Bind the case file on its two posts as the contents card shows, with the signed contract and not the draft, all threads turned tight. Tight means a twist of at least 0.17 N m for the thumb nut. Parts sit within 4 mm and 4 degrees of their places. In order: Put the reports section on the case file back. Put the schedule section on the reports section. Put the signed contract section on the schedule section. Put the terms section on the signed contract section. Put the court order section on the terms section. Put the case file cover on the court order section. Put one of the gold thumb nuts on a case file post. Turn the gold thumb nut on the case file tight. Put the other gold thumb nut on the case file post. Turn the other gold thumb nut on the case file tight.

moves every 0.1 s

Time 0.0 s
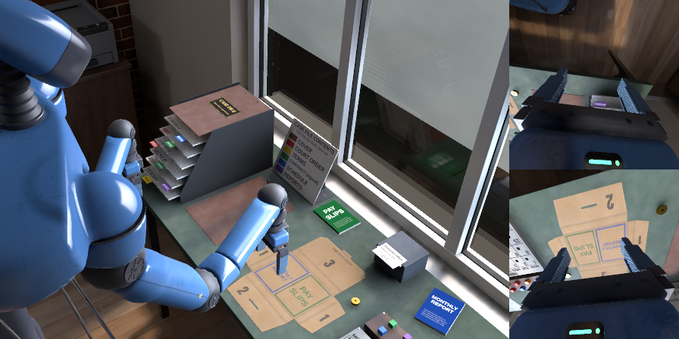C538 R507796527500600500447500585094e464749461 L397796603500600501447499585094e382763528

hold
B500501503
B499503511
B498505523
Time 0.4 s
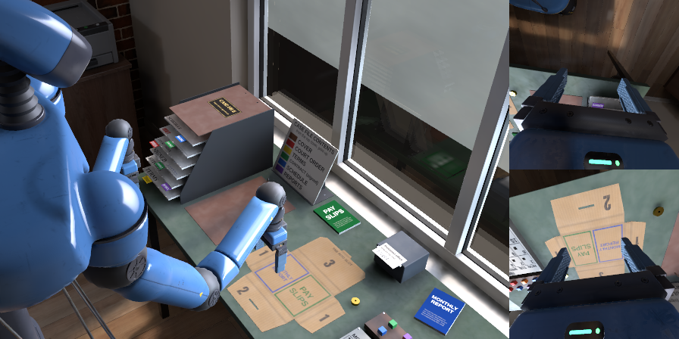C538 R505796530500600500445500583094e463749463 L393796603500600501445499583094e380763529

B496508535
B495511545
B494514554
B494515561
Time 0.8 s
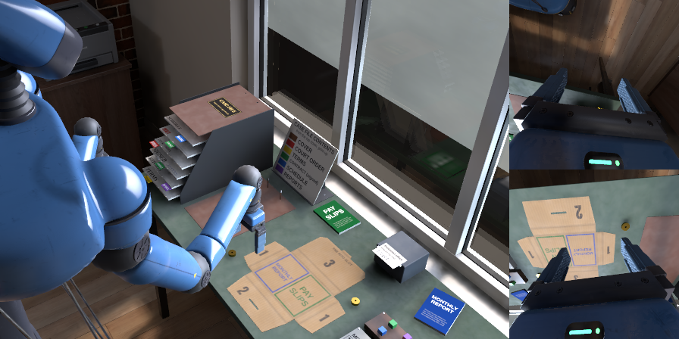C538 R488796550500600500433500574094e457749475 L366796606500600501433499574094e366763529

L499500500 B493516568
B493517572
R500499499 B492518576
B492518577
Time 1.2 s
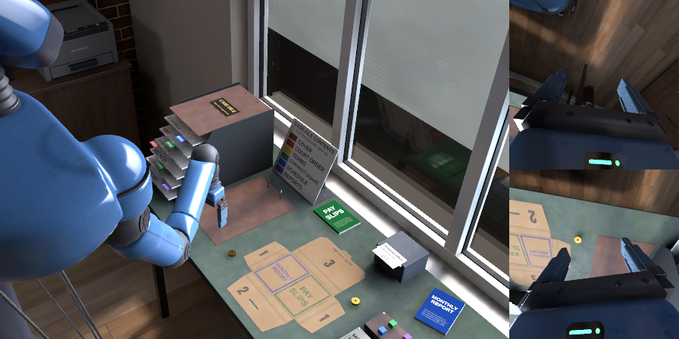C538 R457796574500600500418500557094e444749494 L325796601500600500418499558094e343763527

B492517576
B492517573
B492517570
B493515564
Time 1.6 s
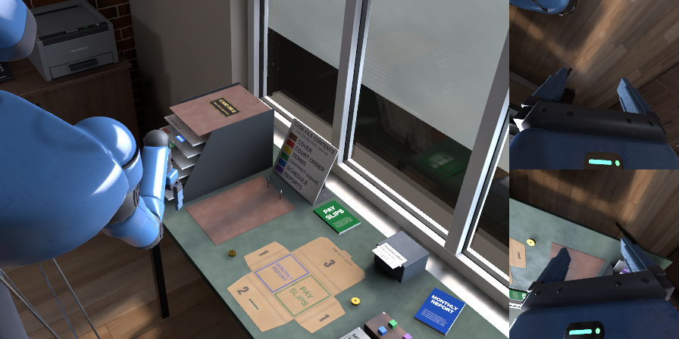C538 R421796590500600500408500538094e426749509 L287796587500600500408500538094e320763519

B494513557
B495511548
B497509538
B498507528
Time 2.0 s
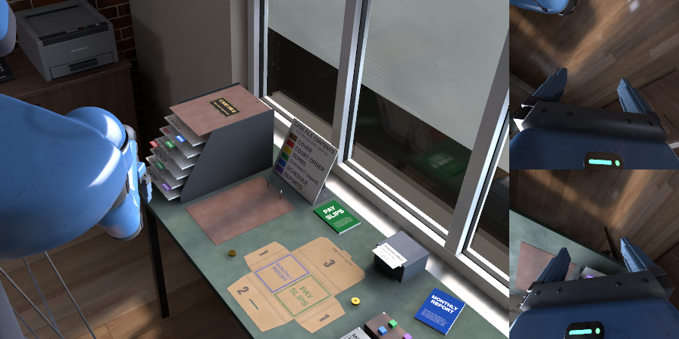C538 R397796595500600500403500525094e412749517 L265796575500600501403500525094e306763511

B499504517
hold
hold
hold
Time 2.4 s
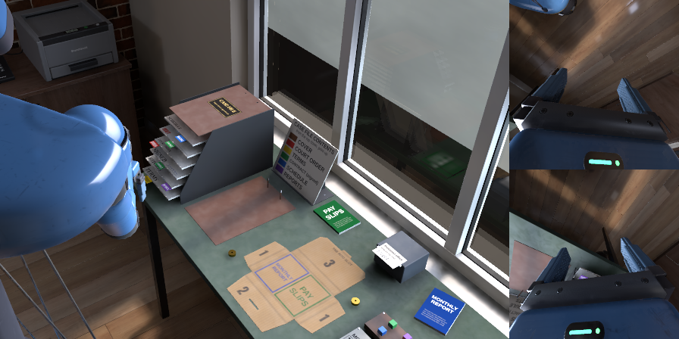C538 R395796596500600500403500523094e410749518 L263796573500600500403500523094e304763509

hold
hold
hold
R504497502501502500460 L504498503502502500460
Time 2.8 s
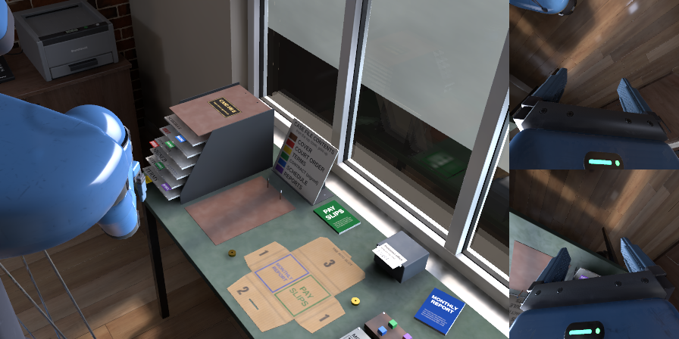C538 R395796596500600500403500523094e410749518 L263796573500600501403499524094e304763509

R511494504502504501460 L511494506504504501460
R519490507504508502460 L520490511508507502460
R526487509506511503500 L527487516511510502500
R530484511507512503460 L531485518512511502500
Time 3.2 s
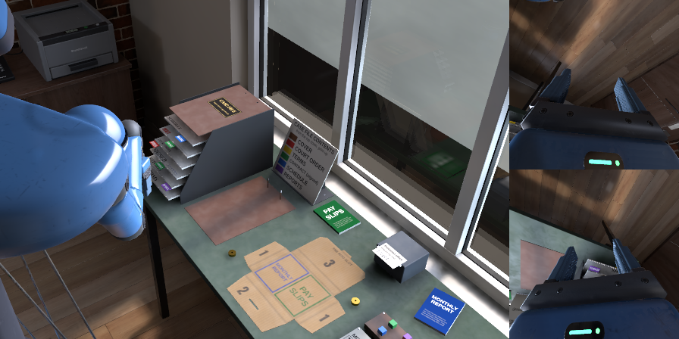C538 R404791600497600507407495536060e413750518 L272792579497599514407493535074e307764506

R531483512507512503460 L532484518513512502460
R531483513507513503460 L531485519513512502460
R531483513507513503462 L531485520513512501467
R531483512506513503500 L532484520513512502500
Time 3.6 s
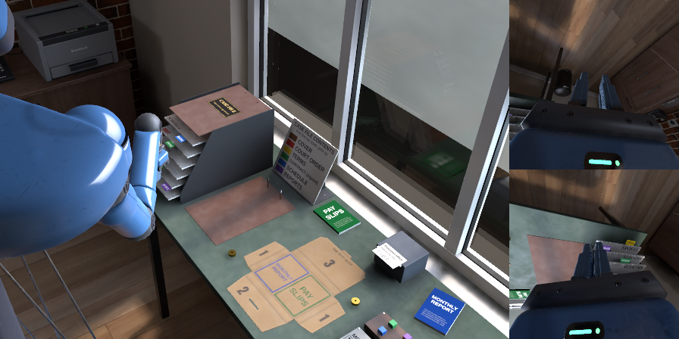C538 R418784605495598518416486552003e419750518 L286785587499594533415482549019e311765501

R531483512506513503500 L533484519514513502500
R531483512507512503500 L533483518514513502500
R532483512507512502500 L533483519513512502500
R532483512507513502500 L533483519513512502500
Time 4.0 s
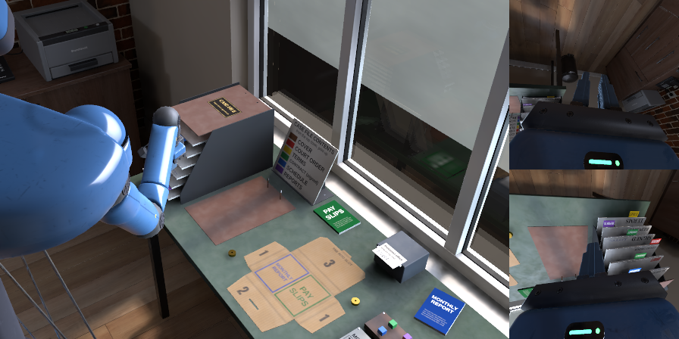C538 R432776611495596529428476566000e425749519 L301777596503586551426468559019e313765497

R532483513507513503500 L533483519513512502500
R532482513507513503500 L533483518513512502500
R532482512507513503500 L533483518514513502500
R532483512507513503500 L533483518514513502500
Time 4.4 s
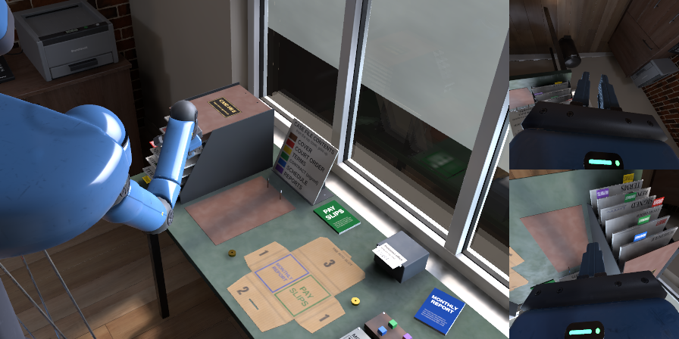C538 R446769616497592540444466575000e431747521 L315770604511574566439452564019e314765496

R532482512507513503500 L534482518513512502500
R532482512507513503500 L534482518513512502500
R532483512507513503500 L534483518513512502500
R533483512507513503500 L534483517513512502500
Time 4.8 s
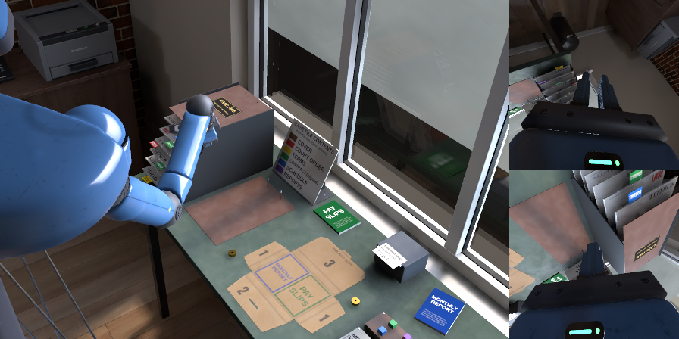C538 R460761622502587549462455581000e436744523 L330762612522561576453438563019e315765497

R533483512507513502500 L533482517514512501500
R532482512507513502500 L533482517514513501500
R532482511507513503500 L534482516513513502500
R533482511507513503500 L534482516513512502500
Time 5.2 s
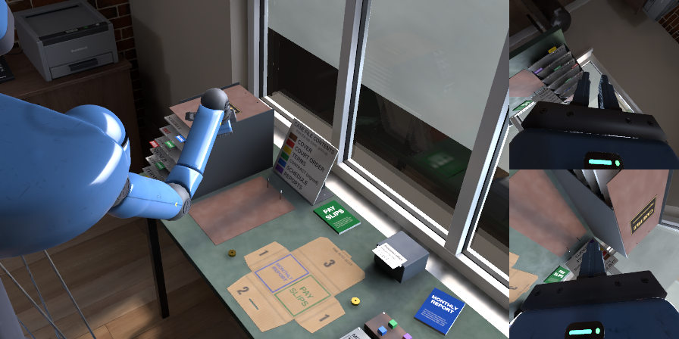C538 R474753627509582557480445581000e442740526 L345755620536545582467425556019e316765501

R533483511507513503500 L534482516513512502500
R533482511507513503500 L534482516513512502500
R532482511507513503500 L535481516514512502500
R533482511507513502500 L534482515513512502500
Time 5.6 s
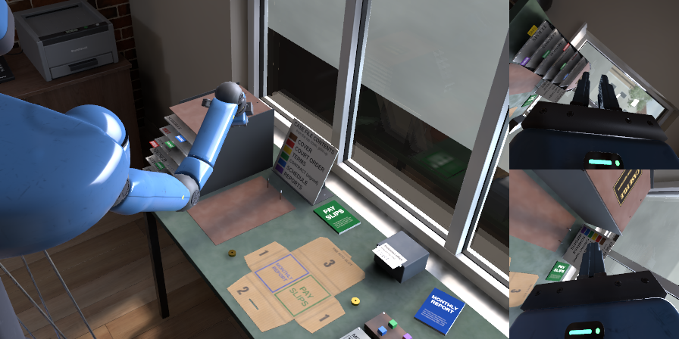C538 R489746632517576563499437577000e448735529 L361747627549530582479413545019e318764508

R533482511507513502500 L533483514513512502500
R533482511507513503500 L534482514513513503500
R533482511507512503500 L534482515513513503500
R533482510507512503500 L534482515513512502500
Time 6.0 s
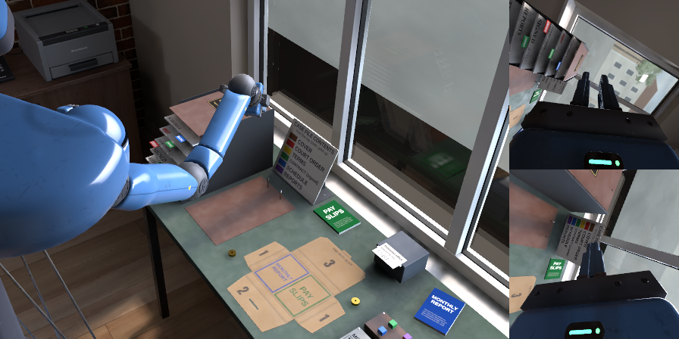C538 R504738638526570566516429569000e453728533 L376739634563517576490405530019e321762517

R533482510507513503500 L534483514513512502500
R533482510507513503500 L534482513514512502500
R532482510507513503500 L533483513513512502500
R531483509507513502500 L531484513512512502500
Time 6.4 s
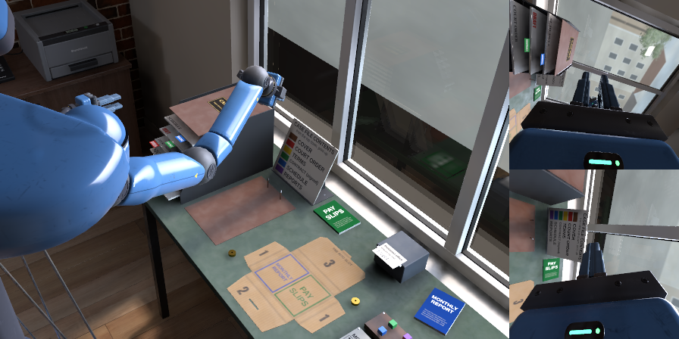C538 R518730642536565567532424556000e459719536 L391732640576505565497401512019e325757528

R529484509506512502500 L529485512512511502500
R522488507505508502500 L522488508509508502500
R514491504503505501500 L514492505506505501500
R506495500501503500500 L507496501
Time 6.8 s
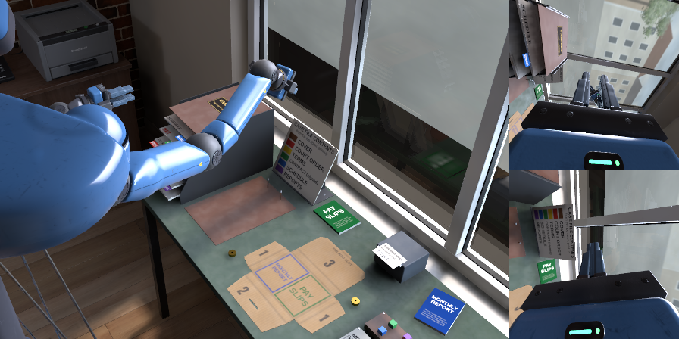C538 R527726645542562566540422548000e462710539 L399727644582500557499400500019e328752537

R501497499 L501498499501501500500
L499499499
hold
hold
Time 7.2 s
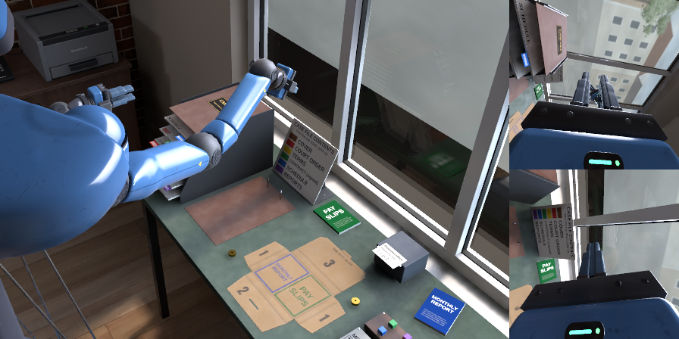C538 R527726645542562566540422547000e462709539 L399727644583499556499400500019e329752538

R500502500 L500502500
R500505500e500506500 L500505500e500505500
R500509499e500511500 L500509499e500510500
R500512499e500514500 L500512499e500514500
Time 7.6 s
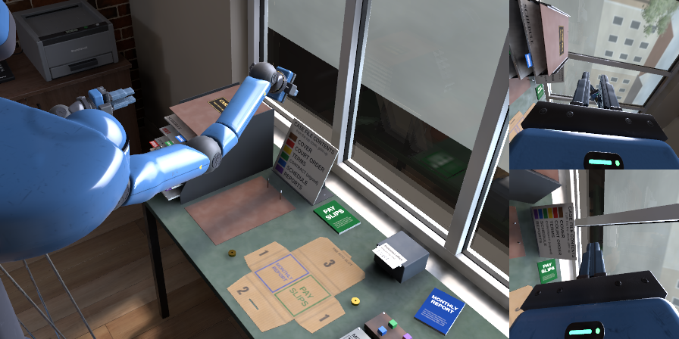C538 R527729645542562566540422547000e462712539 L399730644583499556499400500019e329754538

R500515500e500516500 L500515500e500516500
R500518500e500519500 L499518500e500519500
R500521500e500521500 L499521500e500521500
R500525500e500523499 L500525500e500522499
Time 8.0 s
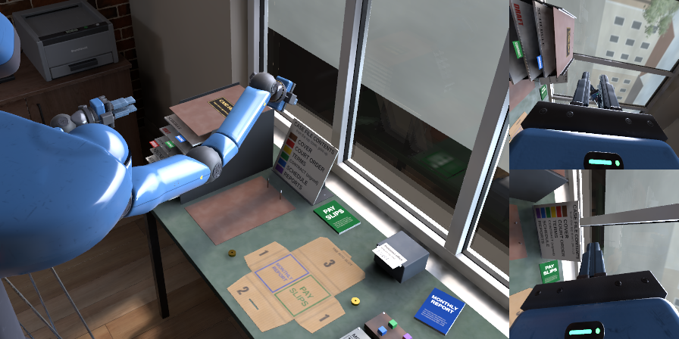C538 R527738645542562566540422547000e462720539 L399739644583499556499400500019e328762538

R500527500e500524499 L500526500e500522499
R500524500e500523499 L500524499e500522499
R500520499e500522500 L500521499e500521500
R500519499e500521500 L500519500e500520500
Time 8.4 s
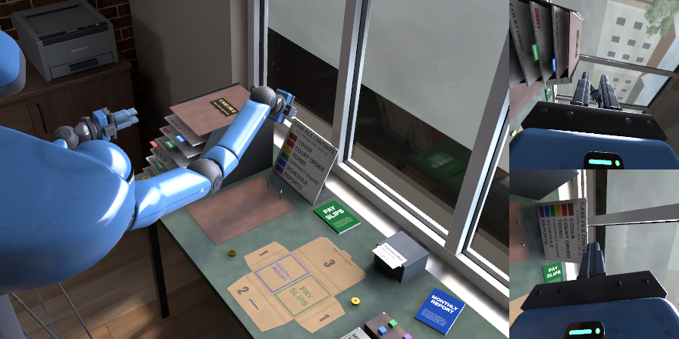C538 R527748645542562566540422547000e462730539 L399750644583499556499400500019e328772537

R500520500e500521500 L500520500e500520500
R500520500e500521500 L500521500e500521500
R500520500e500522500 L500521500e500521500
R500521500e500522499 L500521500e500521500
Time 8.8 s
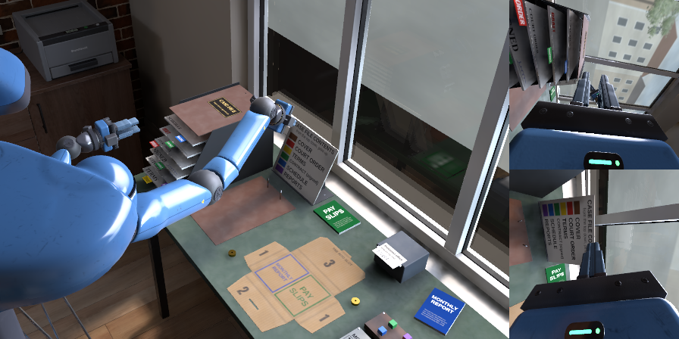C538 R527758645542562566540422547000e462739539 L399759644583499556499400500019e328781538

R499520500e500522500 L500520499e500521500
R499520499e500522500 L500521499e500521500
R500520499e500521500 L499520499e500521500
R500521500e500521500 L499521500e500521500
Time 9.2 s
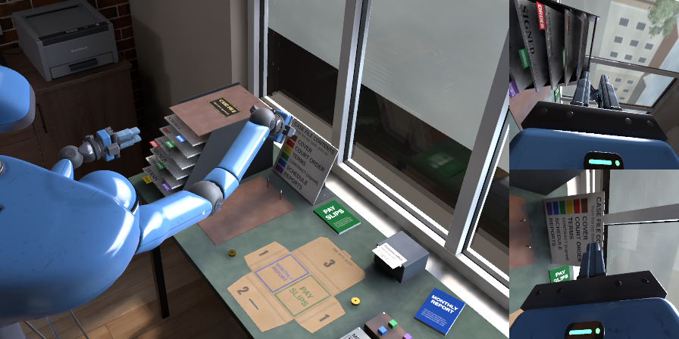C538 R527767645542562566540422548000e462749539 L399768644583499556499400500019e328791537

R500520500e500521500 L500520500e500521500
R500521500e500522499 L500521500e500521500
R500520500e500521500 L500520500e500521500
R500521499e500522500 L500521500e500521500
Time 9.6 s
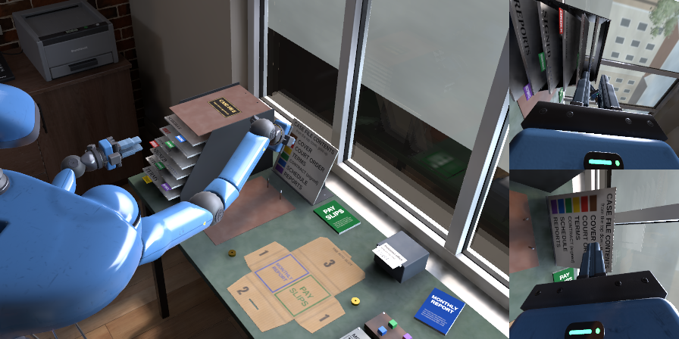C538 R527776645542562566540422547000e462758539 L399778644583499556499400500019e328800537

R500521500e500522499 L500521499e500521500
R500522500e500522499 L500522499e500521500
R500520500e500521500 L500520500e500521500
R500521500e500522499 L500521500e500521500
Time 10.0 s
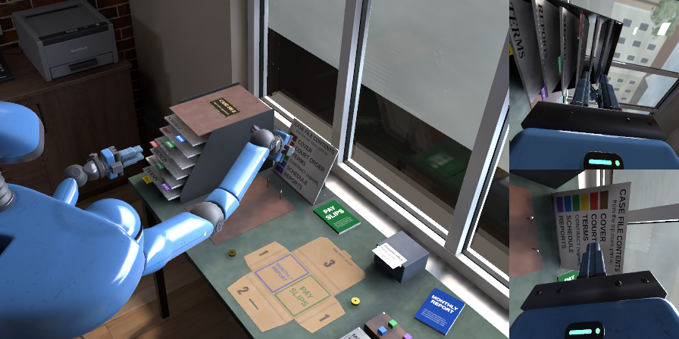C538 R527786645542562566540422547000e462767539 L399787644583499556499400500019e328810537

R500521500e500522499 L500521500e500521500
R500520499e500522499 L500521500e500521500
R500520499e500522499 L500520500e500521500
R500521500e500522500 L499521499e500521500
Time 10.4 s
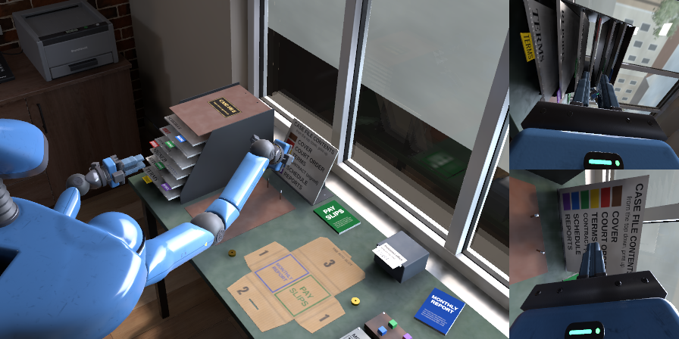C538 R527795645542562566540422547000e462777539 L399797644583499556499400500019e328819538

R500521500e500521500 L499520499e500521500
R499520500e500521500 L500520500e500521500
R499520500e500522500 L500521500e500521500
R500521500e500522500 L500521500e500521500
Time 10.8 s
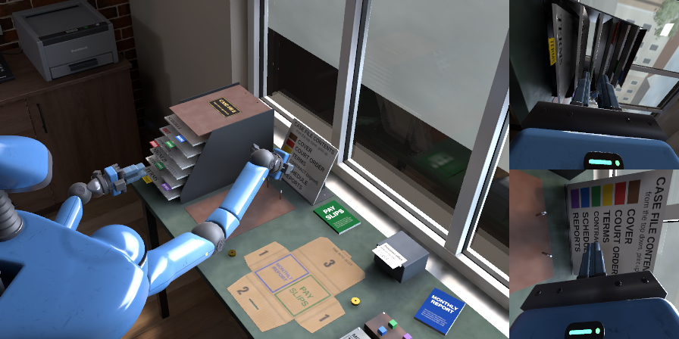C538 R527805645542562566540422547000e462786539 L399806644583499556499400500019e328828537

R500519500e500521500 L500519500e500521500
R500516499e501520500 L500516500e500520501
R500512499e501517500 L500513499e500517501
R500509500e500511500 L500509499e500512501
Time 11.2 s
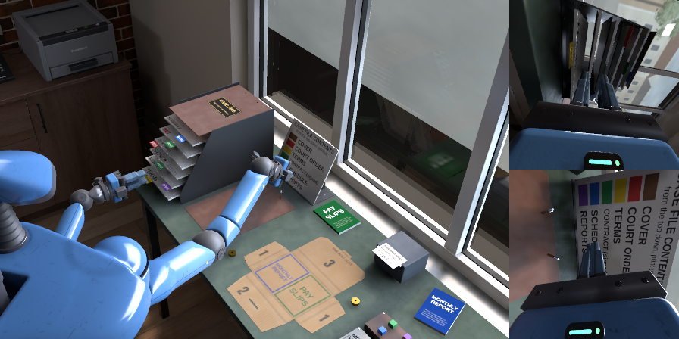C538 R527812645542562566540422548000e462795539 L399813644583500556500400500019e329837538

R500505500e500506500 L500504499e500506500
L500501500
hold
hold
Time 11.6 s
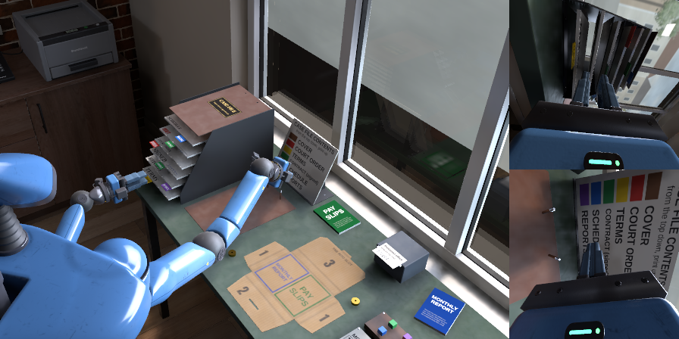C538 R527812645542562566540422547000e462796539 L399814644583499556499400500019e329839538

L501501500
L506501503
L512501507
L519502512
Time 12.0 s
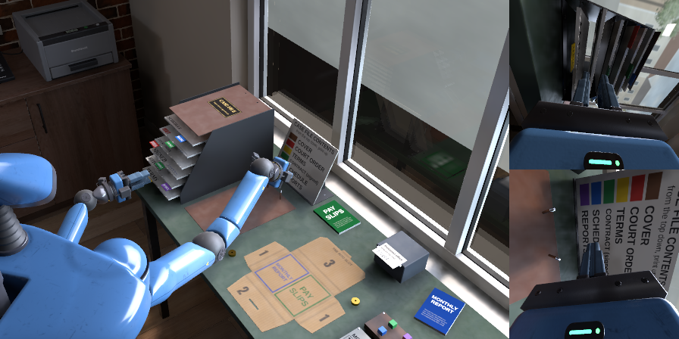C538 R527812645542562566540422548000e462796539 L403814646583499556499400500019e330837540

L523502515500500501500
L522501514
L518501511
L513500508
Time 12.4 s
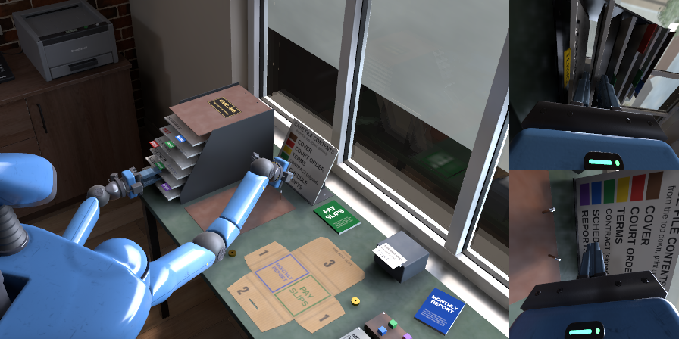C538 R527813645542562566540422548000e462796539 L412815652583500556500400500019e335832546

L507500505
L503500502
hold
hold
L500500500500500500480
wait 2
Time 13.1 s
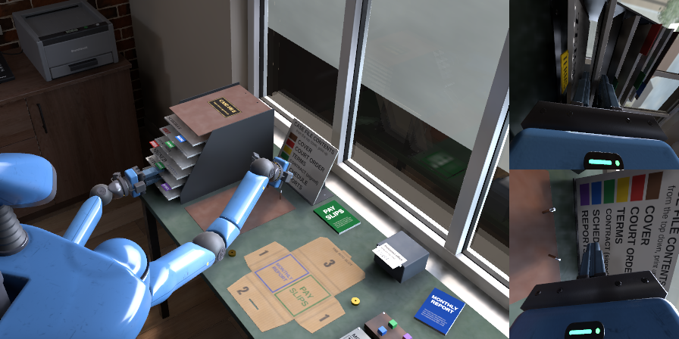C538 R527812645542562566540422548000e462796539 L414815653583500556500400500019e336831547

hold
hold
hold
L499500499
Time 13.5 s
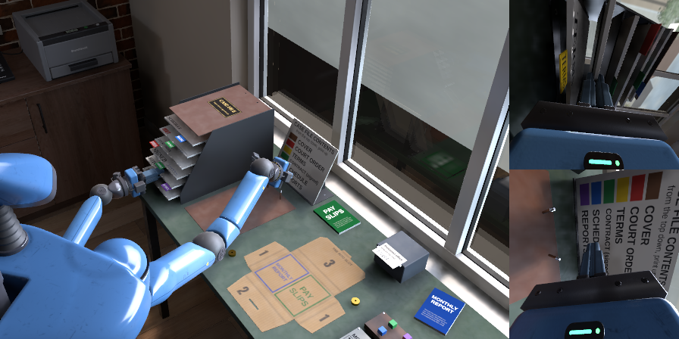C538 R527812645542562566540422547000e462796539 L414815653583500556500400500005e336830547

L496499498
L494498496
L492496495
L493495495501500499500
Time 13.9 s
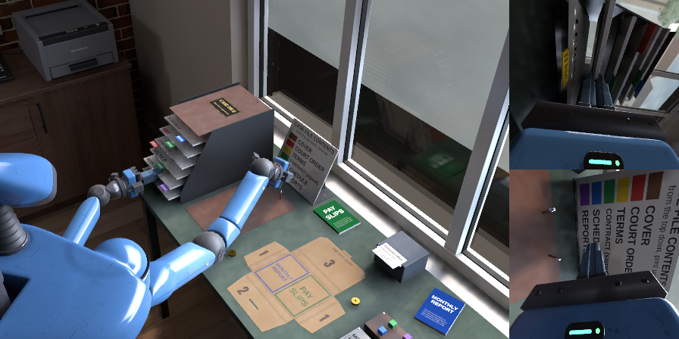C538 R527813645542562566540422548000e462796539 L412814652583500556500400500005e335832546

L496495497
hold
L500497499
hold
L499498498
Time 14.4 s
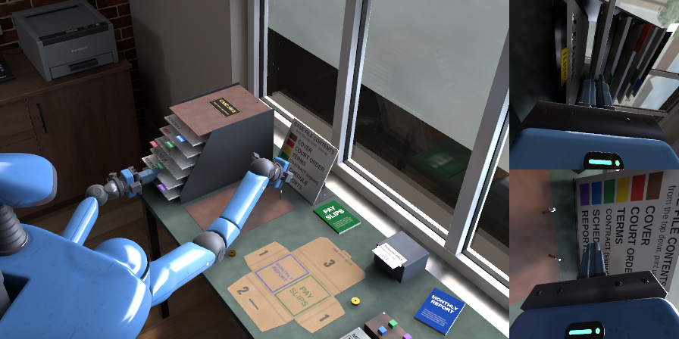C538 R527813645542562566540422548000e462796539 L410814651583500556500400500005e334833545

L493498495
L486498490
L475497483
L465497476
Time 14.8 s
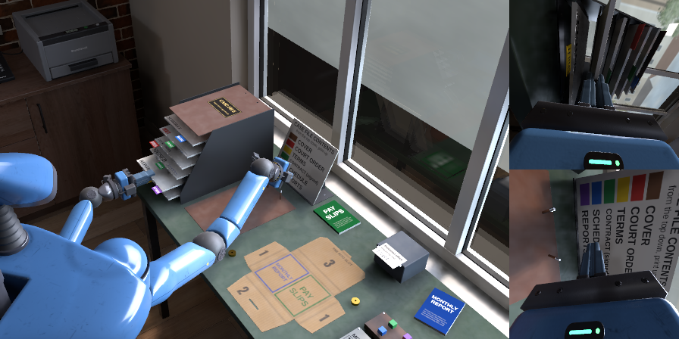C538 R527813645542562566540422548000e462796539 L404814647583500556500400500005e331836541

L460498473
L458498472
L458498471
L458498471
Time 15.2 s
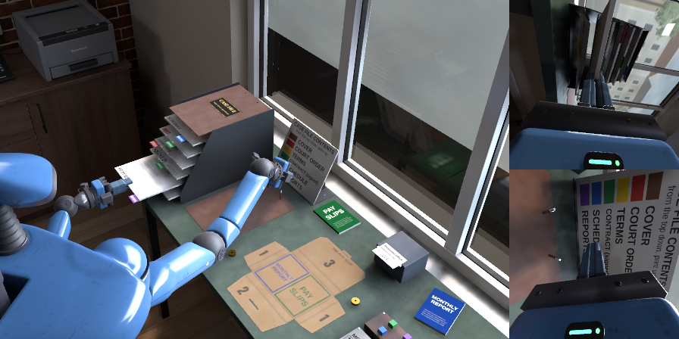C538 R527813645542562566540422548000e462796539 L386813635583500556501400500005e322844529

L457498471
L457498471
L458498472
L461498473
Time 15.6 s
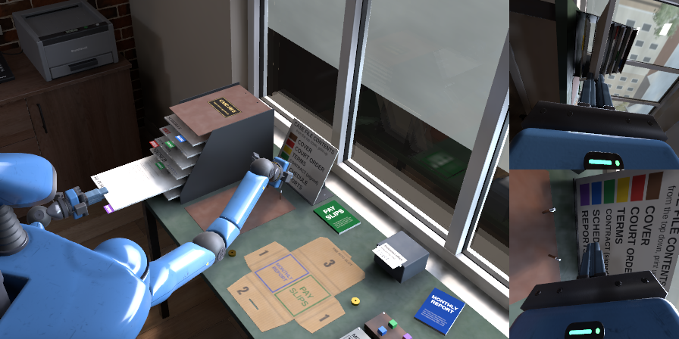C538 R527813645542562566540422548000e462796539 L368813622583500556501400500005e316849517

L467498474501500498500
L476498474501501498500
L491498472501502499500
L504498470501504499500
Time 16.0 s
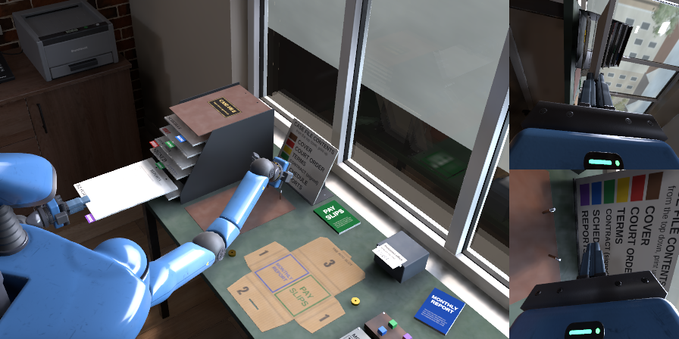C538 R527813645542562566540422548000e462796539 L357813610584500555500400500005e313851507

L514498464501506498500
L521498459501507498500
L525497455501507499500
L526497453501508499500
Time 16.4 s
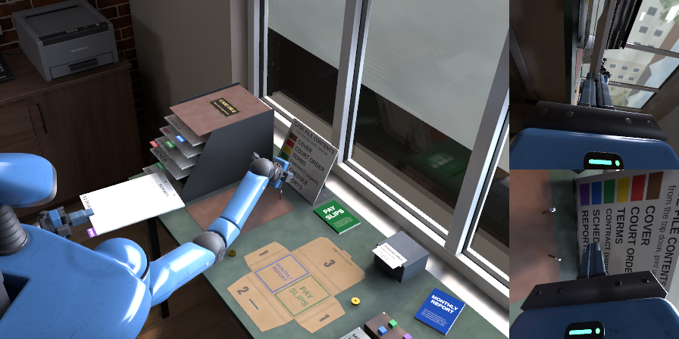C538 R527813645542562566540422548000e462796539 L366813593588500547500400500005e315852496

L529498455500508499500
L533498460500508498500
L539498472501507498500
L544500486501505499500
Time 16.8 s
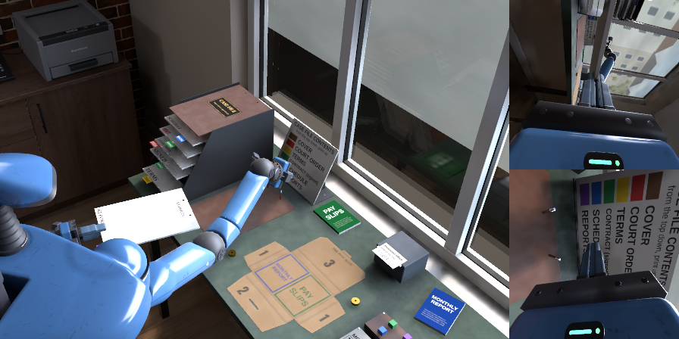C538 R527812645542562566540422547000e462796539 L381812576593500537500400500005e314852486

L548502500501501499500
L550503510500498498500
L550504516500496498500
L549504519501494499500
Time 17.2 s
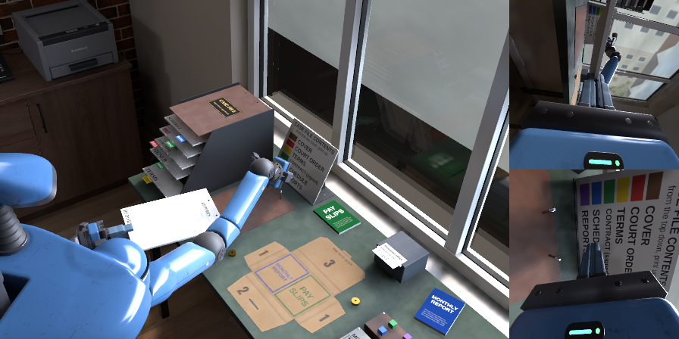C538 R527813645542562566540422548000e462796539 L402814579592500539500400500005e315852494

L549504520501494499500
L550504520501494499500
L550504521501494499500
L549504520500494499500
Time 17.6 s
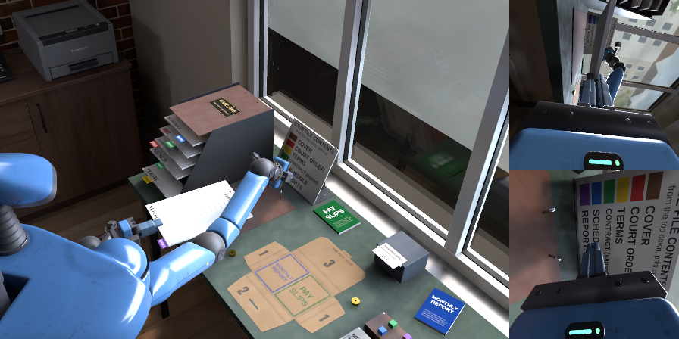C538 R527813645542562566540422548000e462796539 L424817588588500548500400500005e325851505

L549504521500494499500
L548503521501495499500
L544502522501497499500
L538501522501498499500
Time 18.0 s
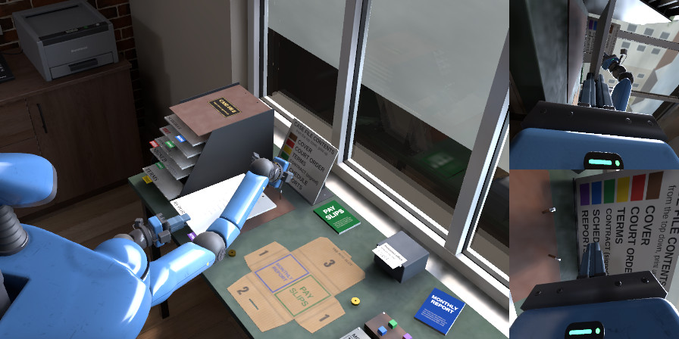C538 R527813645542562566540422548000e462796539 L444819597584500555500400500005e339846514

L527500517
L517499511
L507498506
L502497502
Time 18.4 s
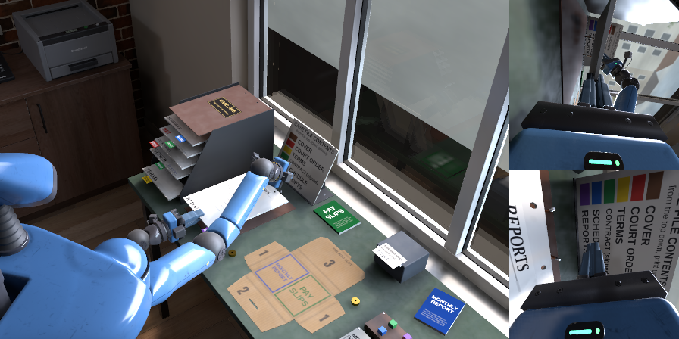C538 R527813645542562566540422548000e462796539 L453820603583500556500400500005e346842519

hold
L500498500501500498500
hold
hold
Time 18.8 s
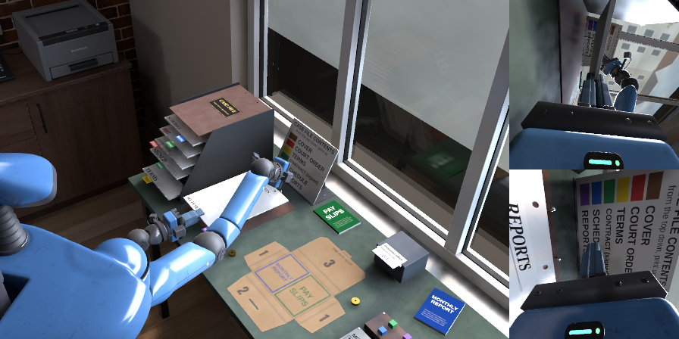C538 R527813645542562566540422548000e462796539 L453820603583500556500400500005e346842520

hold
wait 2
L500497498
L500497498501500498500
hold
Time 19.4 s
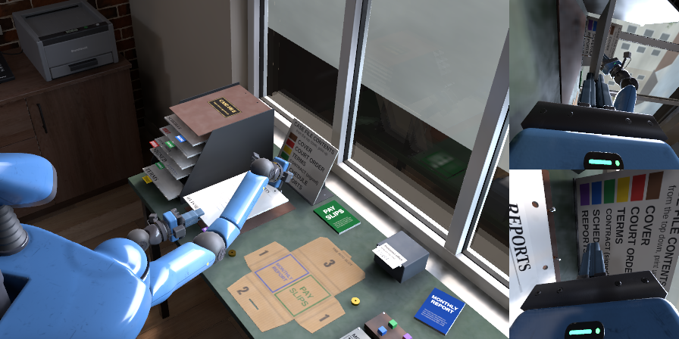C538 R527813645542562566540422548000e462796539 L453819603583499556499400500005e346842519

hold
hold
L502498502
L506497504
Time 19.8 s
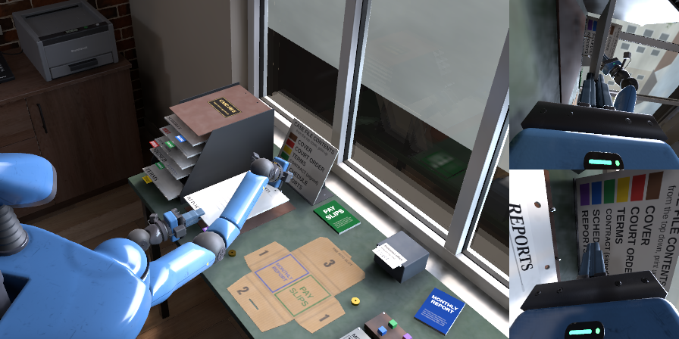C538 R527813645542562566540422548000e462796539 L454819603583499556499400500005e346842520

L509497507
L510497507
L508498506
L506500503
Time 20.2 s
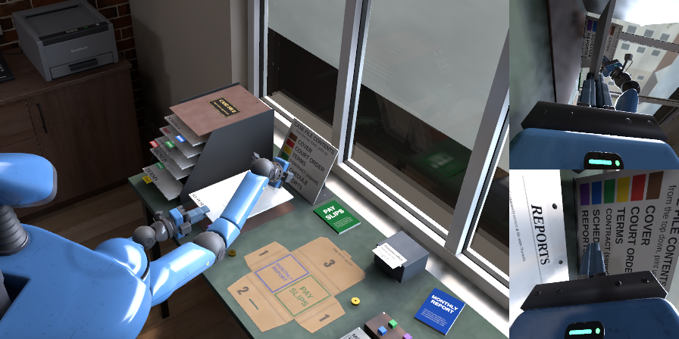C538 R527813645542562566540422548000e462796539 L458819606583499556499400500005e350839523

L503500502
L501500500
L500499500
L500500499
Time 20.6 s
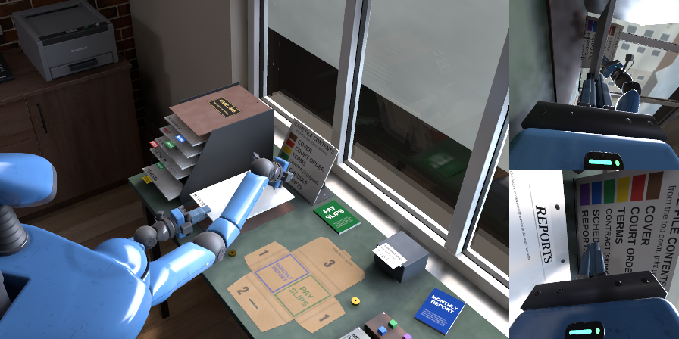C538 R527813645542562566540422548000e462796539 L458820607583499556499400500005e351839523

L500500499
L500500499501500500500
L499499500
L499498501500500499500
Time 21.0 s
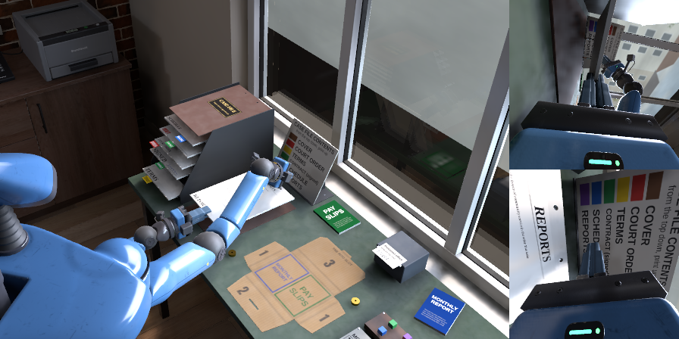C538 R527813645542562566540422548000e462796539 L458820607583500556500400500005e350839523

L499499501500500499500
L499499501500500500500
L499499501500500500500
L500499500500500500500
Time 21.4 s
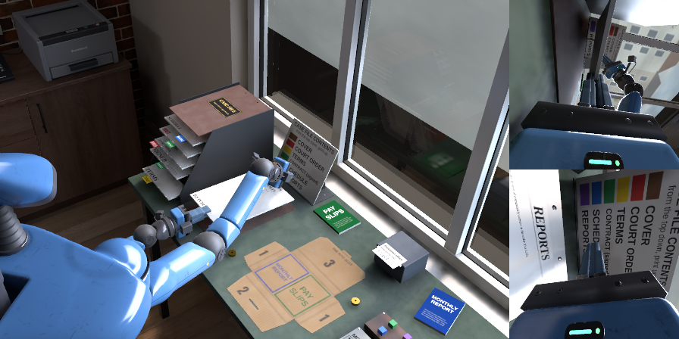C538 R527813645542562566540422548000e462796539 L458821608583502555502400501005e351839524

L500499499500500500500
L499498498
L500498497
L502499497501500499500
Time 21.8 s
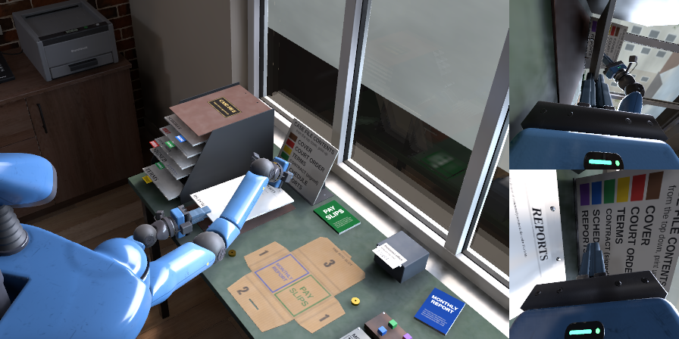C538 R527813645542562566540422548000e462796539 L458821607583503555503400502005e351839524

L502499497501500500500
L500499498500500500500
L499499499
L499499501500501500500
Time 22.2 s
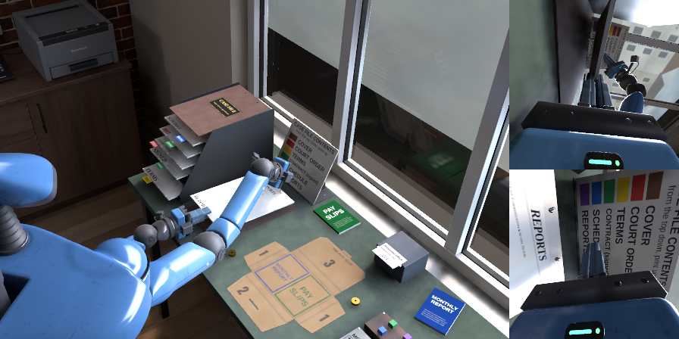C538 R527813645542562566540422548000e462796539 L458821607583505555504400503005e351839524

L500499501
hold
hold
hold
L500499499500500500500
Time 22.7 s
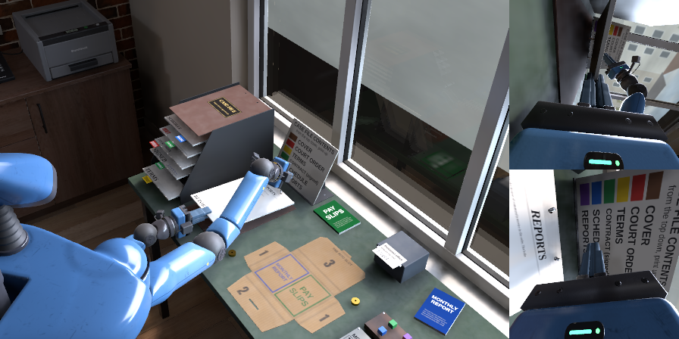C538 R527813645542562566540422548000e462796539 L458822607583506555505400503005e351838524

L500501500499500501500
L500501500499500502500
L500501500498500503510
hold
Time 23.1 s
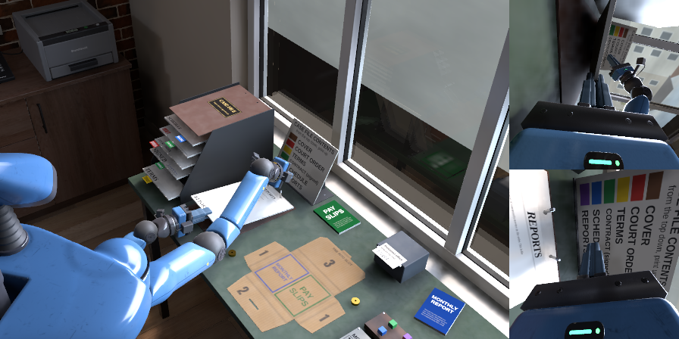C538 R527813645542562566540422548000e462796539 L459822608583513555511401507005e352838525

hold
hold
hold
L499502499499500502500
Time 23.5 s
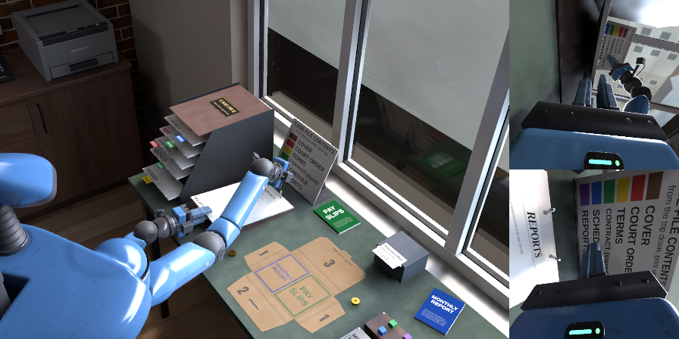C538 R527813645542562566540422548000e462796539 L459823607583512555510401507015e352838525

L498503498498500504500
L497505497496500506500
L495507497495500508500
L493507496495500509500
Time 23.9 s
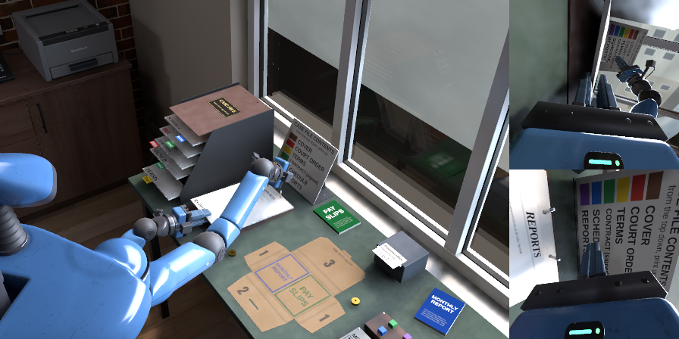C538 R527813645542562566540422548000e462796539 L457826606581524553520403513015e352837525

L491506494495499508500
L488504492496499505500
L484500491498500503500
L481493495500501501500
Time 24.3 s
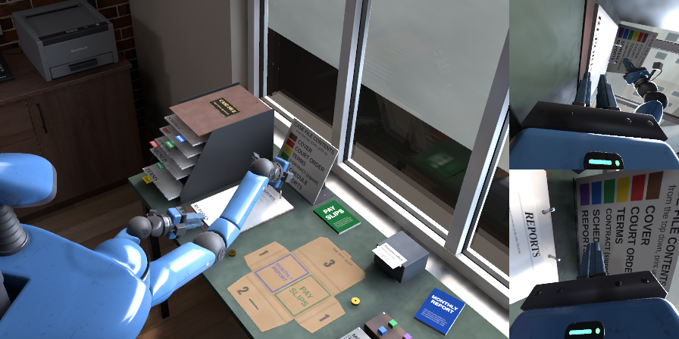C538 R527813645542562566540422548000e462796539 L451827603579532552527405518015e350839524

L479486501501501499504
L477477511501501497500
L477468519502502496500
L476463523503502496500
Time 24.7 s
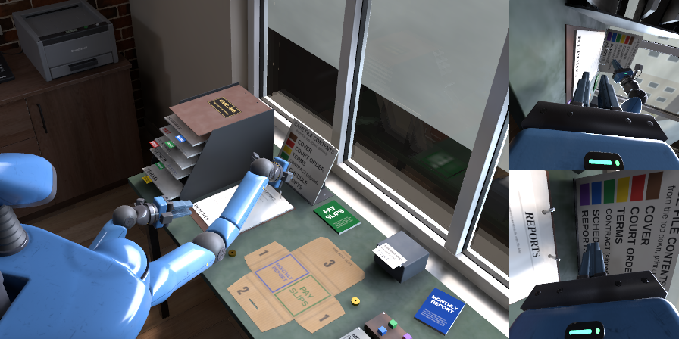C538 R527813645542562566540422548000e462796539 L441815609581527551523404514019e347839526

L476462524502502496500
L476462524502502496500
L476463524503502496500
L476464526503501496500
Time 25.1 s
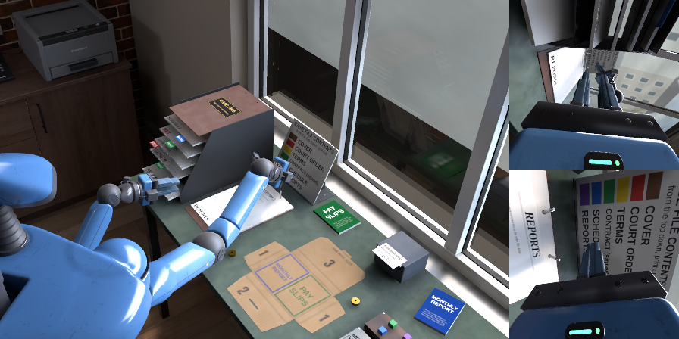C538 R527813645542562566540422547000e462796539 L430799619584521550518402510019e345835535

L478466529503501495500
L482471534503500495500
L486476540503498495500
L489479544503497494500
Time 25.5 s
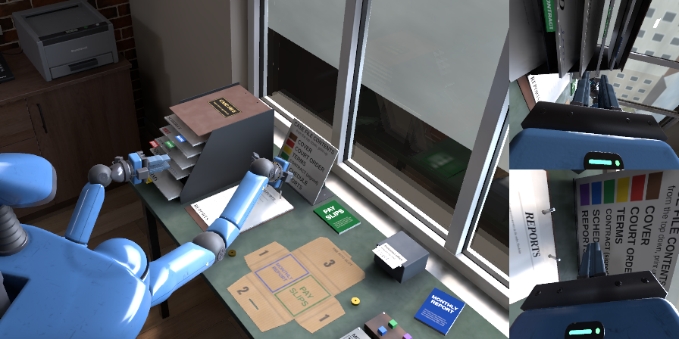C538 R527812645542562566540422548000e462796539 L423787635585512552510401506019e343828546

L490481546504497494500
L491483545504497494500
L492485541503497495500
L494488531502497496500
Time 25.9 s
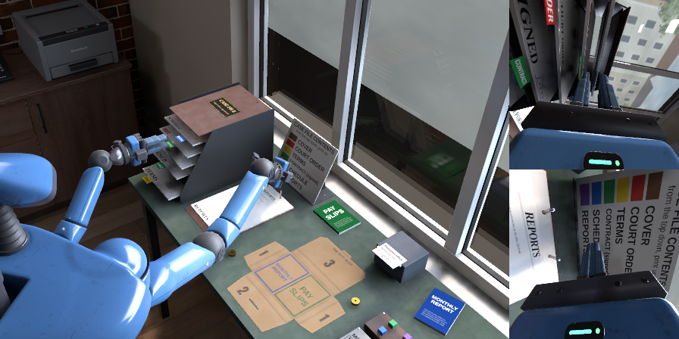C538 R527813645542562566540422548000e462796539 L419780654583502555502400501019e343819557

L496492520502498498500
L498496510501499499500
hold
hold
L500500499
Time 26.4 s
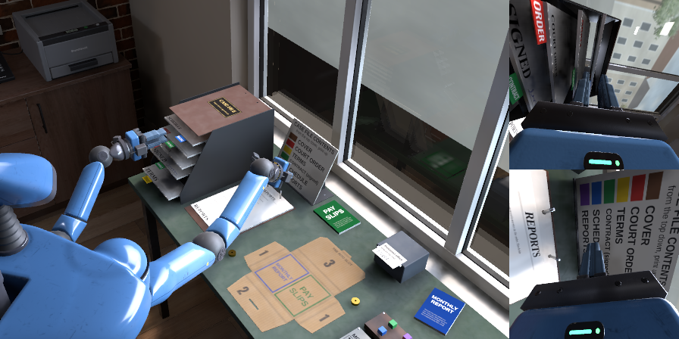C538 R527813645542562566540422548000e462796539 L418778658583500556500400500019e343815560

hold
hold
hold
L500501500
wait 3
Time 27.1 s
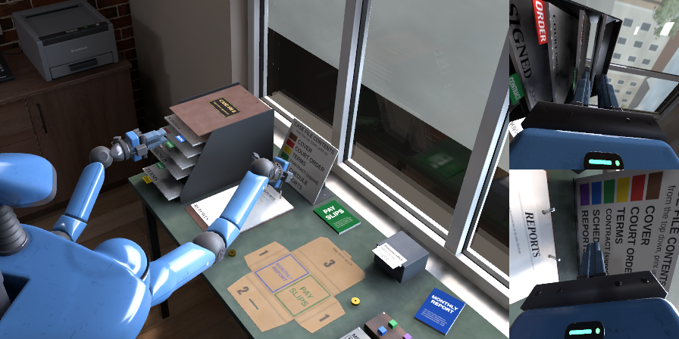C538 R527813645542562566540422548000e462796539 L418779658583500556500400500019e343816560

L506499503
L513499507
L519499511
L522499515
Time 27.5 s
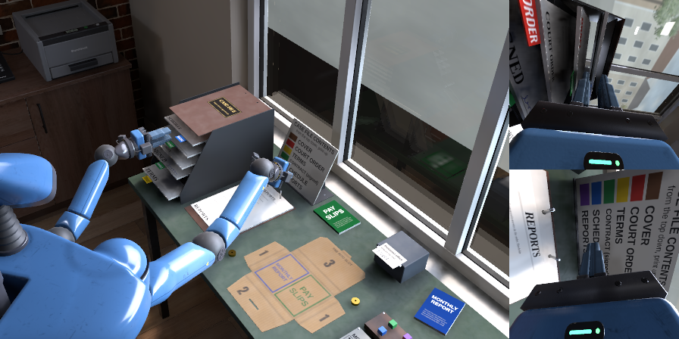C538 R527812645542562566540422548000e462796539 L423779661583500556500400500019e345811562

L521499514
L517499510
L511499507
L507499505
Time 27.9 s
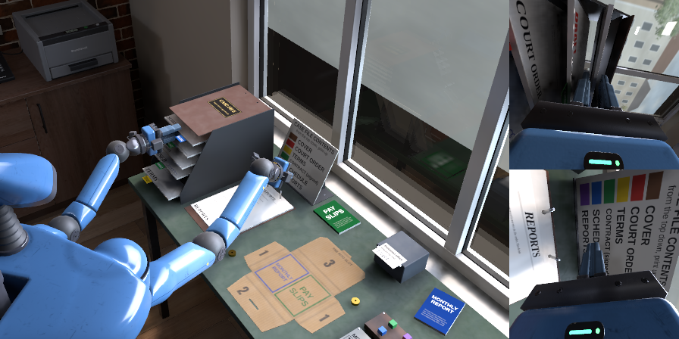C538 R527813645542562566540422548000e462796539 L431778666583500556500400500019e350803565

hold
L501499500
hold
L500499500500500500480
hold
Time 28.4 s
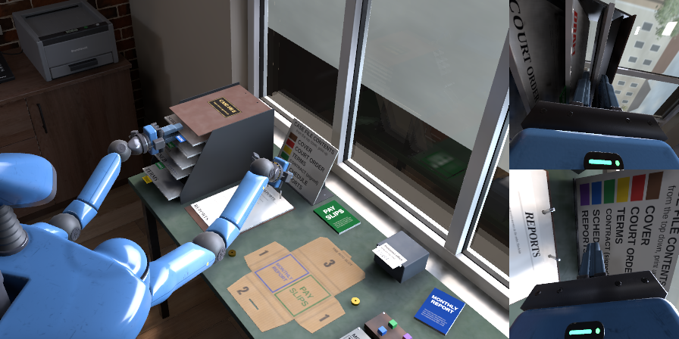C538 R527813645542562566540422548000e462796539 L432779667583500556500400500019e350802565

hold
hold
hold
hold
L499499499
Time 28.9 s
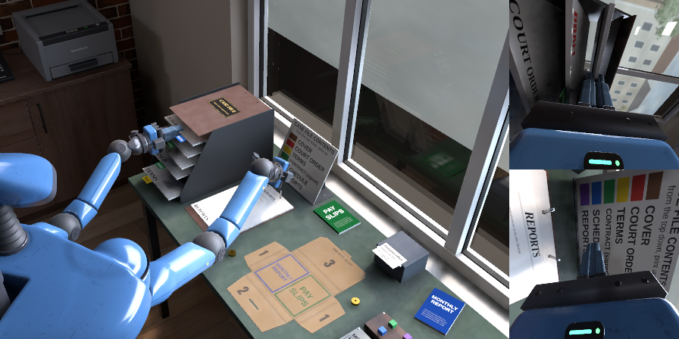C538 R527813645542562566540422548000e462796539 L432779667583500556500400500005e350802565

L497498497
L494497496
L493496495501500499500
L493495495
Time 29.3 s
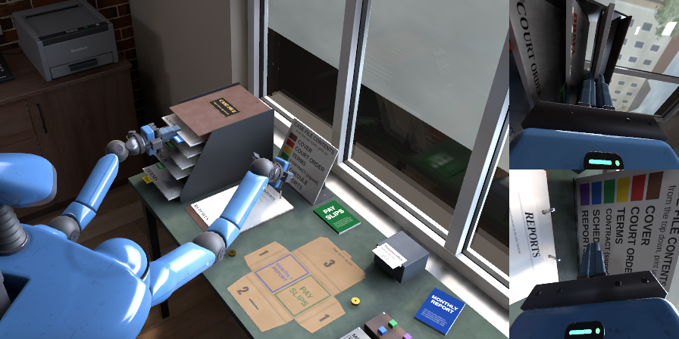C538 R527813645542562566540422548000e462796539 L430778666583500556500400500005e349804565

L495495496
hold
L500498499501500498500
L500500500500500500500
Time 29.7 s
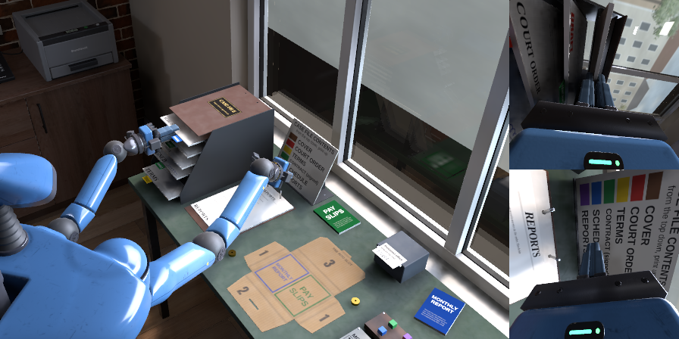C538 R527813645542562566540422548000e462796539 L429777665583499556499400500009e348806564

L500500500500500500500
hold
L500497499
hold
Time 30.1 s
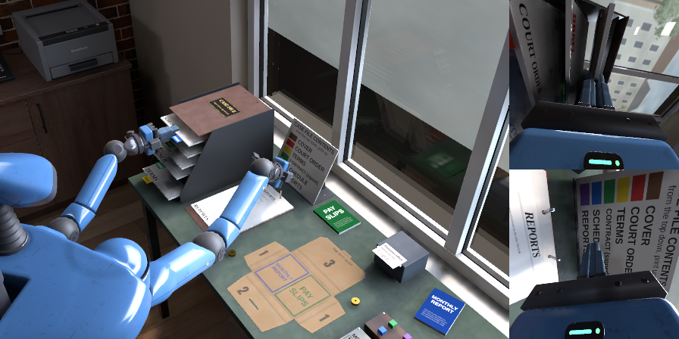C538 R527813645542562566540422548000e462796539 L429777665583500556500400500005e348805564

hold
hold
L500498499502500498500
L499498499
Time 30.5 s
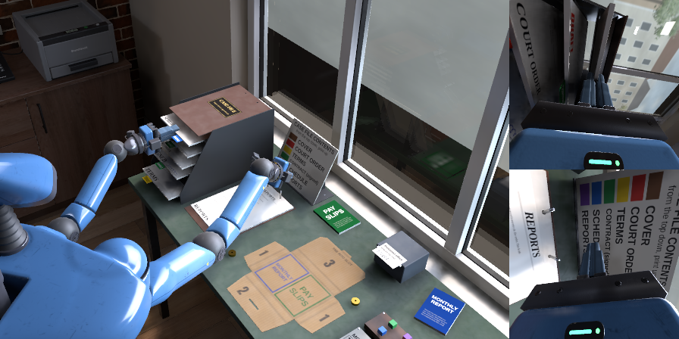C538 R527813645542562566540422548000e462796539 L429777665583499556500400499005e348805564

L494498495
L487497491
L476498484
L467498478
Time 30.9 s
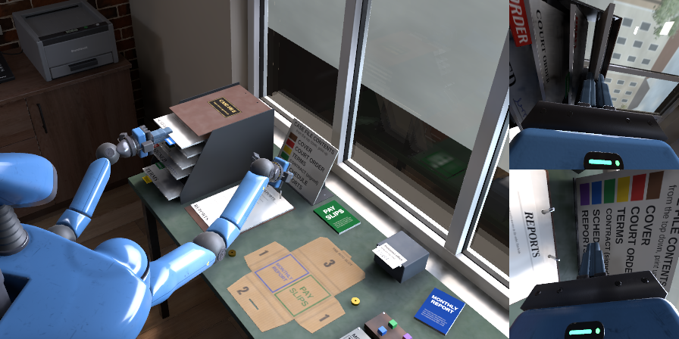C538 R527813645542562566540422548000e462796539 L421777660583500556500400499005e345811562

L461498473
L459498471
L459498471
L459498472
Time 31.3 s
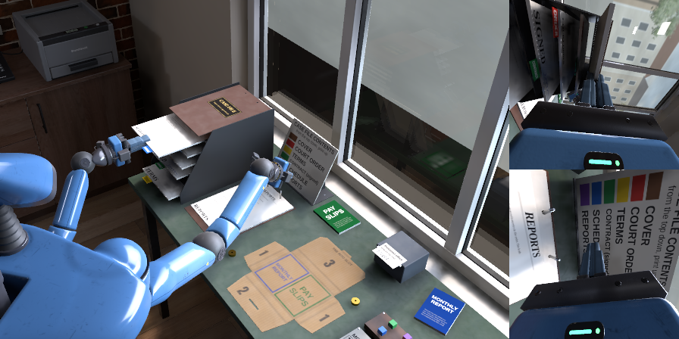C538 R527813645542562566540422548000e462796539 L404777648583500556500400499005e336824555

L459498472
L459498472
L460498472
L461498473
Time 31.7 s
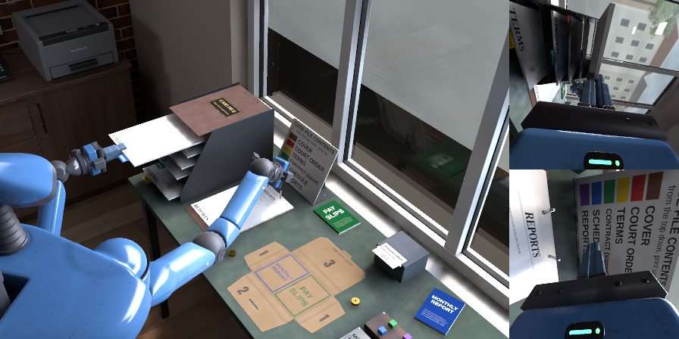C538 R527813645542562566540422548000e462796539 L386777636583500556500400499005e327833547

L466498474
L472499475501501498500
L485500473501503498500
L497501471501504499500
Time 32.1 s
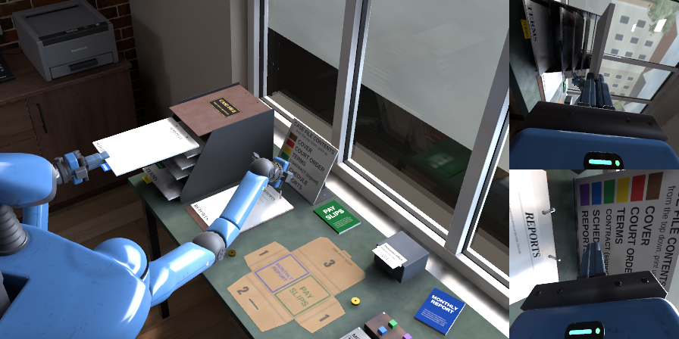C538 R527813645542562566540422548000e462796539 L376778624584499554499400499005e321838541

L508502466501506499500
L515503460501508498500
L518504455500509498500
L519504451500510499500
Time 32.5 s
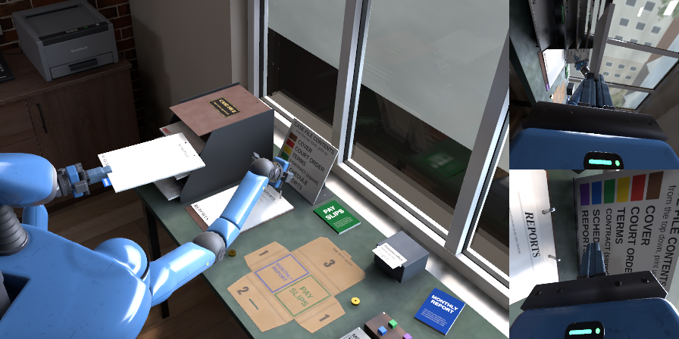C538 R527813645542562566540422548000e462796539 L383780606590499544499400500005e321842533

L521506451501510499500
L522509455501509499500
L524516463501507499500
L527523473501504498500
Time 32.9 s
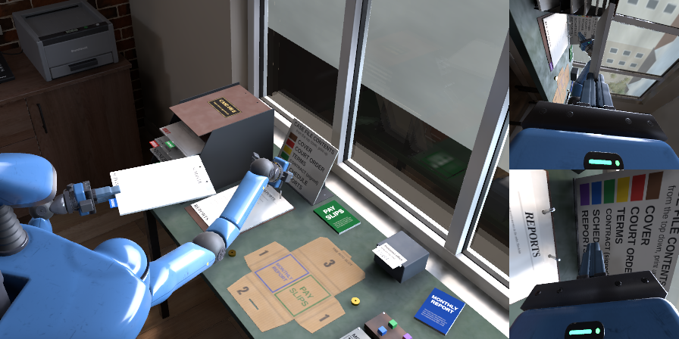C538 R527813645542562566540422548000e462796539 L393786588594499533499400499005e323847522

L531530484500501498500
L533534493500499499500
L536531500500497499500
L539528506500495499500
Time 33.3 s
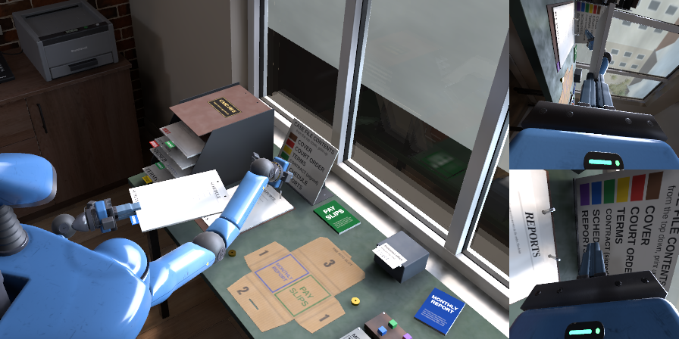C538 R527813645542562566540422548000e462796539 L408800586593499536499400500005e324850510

L542526510500493499500
L543524513501492499500
L543522514501492499500
L543521514500493499500
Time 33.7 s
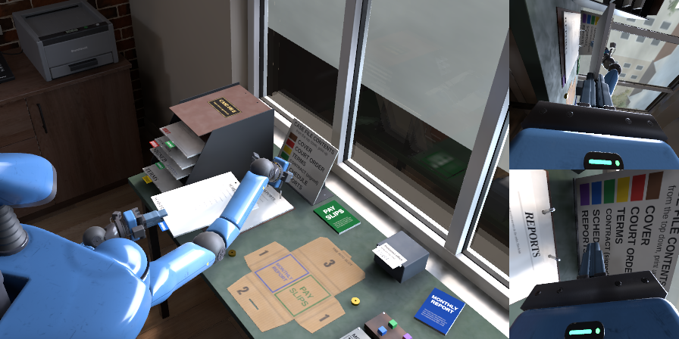C538 R527813645542562566540422548000e462796539 L427811592588499548499400499005e329849510

L543520514500493499500
L542518516500494499500
L540512518501496499500
L536507520501497499500
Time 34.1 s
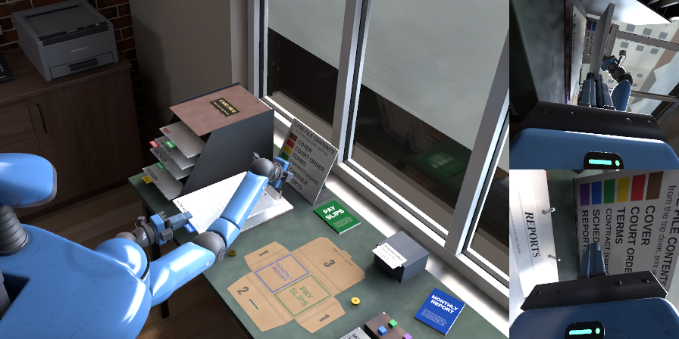C538 R527813645542562566540422548000e462796539 L445819599583499555499400499005e339846515

L527502516
L516499511
L507497506
hold
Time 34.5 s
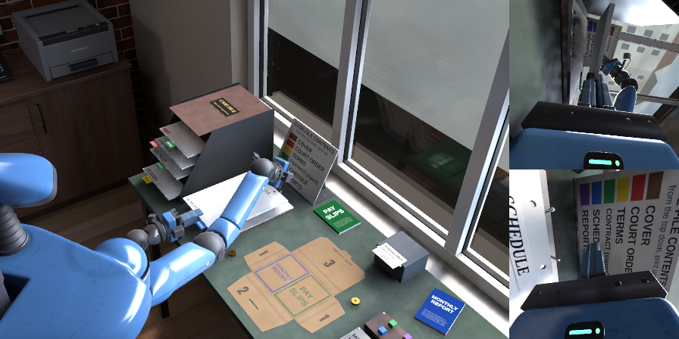C538 R527813645542562566540422548000e462796539 L452820603583499556499400499005e345842519

hold
hold
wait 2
L499497500
L499496500
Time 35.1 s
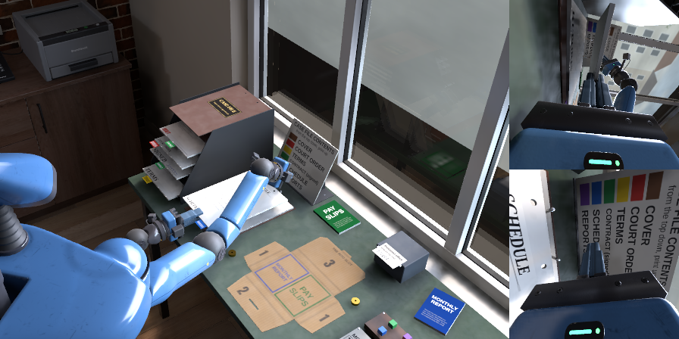C538 R527813645542562566540422548000e462796539 L452819604583499556499400499005e345842520

hold
L500498500
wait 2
L502498501
L506498503
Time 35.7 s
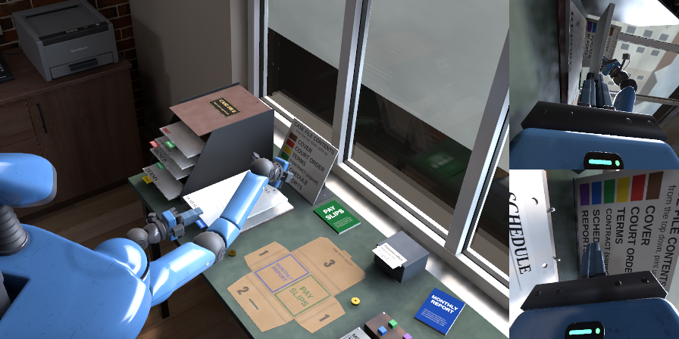C538 R527813645542562566540422548000e462796539 L452819604583499556499400499005e346842520

L510497505
L511497506
L509498505
L506500503
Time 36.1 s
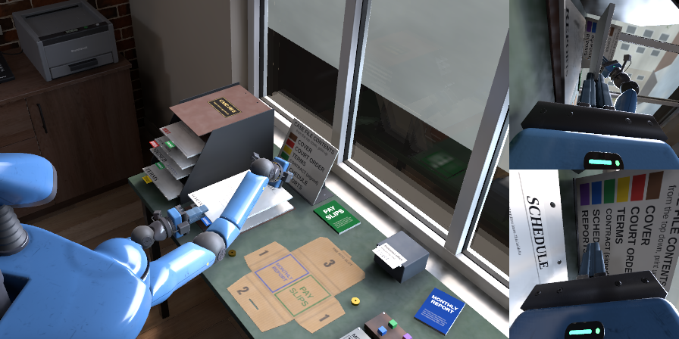C538 R527813645542562566540422548000e462796539 L456819607583499556499400500005e349840523

L504499501
L502500500
L501500500
L500500499
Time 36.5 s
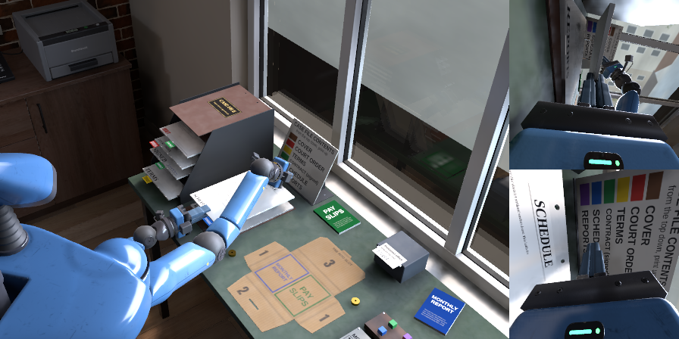C538 R527813645542562566540422548000e462796539 L458820608583499556499400499005e350839523

L499500499
L499500499500501500500
L499499500
L499498501
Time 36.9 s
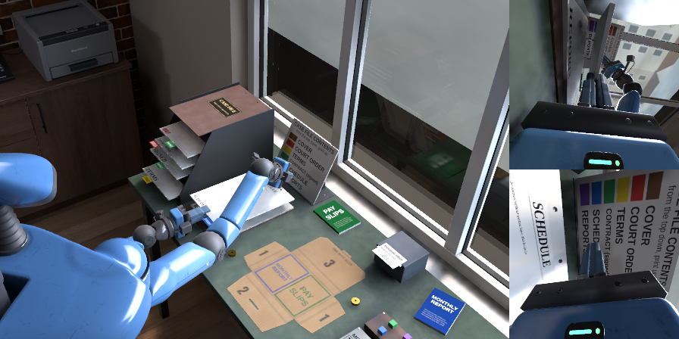C538 R527813645542562566540422548000e462796539 L457820608583501555501400500005e350839524

L499499501
L499499501500499500500
hold
L500500500500500501500
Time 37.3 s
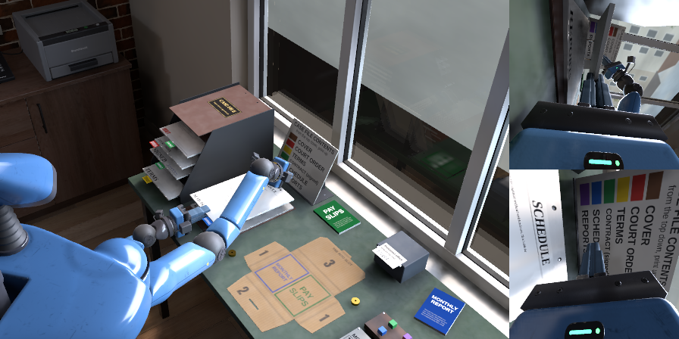C538 R527813645542562566540422548000e462796539 L457821608583502555502400501005e350839524

L499500500
L499498499500500499500
L500499498
L502499497
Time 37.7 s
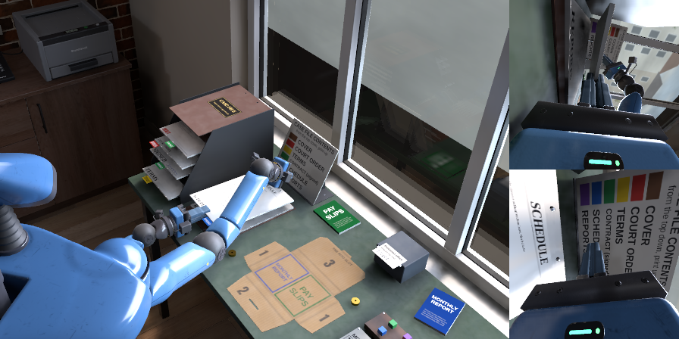C538 R527813645542562566540422548000e462796539 L457821608583503555503400502005e350839524

L502499497500500500500
L500499498
L499498499500500500500
L499499500500500500500
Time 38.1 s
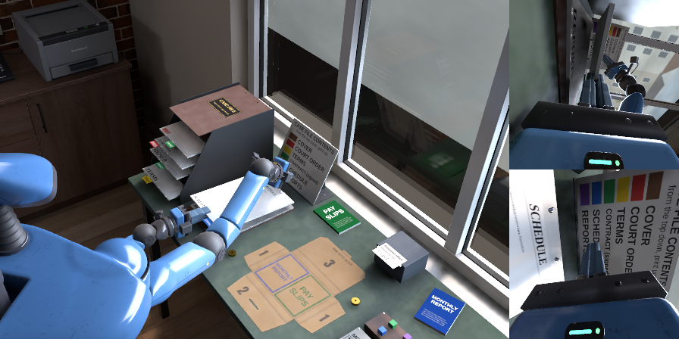C538 R527813645542562566540422548000e462796539 L458821607583505555504400503005e351839524

hold
hold
L500498500
hold
hold
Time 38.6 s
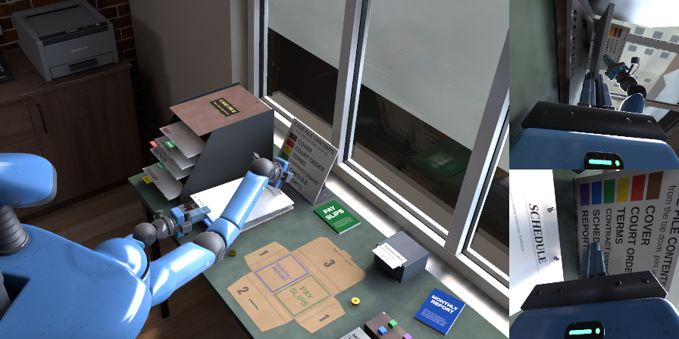C538 R527813645542562566540422548000e462796539 L458822608583506555505400503005e351838524

L500499500500500500500
L500500500
L500499500500500500500
L500500499499500502510
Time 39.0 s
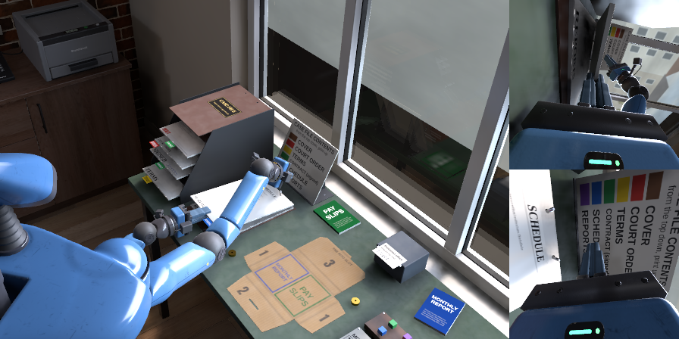C538 R527813645542562566540422548000e462796539 L458822608583509555508400505005e351838524

L500499499
hold
hold
hold
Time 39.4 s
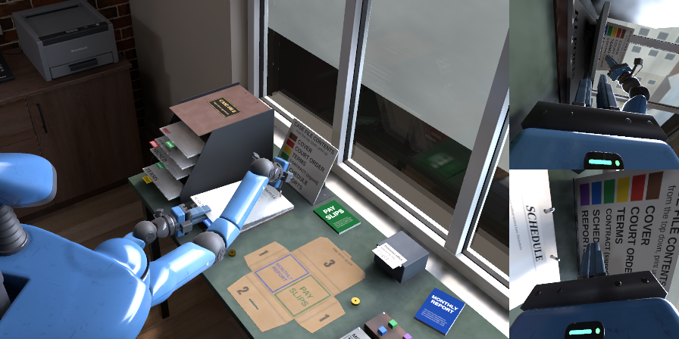C538 R527813645542562566540422548000e462796539 L458822608583510555509401506015e351838525

L500500500500500500500
hold
L499501499499500501500
L497503498498500503500
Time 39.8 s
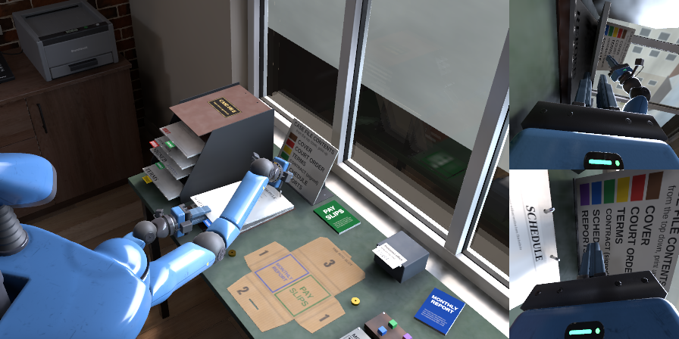C538 R527813645542562566540422548000e462796539 L458823608583512555510401507015e351838525

L495505497497500506500
L493506495495500508500
L490505493495500507500
L487504492496500505500
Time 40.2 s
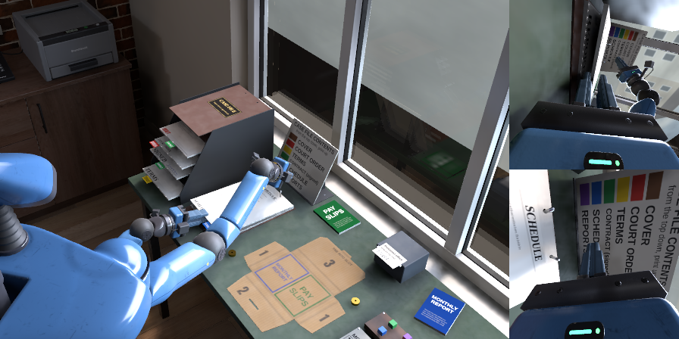C538 R527813645542562566540422548000e462796539 L454825605581524554520403513015e351838524

L483500492
L479496493500500501504
L473492501501500499500
L468486510502500498500
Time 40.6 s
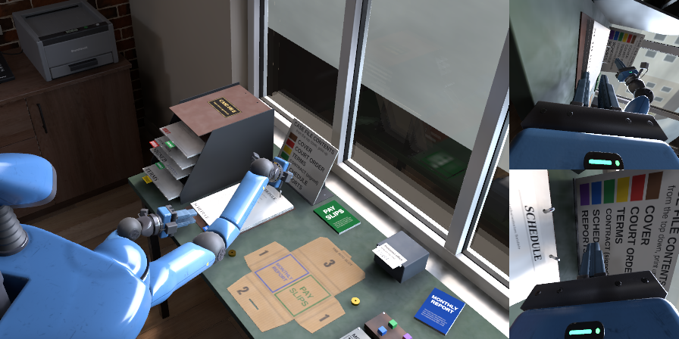C538 R527812645542562566540422547000e462796539 L444823605581524554520403513019e345842522

L464482517502500497500
L461479521502500496500
L461478523502500496500
L461478523503500496500
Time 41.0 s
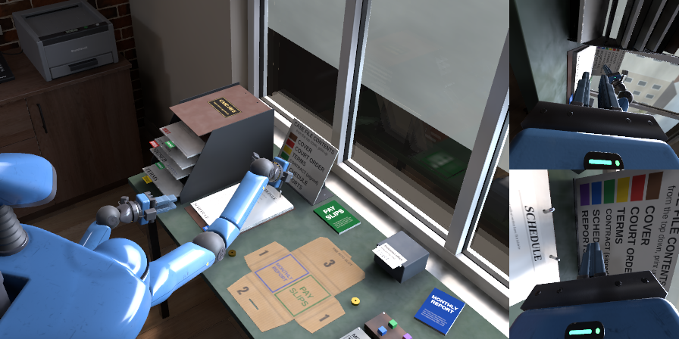C538 R527813645542562566540422548000e462796539 L427814614582518555515402510019e339843524

L462479524503500496500
L464481527502500497500
L468485533502500496500
L473491538503499496500
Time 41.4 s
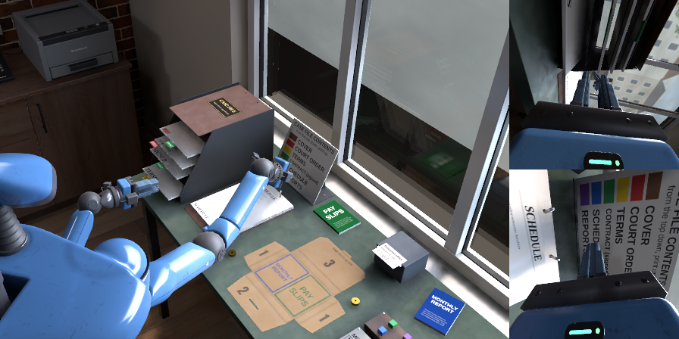C538 R527812645542562566540422547000e462796539 L411807627583511555509401506019e334841531

L477496542503499496500
L479497544503500495500
L480498544503500495500
L481498541503499496500
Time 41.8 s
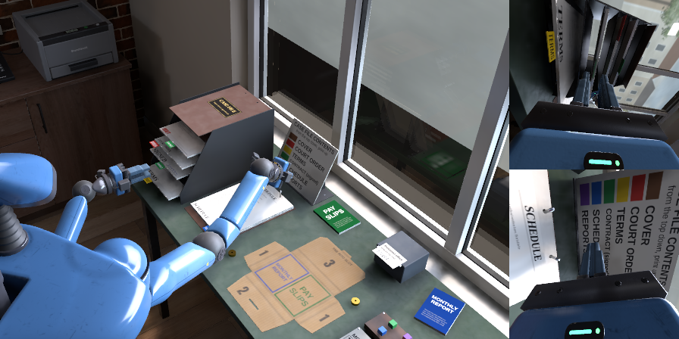C538 R527813645542562566540422548000e462796539 L402806646583503556502400502019e331836542

L486498531502499497500
L491499520
L495499510
L498499503501499500500
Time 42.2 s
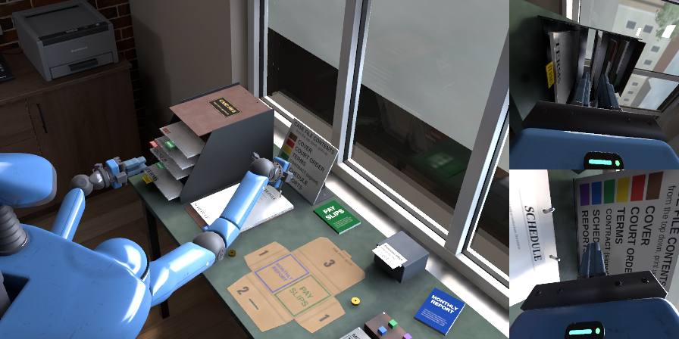C538 R527813645542562566540422548000e462796539 L399805654583500556500400500019e330831548

hold
L500500499500500500500
hold
L501500500
L506500503
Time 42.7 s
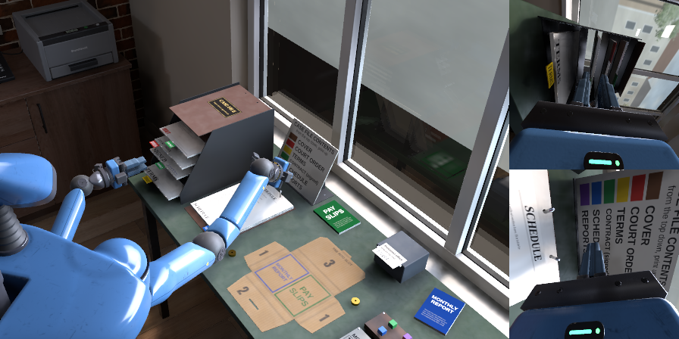C538 R527813645542562566540422548000e462796539 L399805654583500556500400500019e330832548

L511500507
L517500512
L522500515
L522500514
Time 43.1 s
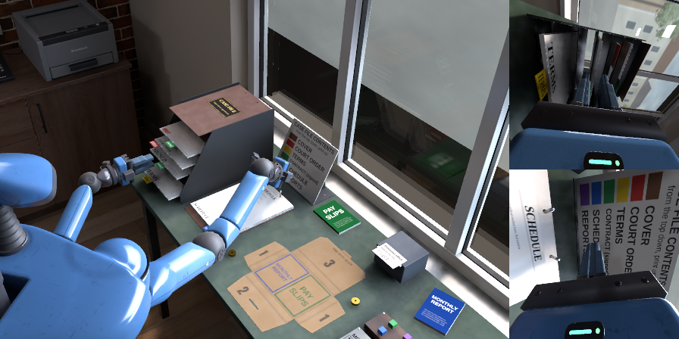C538 R527812645542562566540422548000e462796539 L406806659583500556500400500019e334827552

L517500511
L512499507
L508499505
hold
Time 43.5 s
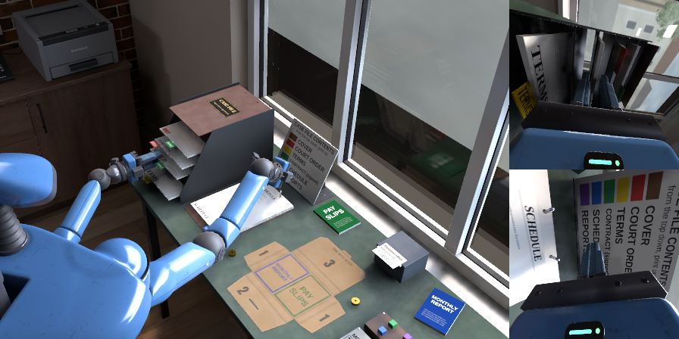C538 R527813645542562566540422548000e462796539 L412806663583500556500400500019e337822556

L501500501
L500500500500500500480
hold
hold
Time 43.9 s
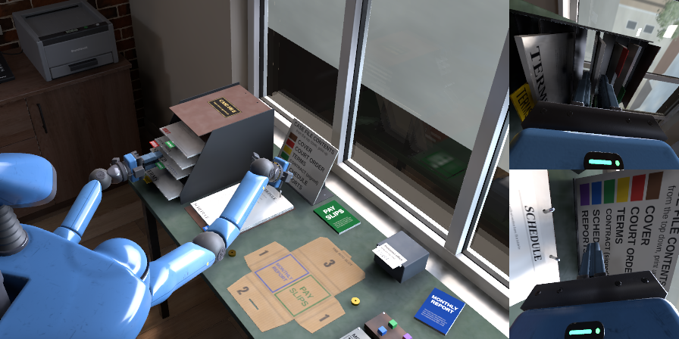C538 R527813645542562566540422548000e462796539 L412806663583500556500400500011e337822556

hold
hold
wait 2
L497499498
L494497496
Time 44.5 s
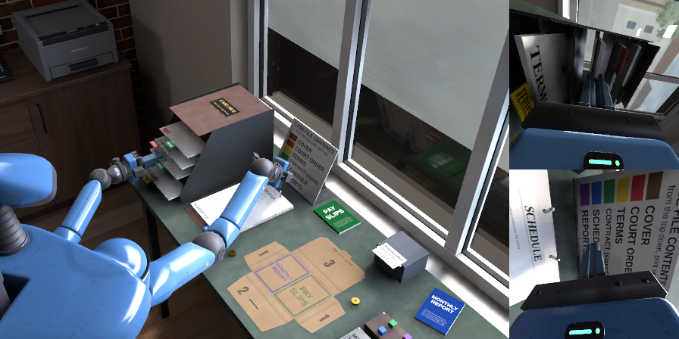C538 R527813645542562566540422548000e462796539 L412806663583500556500400500005e337822556

L492495495500500499500
L493495495501500499500
L495495497
L498496498501500498500
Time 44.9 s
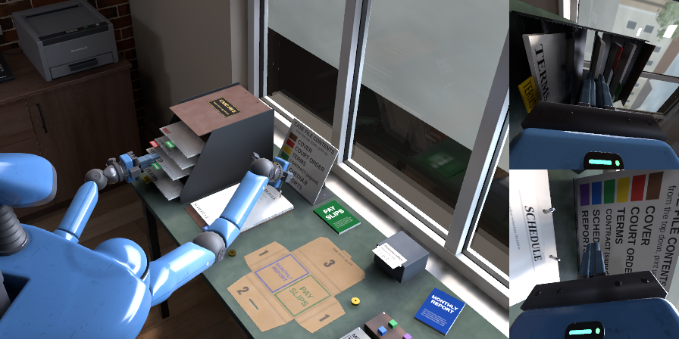C538 R527813645542562566540422548000e462796539 L409805661583501556501400500005e336824554

hold
hold
L500497499501500498500
hold
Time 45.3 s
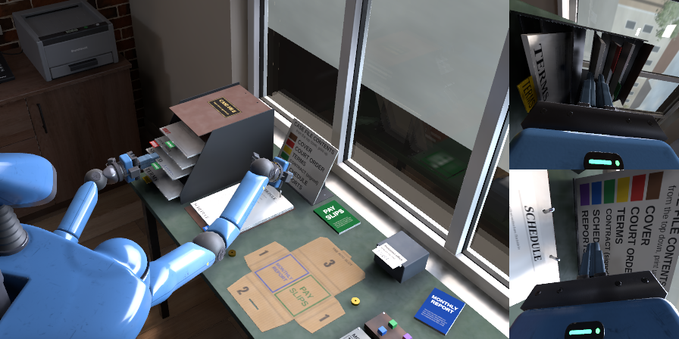C538 R527813645542562566540422548000e462796539 L409804661583500556500400499005e336824554

L497498497
L491498493
L482498487
L471498480
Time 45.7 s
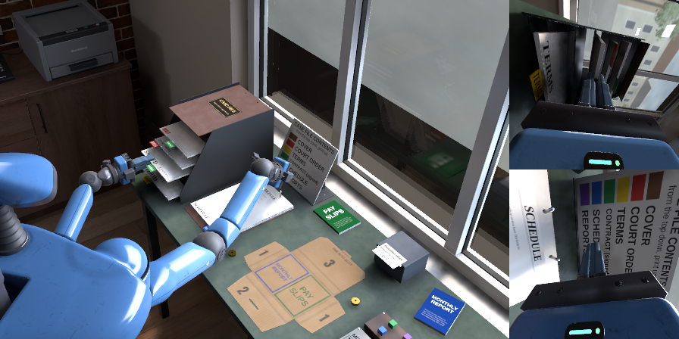C538 R527813645542562566540422548000e462796539 L403804657583500556500400500005e333827552

L462498475
L458498472
L457498471
L457498471
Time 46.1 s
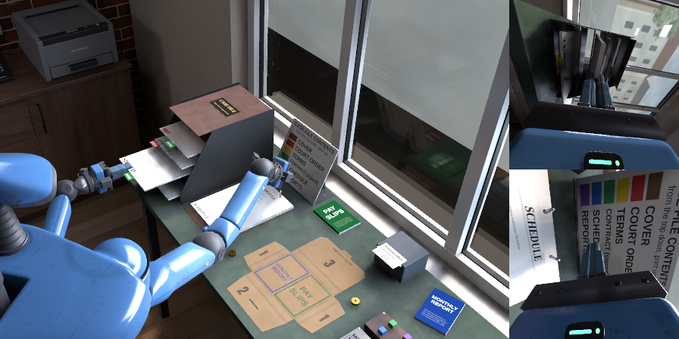C538 R527813645542562566540422548000e462796539 L385804645583500556500400500005e324837541

L457498471
L457498471
L458498471
L459498472
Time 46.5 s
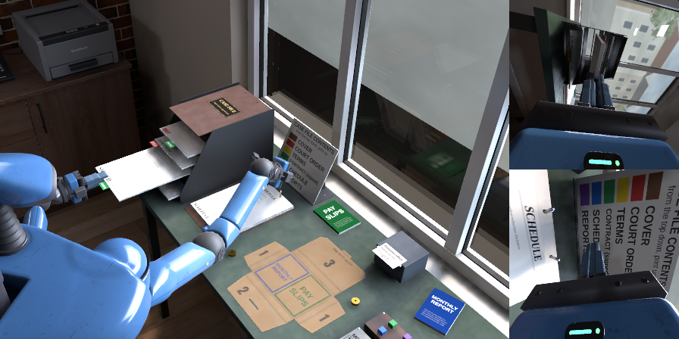C538 R527813645542562566540422548000e462796539 L366804632583500556500400500005e317844531

L464498473501500498500
L474498474501501498500
L487498473500503498500
L502498470500505498500
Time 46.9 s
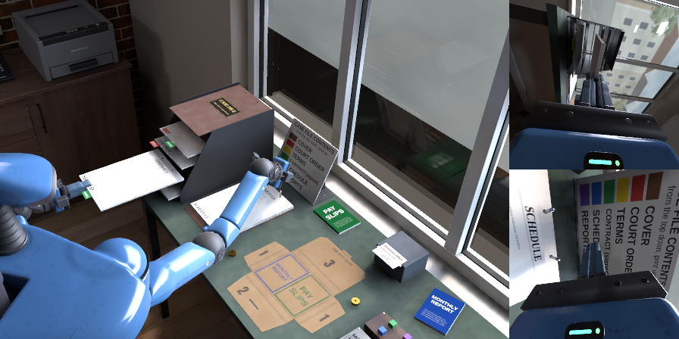C538 R527813645542562566540422548000e462796539 L357804620585500553500400500005e313847522

L514497465501506498500
L522497460501508498500
L527497456501510499500
L529497453501510499500
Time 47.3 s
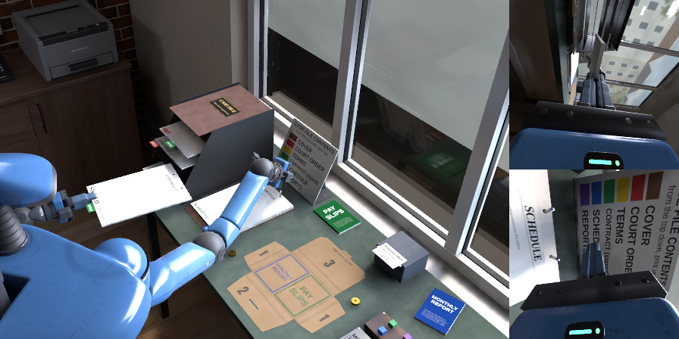C538 R527813645542562566540422548000e462796539 L368803602591499542500400499005e314850513

L532498457500509498500
L536500466500506498500
L541503478
L546507490500498499500
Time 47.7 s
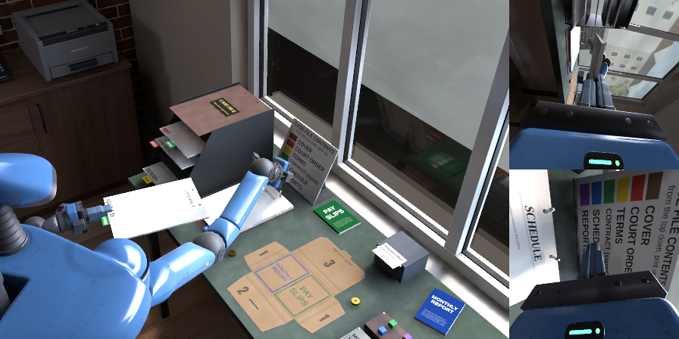C538 R527812645542562566540422548000e462796539 L384805589593499537499400499005e317851504

L550509499500496498500
L551511504500495498500
L550511508500495499500
L550511513500495499500
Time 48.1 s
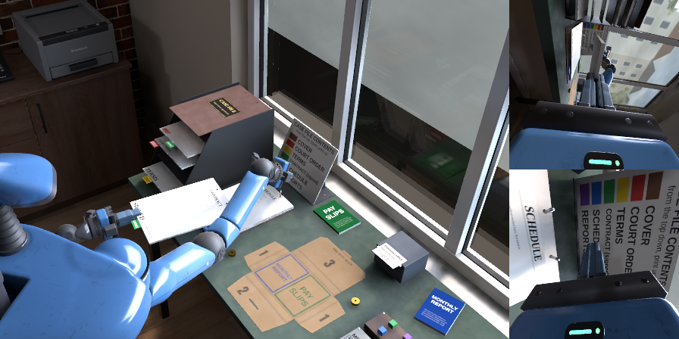C538 R527813645542562566540422548000e462796539 L407810592589499545499400500005e321851504

L549512517501495499500
L548513519501495499500
L548513520500495498500
L548511521500495498500
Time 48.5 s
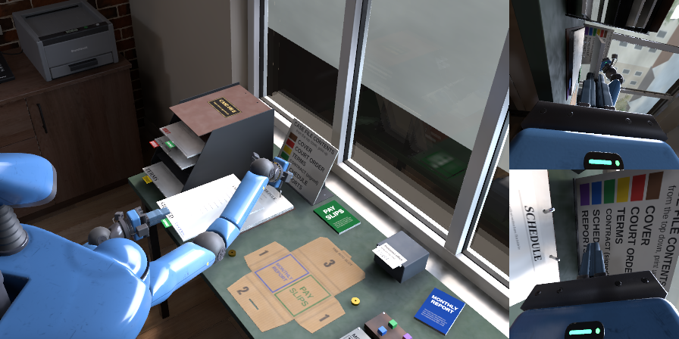C538 R527813645542562566540422548000e462796539 L428816601585499553499400499005e330849511

L546509522500496499500
L542506522
L534503520501499499500
L522501515
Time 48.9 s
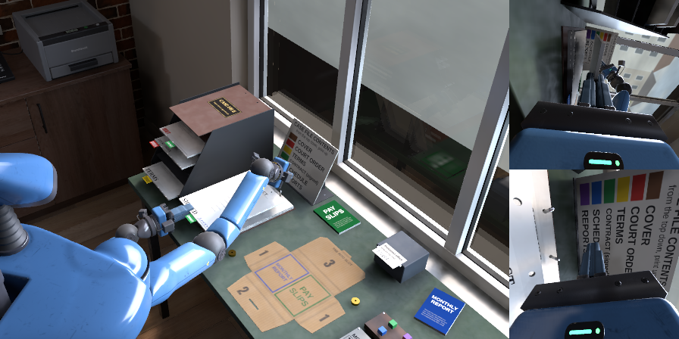C538 R527813645542562566540422548000e462796539 L444819609583499556499400499005e342843521

L512499509
L505497504
hold
hold
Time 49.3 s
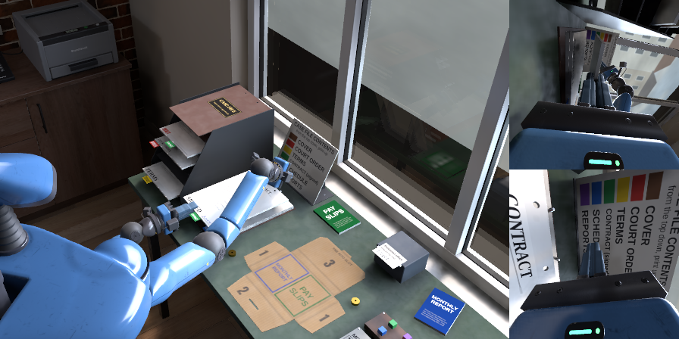C538 R527813645542562566540422548000e462796539 L447819611583499556500400499005e344842523

L504498502
L508498505
L511499507
L511500508
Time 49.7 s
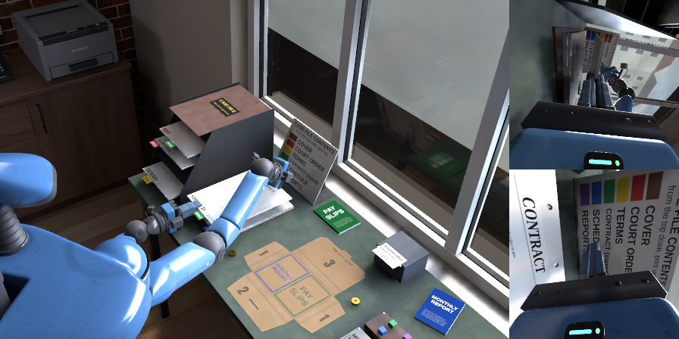C538 R527813645542562566540422548000e462796539 L450820614583499556500400499005e347840525

L508500505
L504500502
hold
L500498499500500499500
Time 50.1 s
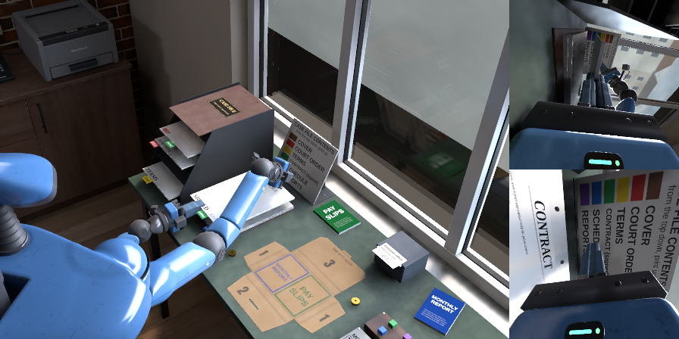C538 R527813645542562566540422548000e462796539 L452820615583499556500400499005e349838527

hold
L500498499500500499500
L499499500500500499500
L498499501500500499500
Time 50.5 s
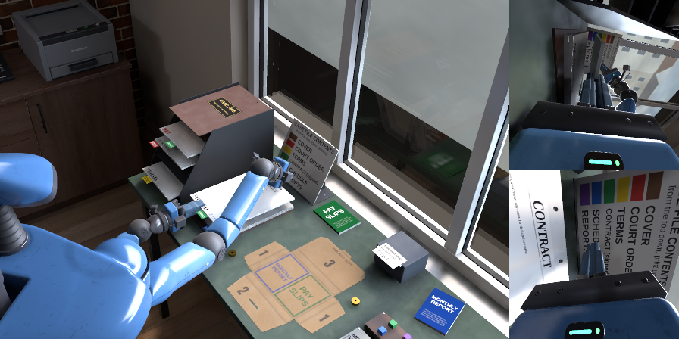C538 R527813645542562566540422548000e462796539 L452821615583501556501400500005e349838527

L498499501500500500500
hold
L500499500500500500500
L501500500499500500500
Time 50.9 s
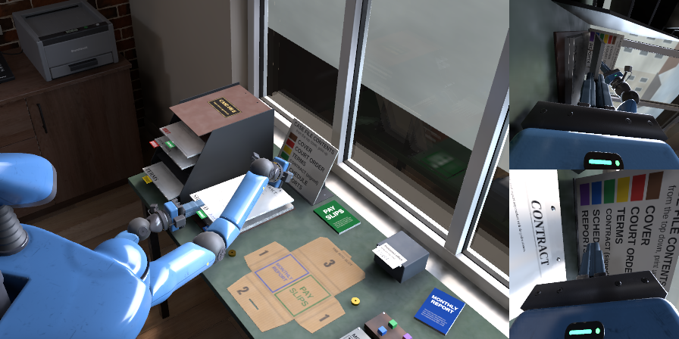C538 R527813645542562566540422548000e462796539 L452821616583503556503400501005e349838527

L500499499
L499498498500499499500
L500499497
L502499498500500499500
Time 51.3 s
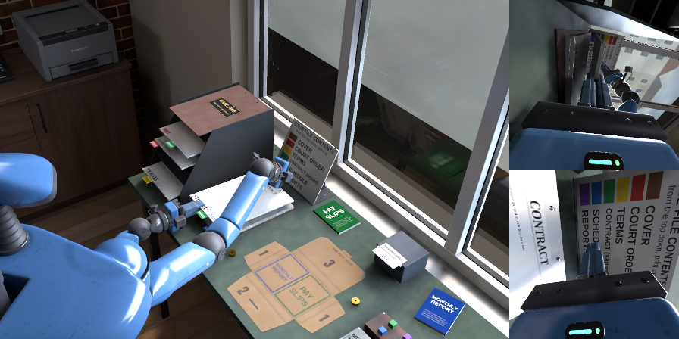C538 R527813645542562566540422548000e462796539 L452821615583504556503400502005e349838527

L501500498500500500500
L500499498
L499499499500500500500
L499499501
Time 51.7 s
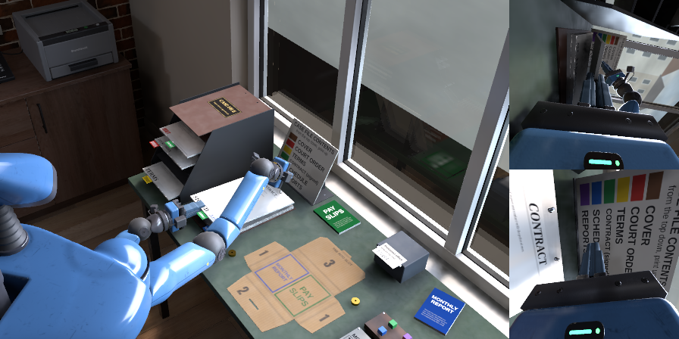C538 R527813645542562566540422548000e462796539 L452821615583506556505400503005e349838527

L499499501500501499500
hold
hold
L500498499
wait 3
L500498498
hold
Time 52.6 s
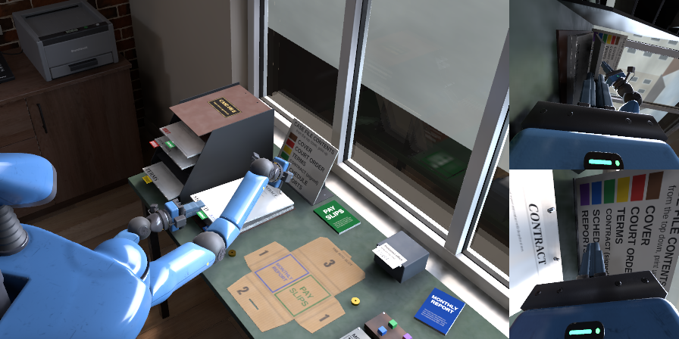C538 R527813645542562566540422548000e462796539 L452822615583506556505400503005e349838527

hold
L500498499
hold
L500498499500500499500
L500499499
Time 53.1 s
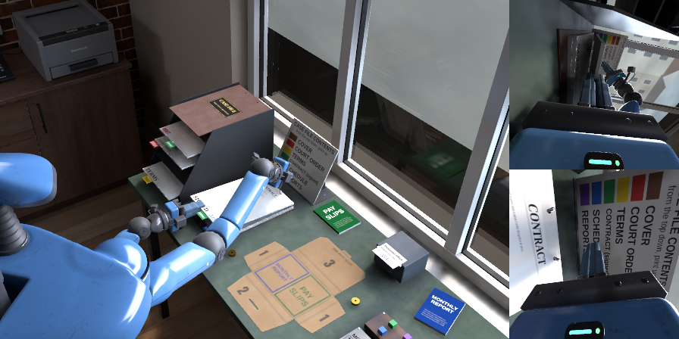C538 R527813645542562566540422548000e462796539 L452822615583507556506400504005e349838527

L500499499500500500500
L500500500
L500500500499500501510
L500499499499500500509
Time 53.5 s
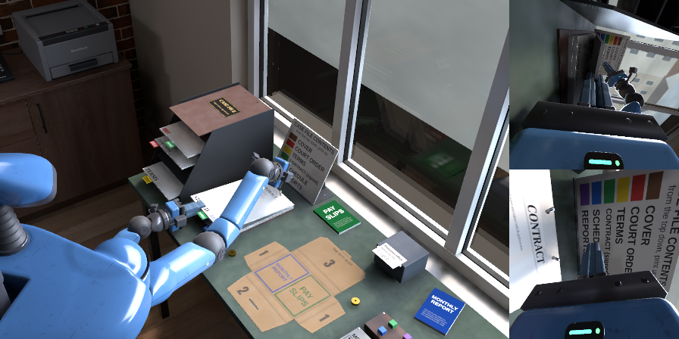C538 R527813645542562566540422548000e462796539 L452822615583509556508400505005e349838527

hold
hold
hold
hold
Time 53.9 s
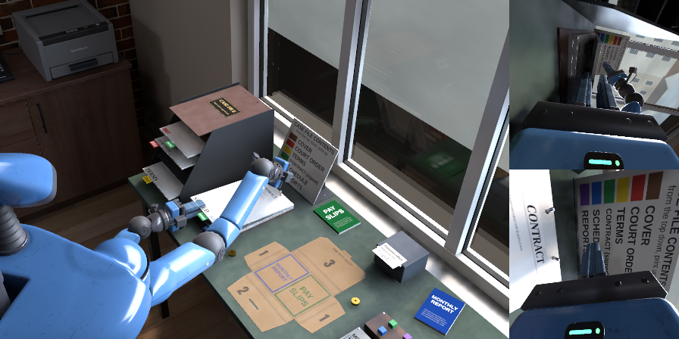C538 R527813645542562566540422548000e462796539 L452822615583509556507400505015e349838527

L499500499500500501500
L497502498499500503500
L494503496497500504500
L489504494496500505500
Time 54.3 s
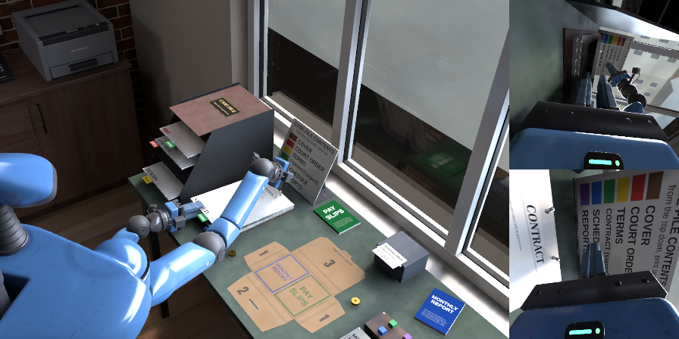C538 R527813645542562566540422548000e462796539 L451823614582514555512401508015e349838527

L485503491497500505500
L481501489498500503500
L474499492499500501505
L467497498501500499500
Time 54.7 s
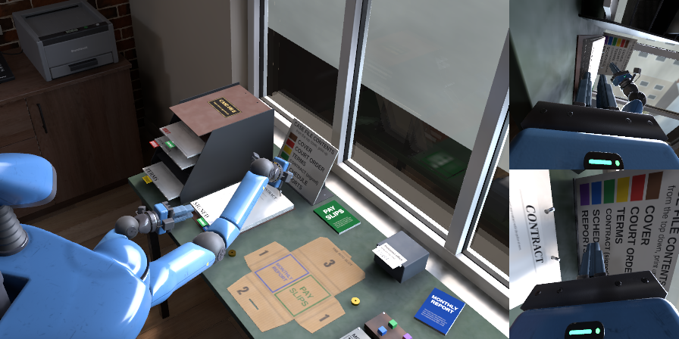C538 R527812645542562566540422547000e462796539 L441823610581519555515402510015e344842523

L460496504502500498500
L453495509502500497500
L450495512502500496500
L451495515503500496500
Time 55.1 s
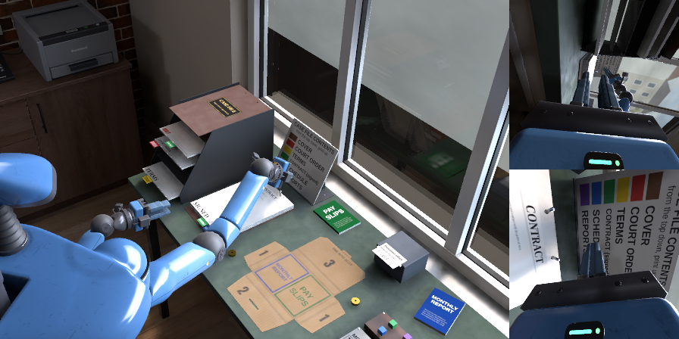C538 R527812645542562566540422548000e462796539 L420822614582513556511401507019e333846520

L455497521503500496500
L462500529503500495500
L468503536503500495500
L473504540503500496500
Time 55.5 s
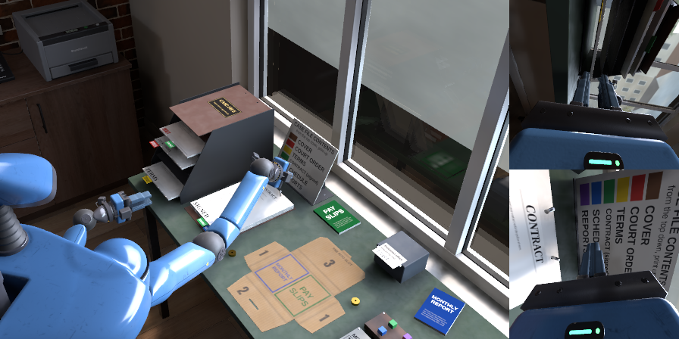C538 R527812645542562566540422547000e462796539 L404822628583505556504400502019e328846523

L478504535503500496500
L485503525502499497500
L491502514
L497500505
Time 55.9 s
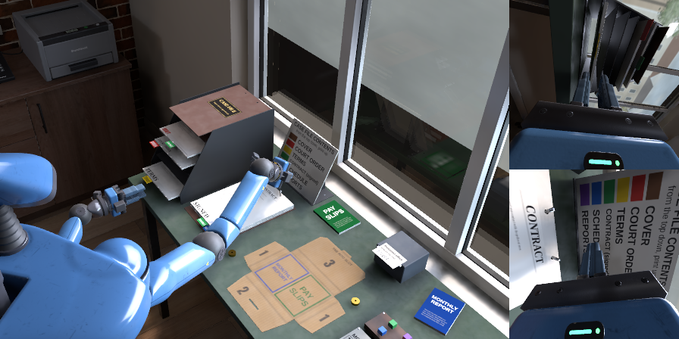C538 R527813645542562566540422548000e462796539 L398823637583500556500400500019e326843530

L500500501500500500500
hold
hold
L505500503
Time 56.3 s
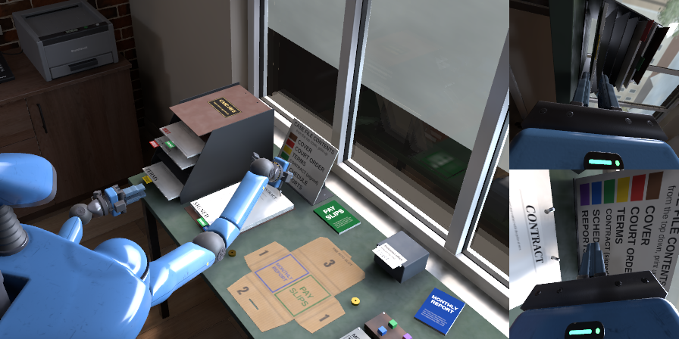C538 R527813645542562566540422548000e462796539 L398823638583500556500400500019e326843530

L512500507
L519500512
L523500515
L521500514
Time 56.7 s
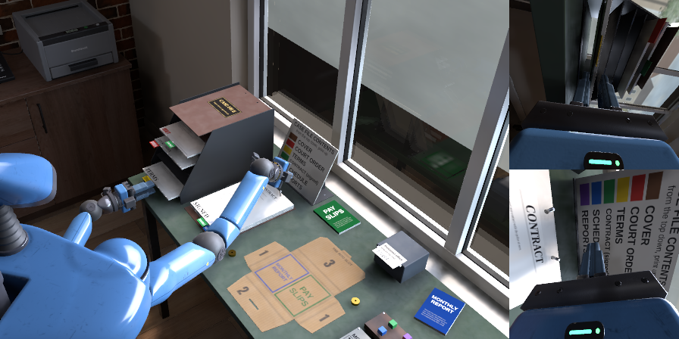C538 R527813645542562566540422548000e462796539 L407824643583500556500400500019e330840536

L516500511
L512500507
L507499505
L503500502
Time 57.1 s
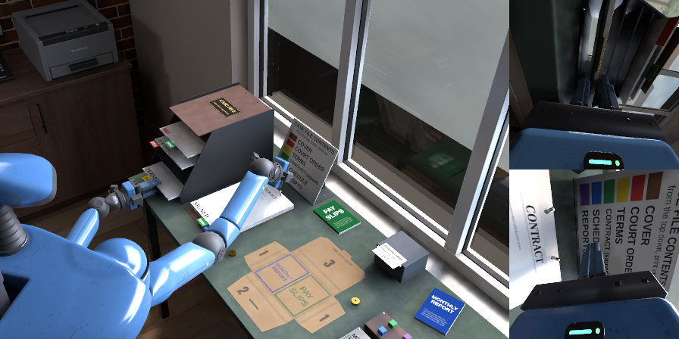C538 R527813645542562566540422548000e462796539 L411824646583500556500400500019e333836540

hold
L500500500
L500499500500500500480
hold
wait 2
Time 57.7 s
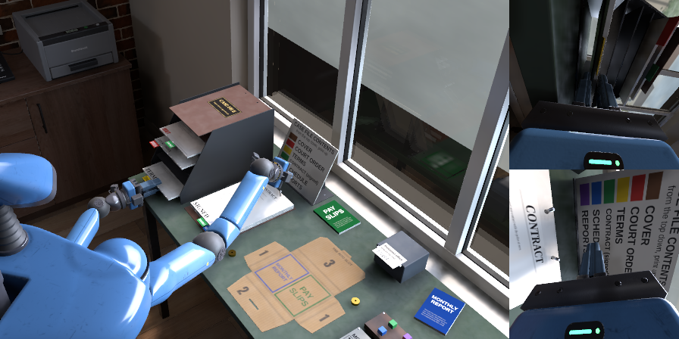C538 R527813645542562566540422548000e462796539 L411824646583500556500400500008e334836540

hold
hold
hold
L497498498
L494497495
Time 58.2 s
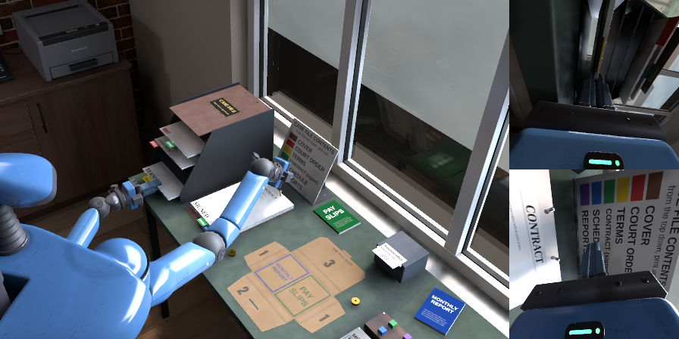C538 R527813645542562566540422548000e462796539 L411824646583500556500400500005e333837540

L492495495501500499500
L493495495
L495495497
hold
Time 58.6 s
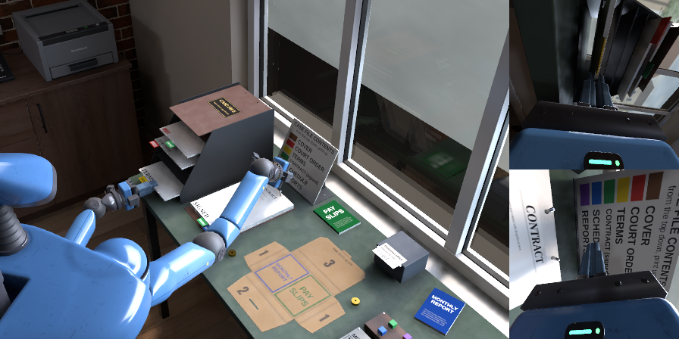C538 R527813645542562566540422548000e462796539 L408823644583501556501400500005e332838538

L500497499501500498500
hold
hold
L494498495
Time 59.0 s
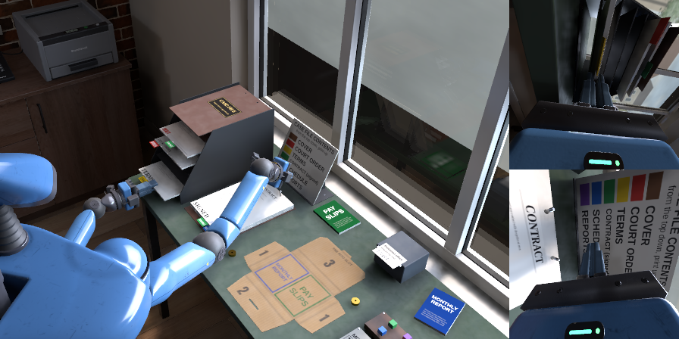C538 R527813645542562566540422548000e462796539 L408822644583500556500400500005e332838538

L486498490502500498500
L475498483
L466497477
L460497473
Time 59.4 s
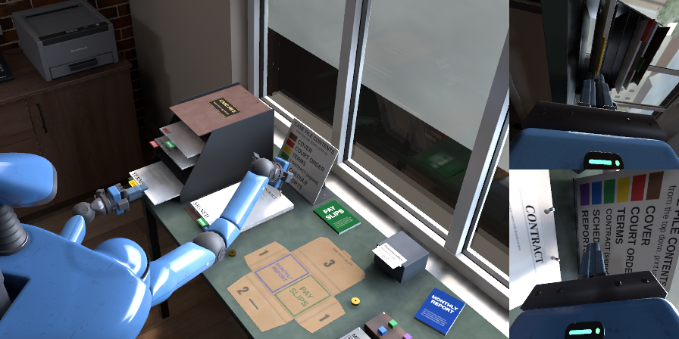C538 R527813645542562566540422548000e462796539 L398822638583499556499400499005e327843530

L459498472
L459498472
L458498471
L458498471
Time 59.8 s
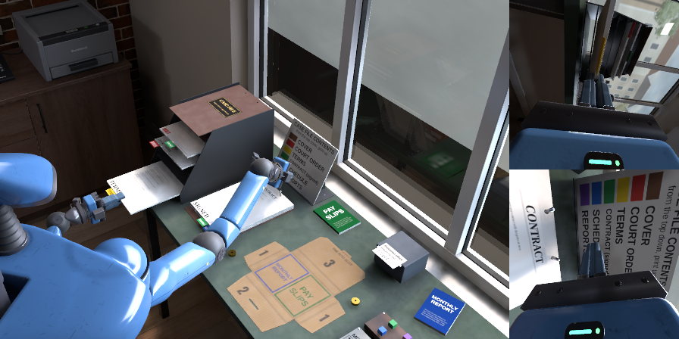C538 R527813645542562566540422548000e462796539 L380822625583499556499400499005e319849517

L458498472
L460498473
L462498473
L469498474
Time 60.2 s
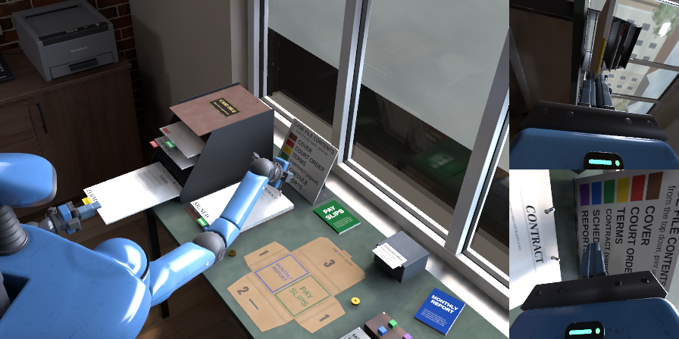C538 R527813645542562566540422548000e462796539 L362822613583499556499400499005e314851505

L478499475501502499500
L492499472501504499500
L505499468501505499500
L516498461501507498500
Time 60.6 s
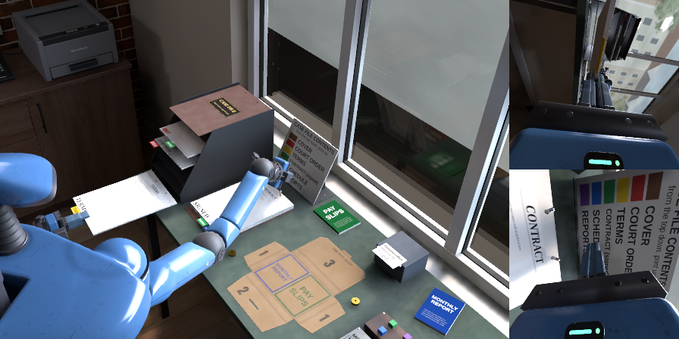C538 R527813645542562566540422548000e462796539 L358822600585500552500400499005e314852496

L521498456501509498500
L523498454501510499500
L525498454501510499500
L531498460500511499500
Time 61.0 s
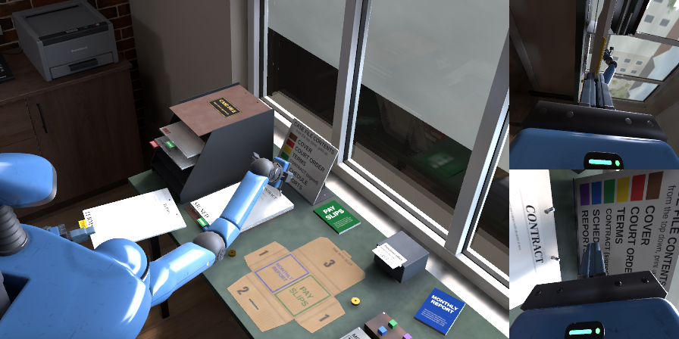C538 R527813645542562566540422548000e462796539 L368822581592499540500400499005e315852483

L537498469500511498500
L544498485501507498500
L548498499
L549496509500499499500
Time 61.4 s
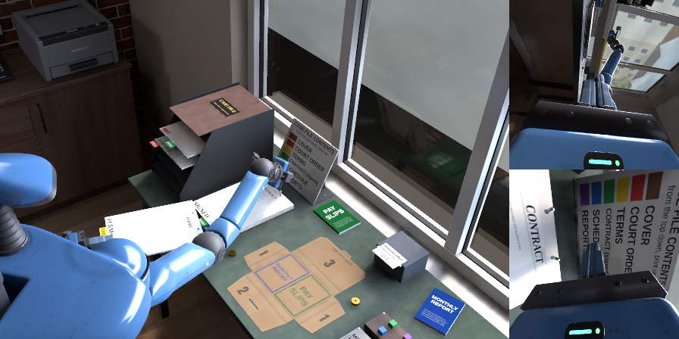C538 R527812645542562566540422548000e462796539 L387821573595499530499400499005e312852484

L549496515500495499500
L549496518500493499500
L550496518501493498500
L549495519501493498500
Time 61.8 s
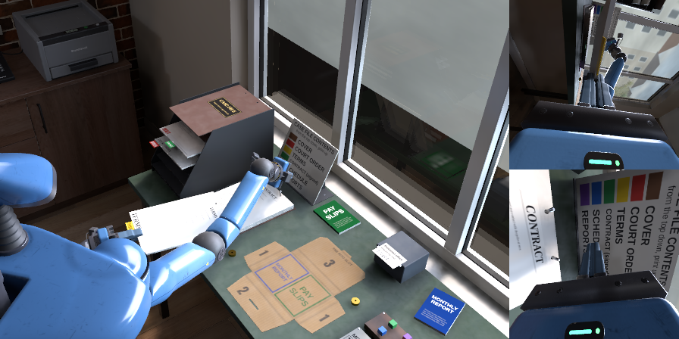C538 R527813645542562566540422548000e462796539 L409820581592499539499400500005e316852495

L549495519501493499500
L550495519501493499500
L550495518501493498500
L549495518501493498500
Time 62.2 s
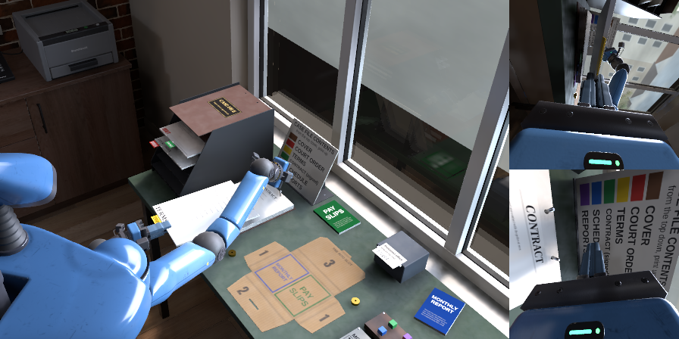C538 R527813645542562566540422548000e462796539 L430820589587499550499400500005e328850506

L548495519501494499500
L544496521501496499500
L538498521
L527499516501499499500
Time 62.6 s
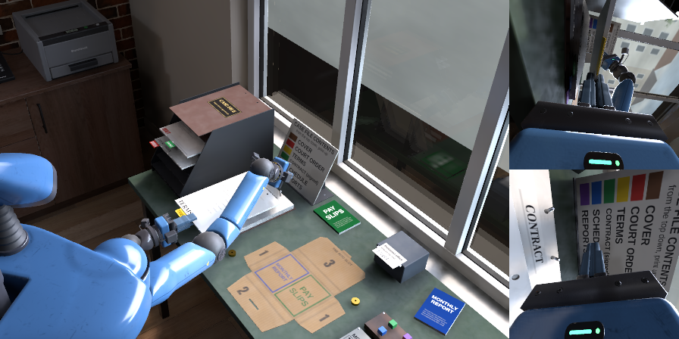C538 R527813645542562566540422548000e462796539 L449819598583499555499400499005e342845516

L516498511
L507497506
hold
hold
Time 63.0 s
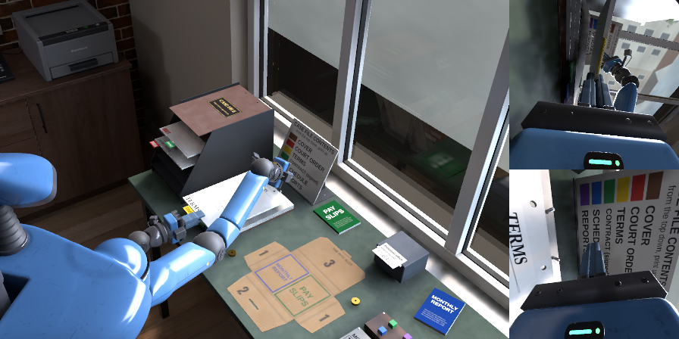C538 R527813645542562566540422548000e462796539 L453819601583500556500400500005e346843518

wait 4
L500498500
hold
hold
hold
L502498501
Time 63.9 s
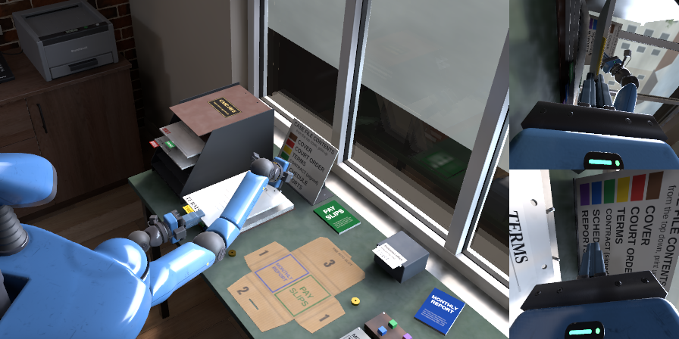C538 R527813645542562566540422548000e462796539 L454819601583499556500400500005e346842519

L506497504
L510497506
L511498506
L509498505
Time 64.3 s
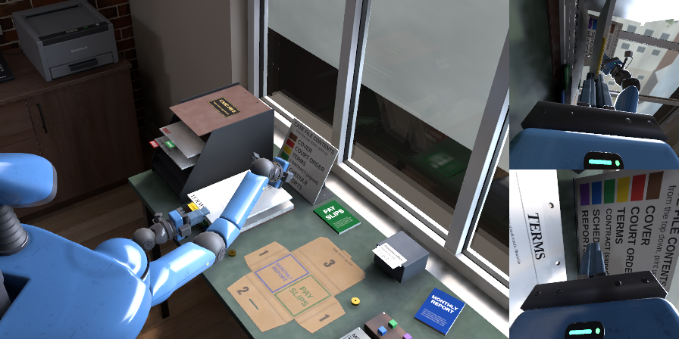C538 R527813645542562566540422548000e462796539 L458819604583499556500400499005e349840521

L506500503
L503500501
L501499500
L501500500
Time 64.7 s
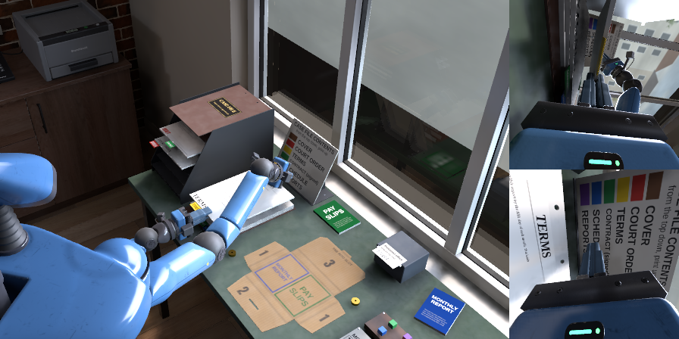C538 R527813645542562566540422548000e462796539 L459819605583499556500400499005e351839522

L500501500
hold
hold
L499499500500501500500
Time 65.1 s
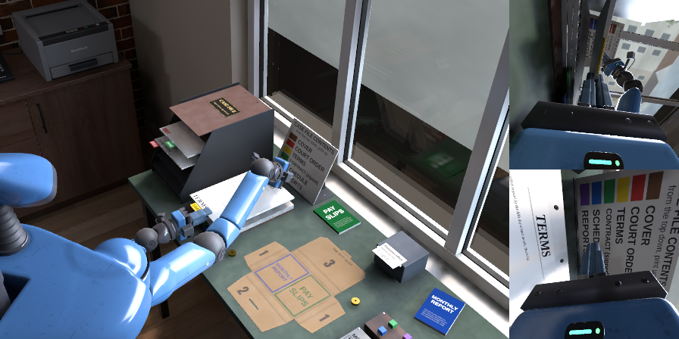C538 R527813645542562566540422548000e462796539 L459820605583500556500400500005e351839522

hold
L499498501
L499498501500500500500
L499499500
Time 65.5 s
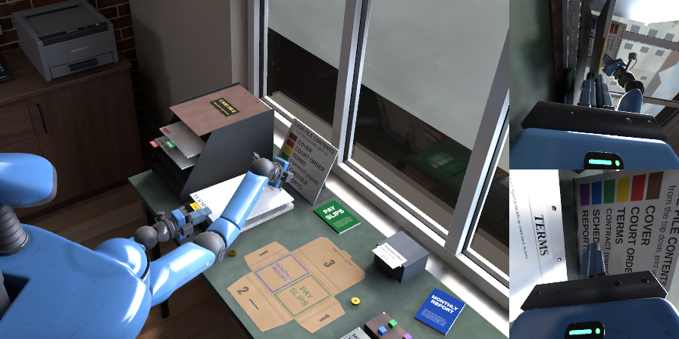C538 R527813645542562566540422548000e462796539 L459820605583502555502400501005e351839523

L500500500500500500500
L500500499
L499499498
L501499497
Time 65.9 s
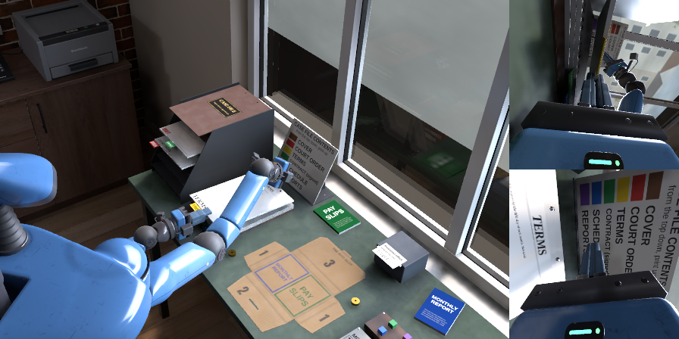C538 R527813645542562566540422548000e462796539 L459821605583503555503400502005e351839523

L503498497
L501498497500500500500
L499499498
hold
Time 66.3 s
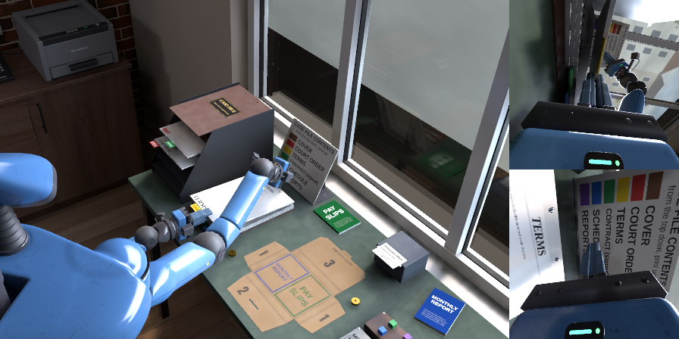C538 R527813645542562566540422548000e462796539 L459821605583505555504400503005e351839523

L499500501500500500500
hold
L500498500
hold
hold
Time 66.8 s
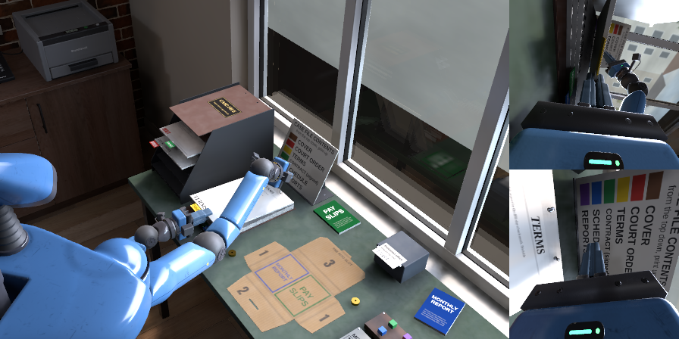C538 R527813645542562566540422548000e462796539 L459821605583506555505400503005e351839523

hold
L500498499501500499500
hold
L500499500500500501510
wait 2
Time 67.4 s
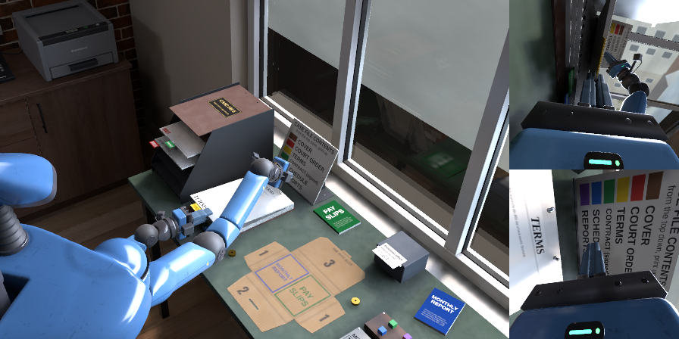C538 R527813645542562566540422548000e462796539 L459821605583508555506400504005e352838523

L499499499
hold
hold
hold
L498501498499500501500
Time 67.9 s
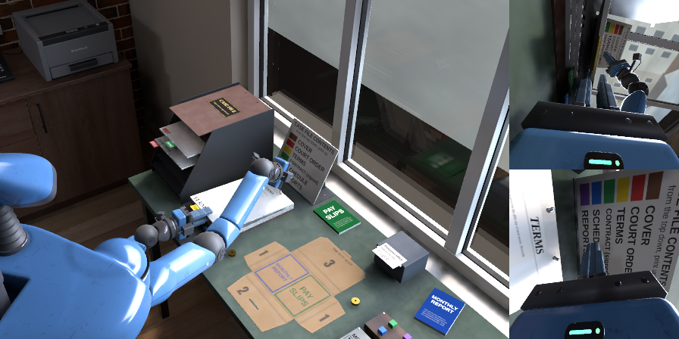C538 R527813645542562566540422548000e462796539 L459821605583507555506400504015e351839523

L495502497
L490502494499500502500
L486502491498500503500
L482499491
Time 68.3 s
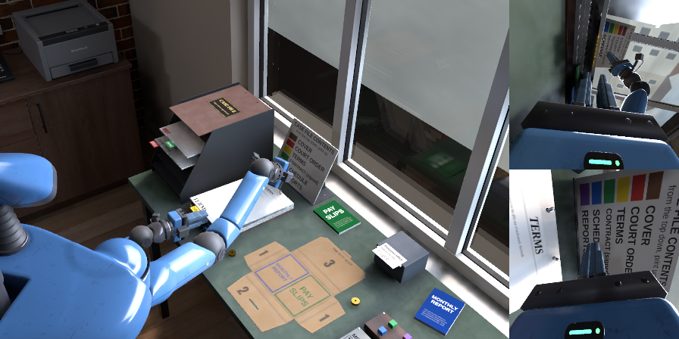C538 R527813645542562566540422548000e462796539 L455822602583512555510401506015e349841521

L478495493500500501504
L473490502500500500500
L470484512500500499500
L467478521501500498500
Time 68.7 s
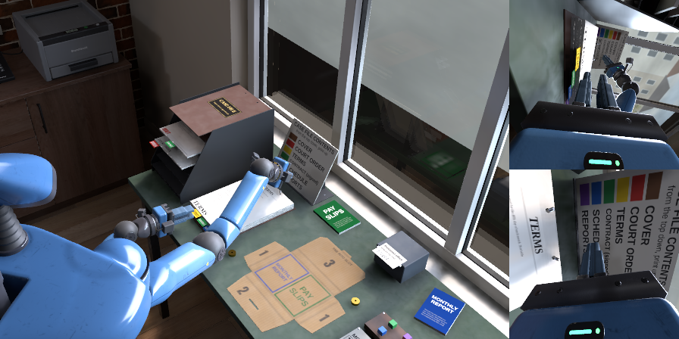C538 R527812645542562566540422547000e462796539 L442817604583511555509401506019e343843520

L464475527
L463473529501500498500
L464473529502500498500
L465475531502500498500
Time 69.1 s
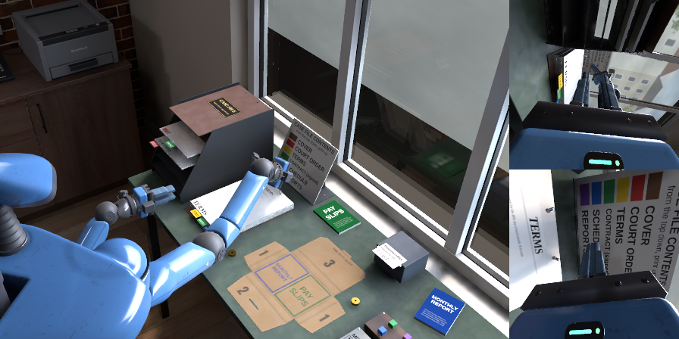C538 R527812645542562566540422547000e462796539 L426805617583507555506400504019e339842526

L467477533501499498500
L472481538501499498500
L477486543502500498500
L481490545502500497500
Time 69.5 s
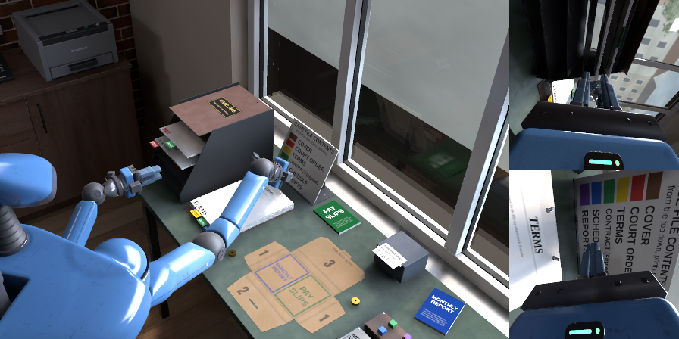C538 R527812645542562566540422547000e462796539 L414798635583503556503400502019e337837538

L484493543502499497500
L488495533501499498500
L492496521
L496498510
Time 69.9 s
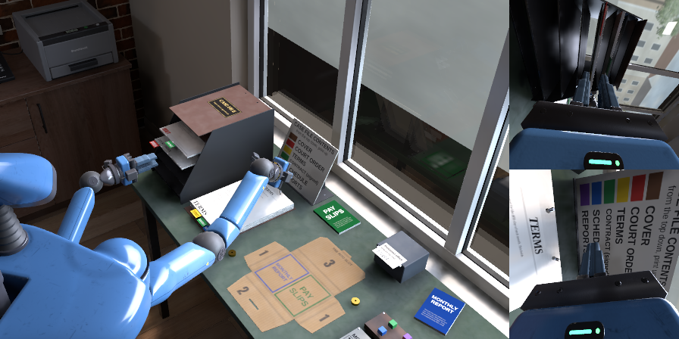C538 R527813645542562566540422548000e462796539 L410796647583501556501400500019e336831547

hold
L500500500
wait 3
L500500499
L501501499
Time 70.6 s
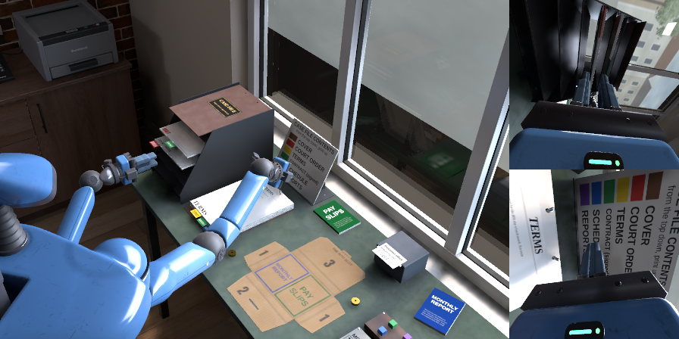C538 R527813645542562566540422548000e462796539 L410796648583501556501400500019e335831547

hold
hold
hold
L505500503
L512500508
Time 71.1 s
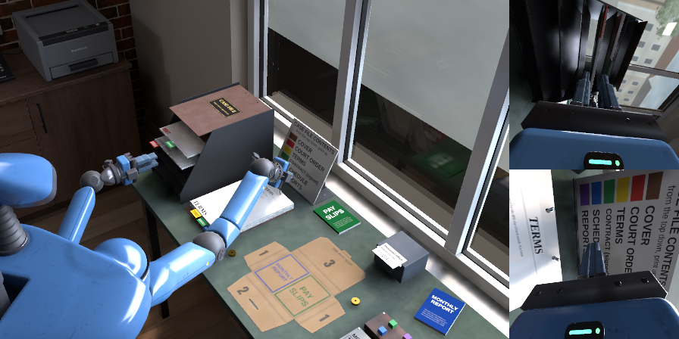C538 R527812645542562566540422548000e462796539 L411797648583501556501400501019e336830548

L519499512
L522499515
L521500514
L516500511
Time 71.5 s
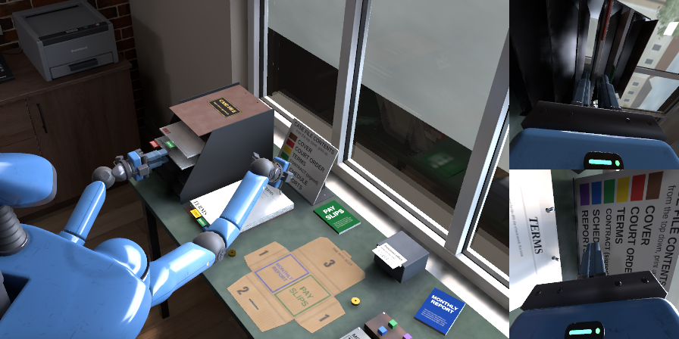C538 R527813645542562566540422548000e462796539 L420797654583501556501400500019e341824553

L511499507
L508499504
L504500502
hold
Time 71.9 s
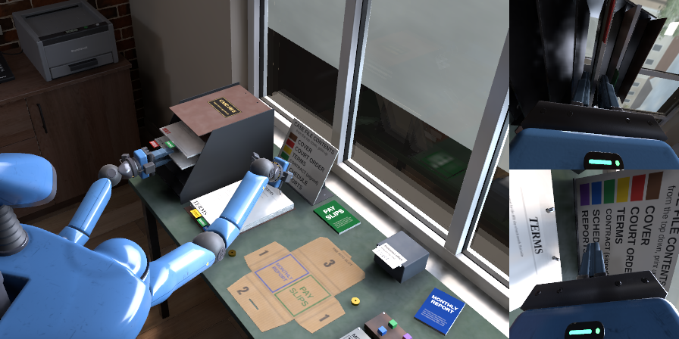C538 R527813645542562566540422548000e462796539 L423797657583501556501400500019e343821554

hold
L499499500501500500480
hold
hold
L500500500
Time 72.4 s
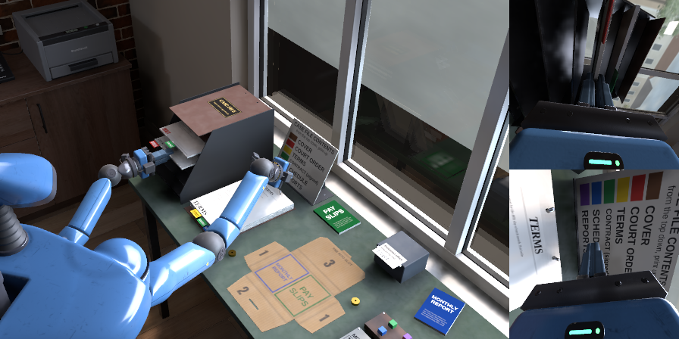C538 R527813645542562566540422548000e462796539 L423797657583500556500400500005e343821555

hold
L500500500500500500500
L500500499
L497499498
L494497496
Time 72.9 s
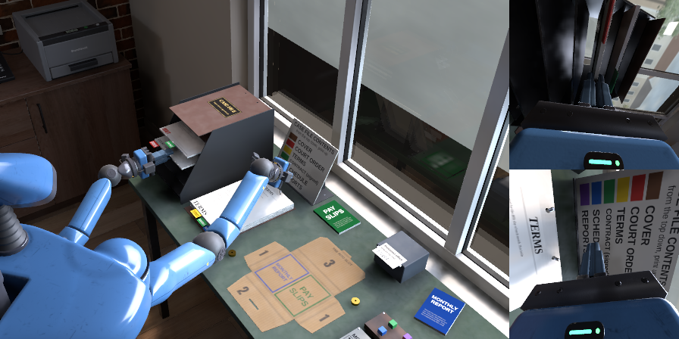C538 R527813645542562566540422548000e462796539 L423797656583500556500400500005e343822554

L492496495500500499500
L493495495501500499500
L496495496
hold
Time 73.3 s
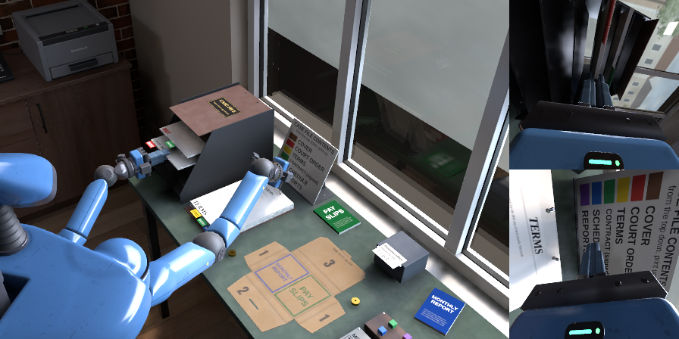C538 R527813645542562566540422548000e462796539 L420796655583500556501400500005e341823553

hold
hold
L500497499501500498500
L499498499
L493498495
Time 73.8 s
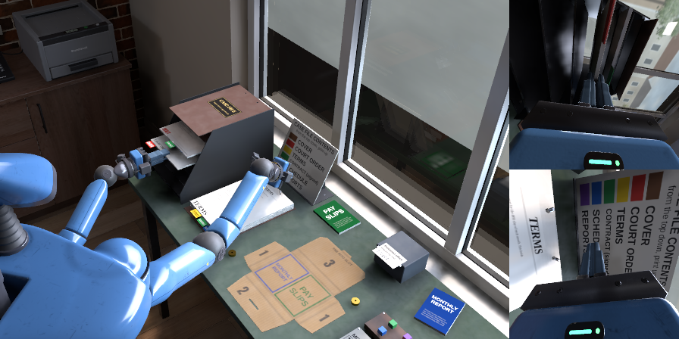C538 R527813645542562566540422548000e462796539 L420796655583500556500400500005e341823553

L485498490
L475498482502500498500
L465498476
L460497473
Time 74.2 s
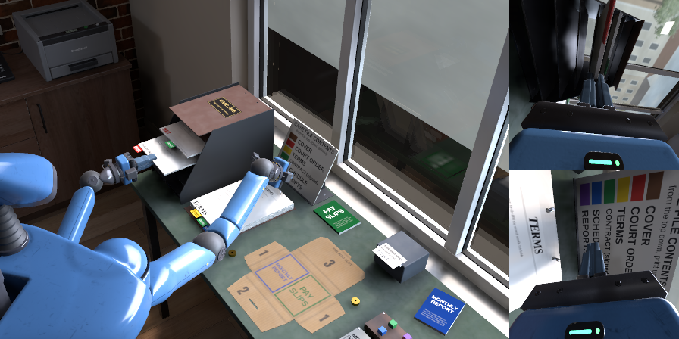C538 R527813645542562566540422548000e462796539 L407795646583499556500400499005e335831547

L458497472
L457498470
L457498470
L458498471
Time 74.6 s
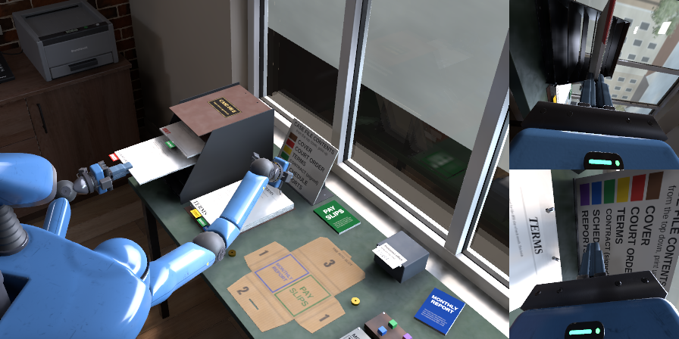C538 R527813645542562566540422548000e462796539 L389795633583499556500400499005e326840537

L458498471
L458499472
L461498473
L470498474
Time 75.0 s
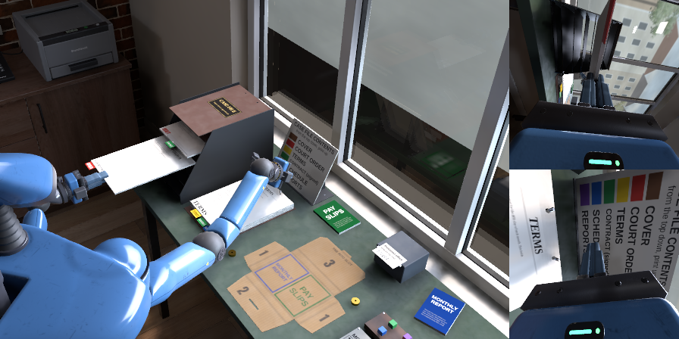C538 R527813645542562566540422548000e462796539 L371795621583499556500400499005e318845527

L481498474501502499500
L496498471500504499500
L508498466500506498500
L517498460501508498500
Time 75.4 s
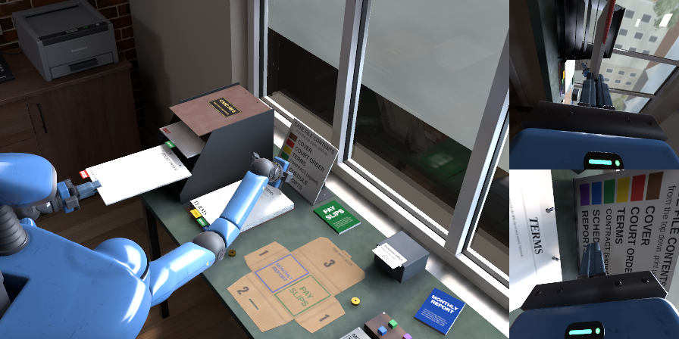C538 R527813645542562566540422548000e462796539 L371795608586499550499400500005e316848519

L522497455501509499500
L525497452501510499500
L526498453501510498500
L530502461501507498500
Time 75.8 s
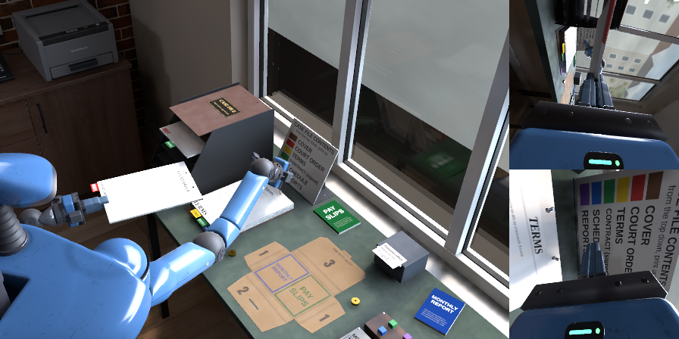C538 R527813645542562566540422548000e462796539 L382795588593499538499400500005e317850510

L535506472501503499500
L542512484501500499500
L547516494500497499500
L548519501500495499500
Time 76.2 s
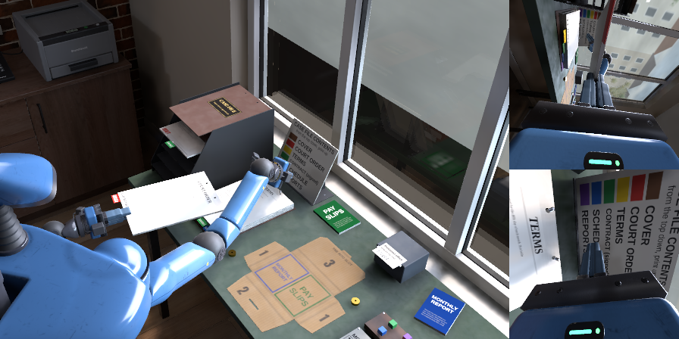C538 R527813645542562566540422548000e462796539 L401801582591499541499400500005e319851503

L548519504501495499500
L547519509501495499500
L547519514500495499500
L547519517500495499500
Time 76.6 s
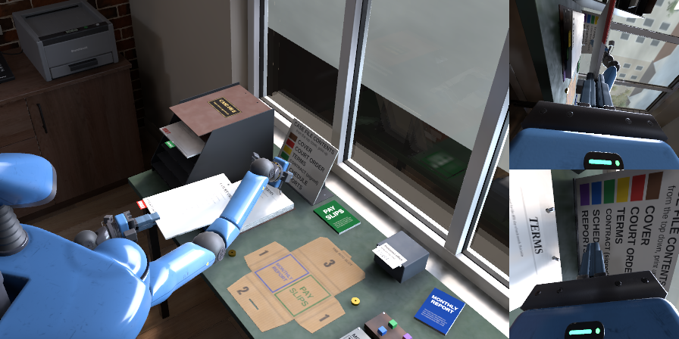C538 R527813645542562566540422548000e462796539 L422810587588499548499400500005e325851505

L546519518501495499500
L545518519501495499500
L545516520500495499500
L542511521
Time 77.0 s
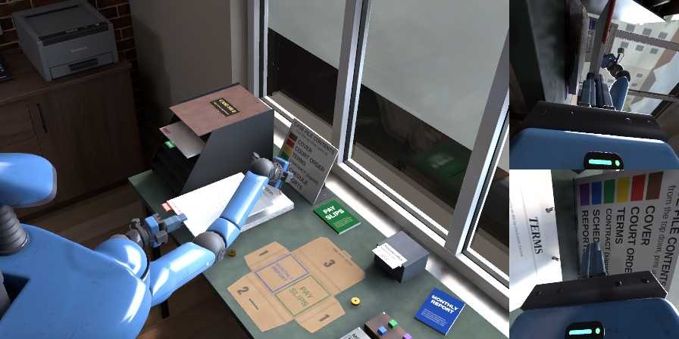C538 R527813645542562566540422548000e462796539 L442818595583499555499400500005e336848512

L537506521501499499500
L526503518
L516500512
L507498506
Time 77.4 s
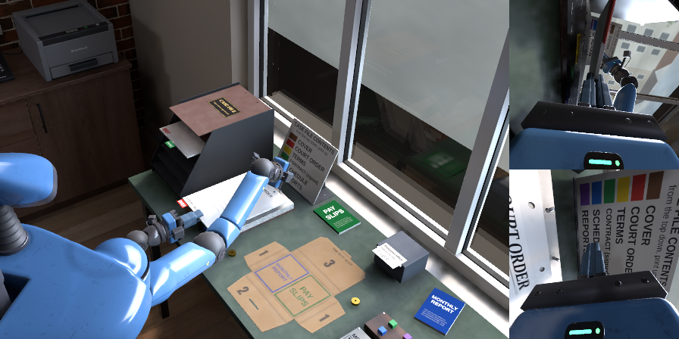C538 R527813645542562566540422548000e462796539 L452820602583499555499400500005e345843519

hold
hold
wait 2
L500497500
hold
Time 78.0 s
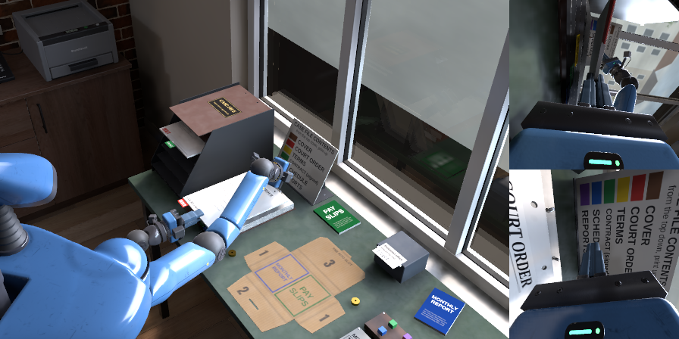C538 R527813645542562566540422548000e462796539 L453819602583499555500400500005e346842519

L499497499
hold
hold
hold
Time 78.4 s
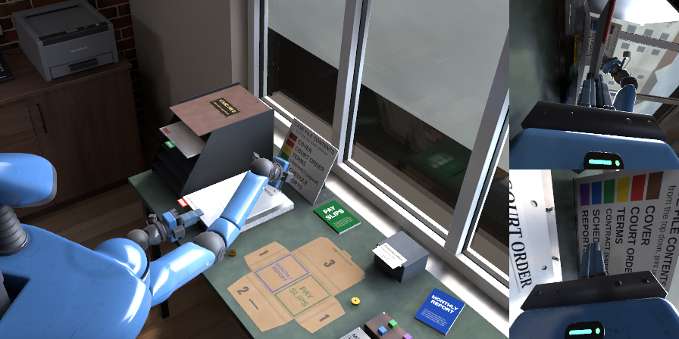C538 R527813645542562566540422548000e462796539 L452819602583499555500400499005e346842519

L505498502
L509497505
L512497507
L511498507
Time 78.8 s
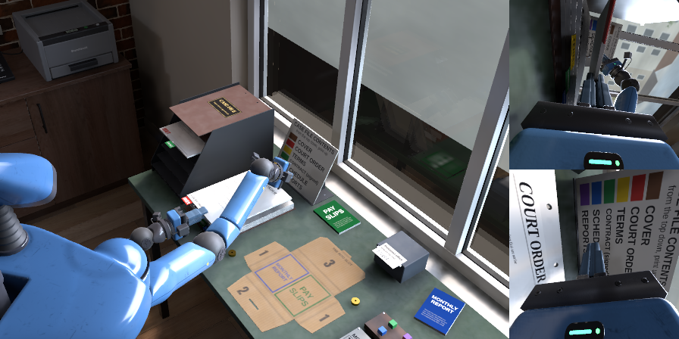C538 R527813645542562566540422548000e462796539 L456819605583499555499400499005e348841521

L508499504
L504500501
L501500500
hold
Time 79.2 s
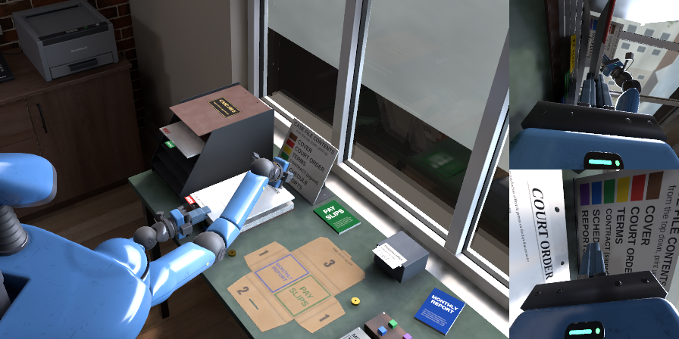C538 R527813645542562566540422548000e462796539 L458819606583499555499400499005e350839523

L499500500
L499500500
L499500500500500499500
L499499500500500500500
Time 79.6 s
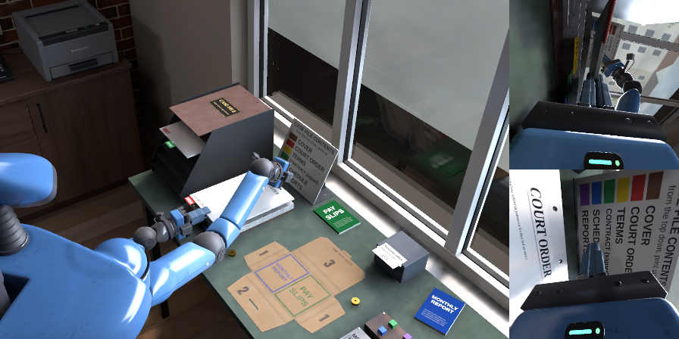C538 R527813645542562566540422548000e462796539 L458820606583500555500400500005e350839523

L499498501
L499499501
L500500500500500500500
L500500500499499501500
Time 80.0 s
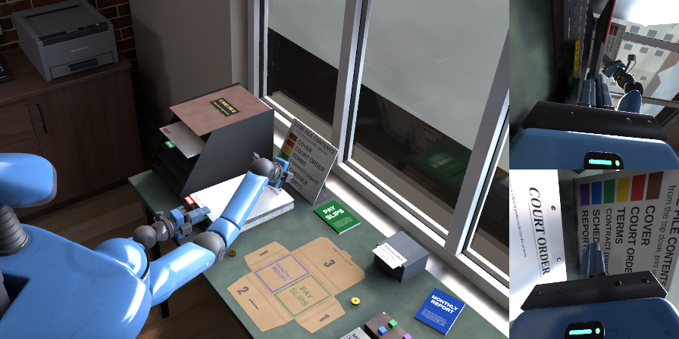C538 R527813645542562566540422548000e462796539 L458821607583502555502400501005e350839523

L500499499
L499499498
L500499498
L502499497
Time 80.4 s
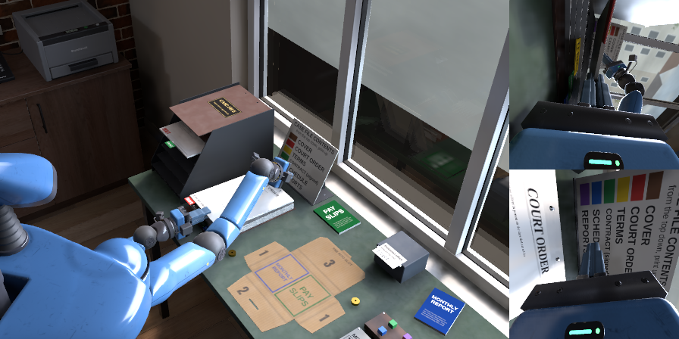C538 R527813645542562566540422548000e462796539 L458821606583503556503400502005e350839523

L501499497501500500500
L499499498
L499499499500501500500
L499499500
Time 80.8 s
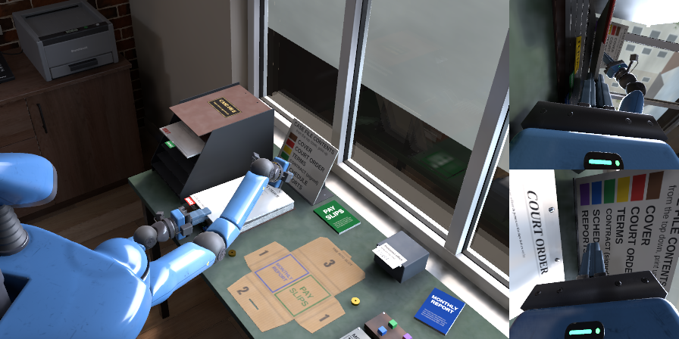C538 R527813645542562566540422548000e462796539 L458821606583505556504400502005e351839523

L499499500
L499499500500500499500
hold
hold
hold
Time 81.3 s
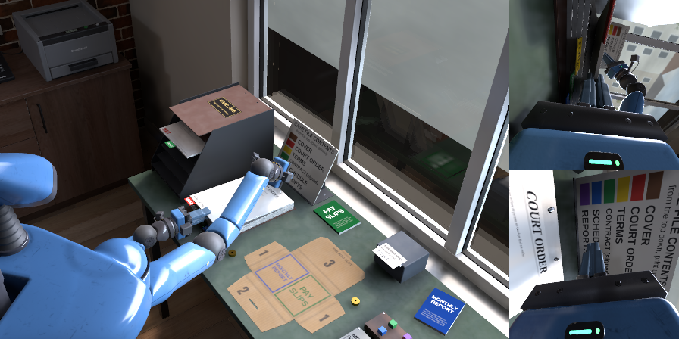C538 R527813645542562566540422548000e462796539 L458821606583505556504400503005e351839523

L500498499500500500510
hold
L499499499501500499500
hold
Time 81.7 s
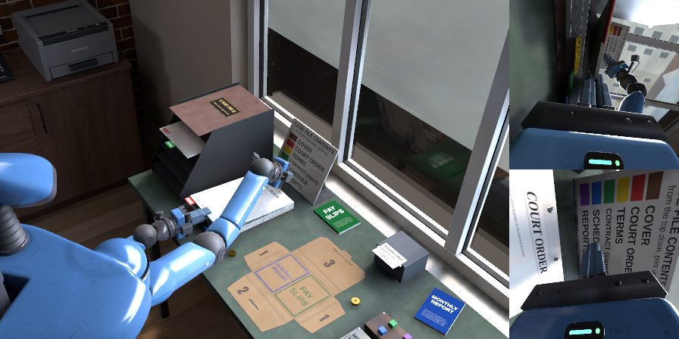C538 R527813645542562566540422548000e462796539 L458821606583506556505400503005e351839523

hold
hold
L500499499500500500500
L498499498499500501500
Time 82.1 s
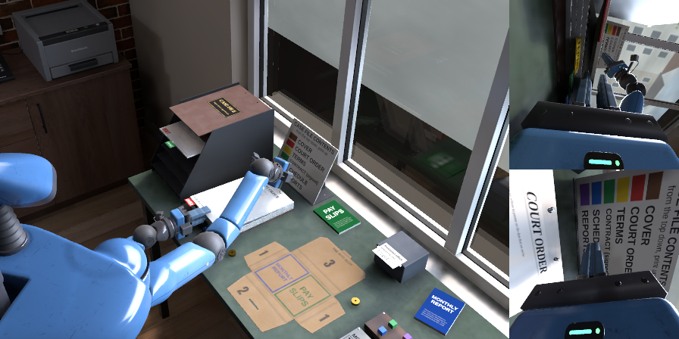C538 R527813645542562566540422548000e462796539 L458821606583505556504400503015e351839523

L495499497499500502500
L490500494498500503500
L485499491498500503500
L482496491
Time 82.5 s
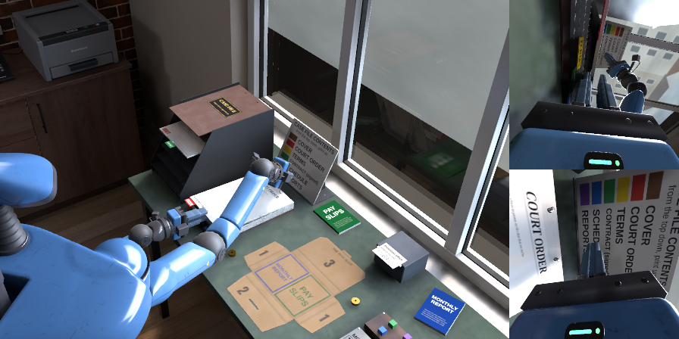C538 R527813645542562566540422548000e462796539 L454821604583510555508400506015e348841521

L480492494500500501504
L480483504500500500500
L480474515
L479465523501500499500
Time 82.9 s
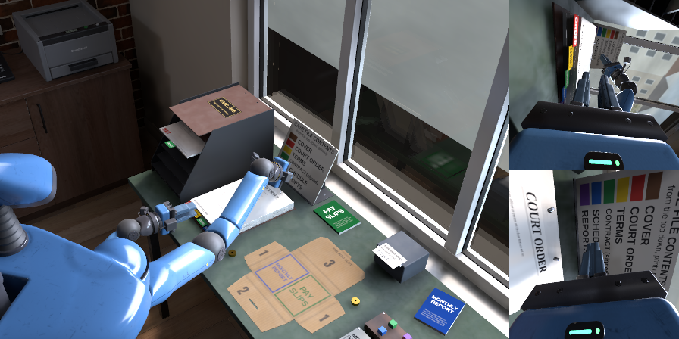C538 R527812645542562566540422547000e462796539 L445814605583510556508401506019e345842522

L479461528501500499500
L479460530
L479460530500500499500
L479460530501500499500
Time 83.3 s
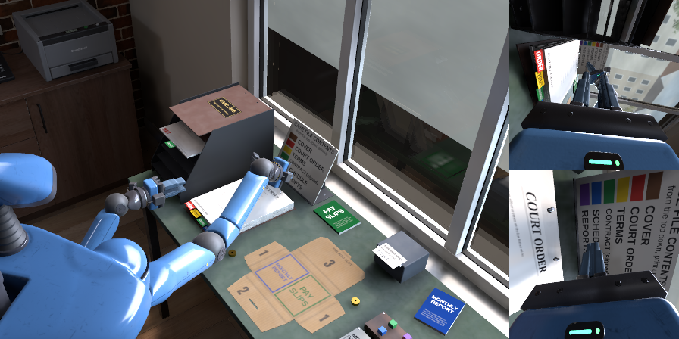C538 R527813645542562566540422547000e462796539 L436797618583509555507400505019e346836533

L480461531501500499500
L482464535501500498500
L486468539501499498500
L490474544501499498500
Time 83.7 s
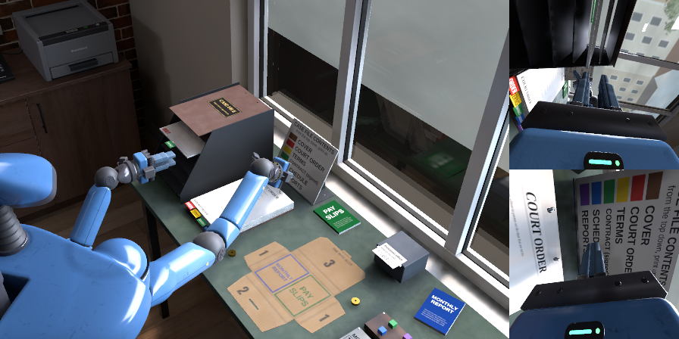C538 R527812645542562566540422547000e462796539 L428781633583506556505400503019e347827546

L492477546502500498500
L493479547502500497500
L494482544
L496486532501499498500
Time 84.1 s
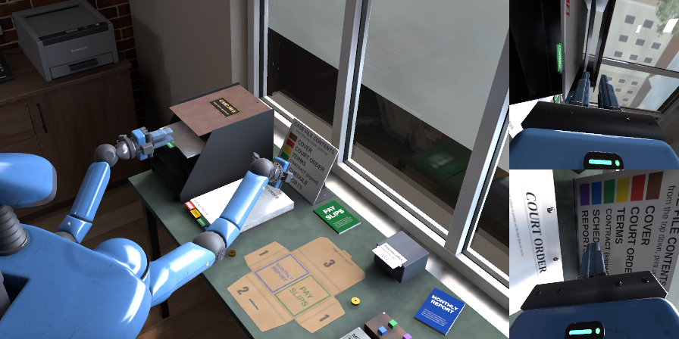C538 R527813645542562566540422548000e462796539 L425772653583502556501400501019e347813559

L497490521
L499496510
hold
hold
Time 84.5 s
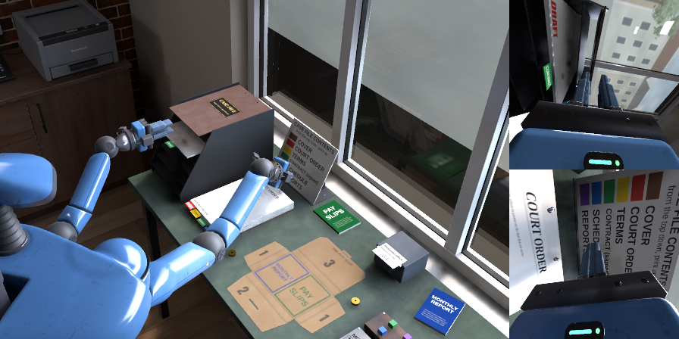C538 R527813645542562566540422548000e462796539 L424769659583501556500400500019e347809563

hold
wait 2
L500501499
hold
hold
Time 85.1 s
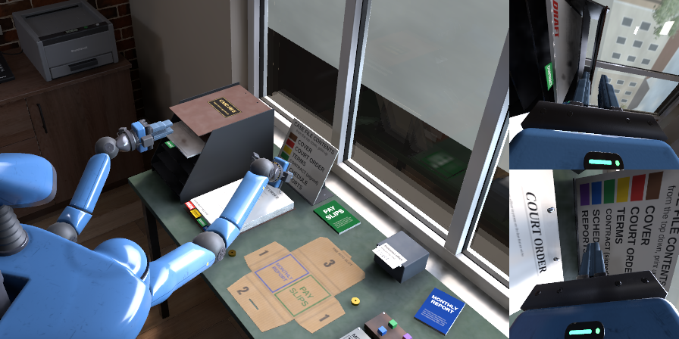C538 R527813645542562566540422548000e462796539 L424770659583500556500400500019e347809563

L500500500
hold
L501500500
L506499503
L512499507
L518500511
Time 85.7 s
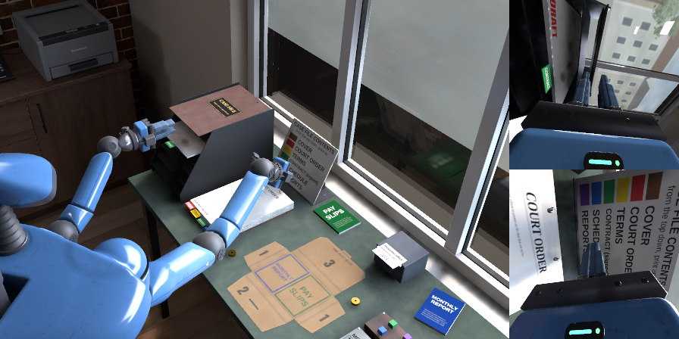C538 R527812645542562566540422548000e462796539 L427770661583500556500400500019e348807563

L522500514
L521499513
L516499510
L511499507
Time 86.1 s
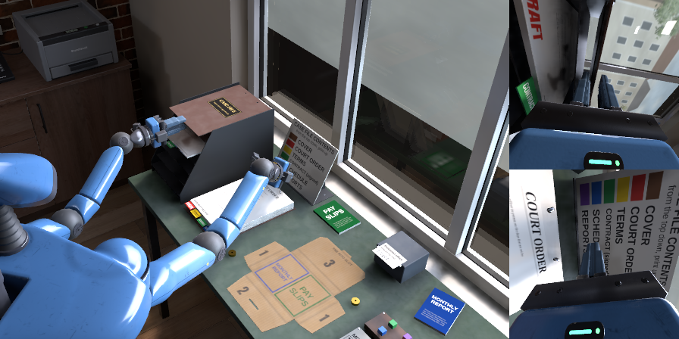C538 R527813645542562566540422548000e462796539 L436770666583500556500400500019e353797566

L507500505
L503500502
hold
hold
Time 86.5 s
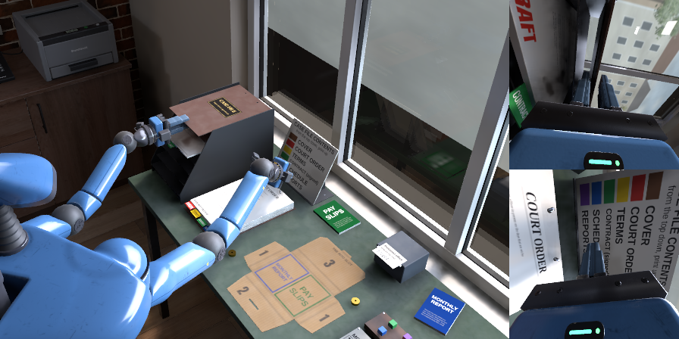C538 R527813645542562566540422548000e462796539 L438770668583500556500400500019e354795567

L500499500500500500480
hold
hold
hold
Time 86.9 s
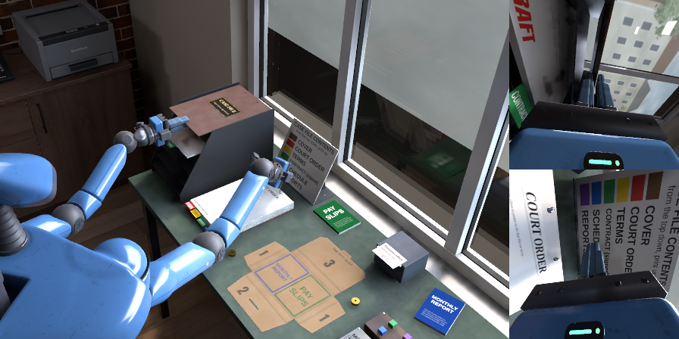C538 R527813645542562566540422548000e462796539 L438770668583500556500400500002e354795567

hold
hold
L499500499
L497499497
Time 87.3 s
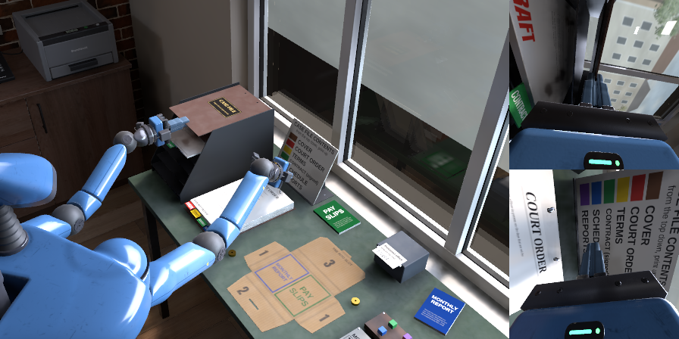C538 R527813645542562566540422548000e462796539 L438770667583500556500400500002e354795567

L494497496501500500500
L492496495501500499500
L493495495
L496496496
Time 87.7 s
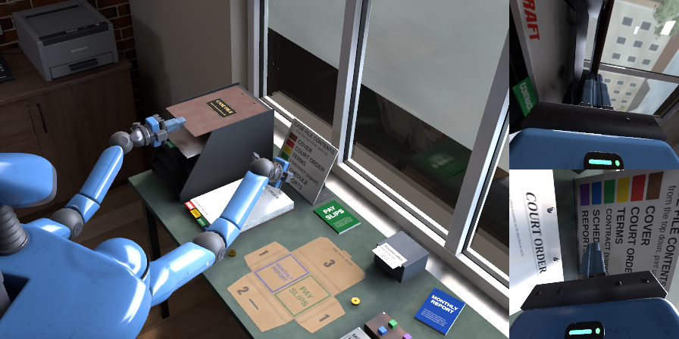C538 R527813645542562566540422548000e462796539 L435769666583500556500400500002e352798566

hold
hold
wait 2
L493498495
L485498490
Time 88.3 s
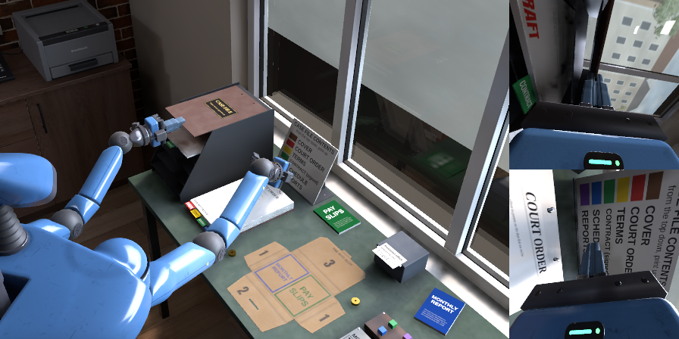C538 R527813645542562566540422548000e462796539 L434769665583500556500400500002e352800566

L474498483
L466498477
L460499473
L458498472
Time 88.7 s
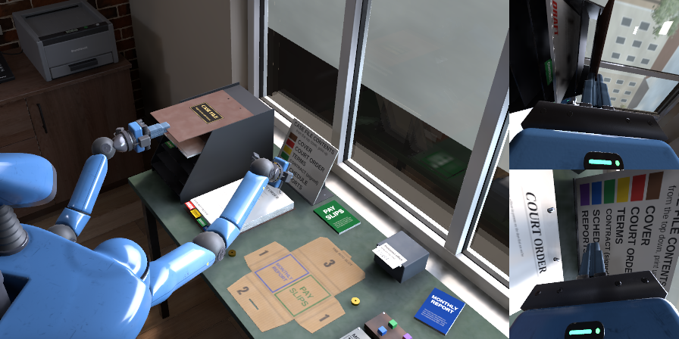C538 R527813645542562566540422548000e462796539 L420769656582500557500400500002e345813561

L458498471
L458499471
L458499471
L458498471
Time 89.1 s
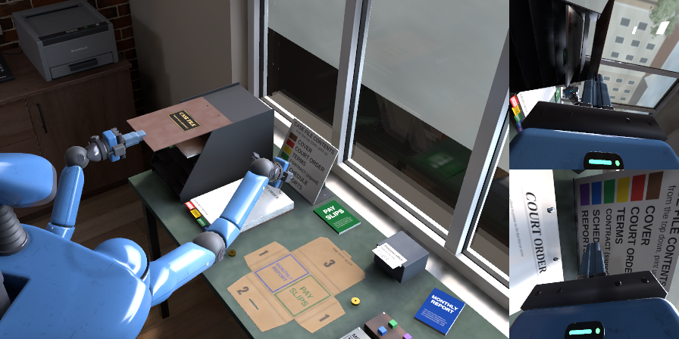C538 R527813645542562566540422548000e462796539 L401769643582500557500400500002e335824555

L459498472
L461499473
L466500474501501499500
L473501474501502499500
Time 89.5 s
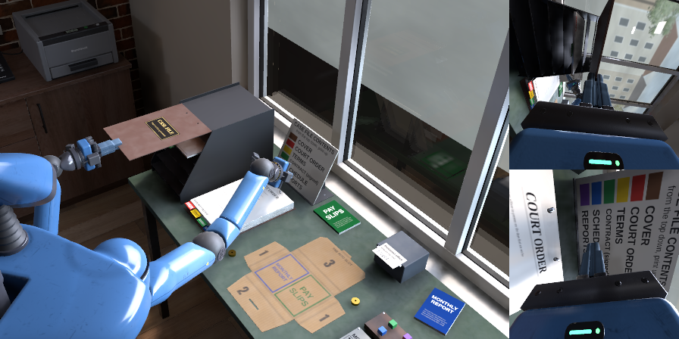C538 R527813645542562566540422548000e462796539 L385769631583500556500400500002e326831549

L484504472500503499500
L495507469500505499500
L504510464501507499500
L509512458501509500500
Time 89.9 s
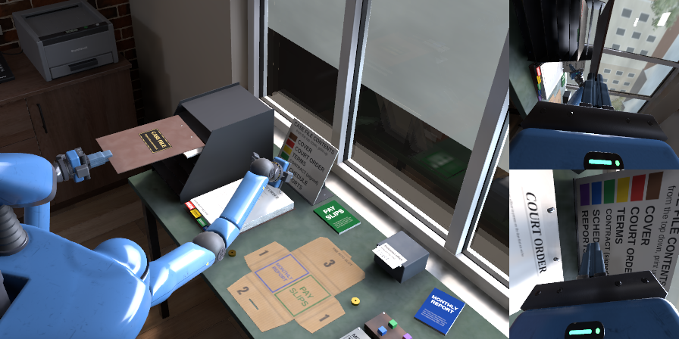C538 R527813645542562566540422548000e462796539 L381772617587500550500400500002e323837542

L511514453500510500500
L511516450500510499500
L512517450501510499500
L514518453501510499500
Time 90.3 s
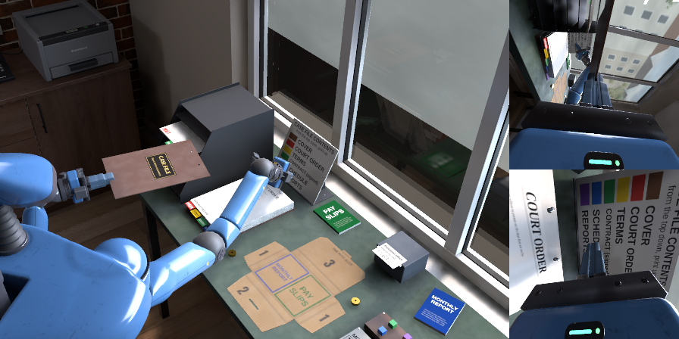C538 R527813645542562566540422548000e462796539 L386779596593500537500400500002e322844529

L520523463500507499500
L525528474
L531532484
L535535491500498499500
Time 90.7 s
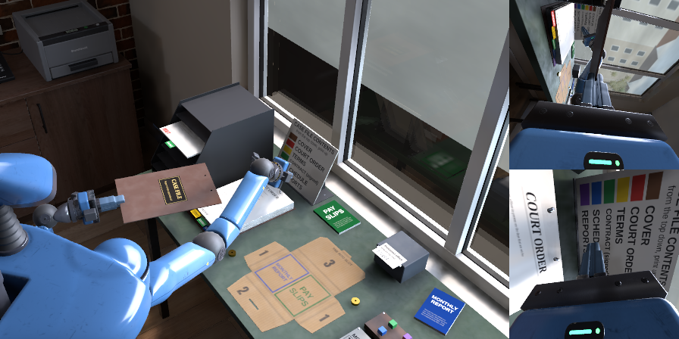C538 R527812645542562566540422548000e462796539 L397791584595500532500400500002e322849514

L537535497500496500500
L539532501500496500500
L541528507500494499500
L543524512501492499500
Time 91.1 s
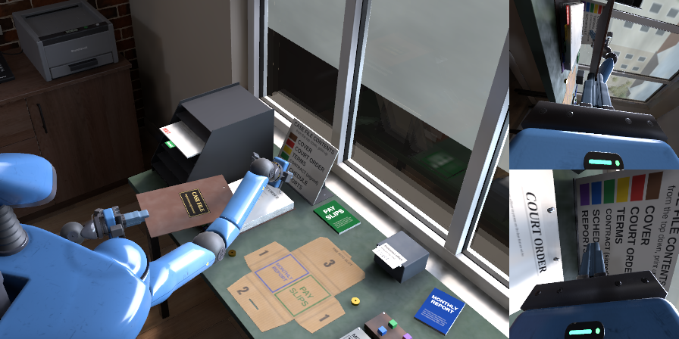C538 R527812645542562566540422548000e462796539 L414806585592499539499400500002e324851506

L545521515501491500500
L545520517500491500500
L545518517500492499500
L545516518500493499500
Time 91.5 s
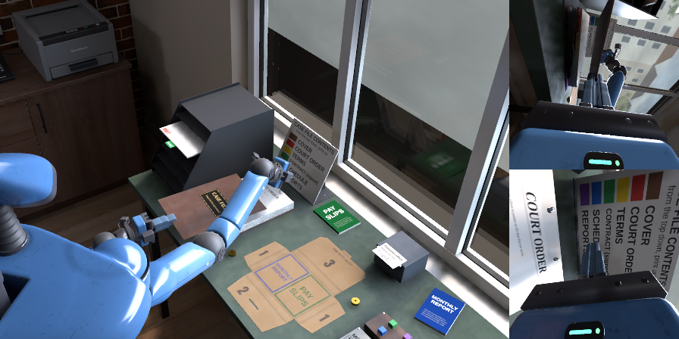C538 R527813645542562566540422548000e462796539 L434815592586499551500400500002e332849510

L542511520500495500500
L536506521500497500500
L526502517
L516500511
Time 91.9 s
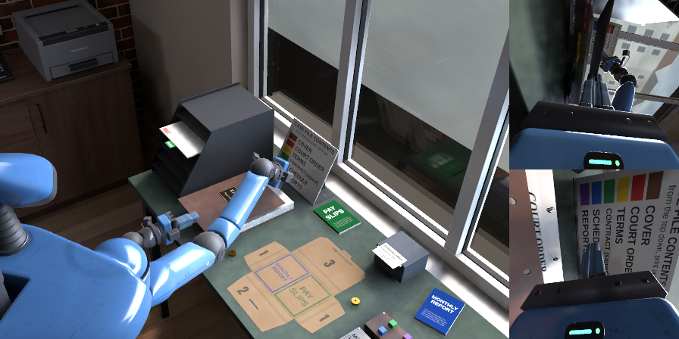C538 R527813645542562566540422548000e462796539 L450819600583500556500400500002e343844517

L507498506
hold
L499499500501500499500
L500499500
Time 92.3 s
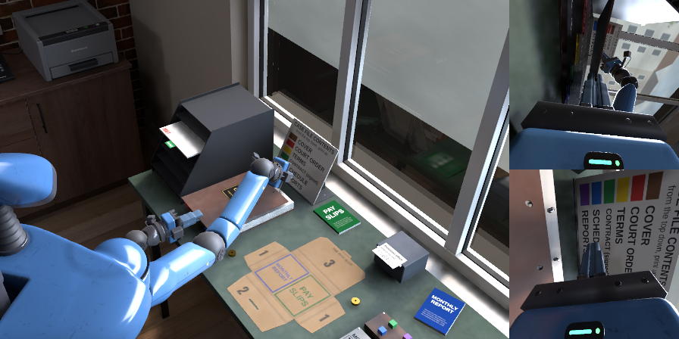C538 R527813645542562566540422548000e462796539 L451819601583500555500400500002e345843518

L500499500
hold
hold
L499498500
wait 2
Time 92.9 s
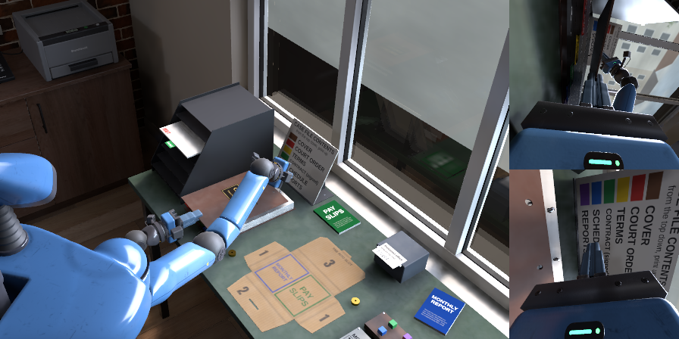C538 R527813645542562566540422548000e462796539 L451819601583500555500400500002e345843518

hold
L503498501
L507499504
L511499507501500499500
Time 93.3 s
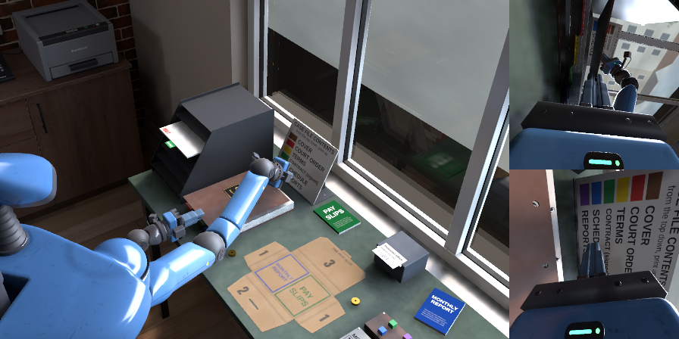C538 R527812645542562566540422548000e462796539 L453819603583500556500400500002e346842519

L513499508
L511500506
L507500504
L504500502
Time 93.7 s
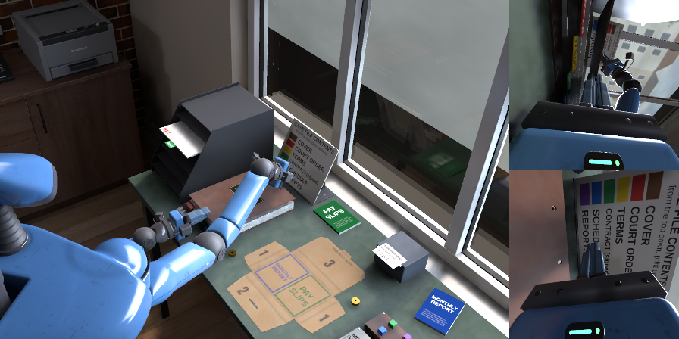C538 R527813645542562566540422548000e462796539 L458820605583499555500400499002e350840522

L502499501
hold
L500500500500500500500
hold
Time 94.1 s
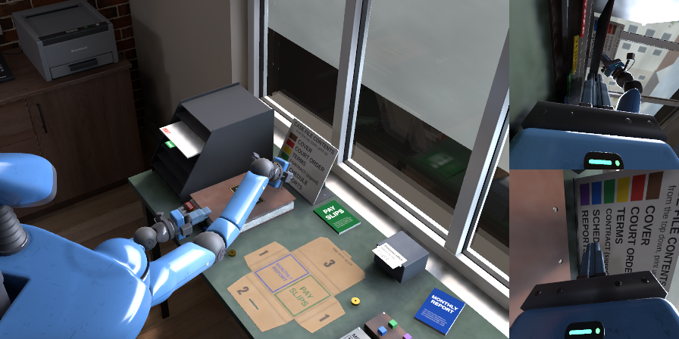C538 R527813645542562566540422548000e462796539 L458820606583500555500400500002e350839523

L499498500499499500500
hold
L499498500500500501500
L499500501
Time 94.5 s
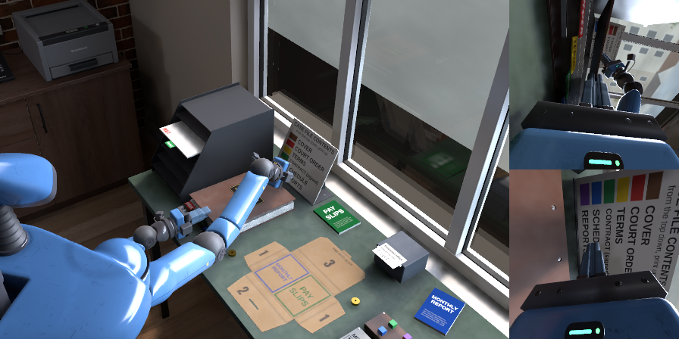C538 R527813645542562566540422548000e462796539 L458820606583502556502400501002e350839523

L499500502500500501500
L499500502499500501500
L500499501499499502500
L500499500499499501500
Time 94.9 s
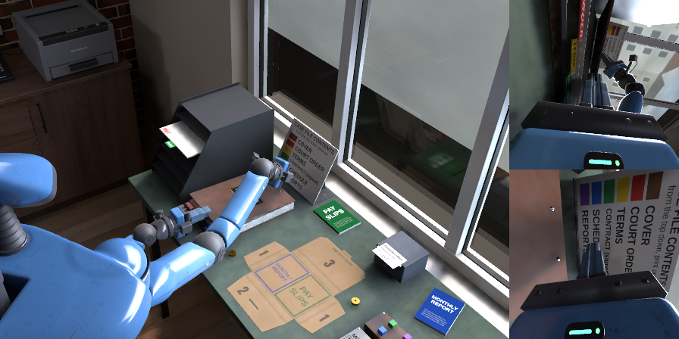C538 R527813645542562566540422548000e462796539 L458820606583505556505400503002e351839523

L499499499
L500499498
L502499497500499500500
hold
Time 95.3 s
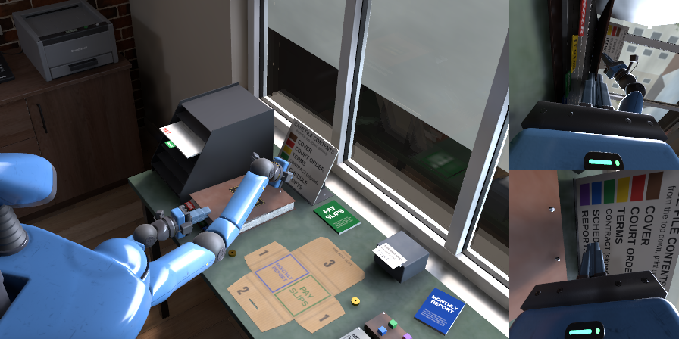C538 R527813645542562566540422548000e462796539 L458820606582506557505400503002e351839523

L500499499500501500500
L499499500
L499499501
hold
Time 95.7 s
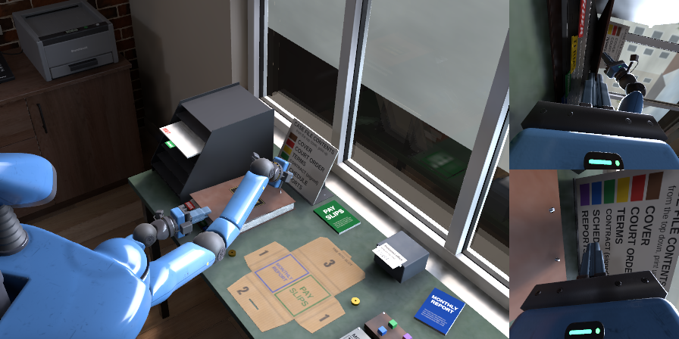C538 R527813645542562566540422548000e462796539 L458820606583506556505400503002e351839523

hold
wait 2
L499499500500500500513
hold
hold
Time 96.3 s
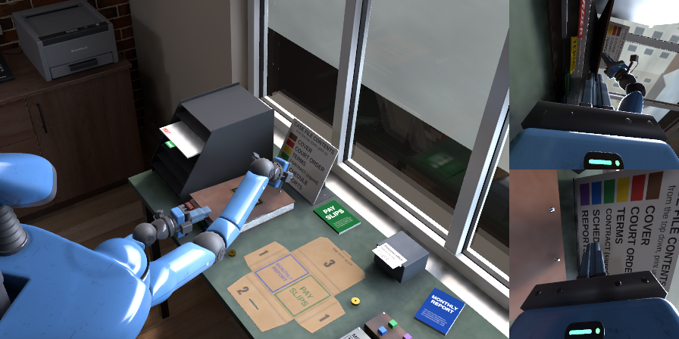C538 R527813645542562566540422548000e462796539 L458820606583506556505400504002e351839523

hold
hold
hold
R499499499501500500540
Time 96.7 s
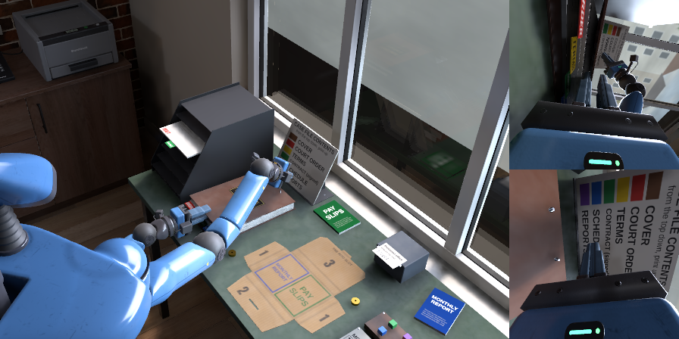C538 R527813645542562566540422548000e462796539 L458820606583506556505400504015e351839523

R495498497501500500540 L498500498500500501500
R490498493500500500540 L495499496499500502500
R482496488500500500540 L491499494498500502500
R475494483500500500540 L486499491499500502500
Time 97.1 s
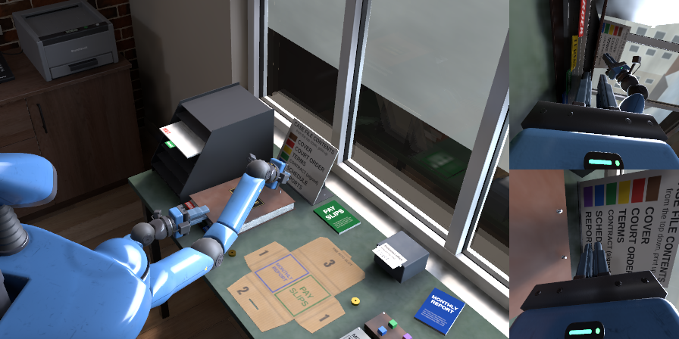C538 R523812642542561567540421547012e460803537 L456820605583509555507400505015e350840522

R471494480500500500532 L481499489
R469494480 L476498490500500500505
R469494480 L469497493
R469494480 L462496497
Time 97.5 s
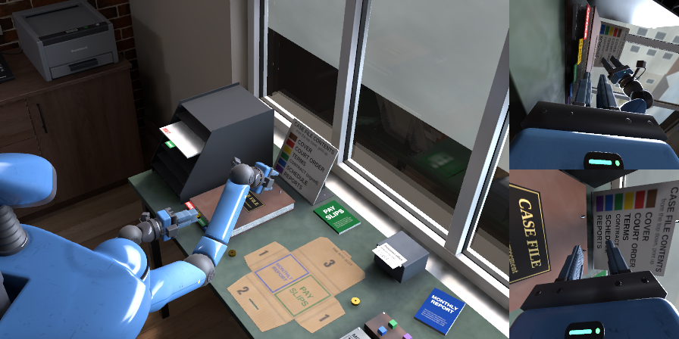C538 R510809633542561567540421547044e453814533 L445819600583510556508400505015e342844518

R469494479 L455496501501500499500
R469493479 L450495503501500498500
R469493480 L449494503501500498500
R469494480 L449494504501500498500
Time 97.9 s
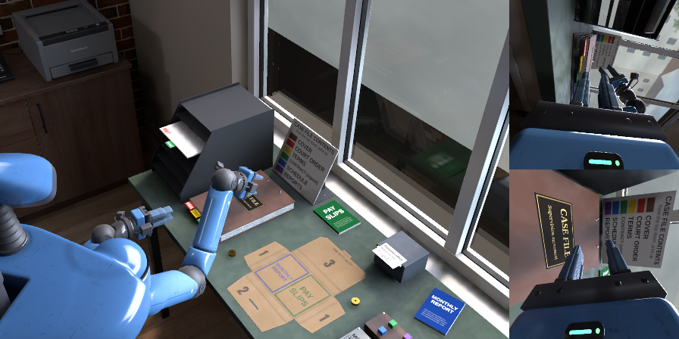C538 R496806624542561567540421547044e447822529 L424817601583508556506400504020e331848512

R469494480 L449495504501500498500
R469494479 L449495504
R469494479 L448496504501499498500
R469494480 L448496505502499498500
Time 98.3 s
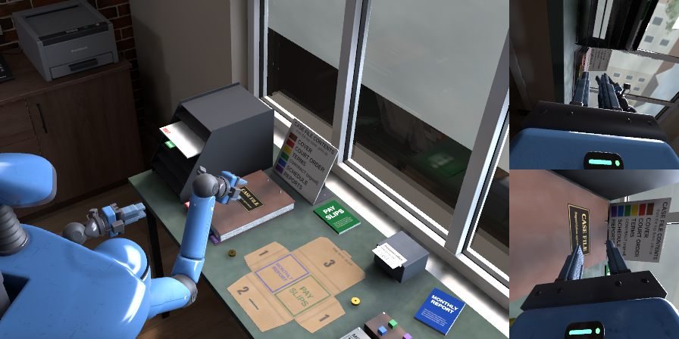C538 R482804614542561567540421547044e440828525 L401815603583505556504400503020e322851507

R469494480 L449497505
R469494480 L449497505501500498500
R471494481 L451497504501500498500
R473495482 L455497504501500499500
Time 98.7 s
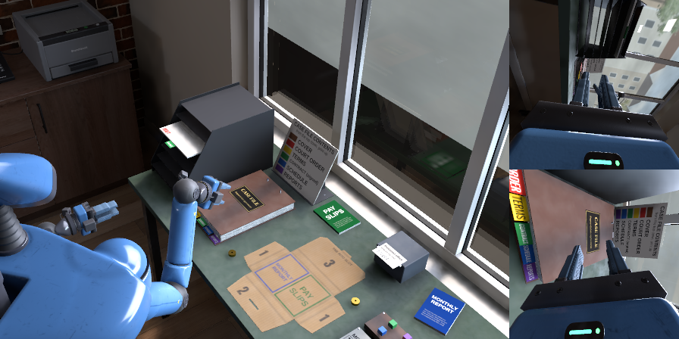C538 R469801606542561567540421547044e434832523 L379814604583502556501400501020e317852502

R479496486 L466497504501500499500
R487497491 L478499503
R494499496 L490500502
hold
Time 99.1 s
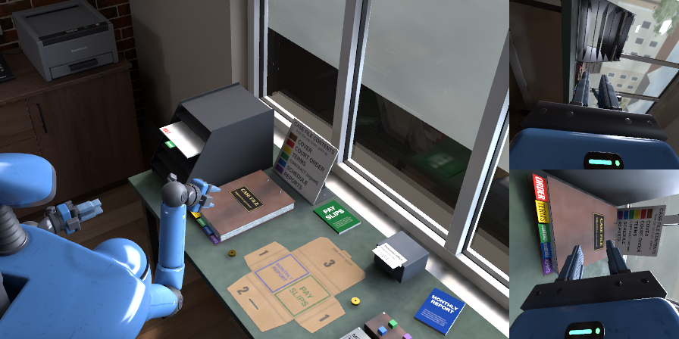C538 R463800601542561567540421547044e430833522 L368813605583500556500400500020e315852502

L500500500
hold
hold
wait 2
L501500501
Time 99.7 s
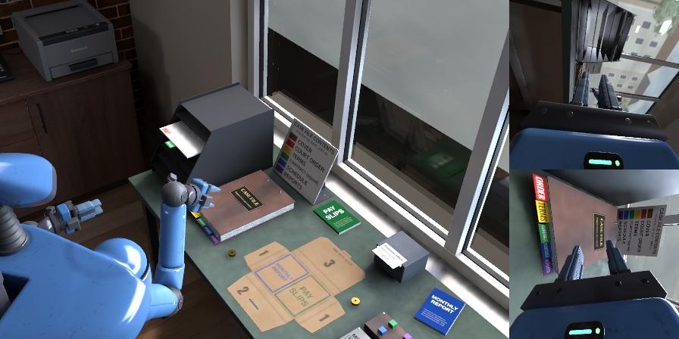C538 R463800601542561567540421547044e430833522 L368813605583500556500400500020e315852502

hold
L500500500
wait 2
R500499500 L500499500
R500496500e500496501 L500496500e500496500
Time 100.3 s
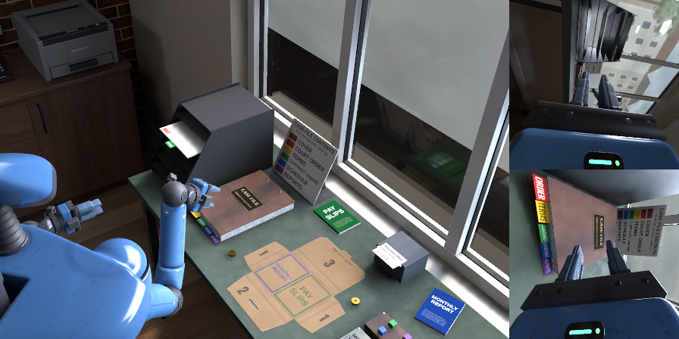C538 R463800601542561567540421547044e430833522 L368813605583500556500400500020e315852502

R500491500e500491500 L500491500e500491499
R500487499e500487500 L500487499e500487499
R500484499e500484500 L500484499e500484499
R500480500e500481501 L500480500e500481500
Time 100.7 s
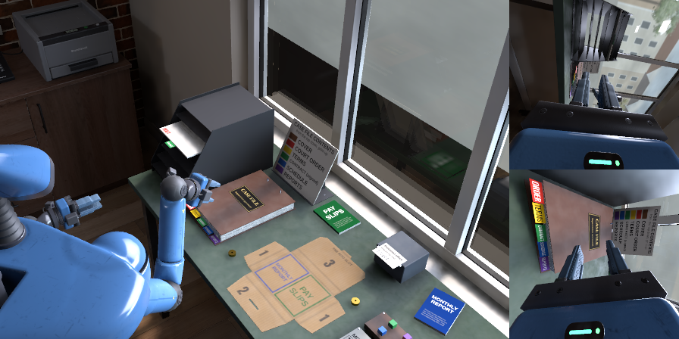C538 R463793601542561567540421547044e430828522 L368807605583500556500400500020e315846502

R500477500e500478502 L500476500e500479501
R500475500e500477503 L500475500e500479502
R500476500e500477503 L500476500e500479501
R500477500e500478502 L500477500e500479501
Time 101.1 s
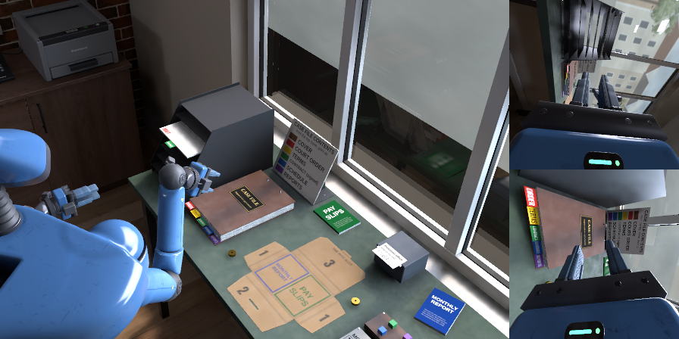C538 R463783601542562567540421547044e431818523 L368796605583500556501400500020e315837503

R500478500e500479501 L500478500e500479500
R500479499e500479500 L500480500e500480499
R500481499e500480499 L500481500e500480498
R500480500e500480500 L500480499e500480499
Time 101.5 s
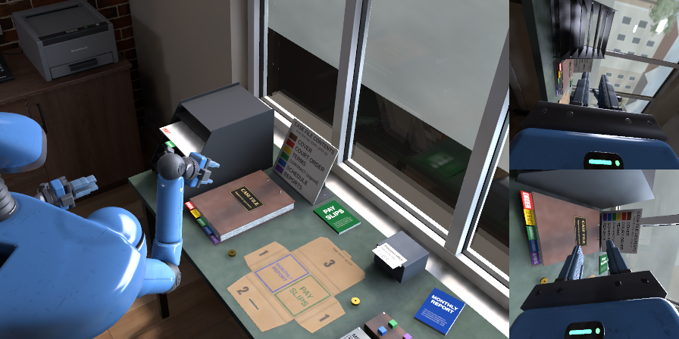C538 R463774601542562567540421547044e431808523 L368787605583500556500400500020e315828503

R500480500e500480500 L500480499e500480499
R500479500e500479501 L500479500e500480500
R500480500e500480500 L500480500e500480500
R500481500e500480500 L500480500e500480499
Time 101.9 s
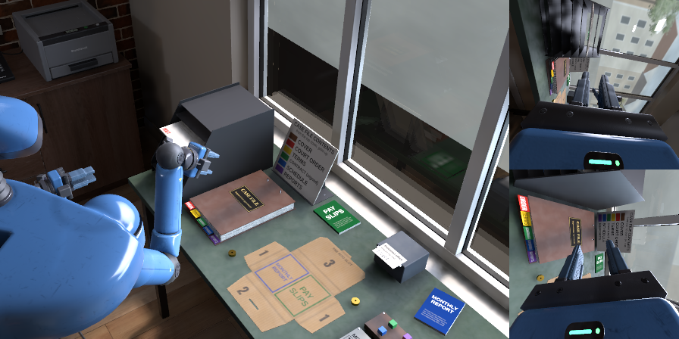C538 R463765601542561567540421547044e431799524 L368778605583500556501400500020e315819503

R500479500e500479500 L500479500e500480500
R500479499e500479500 L500479500e500479500
R500479499e500479500 L500479500e500479500
R500480500e500480500 L500480500e500480499
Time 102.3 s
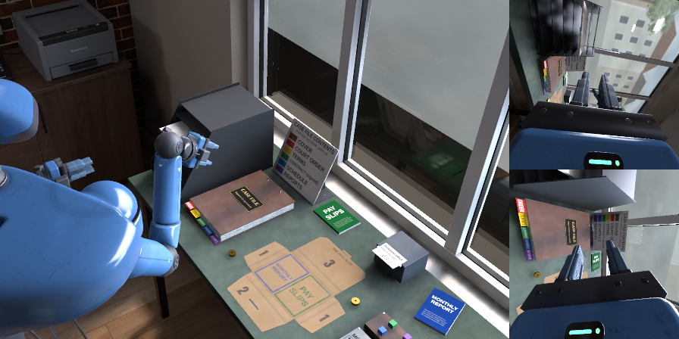C538 R463756601542561567540421547044e431790523 L368769605583500556500400500020e315810503

R500479500e500480501 L500480500e500480499
R500479500e500479501 L500479500e500480500
R500480500e500480500 L500480499e500480499
R500481500e500481499 L499481499e500480499
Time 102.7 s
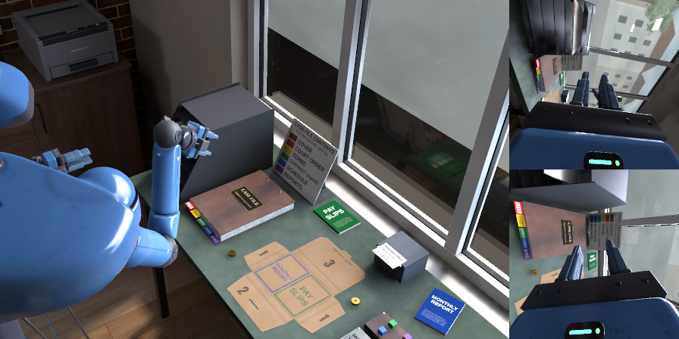C538 R463747601542561567540421547044e431781524 L368760605583500556501400500020e315801503

R499480499e500480500 L499480500e500480500
R499480499e500480500 L500480500e500480500
R500480500e500480500 L500480500e500480499
R500480500e500479500 L500480500e500480499
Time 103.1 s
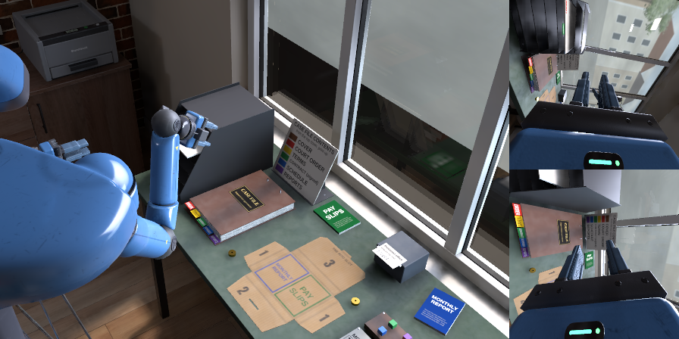C538 R463738601542561567540421547044e430773523 L368751605583500556500400500020e315792503

R500479500e500479500 L500479500e500480500
R500480500e500480500 L500480500e500480500
R500482500e500481499 L500482500e500480498
R500486500e499483496 L500485500e500480496
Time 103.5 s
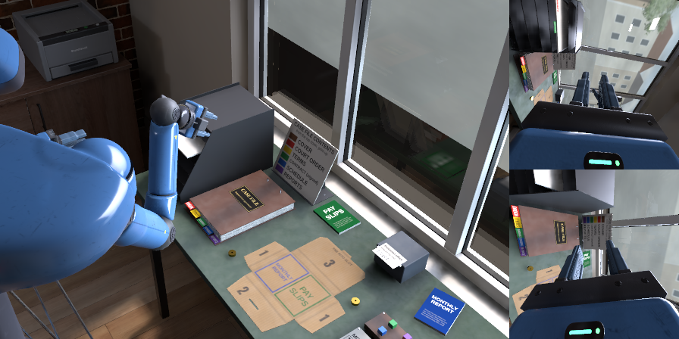C538 R463730601542561567540421547044e430764523 L368743606583500556500400500020e315783503

R500490499e499488497 L500489499e500485497
R500494499e500493499 L500494499e500493498
hold
hold
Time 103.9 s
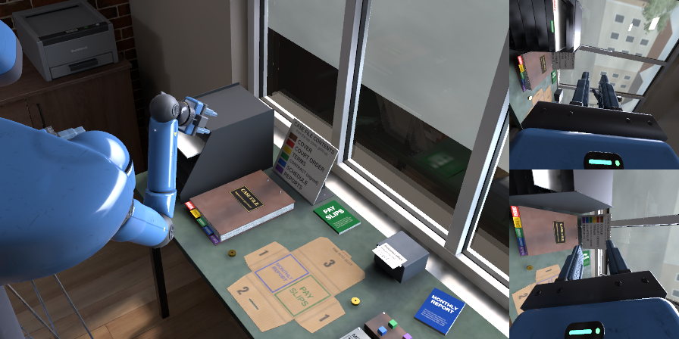C538 R463728601542561567540421547044e430761522 L368741605583500556500400500020e315779502

hold
hold
hold
B501499500
B504498500
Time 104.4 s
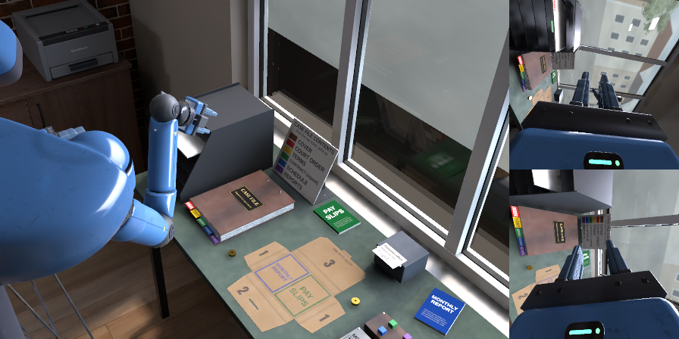C538 R463728601542561567540421547044e430761522 L368741605583500556500400500020e315779502

B508497500
B514495500
B519493500
B523491500
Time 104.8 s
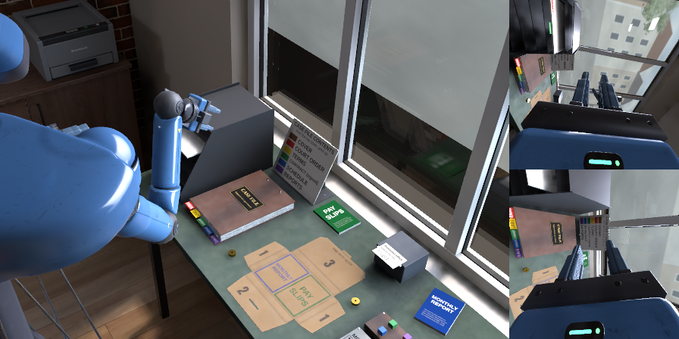C538 R466727606542561567540421547044e434761527 L371741610583500556500400500020e319779507

B526489499
B529488499
B532487500
B534486500
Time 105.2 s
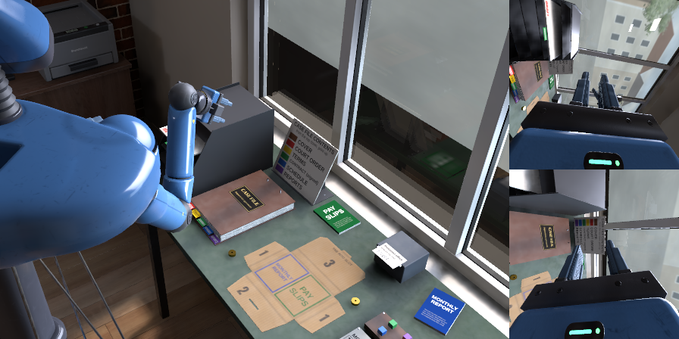C538 R475728617542561567540421547044e442761538 L380741621583500556500400500020e327779518

B535486500
B535486500
B535486500
B534486499
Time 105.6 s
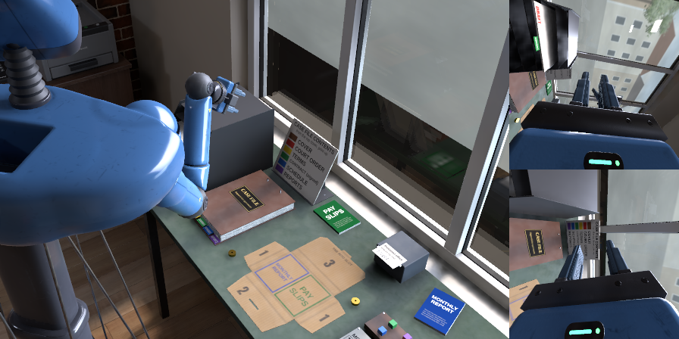C538 R484728631542561567540421547044e452761552 L390741635583500556500400500020e336779532

B532487499
B530488500
B527490500
B524491500
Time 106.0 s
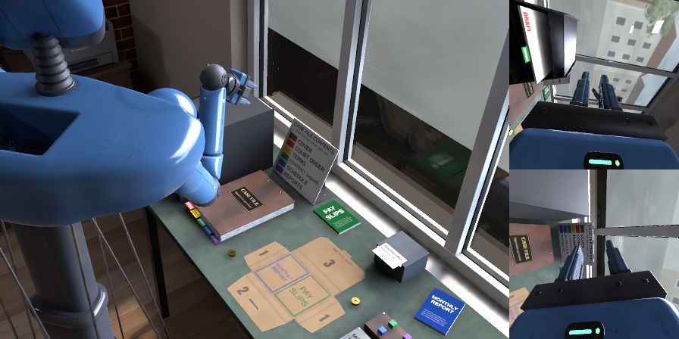C538 R493728643542562566540421547044e460761564 L398741647583500556501400500020e345779544

B520492500
B515494500
B510496500
B505498500
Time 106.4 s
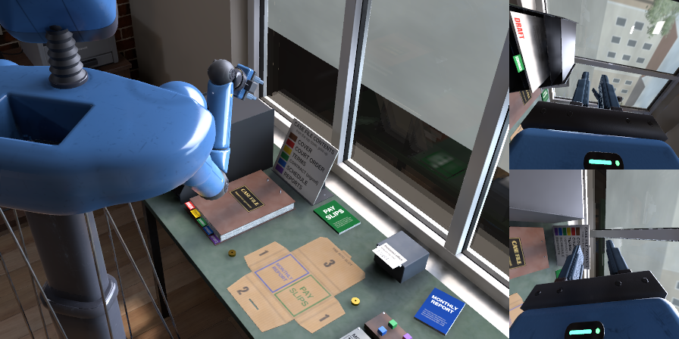C538 R498728649542562566540422547044e464761570 L403741654583501556501400500020e349779550

hold
hold
hold
hold
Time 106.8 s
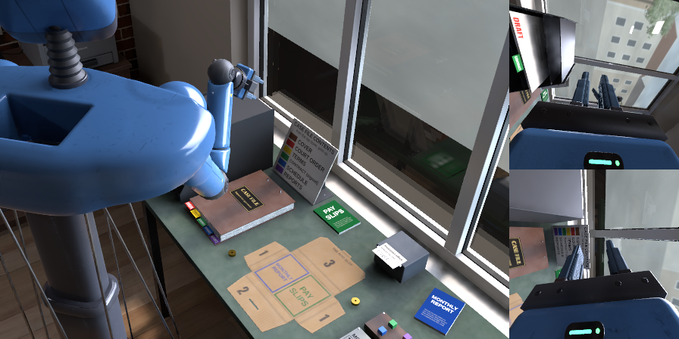C538 R497728649542561567540421547044e464761570 L402741653583500556500400500020e349779550

hold
hold
hold
hold
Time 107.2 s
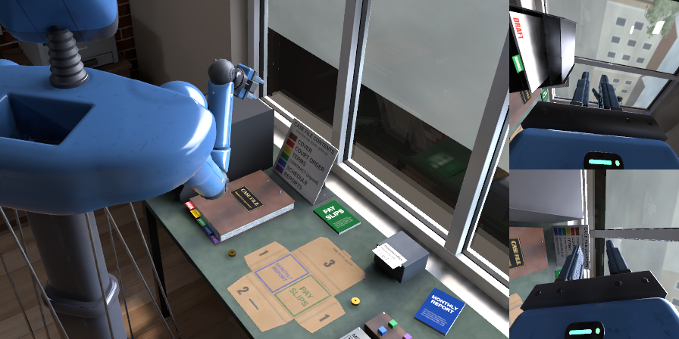C538 R498728649542561566540421547044e465761570 L403741654583500556501400500020e349779551

hold
R498506494498498500500
R497514489496495500500
R495524481494492499500
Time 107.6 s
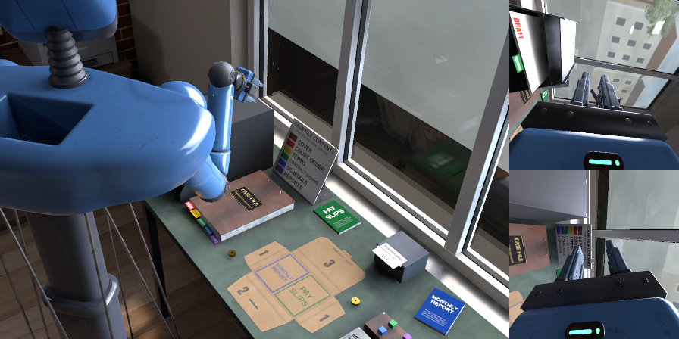C538 R497731647540563566539423551044e465762568 L402741653583500556500400500020e349779551

R493532473492489499500
R491537468490487499500
R490539467489486499500
R490540467488485499500
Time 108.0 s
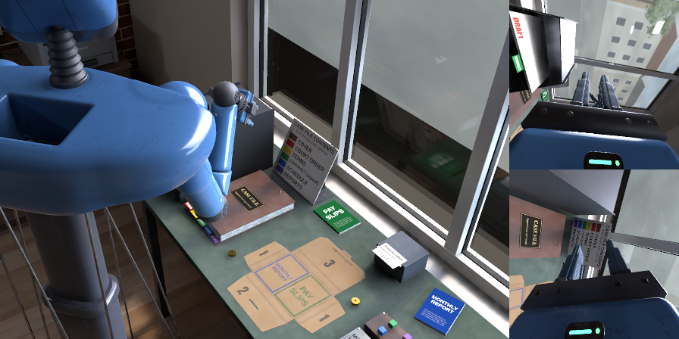C538 R493747634529572563526430567044e464771554 L403741653583500556500400500020e349779551

R491540467488486499500
R491540467489486499500
R491539467489486499500
R491538467489486499500
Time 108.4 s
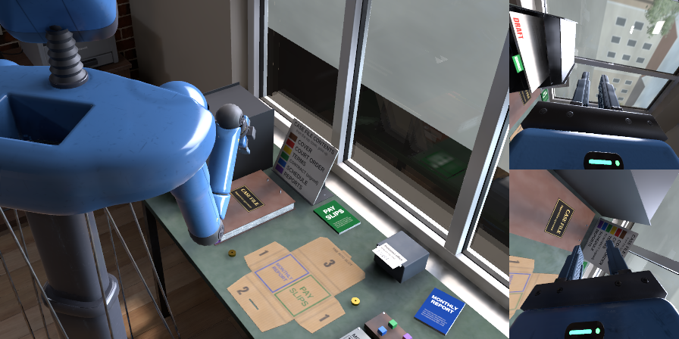C538 R489764619518581555508443582044e461777537 L403741653583500556500400500020e349779551

R491537468489486499500
R492536468488486499500
R492537468488486499500
R492537469489486499500
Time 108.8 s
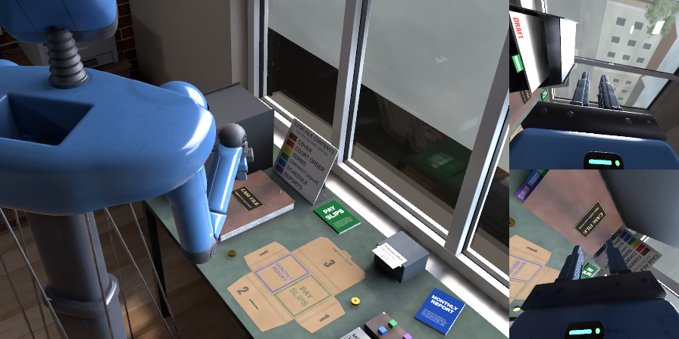C538 R486781605509590543489458590044e457779523 L403741653583500556500400500020e349779551

R492536469489486499500
R492535468488486499500
R492534468488486499500
R492534468489486499500
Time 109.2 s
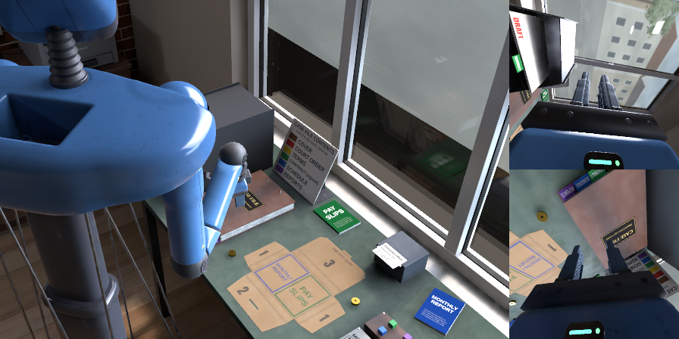C538 R482796591502596528468474591044e452780511 L403741653583500556500400500020e349779551

R493534469489486499500
R493534469489486499500
R493533470489486499500
R494532471489487499500
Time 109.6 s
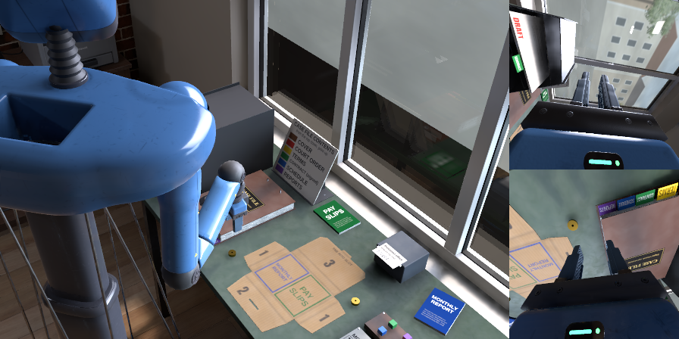C538 R479812577499599512448489585044e447779501 L403741653583500556500400500020e349779551

R494529473490488499500
R496521479493491499500
R497513487495494499500
R499507493
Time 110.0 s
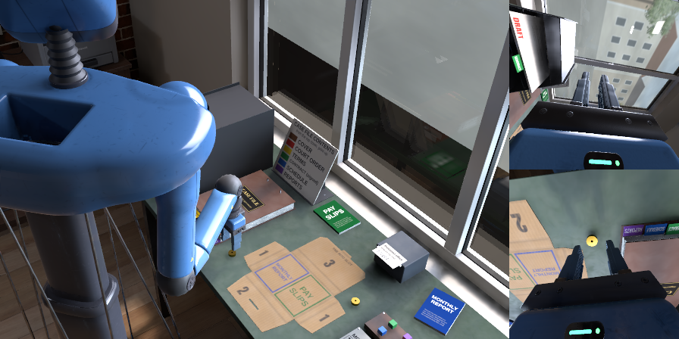C538 R477822568500600501437500577044e445777496 L403741653583500556500400500020e349779551

hold
hold
hold
hold
R500504500
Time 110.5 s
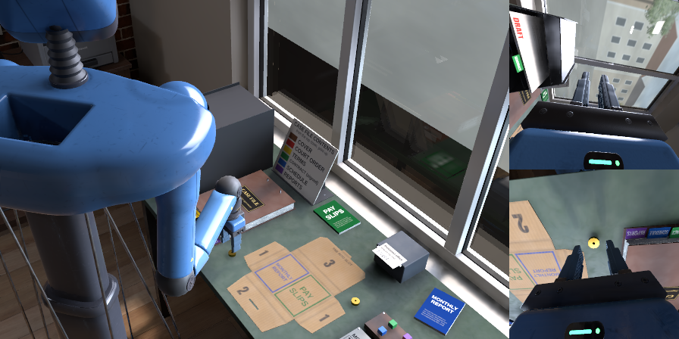C538 R477822567500600500436500577044e445777496 L403741653583500556500400500020e349779551

R501509501
R502513501
R502515501
R501515500
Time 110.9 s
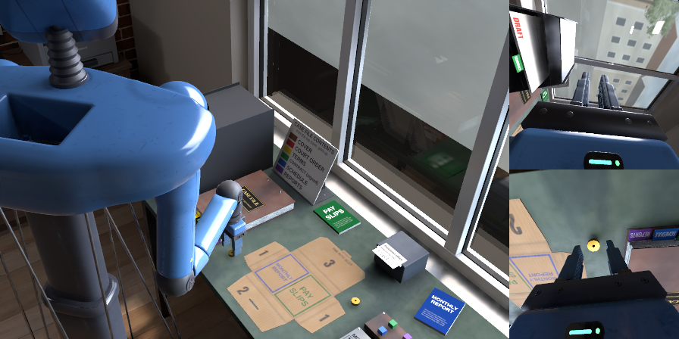C538 R478827568500600500436500577044e445777496 L403741653583500556500400500020e349779551

R500513500
R500510499
R500506500
R500503500
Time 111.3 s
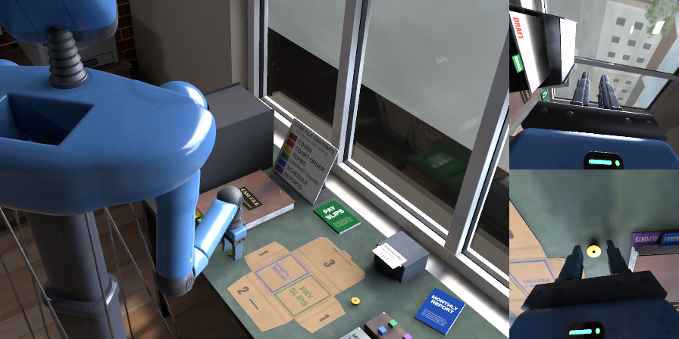C538 R478832568500600500436500577044e445777495 L403741653583500556500400500020e349779551

hold
hold
R500499500500500500460
R500499500500500500460
R500500500500500500460
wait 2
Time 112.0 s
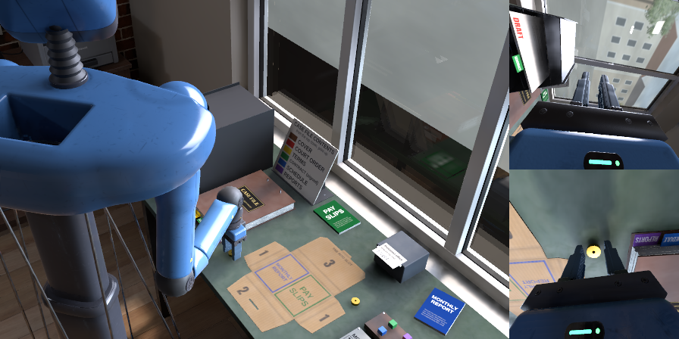C538 R478832568500600500436500577030e445777495 L403741653583500556500400500020e349779551

R500499500500500500470
hold
hold
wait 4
R500496500
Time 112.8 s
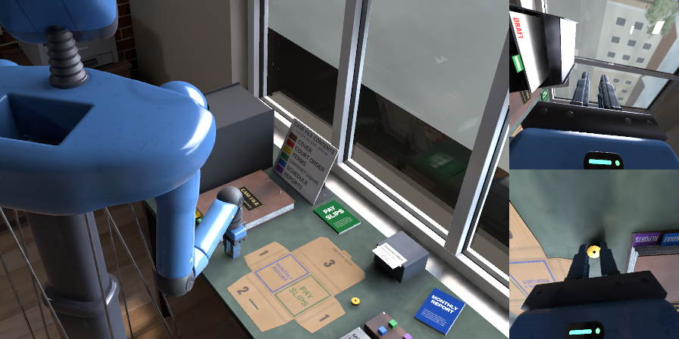C538 R478832568500600500436500577023e445777495 L403741653583500556500400500020e349779551

R500490500
R503483503500499500500
R507479508500498500500
R514478517500497500500
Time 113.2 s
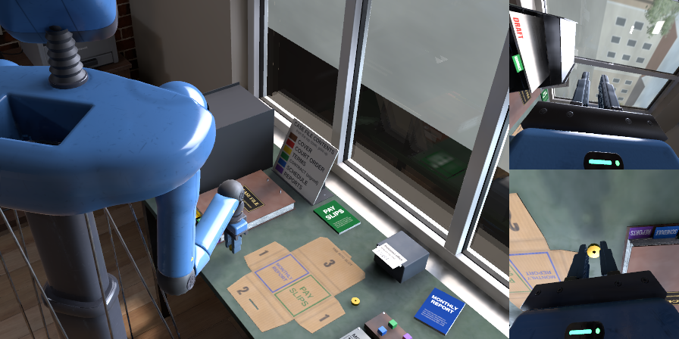C538 R479826570500600500435500576023e445778498 L403741653583500556500400500020e349779551

R520480526500497500500
R521485536500497500500
R519490542500497500500
R516493545500497500500
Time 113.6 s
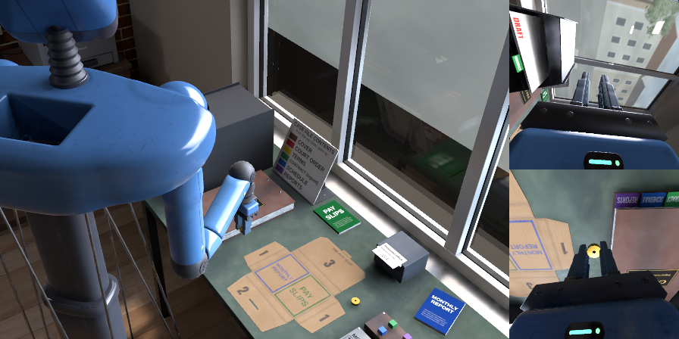C538 R488819584500600500432500573023e453780515 L403741653583500556501400500020e349779551

R515495547500498500500
R514496547500499500500
R514496547500499500500
R514496547501498500500
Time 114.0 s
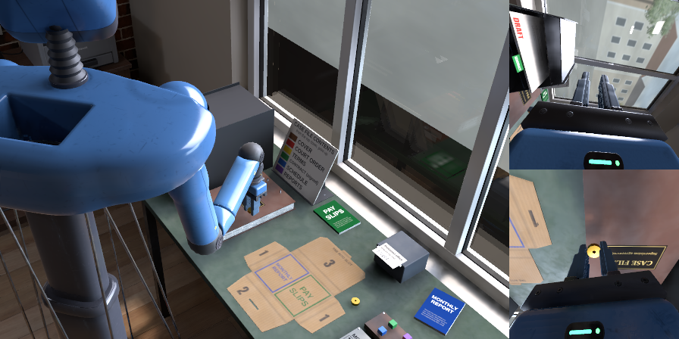C538 R494817605500600499430500571023e462777535 L403741653583500556501400500020e349779551

R514495547501498500500
R514495547501498500500
R514496547
R514496547501498500500
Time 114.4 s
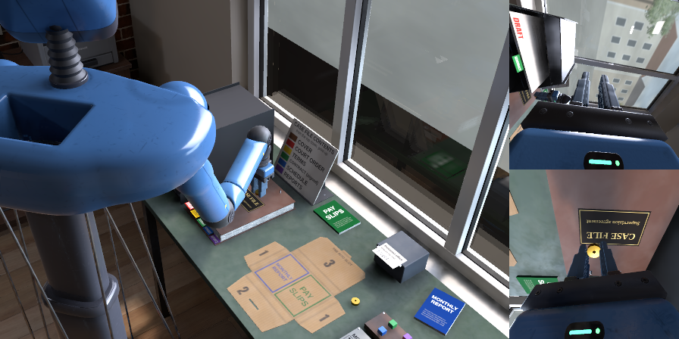C538 R500816626499600500428500569023e470770554 L403741653583500556501400500020e349779551

R514496547501497499500
R514496546
R513496542500498500500
R510497531500498500500
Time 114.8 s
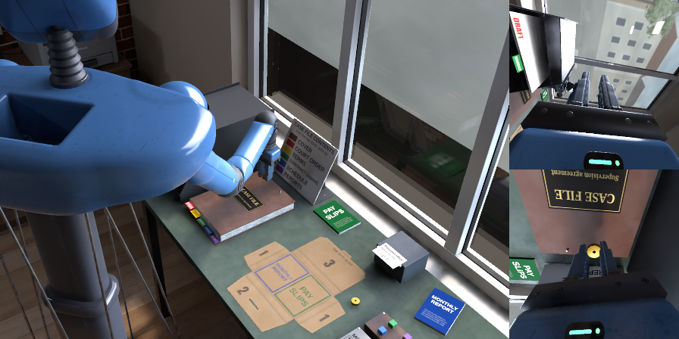C538 R506814646500600499426500567023e477756572 L403741653583500556501400500020e349779551

R507498519
R503499509
hold
hold
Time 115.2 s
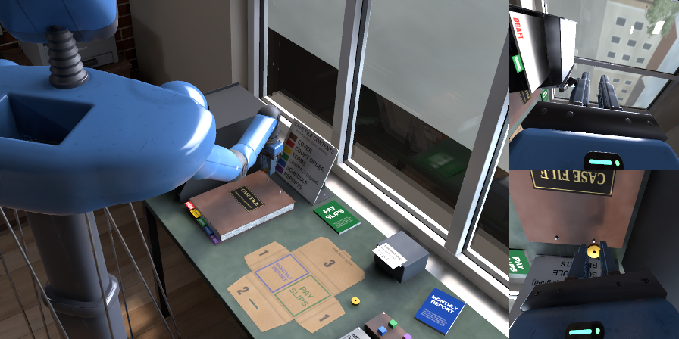C538 R508814651500600500425500566023e478750577 L403741653583500556500400500020e349779551

hold
R500501500500496500500
R501502500500492500500
R501503500500488500500
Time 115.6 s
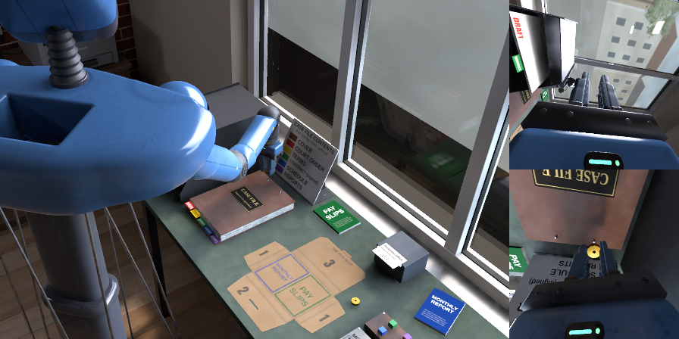C538 R508814651500600500421500562023e478750577 L403741653583500556500400500020e349779551

R500503499500485500500
R500504500500484500500
R500504500500484500500
R500503500500484500500
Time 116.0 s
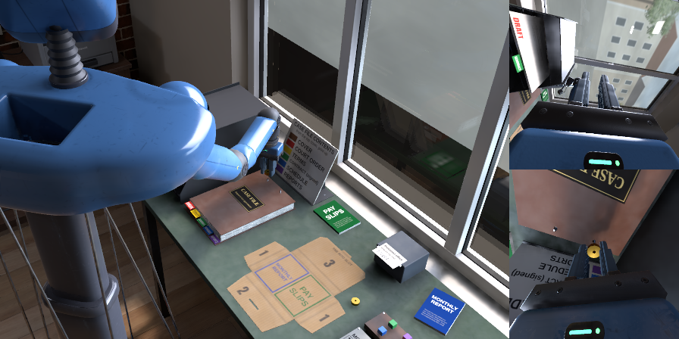C538 R508816651500600500409500541023e479750578 L403741653583500556500400500020e349779551

R500504500500483500500
R500504500500483500500
R500504500500484500500
R500504500501485500500
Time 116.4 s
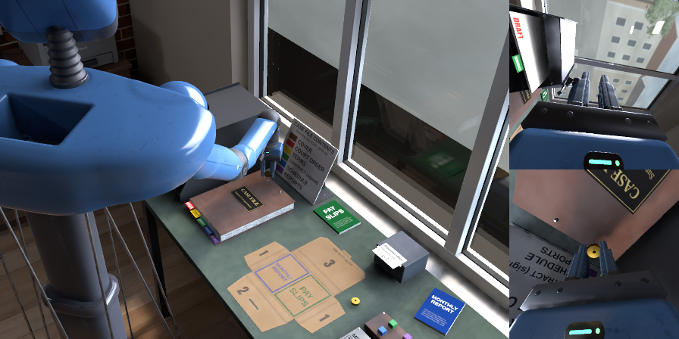C538 R508818651500600500401500517023e479750578 L403741653583500556500400500020e349779551

R500504500501486500500
R500504500500491500500
R500504500500496500500
R500505500
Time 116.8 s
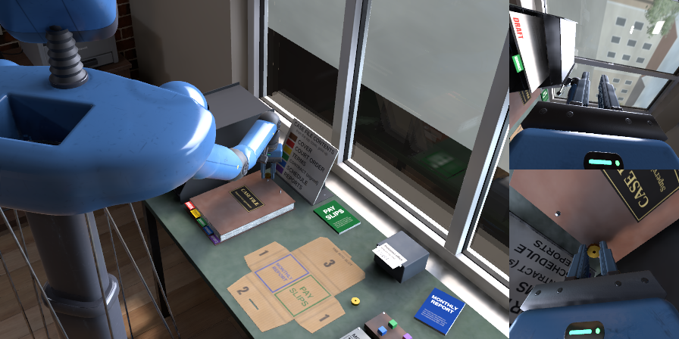C538 R508820652500600500400500502023e479750578 L403741653583500556500400500020e349779551

R500507500
R500506500
R500504500500500500500
R500502500
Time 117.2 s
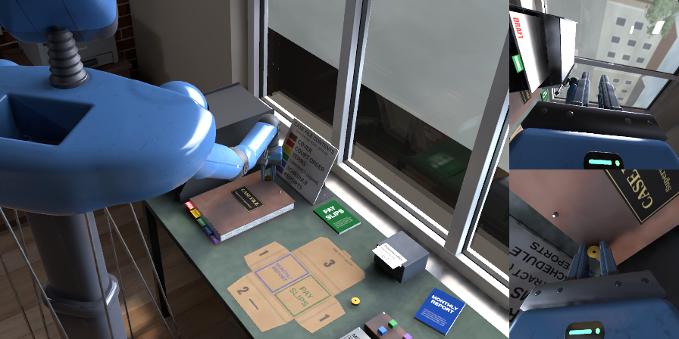C538 R508823652500600500400500502023e479749579 L403741653583500556500400500020e349779551

hold
hold
R500502499
R500502499500504500500
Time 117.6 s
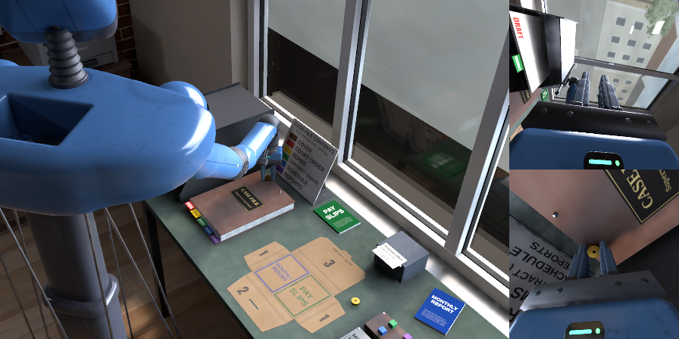C538 R508823652500600500400500502023e479749579 L402741653583500556500400500020e349779551

R500502499500523500500
R500502499500543500500
R500502499499552500500
R500502499499555500500
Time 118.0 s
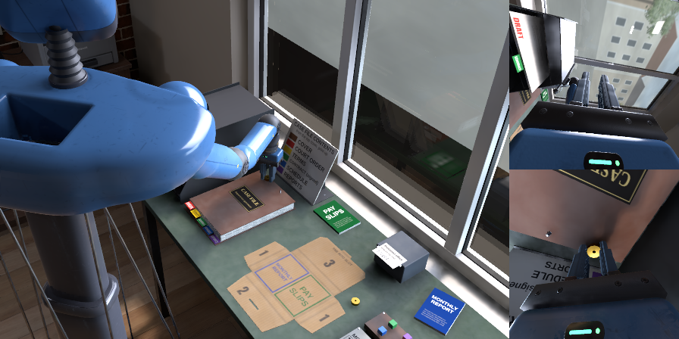C538 R508823652500600500415500553023e479749579 L402741653583500556500400500020e349779551

R500502499500555500500
R500502499500555500500
R500502499500555500500
R500502499500552500510
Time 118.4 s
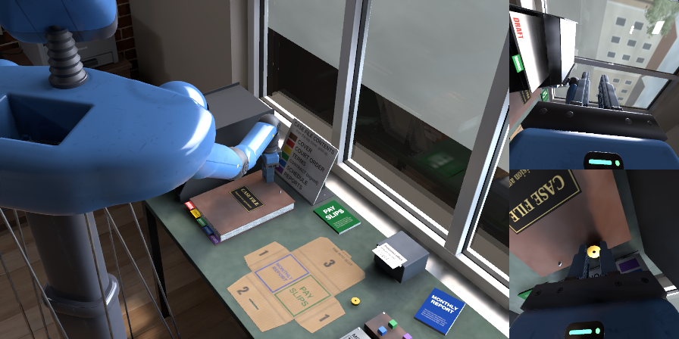C538 R508823652500600500481500598023e479749578 L402741653583500556500400500020e349779551

R500502499500533500500
hold
R500502499500502500500
R500500499500497500500
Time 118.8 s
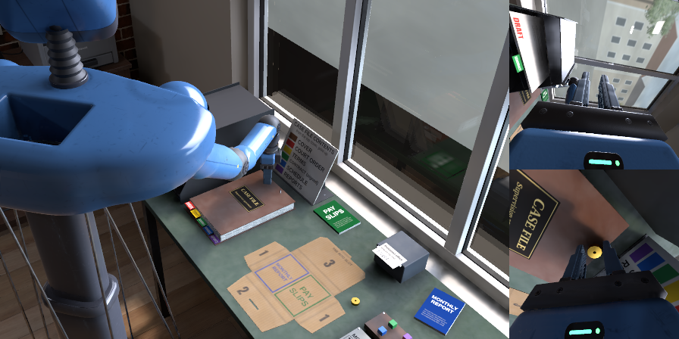C538 R508823651500600500510500600033e479749578 L403741653583500556501400500020e349779551

R500499499500479500500
R500499500500460500500
R500499500500452500500
R500499500500450500500
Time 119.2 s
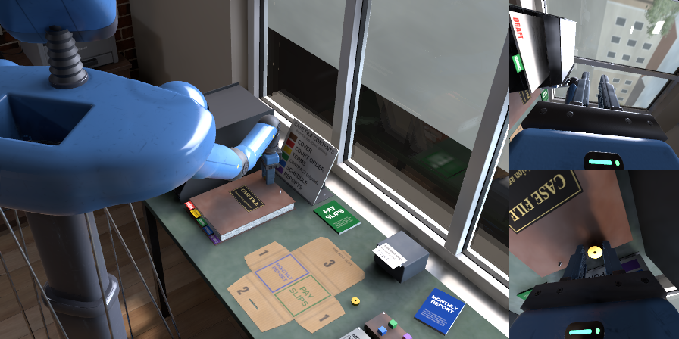C538 R508823651500600500461500592033e479749578 L403741653583500556500400500020e349779551

R500500500500450500500
R500500500500450500500
R500499500500450500500
R500499500500450500500
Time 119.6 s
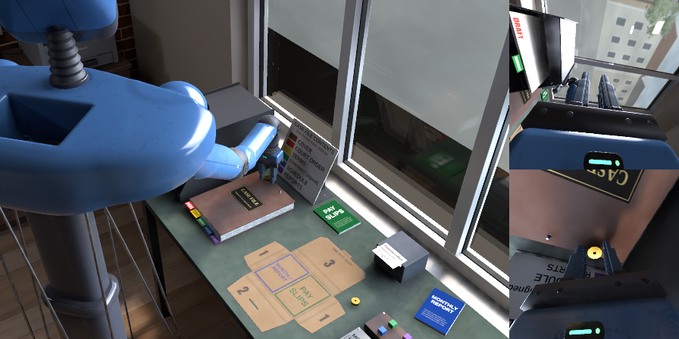C538 R508823651500600500408500540033e479749578 L403741653583500556500400500020e349779551

R500500500500450500500
R500500500500450500500
R500500500500449500500
R500500499500450500500
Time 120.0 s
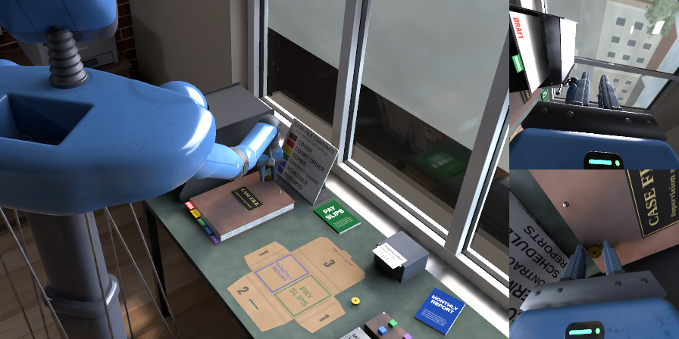C538 R508823651500600500406500465033e479749579 L403741653583500556500400500020e349779551

R500500499500450500500
R500500499500450500500
R500499500500450500500
R500499500500450500500
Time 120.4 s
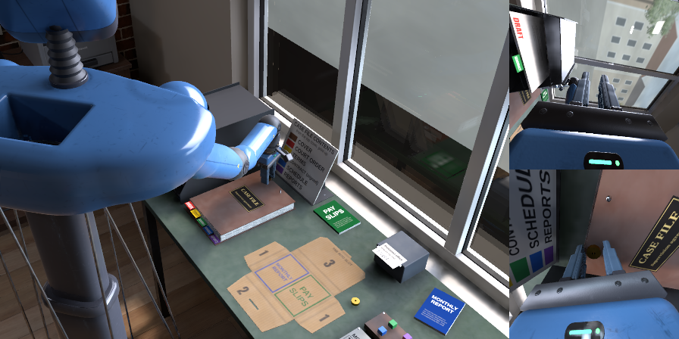C538 R508823651500600500456500410033e479749579 L403741653583500556500400500020e349779551

R500500500500450500500
R500500500500450500500
R500500500501450500500
R499500500501450500500
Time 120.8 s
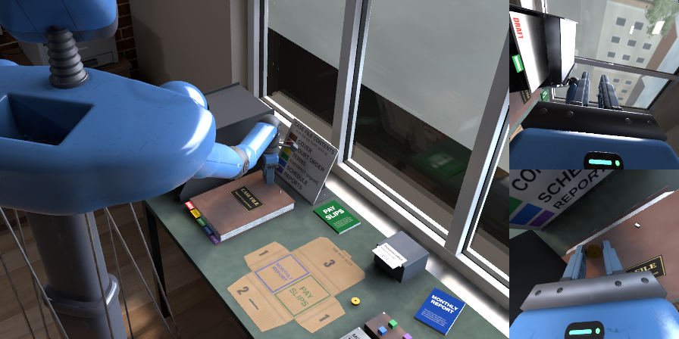C538 R508823651500600500530500405033e479749579 L403741653583500556500400500020e349779551

R500500499500450500500
R500499500500453500500
R500499500500471500500
R500500500500490500500
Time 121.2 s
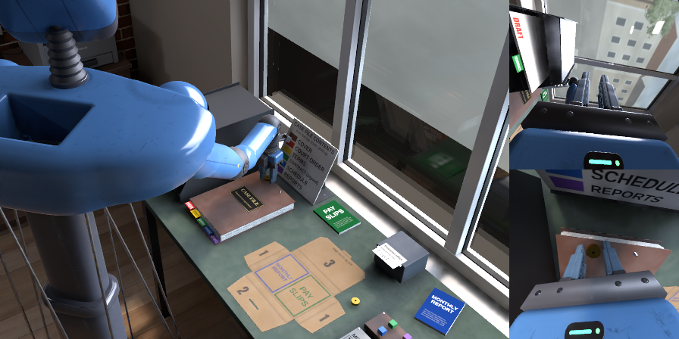C538 R508823651500600500580500440033e479749579 L403741653583500556500400500020e349779551

hold
R500500499500500500467
hold
hold
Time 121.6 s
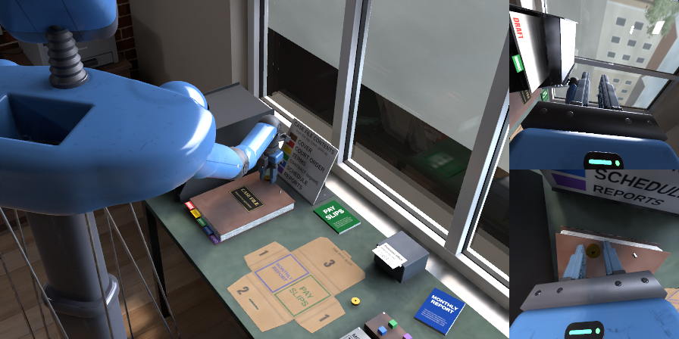C538 R508823651500600500581500442033e479749579 L403741653583500556500400500020e349779551

R500499500
hold
hold
R500499500500504500500
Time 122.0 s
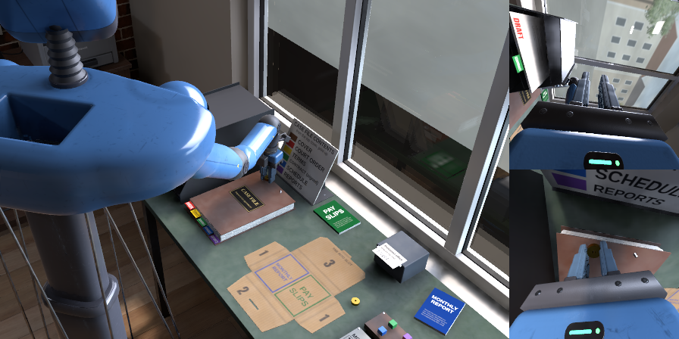C538 R508823651500600500581500442023e479749578 L402741654583500556500400500020e349779551

R500499500500522500500
R500499500500540500500
R501499500500548500500
R501499500500550500500
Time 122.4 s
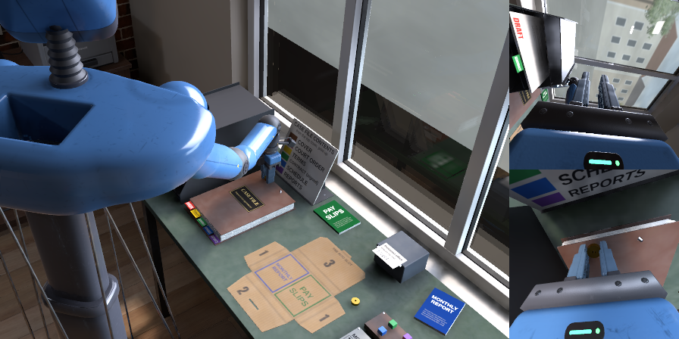C538 R508823651499600500543500410023e479749578 L403741653583500556500400500020e349779551

R501499499500550500500
R501499499500550500500
R501499499499550500500
R501499499499550500500
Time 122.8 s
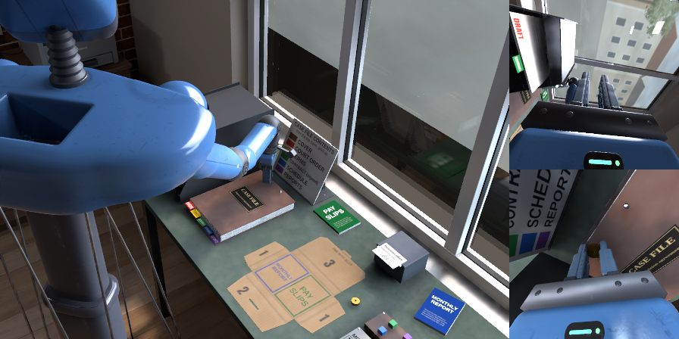C538 R508823652500600500469500405023e479749578 L402741654583500556500400500020e349779551

R501499499500550500500
R501499499500551500500
R501499498499551500500
R500499498499550500500
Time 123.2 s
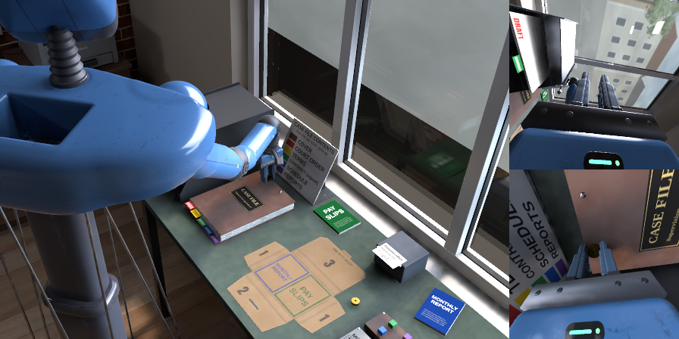C538 R508823652500600500412500453023e479749578 L403741654583500556500400500020e349779551

R500499498499550500500
R500499498500550500500
R500499498500550500500
R500499498499550500500
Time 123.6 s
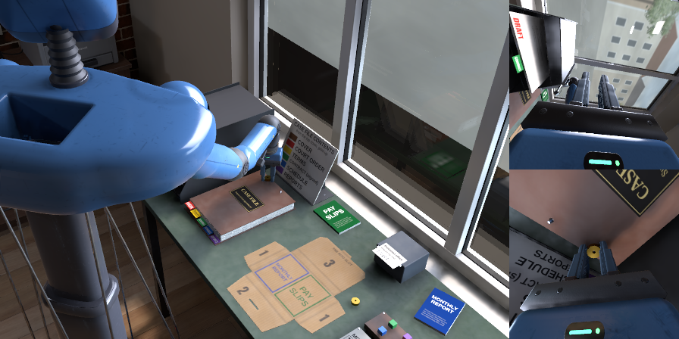C538 R508823652500600501404500526023e479749578 L403741654583500556501400500020e349779551

R500499498499550501500
R499499498500550501500
R499499498500550500500
R499499498500550500500
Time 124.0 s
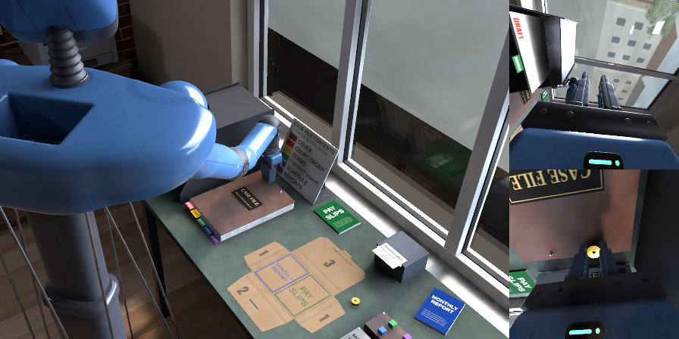C538 R508823652500600500448500586023e479749578 L403741654583500556501400500020e349779551

R499499498500550500500
R499499499500547500500
R499499499500530500500
hold
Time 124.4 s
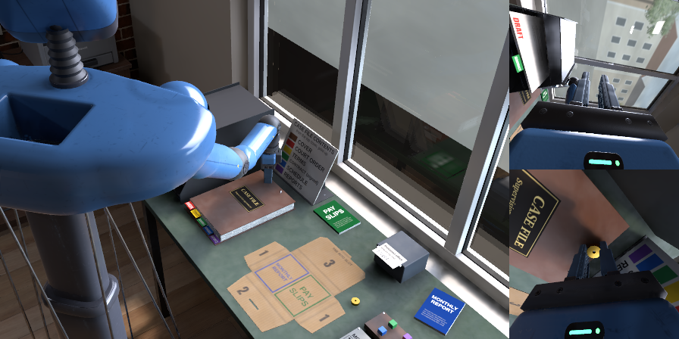C538 R508823651500600500509500600023e479749578 L403741654583500556501400500020e349779551

hold
hold
R499499499500500500510
hold
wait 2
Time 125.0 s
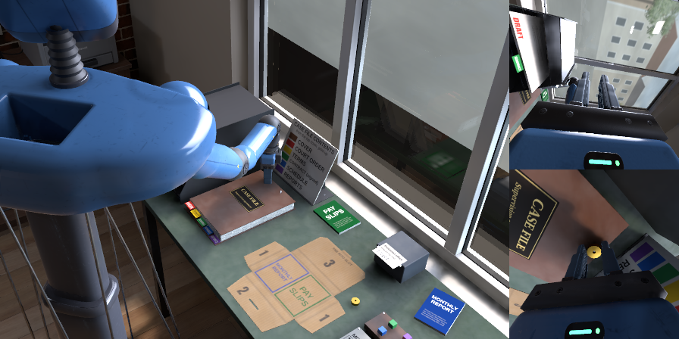C538 R508823651500600500511500599034e479749578 L403741654583500556501400500020e349779551

hold
hold
R500500500500488500500
R500500500500468500500
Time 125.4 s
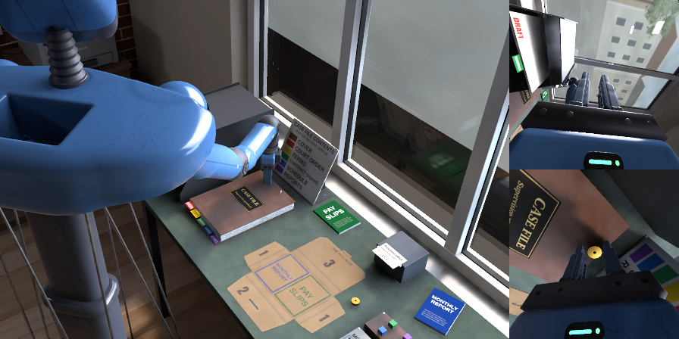C538 R508823651500600500503500600033e479749578 L403741653583500556500400500020e349779551

R500499500500455500500
R500499500500451500500
R500499500500450500500
R500499500500450500500
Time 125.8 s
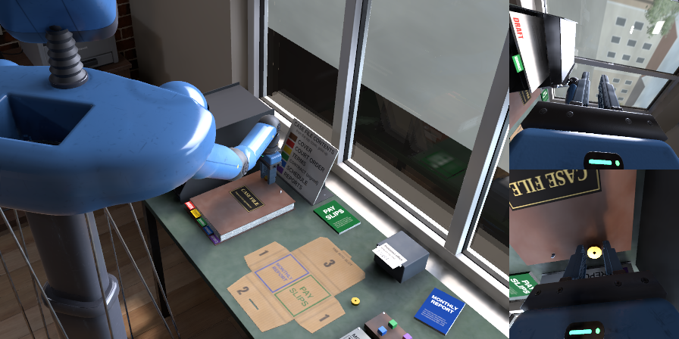C538 R508823651500600500437500577033e479749578 L403741653583500556500400500020e349779551

R500500500500450500500
R500500499500449500500
R500500500500450500500
R500500500500450500500
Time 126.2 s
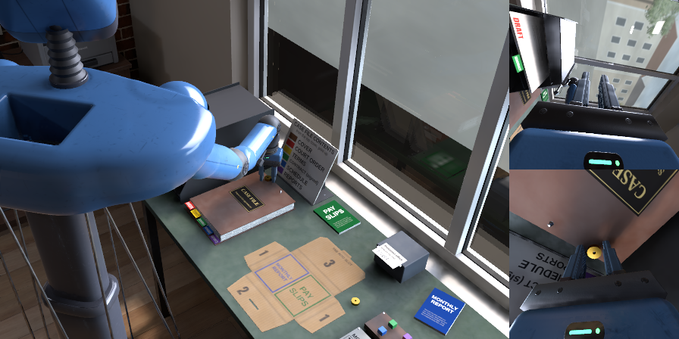C538 R508823651500600500401500512033e479749578 L403741653583500556500400500020e349779551

R500499500500450500500
R500499499500450500500
R500499500500450500500
R500500500500450500500
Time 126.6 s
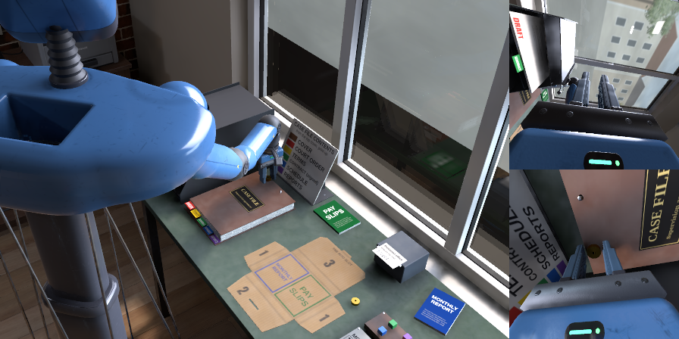C538 R508823651500600500420500441033e479749578 L403741653583500556500400500020e349779551

R500500500500450500500
R500500499500450500500
R500500500500450500500
R500500500500450500500
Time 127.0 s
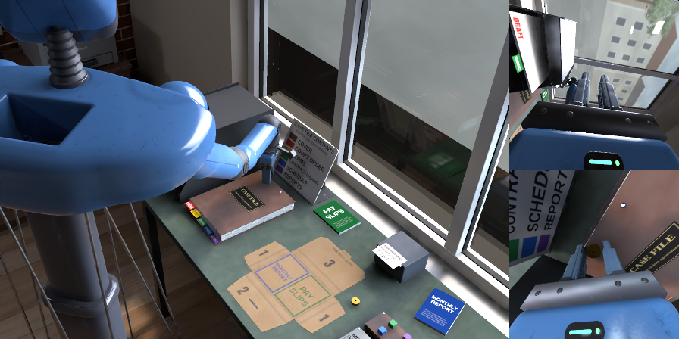C538 R508823651499600500483500402033e479749579 L403741653583500556500400500020e349779551

R500499500501450500500
R500499499501450500500
R500500499500449500500
R500500500500449499500
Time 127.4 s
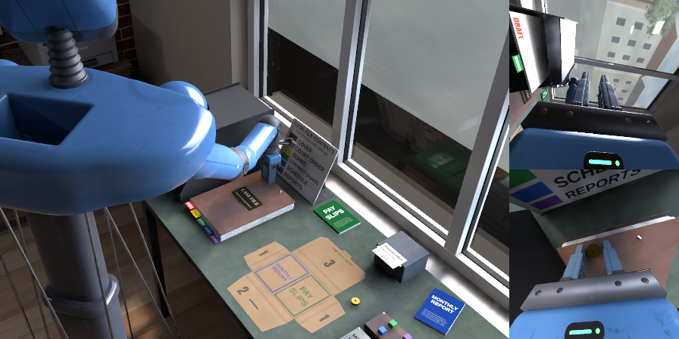C538 R508823651499600500556500417033e479749578 L403741653583500556500400500020e349779551

R500499500500462500500
R499500500500482500500
hold
hold
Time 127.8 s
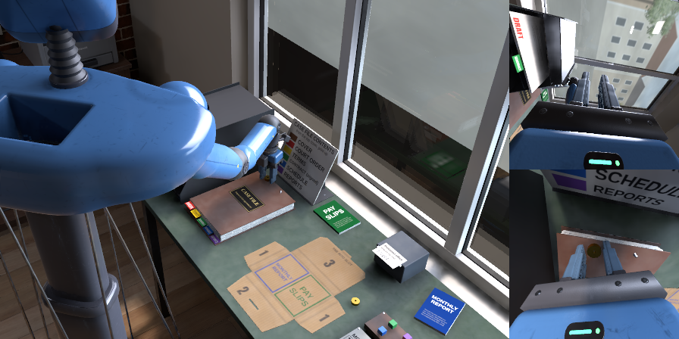C538 R508823651500600500581500442033e479749578 L403741653583500556500400500020e349779551

R500499499500500500467
hold
R500500500
hold
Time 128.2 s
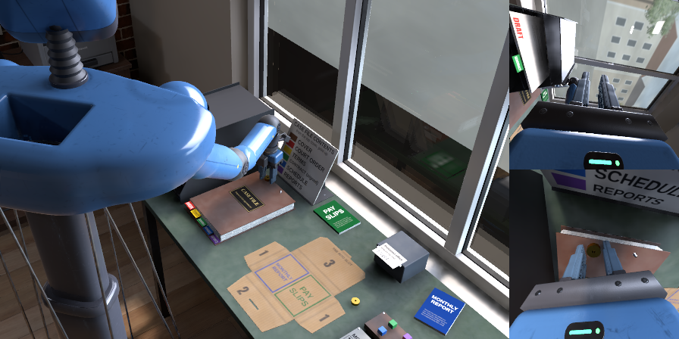C538 R508823651500600500581500442033e479749578 L403741653583500556500400500020e349779551

hold
hold
R500500500500512500500
R500500500500532500500
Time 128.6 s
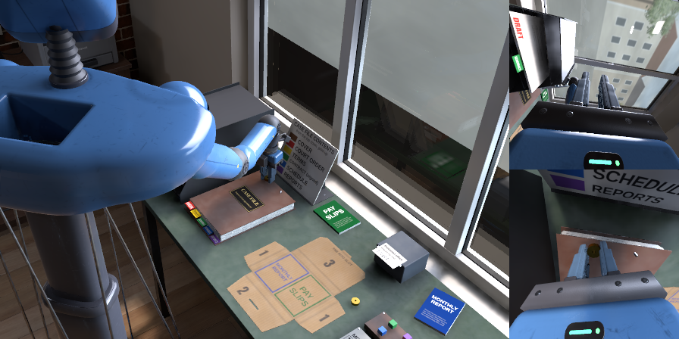C538 R508823651500600500577500436023e479749578 L403741653583500556500400500020e349779551

R500500500500545500500
R500500500500549500500
R501500500500550500500
R501499499500551500500
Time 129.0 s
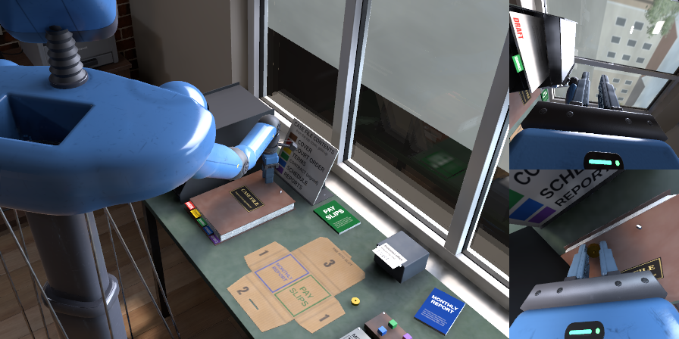C538 R508823651500600500516500401023e479749579 L402741653583500556500400500020e349779551

R501499499500551500500
R500499499500550500500
R500499499500550500500
R500499499500550500500
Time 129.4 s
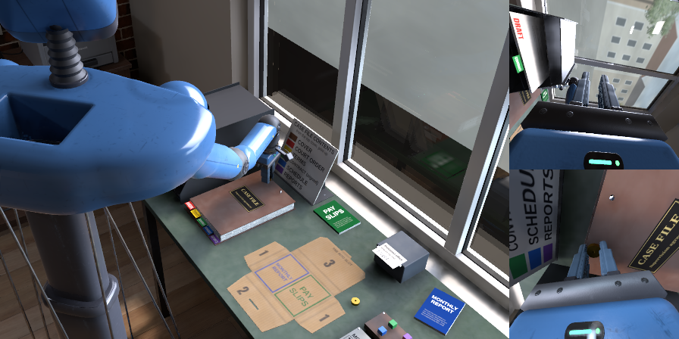C538 R508823652500600500443500418023e479749578 L403741654583500556500400500020e349779551

R500499499500550500500
R500499499500550500500
R500499498500551500500
R500499498500550500500
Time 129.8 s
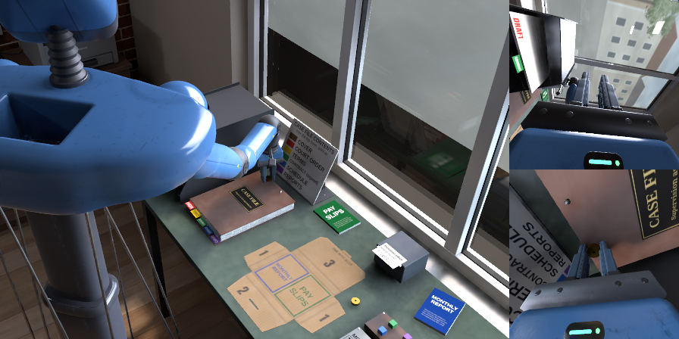C538 R508823652500600500402500480023e479749578 L403741654583500556501400500020e349779551

R500499498500550500500
R500499498500550500500
R500499498500550500500
R499499498500550500500
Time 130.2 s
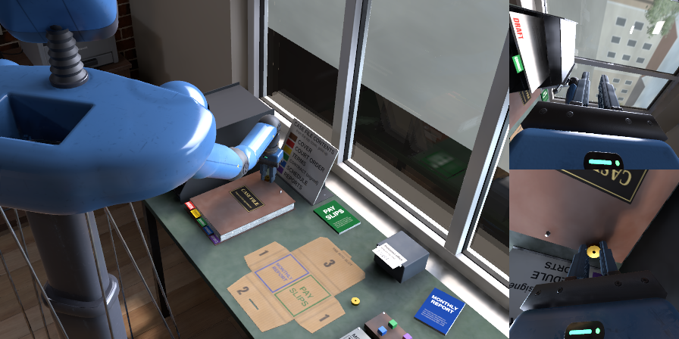C538 R508823652500600500415500552023e479749578 L403741654583500556501400500020e349779551

R499499498500551500500
R499499499500550500500
R499499499500550501500
R499499499500550501500
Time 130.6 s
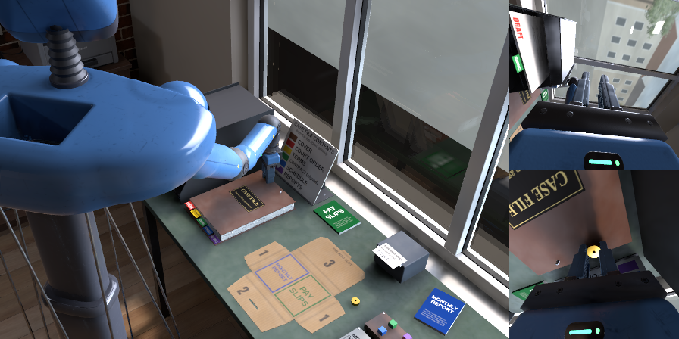C538 R508823651500600500475500597023e479749578 L403741654583500556501400500020e349779551

R499499499500539500500
R499499499500519500500
hold
hold
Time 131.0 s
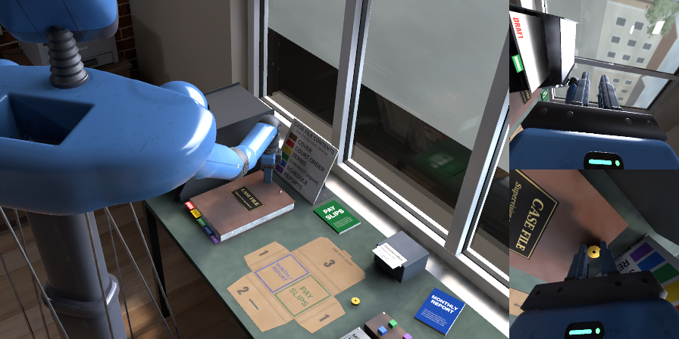C538 R508823651500600500511500599023e479749578 L403741654583500556501400500020e349779551

R499499499500500500510
hold
hold
hold
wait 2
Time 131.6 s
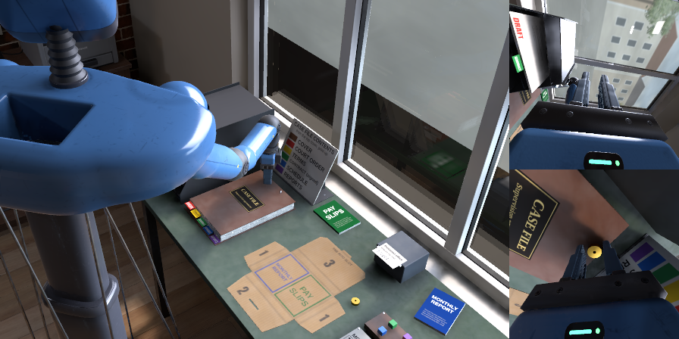C538 R508823651500600500511500599033e479749578 L403741653583500556500400500020e349779551

R500499500500496500500
R500500500500478500500
R500500500500460500500
R500500500500452500500
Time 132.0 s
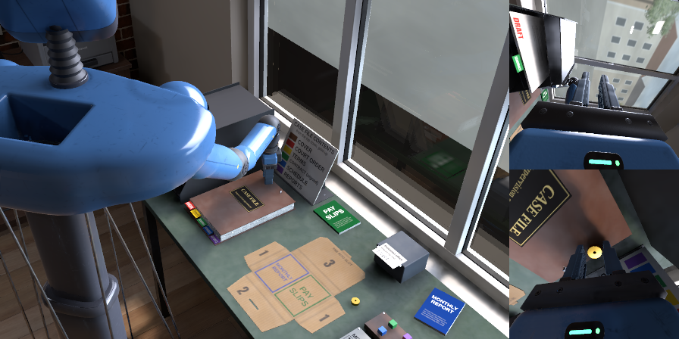C538 R508823651500600500479500598033e479749578 L403741653583500556501400500020e349779551

R500499500500450500500
R500499500500450500500
R500499500500450500500
R500500500500450500500
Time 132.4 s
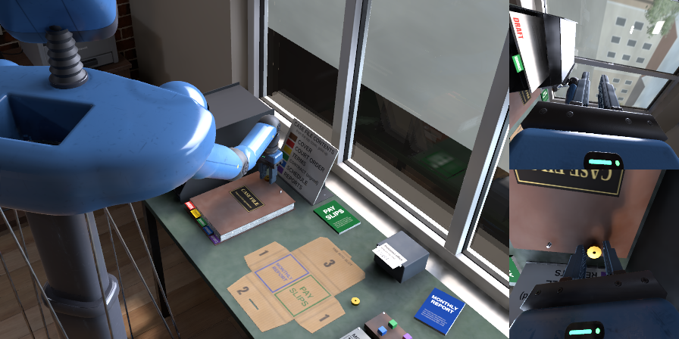C538 R508823651500600500417500556033e479749578 L403741653583500556500400500020e349779551

R500500500500450500500
R500500500500450500500
R500499500500450500500
R500499499500450500500
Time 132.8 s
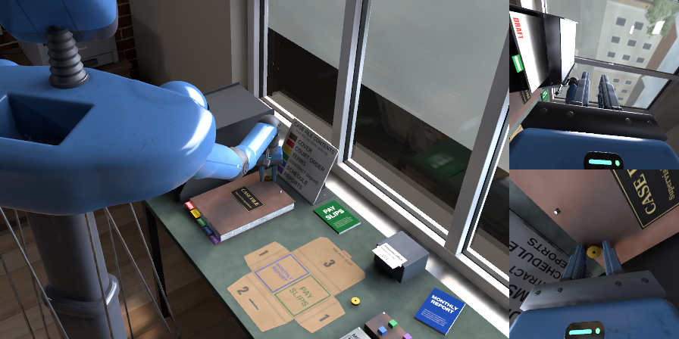C538 R508823651500600500401500484033e479749578 L403741653583500556500400500020e349779551

R500500499500450500500
R500500500500450500500
R500499500500450500500
R500500500500450500500
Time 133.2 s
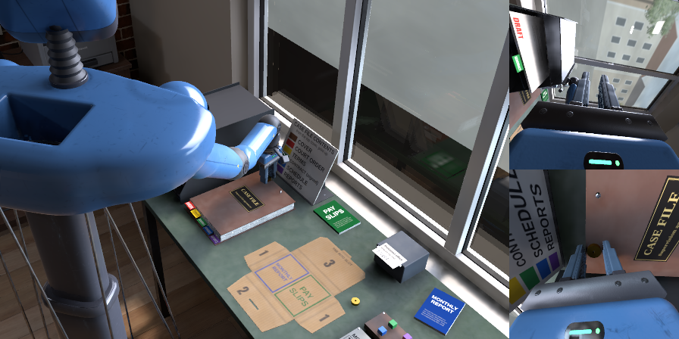C538 R508823651500600500439500420033e479749578 L403741653583500556500400500020e349779551

R500500500500449500500
R500500500500450500500
R500500499500450500500
R500500499501450500500
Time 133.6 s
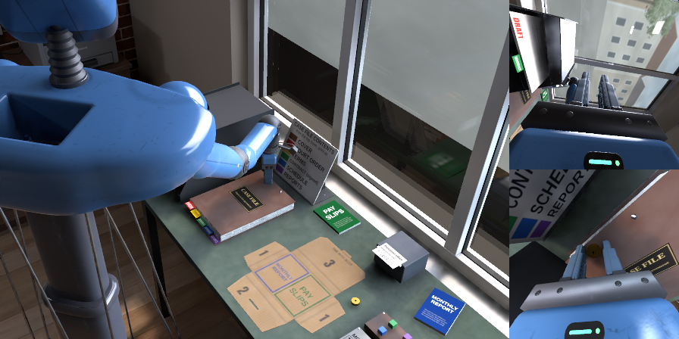C538 R508823651500600500511500401033e479749579 L403741653583500556500400500020e349779551

R500499500501450500500
R500500500500450500500
R500499500500453500500
R500500500500471500500
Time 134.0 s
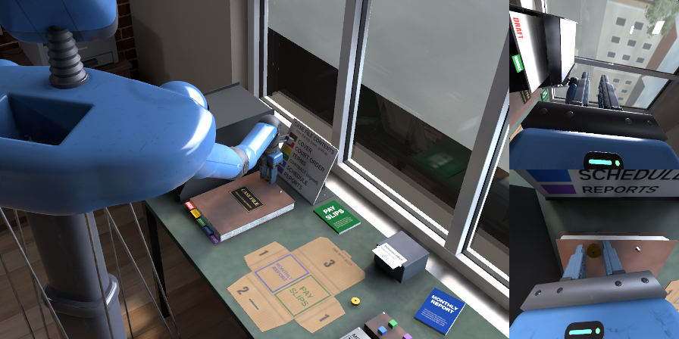C538 R508823651500600500576500435033e479749579 L403741653583500556500400500020e349779551

R500500500500490500500
hold
R500499499500500500467
hold
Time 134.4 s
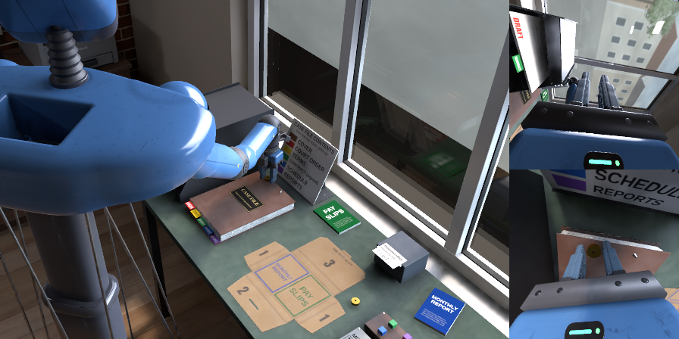C538 R508823651500600500581500442033e479749579 L403741653583500556500400500020e349779551

hold
R500500500
R500500500
hold
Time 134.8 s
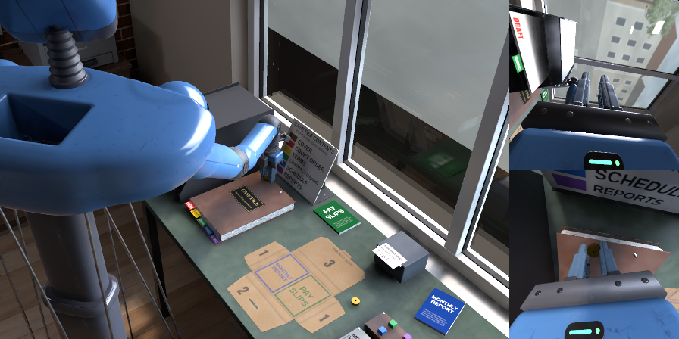C538 R508823651500600500581500442023e479749579 L402741653583500556500400500020e349779551

R500500500500504500500
R500500500500521500500
R500500500500540500500
R500500500500549500500
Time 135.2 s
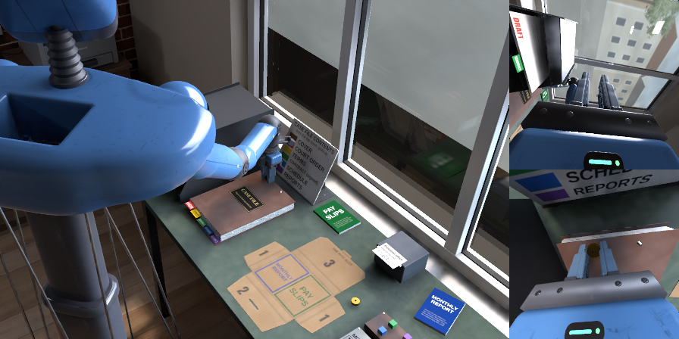C538 R508823651500600500551500414023e479749578 L403741653583500556500400500020e349779551

R500500500500550500500
R500500500500550500500
R500500500500550500500
R500500499500550500500
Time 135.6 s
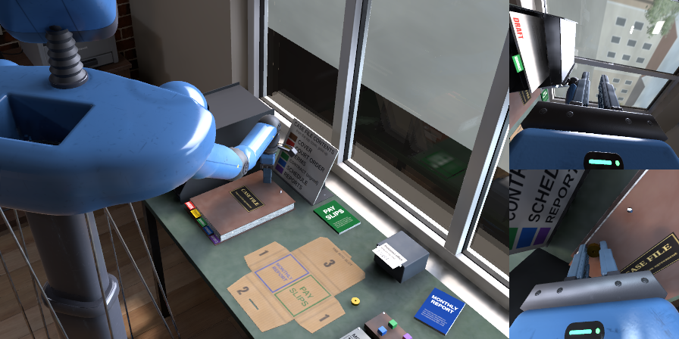C538 R508823651500600500478500402023e479749578 L403741653583500556500400500020e349779551

R500500499500550500500
R500500499499550500500
R500500499499550500500
R500500499500550500500
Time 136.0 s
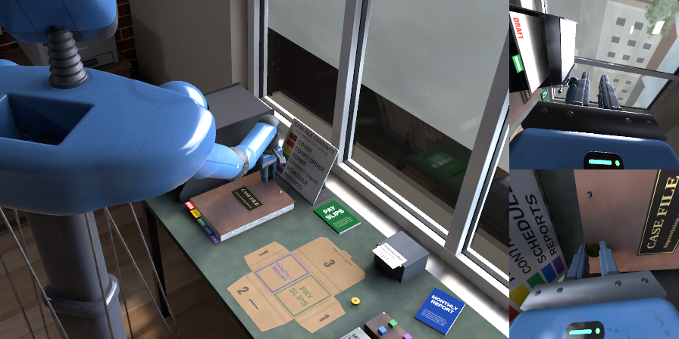C538 R508823652500600500417500444023e479749578 L403741653583500556500400500020e349779551

R500500499500551500500
R500500499500551500500
R500500499500550500500
R500500499500550500500
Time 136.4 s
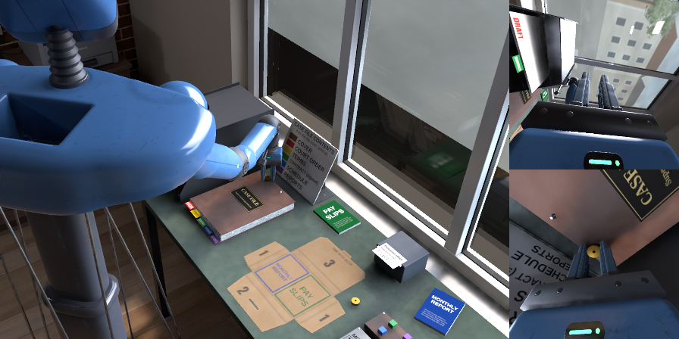C538 R508823652500600500401500517023e479749578 L403741654583500556500400500020e349779551

R500500499500550501500
R499500499500550501500
R499500499500550500500
R499500499500550500500
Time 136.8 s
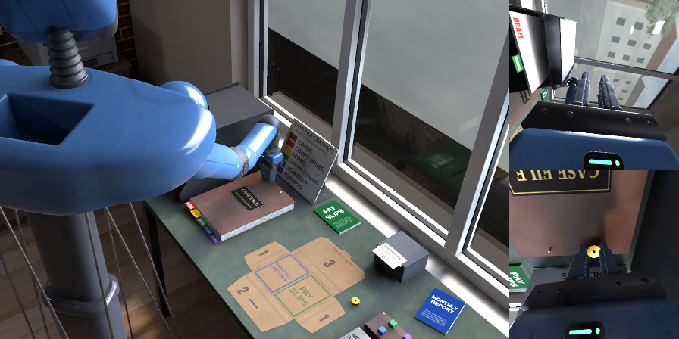C538 R508823651500600500441500580023e479749578 L403741653583500556501400500020e349779551

R499500499500550501500
R499499499500550501500
R499499499500547500500
R499499499500529500500
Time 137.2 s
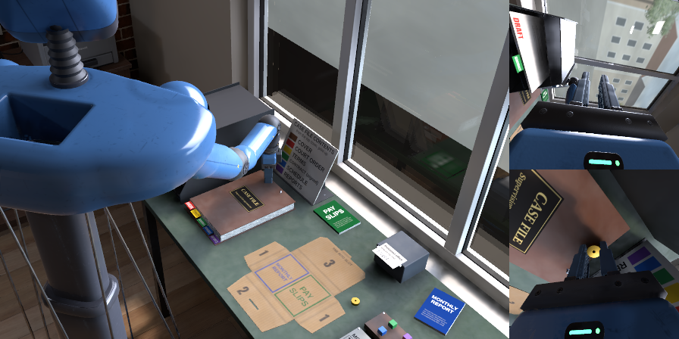C538 R508823651500600500506500600023e479749578 L403741654583500556501400500020e349779551

R499499499500510500500
hold
R499499499500500500500
hold
R499499500500500500510
hold
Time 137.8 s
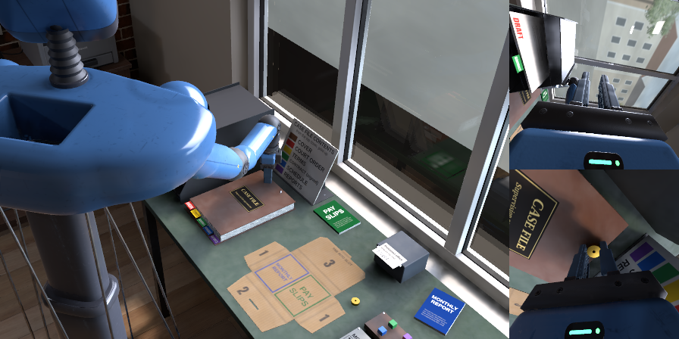C538 R508823651500600500511500599023e479749578 L403741654583500556501400500020e349779551

hold
hold
hold
hold
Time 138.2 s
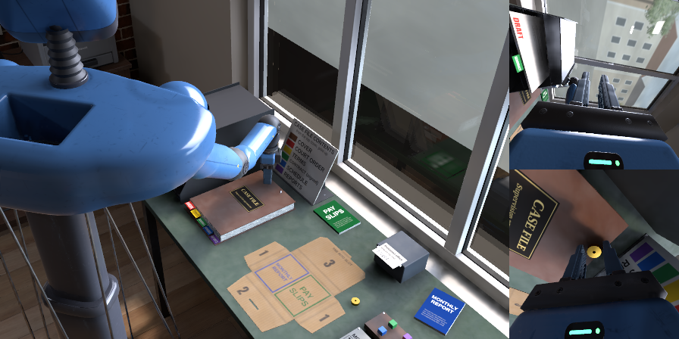C538 R508823651500600500511500599033e479749578 L403741653583500556500400500020e349779551

R500500499500496500500
R500500499500478500500
R500500500500460500500
R500499501500452500500
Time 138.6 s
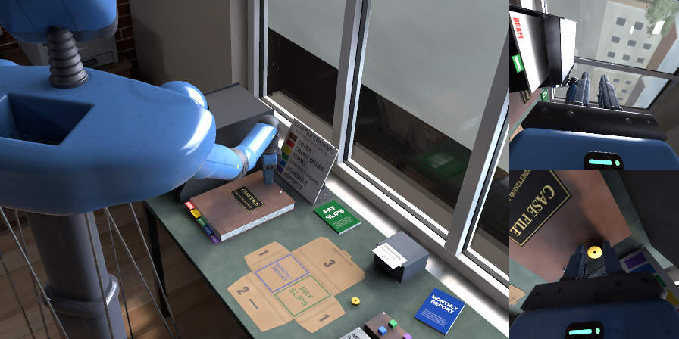C538 R508823651500600500479500598033e479749578 L403741653583500556501400500020e349779551

R500499500500450500500
R500500500500450500500
R500500500500450500500
R500499500500450500500
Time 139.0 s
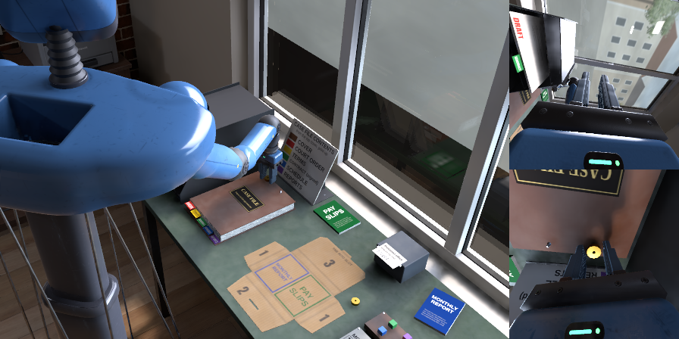C538 R508823651500600500417500556033e479749578 L403741653583500556500400500020e349779551

R500500499500450500500
R500500499500450500500
R500499500500450500500
R500499500500450500500
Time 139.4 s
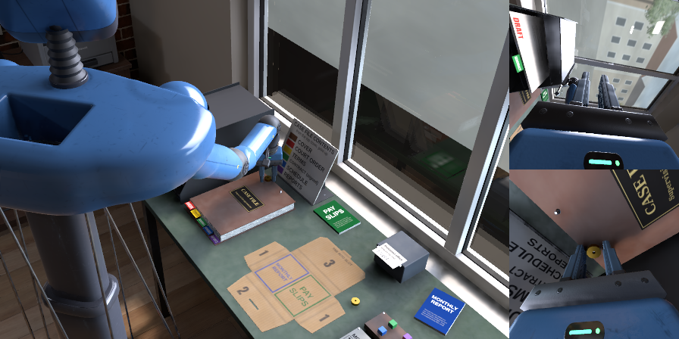C538 R508823651500600500401500484033e479749578 L403741653583500556500400500020e349779551

R500500500500450500500
R500500500500450500500
R500499500500449500500
R500499500500449500500
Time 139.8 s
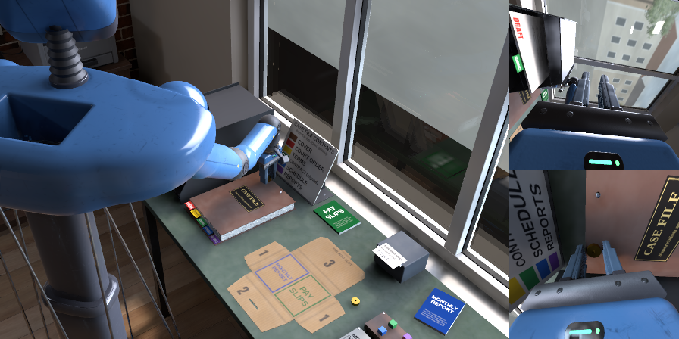C538 R508823651500600500440500420033e479749578 L403741653583500556500400500020e349779551

R500500500500450500500
R500500499500450500500
R500500499500450500500
R500500500500450500500
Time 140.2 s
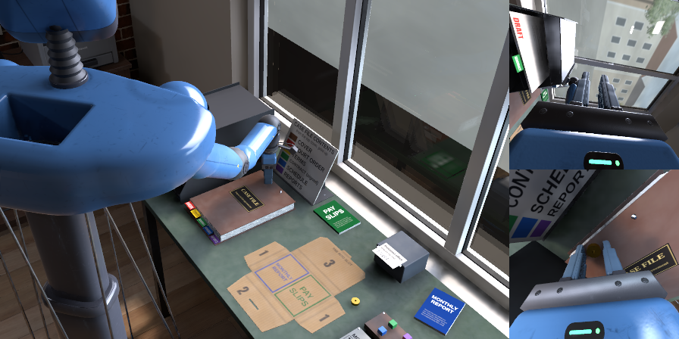C538 R508823651500600500512500401033e479749579 L403741653583500556500400500020e349779551

R500500500501450500500
R500500500501450500500
R500500499500453500500
R500499500500471500500
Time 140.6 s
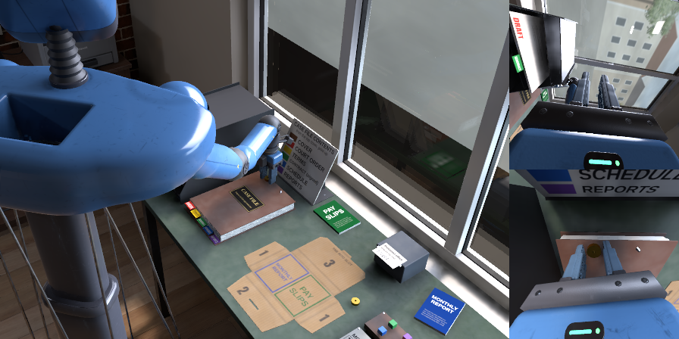C538 R508823651500600500576500435033e479749578 L403741653583500556500400500020e349779551

R500499500500490500500
hold
R500500500500501500467
hold
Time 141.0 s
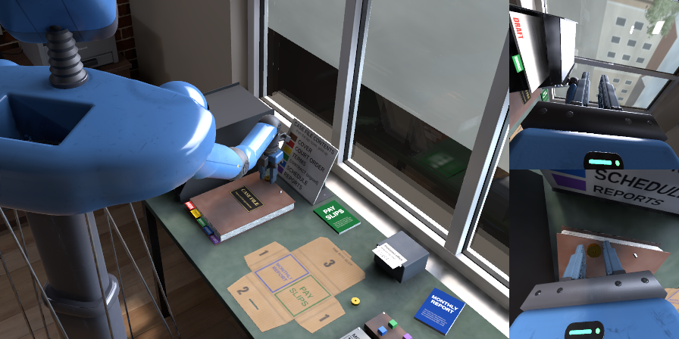C538 R508823651500600500581500442033e479749578 L403741653583500556500400500020e349779551

R500499500500500500500
hold
hold
hold
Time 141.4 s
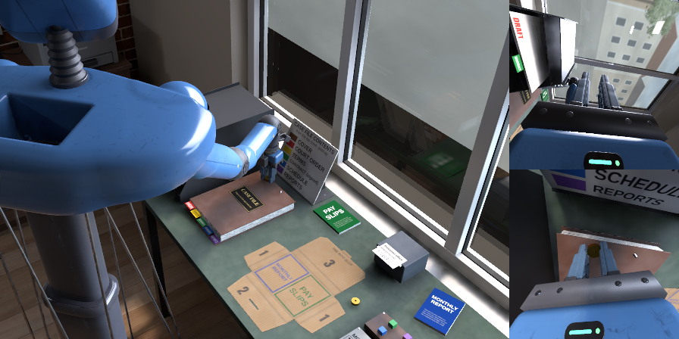C538 R508823651500600500581500442023e479749579 L403741653583500556500400500020e349779551

R500500500500504500500
R500500500500521500500
R500500500500540500500
R500500500500549500500
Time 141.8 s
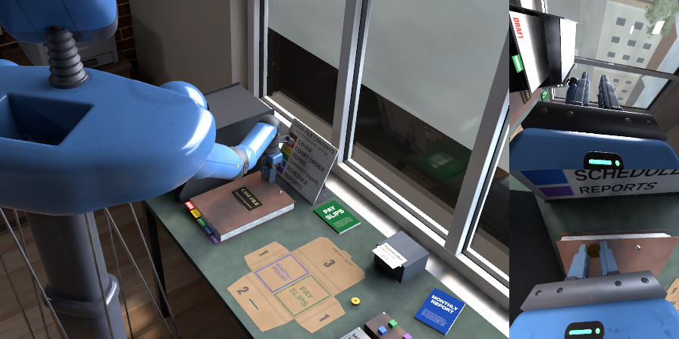C538 R508823651500600500559500419023e479749579 L403741653583500556500400500020e349779551

R500500500500550500500
R500499499500550500500
R500499499500550500500
R500499499500550500500
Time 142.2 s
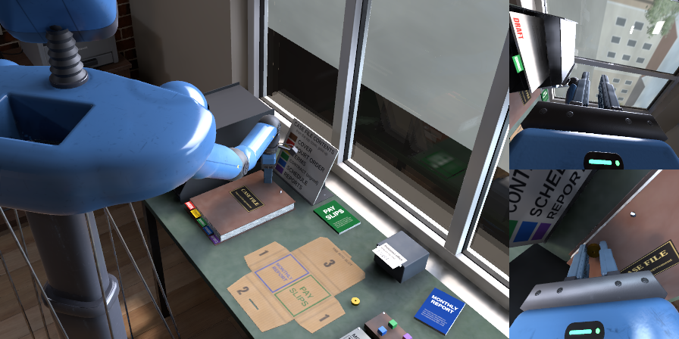C538 R508823651500600500487500401023e479749578 L403741654583500556501400500020e349779551

R500499500500550500500
R500499500500550500500
R500499499500550500500
R500499499500550500500
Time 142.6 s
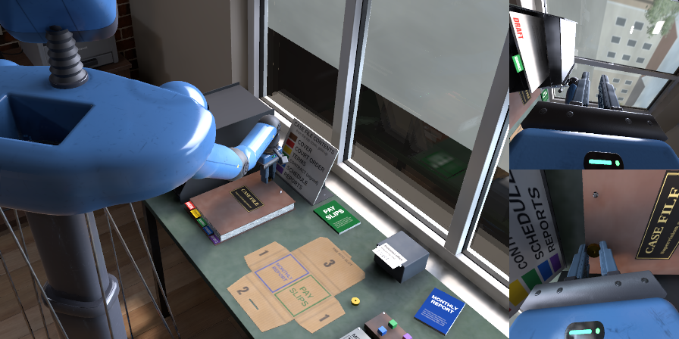C538 R508823651500600500423500437023e479749578 L403741654583500556500400500020e349779551

R500499499500551500500
R500499499500551500500
R500499499500550500500
R500499499500550500500
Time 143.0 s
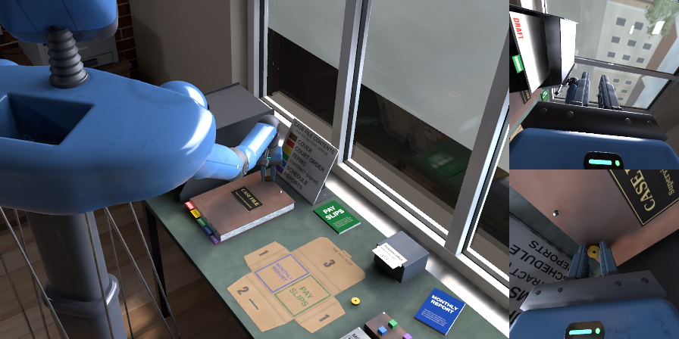C538 R508823651500600500400500508023e479749578 L403741654583500556500400500020e349779551

R500499499500550501500
R499499499500550501500
R499499499500550500500
R499499499500550500500
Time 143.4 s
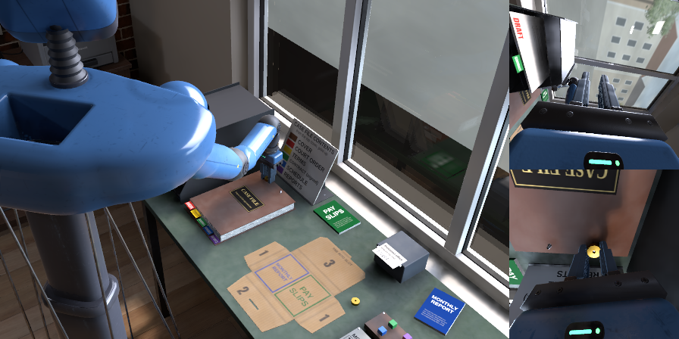C538 R508823651500600500433500574023e479749578 L403741654583500556501400500020e349779551

R500499499500550500500
R500499499500550500500
R500499499500547500500
R499499499500529500500
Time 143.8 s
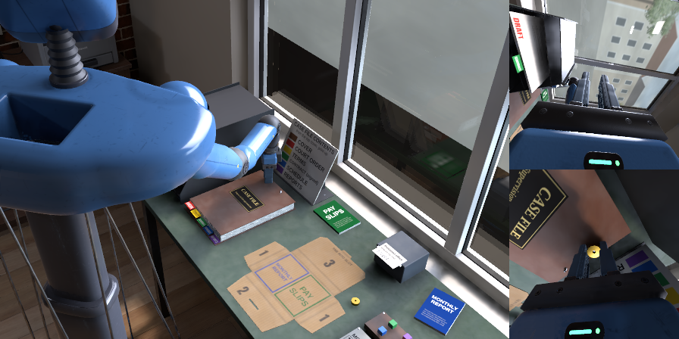C538 R508823651500600500501500600023e479749578 L403741654583500556500400500020e349779551

R499499499500510500500
hold
hold
R499499500500500500510
hold
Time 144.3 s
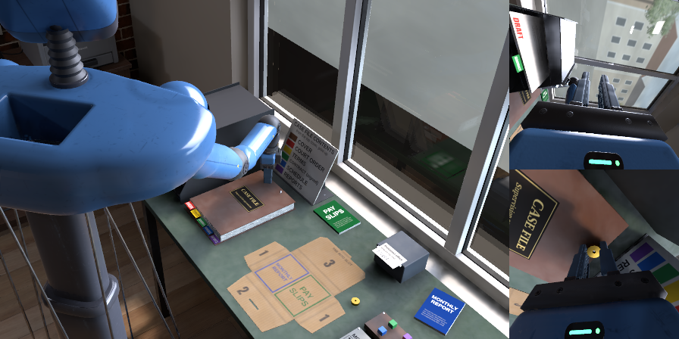C538 R508823651500600500510500599023e479749578 L403741653583500556501400500020e349779551

hold
hold
hold
hold
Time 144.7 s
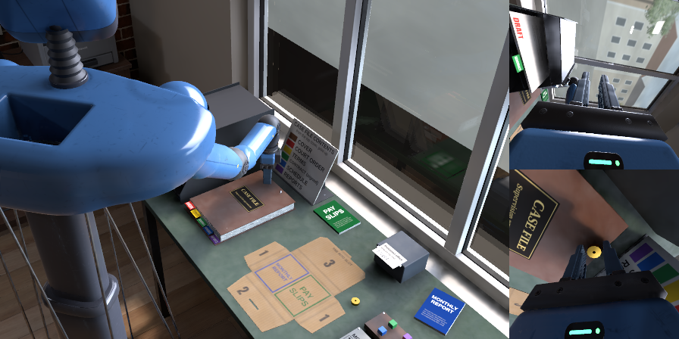C538 R508823651500600500510500599033e479749578 L403741653583500556500400500020e349779551

R500500499500488500500
R501500499500468500500
R501500500500455500500
R500499500500451500500
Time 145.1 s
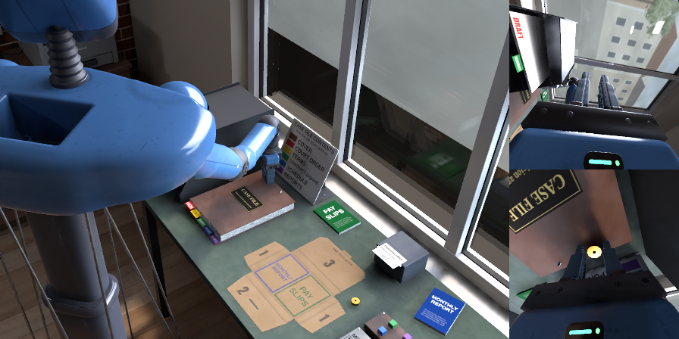C538 R508823651500600500461500592033e479749578 L403741653583500556501400500020e349779551

R500499500500450500500
R500500500500450500500
R500499500500450500500
R500499500500450500500
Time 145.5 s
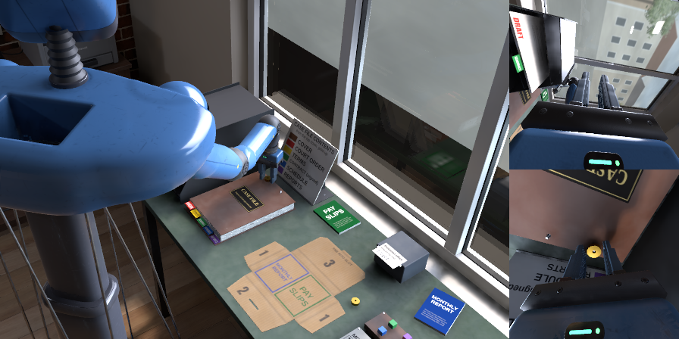C538 R508823651500600500408500540033e479749578 L403741653583500556500400500020e349779551

R500500500500450500500
R500500500500450500500
R500500499500450500500
R500499499500450500500
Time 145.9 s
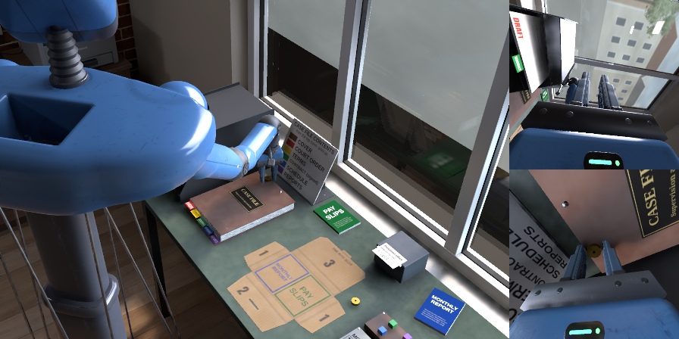C538 R508823651500600500406500466033e479749578 L403741653583500556500400500020e349779551

R500499500500450500500
R500500500500449500500
R500500500500450500500
R500500500500450500500
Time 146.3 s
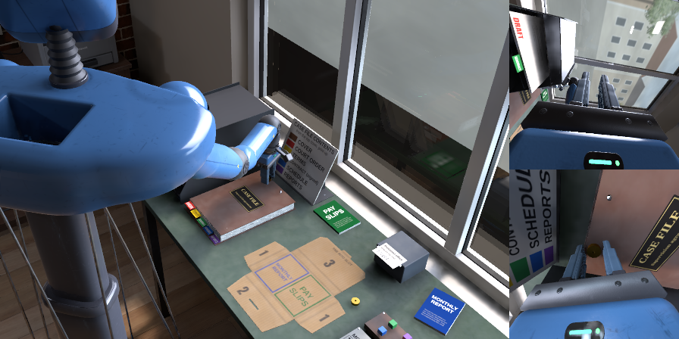C538 R508823651500600500456500410033e479749578 L403741653583500556500400500020e349779551

R500499500500450500500
R500500499500450500500
R500500500500449500500
R500500500500450500500
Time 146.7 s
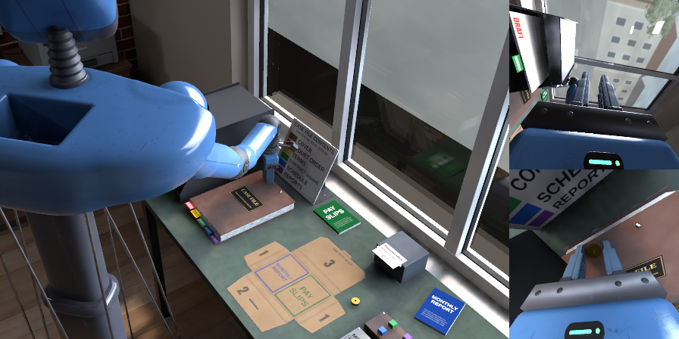C538 R508823651500600500530500405033e479749579 L403741653583500556500400500020e349779551

R499499500501450500500
R499500499501450500500
R500500499500461500500
R501499500500481500500
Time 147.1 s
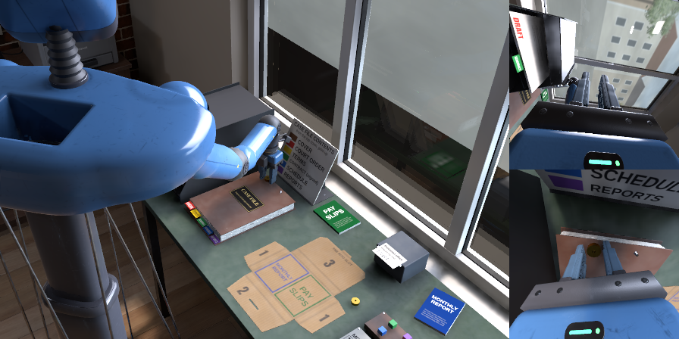C538 R508823651500600500581500441033e479749578 L403741653583500556500400500020e349779551

hold
hold
R500500500500501500467
hold
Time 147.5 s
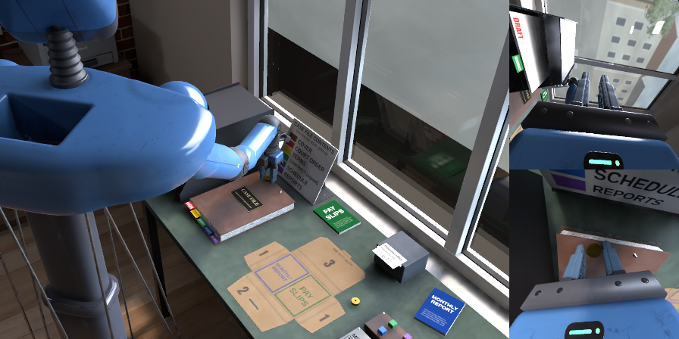C538 R508823651500600500581500442033e479749578 L403741653583500556500400500020e349779551

hold
hold
hold
hold
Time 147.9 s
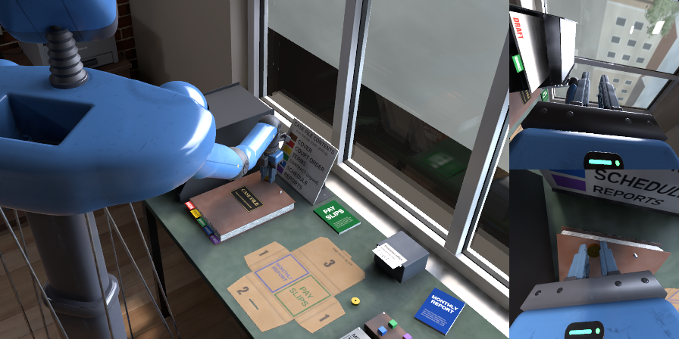C538 R508823651500600500581500441023e479749578 L403741653583500556500400500020e349779551

R500499500500511500500
R500499500500531500500
R500499500500545500500
R500499500500550500500
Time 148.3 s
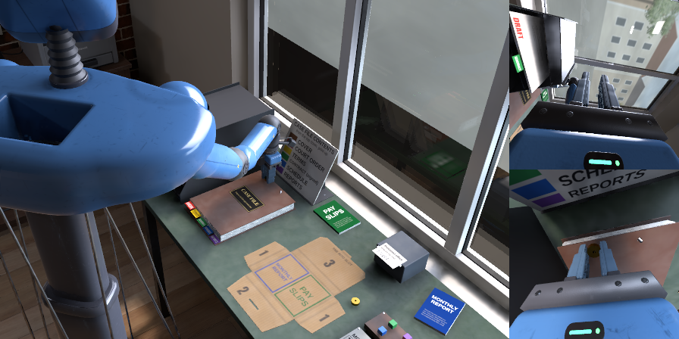C538 R508823651500600500543500410023e479749578 L403741653583500556500400500020e349779551

R500499500500551500500
R500499500500550500500
R500499500500550500500
R500499500500550500500
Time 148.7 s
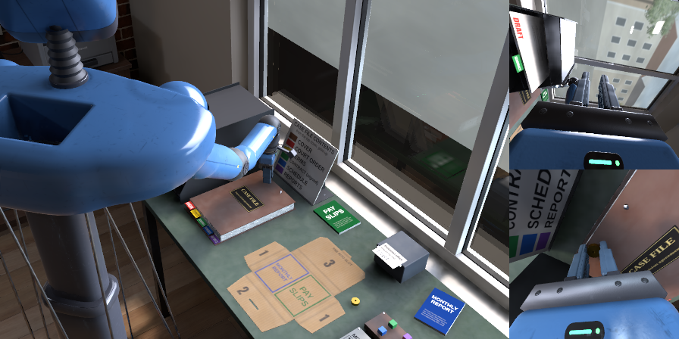C538 R508823651500600500469500405023e479749578 L403741653583500556500400500020e349779551

R500499500500550500500
R500499499500550500500
R500499499500550500500
R500499500500550500500
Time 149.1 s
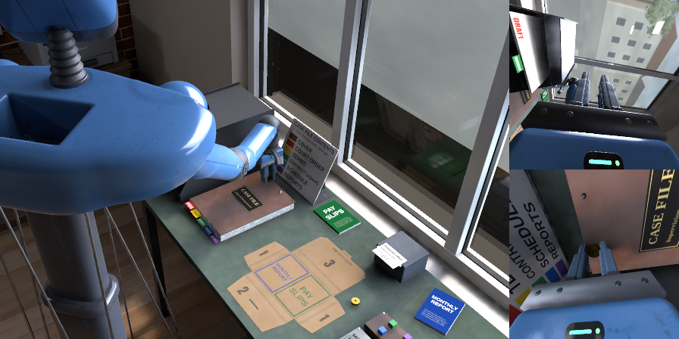C538 R508823651500600500412500453023e479750578 L403741654583500556501400500020e349779551

R500499500500550500500
R500499500500550501500
R500499500500551501500
R500499499500551500500
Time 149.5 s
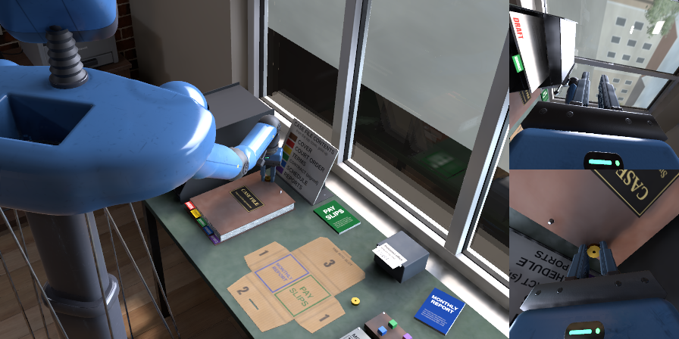C538 R508823651500600500404500527023e479749578 L403741653583500556500400500020e349779551

R500499499500550500500
R499499499500550500500
R499499500500550500500
R499499500500550500500
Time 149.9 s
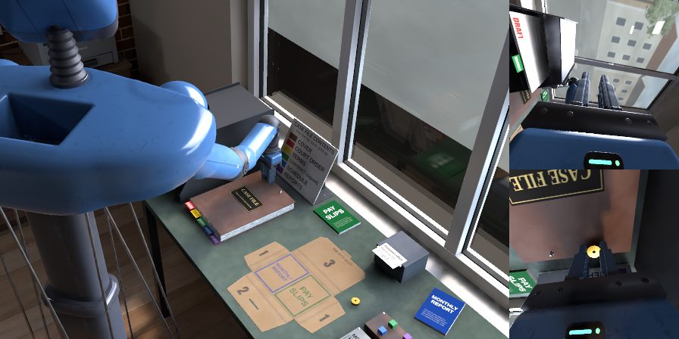C538 R508823651500600500449500586023e479749578 L403741653583500556501400500020e349779551

R500499500500550500500
R500499499500550500500
R500499499500539500500
R500499500500519500500
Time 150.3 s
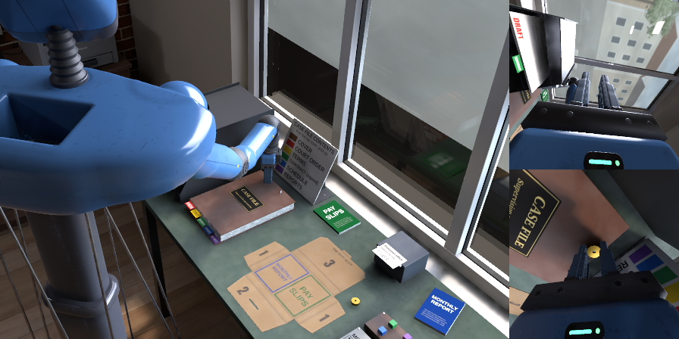C538 R508823651500600500509500600023e479749578 L403741654583500556501400500020e349779551

hold
hold
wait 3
R500498499
hold
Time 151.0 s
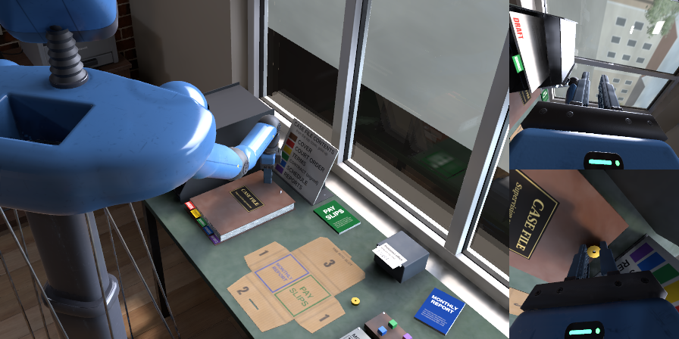C538 R508823651500600500510500599023e479749578 L403741654583500556501400500020e349779551

hold
hold
R499498500500500500510
hold
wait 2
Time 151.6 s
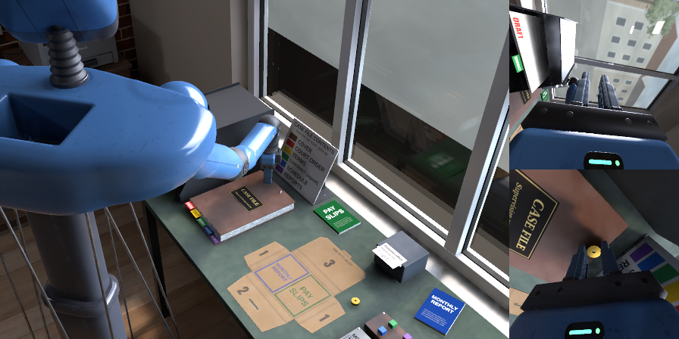C538 R508823651500600500510500599033e479749578 L403741653583500556501400500020e349779551

hold
R500500499
R500500499500489500500
R501500499500468500500
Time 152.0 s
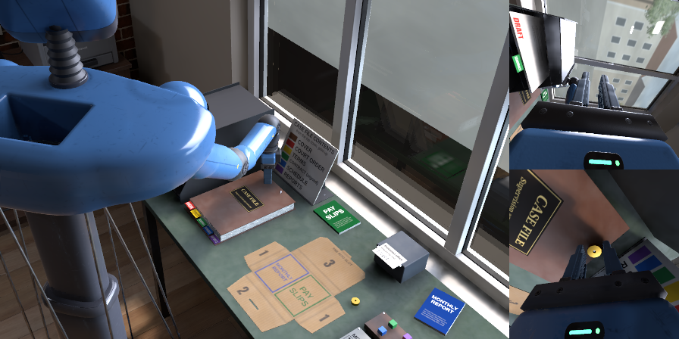C538 R508823651500600500497500600033e479749578 L403741653583500556500400500020e349779551

R500500500500454500500
R500500500500451500500
R500499500500450500500
R500499500500450500500
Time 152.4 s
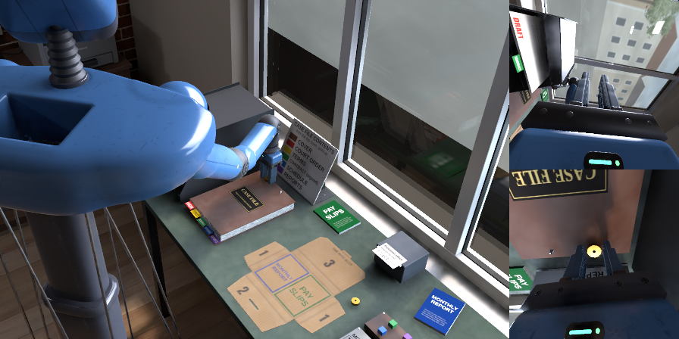C538 R508823651500600500429500571033e479749578 L403741653583500556500400500020e349779551

R500500500500450500500
R500500500500450500500
R500499500500450500500
R500499500500450500500
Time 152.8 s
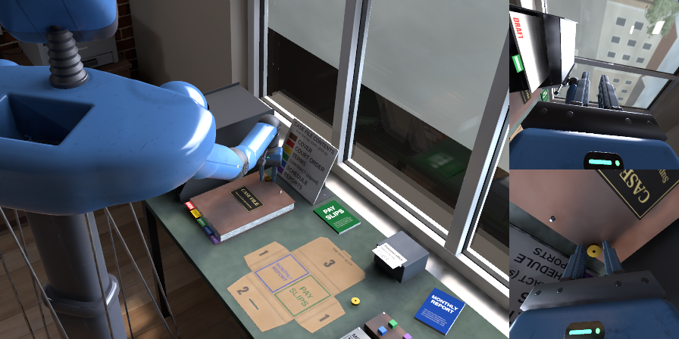C538 R508823651500600500400500503033e479749578 L403741653583500556500400500020e349779551

R500500499500450500500
R500500499500450500500
R500500500500450500500
R500499500500450500500
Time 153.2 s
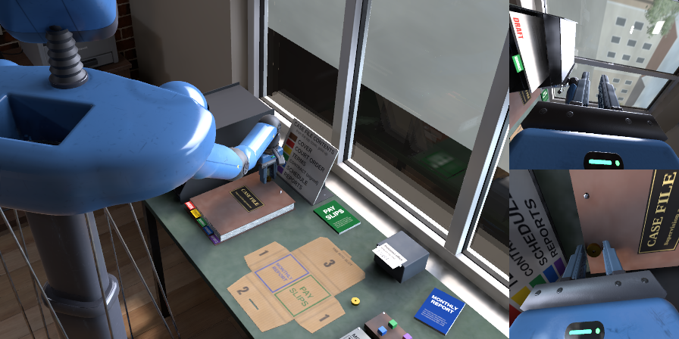C538 R508823651500600500426500433033e479749578 L403741653583500556500400500020e349779551

R500499500500450500500
R500500500500450500500
R500500500500450500500
R500500499500450500500
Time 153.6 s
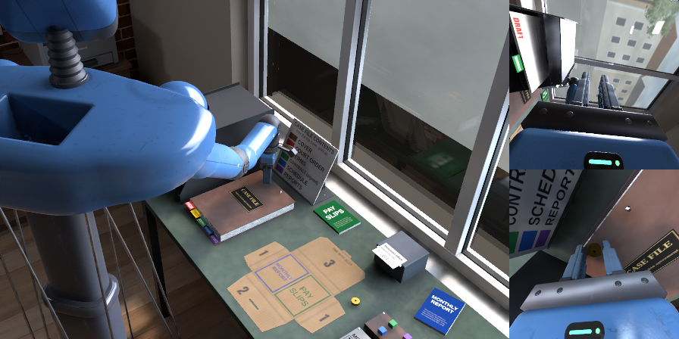C538 R508823651500600500492500400033e479749579 L403741653583500556500400500020e349779551

R500500499500450500500
R500500500500450500500
R499499500501450500500
R499499500501450500500
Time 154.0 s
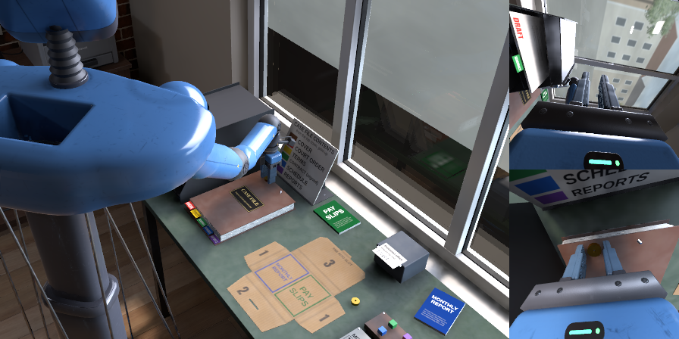C538 R508823651500600500563500423033e479749578 L403741653583500556500400500020e349779551

R500500499500461500500
R501499500500481500500
hold
R500500500
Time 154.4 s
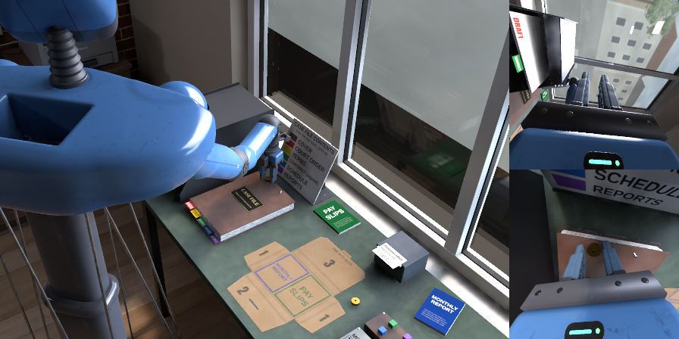C538 R508823651500600500581500442033e479749578 L403741653583500556500400500020e349779551

R500500500500501500467
hold
hold
hold
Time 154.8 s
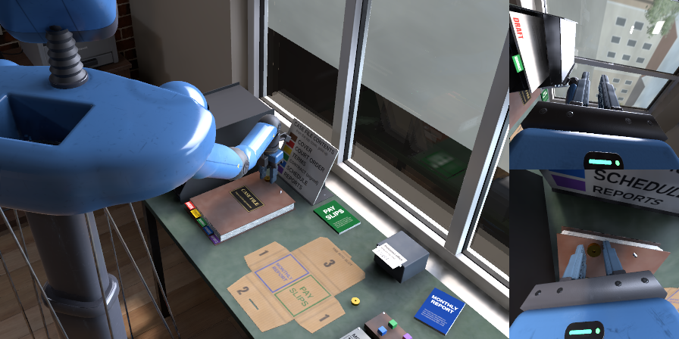C538 R508823651500600500581500441030e479749578 L403741653583500556500400500020e349779551

hold
hold
hold
hold
R500500500500511500500
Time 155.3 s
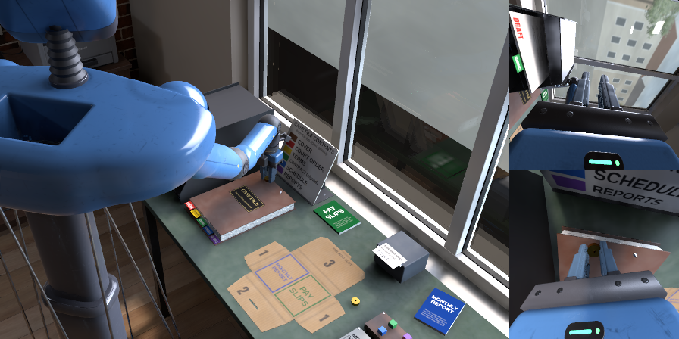C538 R508823651500600500580500439023e479749578 L403741653583500556500400500020e349779551

R500500500500531500500
R500500500500545500500
R500500500500550500500
R500500500500550500500
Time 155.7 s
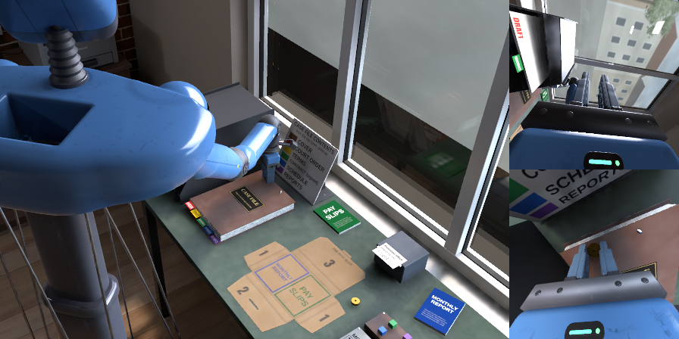C538 R508823651500600500525500403023e479749578 L403741653583500556500400500020e349779551

R500500500500550500500
R500500500500550500500
R500500500500550500500
R500500500500550500500
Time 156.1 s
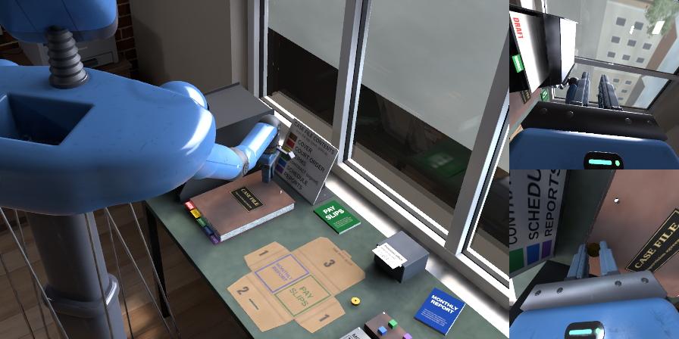C538 R508823651500600500452500413023e479749578 L403741653583500556500400500020e349779551

R500500500500550500500
R500500500500550500500
R500500500500551500500
R500500500500551500500
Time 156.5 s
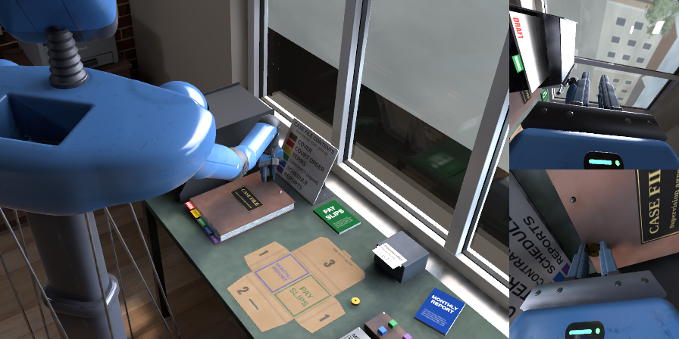C538 R508823651500600500405500470023e479749578 L403741653583500556500400500020e349779551

R500499500500550500500
R500499500500551501500
R500499500500551501500
R500499499500550500500
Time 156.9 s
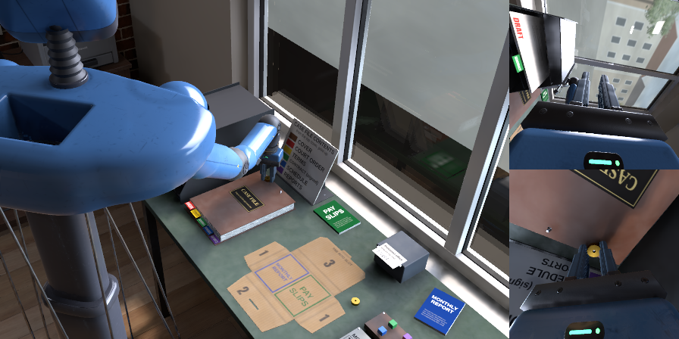C538 R508823651500600500410500544023e479749578 L403741653583500556500400500020e349779551

R500499499500551500500
R499499500500551500500
R499499500500551500500
R500499500500551500500
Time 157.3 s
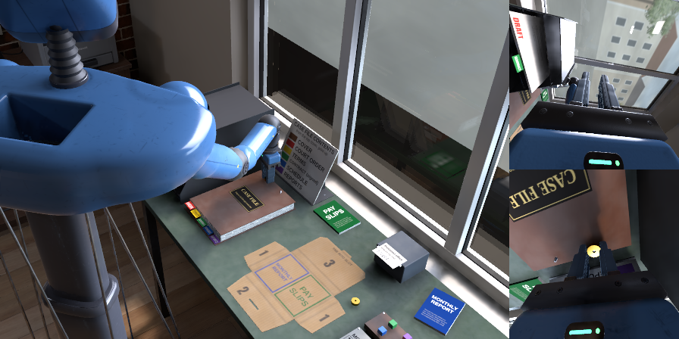C538 R508823651500600500465500594023e479749578 L403741653583500556501400500020e349779551

R500499500500551500500
R500499500500540500500
R500499500500520500500
hold
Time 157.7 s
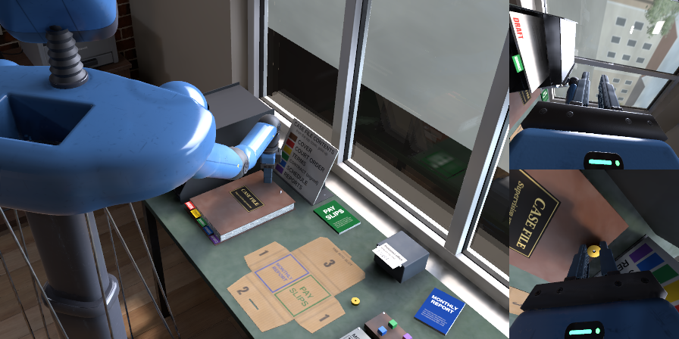C538 R508823651500600500509500600024e479749579 L403741653583500556500400500020e349779551

hold
R500499500500501500517
hold
hold
hold
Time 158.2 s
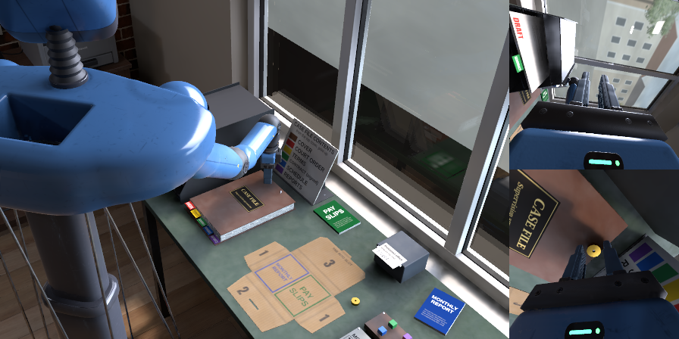C538 R508823652500600500510500600040e479749579 L403741653583500556500400500020e349779551

hold
hold
hold
R500496499
R500490498
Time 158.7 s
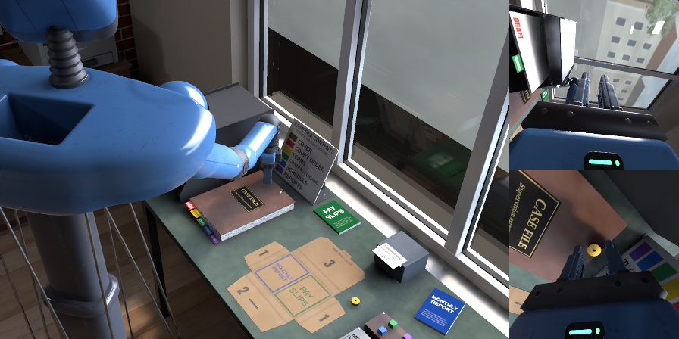C538 R508822651500600500510500600041e479749578 L403741653583500556500400500020e349779551

R502485494
R506484486500500500504
R512489474
R517495463500499500500
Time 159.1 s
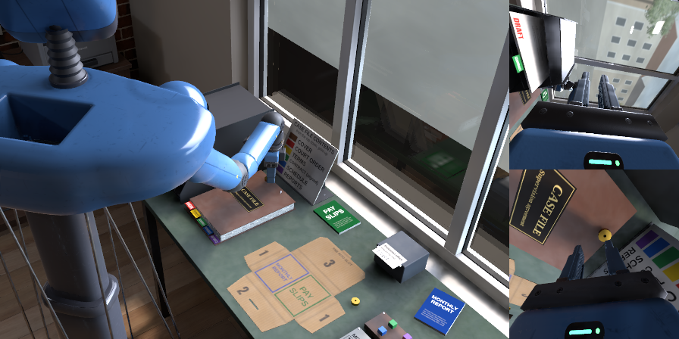C538 R512816643500600500510500600041e479755572 L402741654583500556500400500020e349779551

R520500455500498500500
R521502452
R521503451500499500500
R521503452500498500500
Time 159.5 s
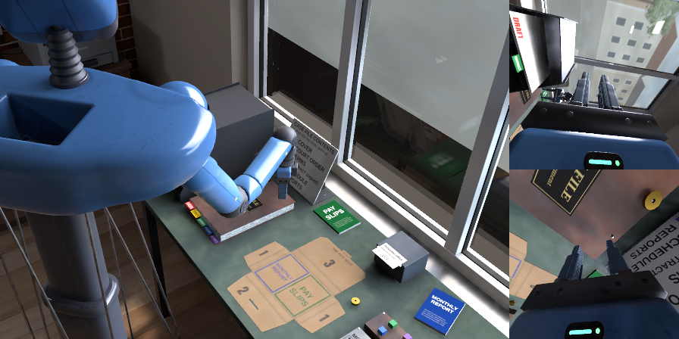C538 R521817622500600501507499600045e479766556 L403741653583500556500400500020e349779551

R522502452499498500500
R522502452499499500500
R522503451499499500500
R522503451499498500500
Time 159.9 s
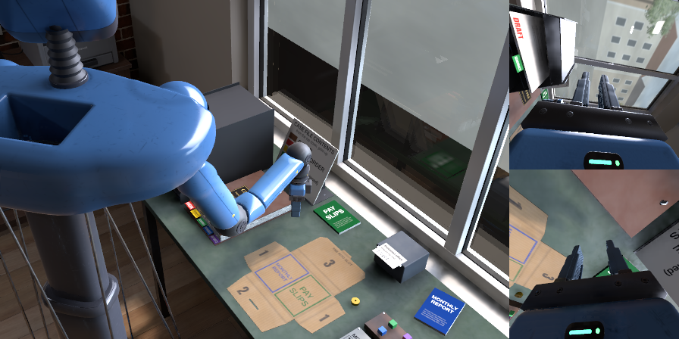C538 R531818601500600500505500600045e478772544 L403741653583500556500400500020e349779551

R521502452
R521502452500499500500
R522502452500499500500
R522502452
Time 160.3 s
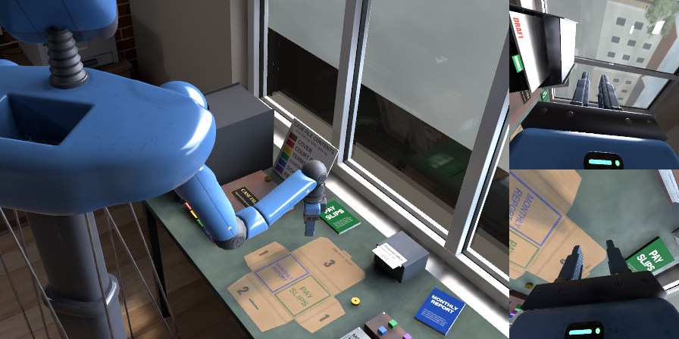C538 R541819580499600501503499600045e478775534 L403741653583500556500400500020e349779551

R521503452499498500500
R522502452
R521502452499499499500
R521503452500499499500
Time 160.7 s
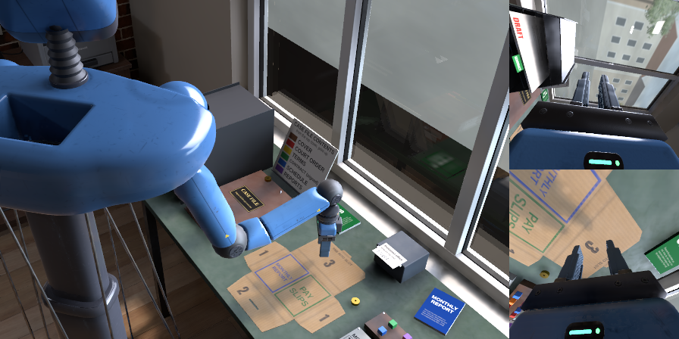C538 R550820558500600500501500600045e479776527 L403741653583500556500400500020e349779551

R522503452500498500500
R522502452
R522502452499499500500
R522502452499498499500
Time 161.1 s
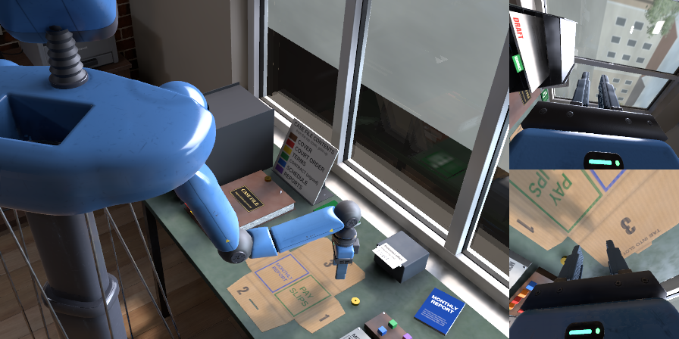C538 R560821537499600500498500600045e482775522 L403741653583500556500400500020e349779551

R521502454
R519501458500499500500
R514501468
R509500479
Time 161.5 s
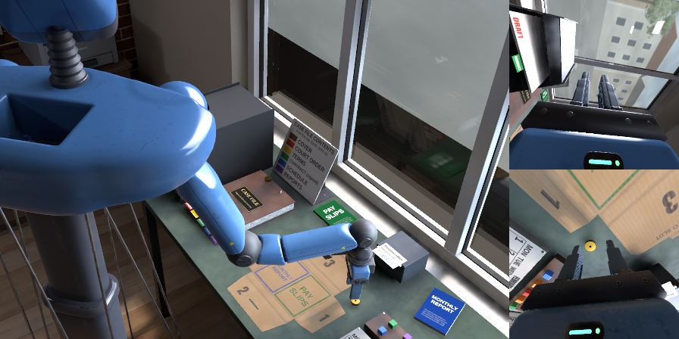C538 R568822521499600501497499600045e488773517 L403741653583500556501400500020e349779551

R504500490
hold
hold
hold
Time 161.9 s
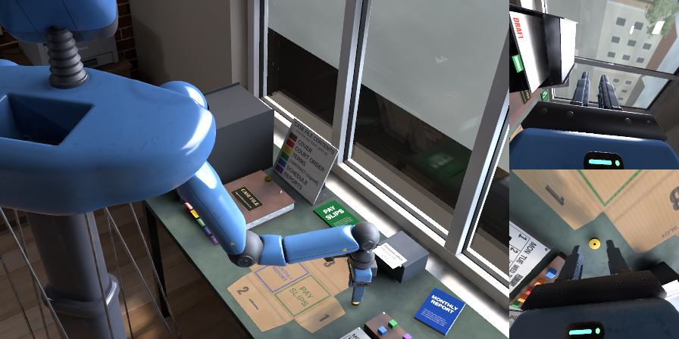C538 R568822519500600500497500600045e489773516 L403741653583500556500400500020e349779551

hold
hold
R500500500
R500501500
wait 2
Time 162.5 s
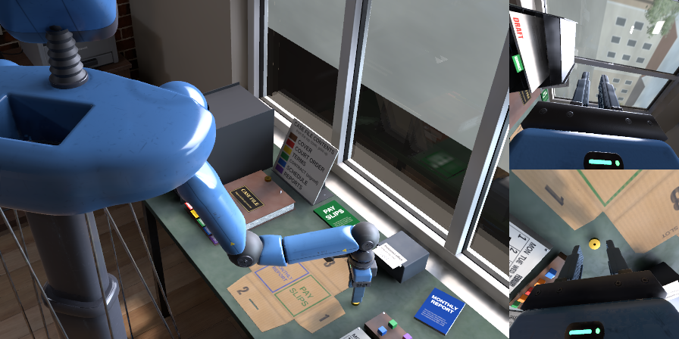C538 R568822519500600500497500600045e489773516 L403741653583500556500400500020e349779551

hold
R501504500
R502509500
R503513501
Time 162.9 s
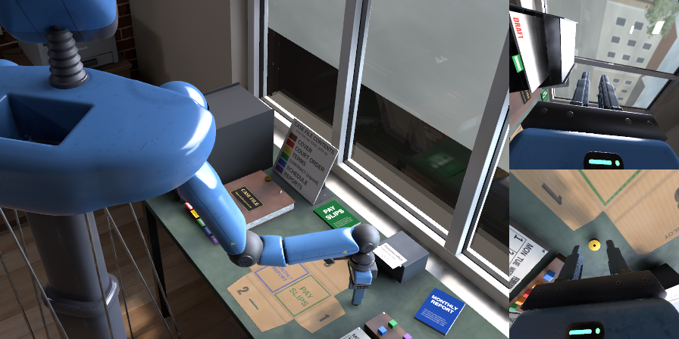C538 R569825519500600500497500600045e489773516 L403741653583500556500400500020e349779551

R503514501
R502514500
R500513500
R499509500
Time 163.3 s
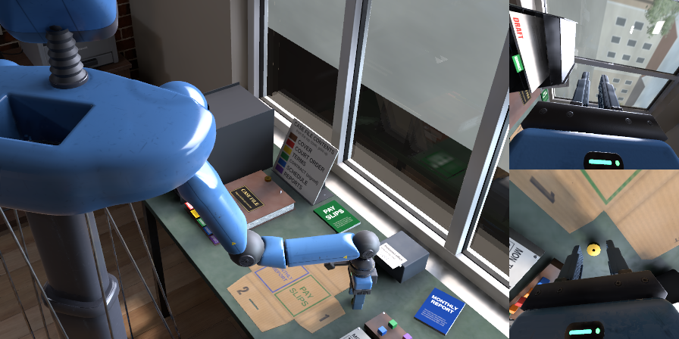C538 R570831520500600500497500600045e490772516 L403741653583500556501400500020e349779551

R500506500
R500503500
hold
R500500500500499500460
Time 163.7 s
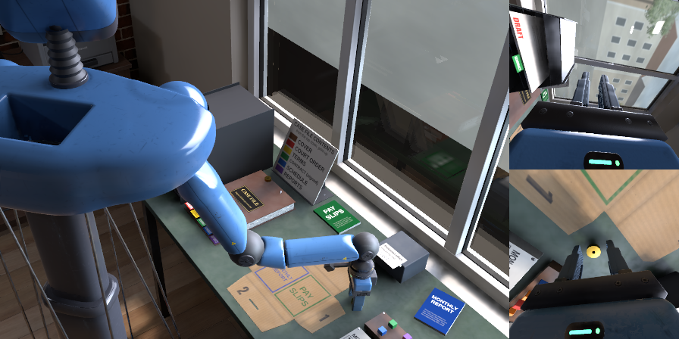C538 R570832520500600500497500600045e490772516 L403741653583500556500400500020e349779551

R500500500500499500460
R500500499500500500460
R500499499500500500464
hold
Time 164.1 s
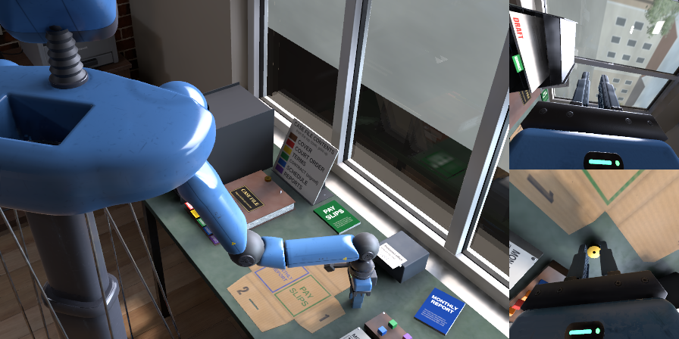C538 R570832520500600500496500600024e490772516 L403741653583500556500400500020e349779551

hold
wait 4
R500496500
R499490501
R497485506
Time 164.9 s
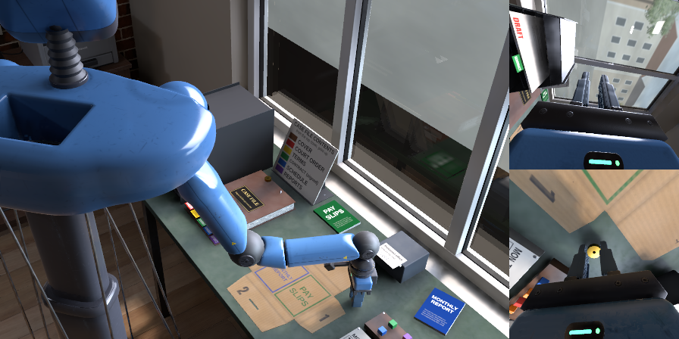C538 R570830520500600500496500600024e490772516 L403741653583500556501400500020e349779551

R495482512500498500500
R490485523500495500500
R485489534500493500500
R482493542500492500500
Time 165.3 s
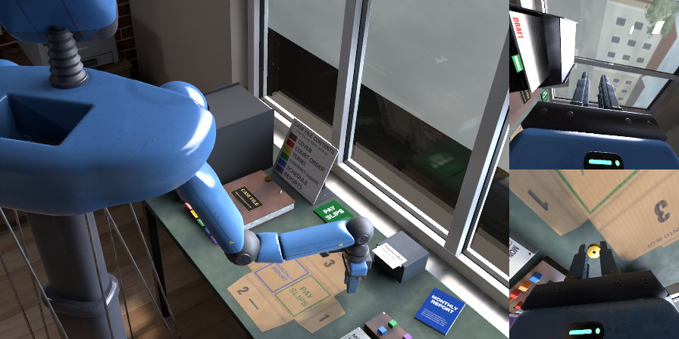C538 R565824529500600500489500599024e486774519 L403741653583500556501400500020e349779551

R480495545500491500500
R480495546500490500500
R480495545500491501500
R480495546501491501500
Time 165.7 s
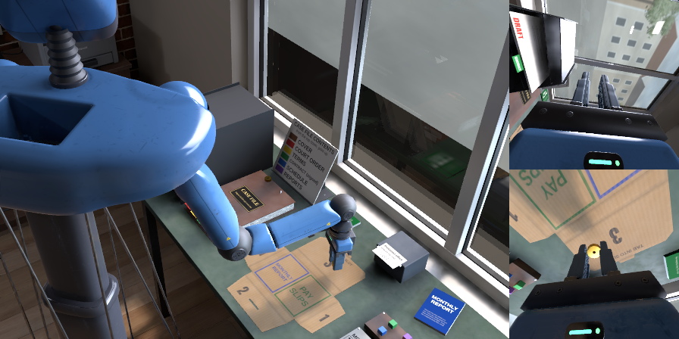C538 R557822549500600499476501597024e482775525 L403741653583500556500400500020e349779551

R480496546501491500500
R480496546501491500500
R480495546500491500500
R480495546500490500500
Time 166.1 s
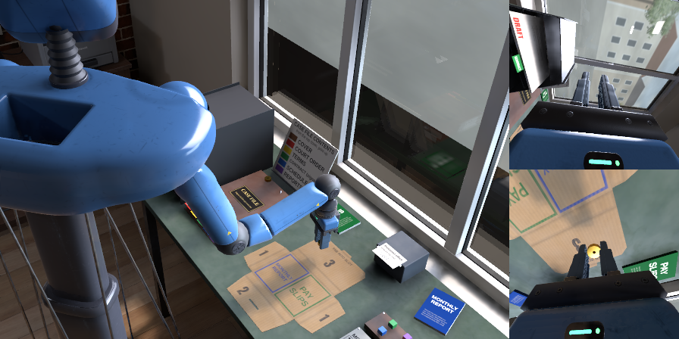C538 R548820570500600499462501593024e479775530 L403741653583500556501400500020e349779551

R480495546501490500500
R481495545501491501500
R481495545500491501500
R480495546500491500500
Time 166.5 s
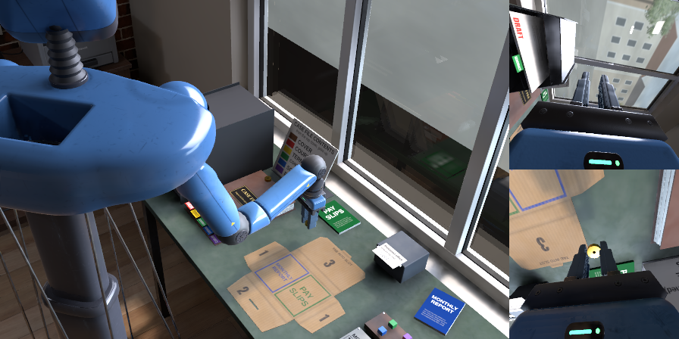C538 R539818590500600499449500586024e480773538 L403741653583500556500400500020e349779551

R480495546501491500500
R480495546501491500500
R480495546501491500500
R480495546500490500500
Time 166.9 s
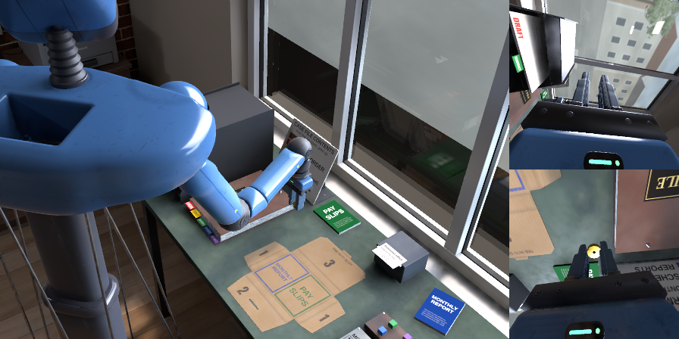C538 R530816610500600500438500578024e480769549 L403741653583500556500400500020e349779551

R480495545500490500500
R481495544501491500500
R483496540501492500500
R487496530500494500500
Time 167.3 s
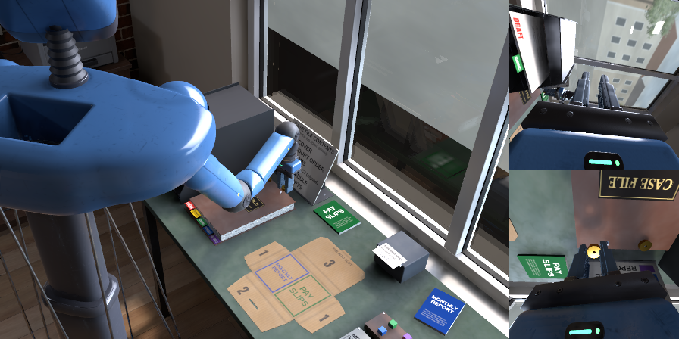C538 R521814630500600500427500569024e481763561 L403741653583500556501400500020e349779551

R492497519500496500500
R496498509
hold
hold
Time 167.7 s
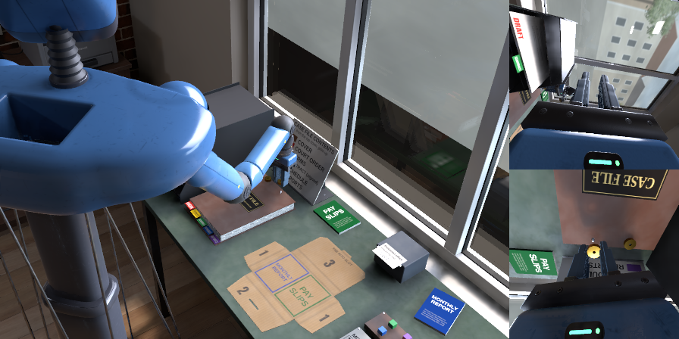C538 R519814635500600500425500566024e481760565 L403741653583500556500400500020e349779551

hold
hold
R500500500
R500500500500498500500
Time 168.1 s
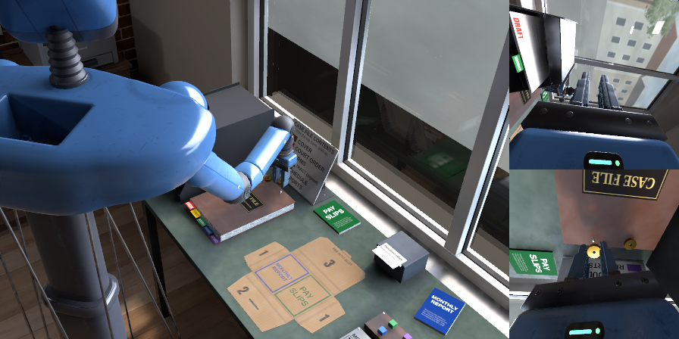C538 R519814635500600500425500566024e481760565 L403741653583500556500400500020e349779551

R500501500500495500500
R500503499500490500500
R500504499500486500500
R500504499500484500500
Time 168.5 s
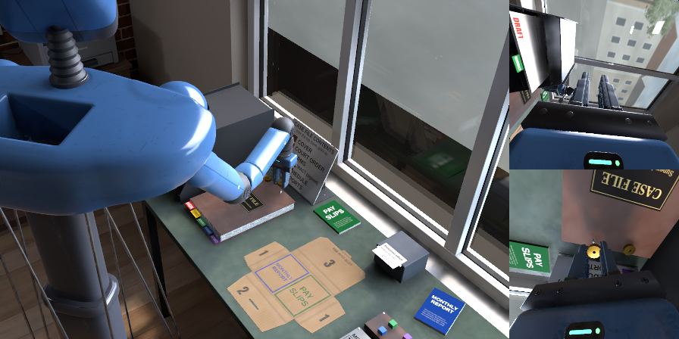C538 R519815635500600500415500552024e481760565 L403741653583500556500400500020e349779551

R500504500500483500500
R500505500500482500500
R500505499500483500500
R500505499500483500500
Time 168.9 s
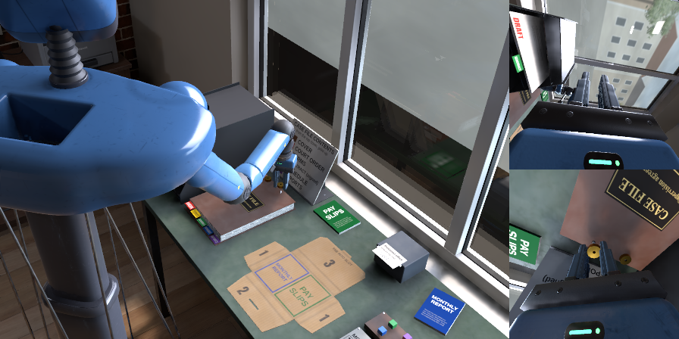C538 R519818635500600500404500528024e481760565 L403741653583500556500400500020e349779551

R500505499500484500500
R500505500500487500500
R500505500500493500500
R500505500500497500500
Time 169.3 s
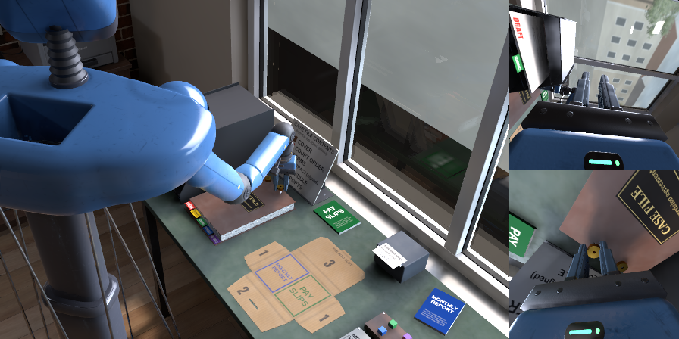C538 R519820635500600500401500512024e481760565 L403741653583500556500400500020e349779551

R500506499
R500506499
R500506500
R500504500
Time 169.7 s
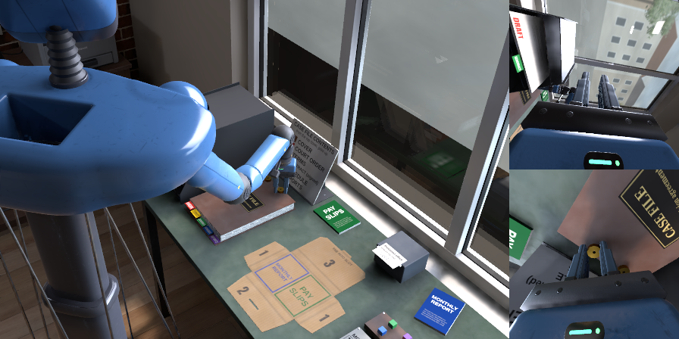C538 R519823634500600499401500512024e481760565 L403741653583500556500400500020e349779551

hold
hold
hold
R500501500501520500500
R500501500501541500500
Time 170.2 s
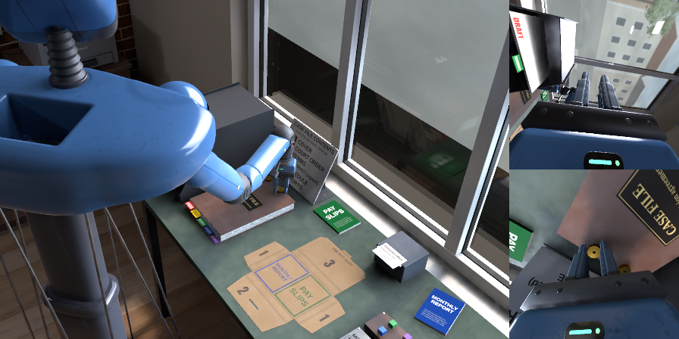C538 R519823634500600500403500523024e481760564 L403741653583500556500400500020e349779551

R500501500500549500500
R500501500500550500500
R500501500500550500500
R500501500500549500500
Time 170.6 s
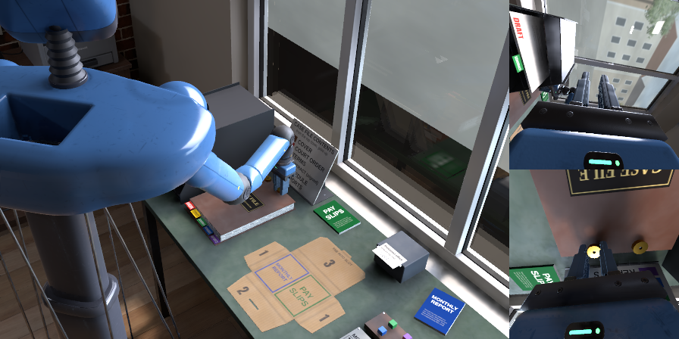C538 R519823634500600500444500583024e481760564 L402741653583500556500400500020e349779551

R501501500500549500500
R501501500500549500500
R501501500500549500500
R501501499500549500500
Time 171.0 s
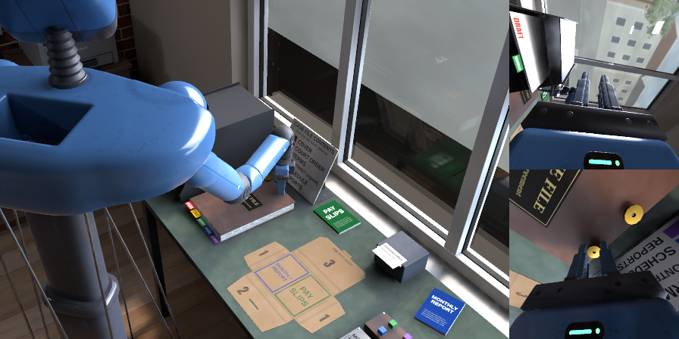C538 R519823635500600500515500599024e481760565 L402741653583500556500400500020e349779551

R501501499500550500500
R501501499500549500500
R500501499500549500500
R500501499500550500500
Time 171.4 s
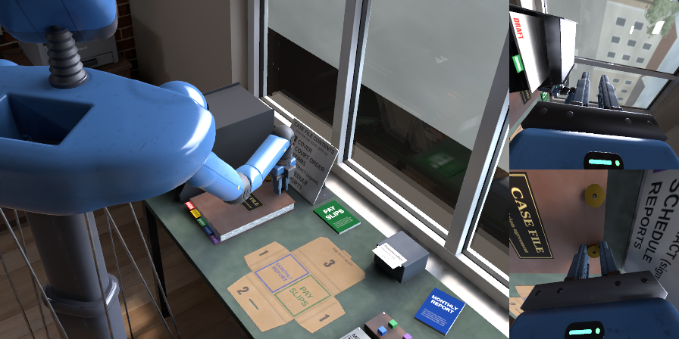C538 R519823635500600500578500562024e481760565 L402741653583500556500400500020e349779551

R500501499500549500500
R500501499500549500500
R500500499500549500500
R500500499500546500500
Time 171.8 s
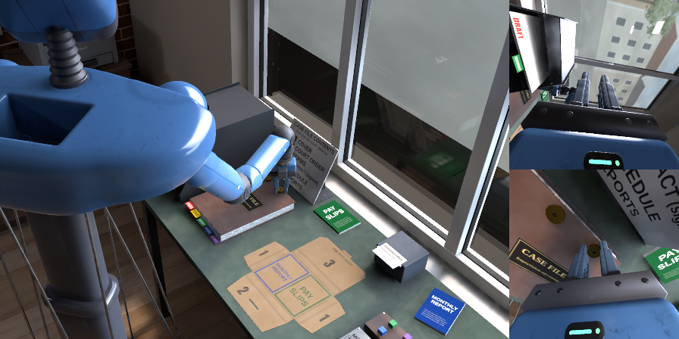C538 R519823635500600500600500493024e481760565 L403741653583500556500400500020e349779551

R500500499500529500500
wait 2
R500500499500500500500
R500501499500500500510
hold
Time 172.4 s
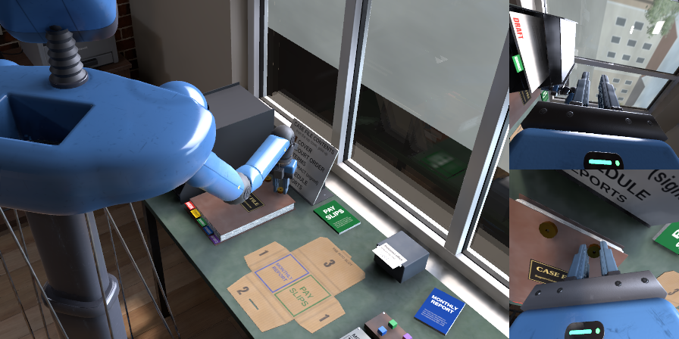C538 R519823635500600500595500468024e481760565 L403741653583500556500400500020e349779551

hold
hold
hold
R500499500
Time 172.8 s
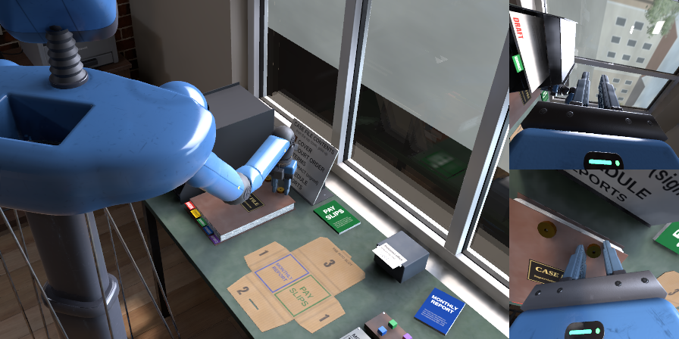C538 R519823634500600500595500468034e481760564 L403741653583500556501400500020e349779551

R500499500500496500500
R500499500500477500500
R500499500500457500500
R500499500500448500500
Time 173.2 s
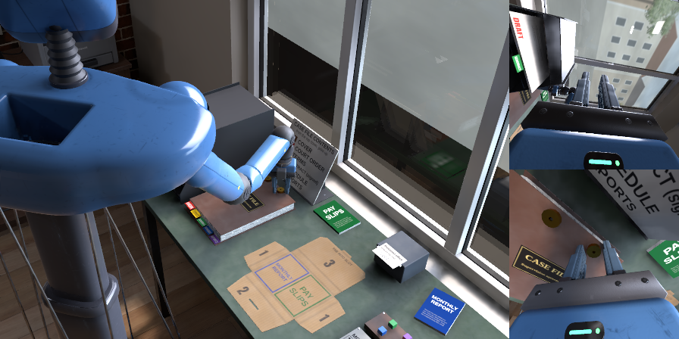C538 R519823634500600500600500501034e481760564 L403741653583500556500400500020e349779551

R500500500500446500500
R500500500500446500500
R500500500500446500500
R500499500500446500500
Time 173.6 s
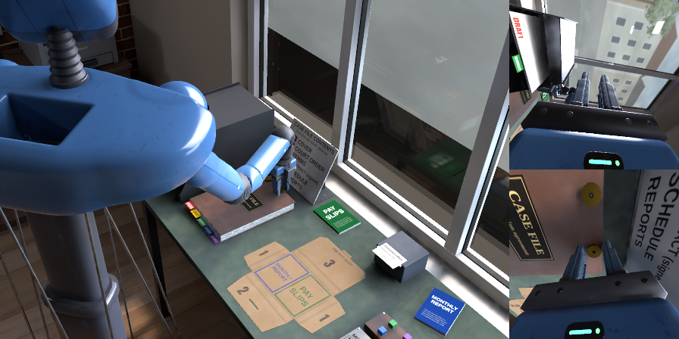C538 R519823635500600500568500574034e481760565 L403741653583500556500400500020e349779551

R499499499500445500500
R499500499500446500500
R500500500500446500500
R500500500500446500500
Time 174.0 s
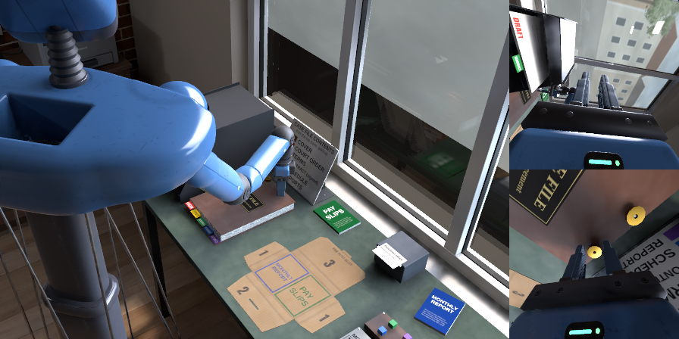C538 R519823634500600500492500600034e481760564 L403741653583500556500400500020e349779551

R500500500500446500500
R500500500500445500500
R500499500500445500500
R500499500500446500500
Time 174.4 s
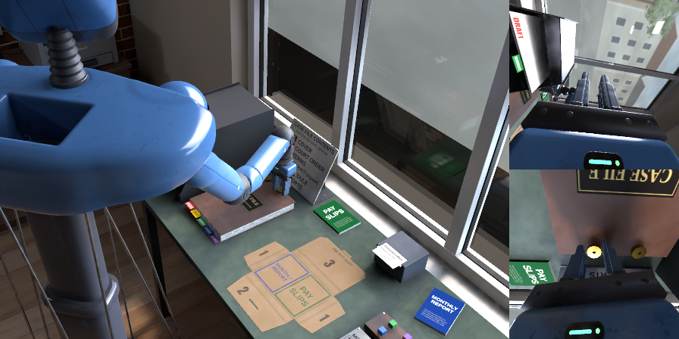C538 R519823635500600500421500562034e481760564 L403741653583500556500400500020e349779551

R500500500500446500500
R500500500500446500500
R500500499500446500500
R500499499500446500500
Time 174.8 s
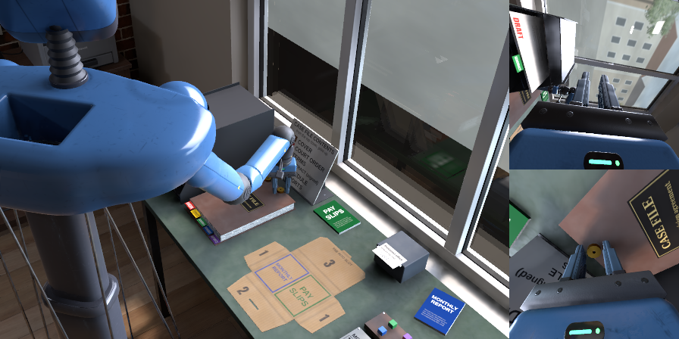C538 R519823634500600500401500484034e481760564 L403741653583500556500400500020e349779551

R500500500500446500500
R500500500500446500500
R500500500500446500500
R500499500500446500500
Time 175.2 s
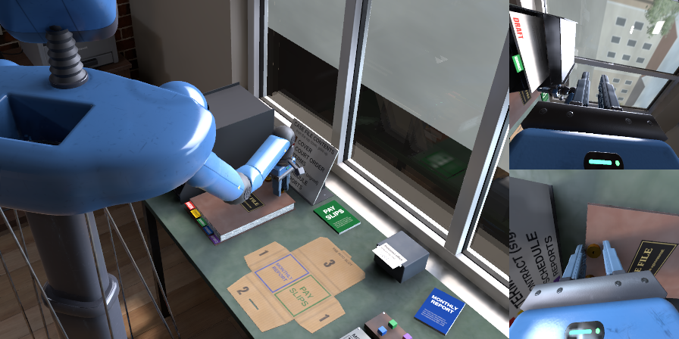C538 R519823634499600500444500417034e481760565 L403741653583500556500400500020e349779551

R500499500500446500500
R500500500501445500500
R500500500501445500500
R500500499500446500500
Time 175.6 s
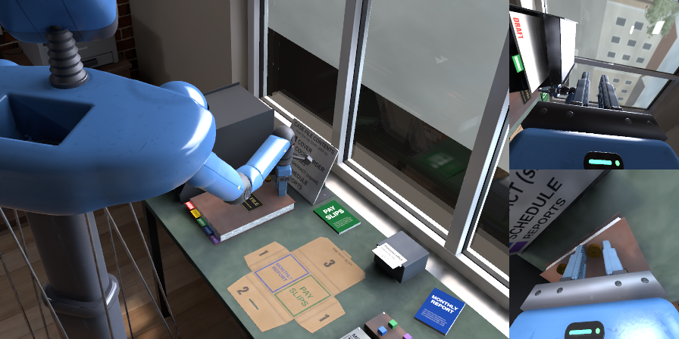C538 R519823635499600500523500403034e481760564 L403741653583500556500400500020e349779551

R500499499500450499500
R500499500500469500500
R500500500500489500500
R500500500
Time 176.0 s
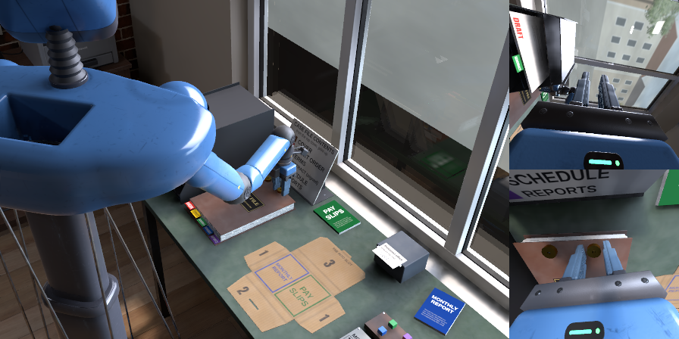C538 R519823634500600500566500425034e481760565 L403741653583500556500400500020e349779551

R499500500500500500466
hold
hold
hold
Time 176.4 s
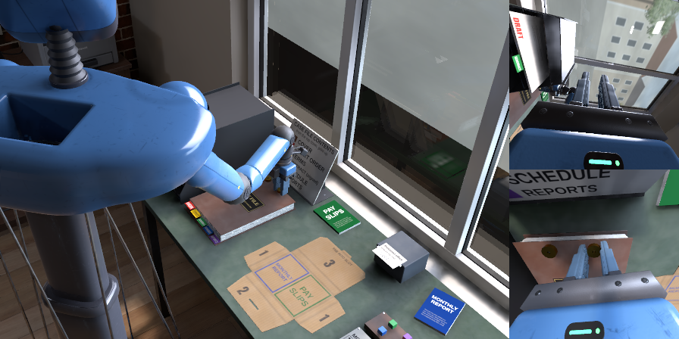C538 R519823634500600500566500425024e481760565 L403741653583500556500400500020e349779551

hold
hold
R500500500500504500500
R500500500500523500500
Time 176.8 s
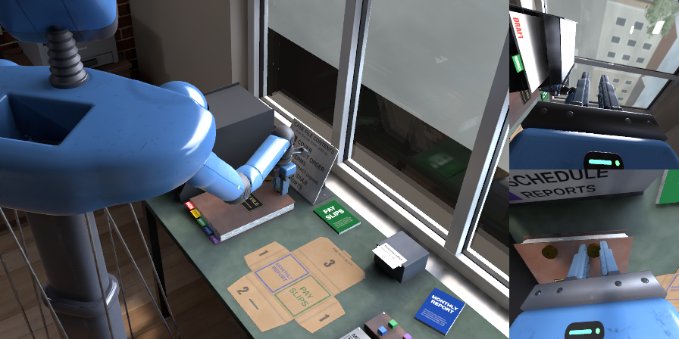C538 R519823634500600500561500420024e481760565 L403741653583500556500400500020e349779551

R500500500500543500500
R500499500500552500500
R500499500500554500500
R500499500500555500500
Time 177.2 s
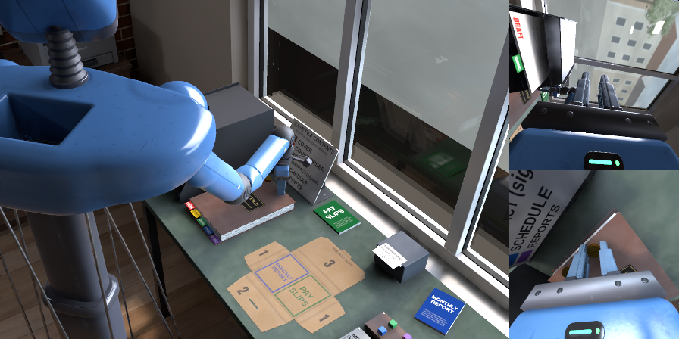C538 R519823635500600500487500401024e481760564 L403741654583500556501400500020e349779551

R500499499500555500500
R500499499500554500500
R500499499500554500500
R500499499500554500500
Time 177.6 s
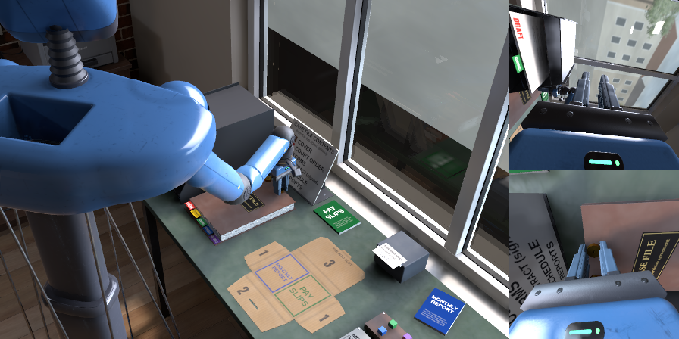C538 R519823635500600500419500442024e481760564 L403741654583500556501400500020e349779551

R500499499500554500500
R500499499500555500500
R500499499500555500500
R500499499500554500500
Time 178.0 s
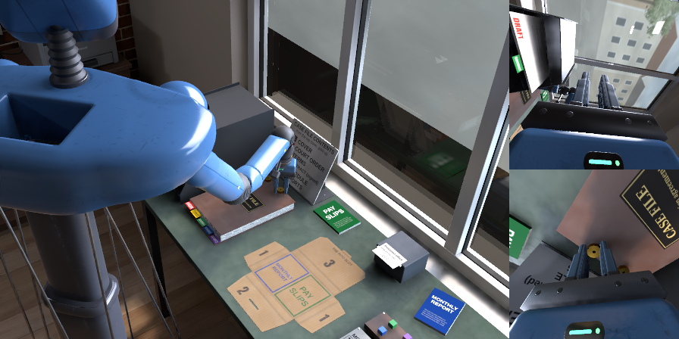C538 R519823635500600500402500521024e481760564 L403741654583500556501400500020e349779551

R500499499500554500500
R500499499500554500500
R500499499500554500500
R500499499500554500500
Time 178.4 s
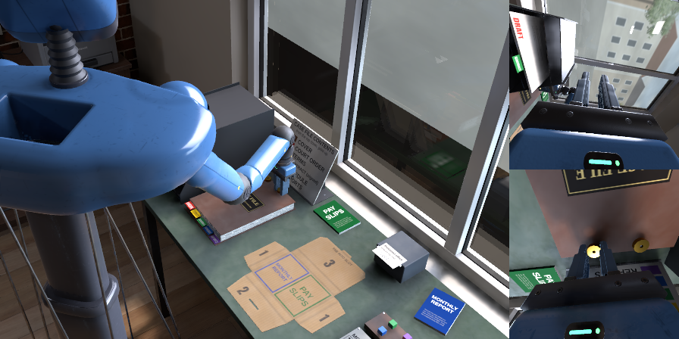C538 R519823635500600500448500586024e481760564 L403741654583500556501400500020e349779551

R499499499500554500500
R499499499500554500500
R499499499500555501500
R499499499500554501500
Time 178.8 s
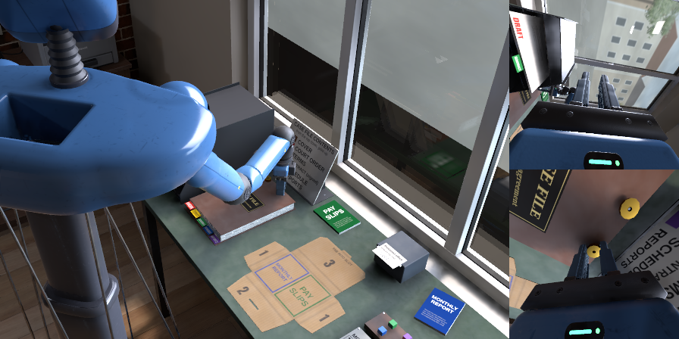C538 R519823635500600500528500596024e481760564 L403741654583500556501400500020e349779551

R499499499500554500500
R500499500500554500500
R500499500500554500500
R500499500500555500500
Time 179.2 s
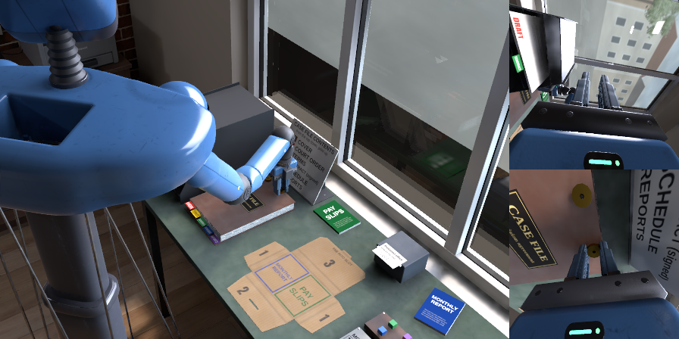C538 R519823634500600500589500545024e481760564 L403741653583500556500400500020e349779551

R500499500500555500500
R500499500500554500500
R500499500500550500500
R500499500500532500500
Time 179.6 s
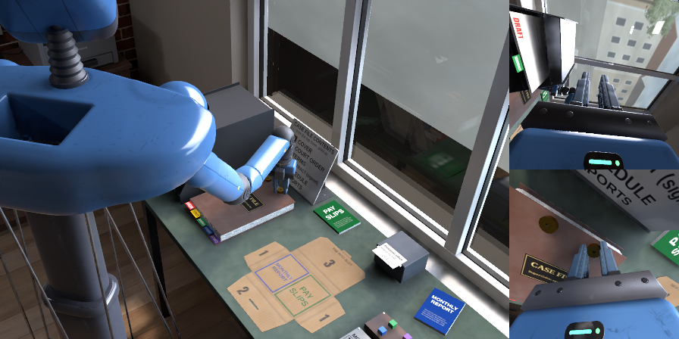C538 R519823634500600500596500472024e481761564 L403741653583500556500400500020e349779551

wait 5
R500498500
hold
hold
R500498500500500500510
hold
hold
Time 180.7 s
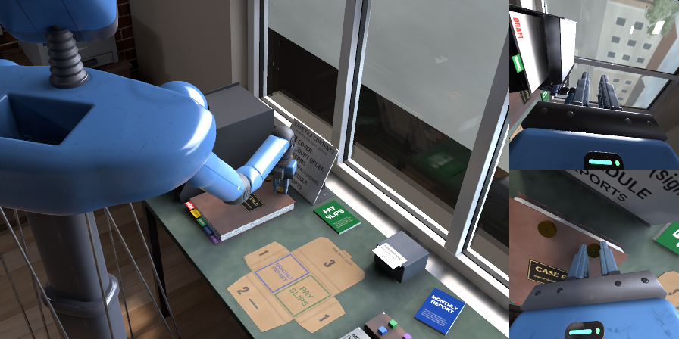C538 R519823634500600500595500468024e481761564 L403741653583500556501400500020e349779551

hold
hold
hold
R500500499500488500500
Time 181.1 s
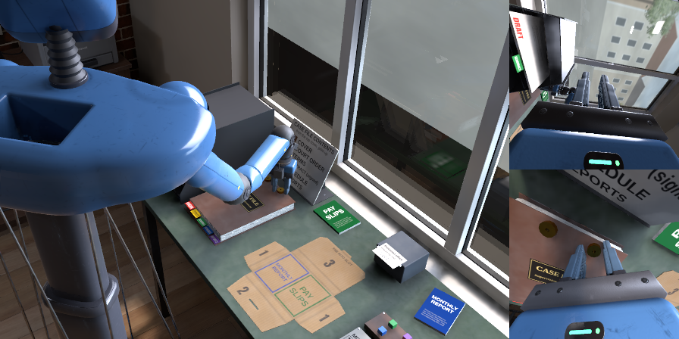C538 R519823635500600500595500468034e481760564 L403741653583500556500400500020e349779551

R500500499500466500500
R500500500500451500500
R500500500500446500500
R500500500500446500500
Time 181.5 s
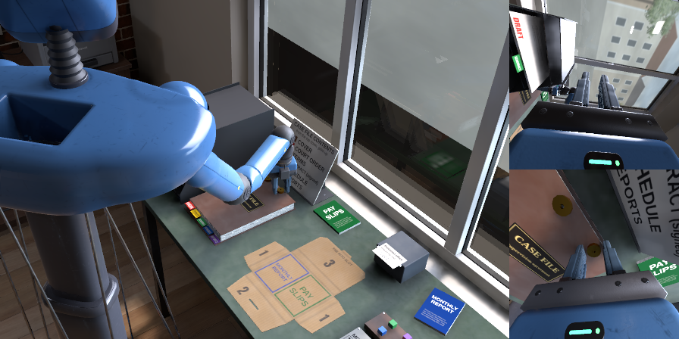C538 R519823635500600500595500531034e481760564 L403741653583500556500400500020e349779551

R500500499500446500500
R500500500500446500500
R500500500500446500500
R500499500500446500500
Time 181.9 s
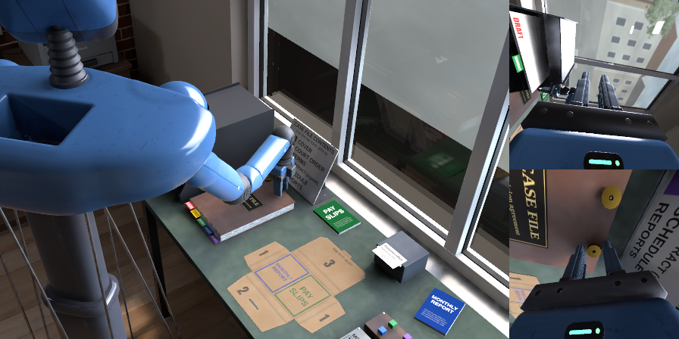C538 R519823635500600500542500591034e481760564 L403741653583500556500400500020e349779551

R500499500500446500500
R500500500500446500500
R500500499500446500500
R500499499500446500500
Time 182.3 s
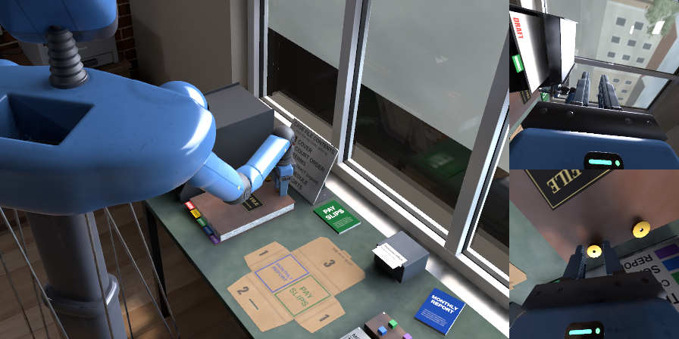C538 R519823634500600500462500593034e481760564 L403741653583500556500400500020e349779551

R500499500500445500500
R500500500500446500500
R500500500500446500500
R500500500500446500500
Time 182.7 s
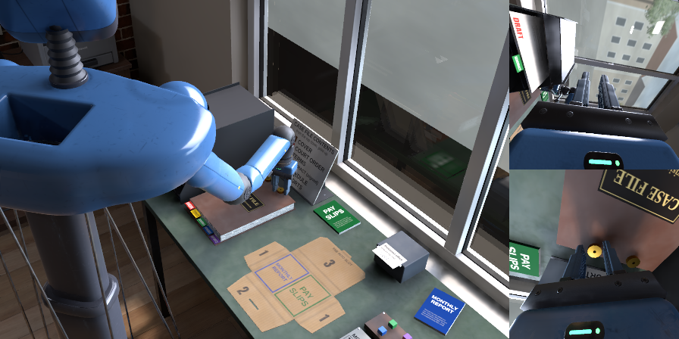C538 R519823634500600500406500535034e481760564 L403741653583500556500400500020e349779551

R500499500500446500500
R500499500500446500500
R500500500500445500500
R499500500500445500500
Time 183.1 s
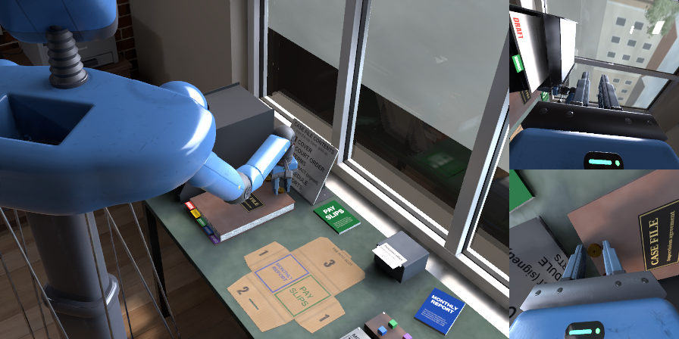C538 R519823634499600500411499455034e481760565 L403741653583500556500400500020e349779551

R499499500501446500500
R500499499501446500500
R500500499500446499500
R500500500500446499500
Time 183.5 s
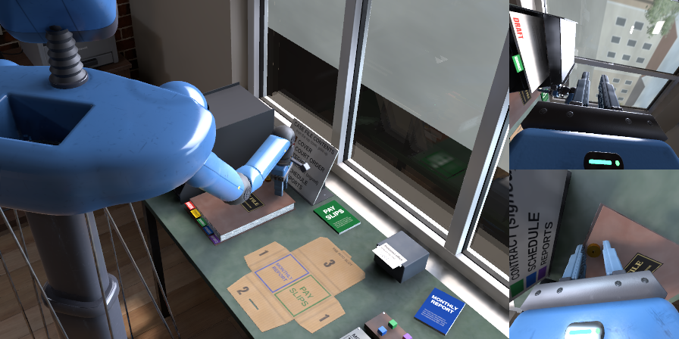C538 R519823634500600500472500404034e481760564 L403741653583500556500400500020e349779551

R500500500500446500500
R500500500500446500500
R500500500500446500500
R500500500500458500500
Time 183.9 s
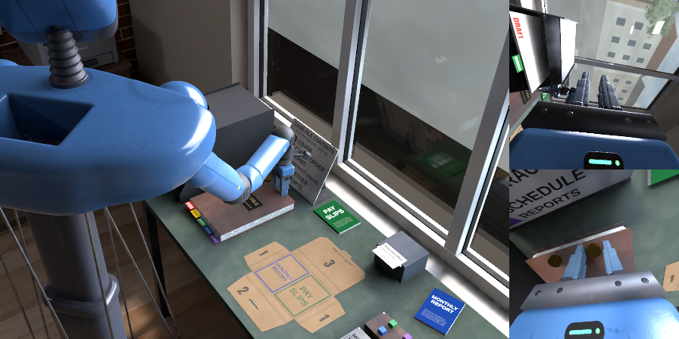C538 R519823634500600500551500414034e481760564 L403741653583500556500400500020e349779551

R500499500500480500500
R500499500500495500500
hold
R500500500500500500466
hold
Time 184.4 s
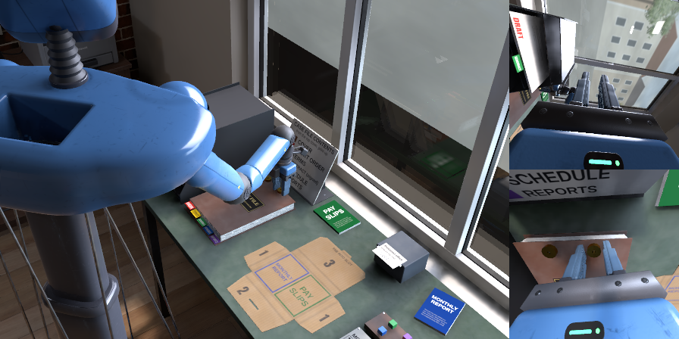C538 R519823635500600500566500425034e481760565 L403741653583500556500400500020e349779551

hold
hold
hold
hold
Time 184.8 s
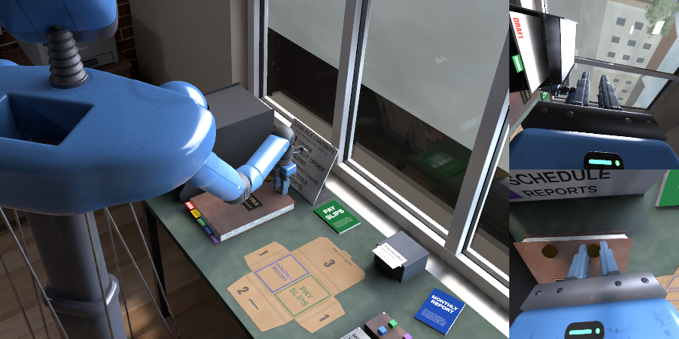C538 R519823635500600500566500425024e481760565 L403741653583500556500400500020e349779551

R500499499500513500500
R500499499500535500500
R500499499500549500500
R500499499500553500500
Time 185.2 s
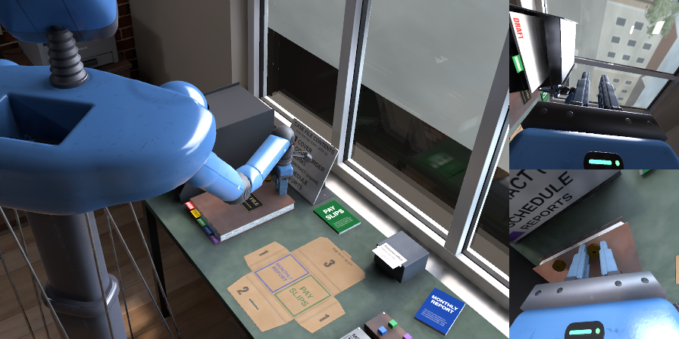C538 R519823635500600500518500402024e481760564 L403741654583500556501400500020e349779551

R500499499500554500500
R500499500500554500500
R500499500500554500500
R500499500500554500500
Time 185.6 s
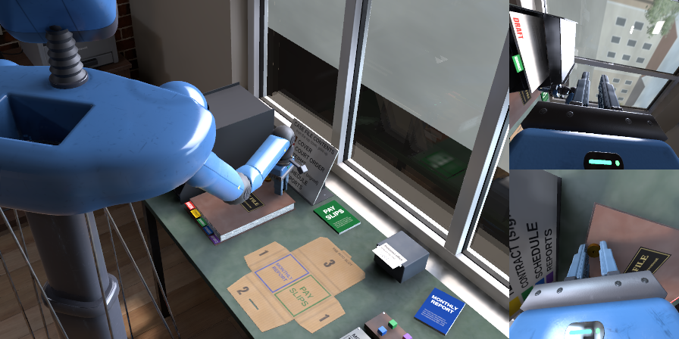C538 R519823634500600500440500420024e481760564 L403741653583500556500400500020e349779551

R500499500500555500500
R500499500500555500500
R500499500500554500500
R500499500500554500500
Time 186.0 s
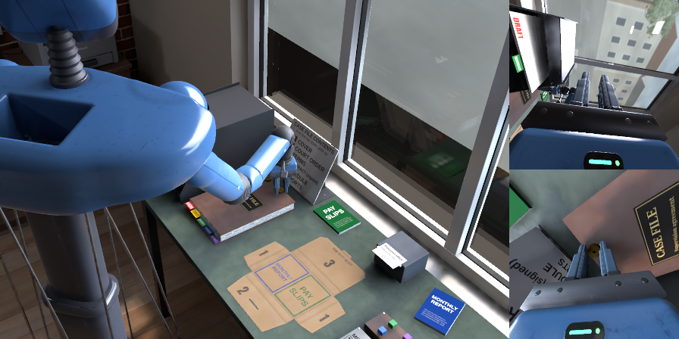C538 R519823634500600500401500490024e481760564 L403741653583500556500400500020e349779551

R500499500500554500500
R500499500500554500500
R500499500500554500500
R500499500500555500500
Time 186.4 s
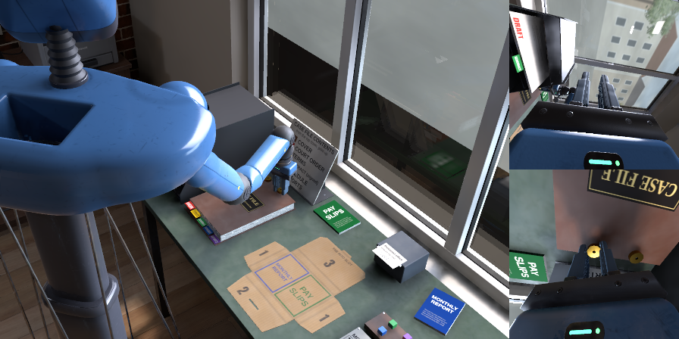C538 R519823634500600500425500566024e481760564 L403741653583500556500400500020e349779551

R500499500500554500500
R500499500500554500500
R500499499500554500500
R500499499500554500500
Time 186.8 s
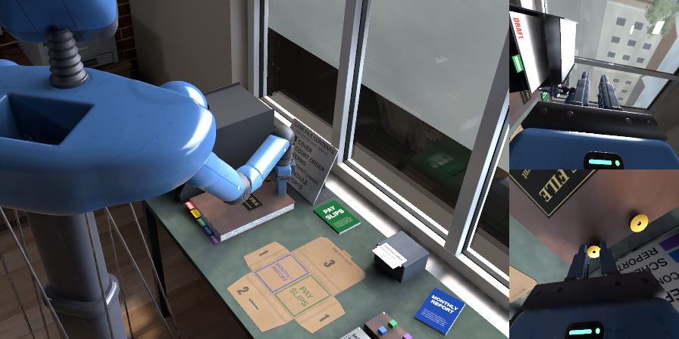C538 R519823635500600500497500600024e481760564 L403741654583500556501400500020e349779551

R500499499500555500500
R500499499500555500500
R500499499500554500500
R500499499500554500500
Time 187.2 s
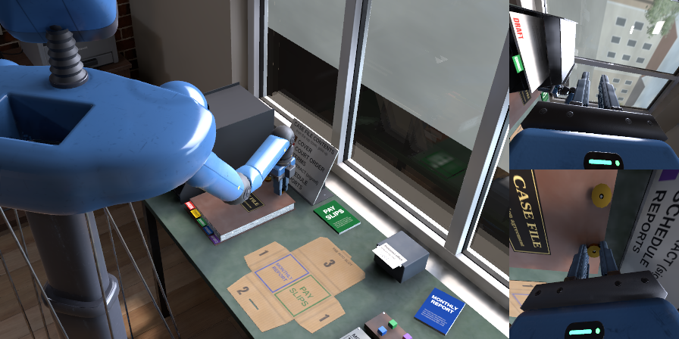C538 R519823635500600500571500570024e481760564 L403741654583500556500400500020e349779551

R500499499500554500500
R500499499500554500500
R500499499500554500500
R500499499500555500500
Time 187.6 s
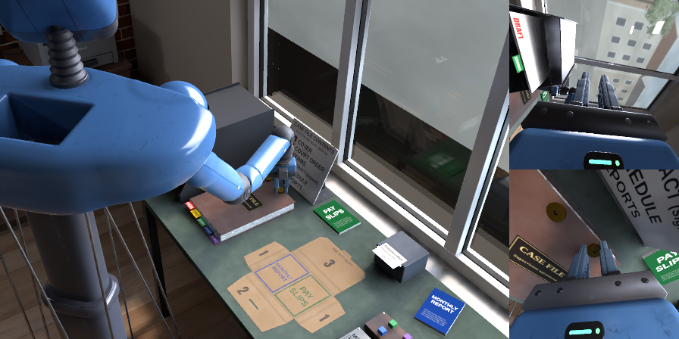C538 R519823635500600500600500495024e481760564 L403741654583500556500400500020e349779551

R500499499500542500500
R500499499500520500500
hold
hold
R500499499500500500510
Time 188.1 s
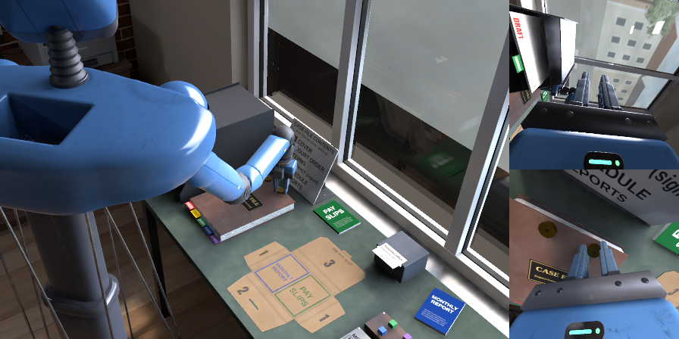C538 R519823635500600500595500468024e481760564 L403741654583500556500400500020e349779551

hold
hold
hold
R500499500500496500500
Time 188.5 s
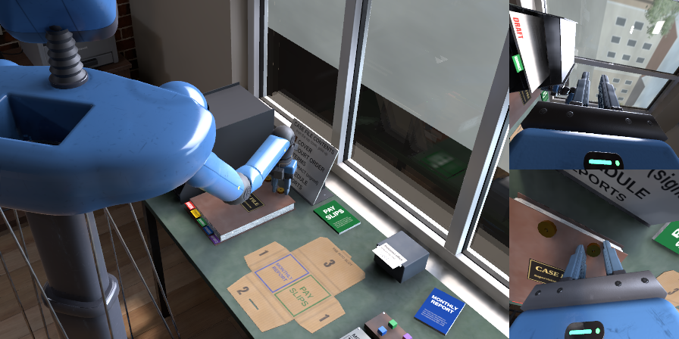C538 R519823634500600500595500468034e481760564 L403741653583500556500400500020e349779551

R500500500500477500500
R500500500500457500500
R500500500500448500500
R500499500500446500500
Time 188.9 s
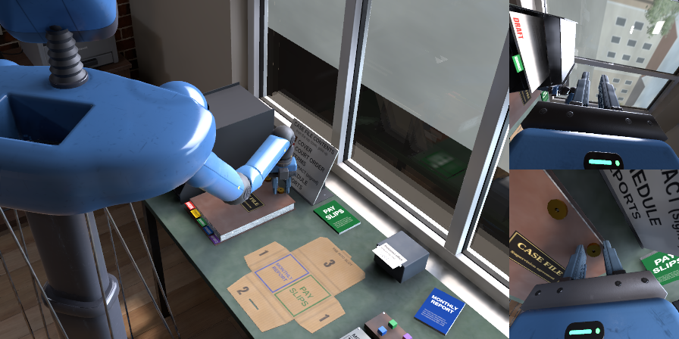C538 R519823634500600500598500521034e481760564 L403741653583500556500400500020e349779551

R500499500500445500500
R500499500500446500500
R499500500500446500500
R499500500500446500500
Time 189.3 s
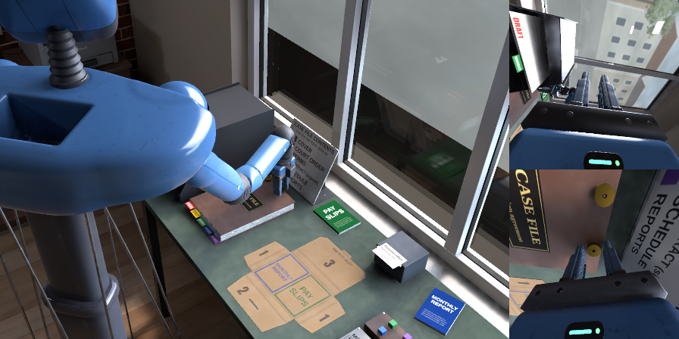C538 R519823634500600500551500586034e481760564 L403741653583500556500400500020e349779551

R500500500500446500500
R500500500500446500500
R500500500500446500500
R500499499500445500500
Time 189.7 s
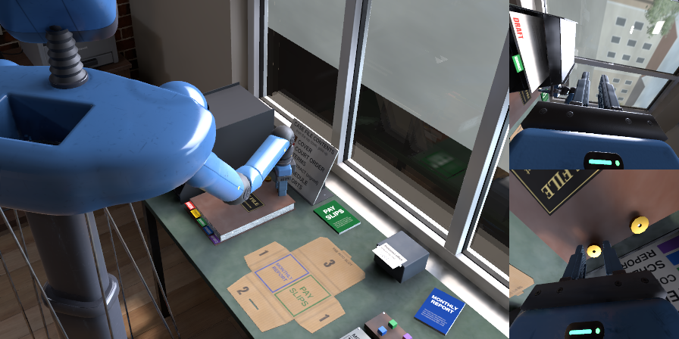C538 R519823635500600500472500596034e481760564 L403741653583500556500400500020e349779551

R500499499500446500500
R500500500500446500500
R500500500499446500500
R500499500500446500500
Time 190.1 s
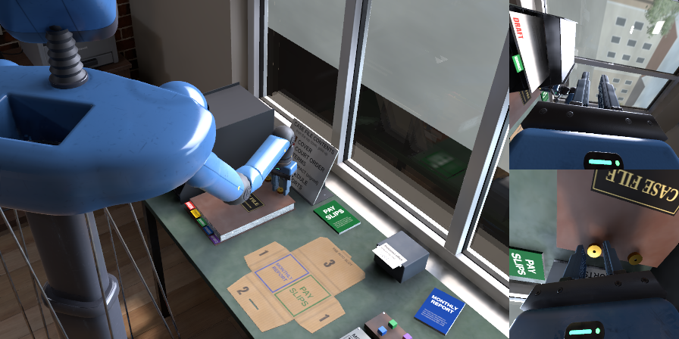C538 R519823634500600500410500545034e481760564 L403741653583500556500400500020e349779551

R500499500500446500500
R500500500500446500500
R500500500500445500500
R500500500500446500500
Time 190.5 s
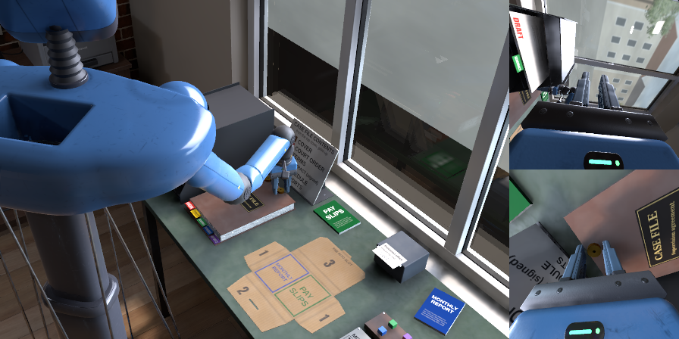C538 R519823635500600500407500464034e481760565 L403741653583500556500400500020e349779551

R500500500500446500500
R500499500500446500500
R500499499500446500500
R500499499500446500500
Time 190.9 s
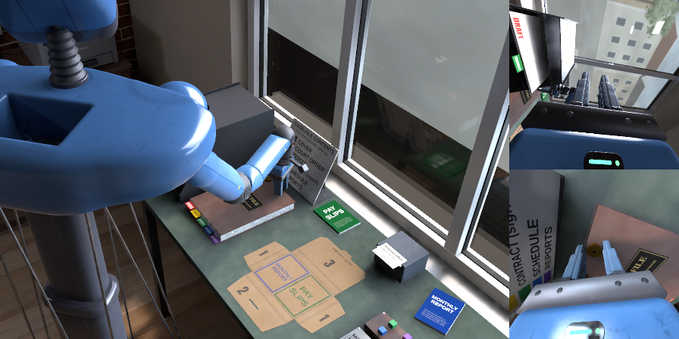C538 R519823634500600500462500407034e481760565 L403741653583500556500400500020e349779551

R500500500500446500500
R500500500501446500500
R500500500501446500500
R500500500500449500500
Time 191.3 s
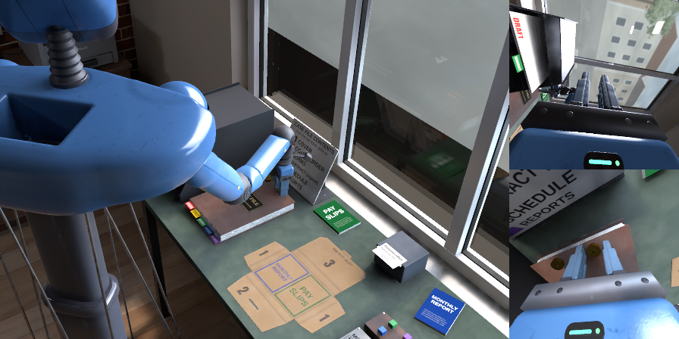C538 R519823634500600500542500409034e481760564 L403741653583500556500400500020e349779551

R500500500500468500500
R500499500500489500500
hold
R500499500500500500467
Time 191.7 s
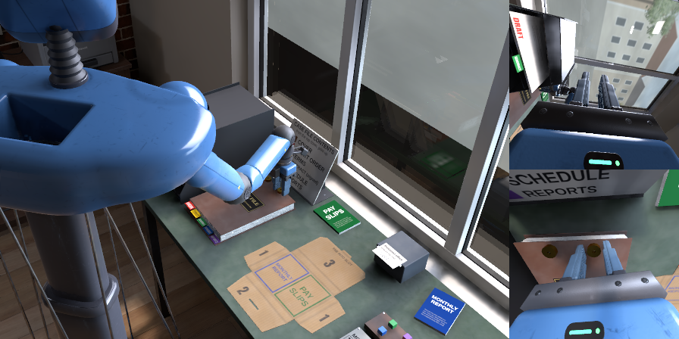C538 R519823635500600500566500425034e481760565 L403741653583500556500400500020e349779551

hold
hold
hold
R500500499
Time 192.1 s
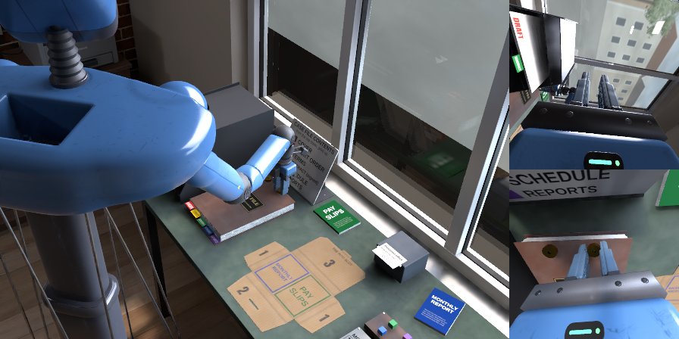C538 R519823635500600500566500425024e481760565 L403741653583500556500400500020e349779551

hold
R500500499500504500500
R500500499500523500500
R500500499500543500500
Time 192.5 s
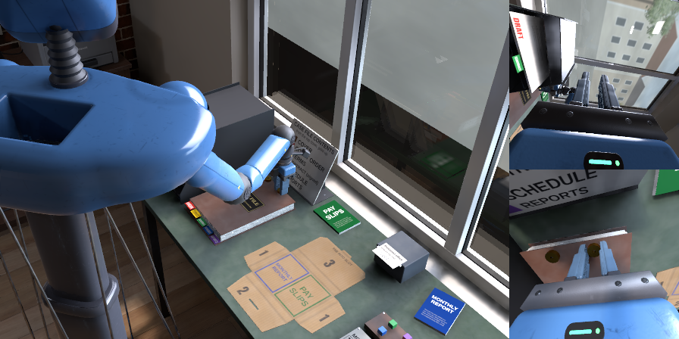C538 R519823635500600500546500411024e481760564 L403741654583500556500400500020e349779551

R500500499500553500500
R500500500500554500500
R500500500500554500500
R500500500500554500500
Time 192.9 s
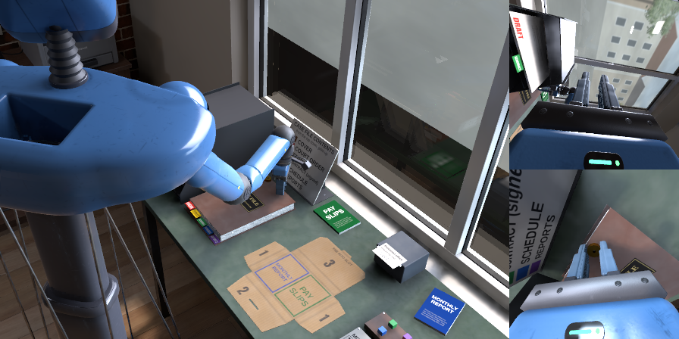C538 R519823634500600500467500406024e481760564 L403741653583500556500400500020e349779551

R500500500500554500500
R500500500500555500500
R500500500500555500500
R500500500500554500500
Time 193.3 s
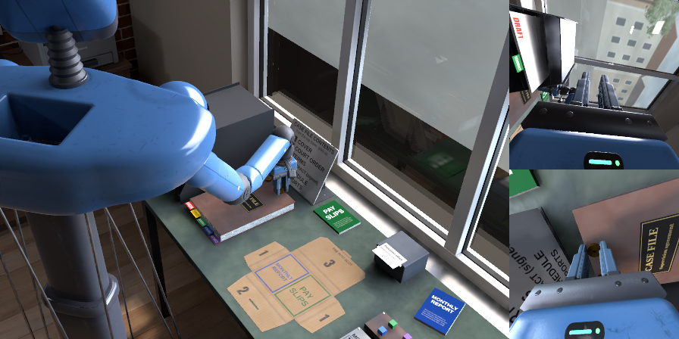C538 R519823634500600500408500460024e481760564 L403741653583500556500400500020e349779551

R500500500500554500500
R500500500500554500500
R500500500500554500500
R500500500500554500500
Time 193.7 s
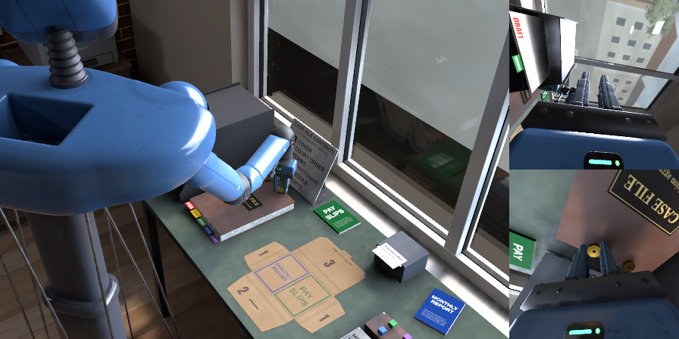C538 R519823634500600500408500540024e481760564 L403741653583500556500400500020e349779551

R500500500500554500500
R500500500500554500500
R500500500500554500500
R500500500500555500500
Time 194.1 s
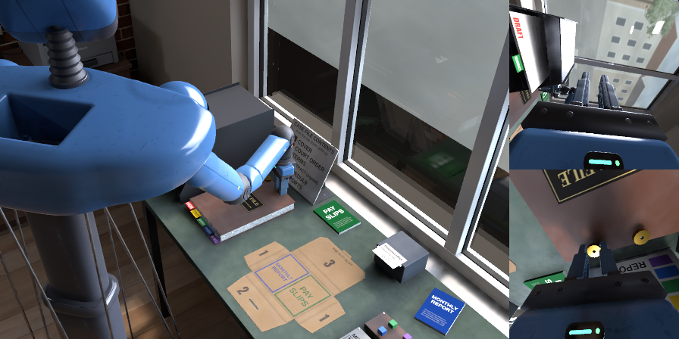C538 R519823634500600500467500594024e481760564 L403741653583500556500400500020e349779551

R500500500500555500500
R500500500500554500500
R500500500500554500500
R500500500500554500500
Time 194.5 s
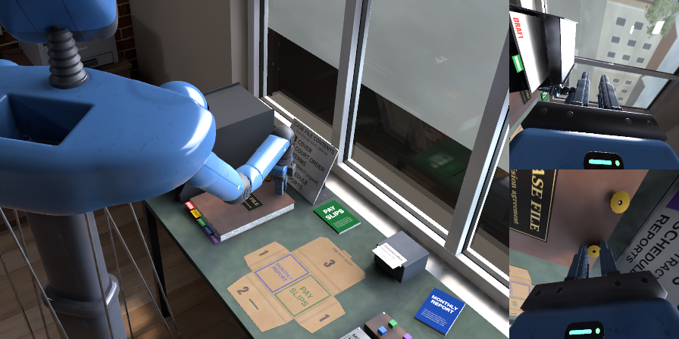C538 R519823635500600500547500588024e481760565 L403741653583500556500400500020e349779551

R500500499500554500500
R500500499500555500500
R500500499500555500500
R500499499500554500500
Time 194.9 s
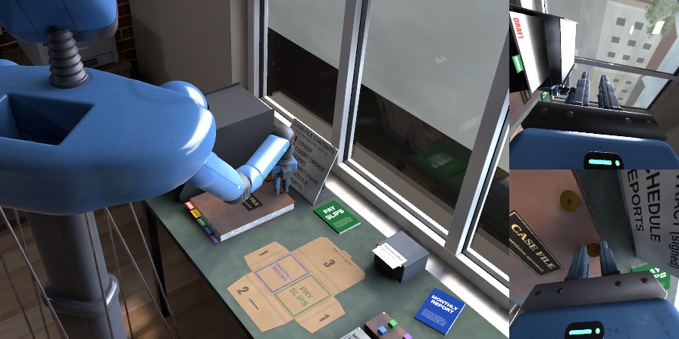C538 R519823635500600500597500526024e481760565 L403741654583500556500400500020e349779551

R500499499500554500500
R500499499500551500500
R500499499500532500500
hold
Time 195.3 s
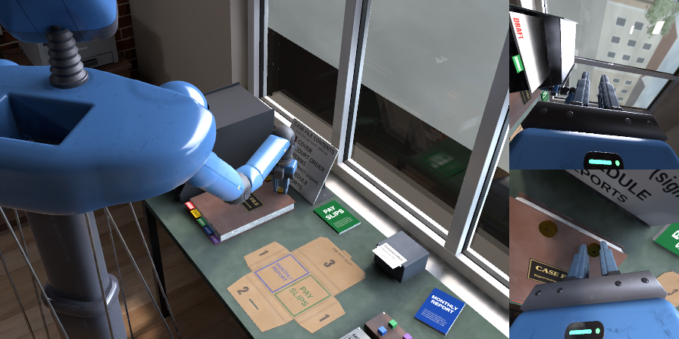C538 R519823635500600500595500468024e481760564 L403741654583500556500400500020e349779551

hold
hold
R500499499500500500510
hold
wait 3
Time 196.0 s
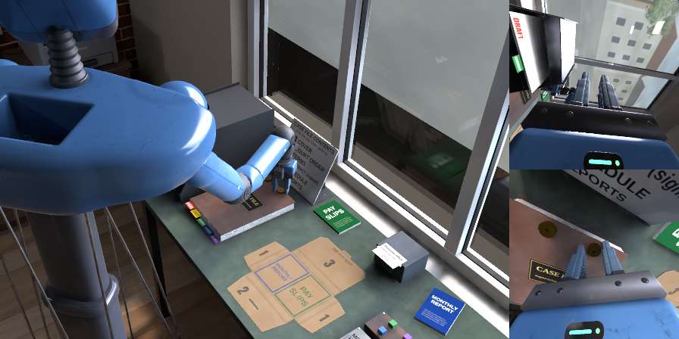C538 R519823634500600500594500467034e481760564 L403741653583500556500400500020e349779551

R500500500
R500500500500487500500
R500500501500465500500
R500500500500451500500
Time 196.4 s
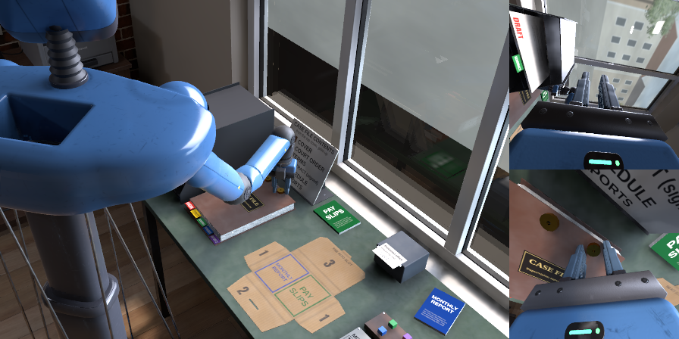C538 R519823634500600500600500491034e481760565 L403741653583500556500400500020e349779551

R500499500500447500500
R500499500500446500500
R500499500501445500500
R500500500500446500500
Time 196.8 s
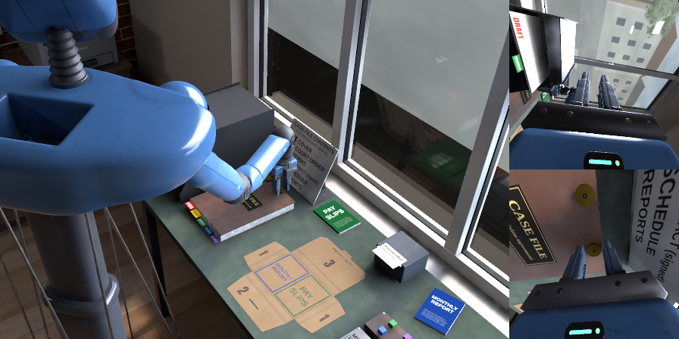C538 R519823635500600500574500567034e481760564 L403741653583500556500400500020e349779551

R500500500500446500500
R500500500500446500500
R500500499500446500500
R500500499500446500500
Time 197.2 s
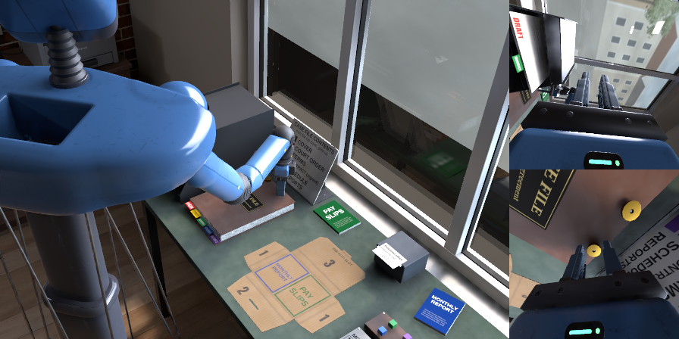C538 R519823634500600500502500600034e481760564 L403741653583500556500400500020e349779551

R500499500500446500500
R500499500500446500500
R499500500500446500500
R499500500500446500500
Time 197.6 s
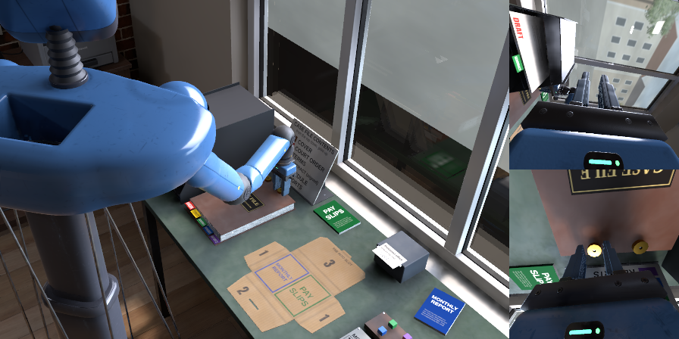C538 R519823634500600500428500570034e481760564 L403741653583500556500400500020e349779551

R500500500500445500500
R500499500500446500500
R500499500500446500500
R500500500500446500500
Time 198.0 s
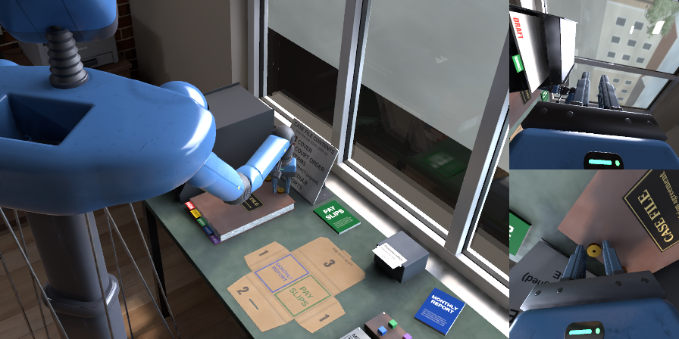C538 R519823635500600500400500495034e481760564 L403741653583500556500400500020e349779551

R500500499500446500500
R500499500500446500500
R500500500500446500500
R500500500500445500500
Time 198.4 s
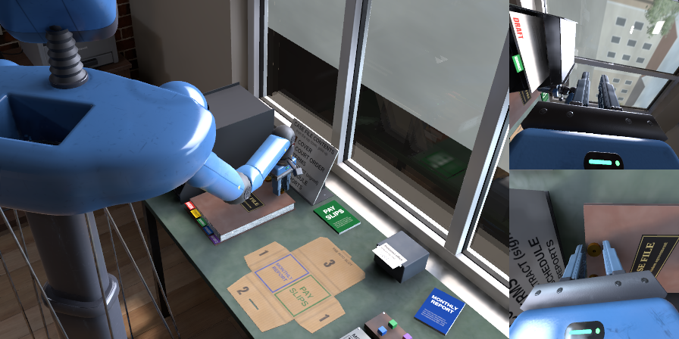C538 R519823635500600500436500423034e481760565 L403741653583500556500400500020e349779551

R500500500500445500500
R500499500500446500500
R500499500501446500500
R500499500501446500500
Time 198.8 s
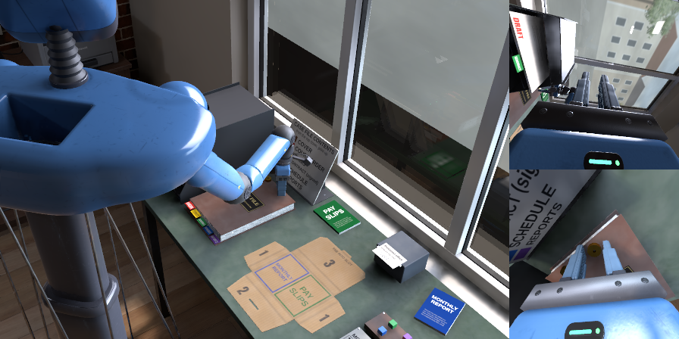C538 R519823635500600500513500401034e481760565 L403741653583500556500400500020e349779551

R500500499500446500500
R500500499500458500500
R500500500500480500500
hold
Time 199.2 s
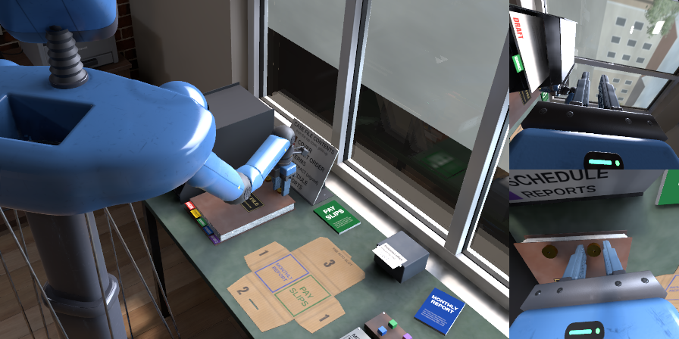C538 R519823634500600500566500425034e481760565 L403741653583500556500400500020e349779551

hold
R500499500500500500467
hold
hold
hold
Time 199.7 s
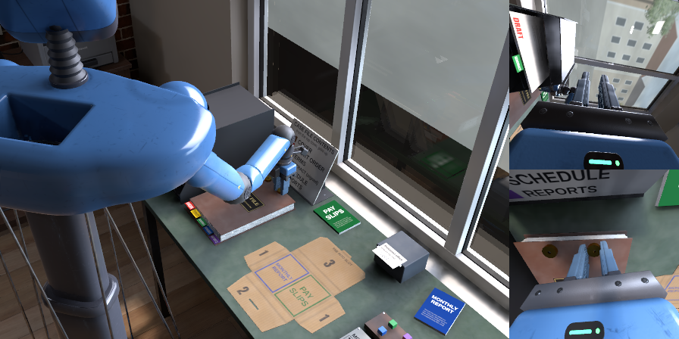C538 R519823635500600500566500425024e481760565 L403741653583500556500400500020e349779551

hold
hold
R500500499500513500500
R500500499500535500500
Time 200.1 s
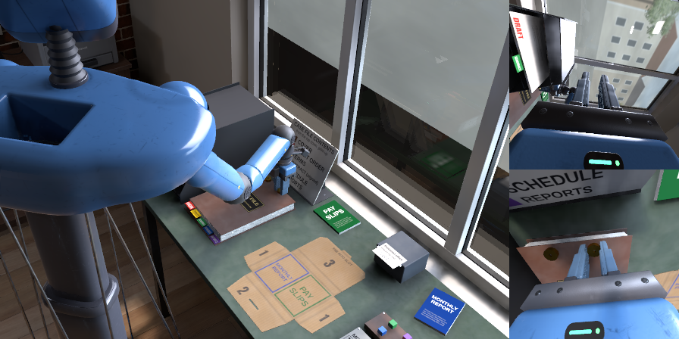C538 R519823635500600500554500416024e481760565 L403741653583500556500400500020e349779551

R500500499500549500500
R500500500500553500500
R500500500500554500500
R500500500500554500500
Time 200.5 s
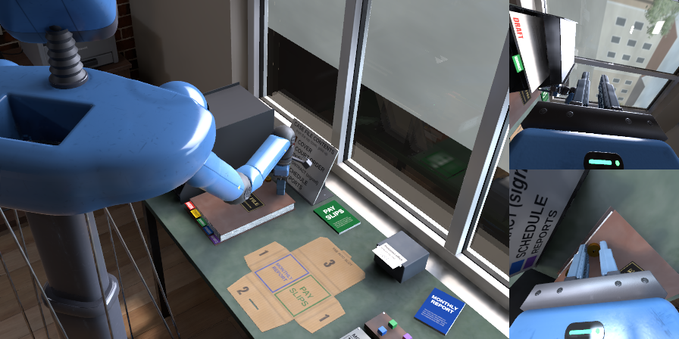C538 R519823634500600500477500403024e481760565 L403741653583500556500400500020e349779551

R500500500500554500500
R500500500500554500500
R500500500500555500500
R500500500500555500500
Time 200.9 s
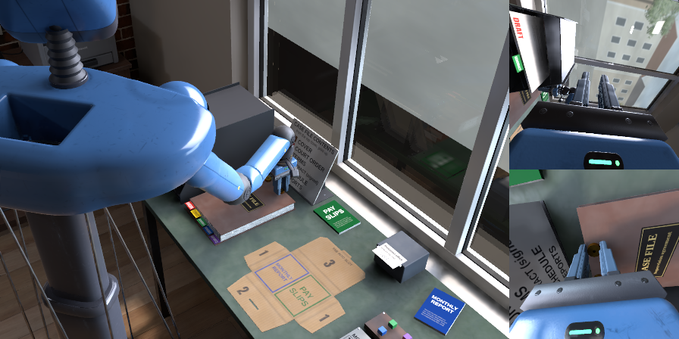C538 R519823634500600500413500451024e481760564 L403741653583500556500400500020e349779551

R500500500499554500500
R500500500499554500500
R500500500500554500500
R500500500500554500500
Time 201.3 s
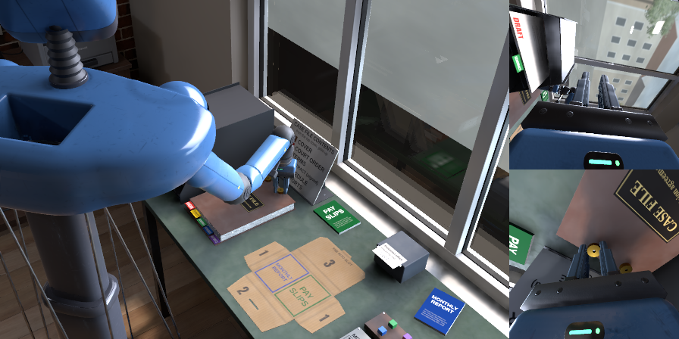C538 R519823634500600500405500530024e481760565 L403741653583500556500400500020e349779551

R500500500500554500500
R500500500500554500500
R500500500500555500500
R500500500500555500500
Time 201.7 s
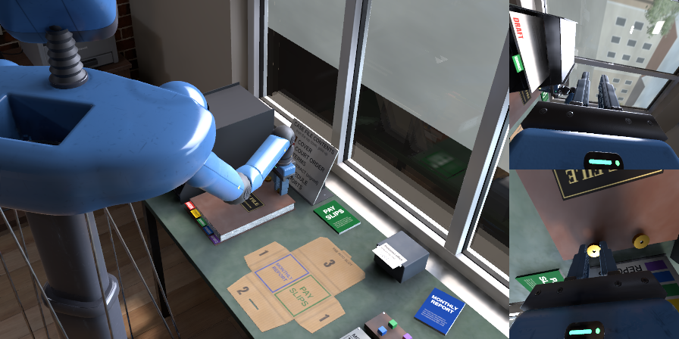C538 R519823634500600500458500591024e481760565 L403741653583500556500400500020e349779551

R500500500500554500500
R500500500500554500500
R500500500500554500500
R500500500500554500500
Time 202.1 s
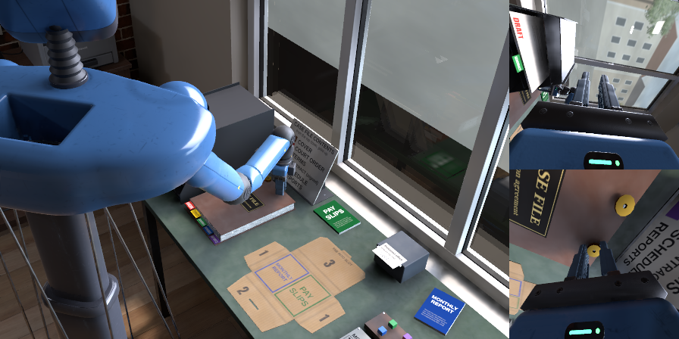C538 R519823635500600500537500593024e481760564 L403741653583500556500400500020e349779551

R500500500500554500500
R500500499500554500500
R500499499500555500500
R500499499500555500500
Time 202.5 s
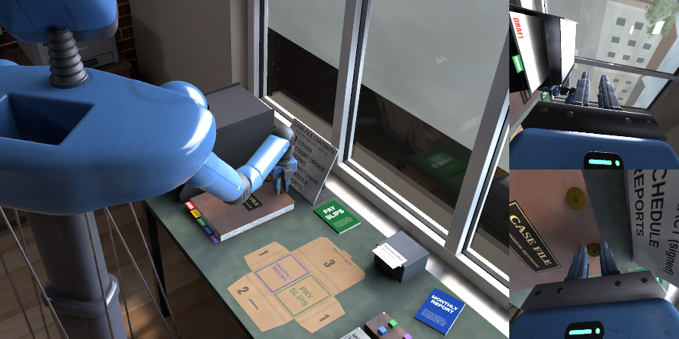C538 R519823635500600500593500536024e481761564 L403741654583500556501400500020e349779551

R500499499500555500500
R500499499500554500500
R500499499500542500500
R500499499500521500500
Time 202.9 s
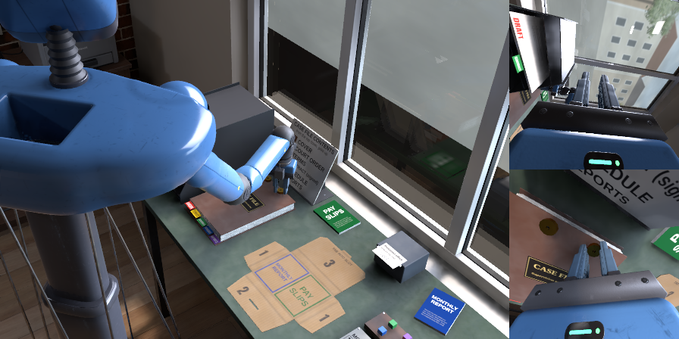C538 R519823635500600500595500470024e481761564 L403741654583500556501400500020e349779551

hold
hold
R500499499500501500510
hold
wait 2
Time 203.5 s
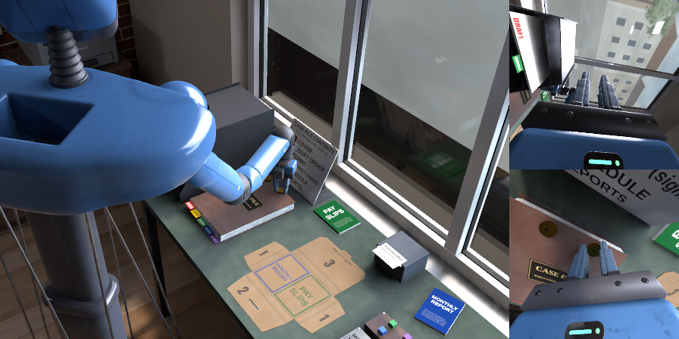C538 R519823635500600500595500468024e481761564 L403741654583500556500400500020e349779551

hold
hold
R500500500500497500500
R500500501500481500500
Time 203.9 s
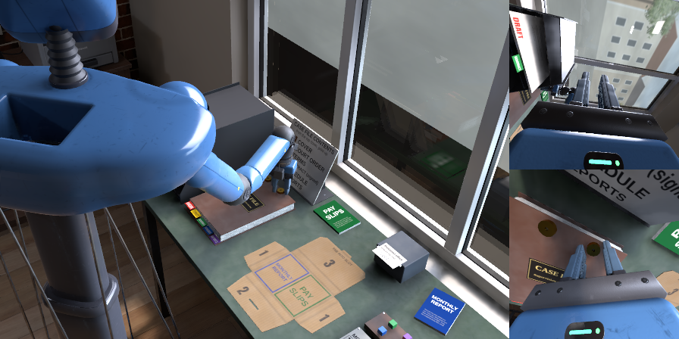C538 R519823634500600500595500469034e481761564 L403741653583500556500400500020e349779551

R500500501500463500500
R499500500500455500500
R500499500500455500500
R500499500500455500500
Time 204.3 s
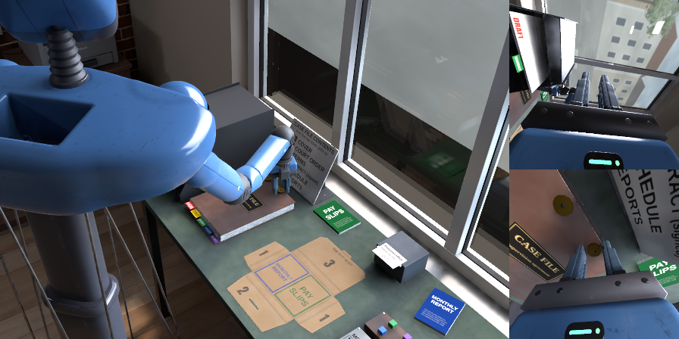C538 R519823635500600500595500530034e481760564 L403741653583500556500400500020e349779551

R500500499500454500500
R500500499500454500500
R500500500500454500500
R500499500500454500500
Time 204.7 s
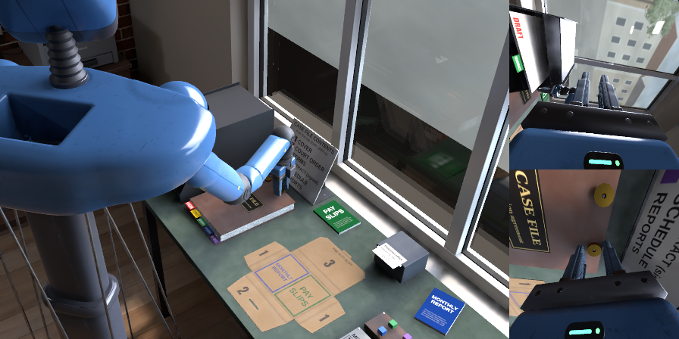C538 R519823634500600500554500584034e481760564 L403741653583500556500400500020e349779551

R500499500500454500500
R500500500500454500500
R500500500500458500500
R500500500500474500500
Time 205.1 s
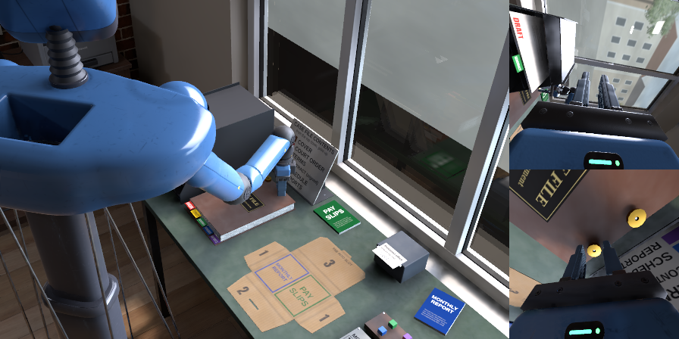C538 R519823634500600500489500599034e481760564 L403741653583500556500400500020e349779551

R500499500500490500500
hold
R500500500500501500467
R500500500500501500500
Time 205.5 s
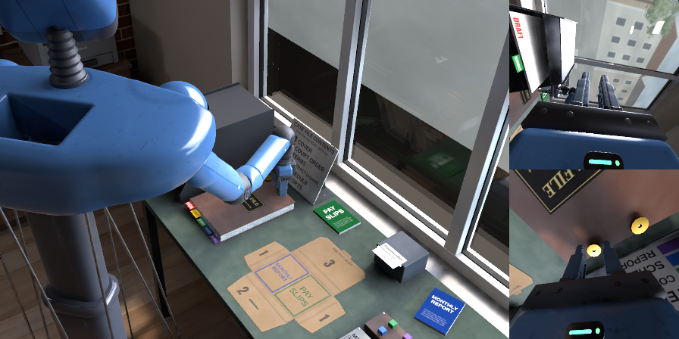C538 R519823634500600500481500598034e481760565 L403741653583500556500400500020e349779551

hold
hold
hold
hold
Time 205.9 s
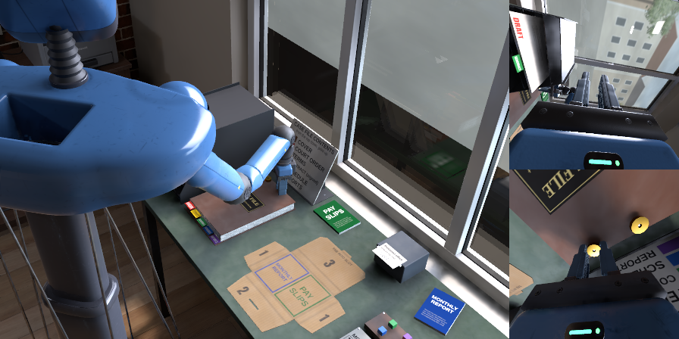C538 R519823635500600500481500598024e481760565 L403741653583500556500400500020e349779551

R500500500500503500500
R500500500500521500500
R500500500500541500500
R500500500500550500500
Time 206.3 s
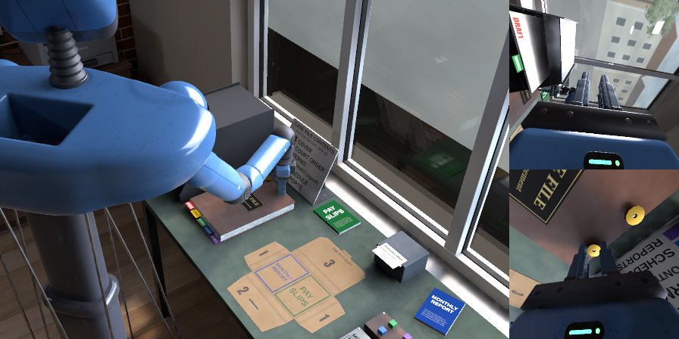C538 R519823634500600500511500599024e481760565 L403741653583500556500400500020e349779551

R500500500500551500500
R500500500500552500500
R500499500500552500500
R500499500500551500500
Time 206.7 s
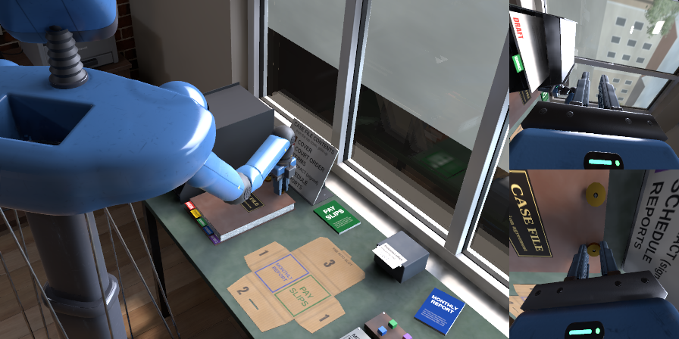C538 R519823634500600500577500564024e481760565 L403741653583500556500400500020e349779551

R500499500500548500500
R500499500500531500500
hold
hold
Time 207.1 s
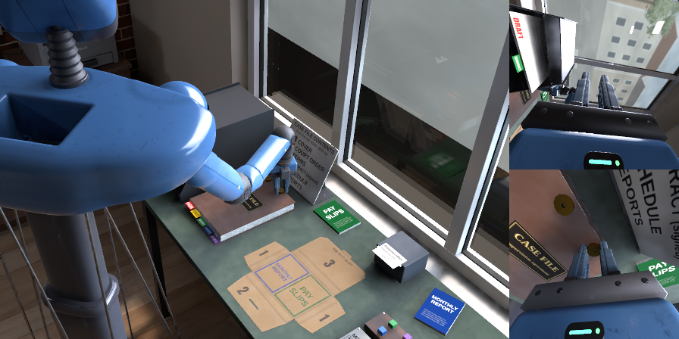C538 R519823634500600500597500524024e481760565 L403741653583500556500400500020e349779551

hold
R500500500500516500500
R500500500500532500500
R500500500500537500500
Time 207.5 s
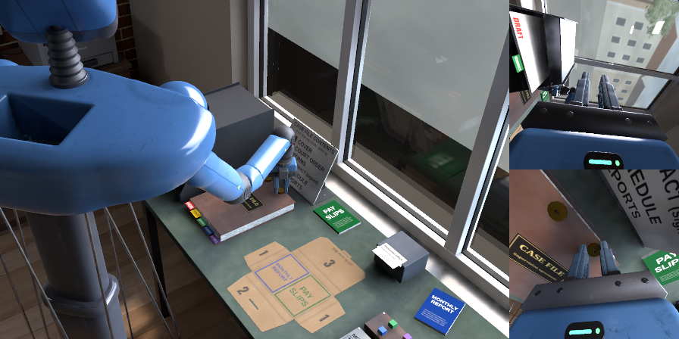C538 R519823635500600500600500501024e481760565 L403741653583500556500400500020e349779551

R500500499500535500510
R500500499500523500509
hold
hold
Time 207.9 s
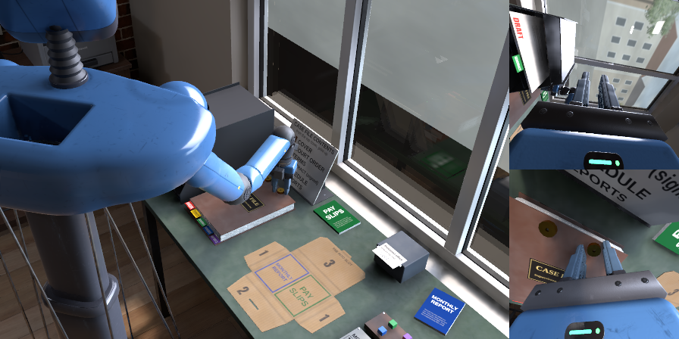C538 R519823634500600500595501468033e481760564 L403741653583500556500400500020e349779551

R500499500500497500500
R500499500500481500500
R500500500500463500500
R500500500500455500500
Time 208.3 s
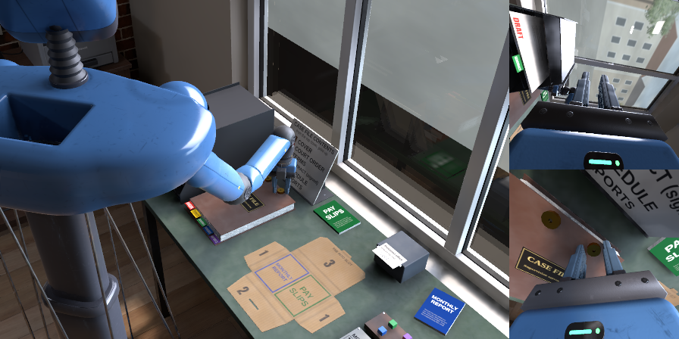C538 R519823634499600500600501496033e481760564 L403741653583500556500400500020e349779551

R500499500500454500500
R500499500500455500500
R500500500500458500500
R500500500500473500500
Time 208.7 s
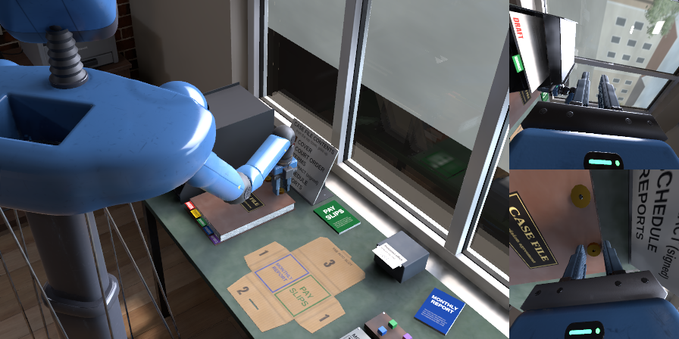C538 R519823634500600500581500559033e481760565 L403741653583500556500400500020e349779551

hold
hold
R499500500500500500467
hold
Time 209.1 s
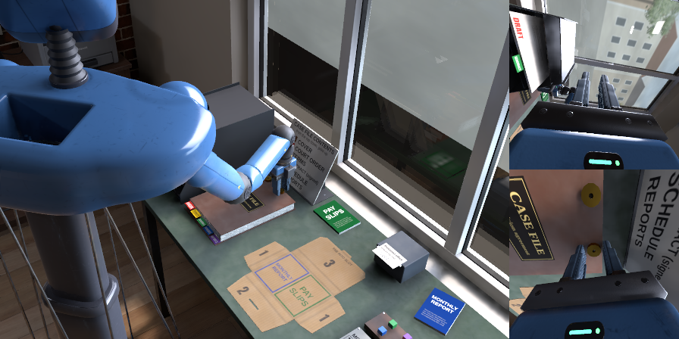C538 R519823635500600500575501566033e481760565 L403741653583500556500400500020e349779551

hold
R500499499
hold
hold
R500499499500502500500
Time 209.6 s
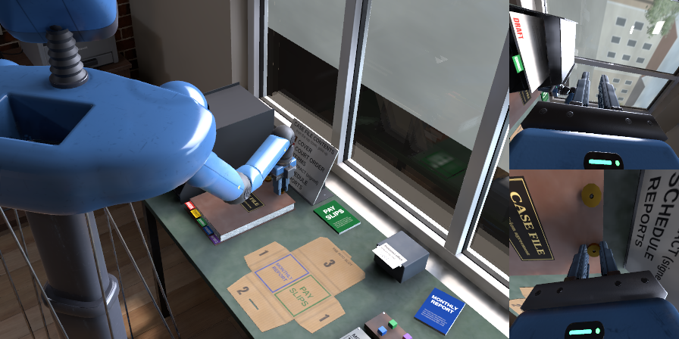C538 R519823635500600500575500566024e481760565 L403741654583500556501400500020e349779551

R500499499500513500500
R500499500500522500500
R500499500500517500500
hold
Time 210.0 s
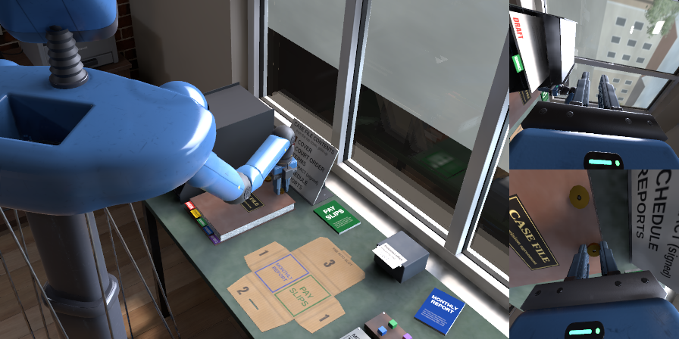C538 R519823634500600500587500549024e481760565 L403741653583500556501400500020e349779551

hold
R500499500500501500517
hold
hold
hold
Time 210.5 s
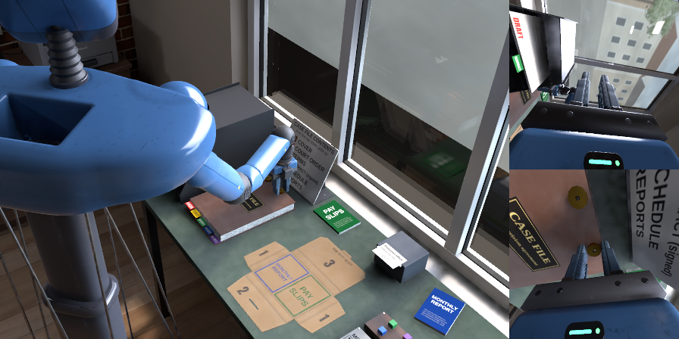C538 R519823635500600500588500548036e481760565 L403741653583500556500400500020e349779551

hold
hold
hold
R500496499
R500491499
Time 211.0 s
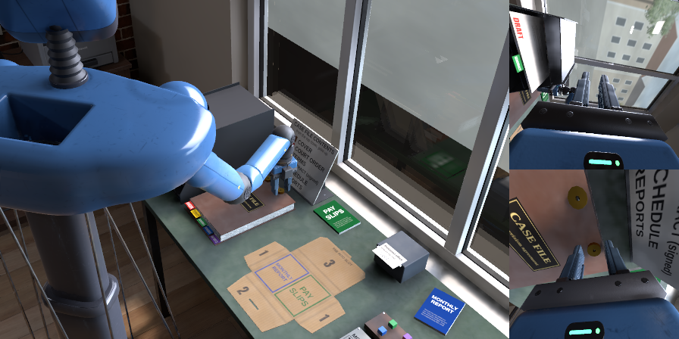C538 R519822634500600500588500548041e481760565 L403741653583500556500400500020e349779551

R500485495501500499500
R501480490501500498500
R502479480502500497500
R503481470503500496500
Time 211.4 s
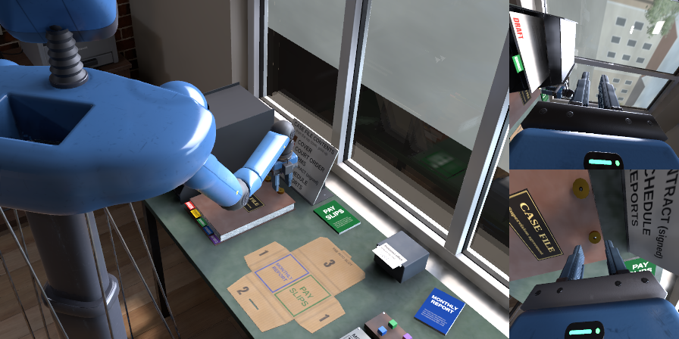C538 R520814630503600502588497548041e479764560 L403741654583500556500400500020e349779551

R504484463503500494500
R504485460504500494500
R504486458504501494500
R504485458503500493500
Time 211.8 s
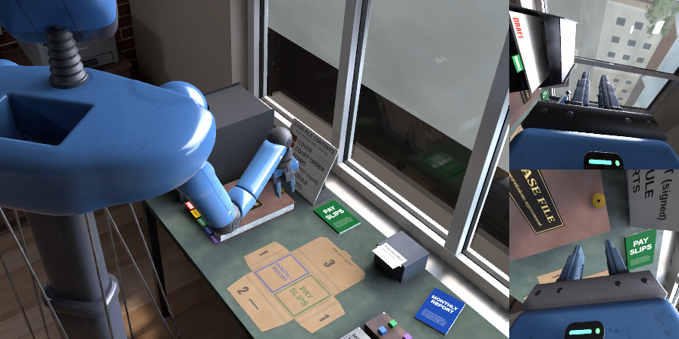C538 R522807613511599508587486547041e473773544 L403741653583500556500400500020e349779551

R504485458503500493500
R504485459504500494500
R504486460504500494500
R504487463503500494500
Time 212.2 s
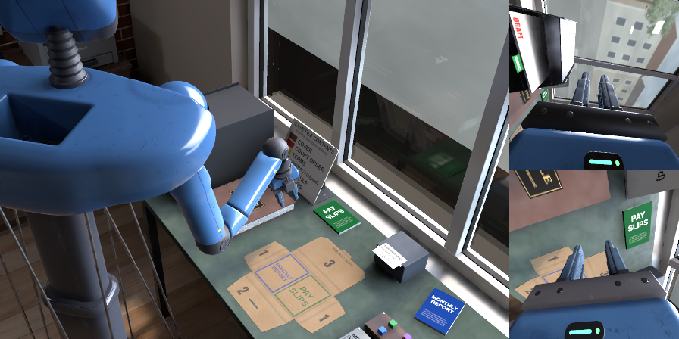C538 R523800595521597515585474546041e466778530 L403741653583500556500400500020e349779551

R503490473502500496500
R502494483501500497500
R501497492
hold
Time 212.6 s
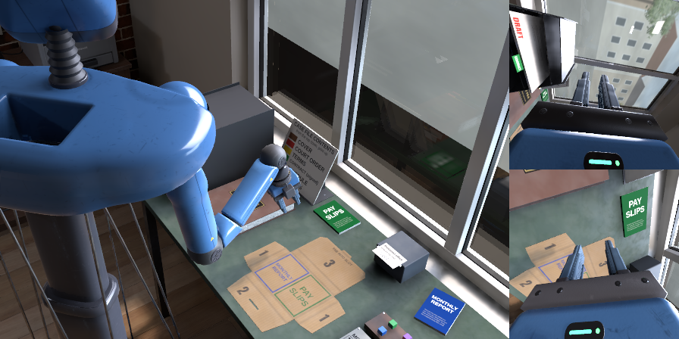C538 R524797586526595517584469545041e462779524 L403741653583500556500400500020e349779551

hold
hold
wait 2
R500500499
R500501499
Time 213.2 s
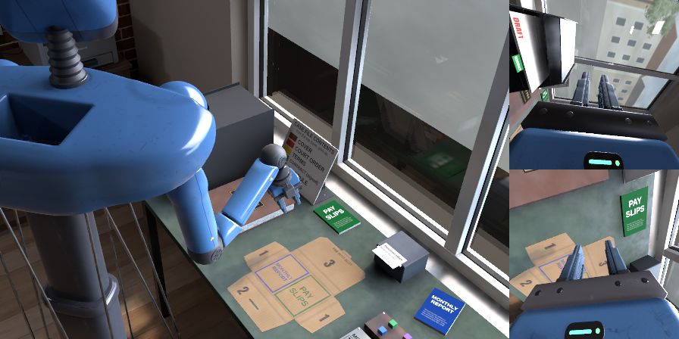C538 R524797586526595517584469545041e462779524 L403741653583500556500400500020e349779551

hold
hold
hold
hold
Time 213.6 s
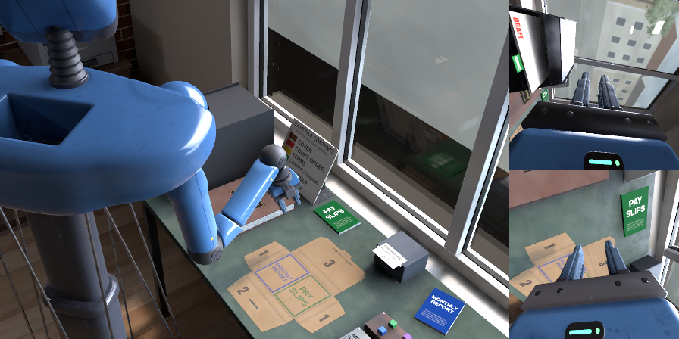C538 R524798586526595517584469545041e462779524 L403741653583500556500400500020e349779551

hold
hold
hold
hold
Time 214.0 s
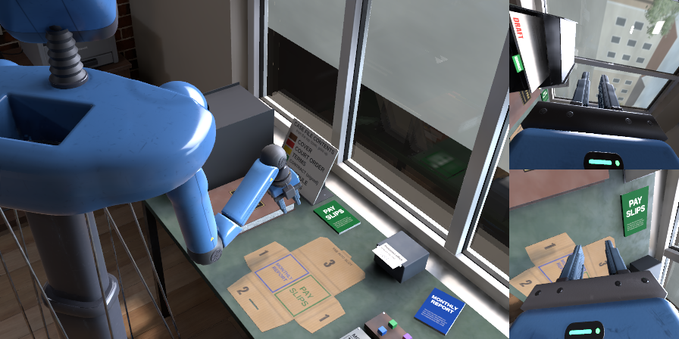C538 R524798586526595517584469545041e462779524 L403741653583500556500400500020e349779551

done
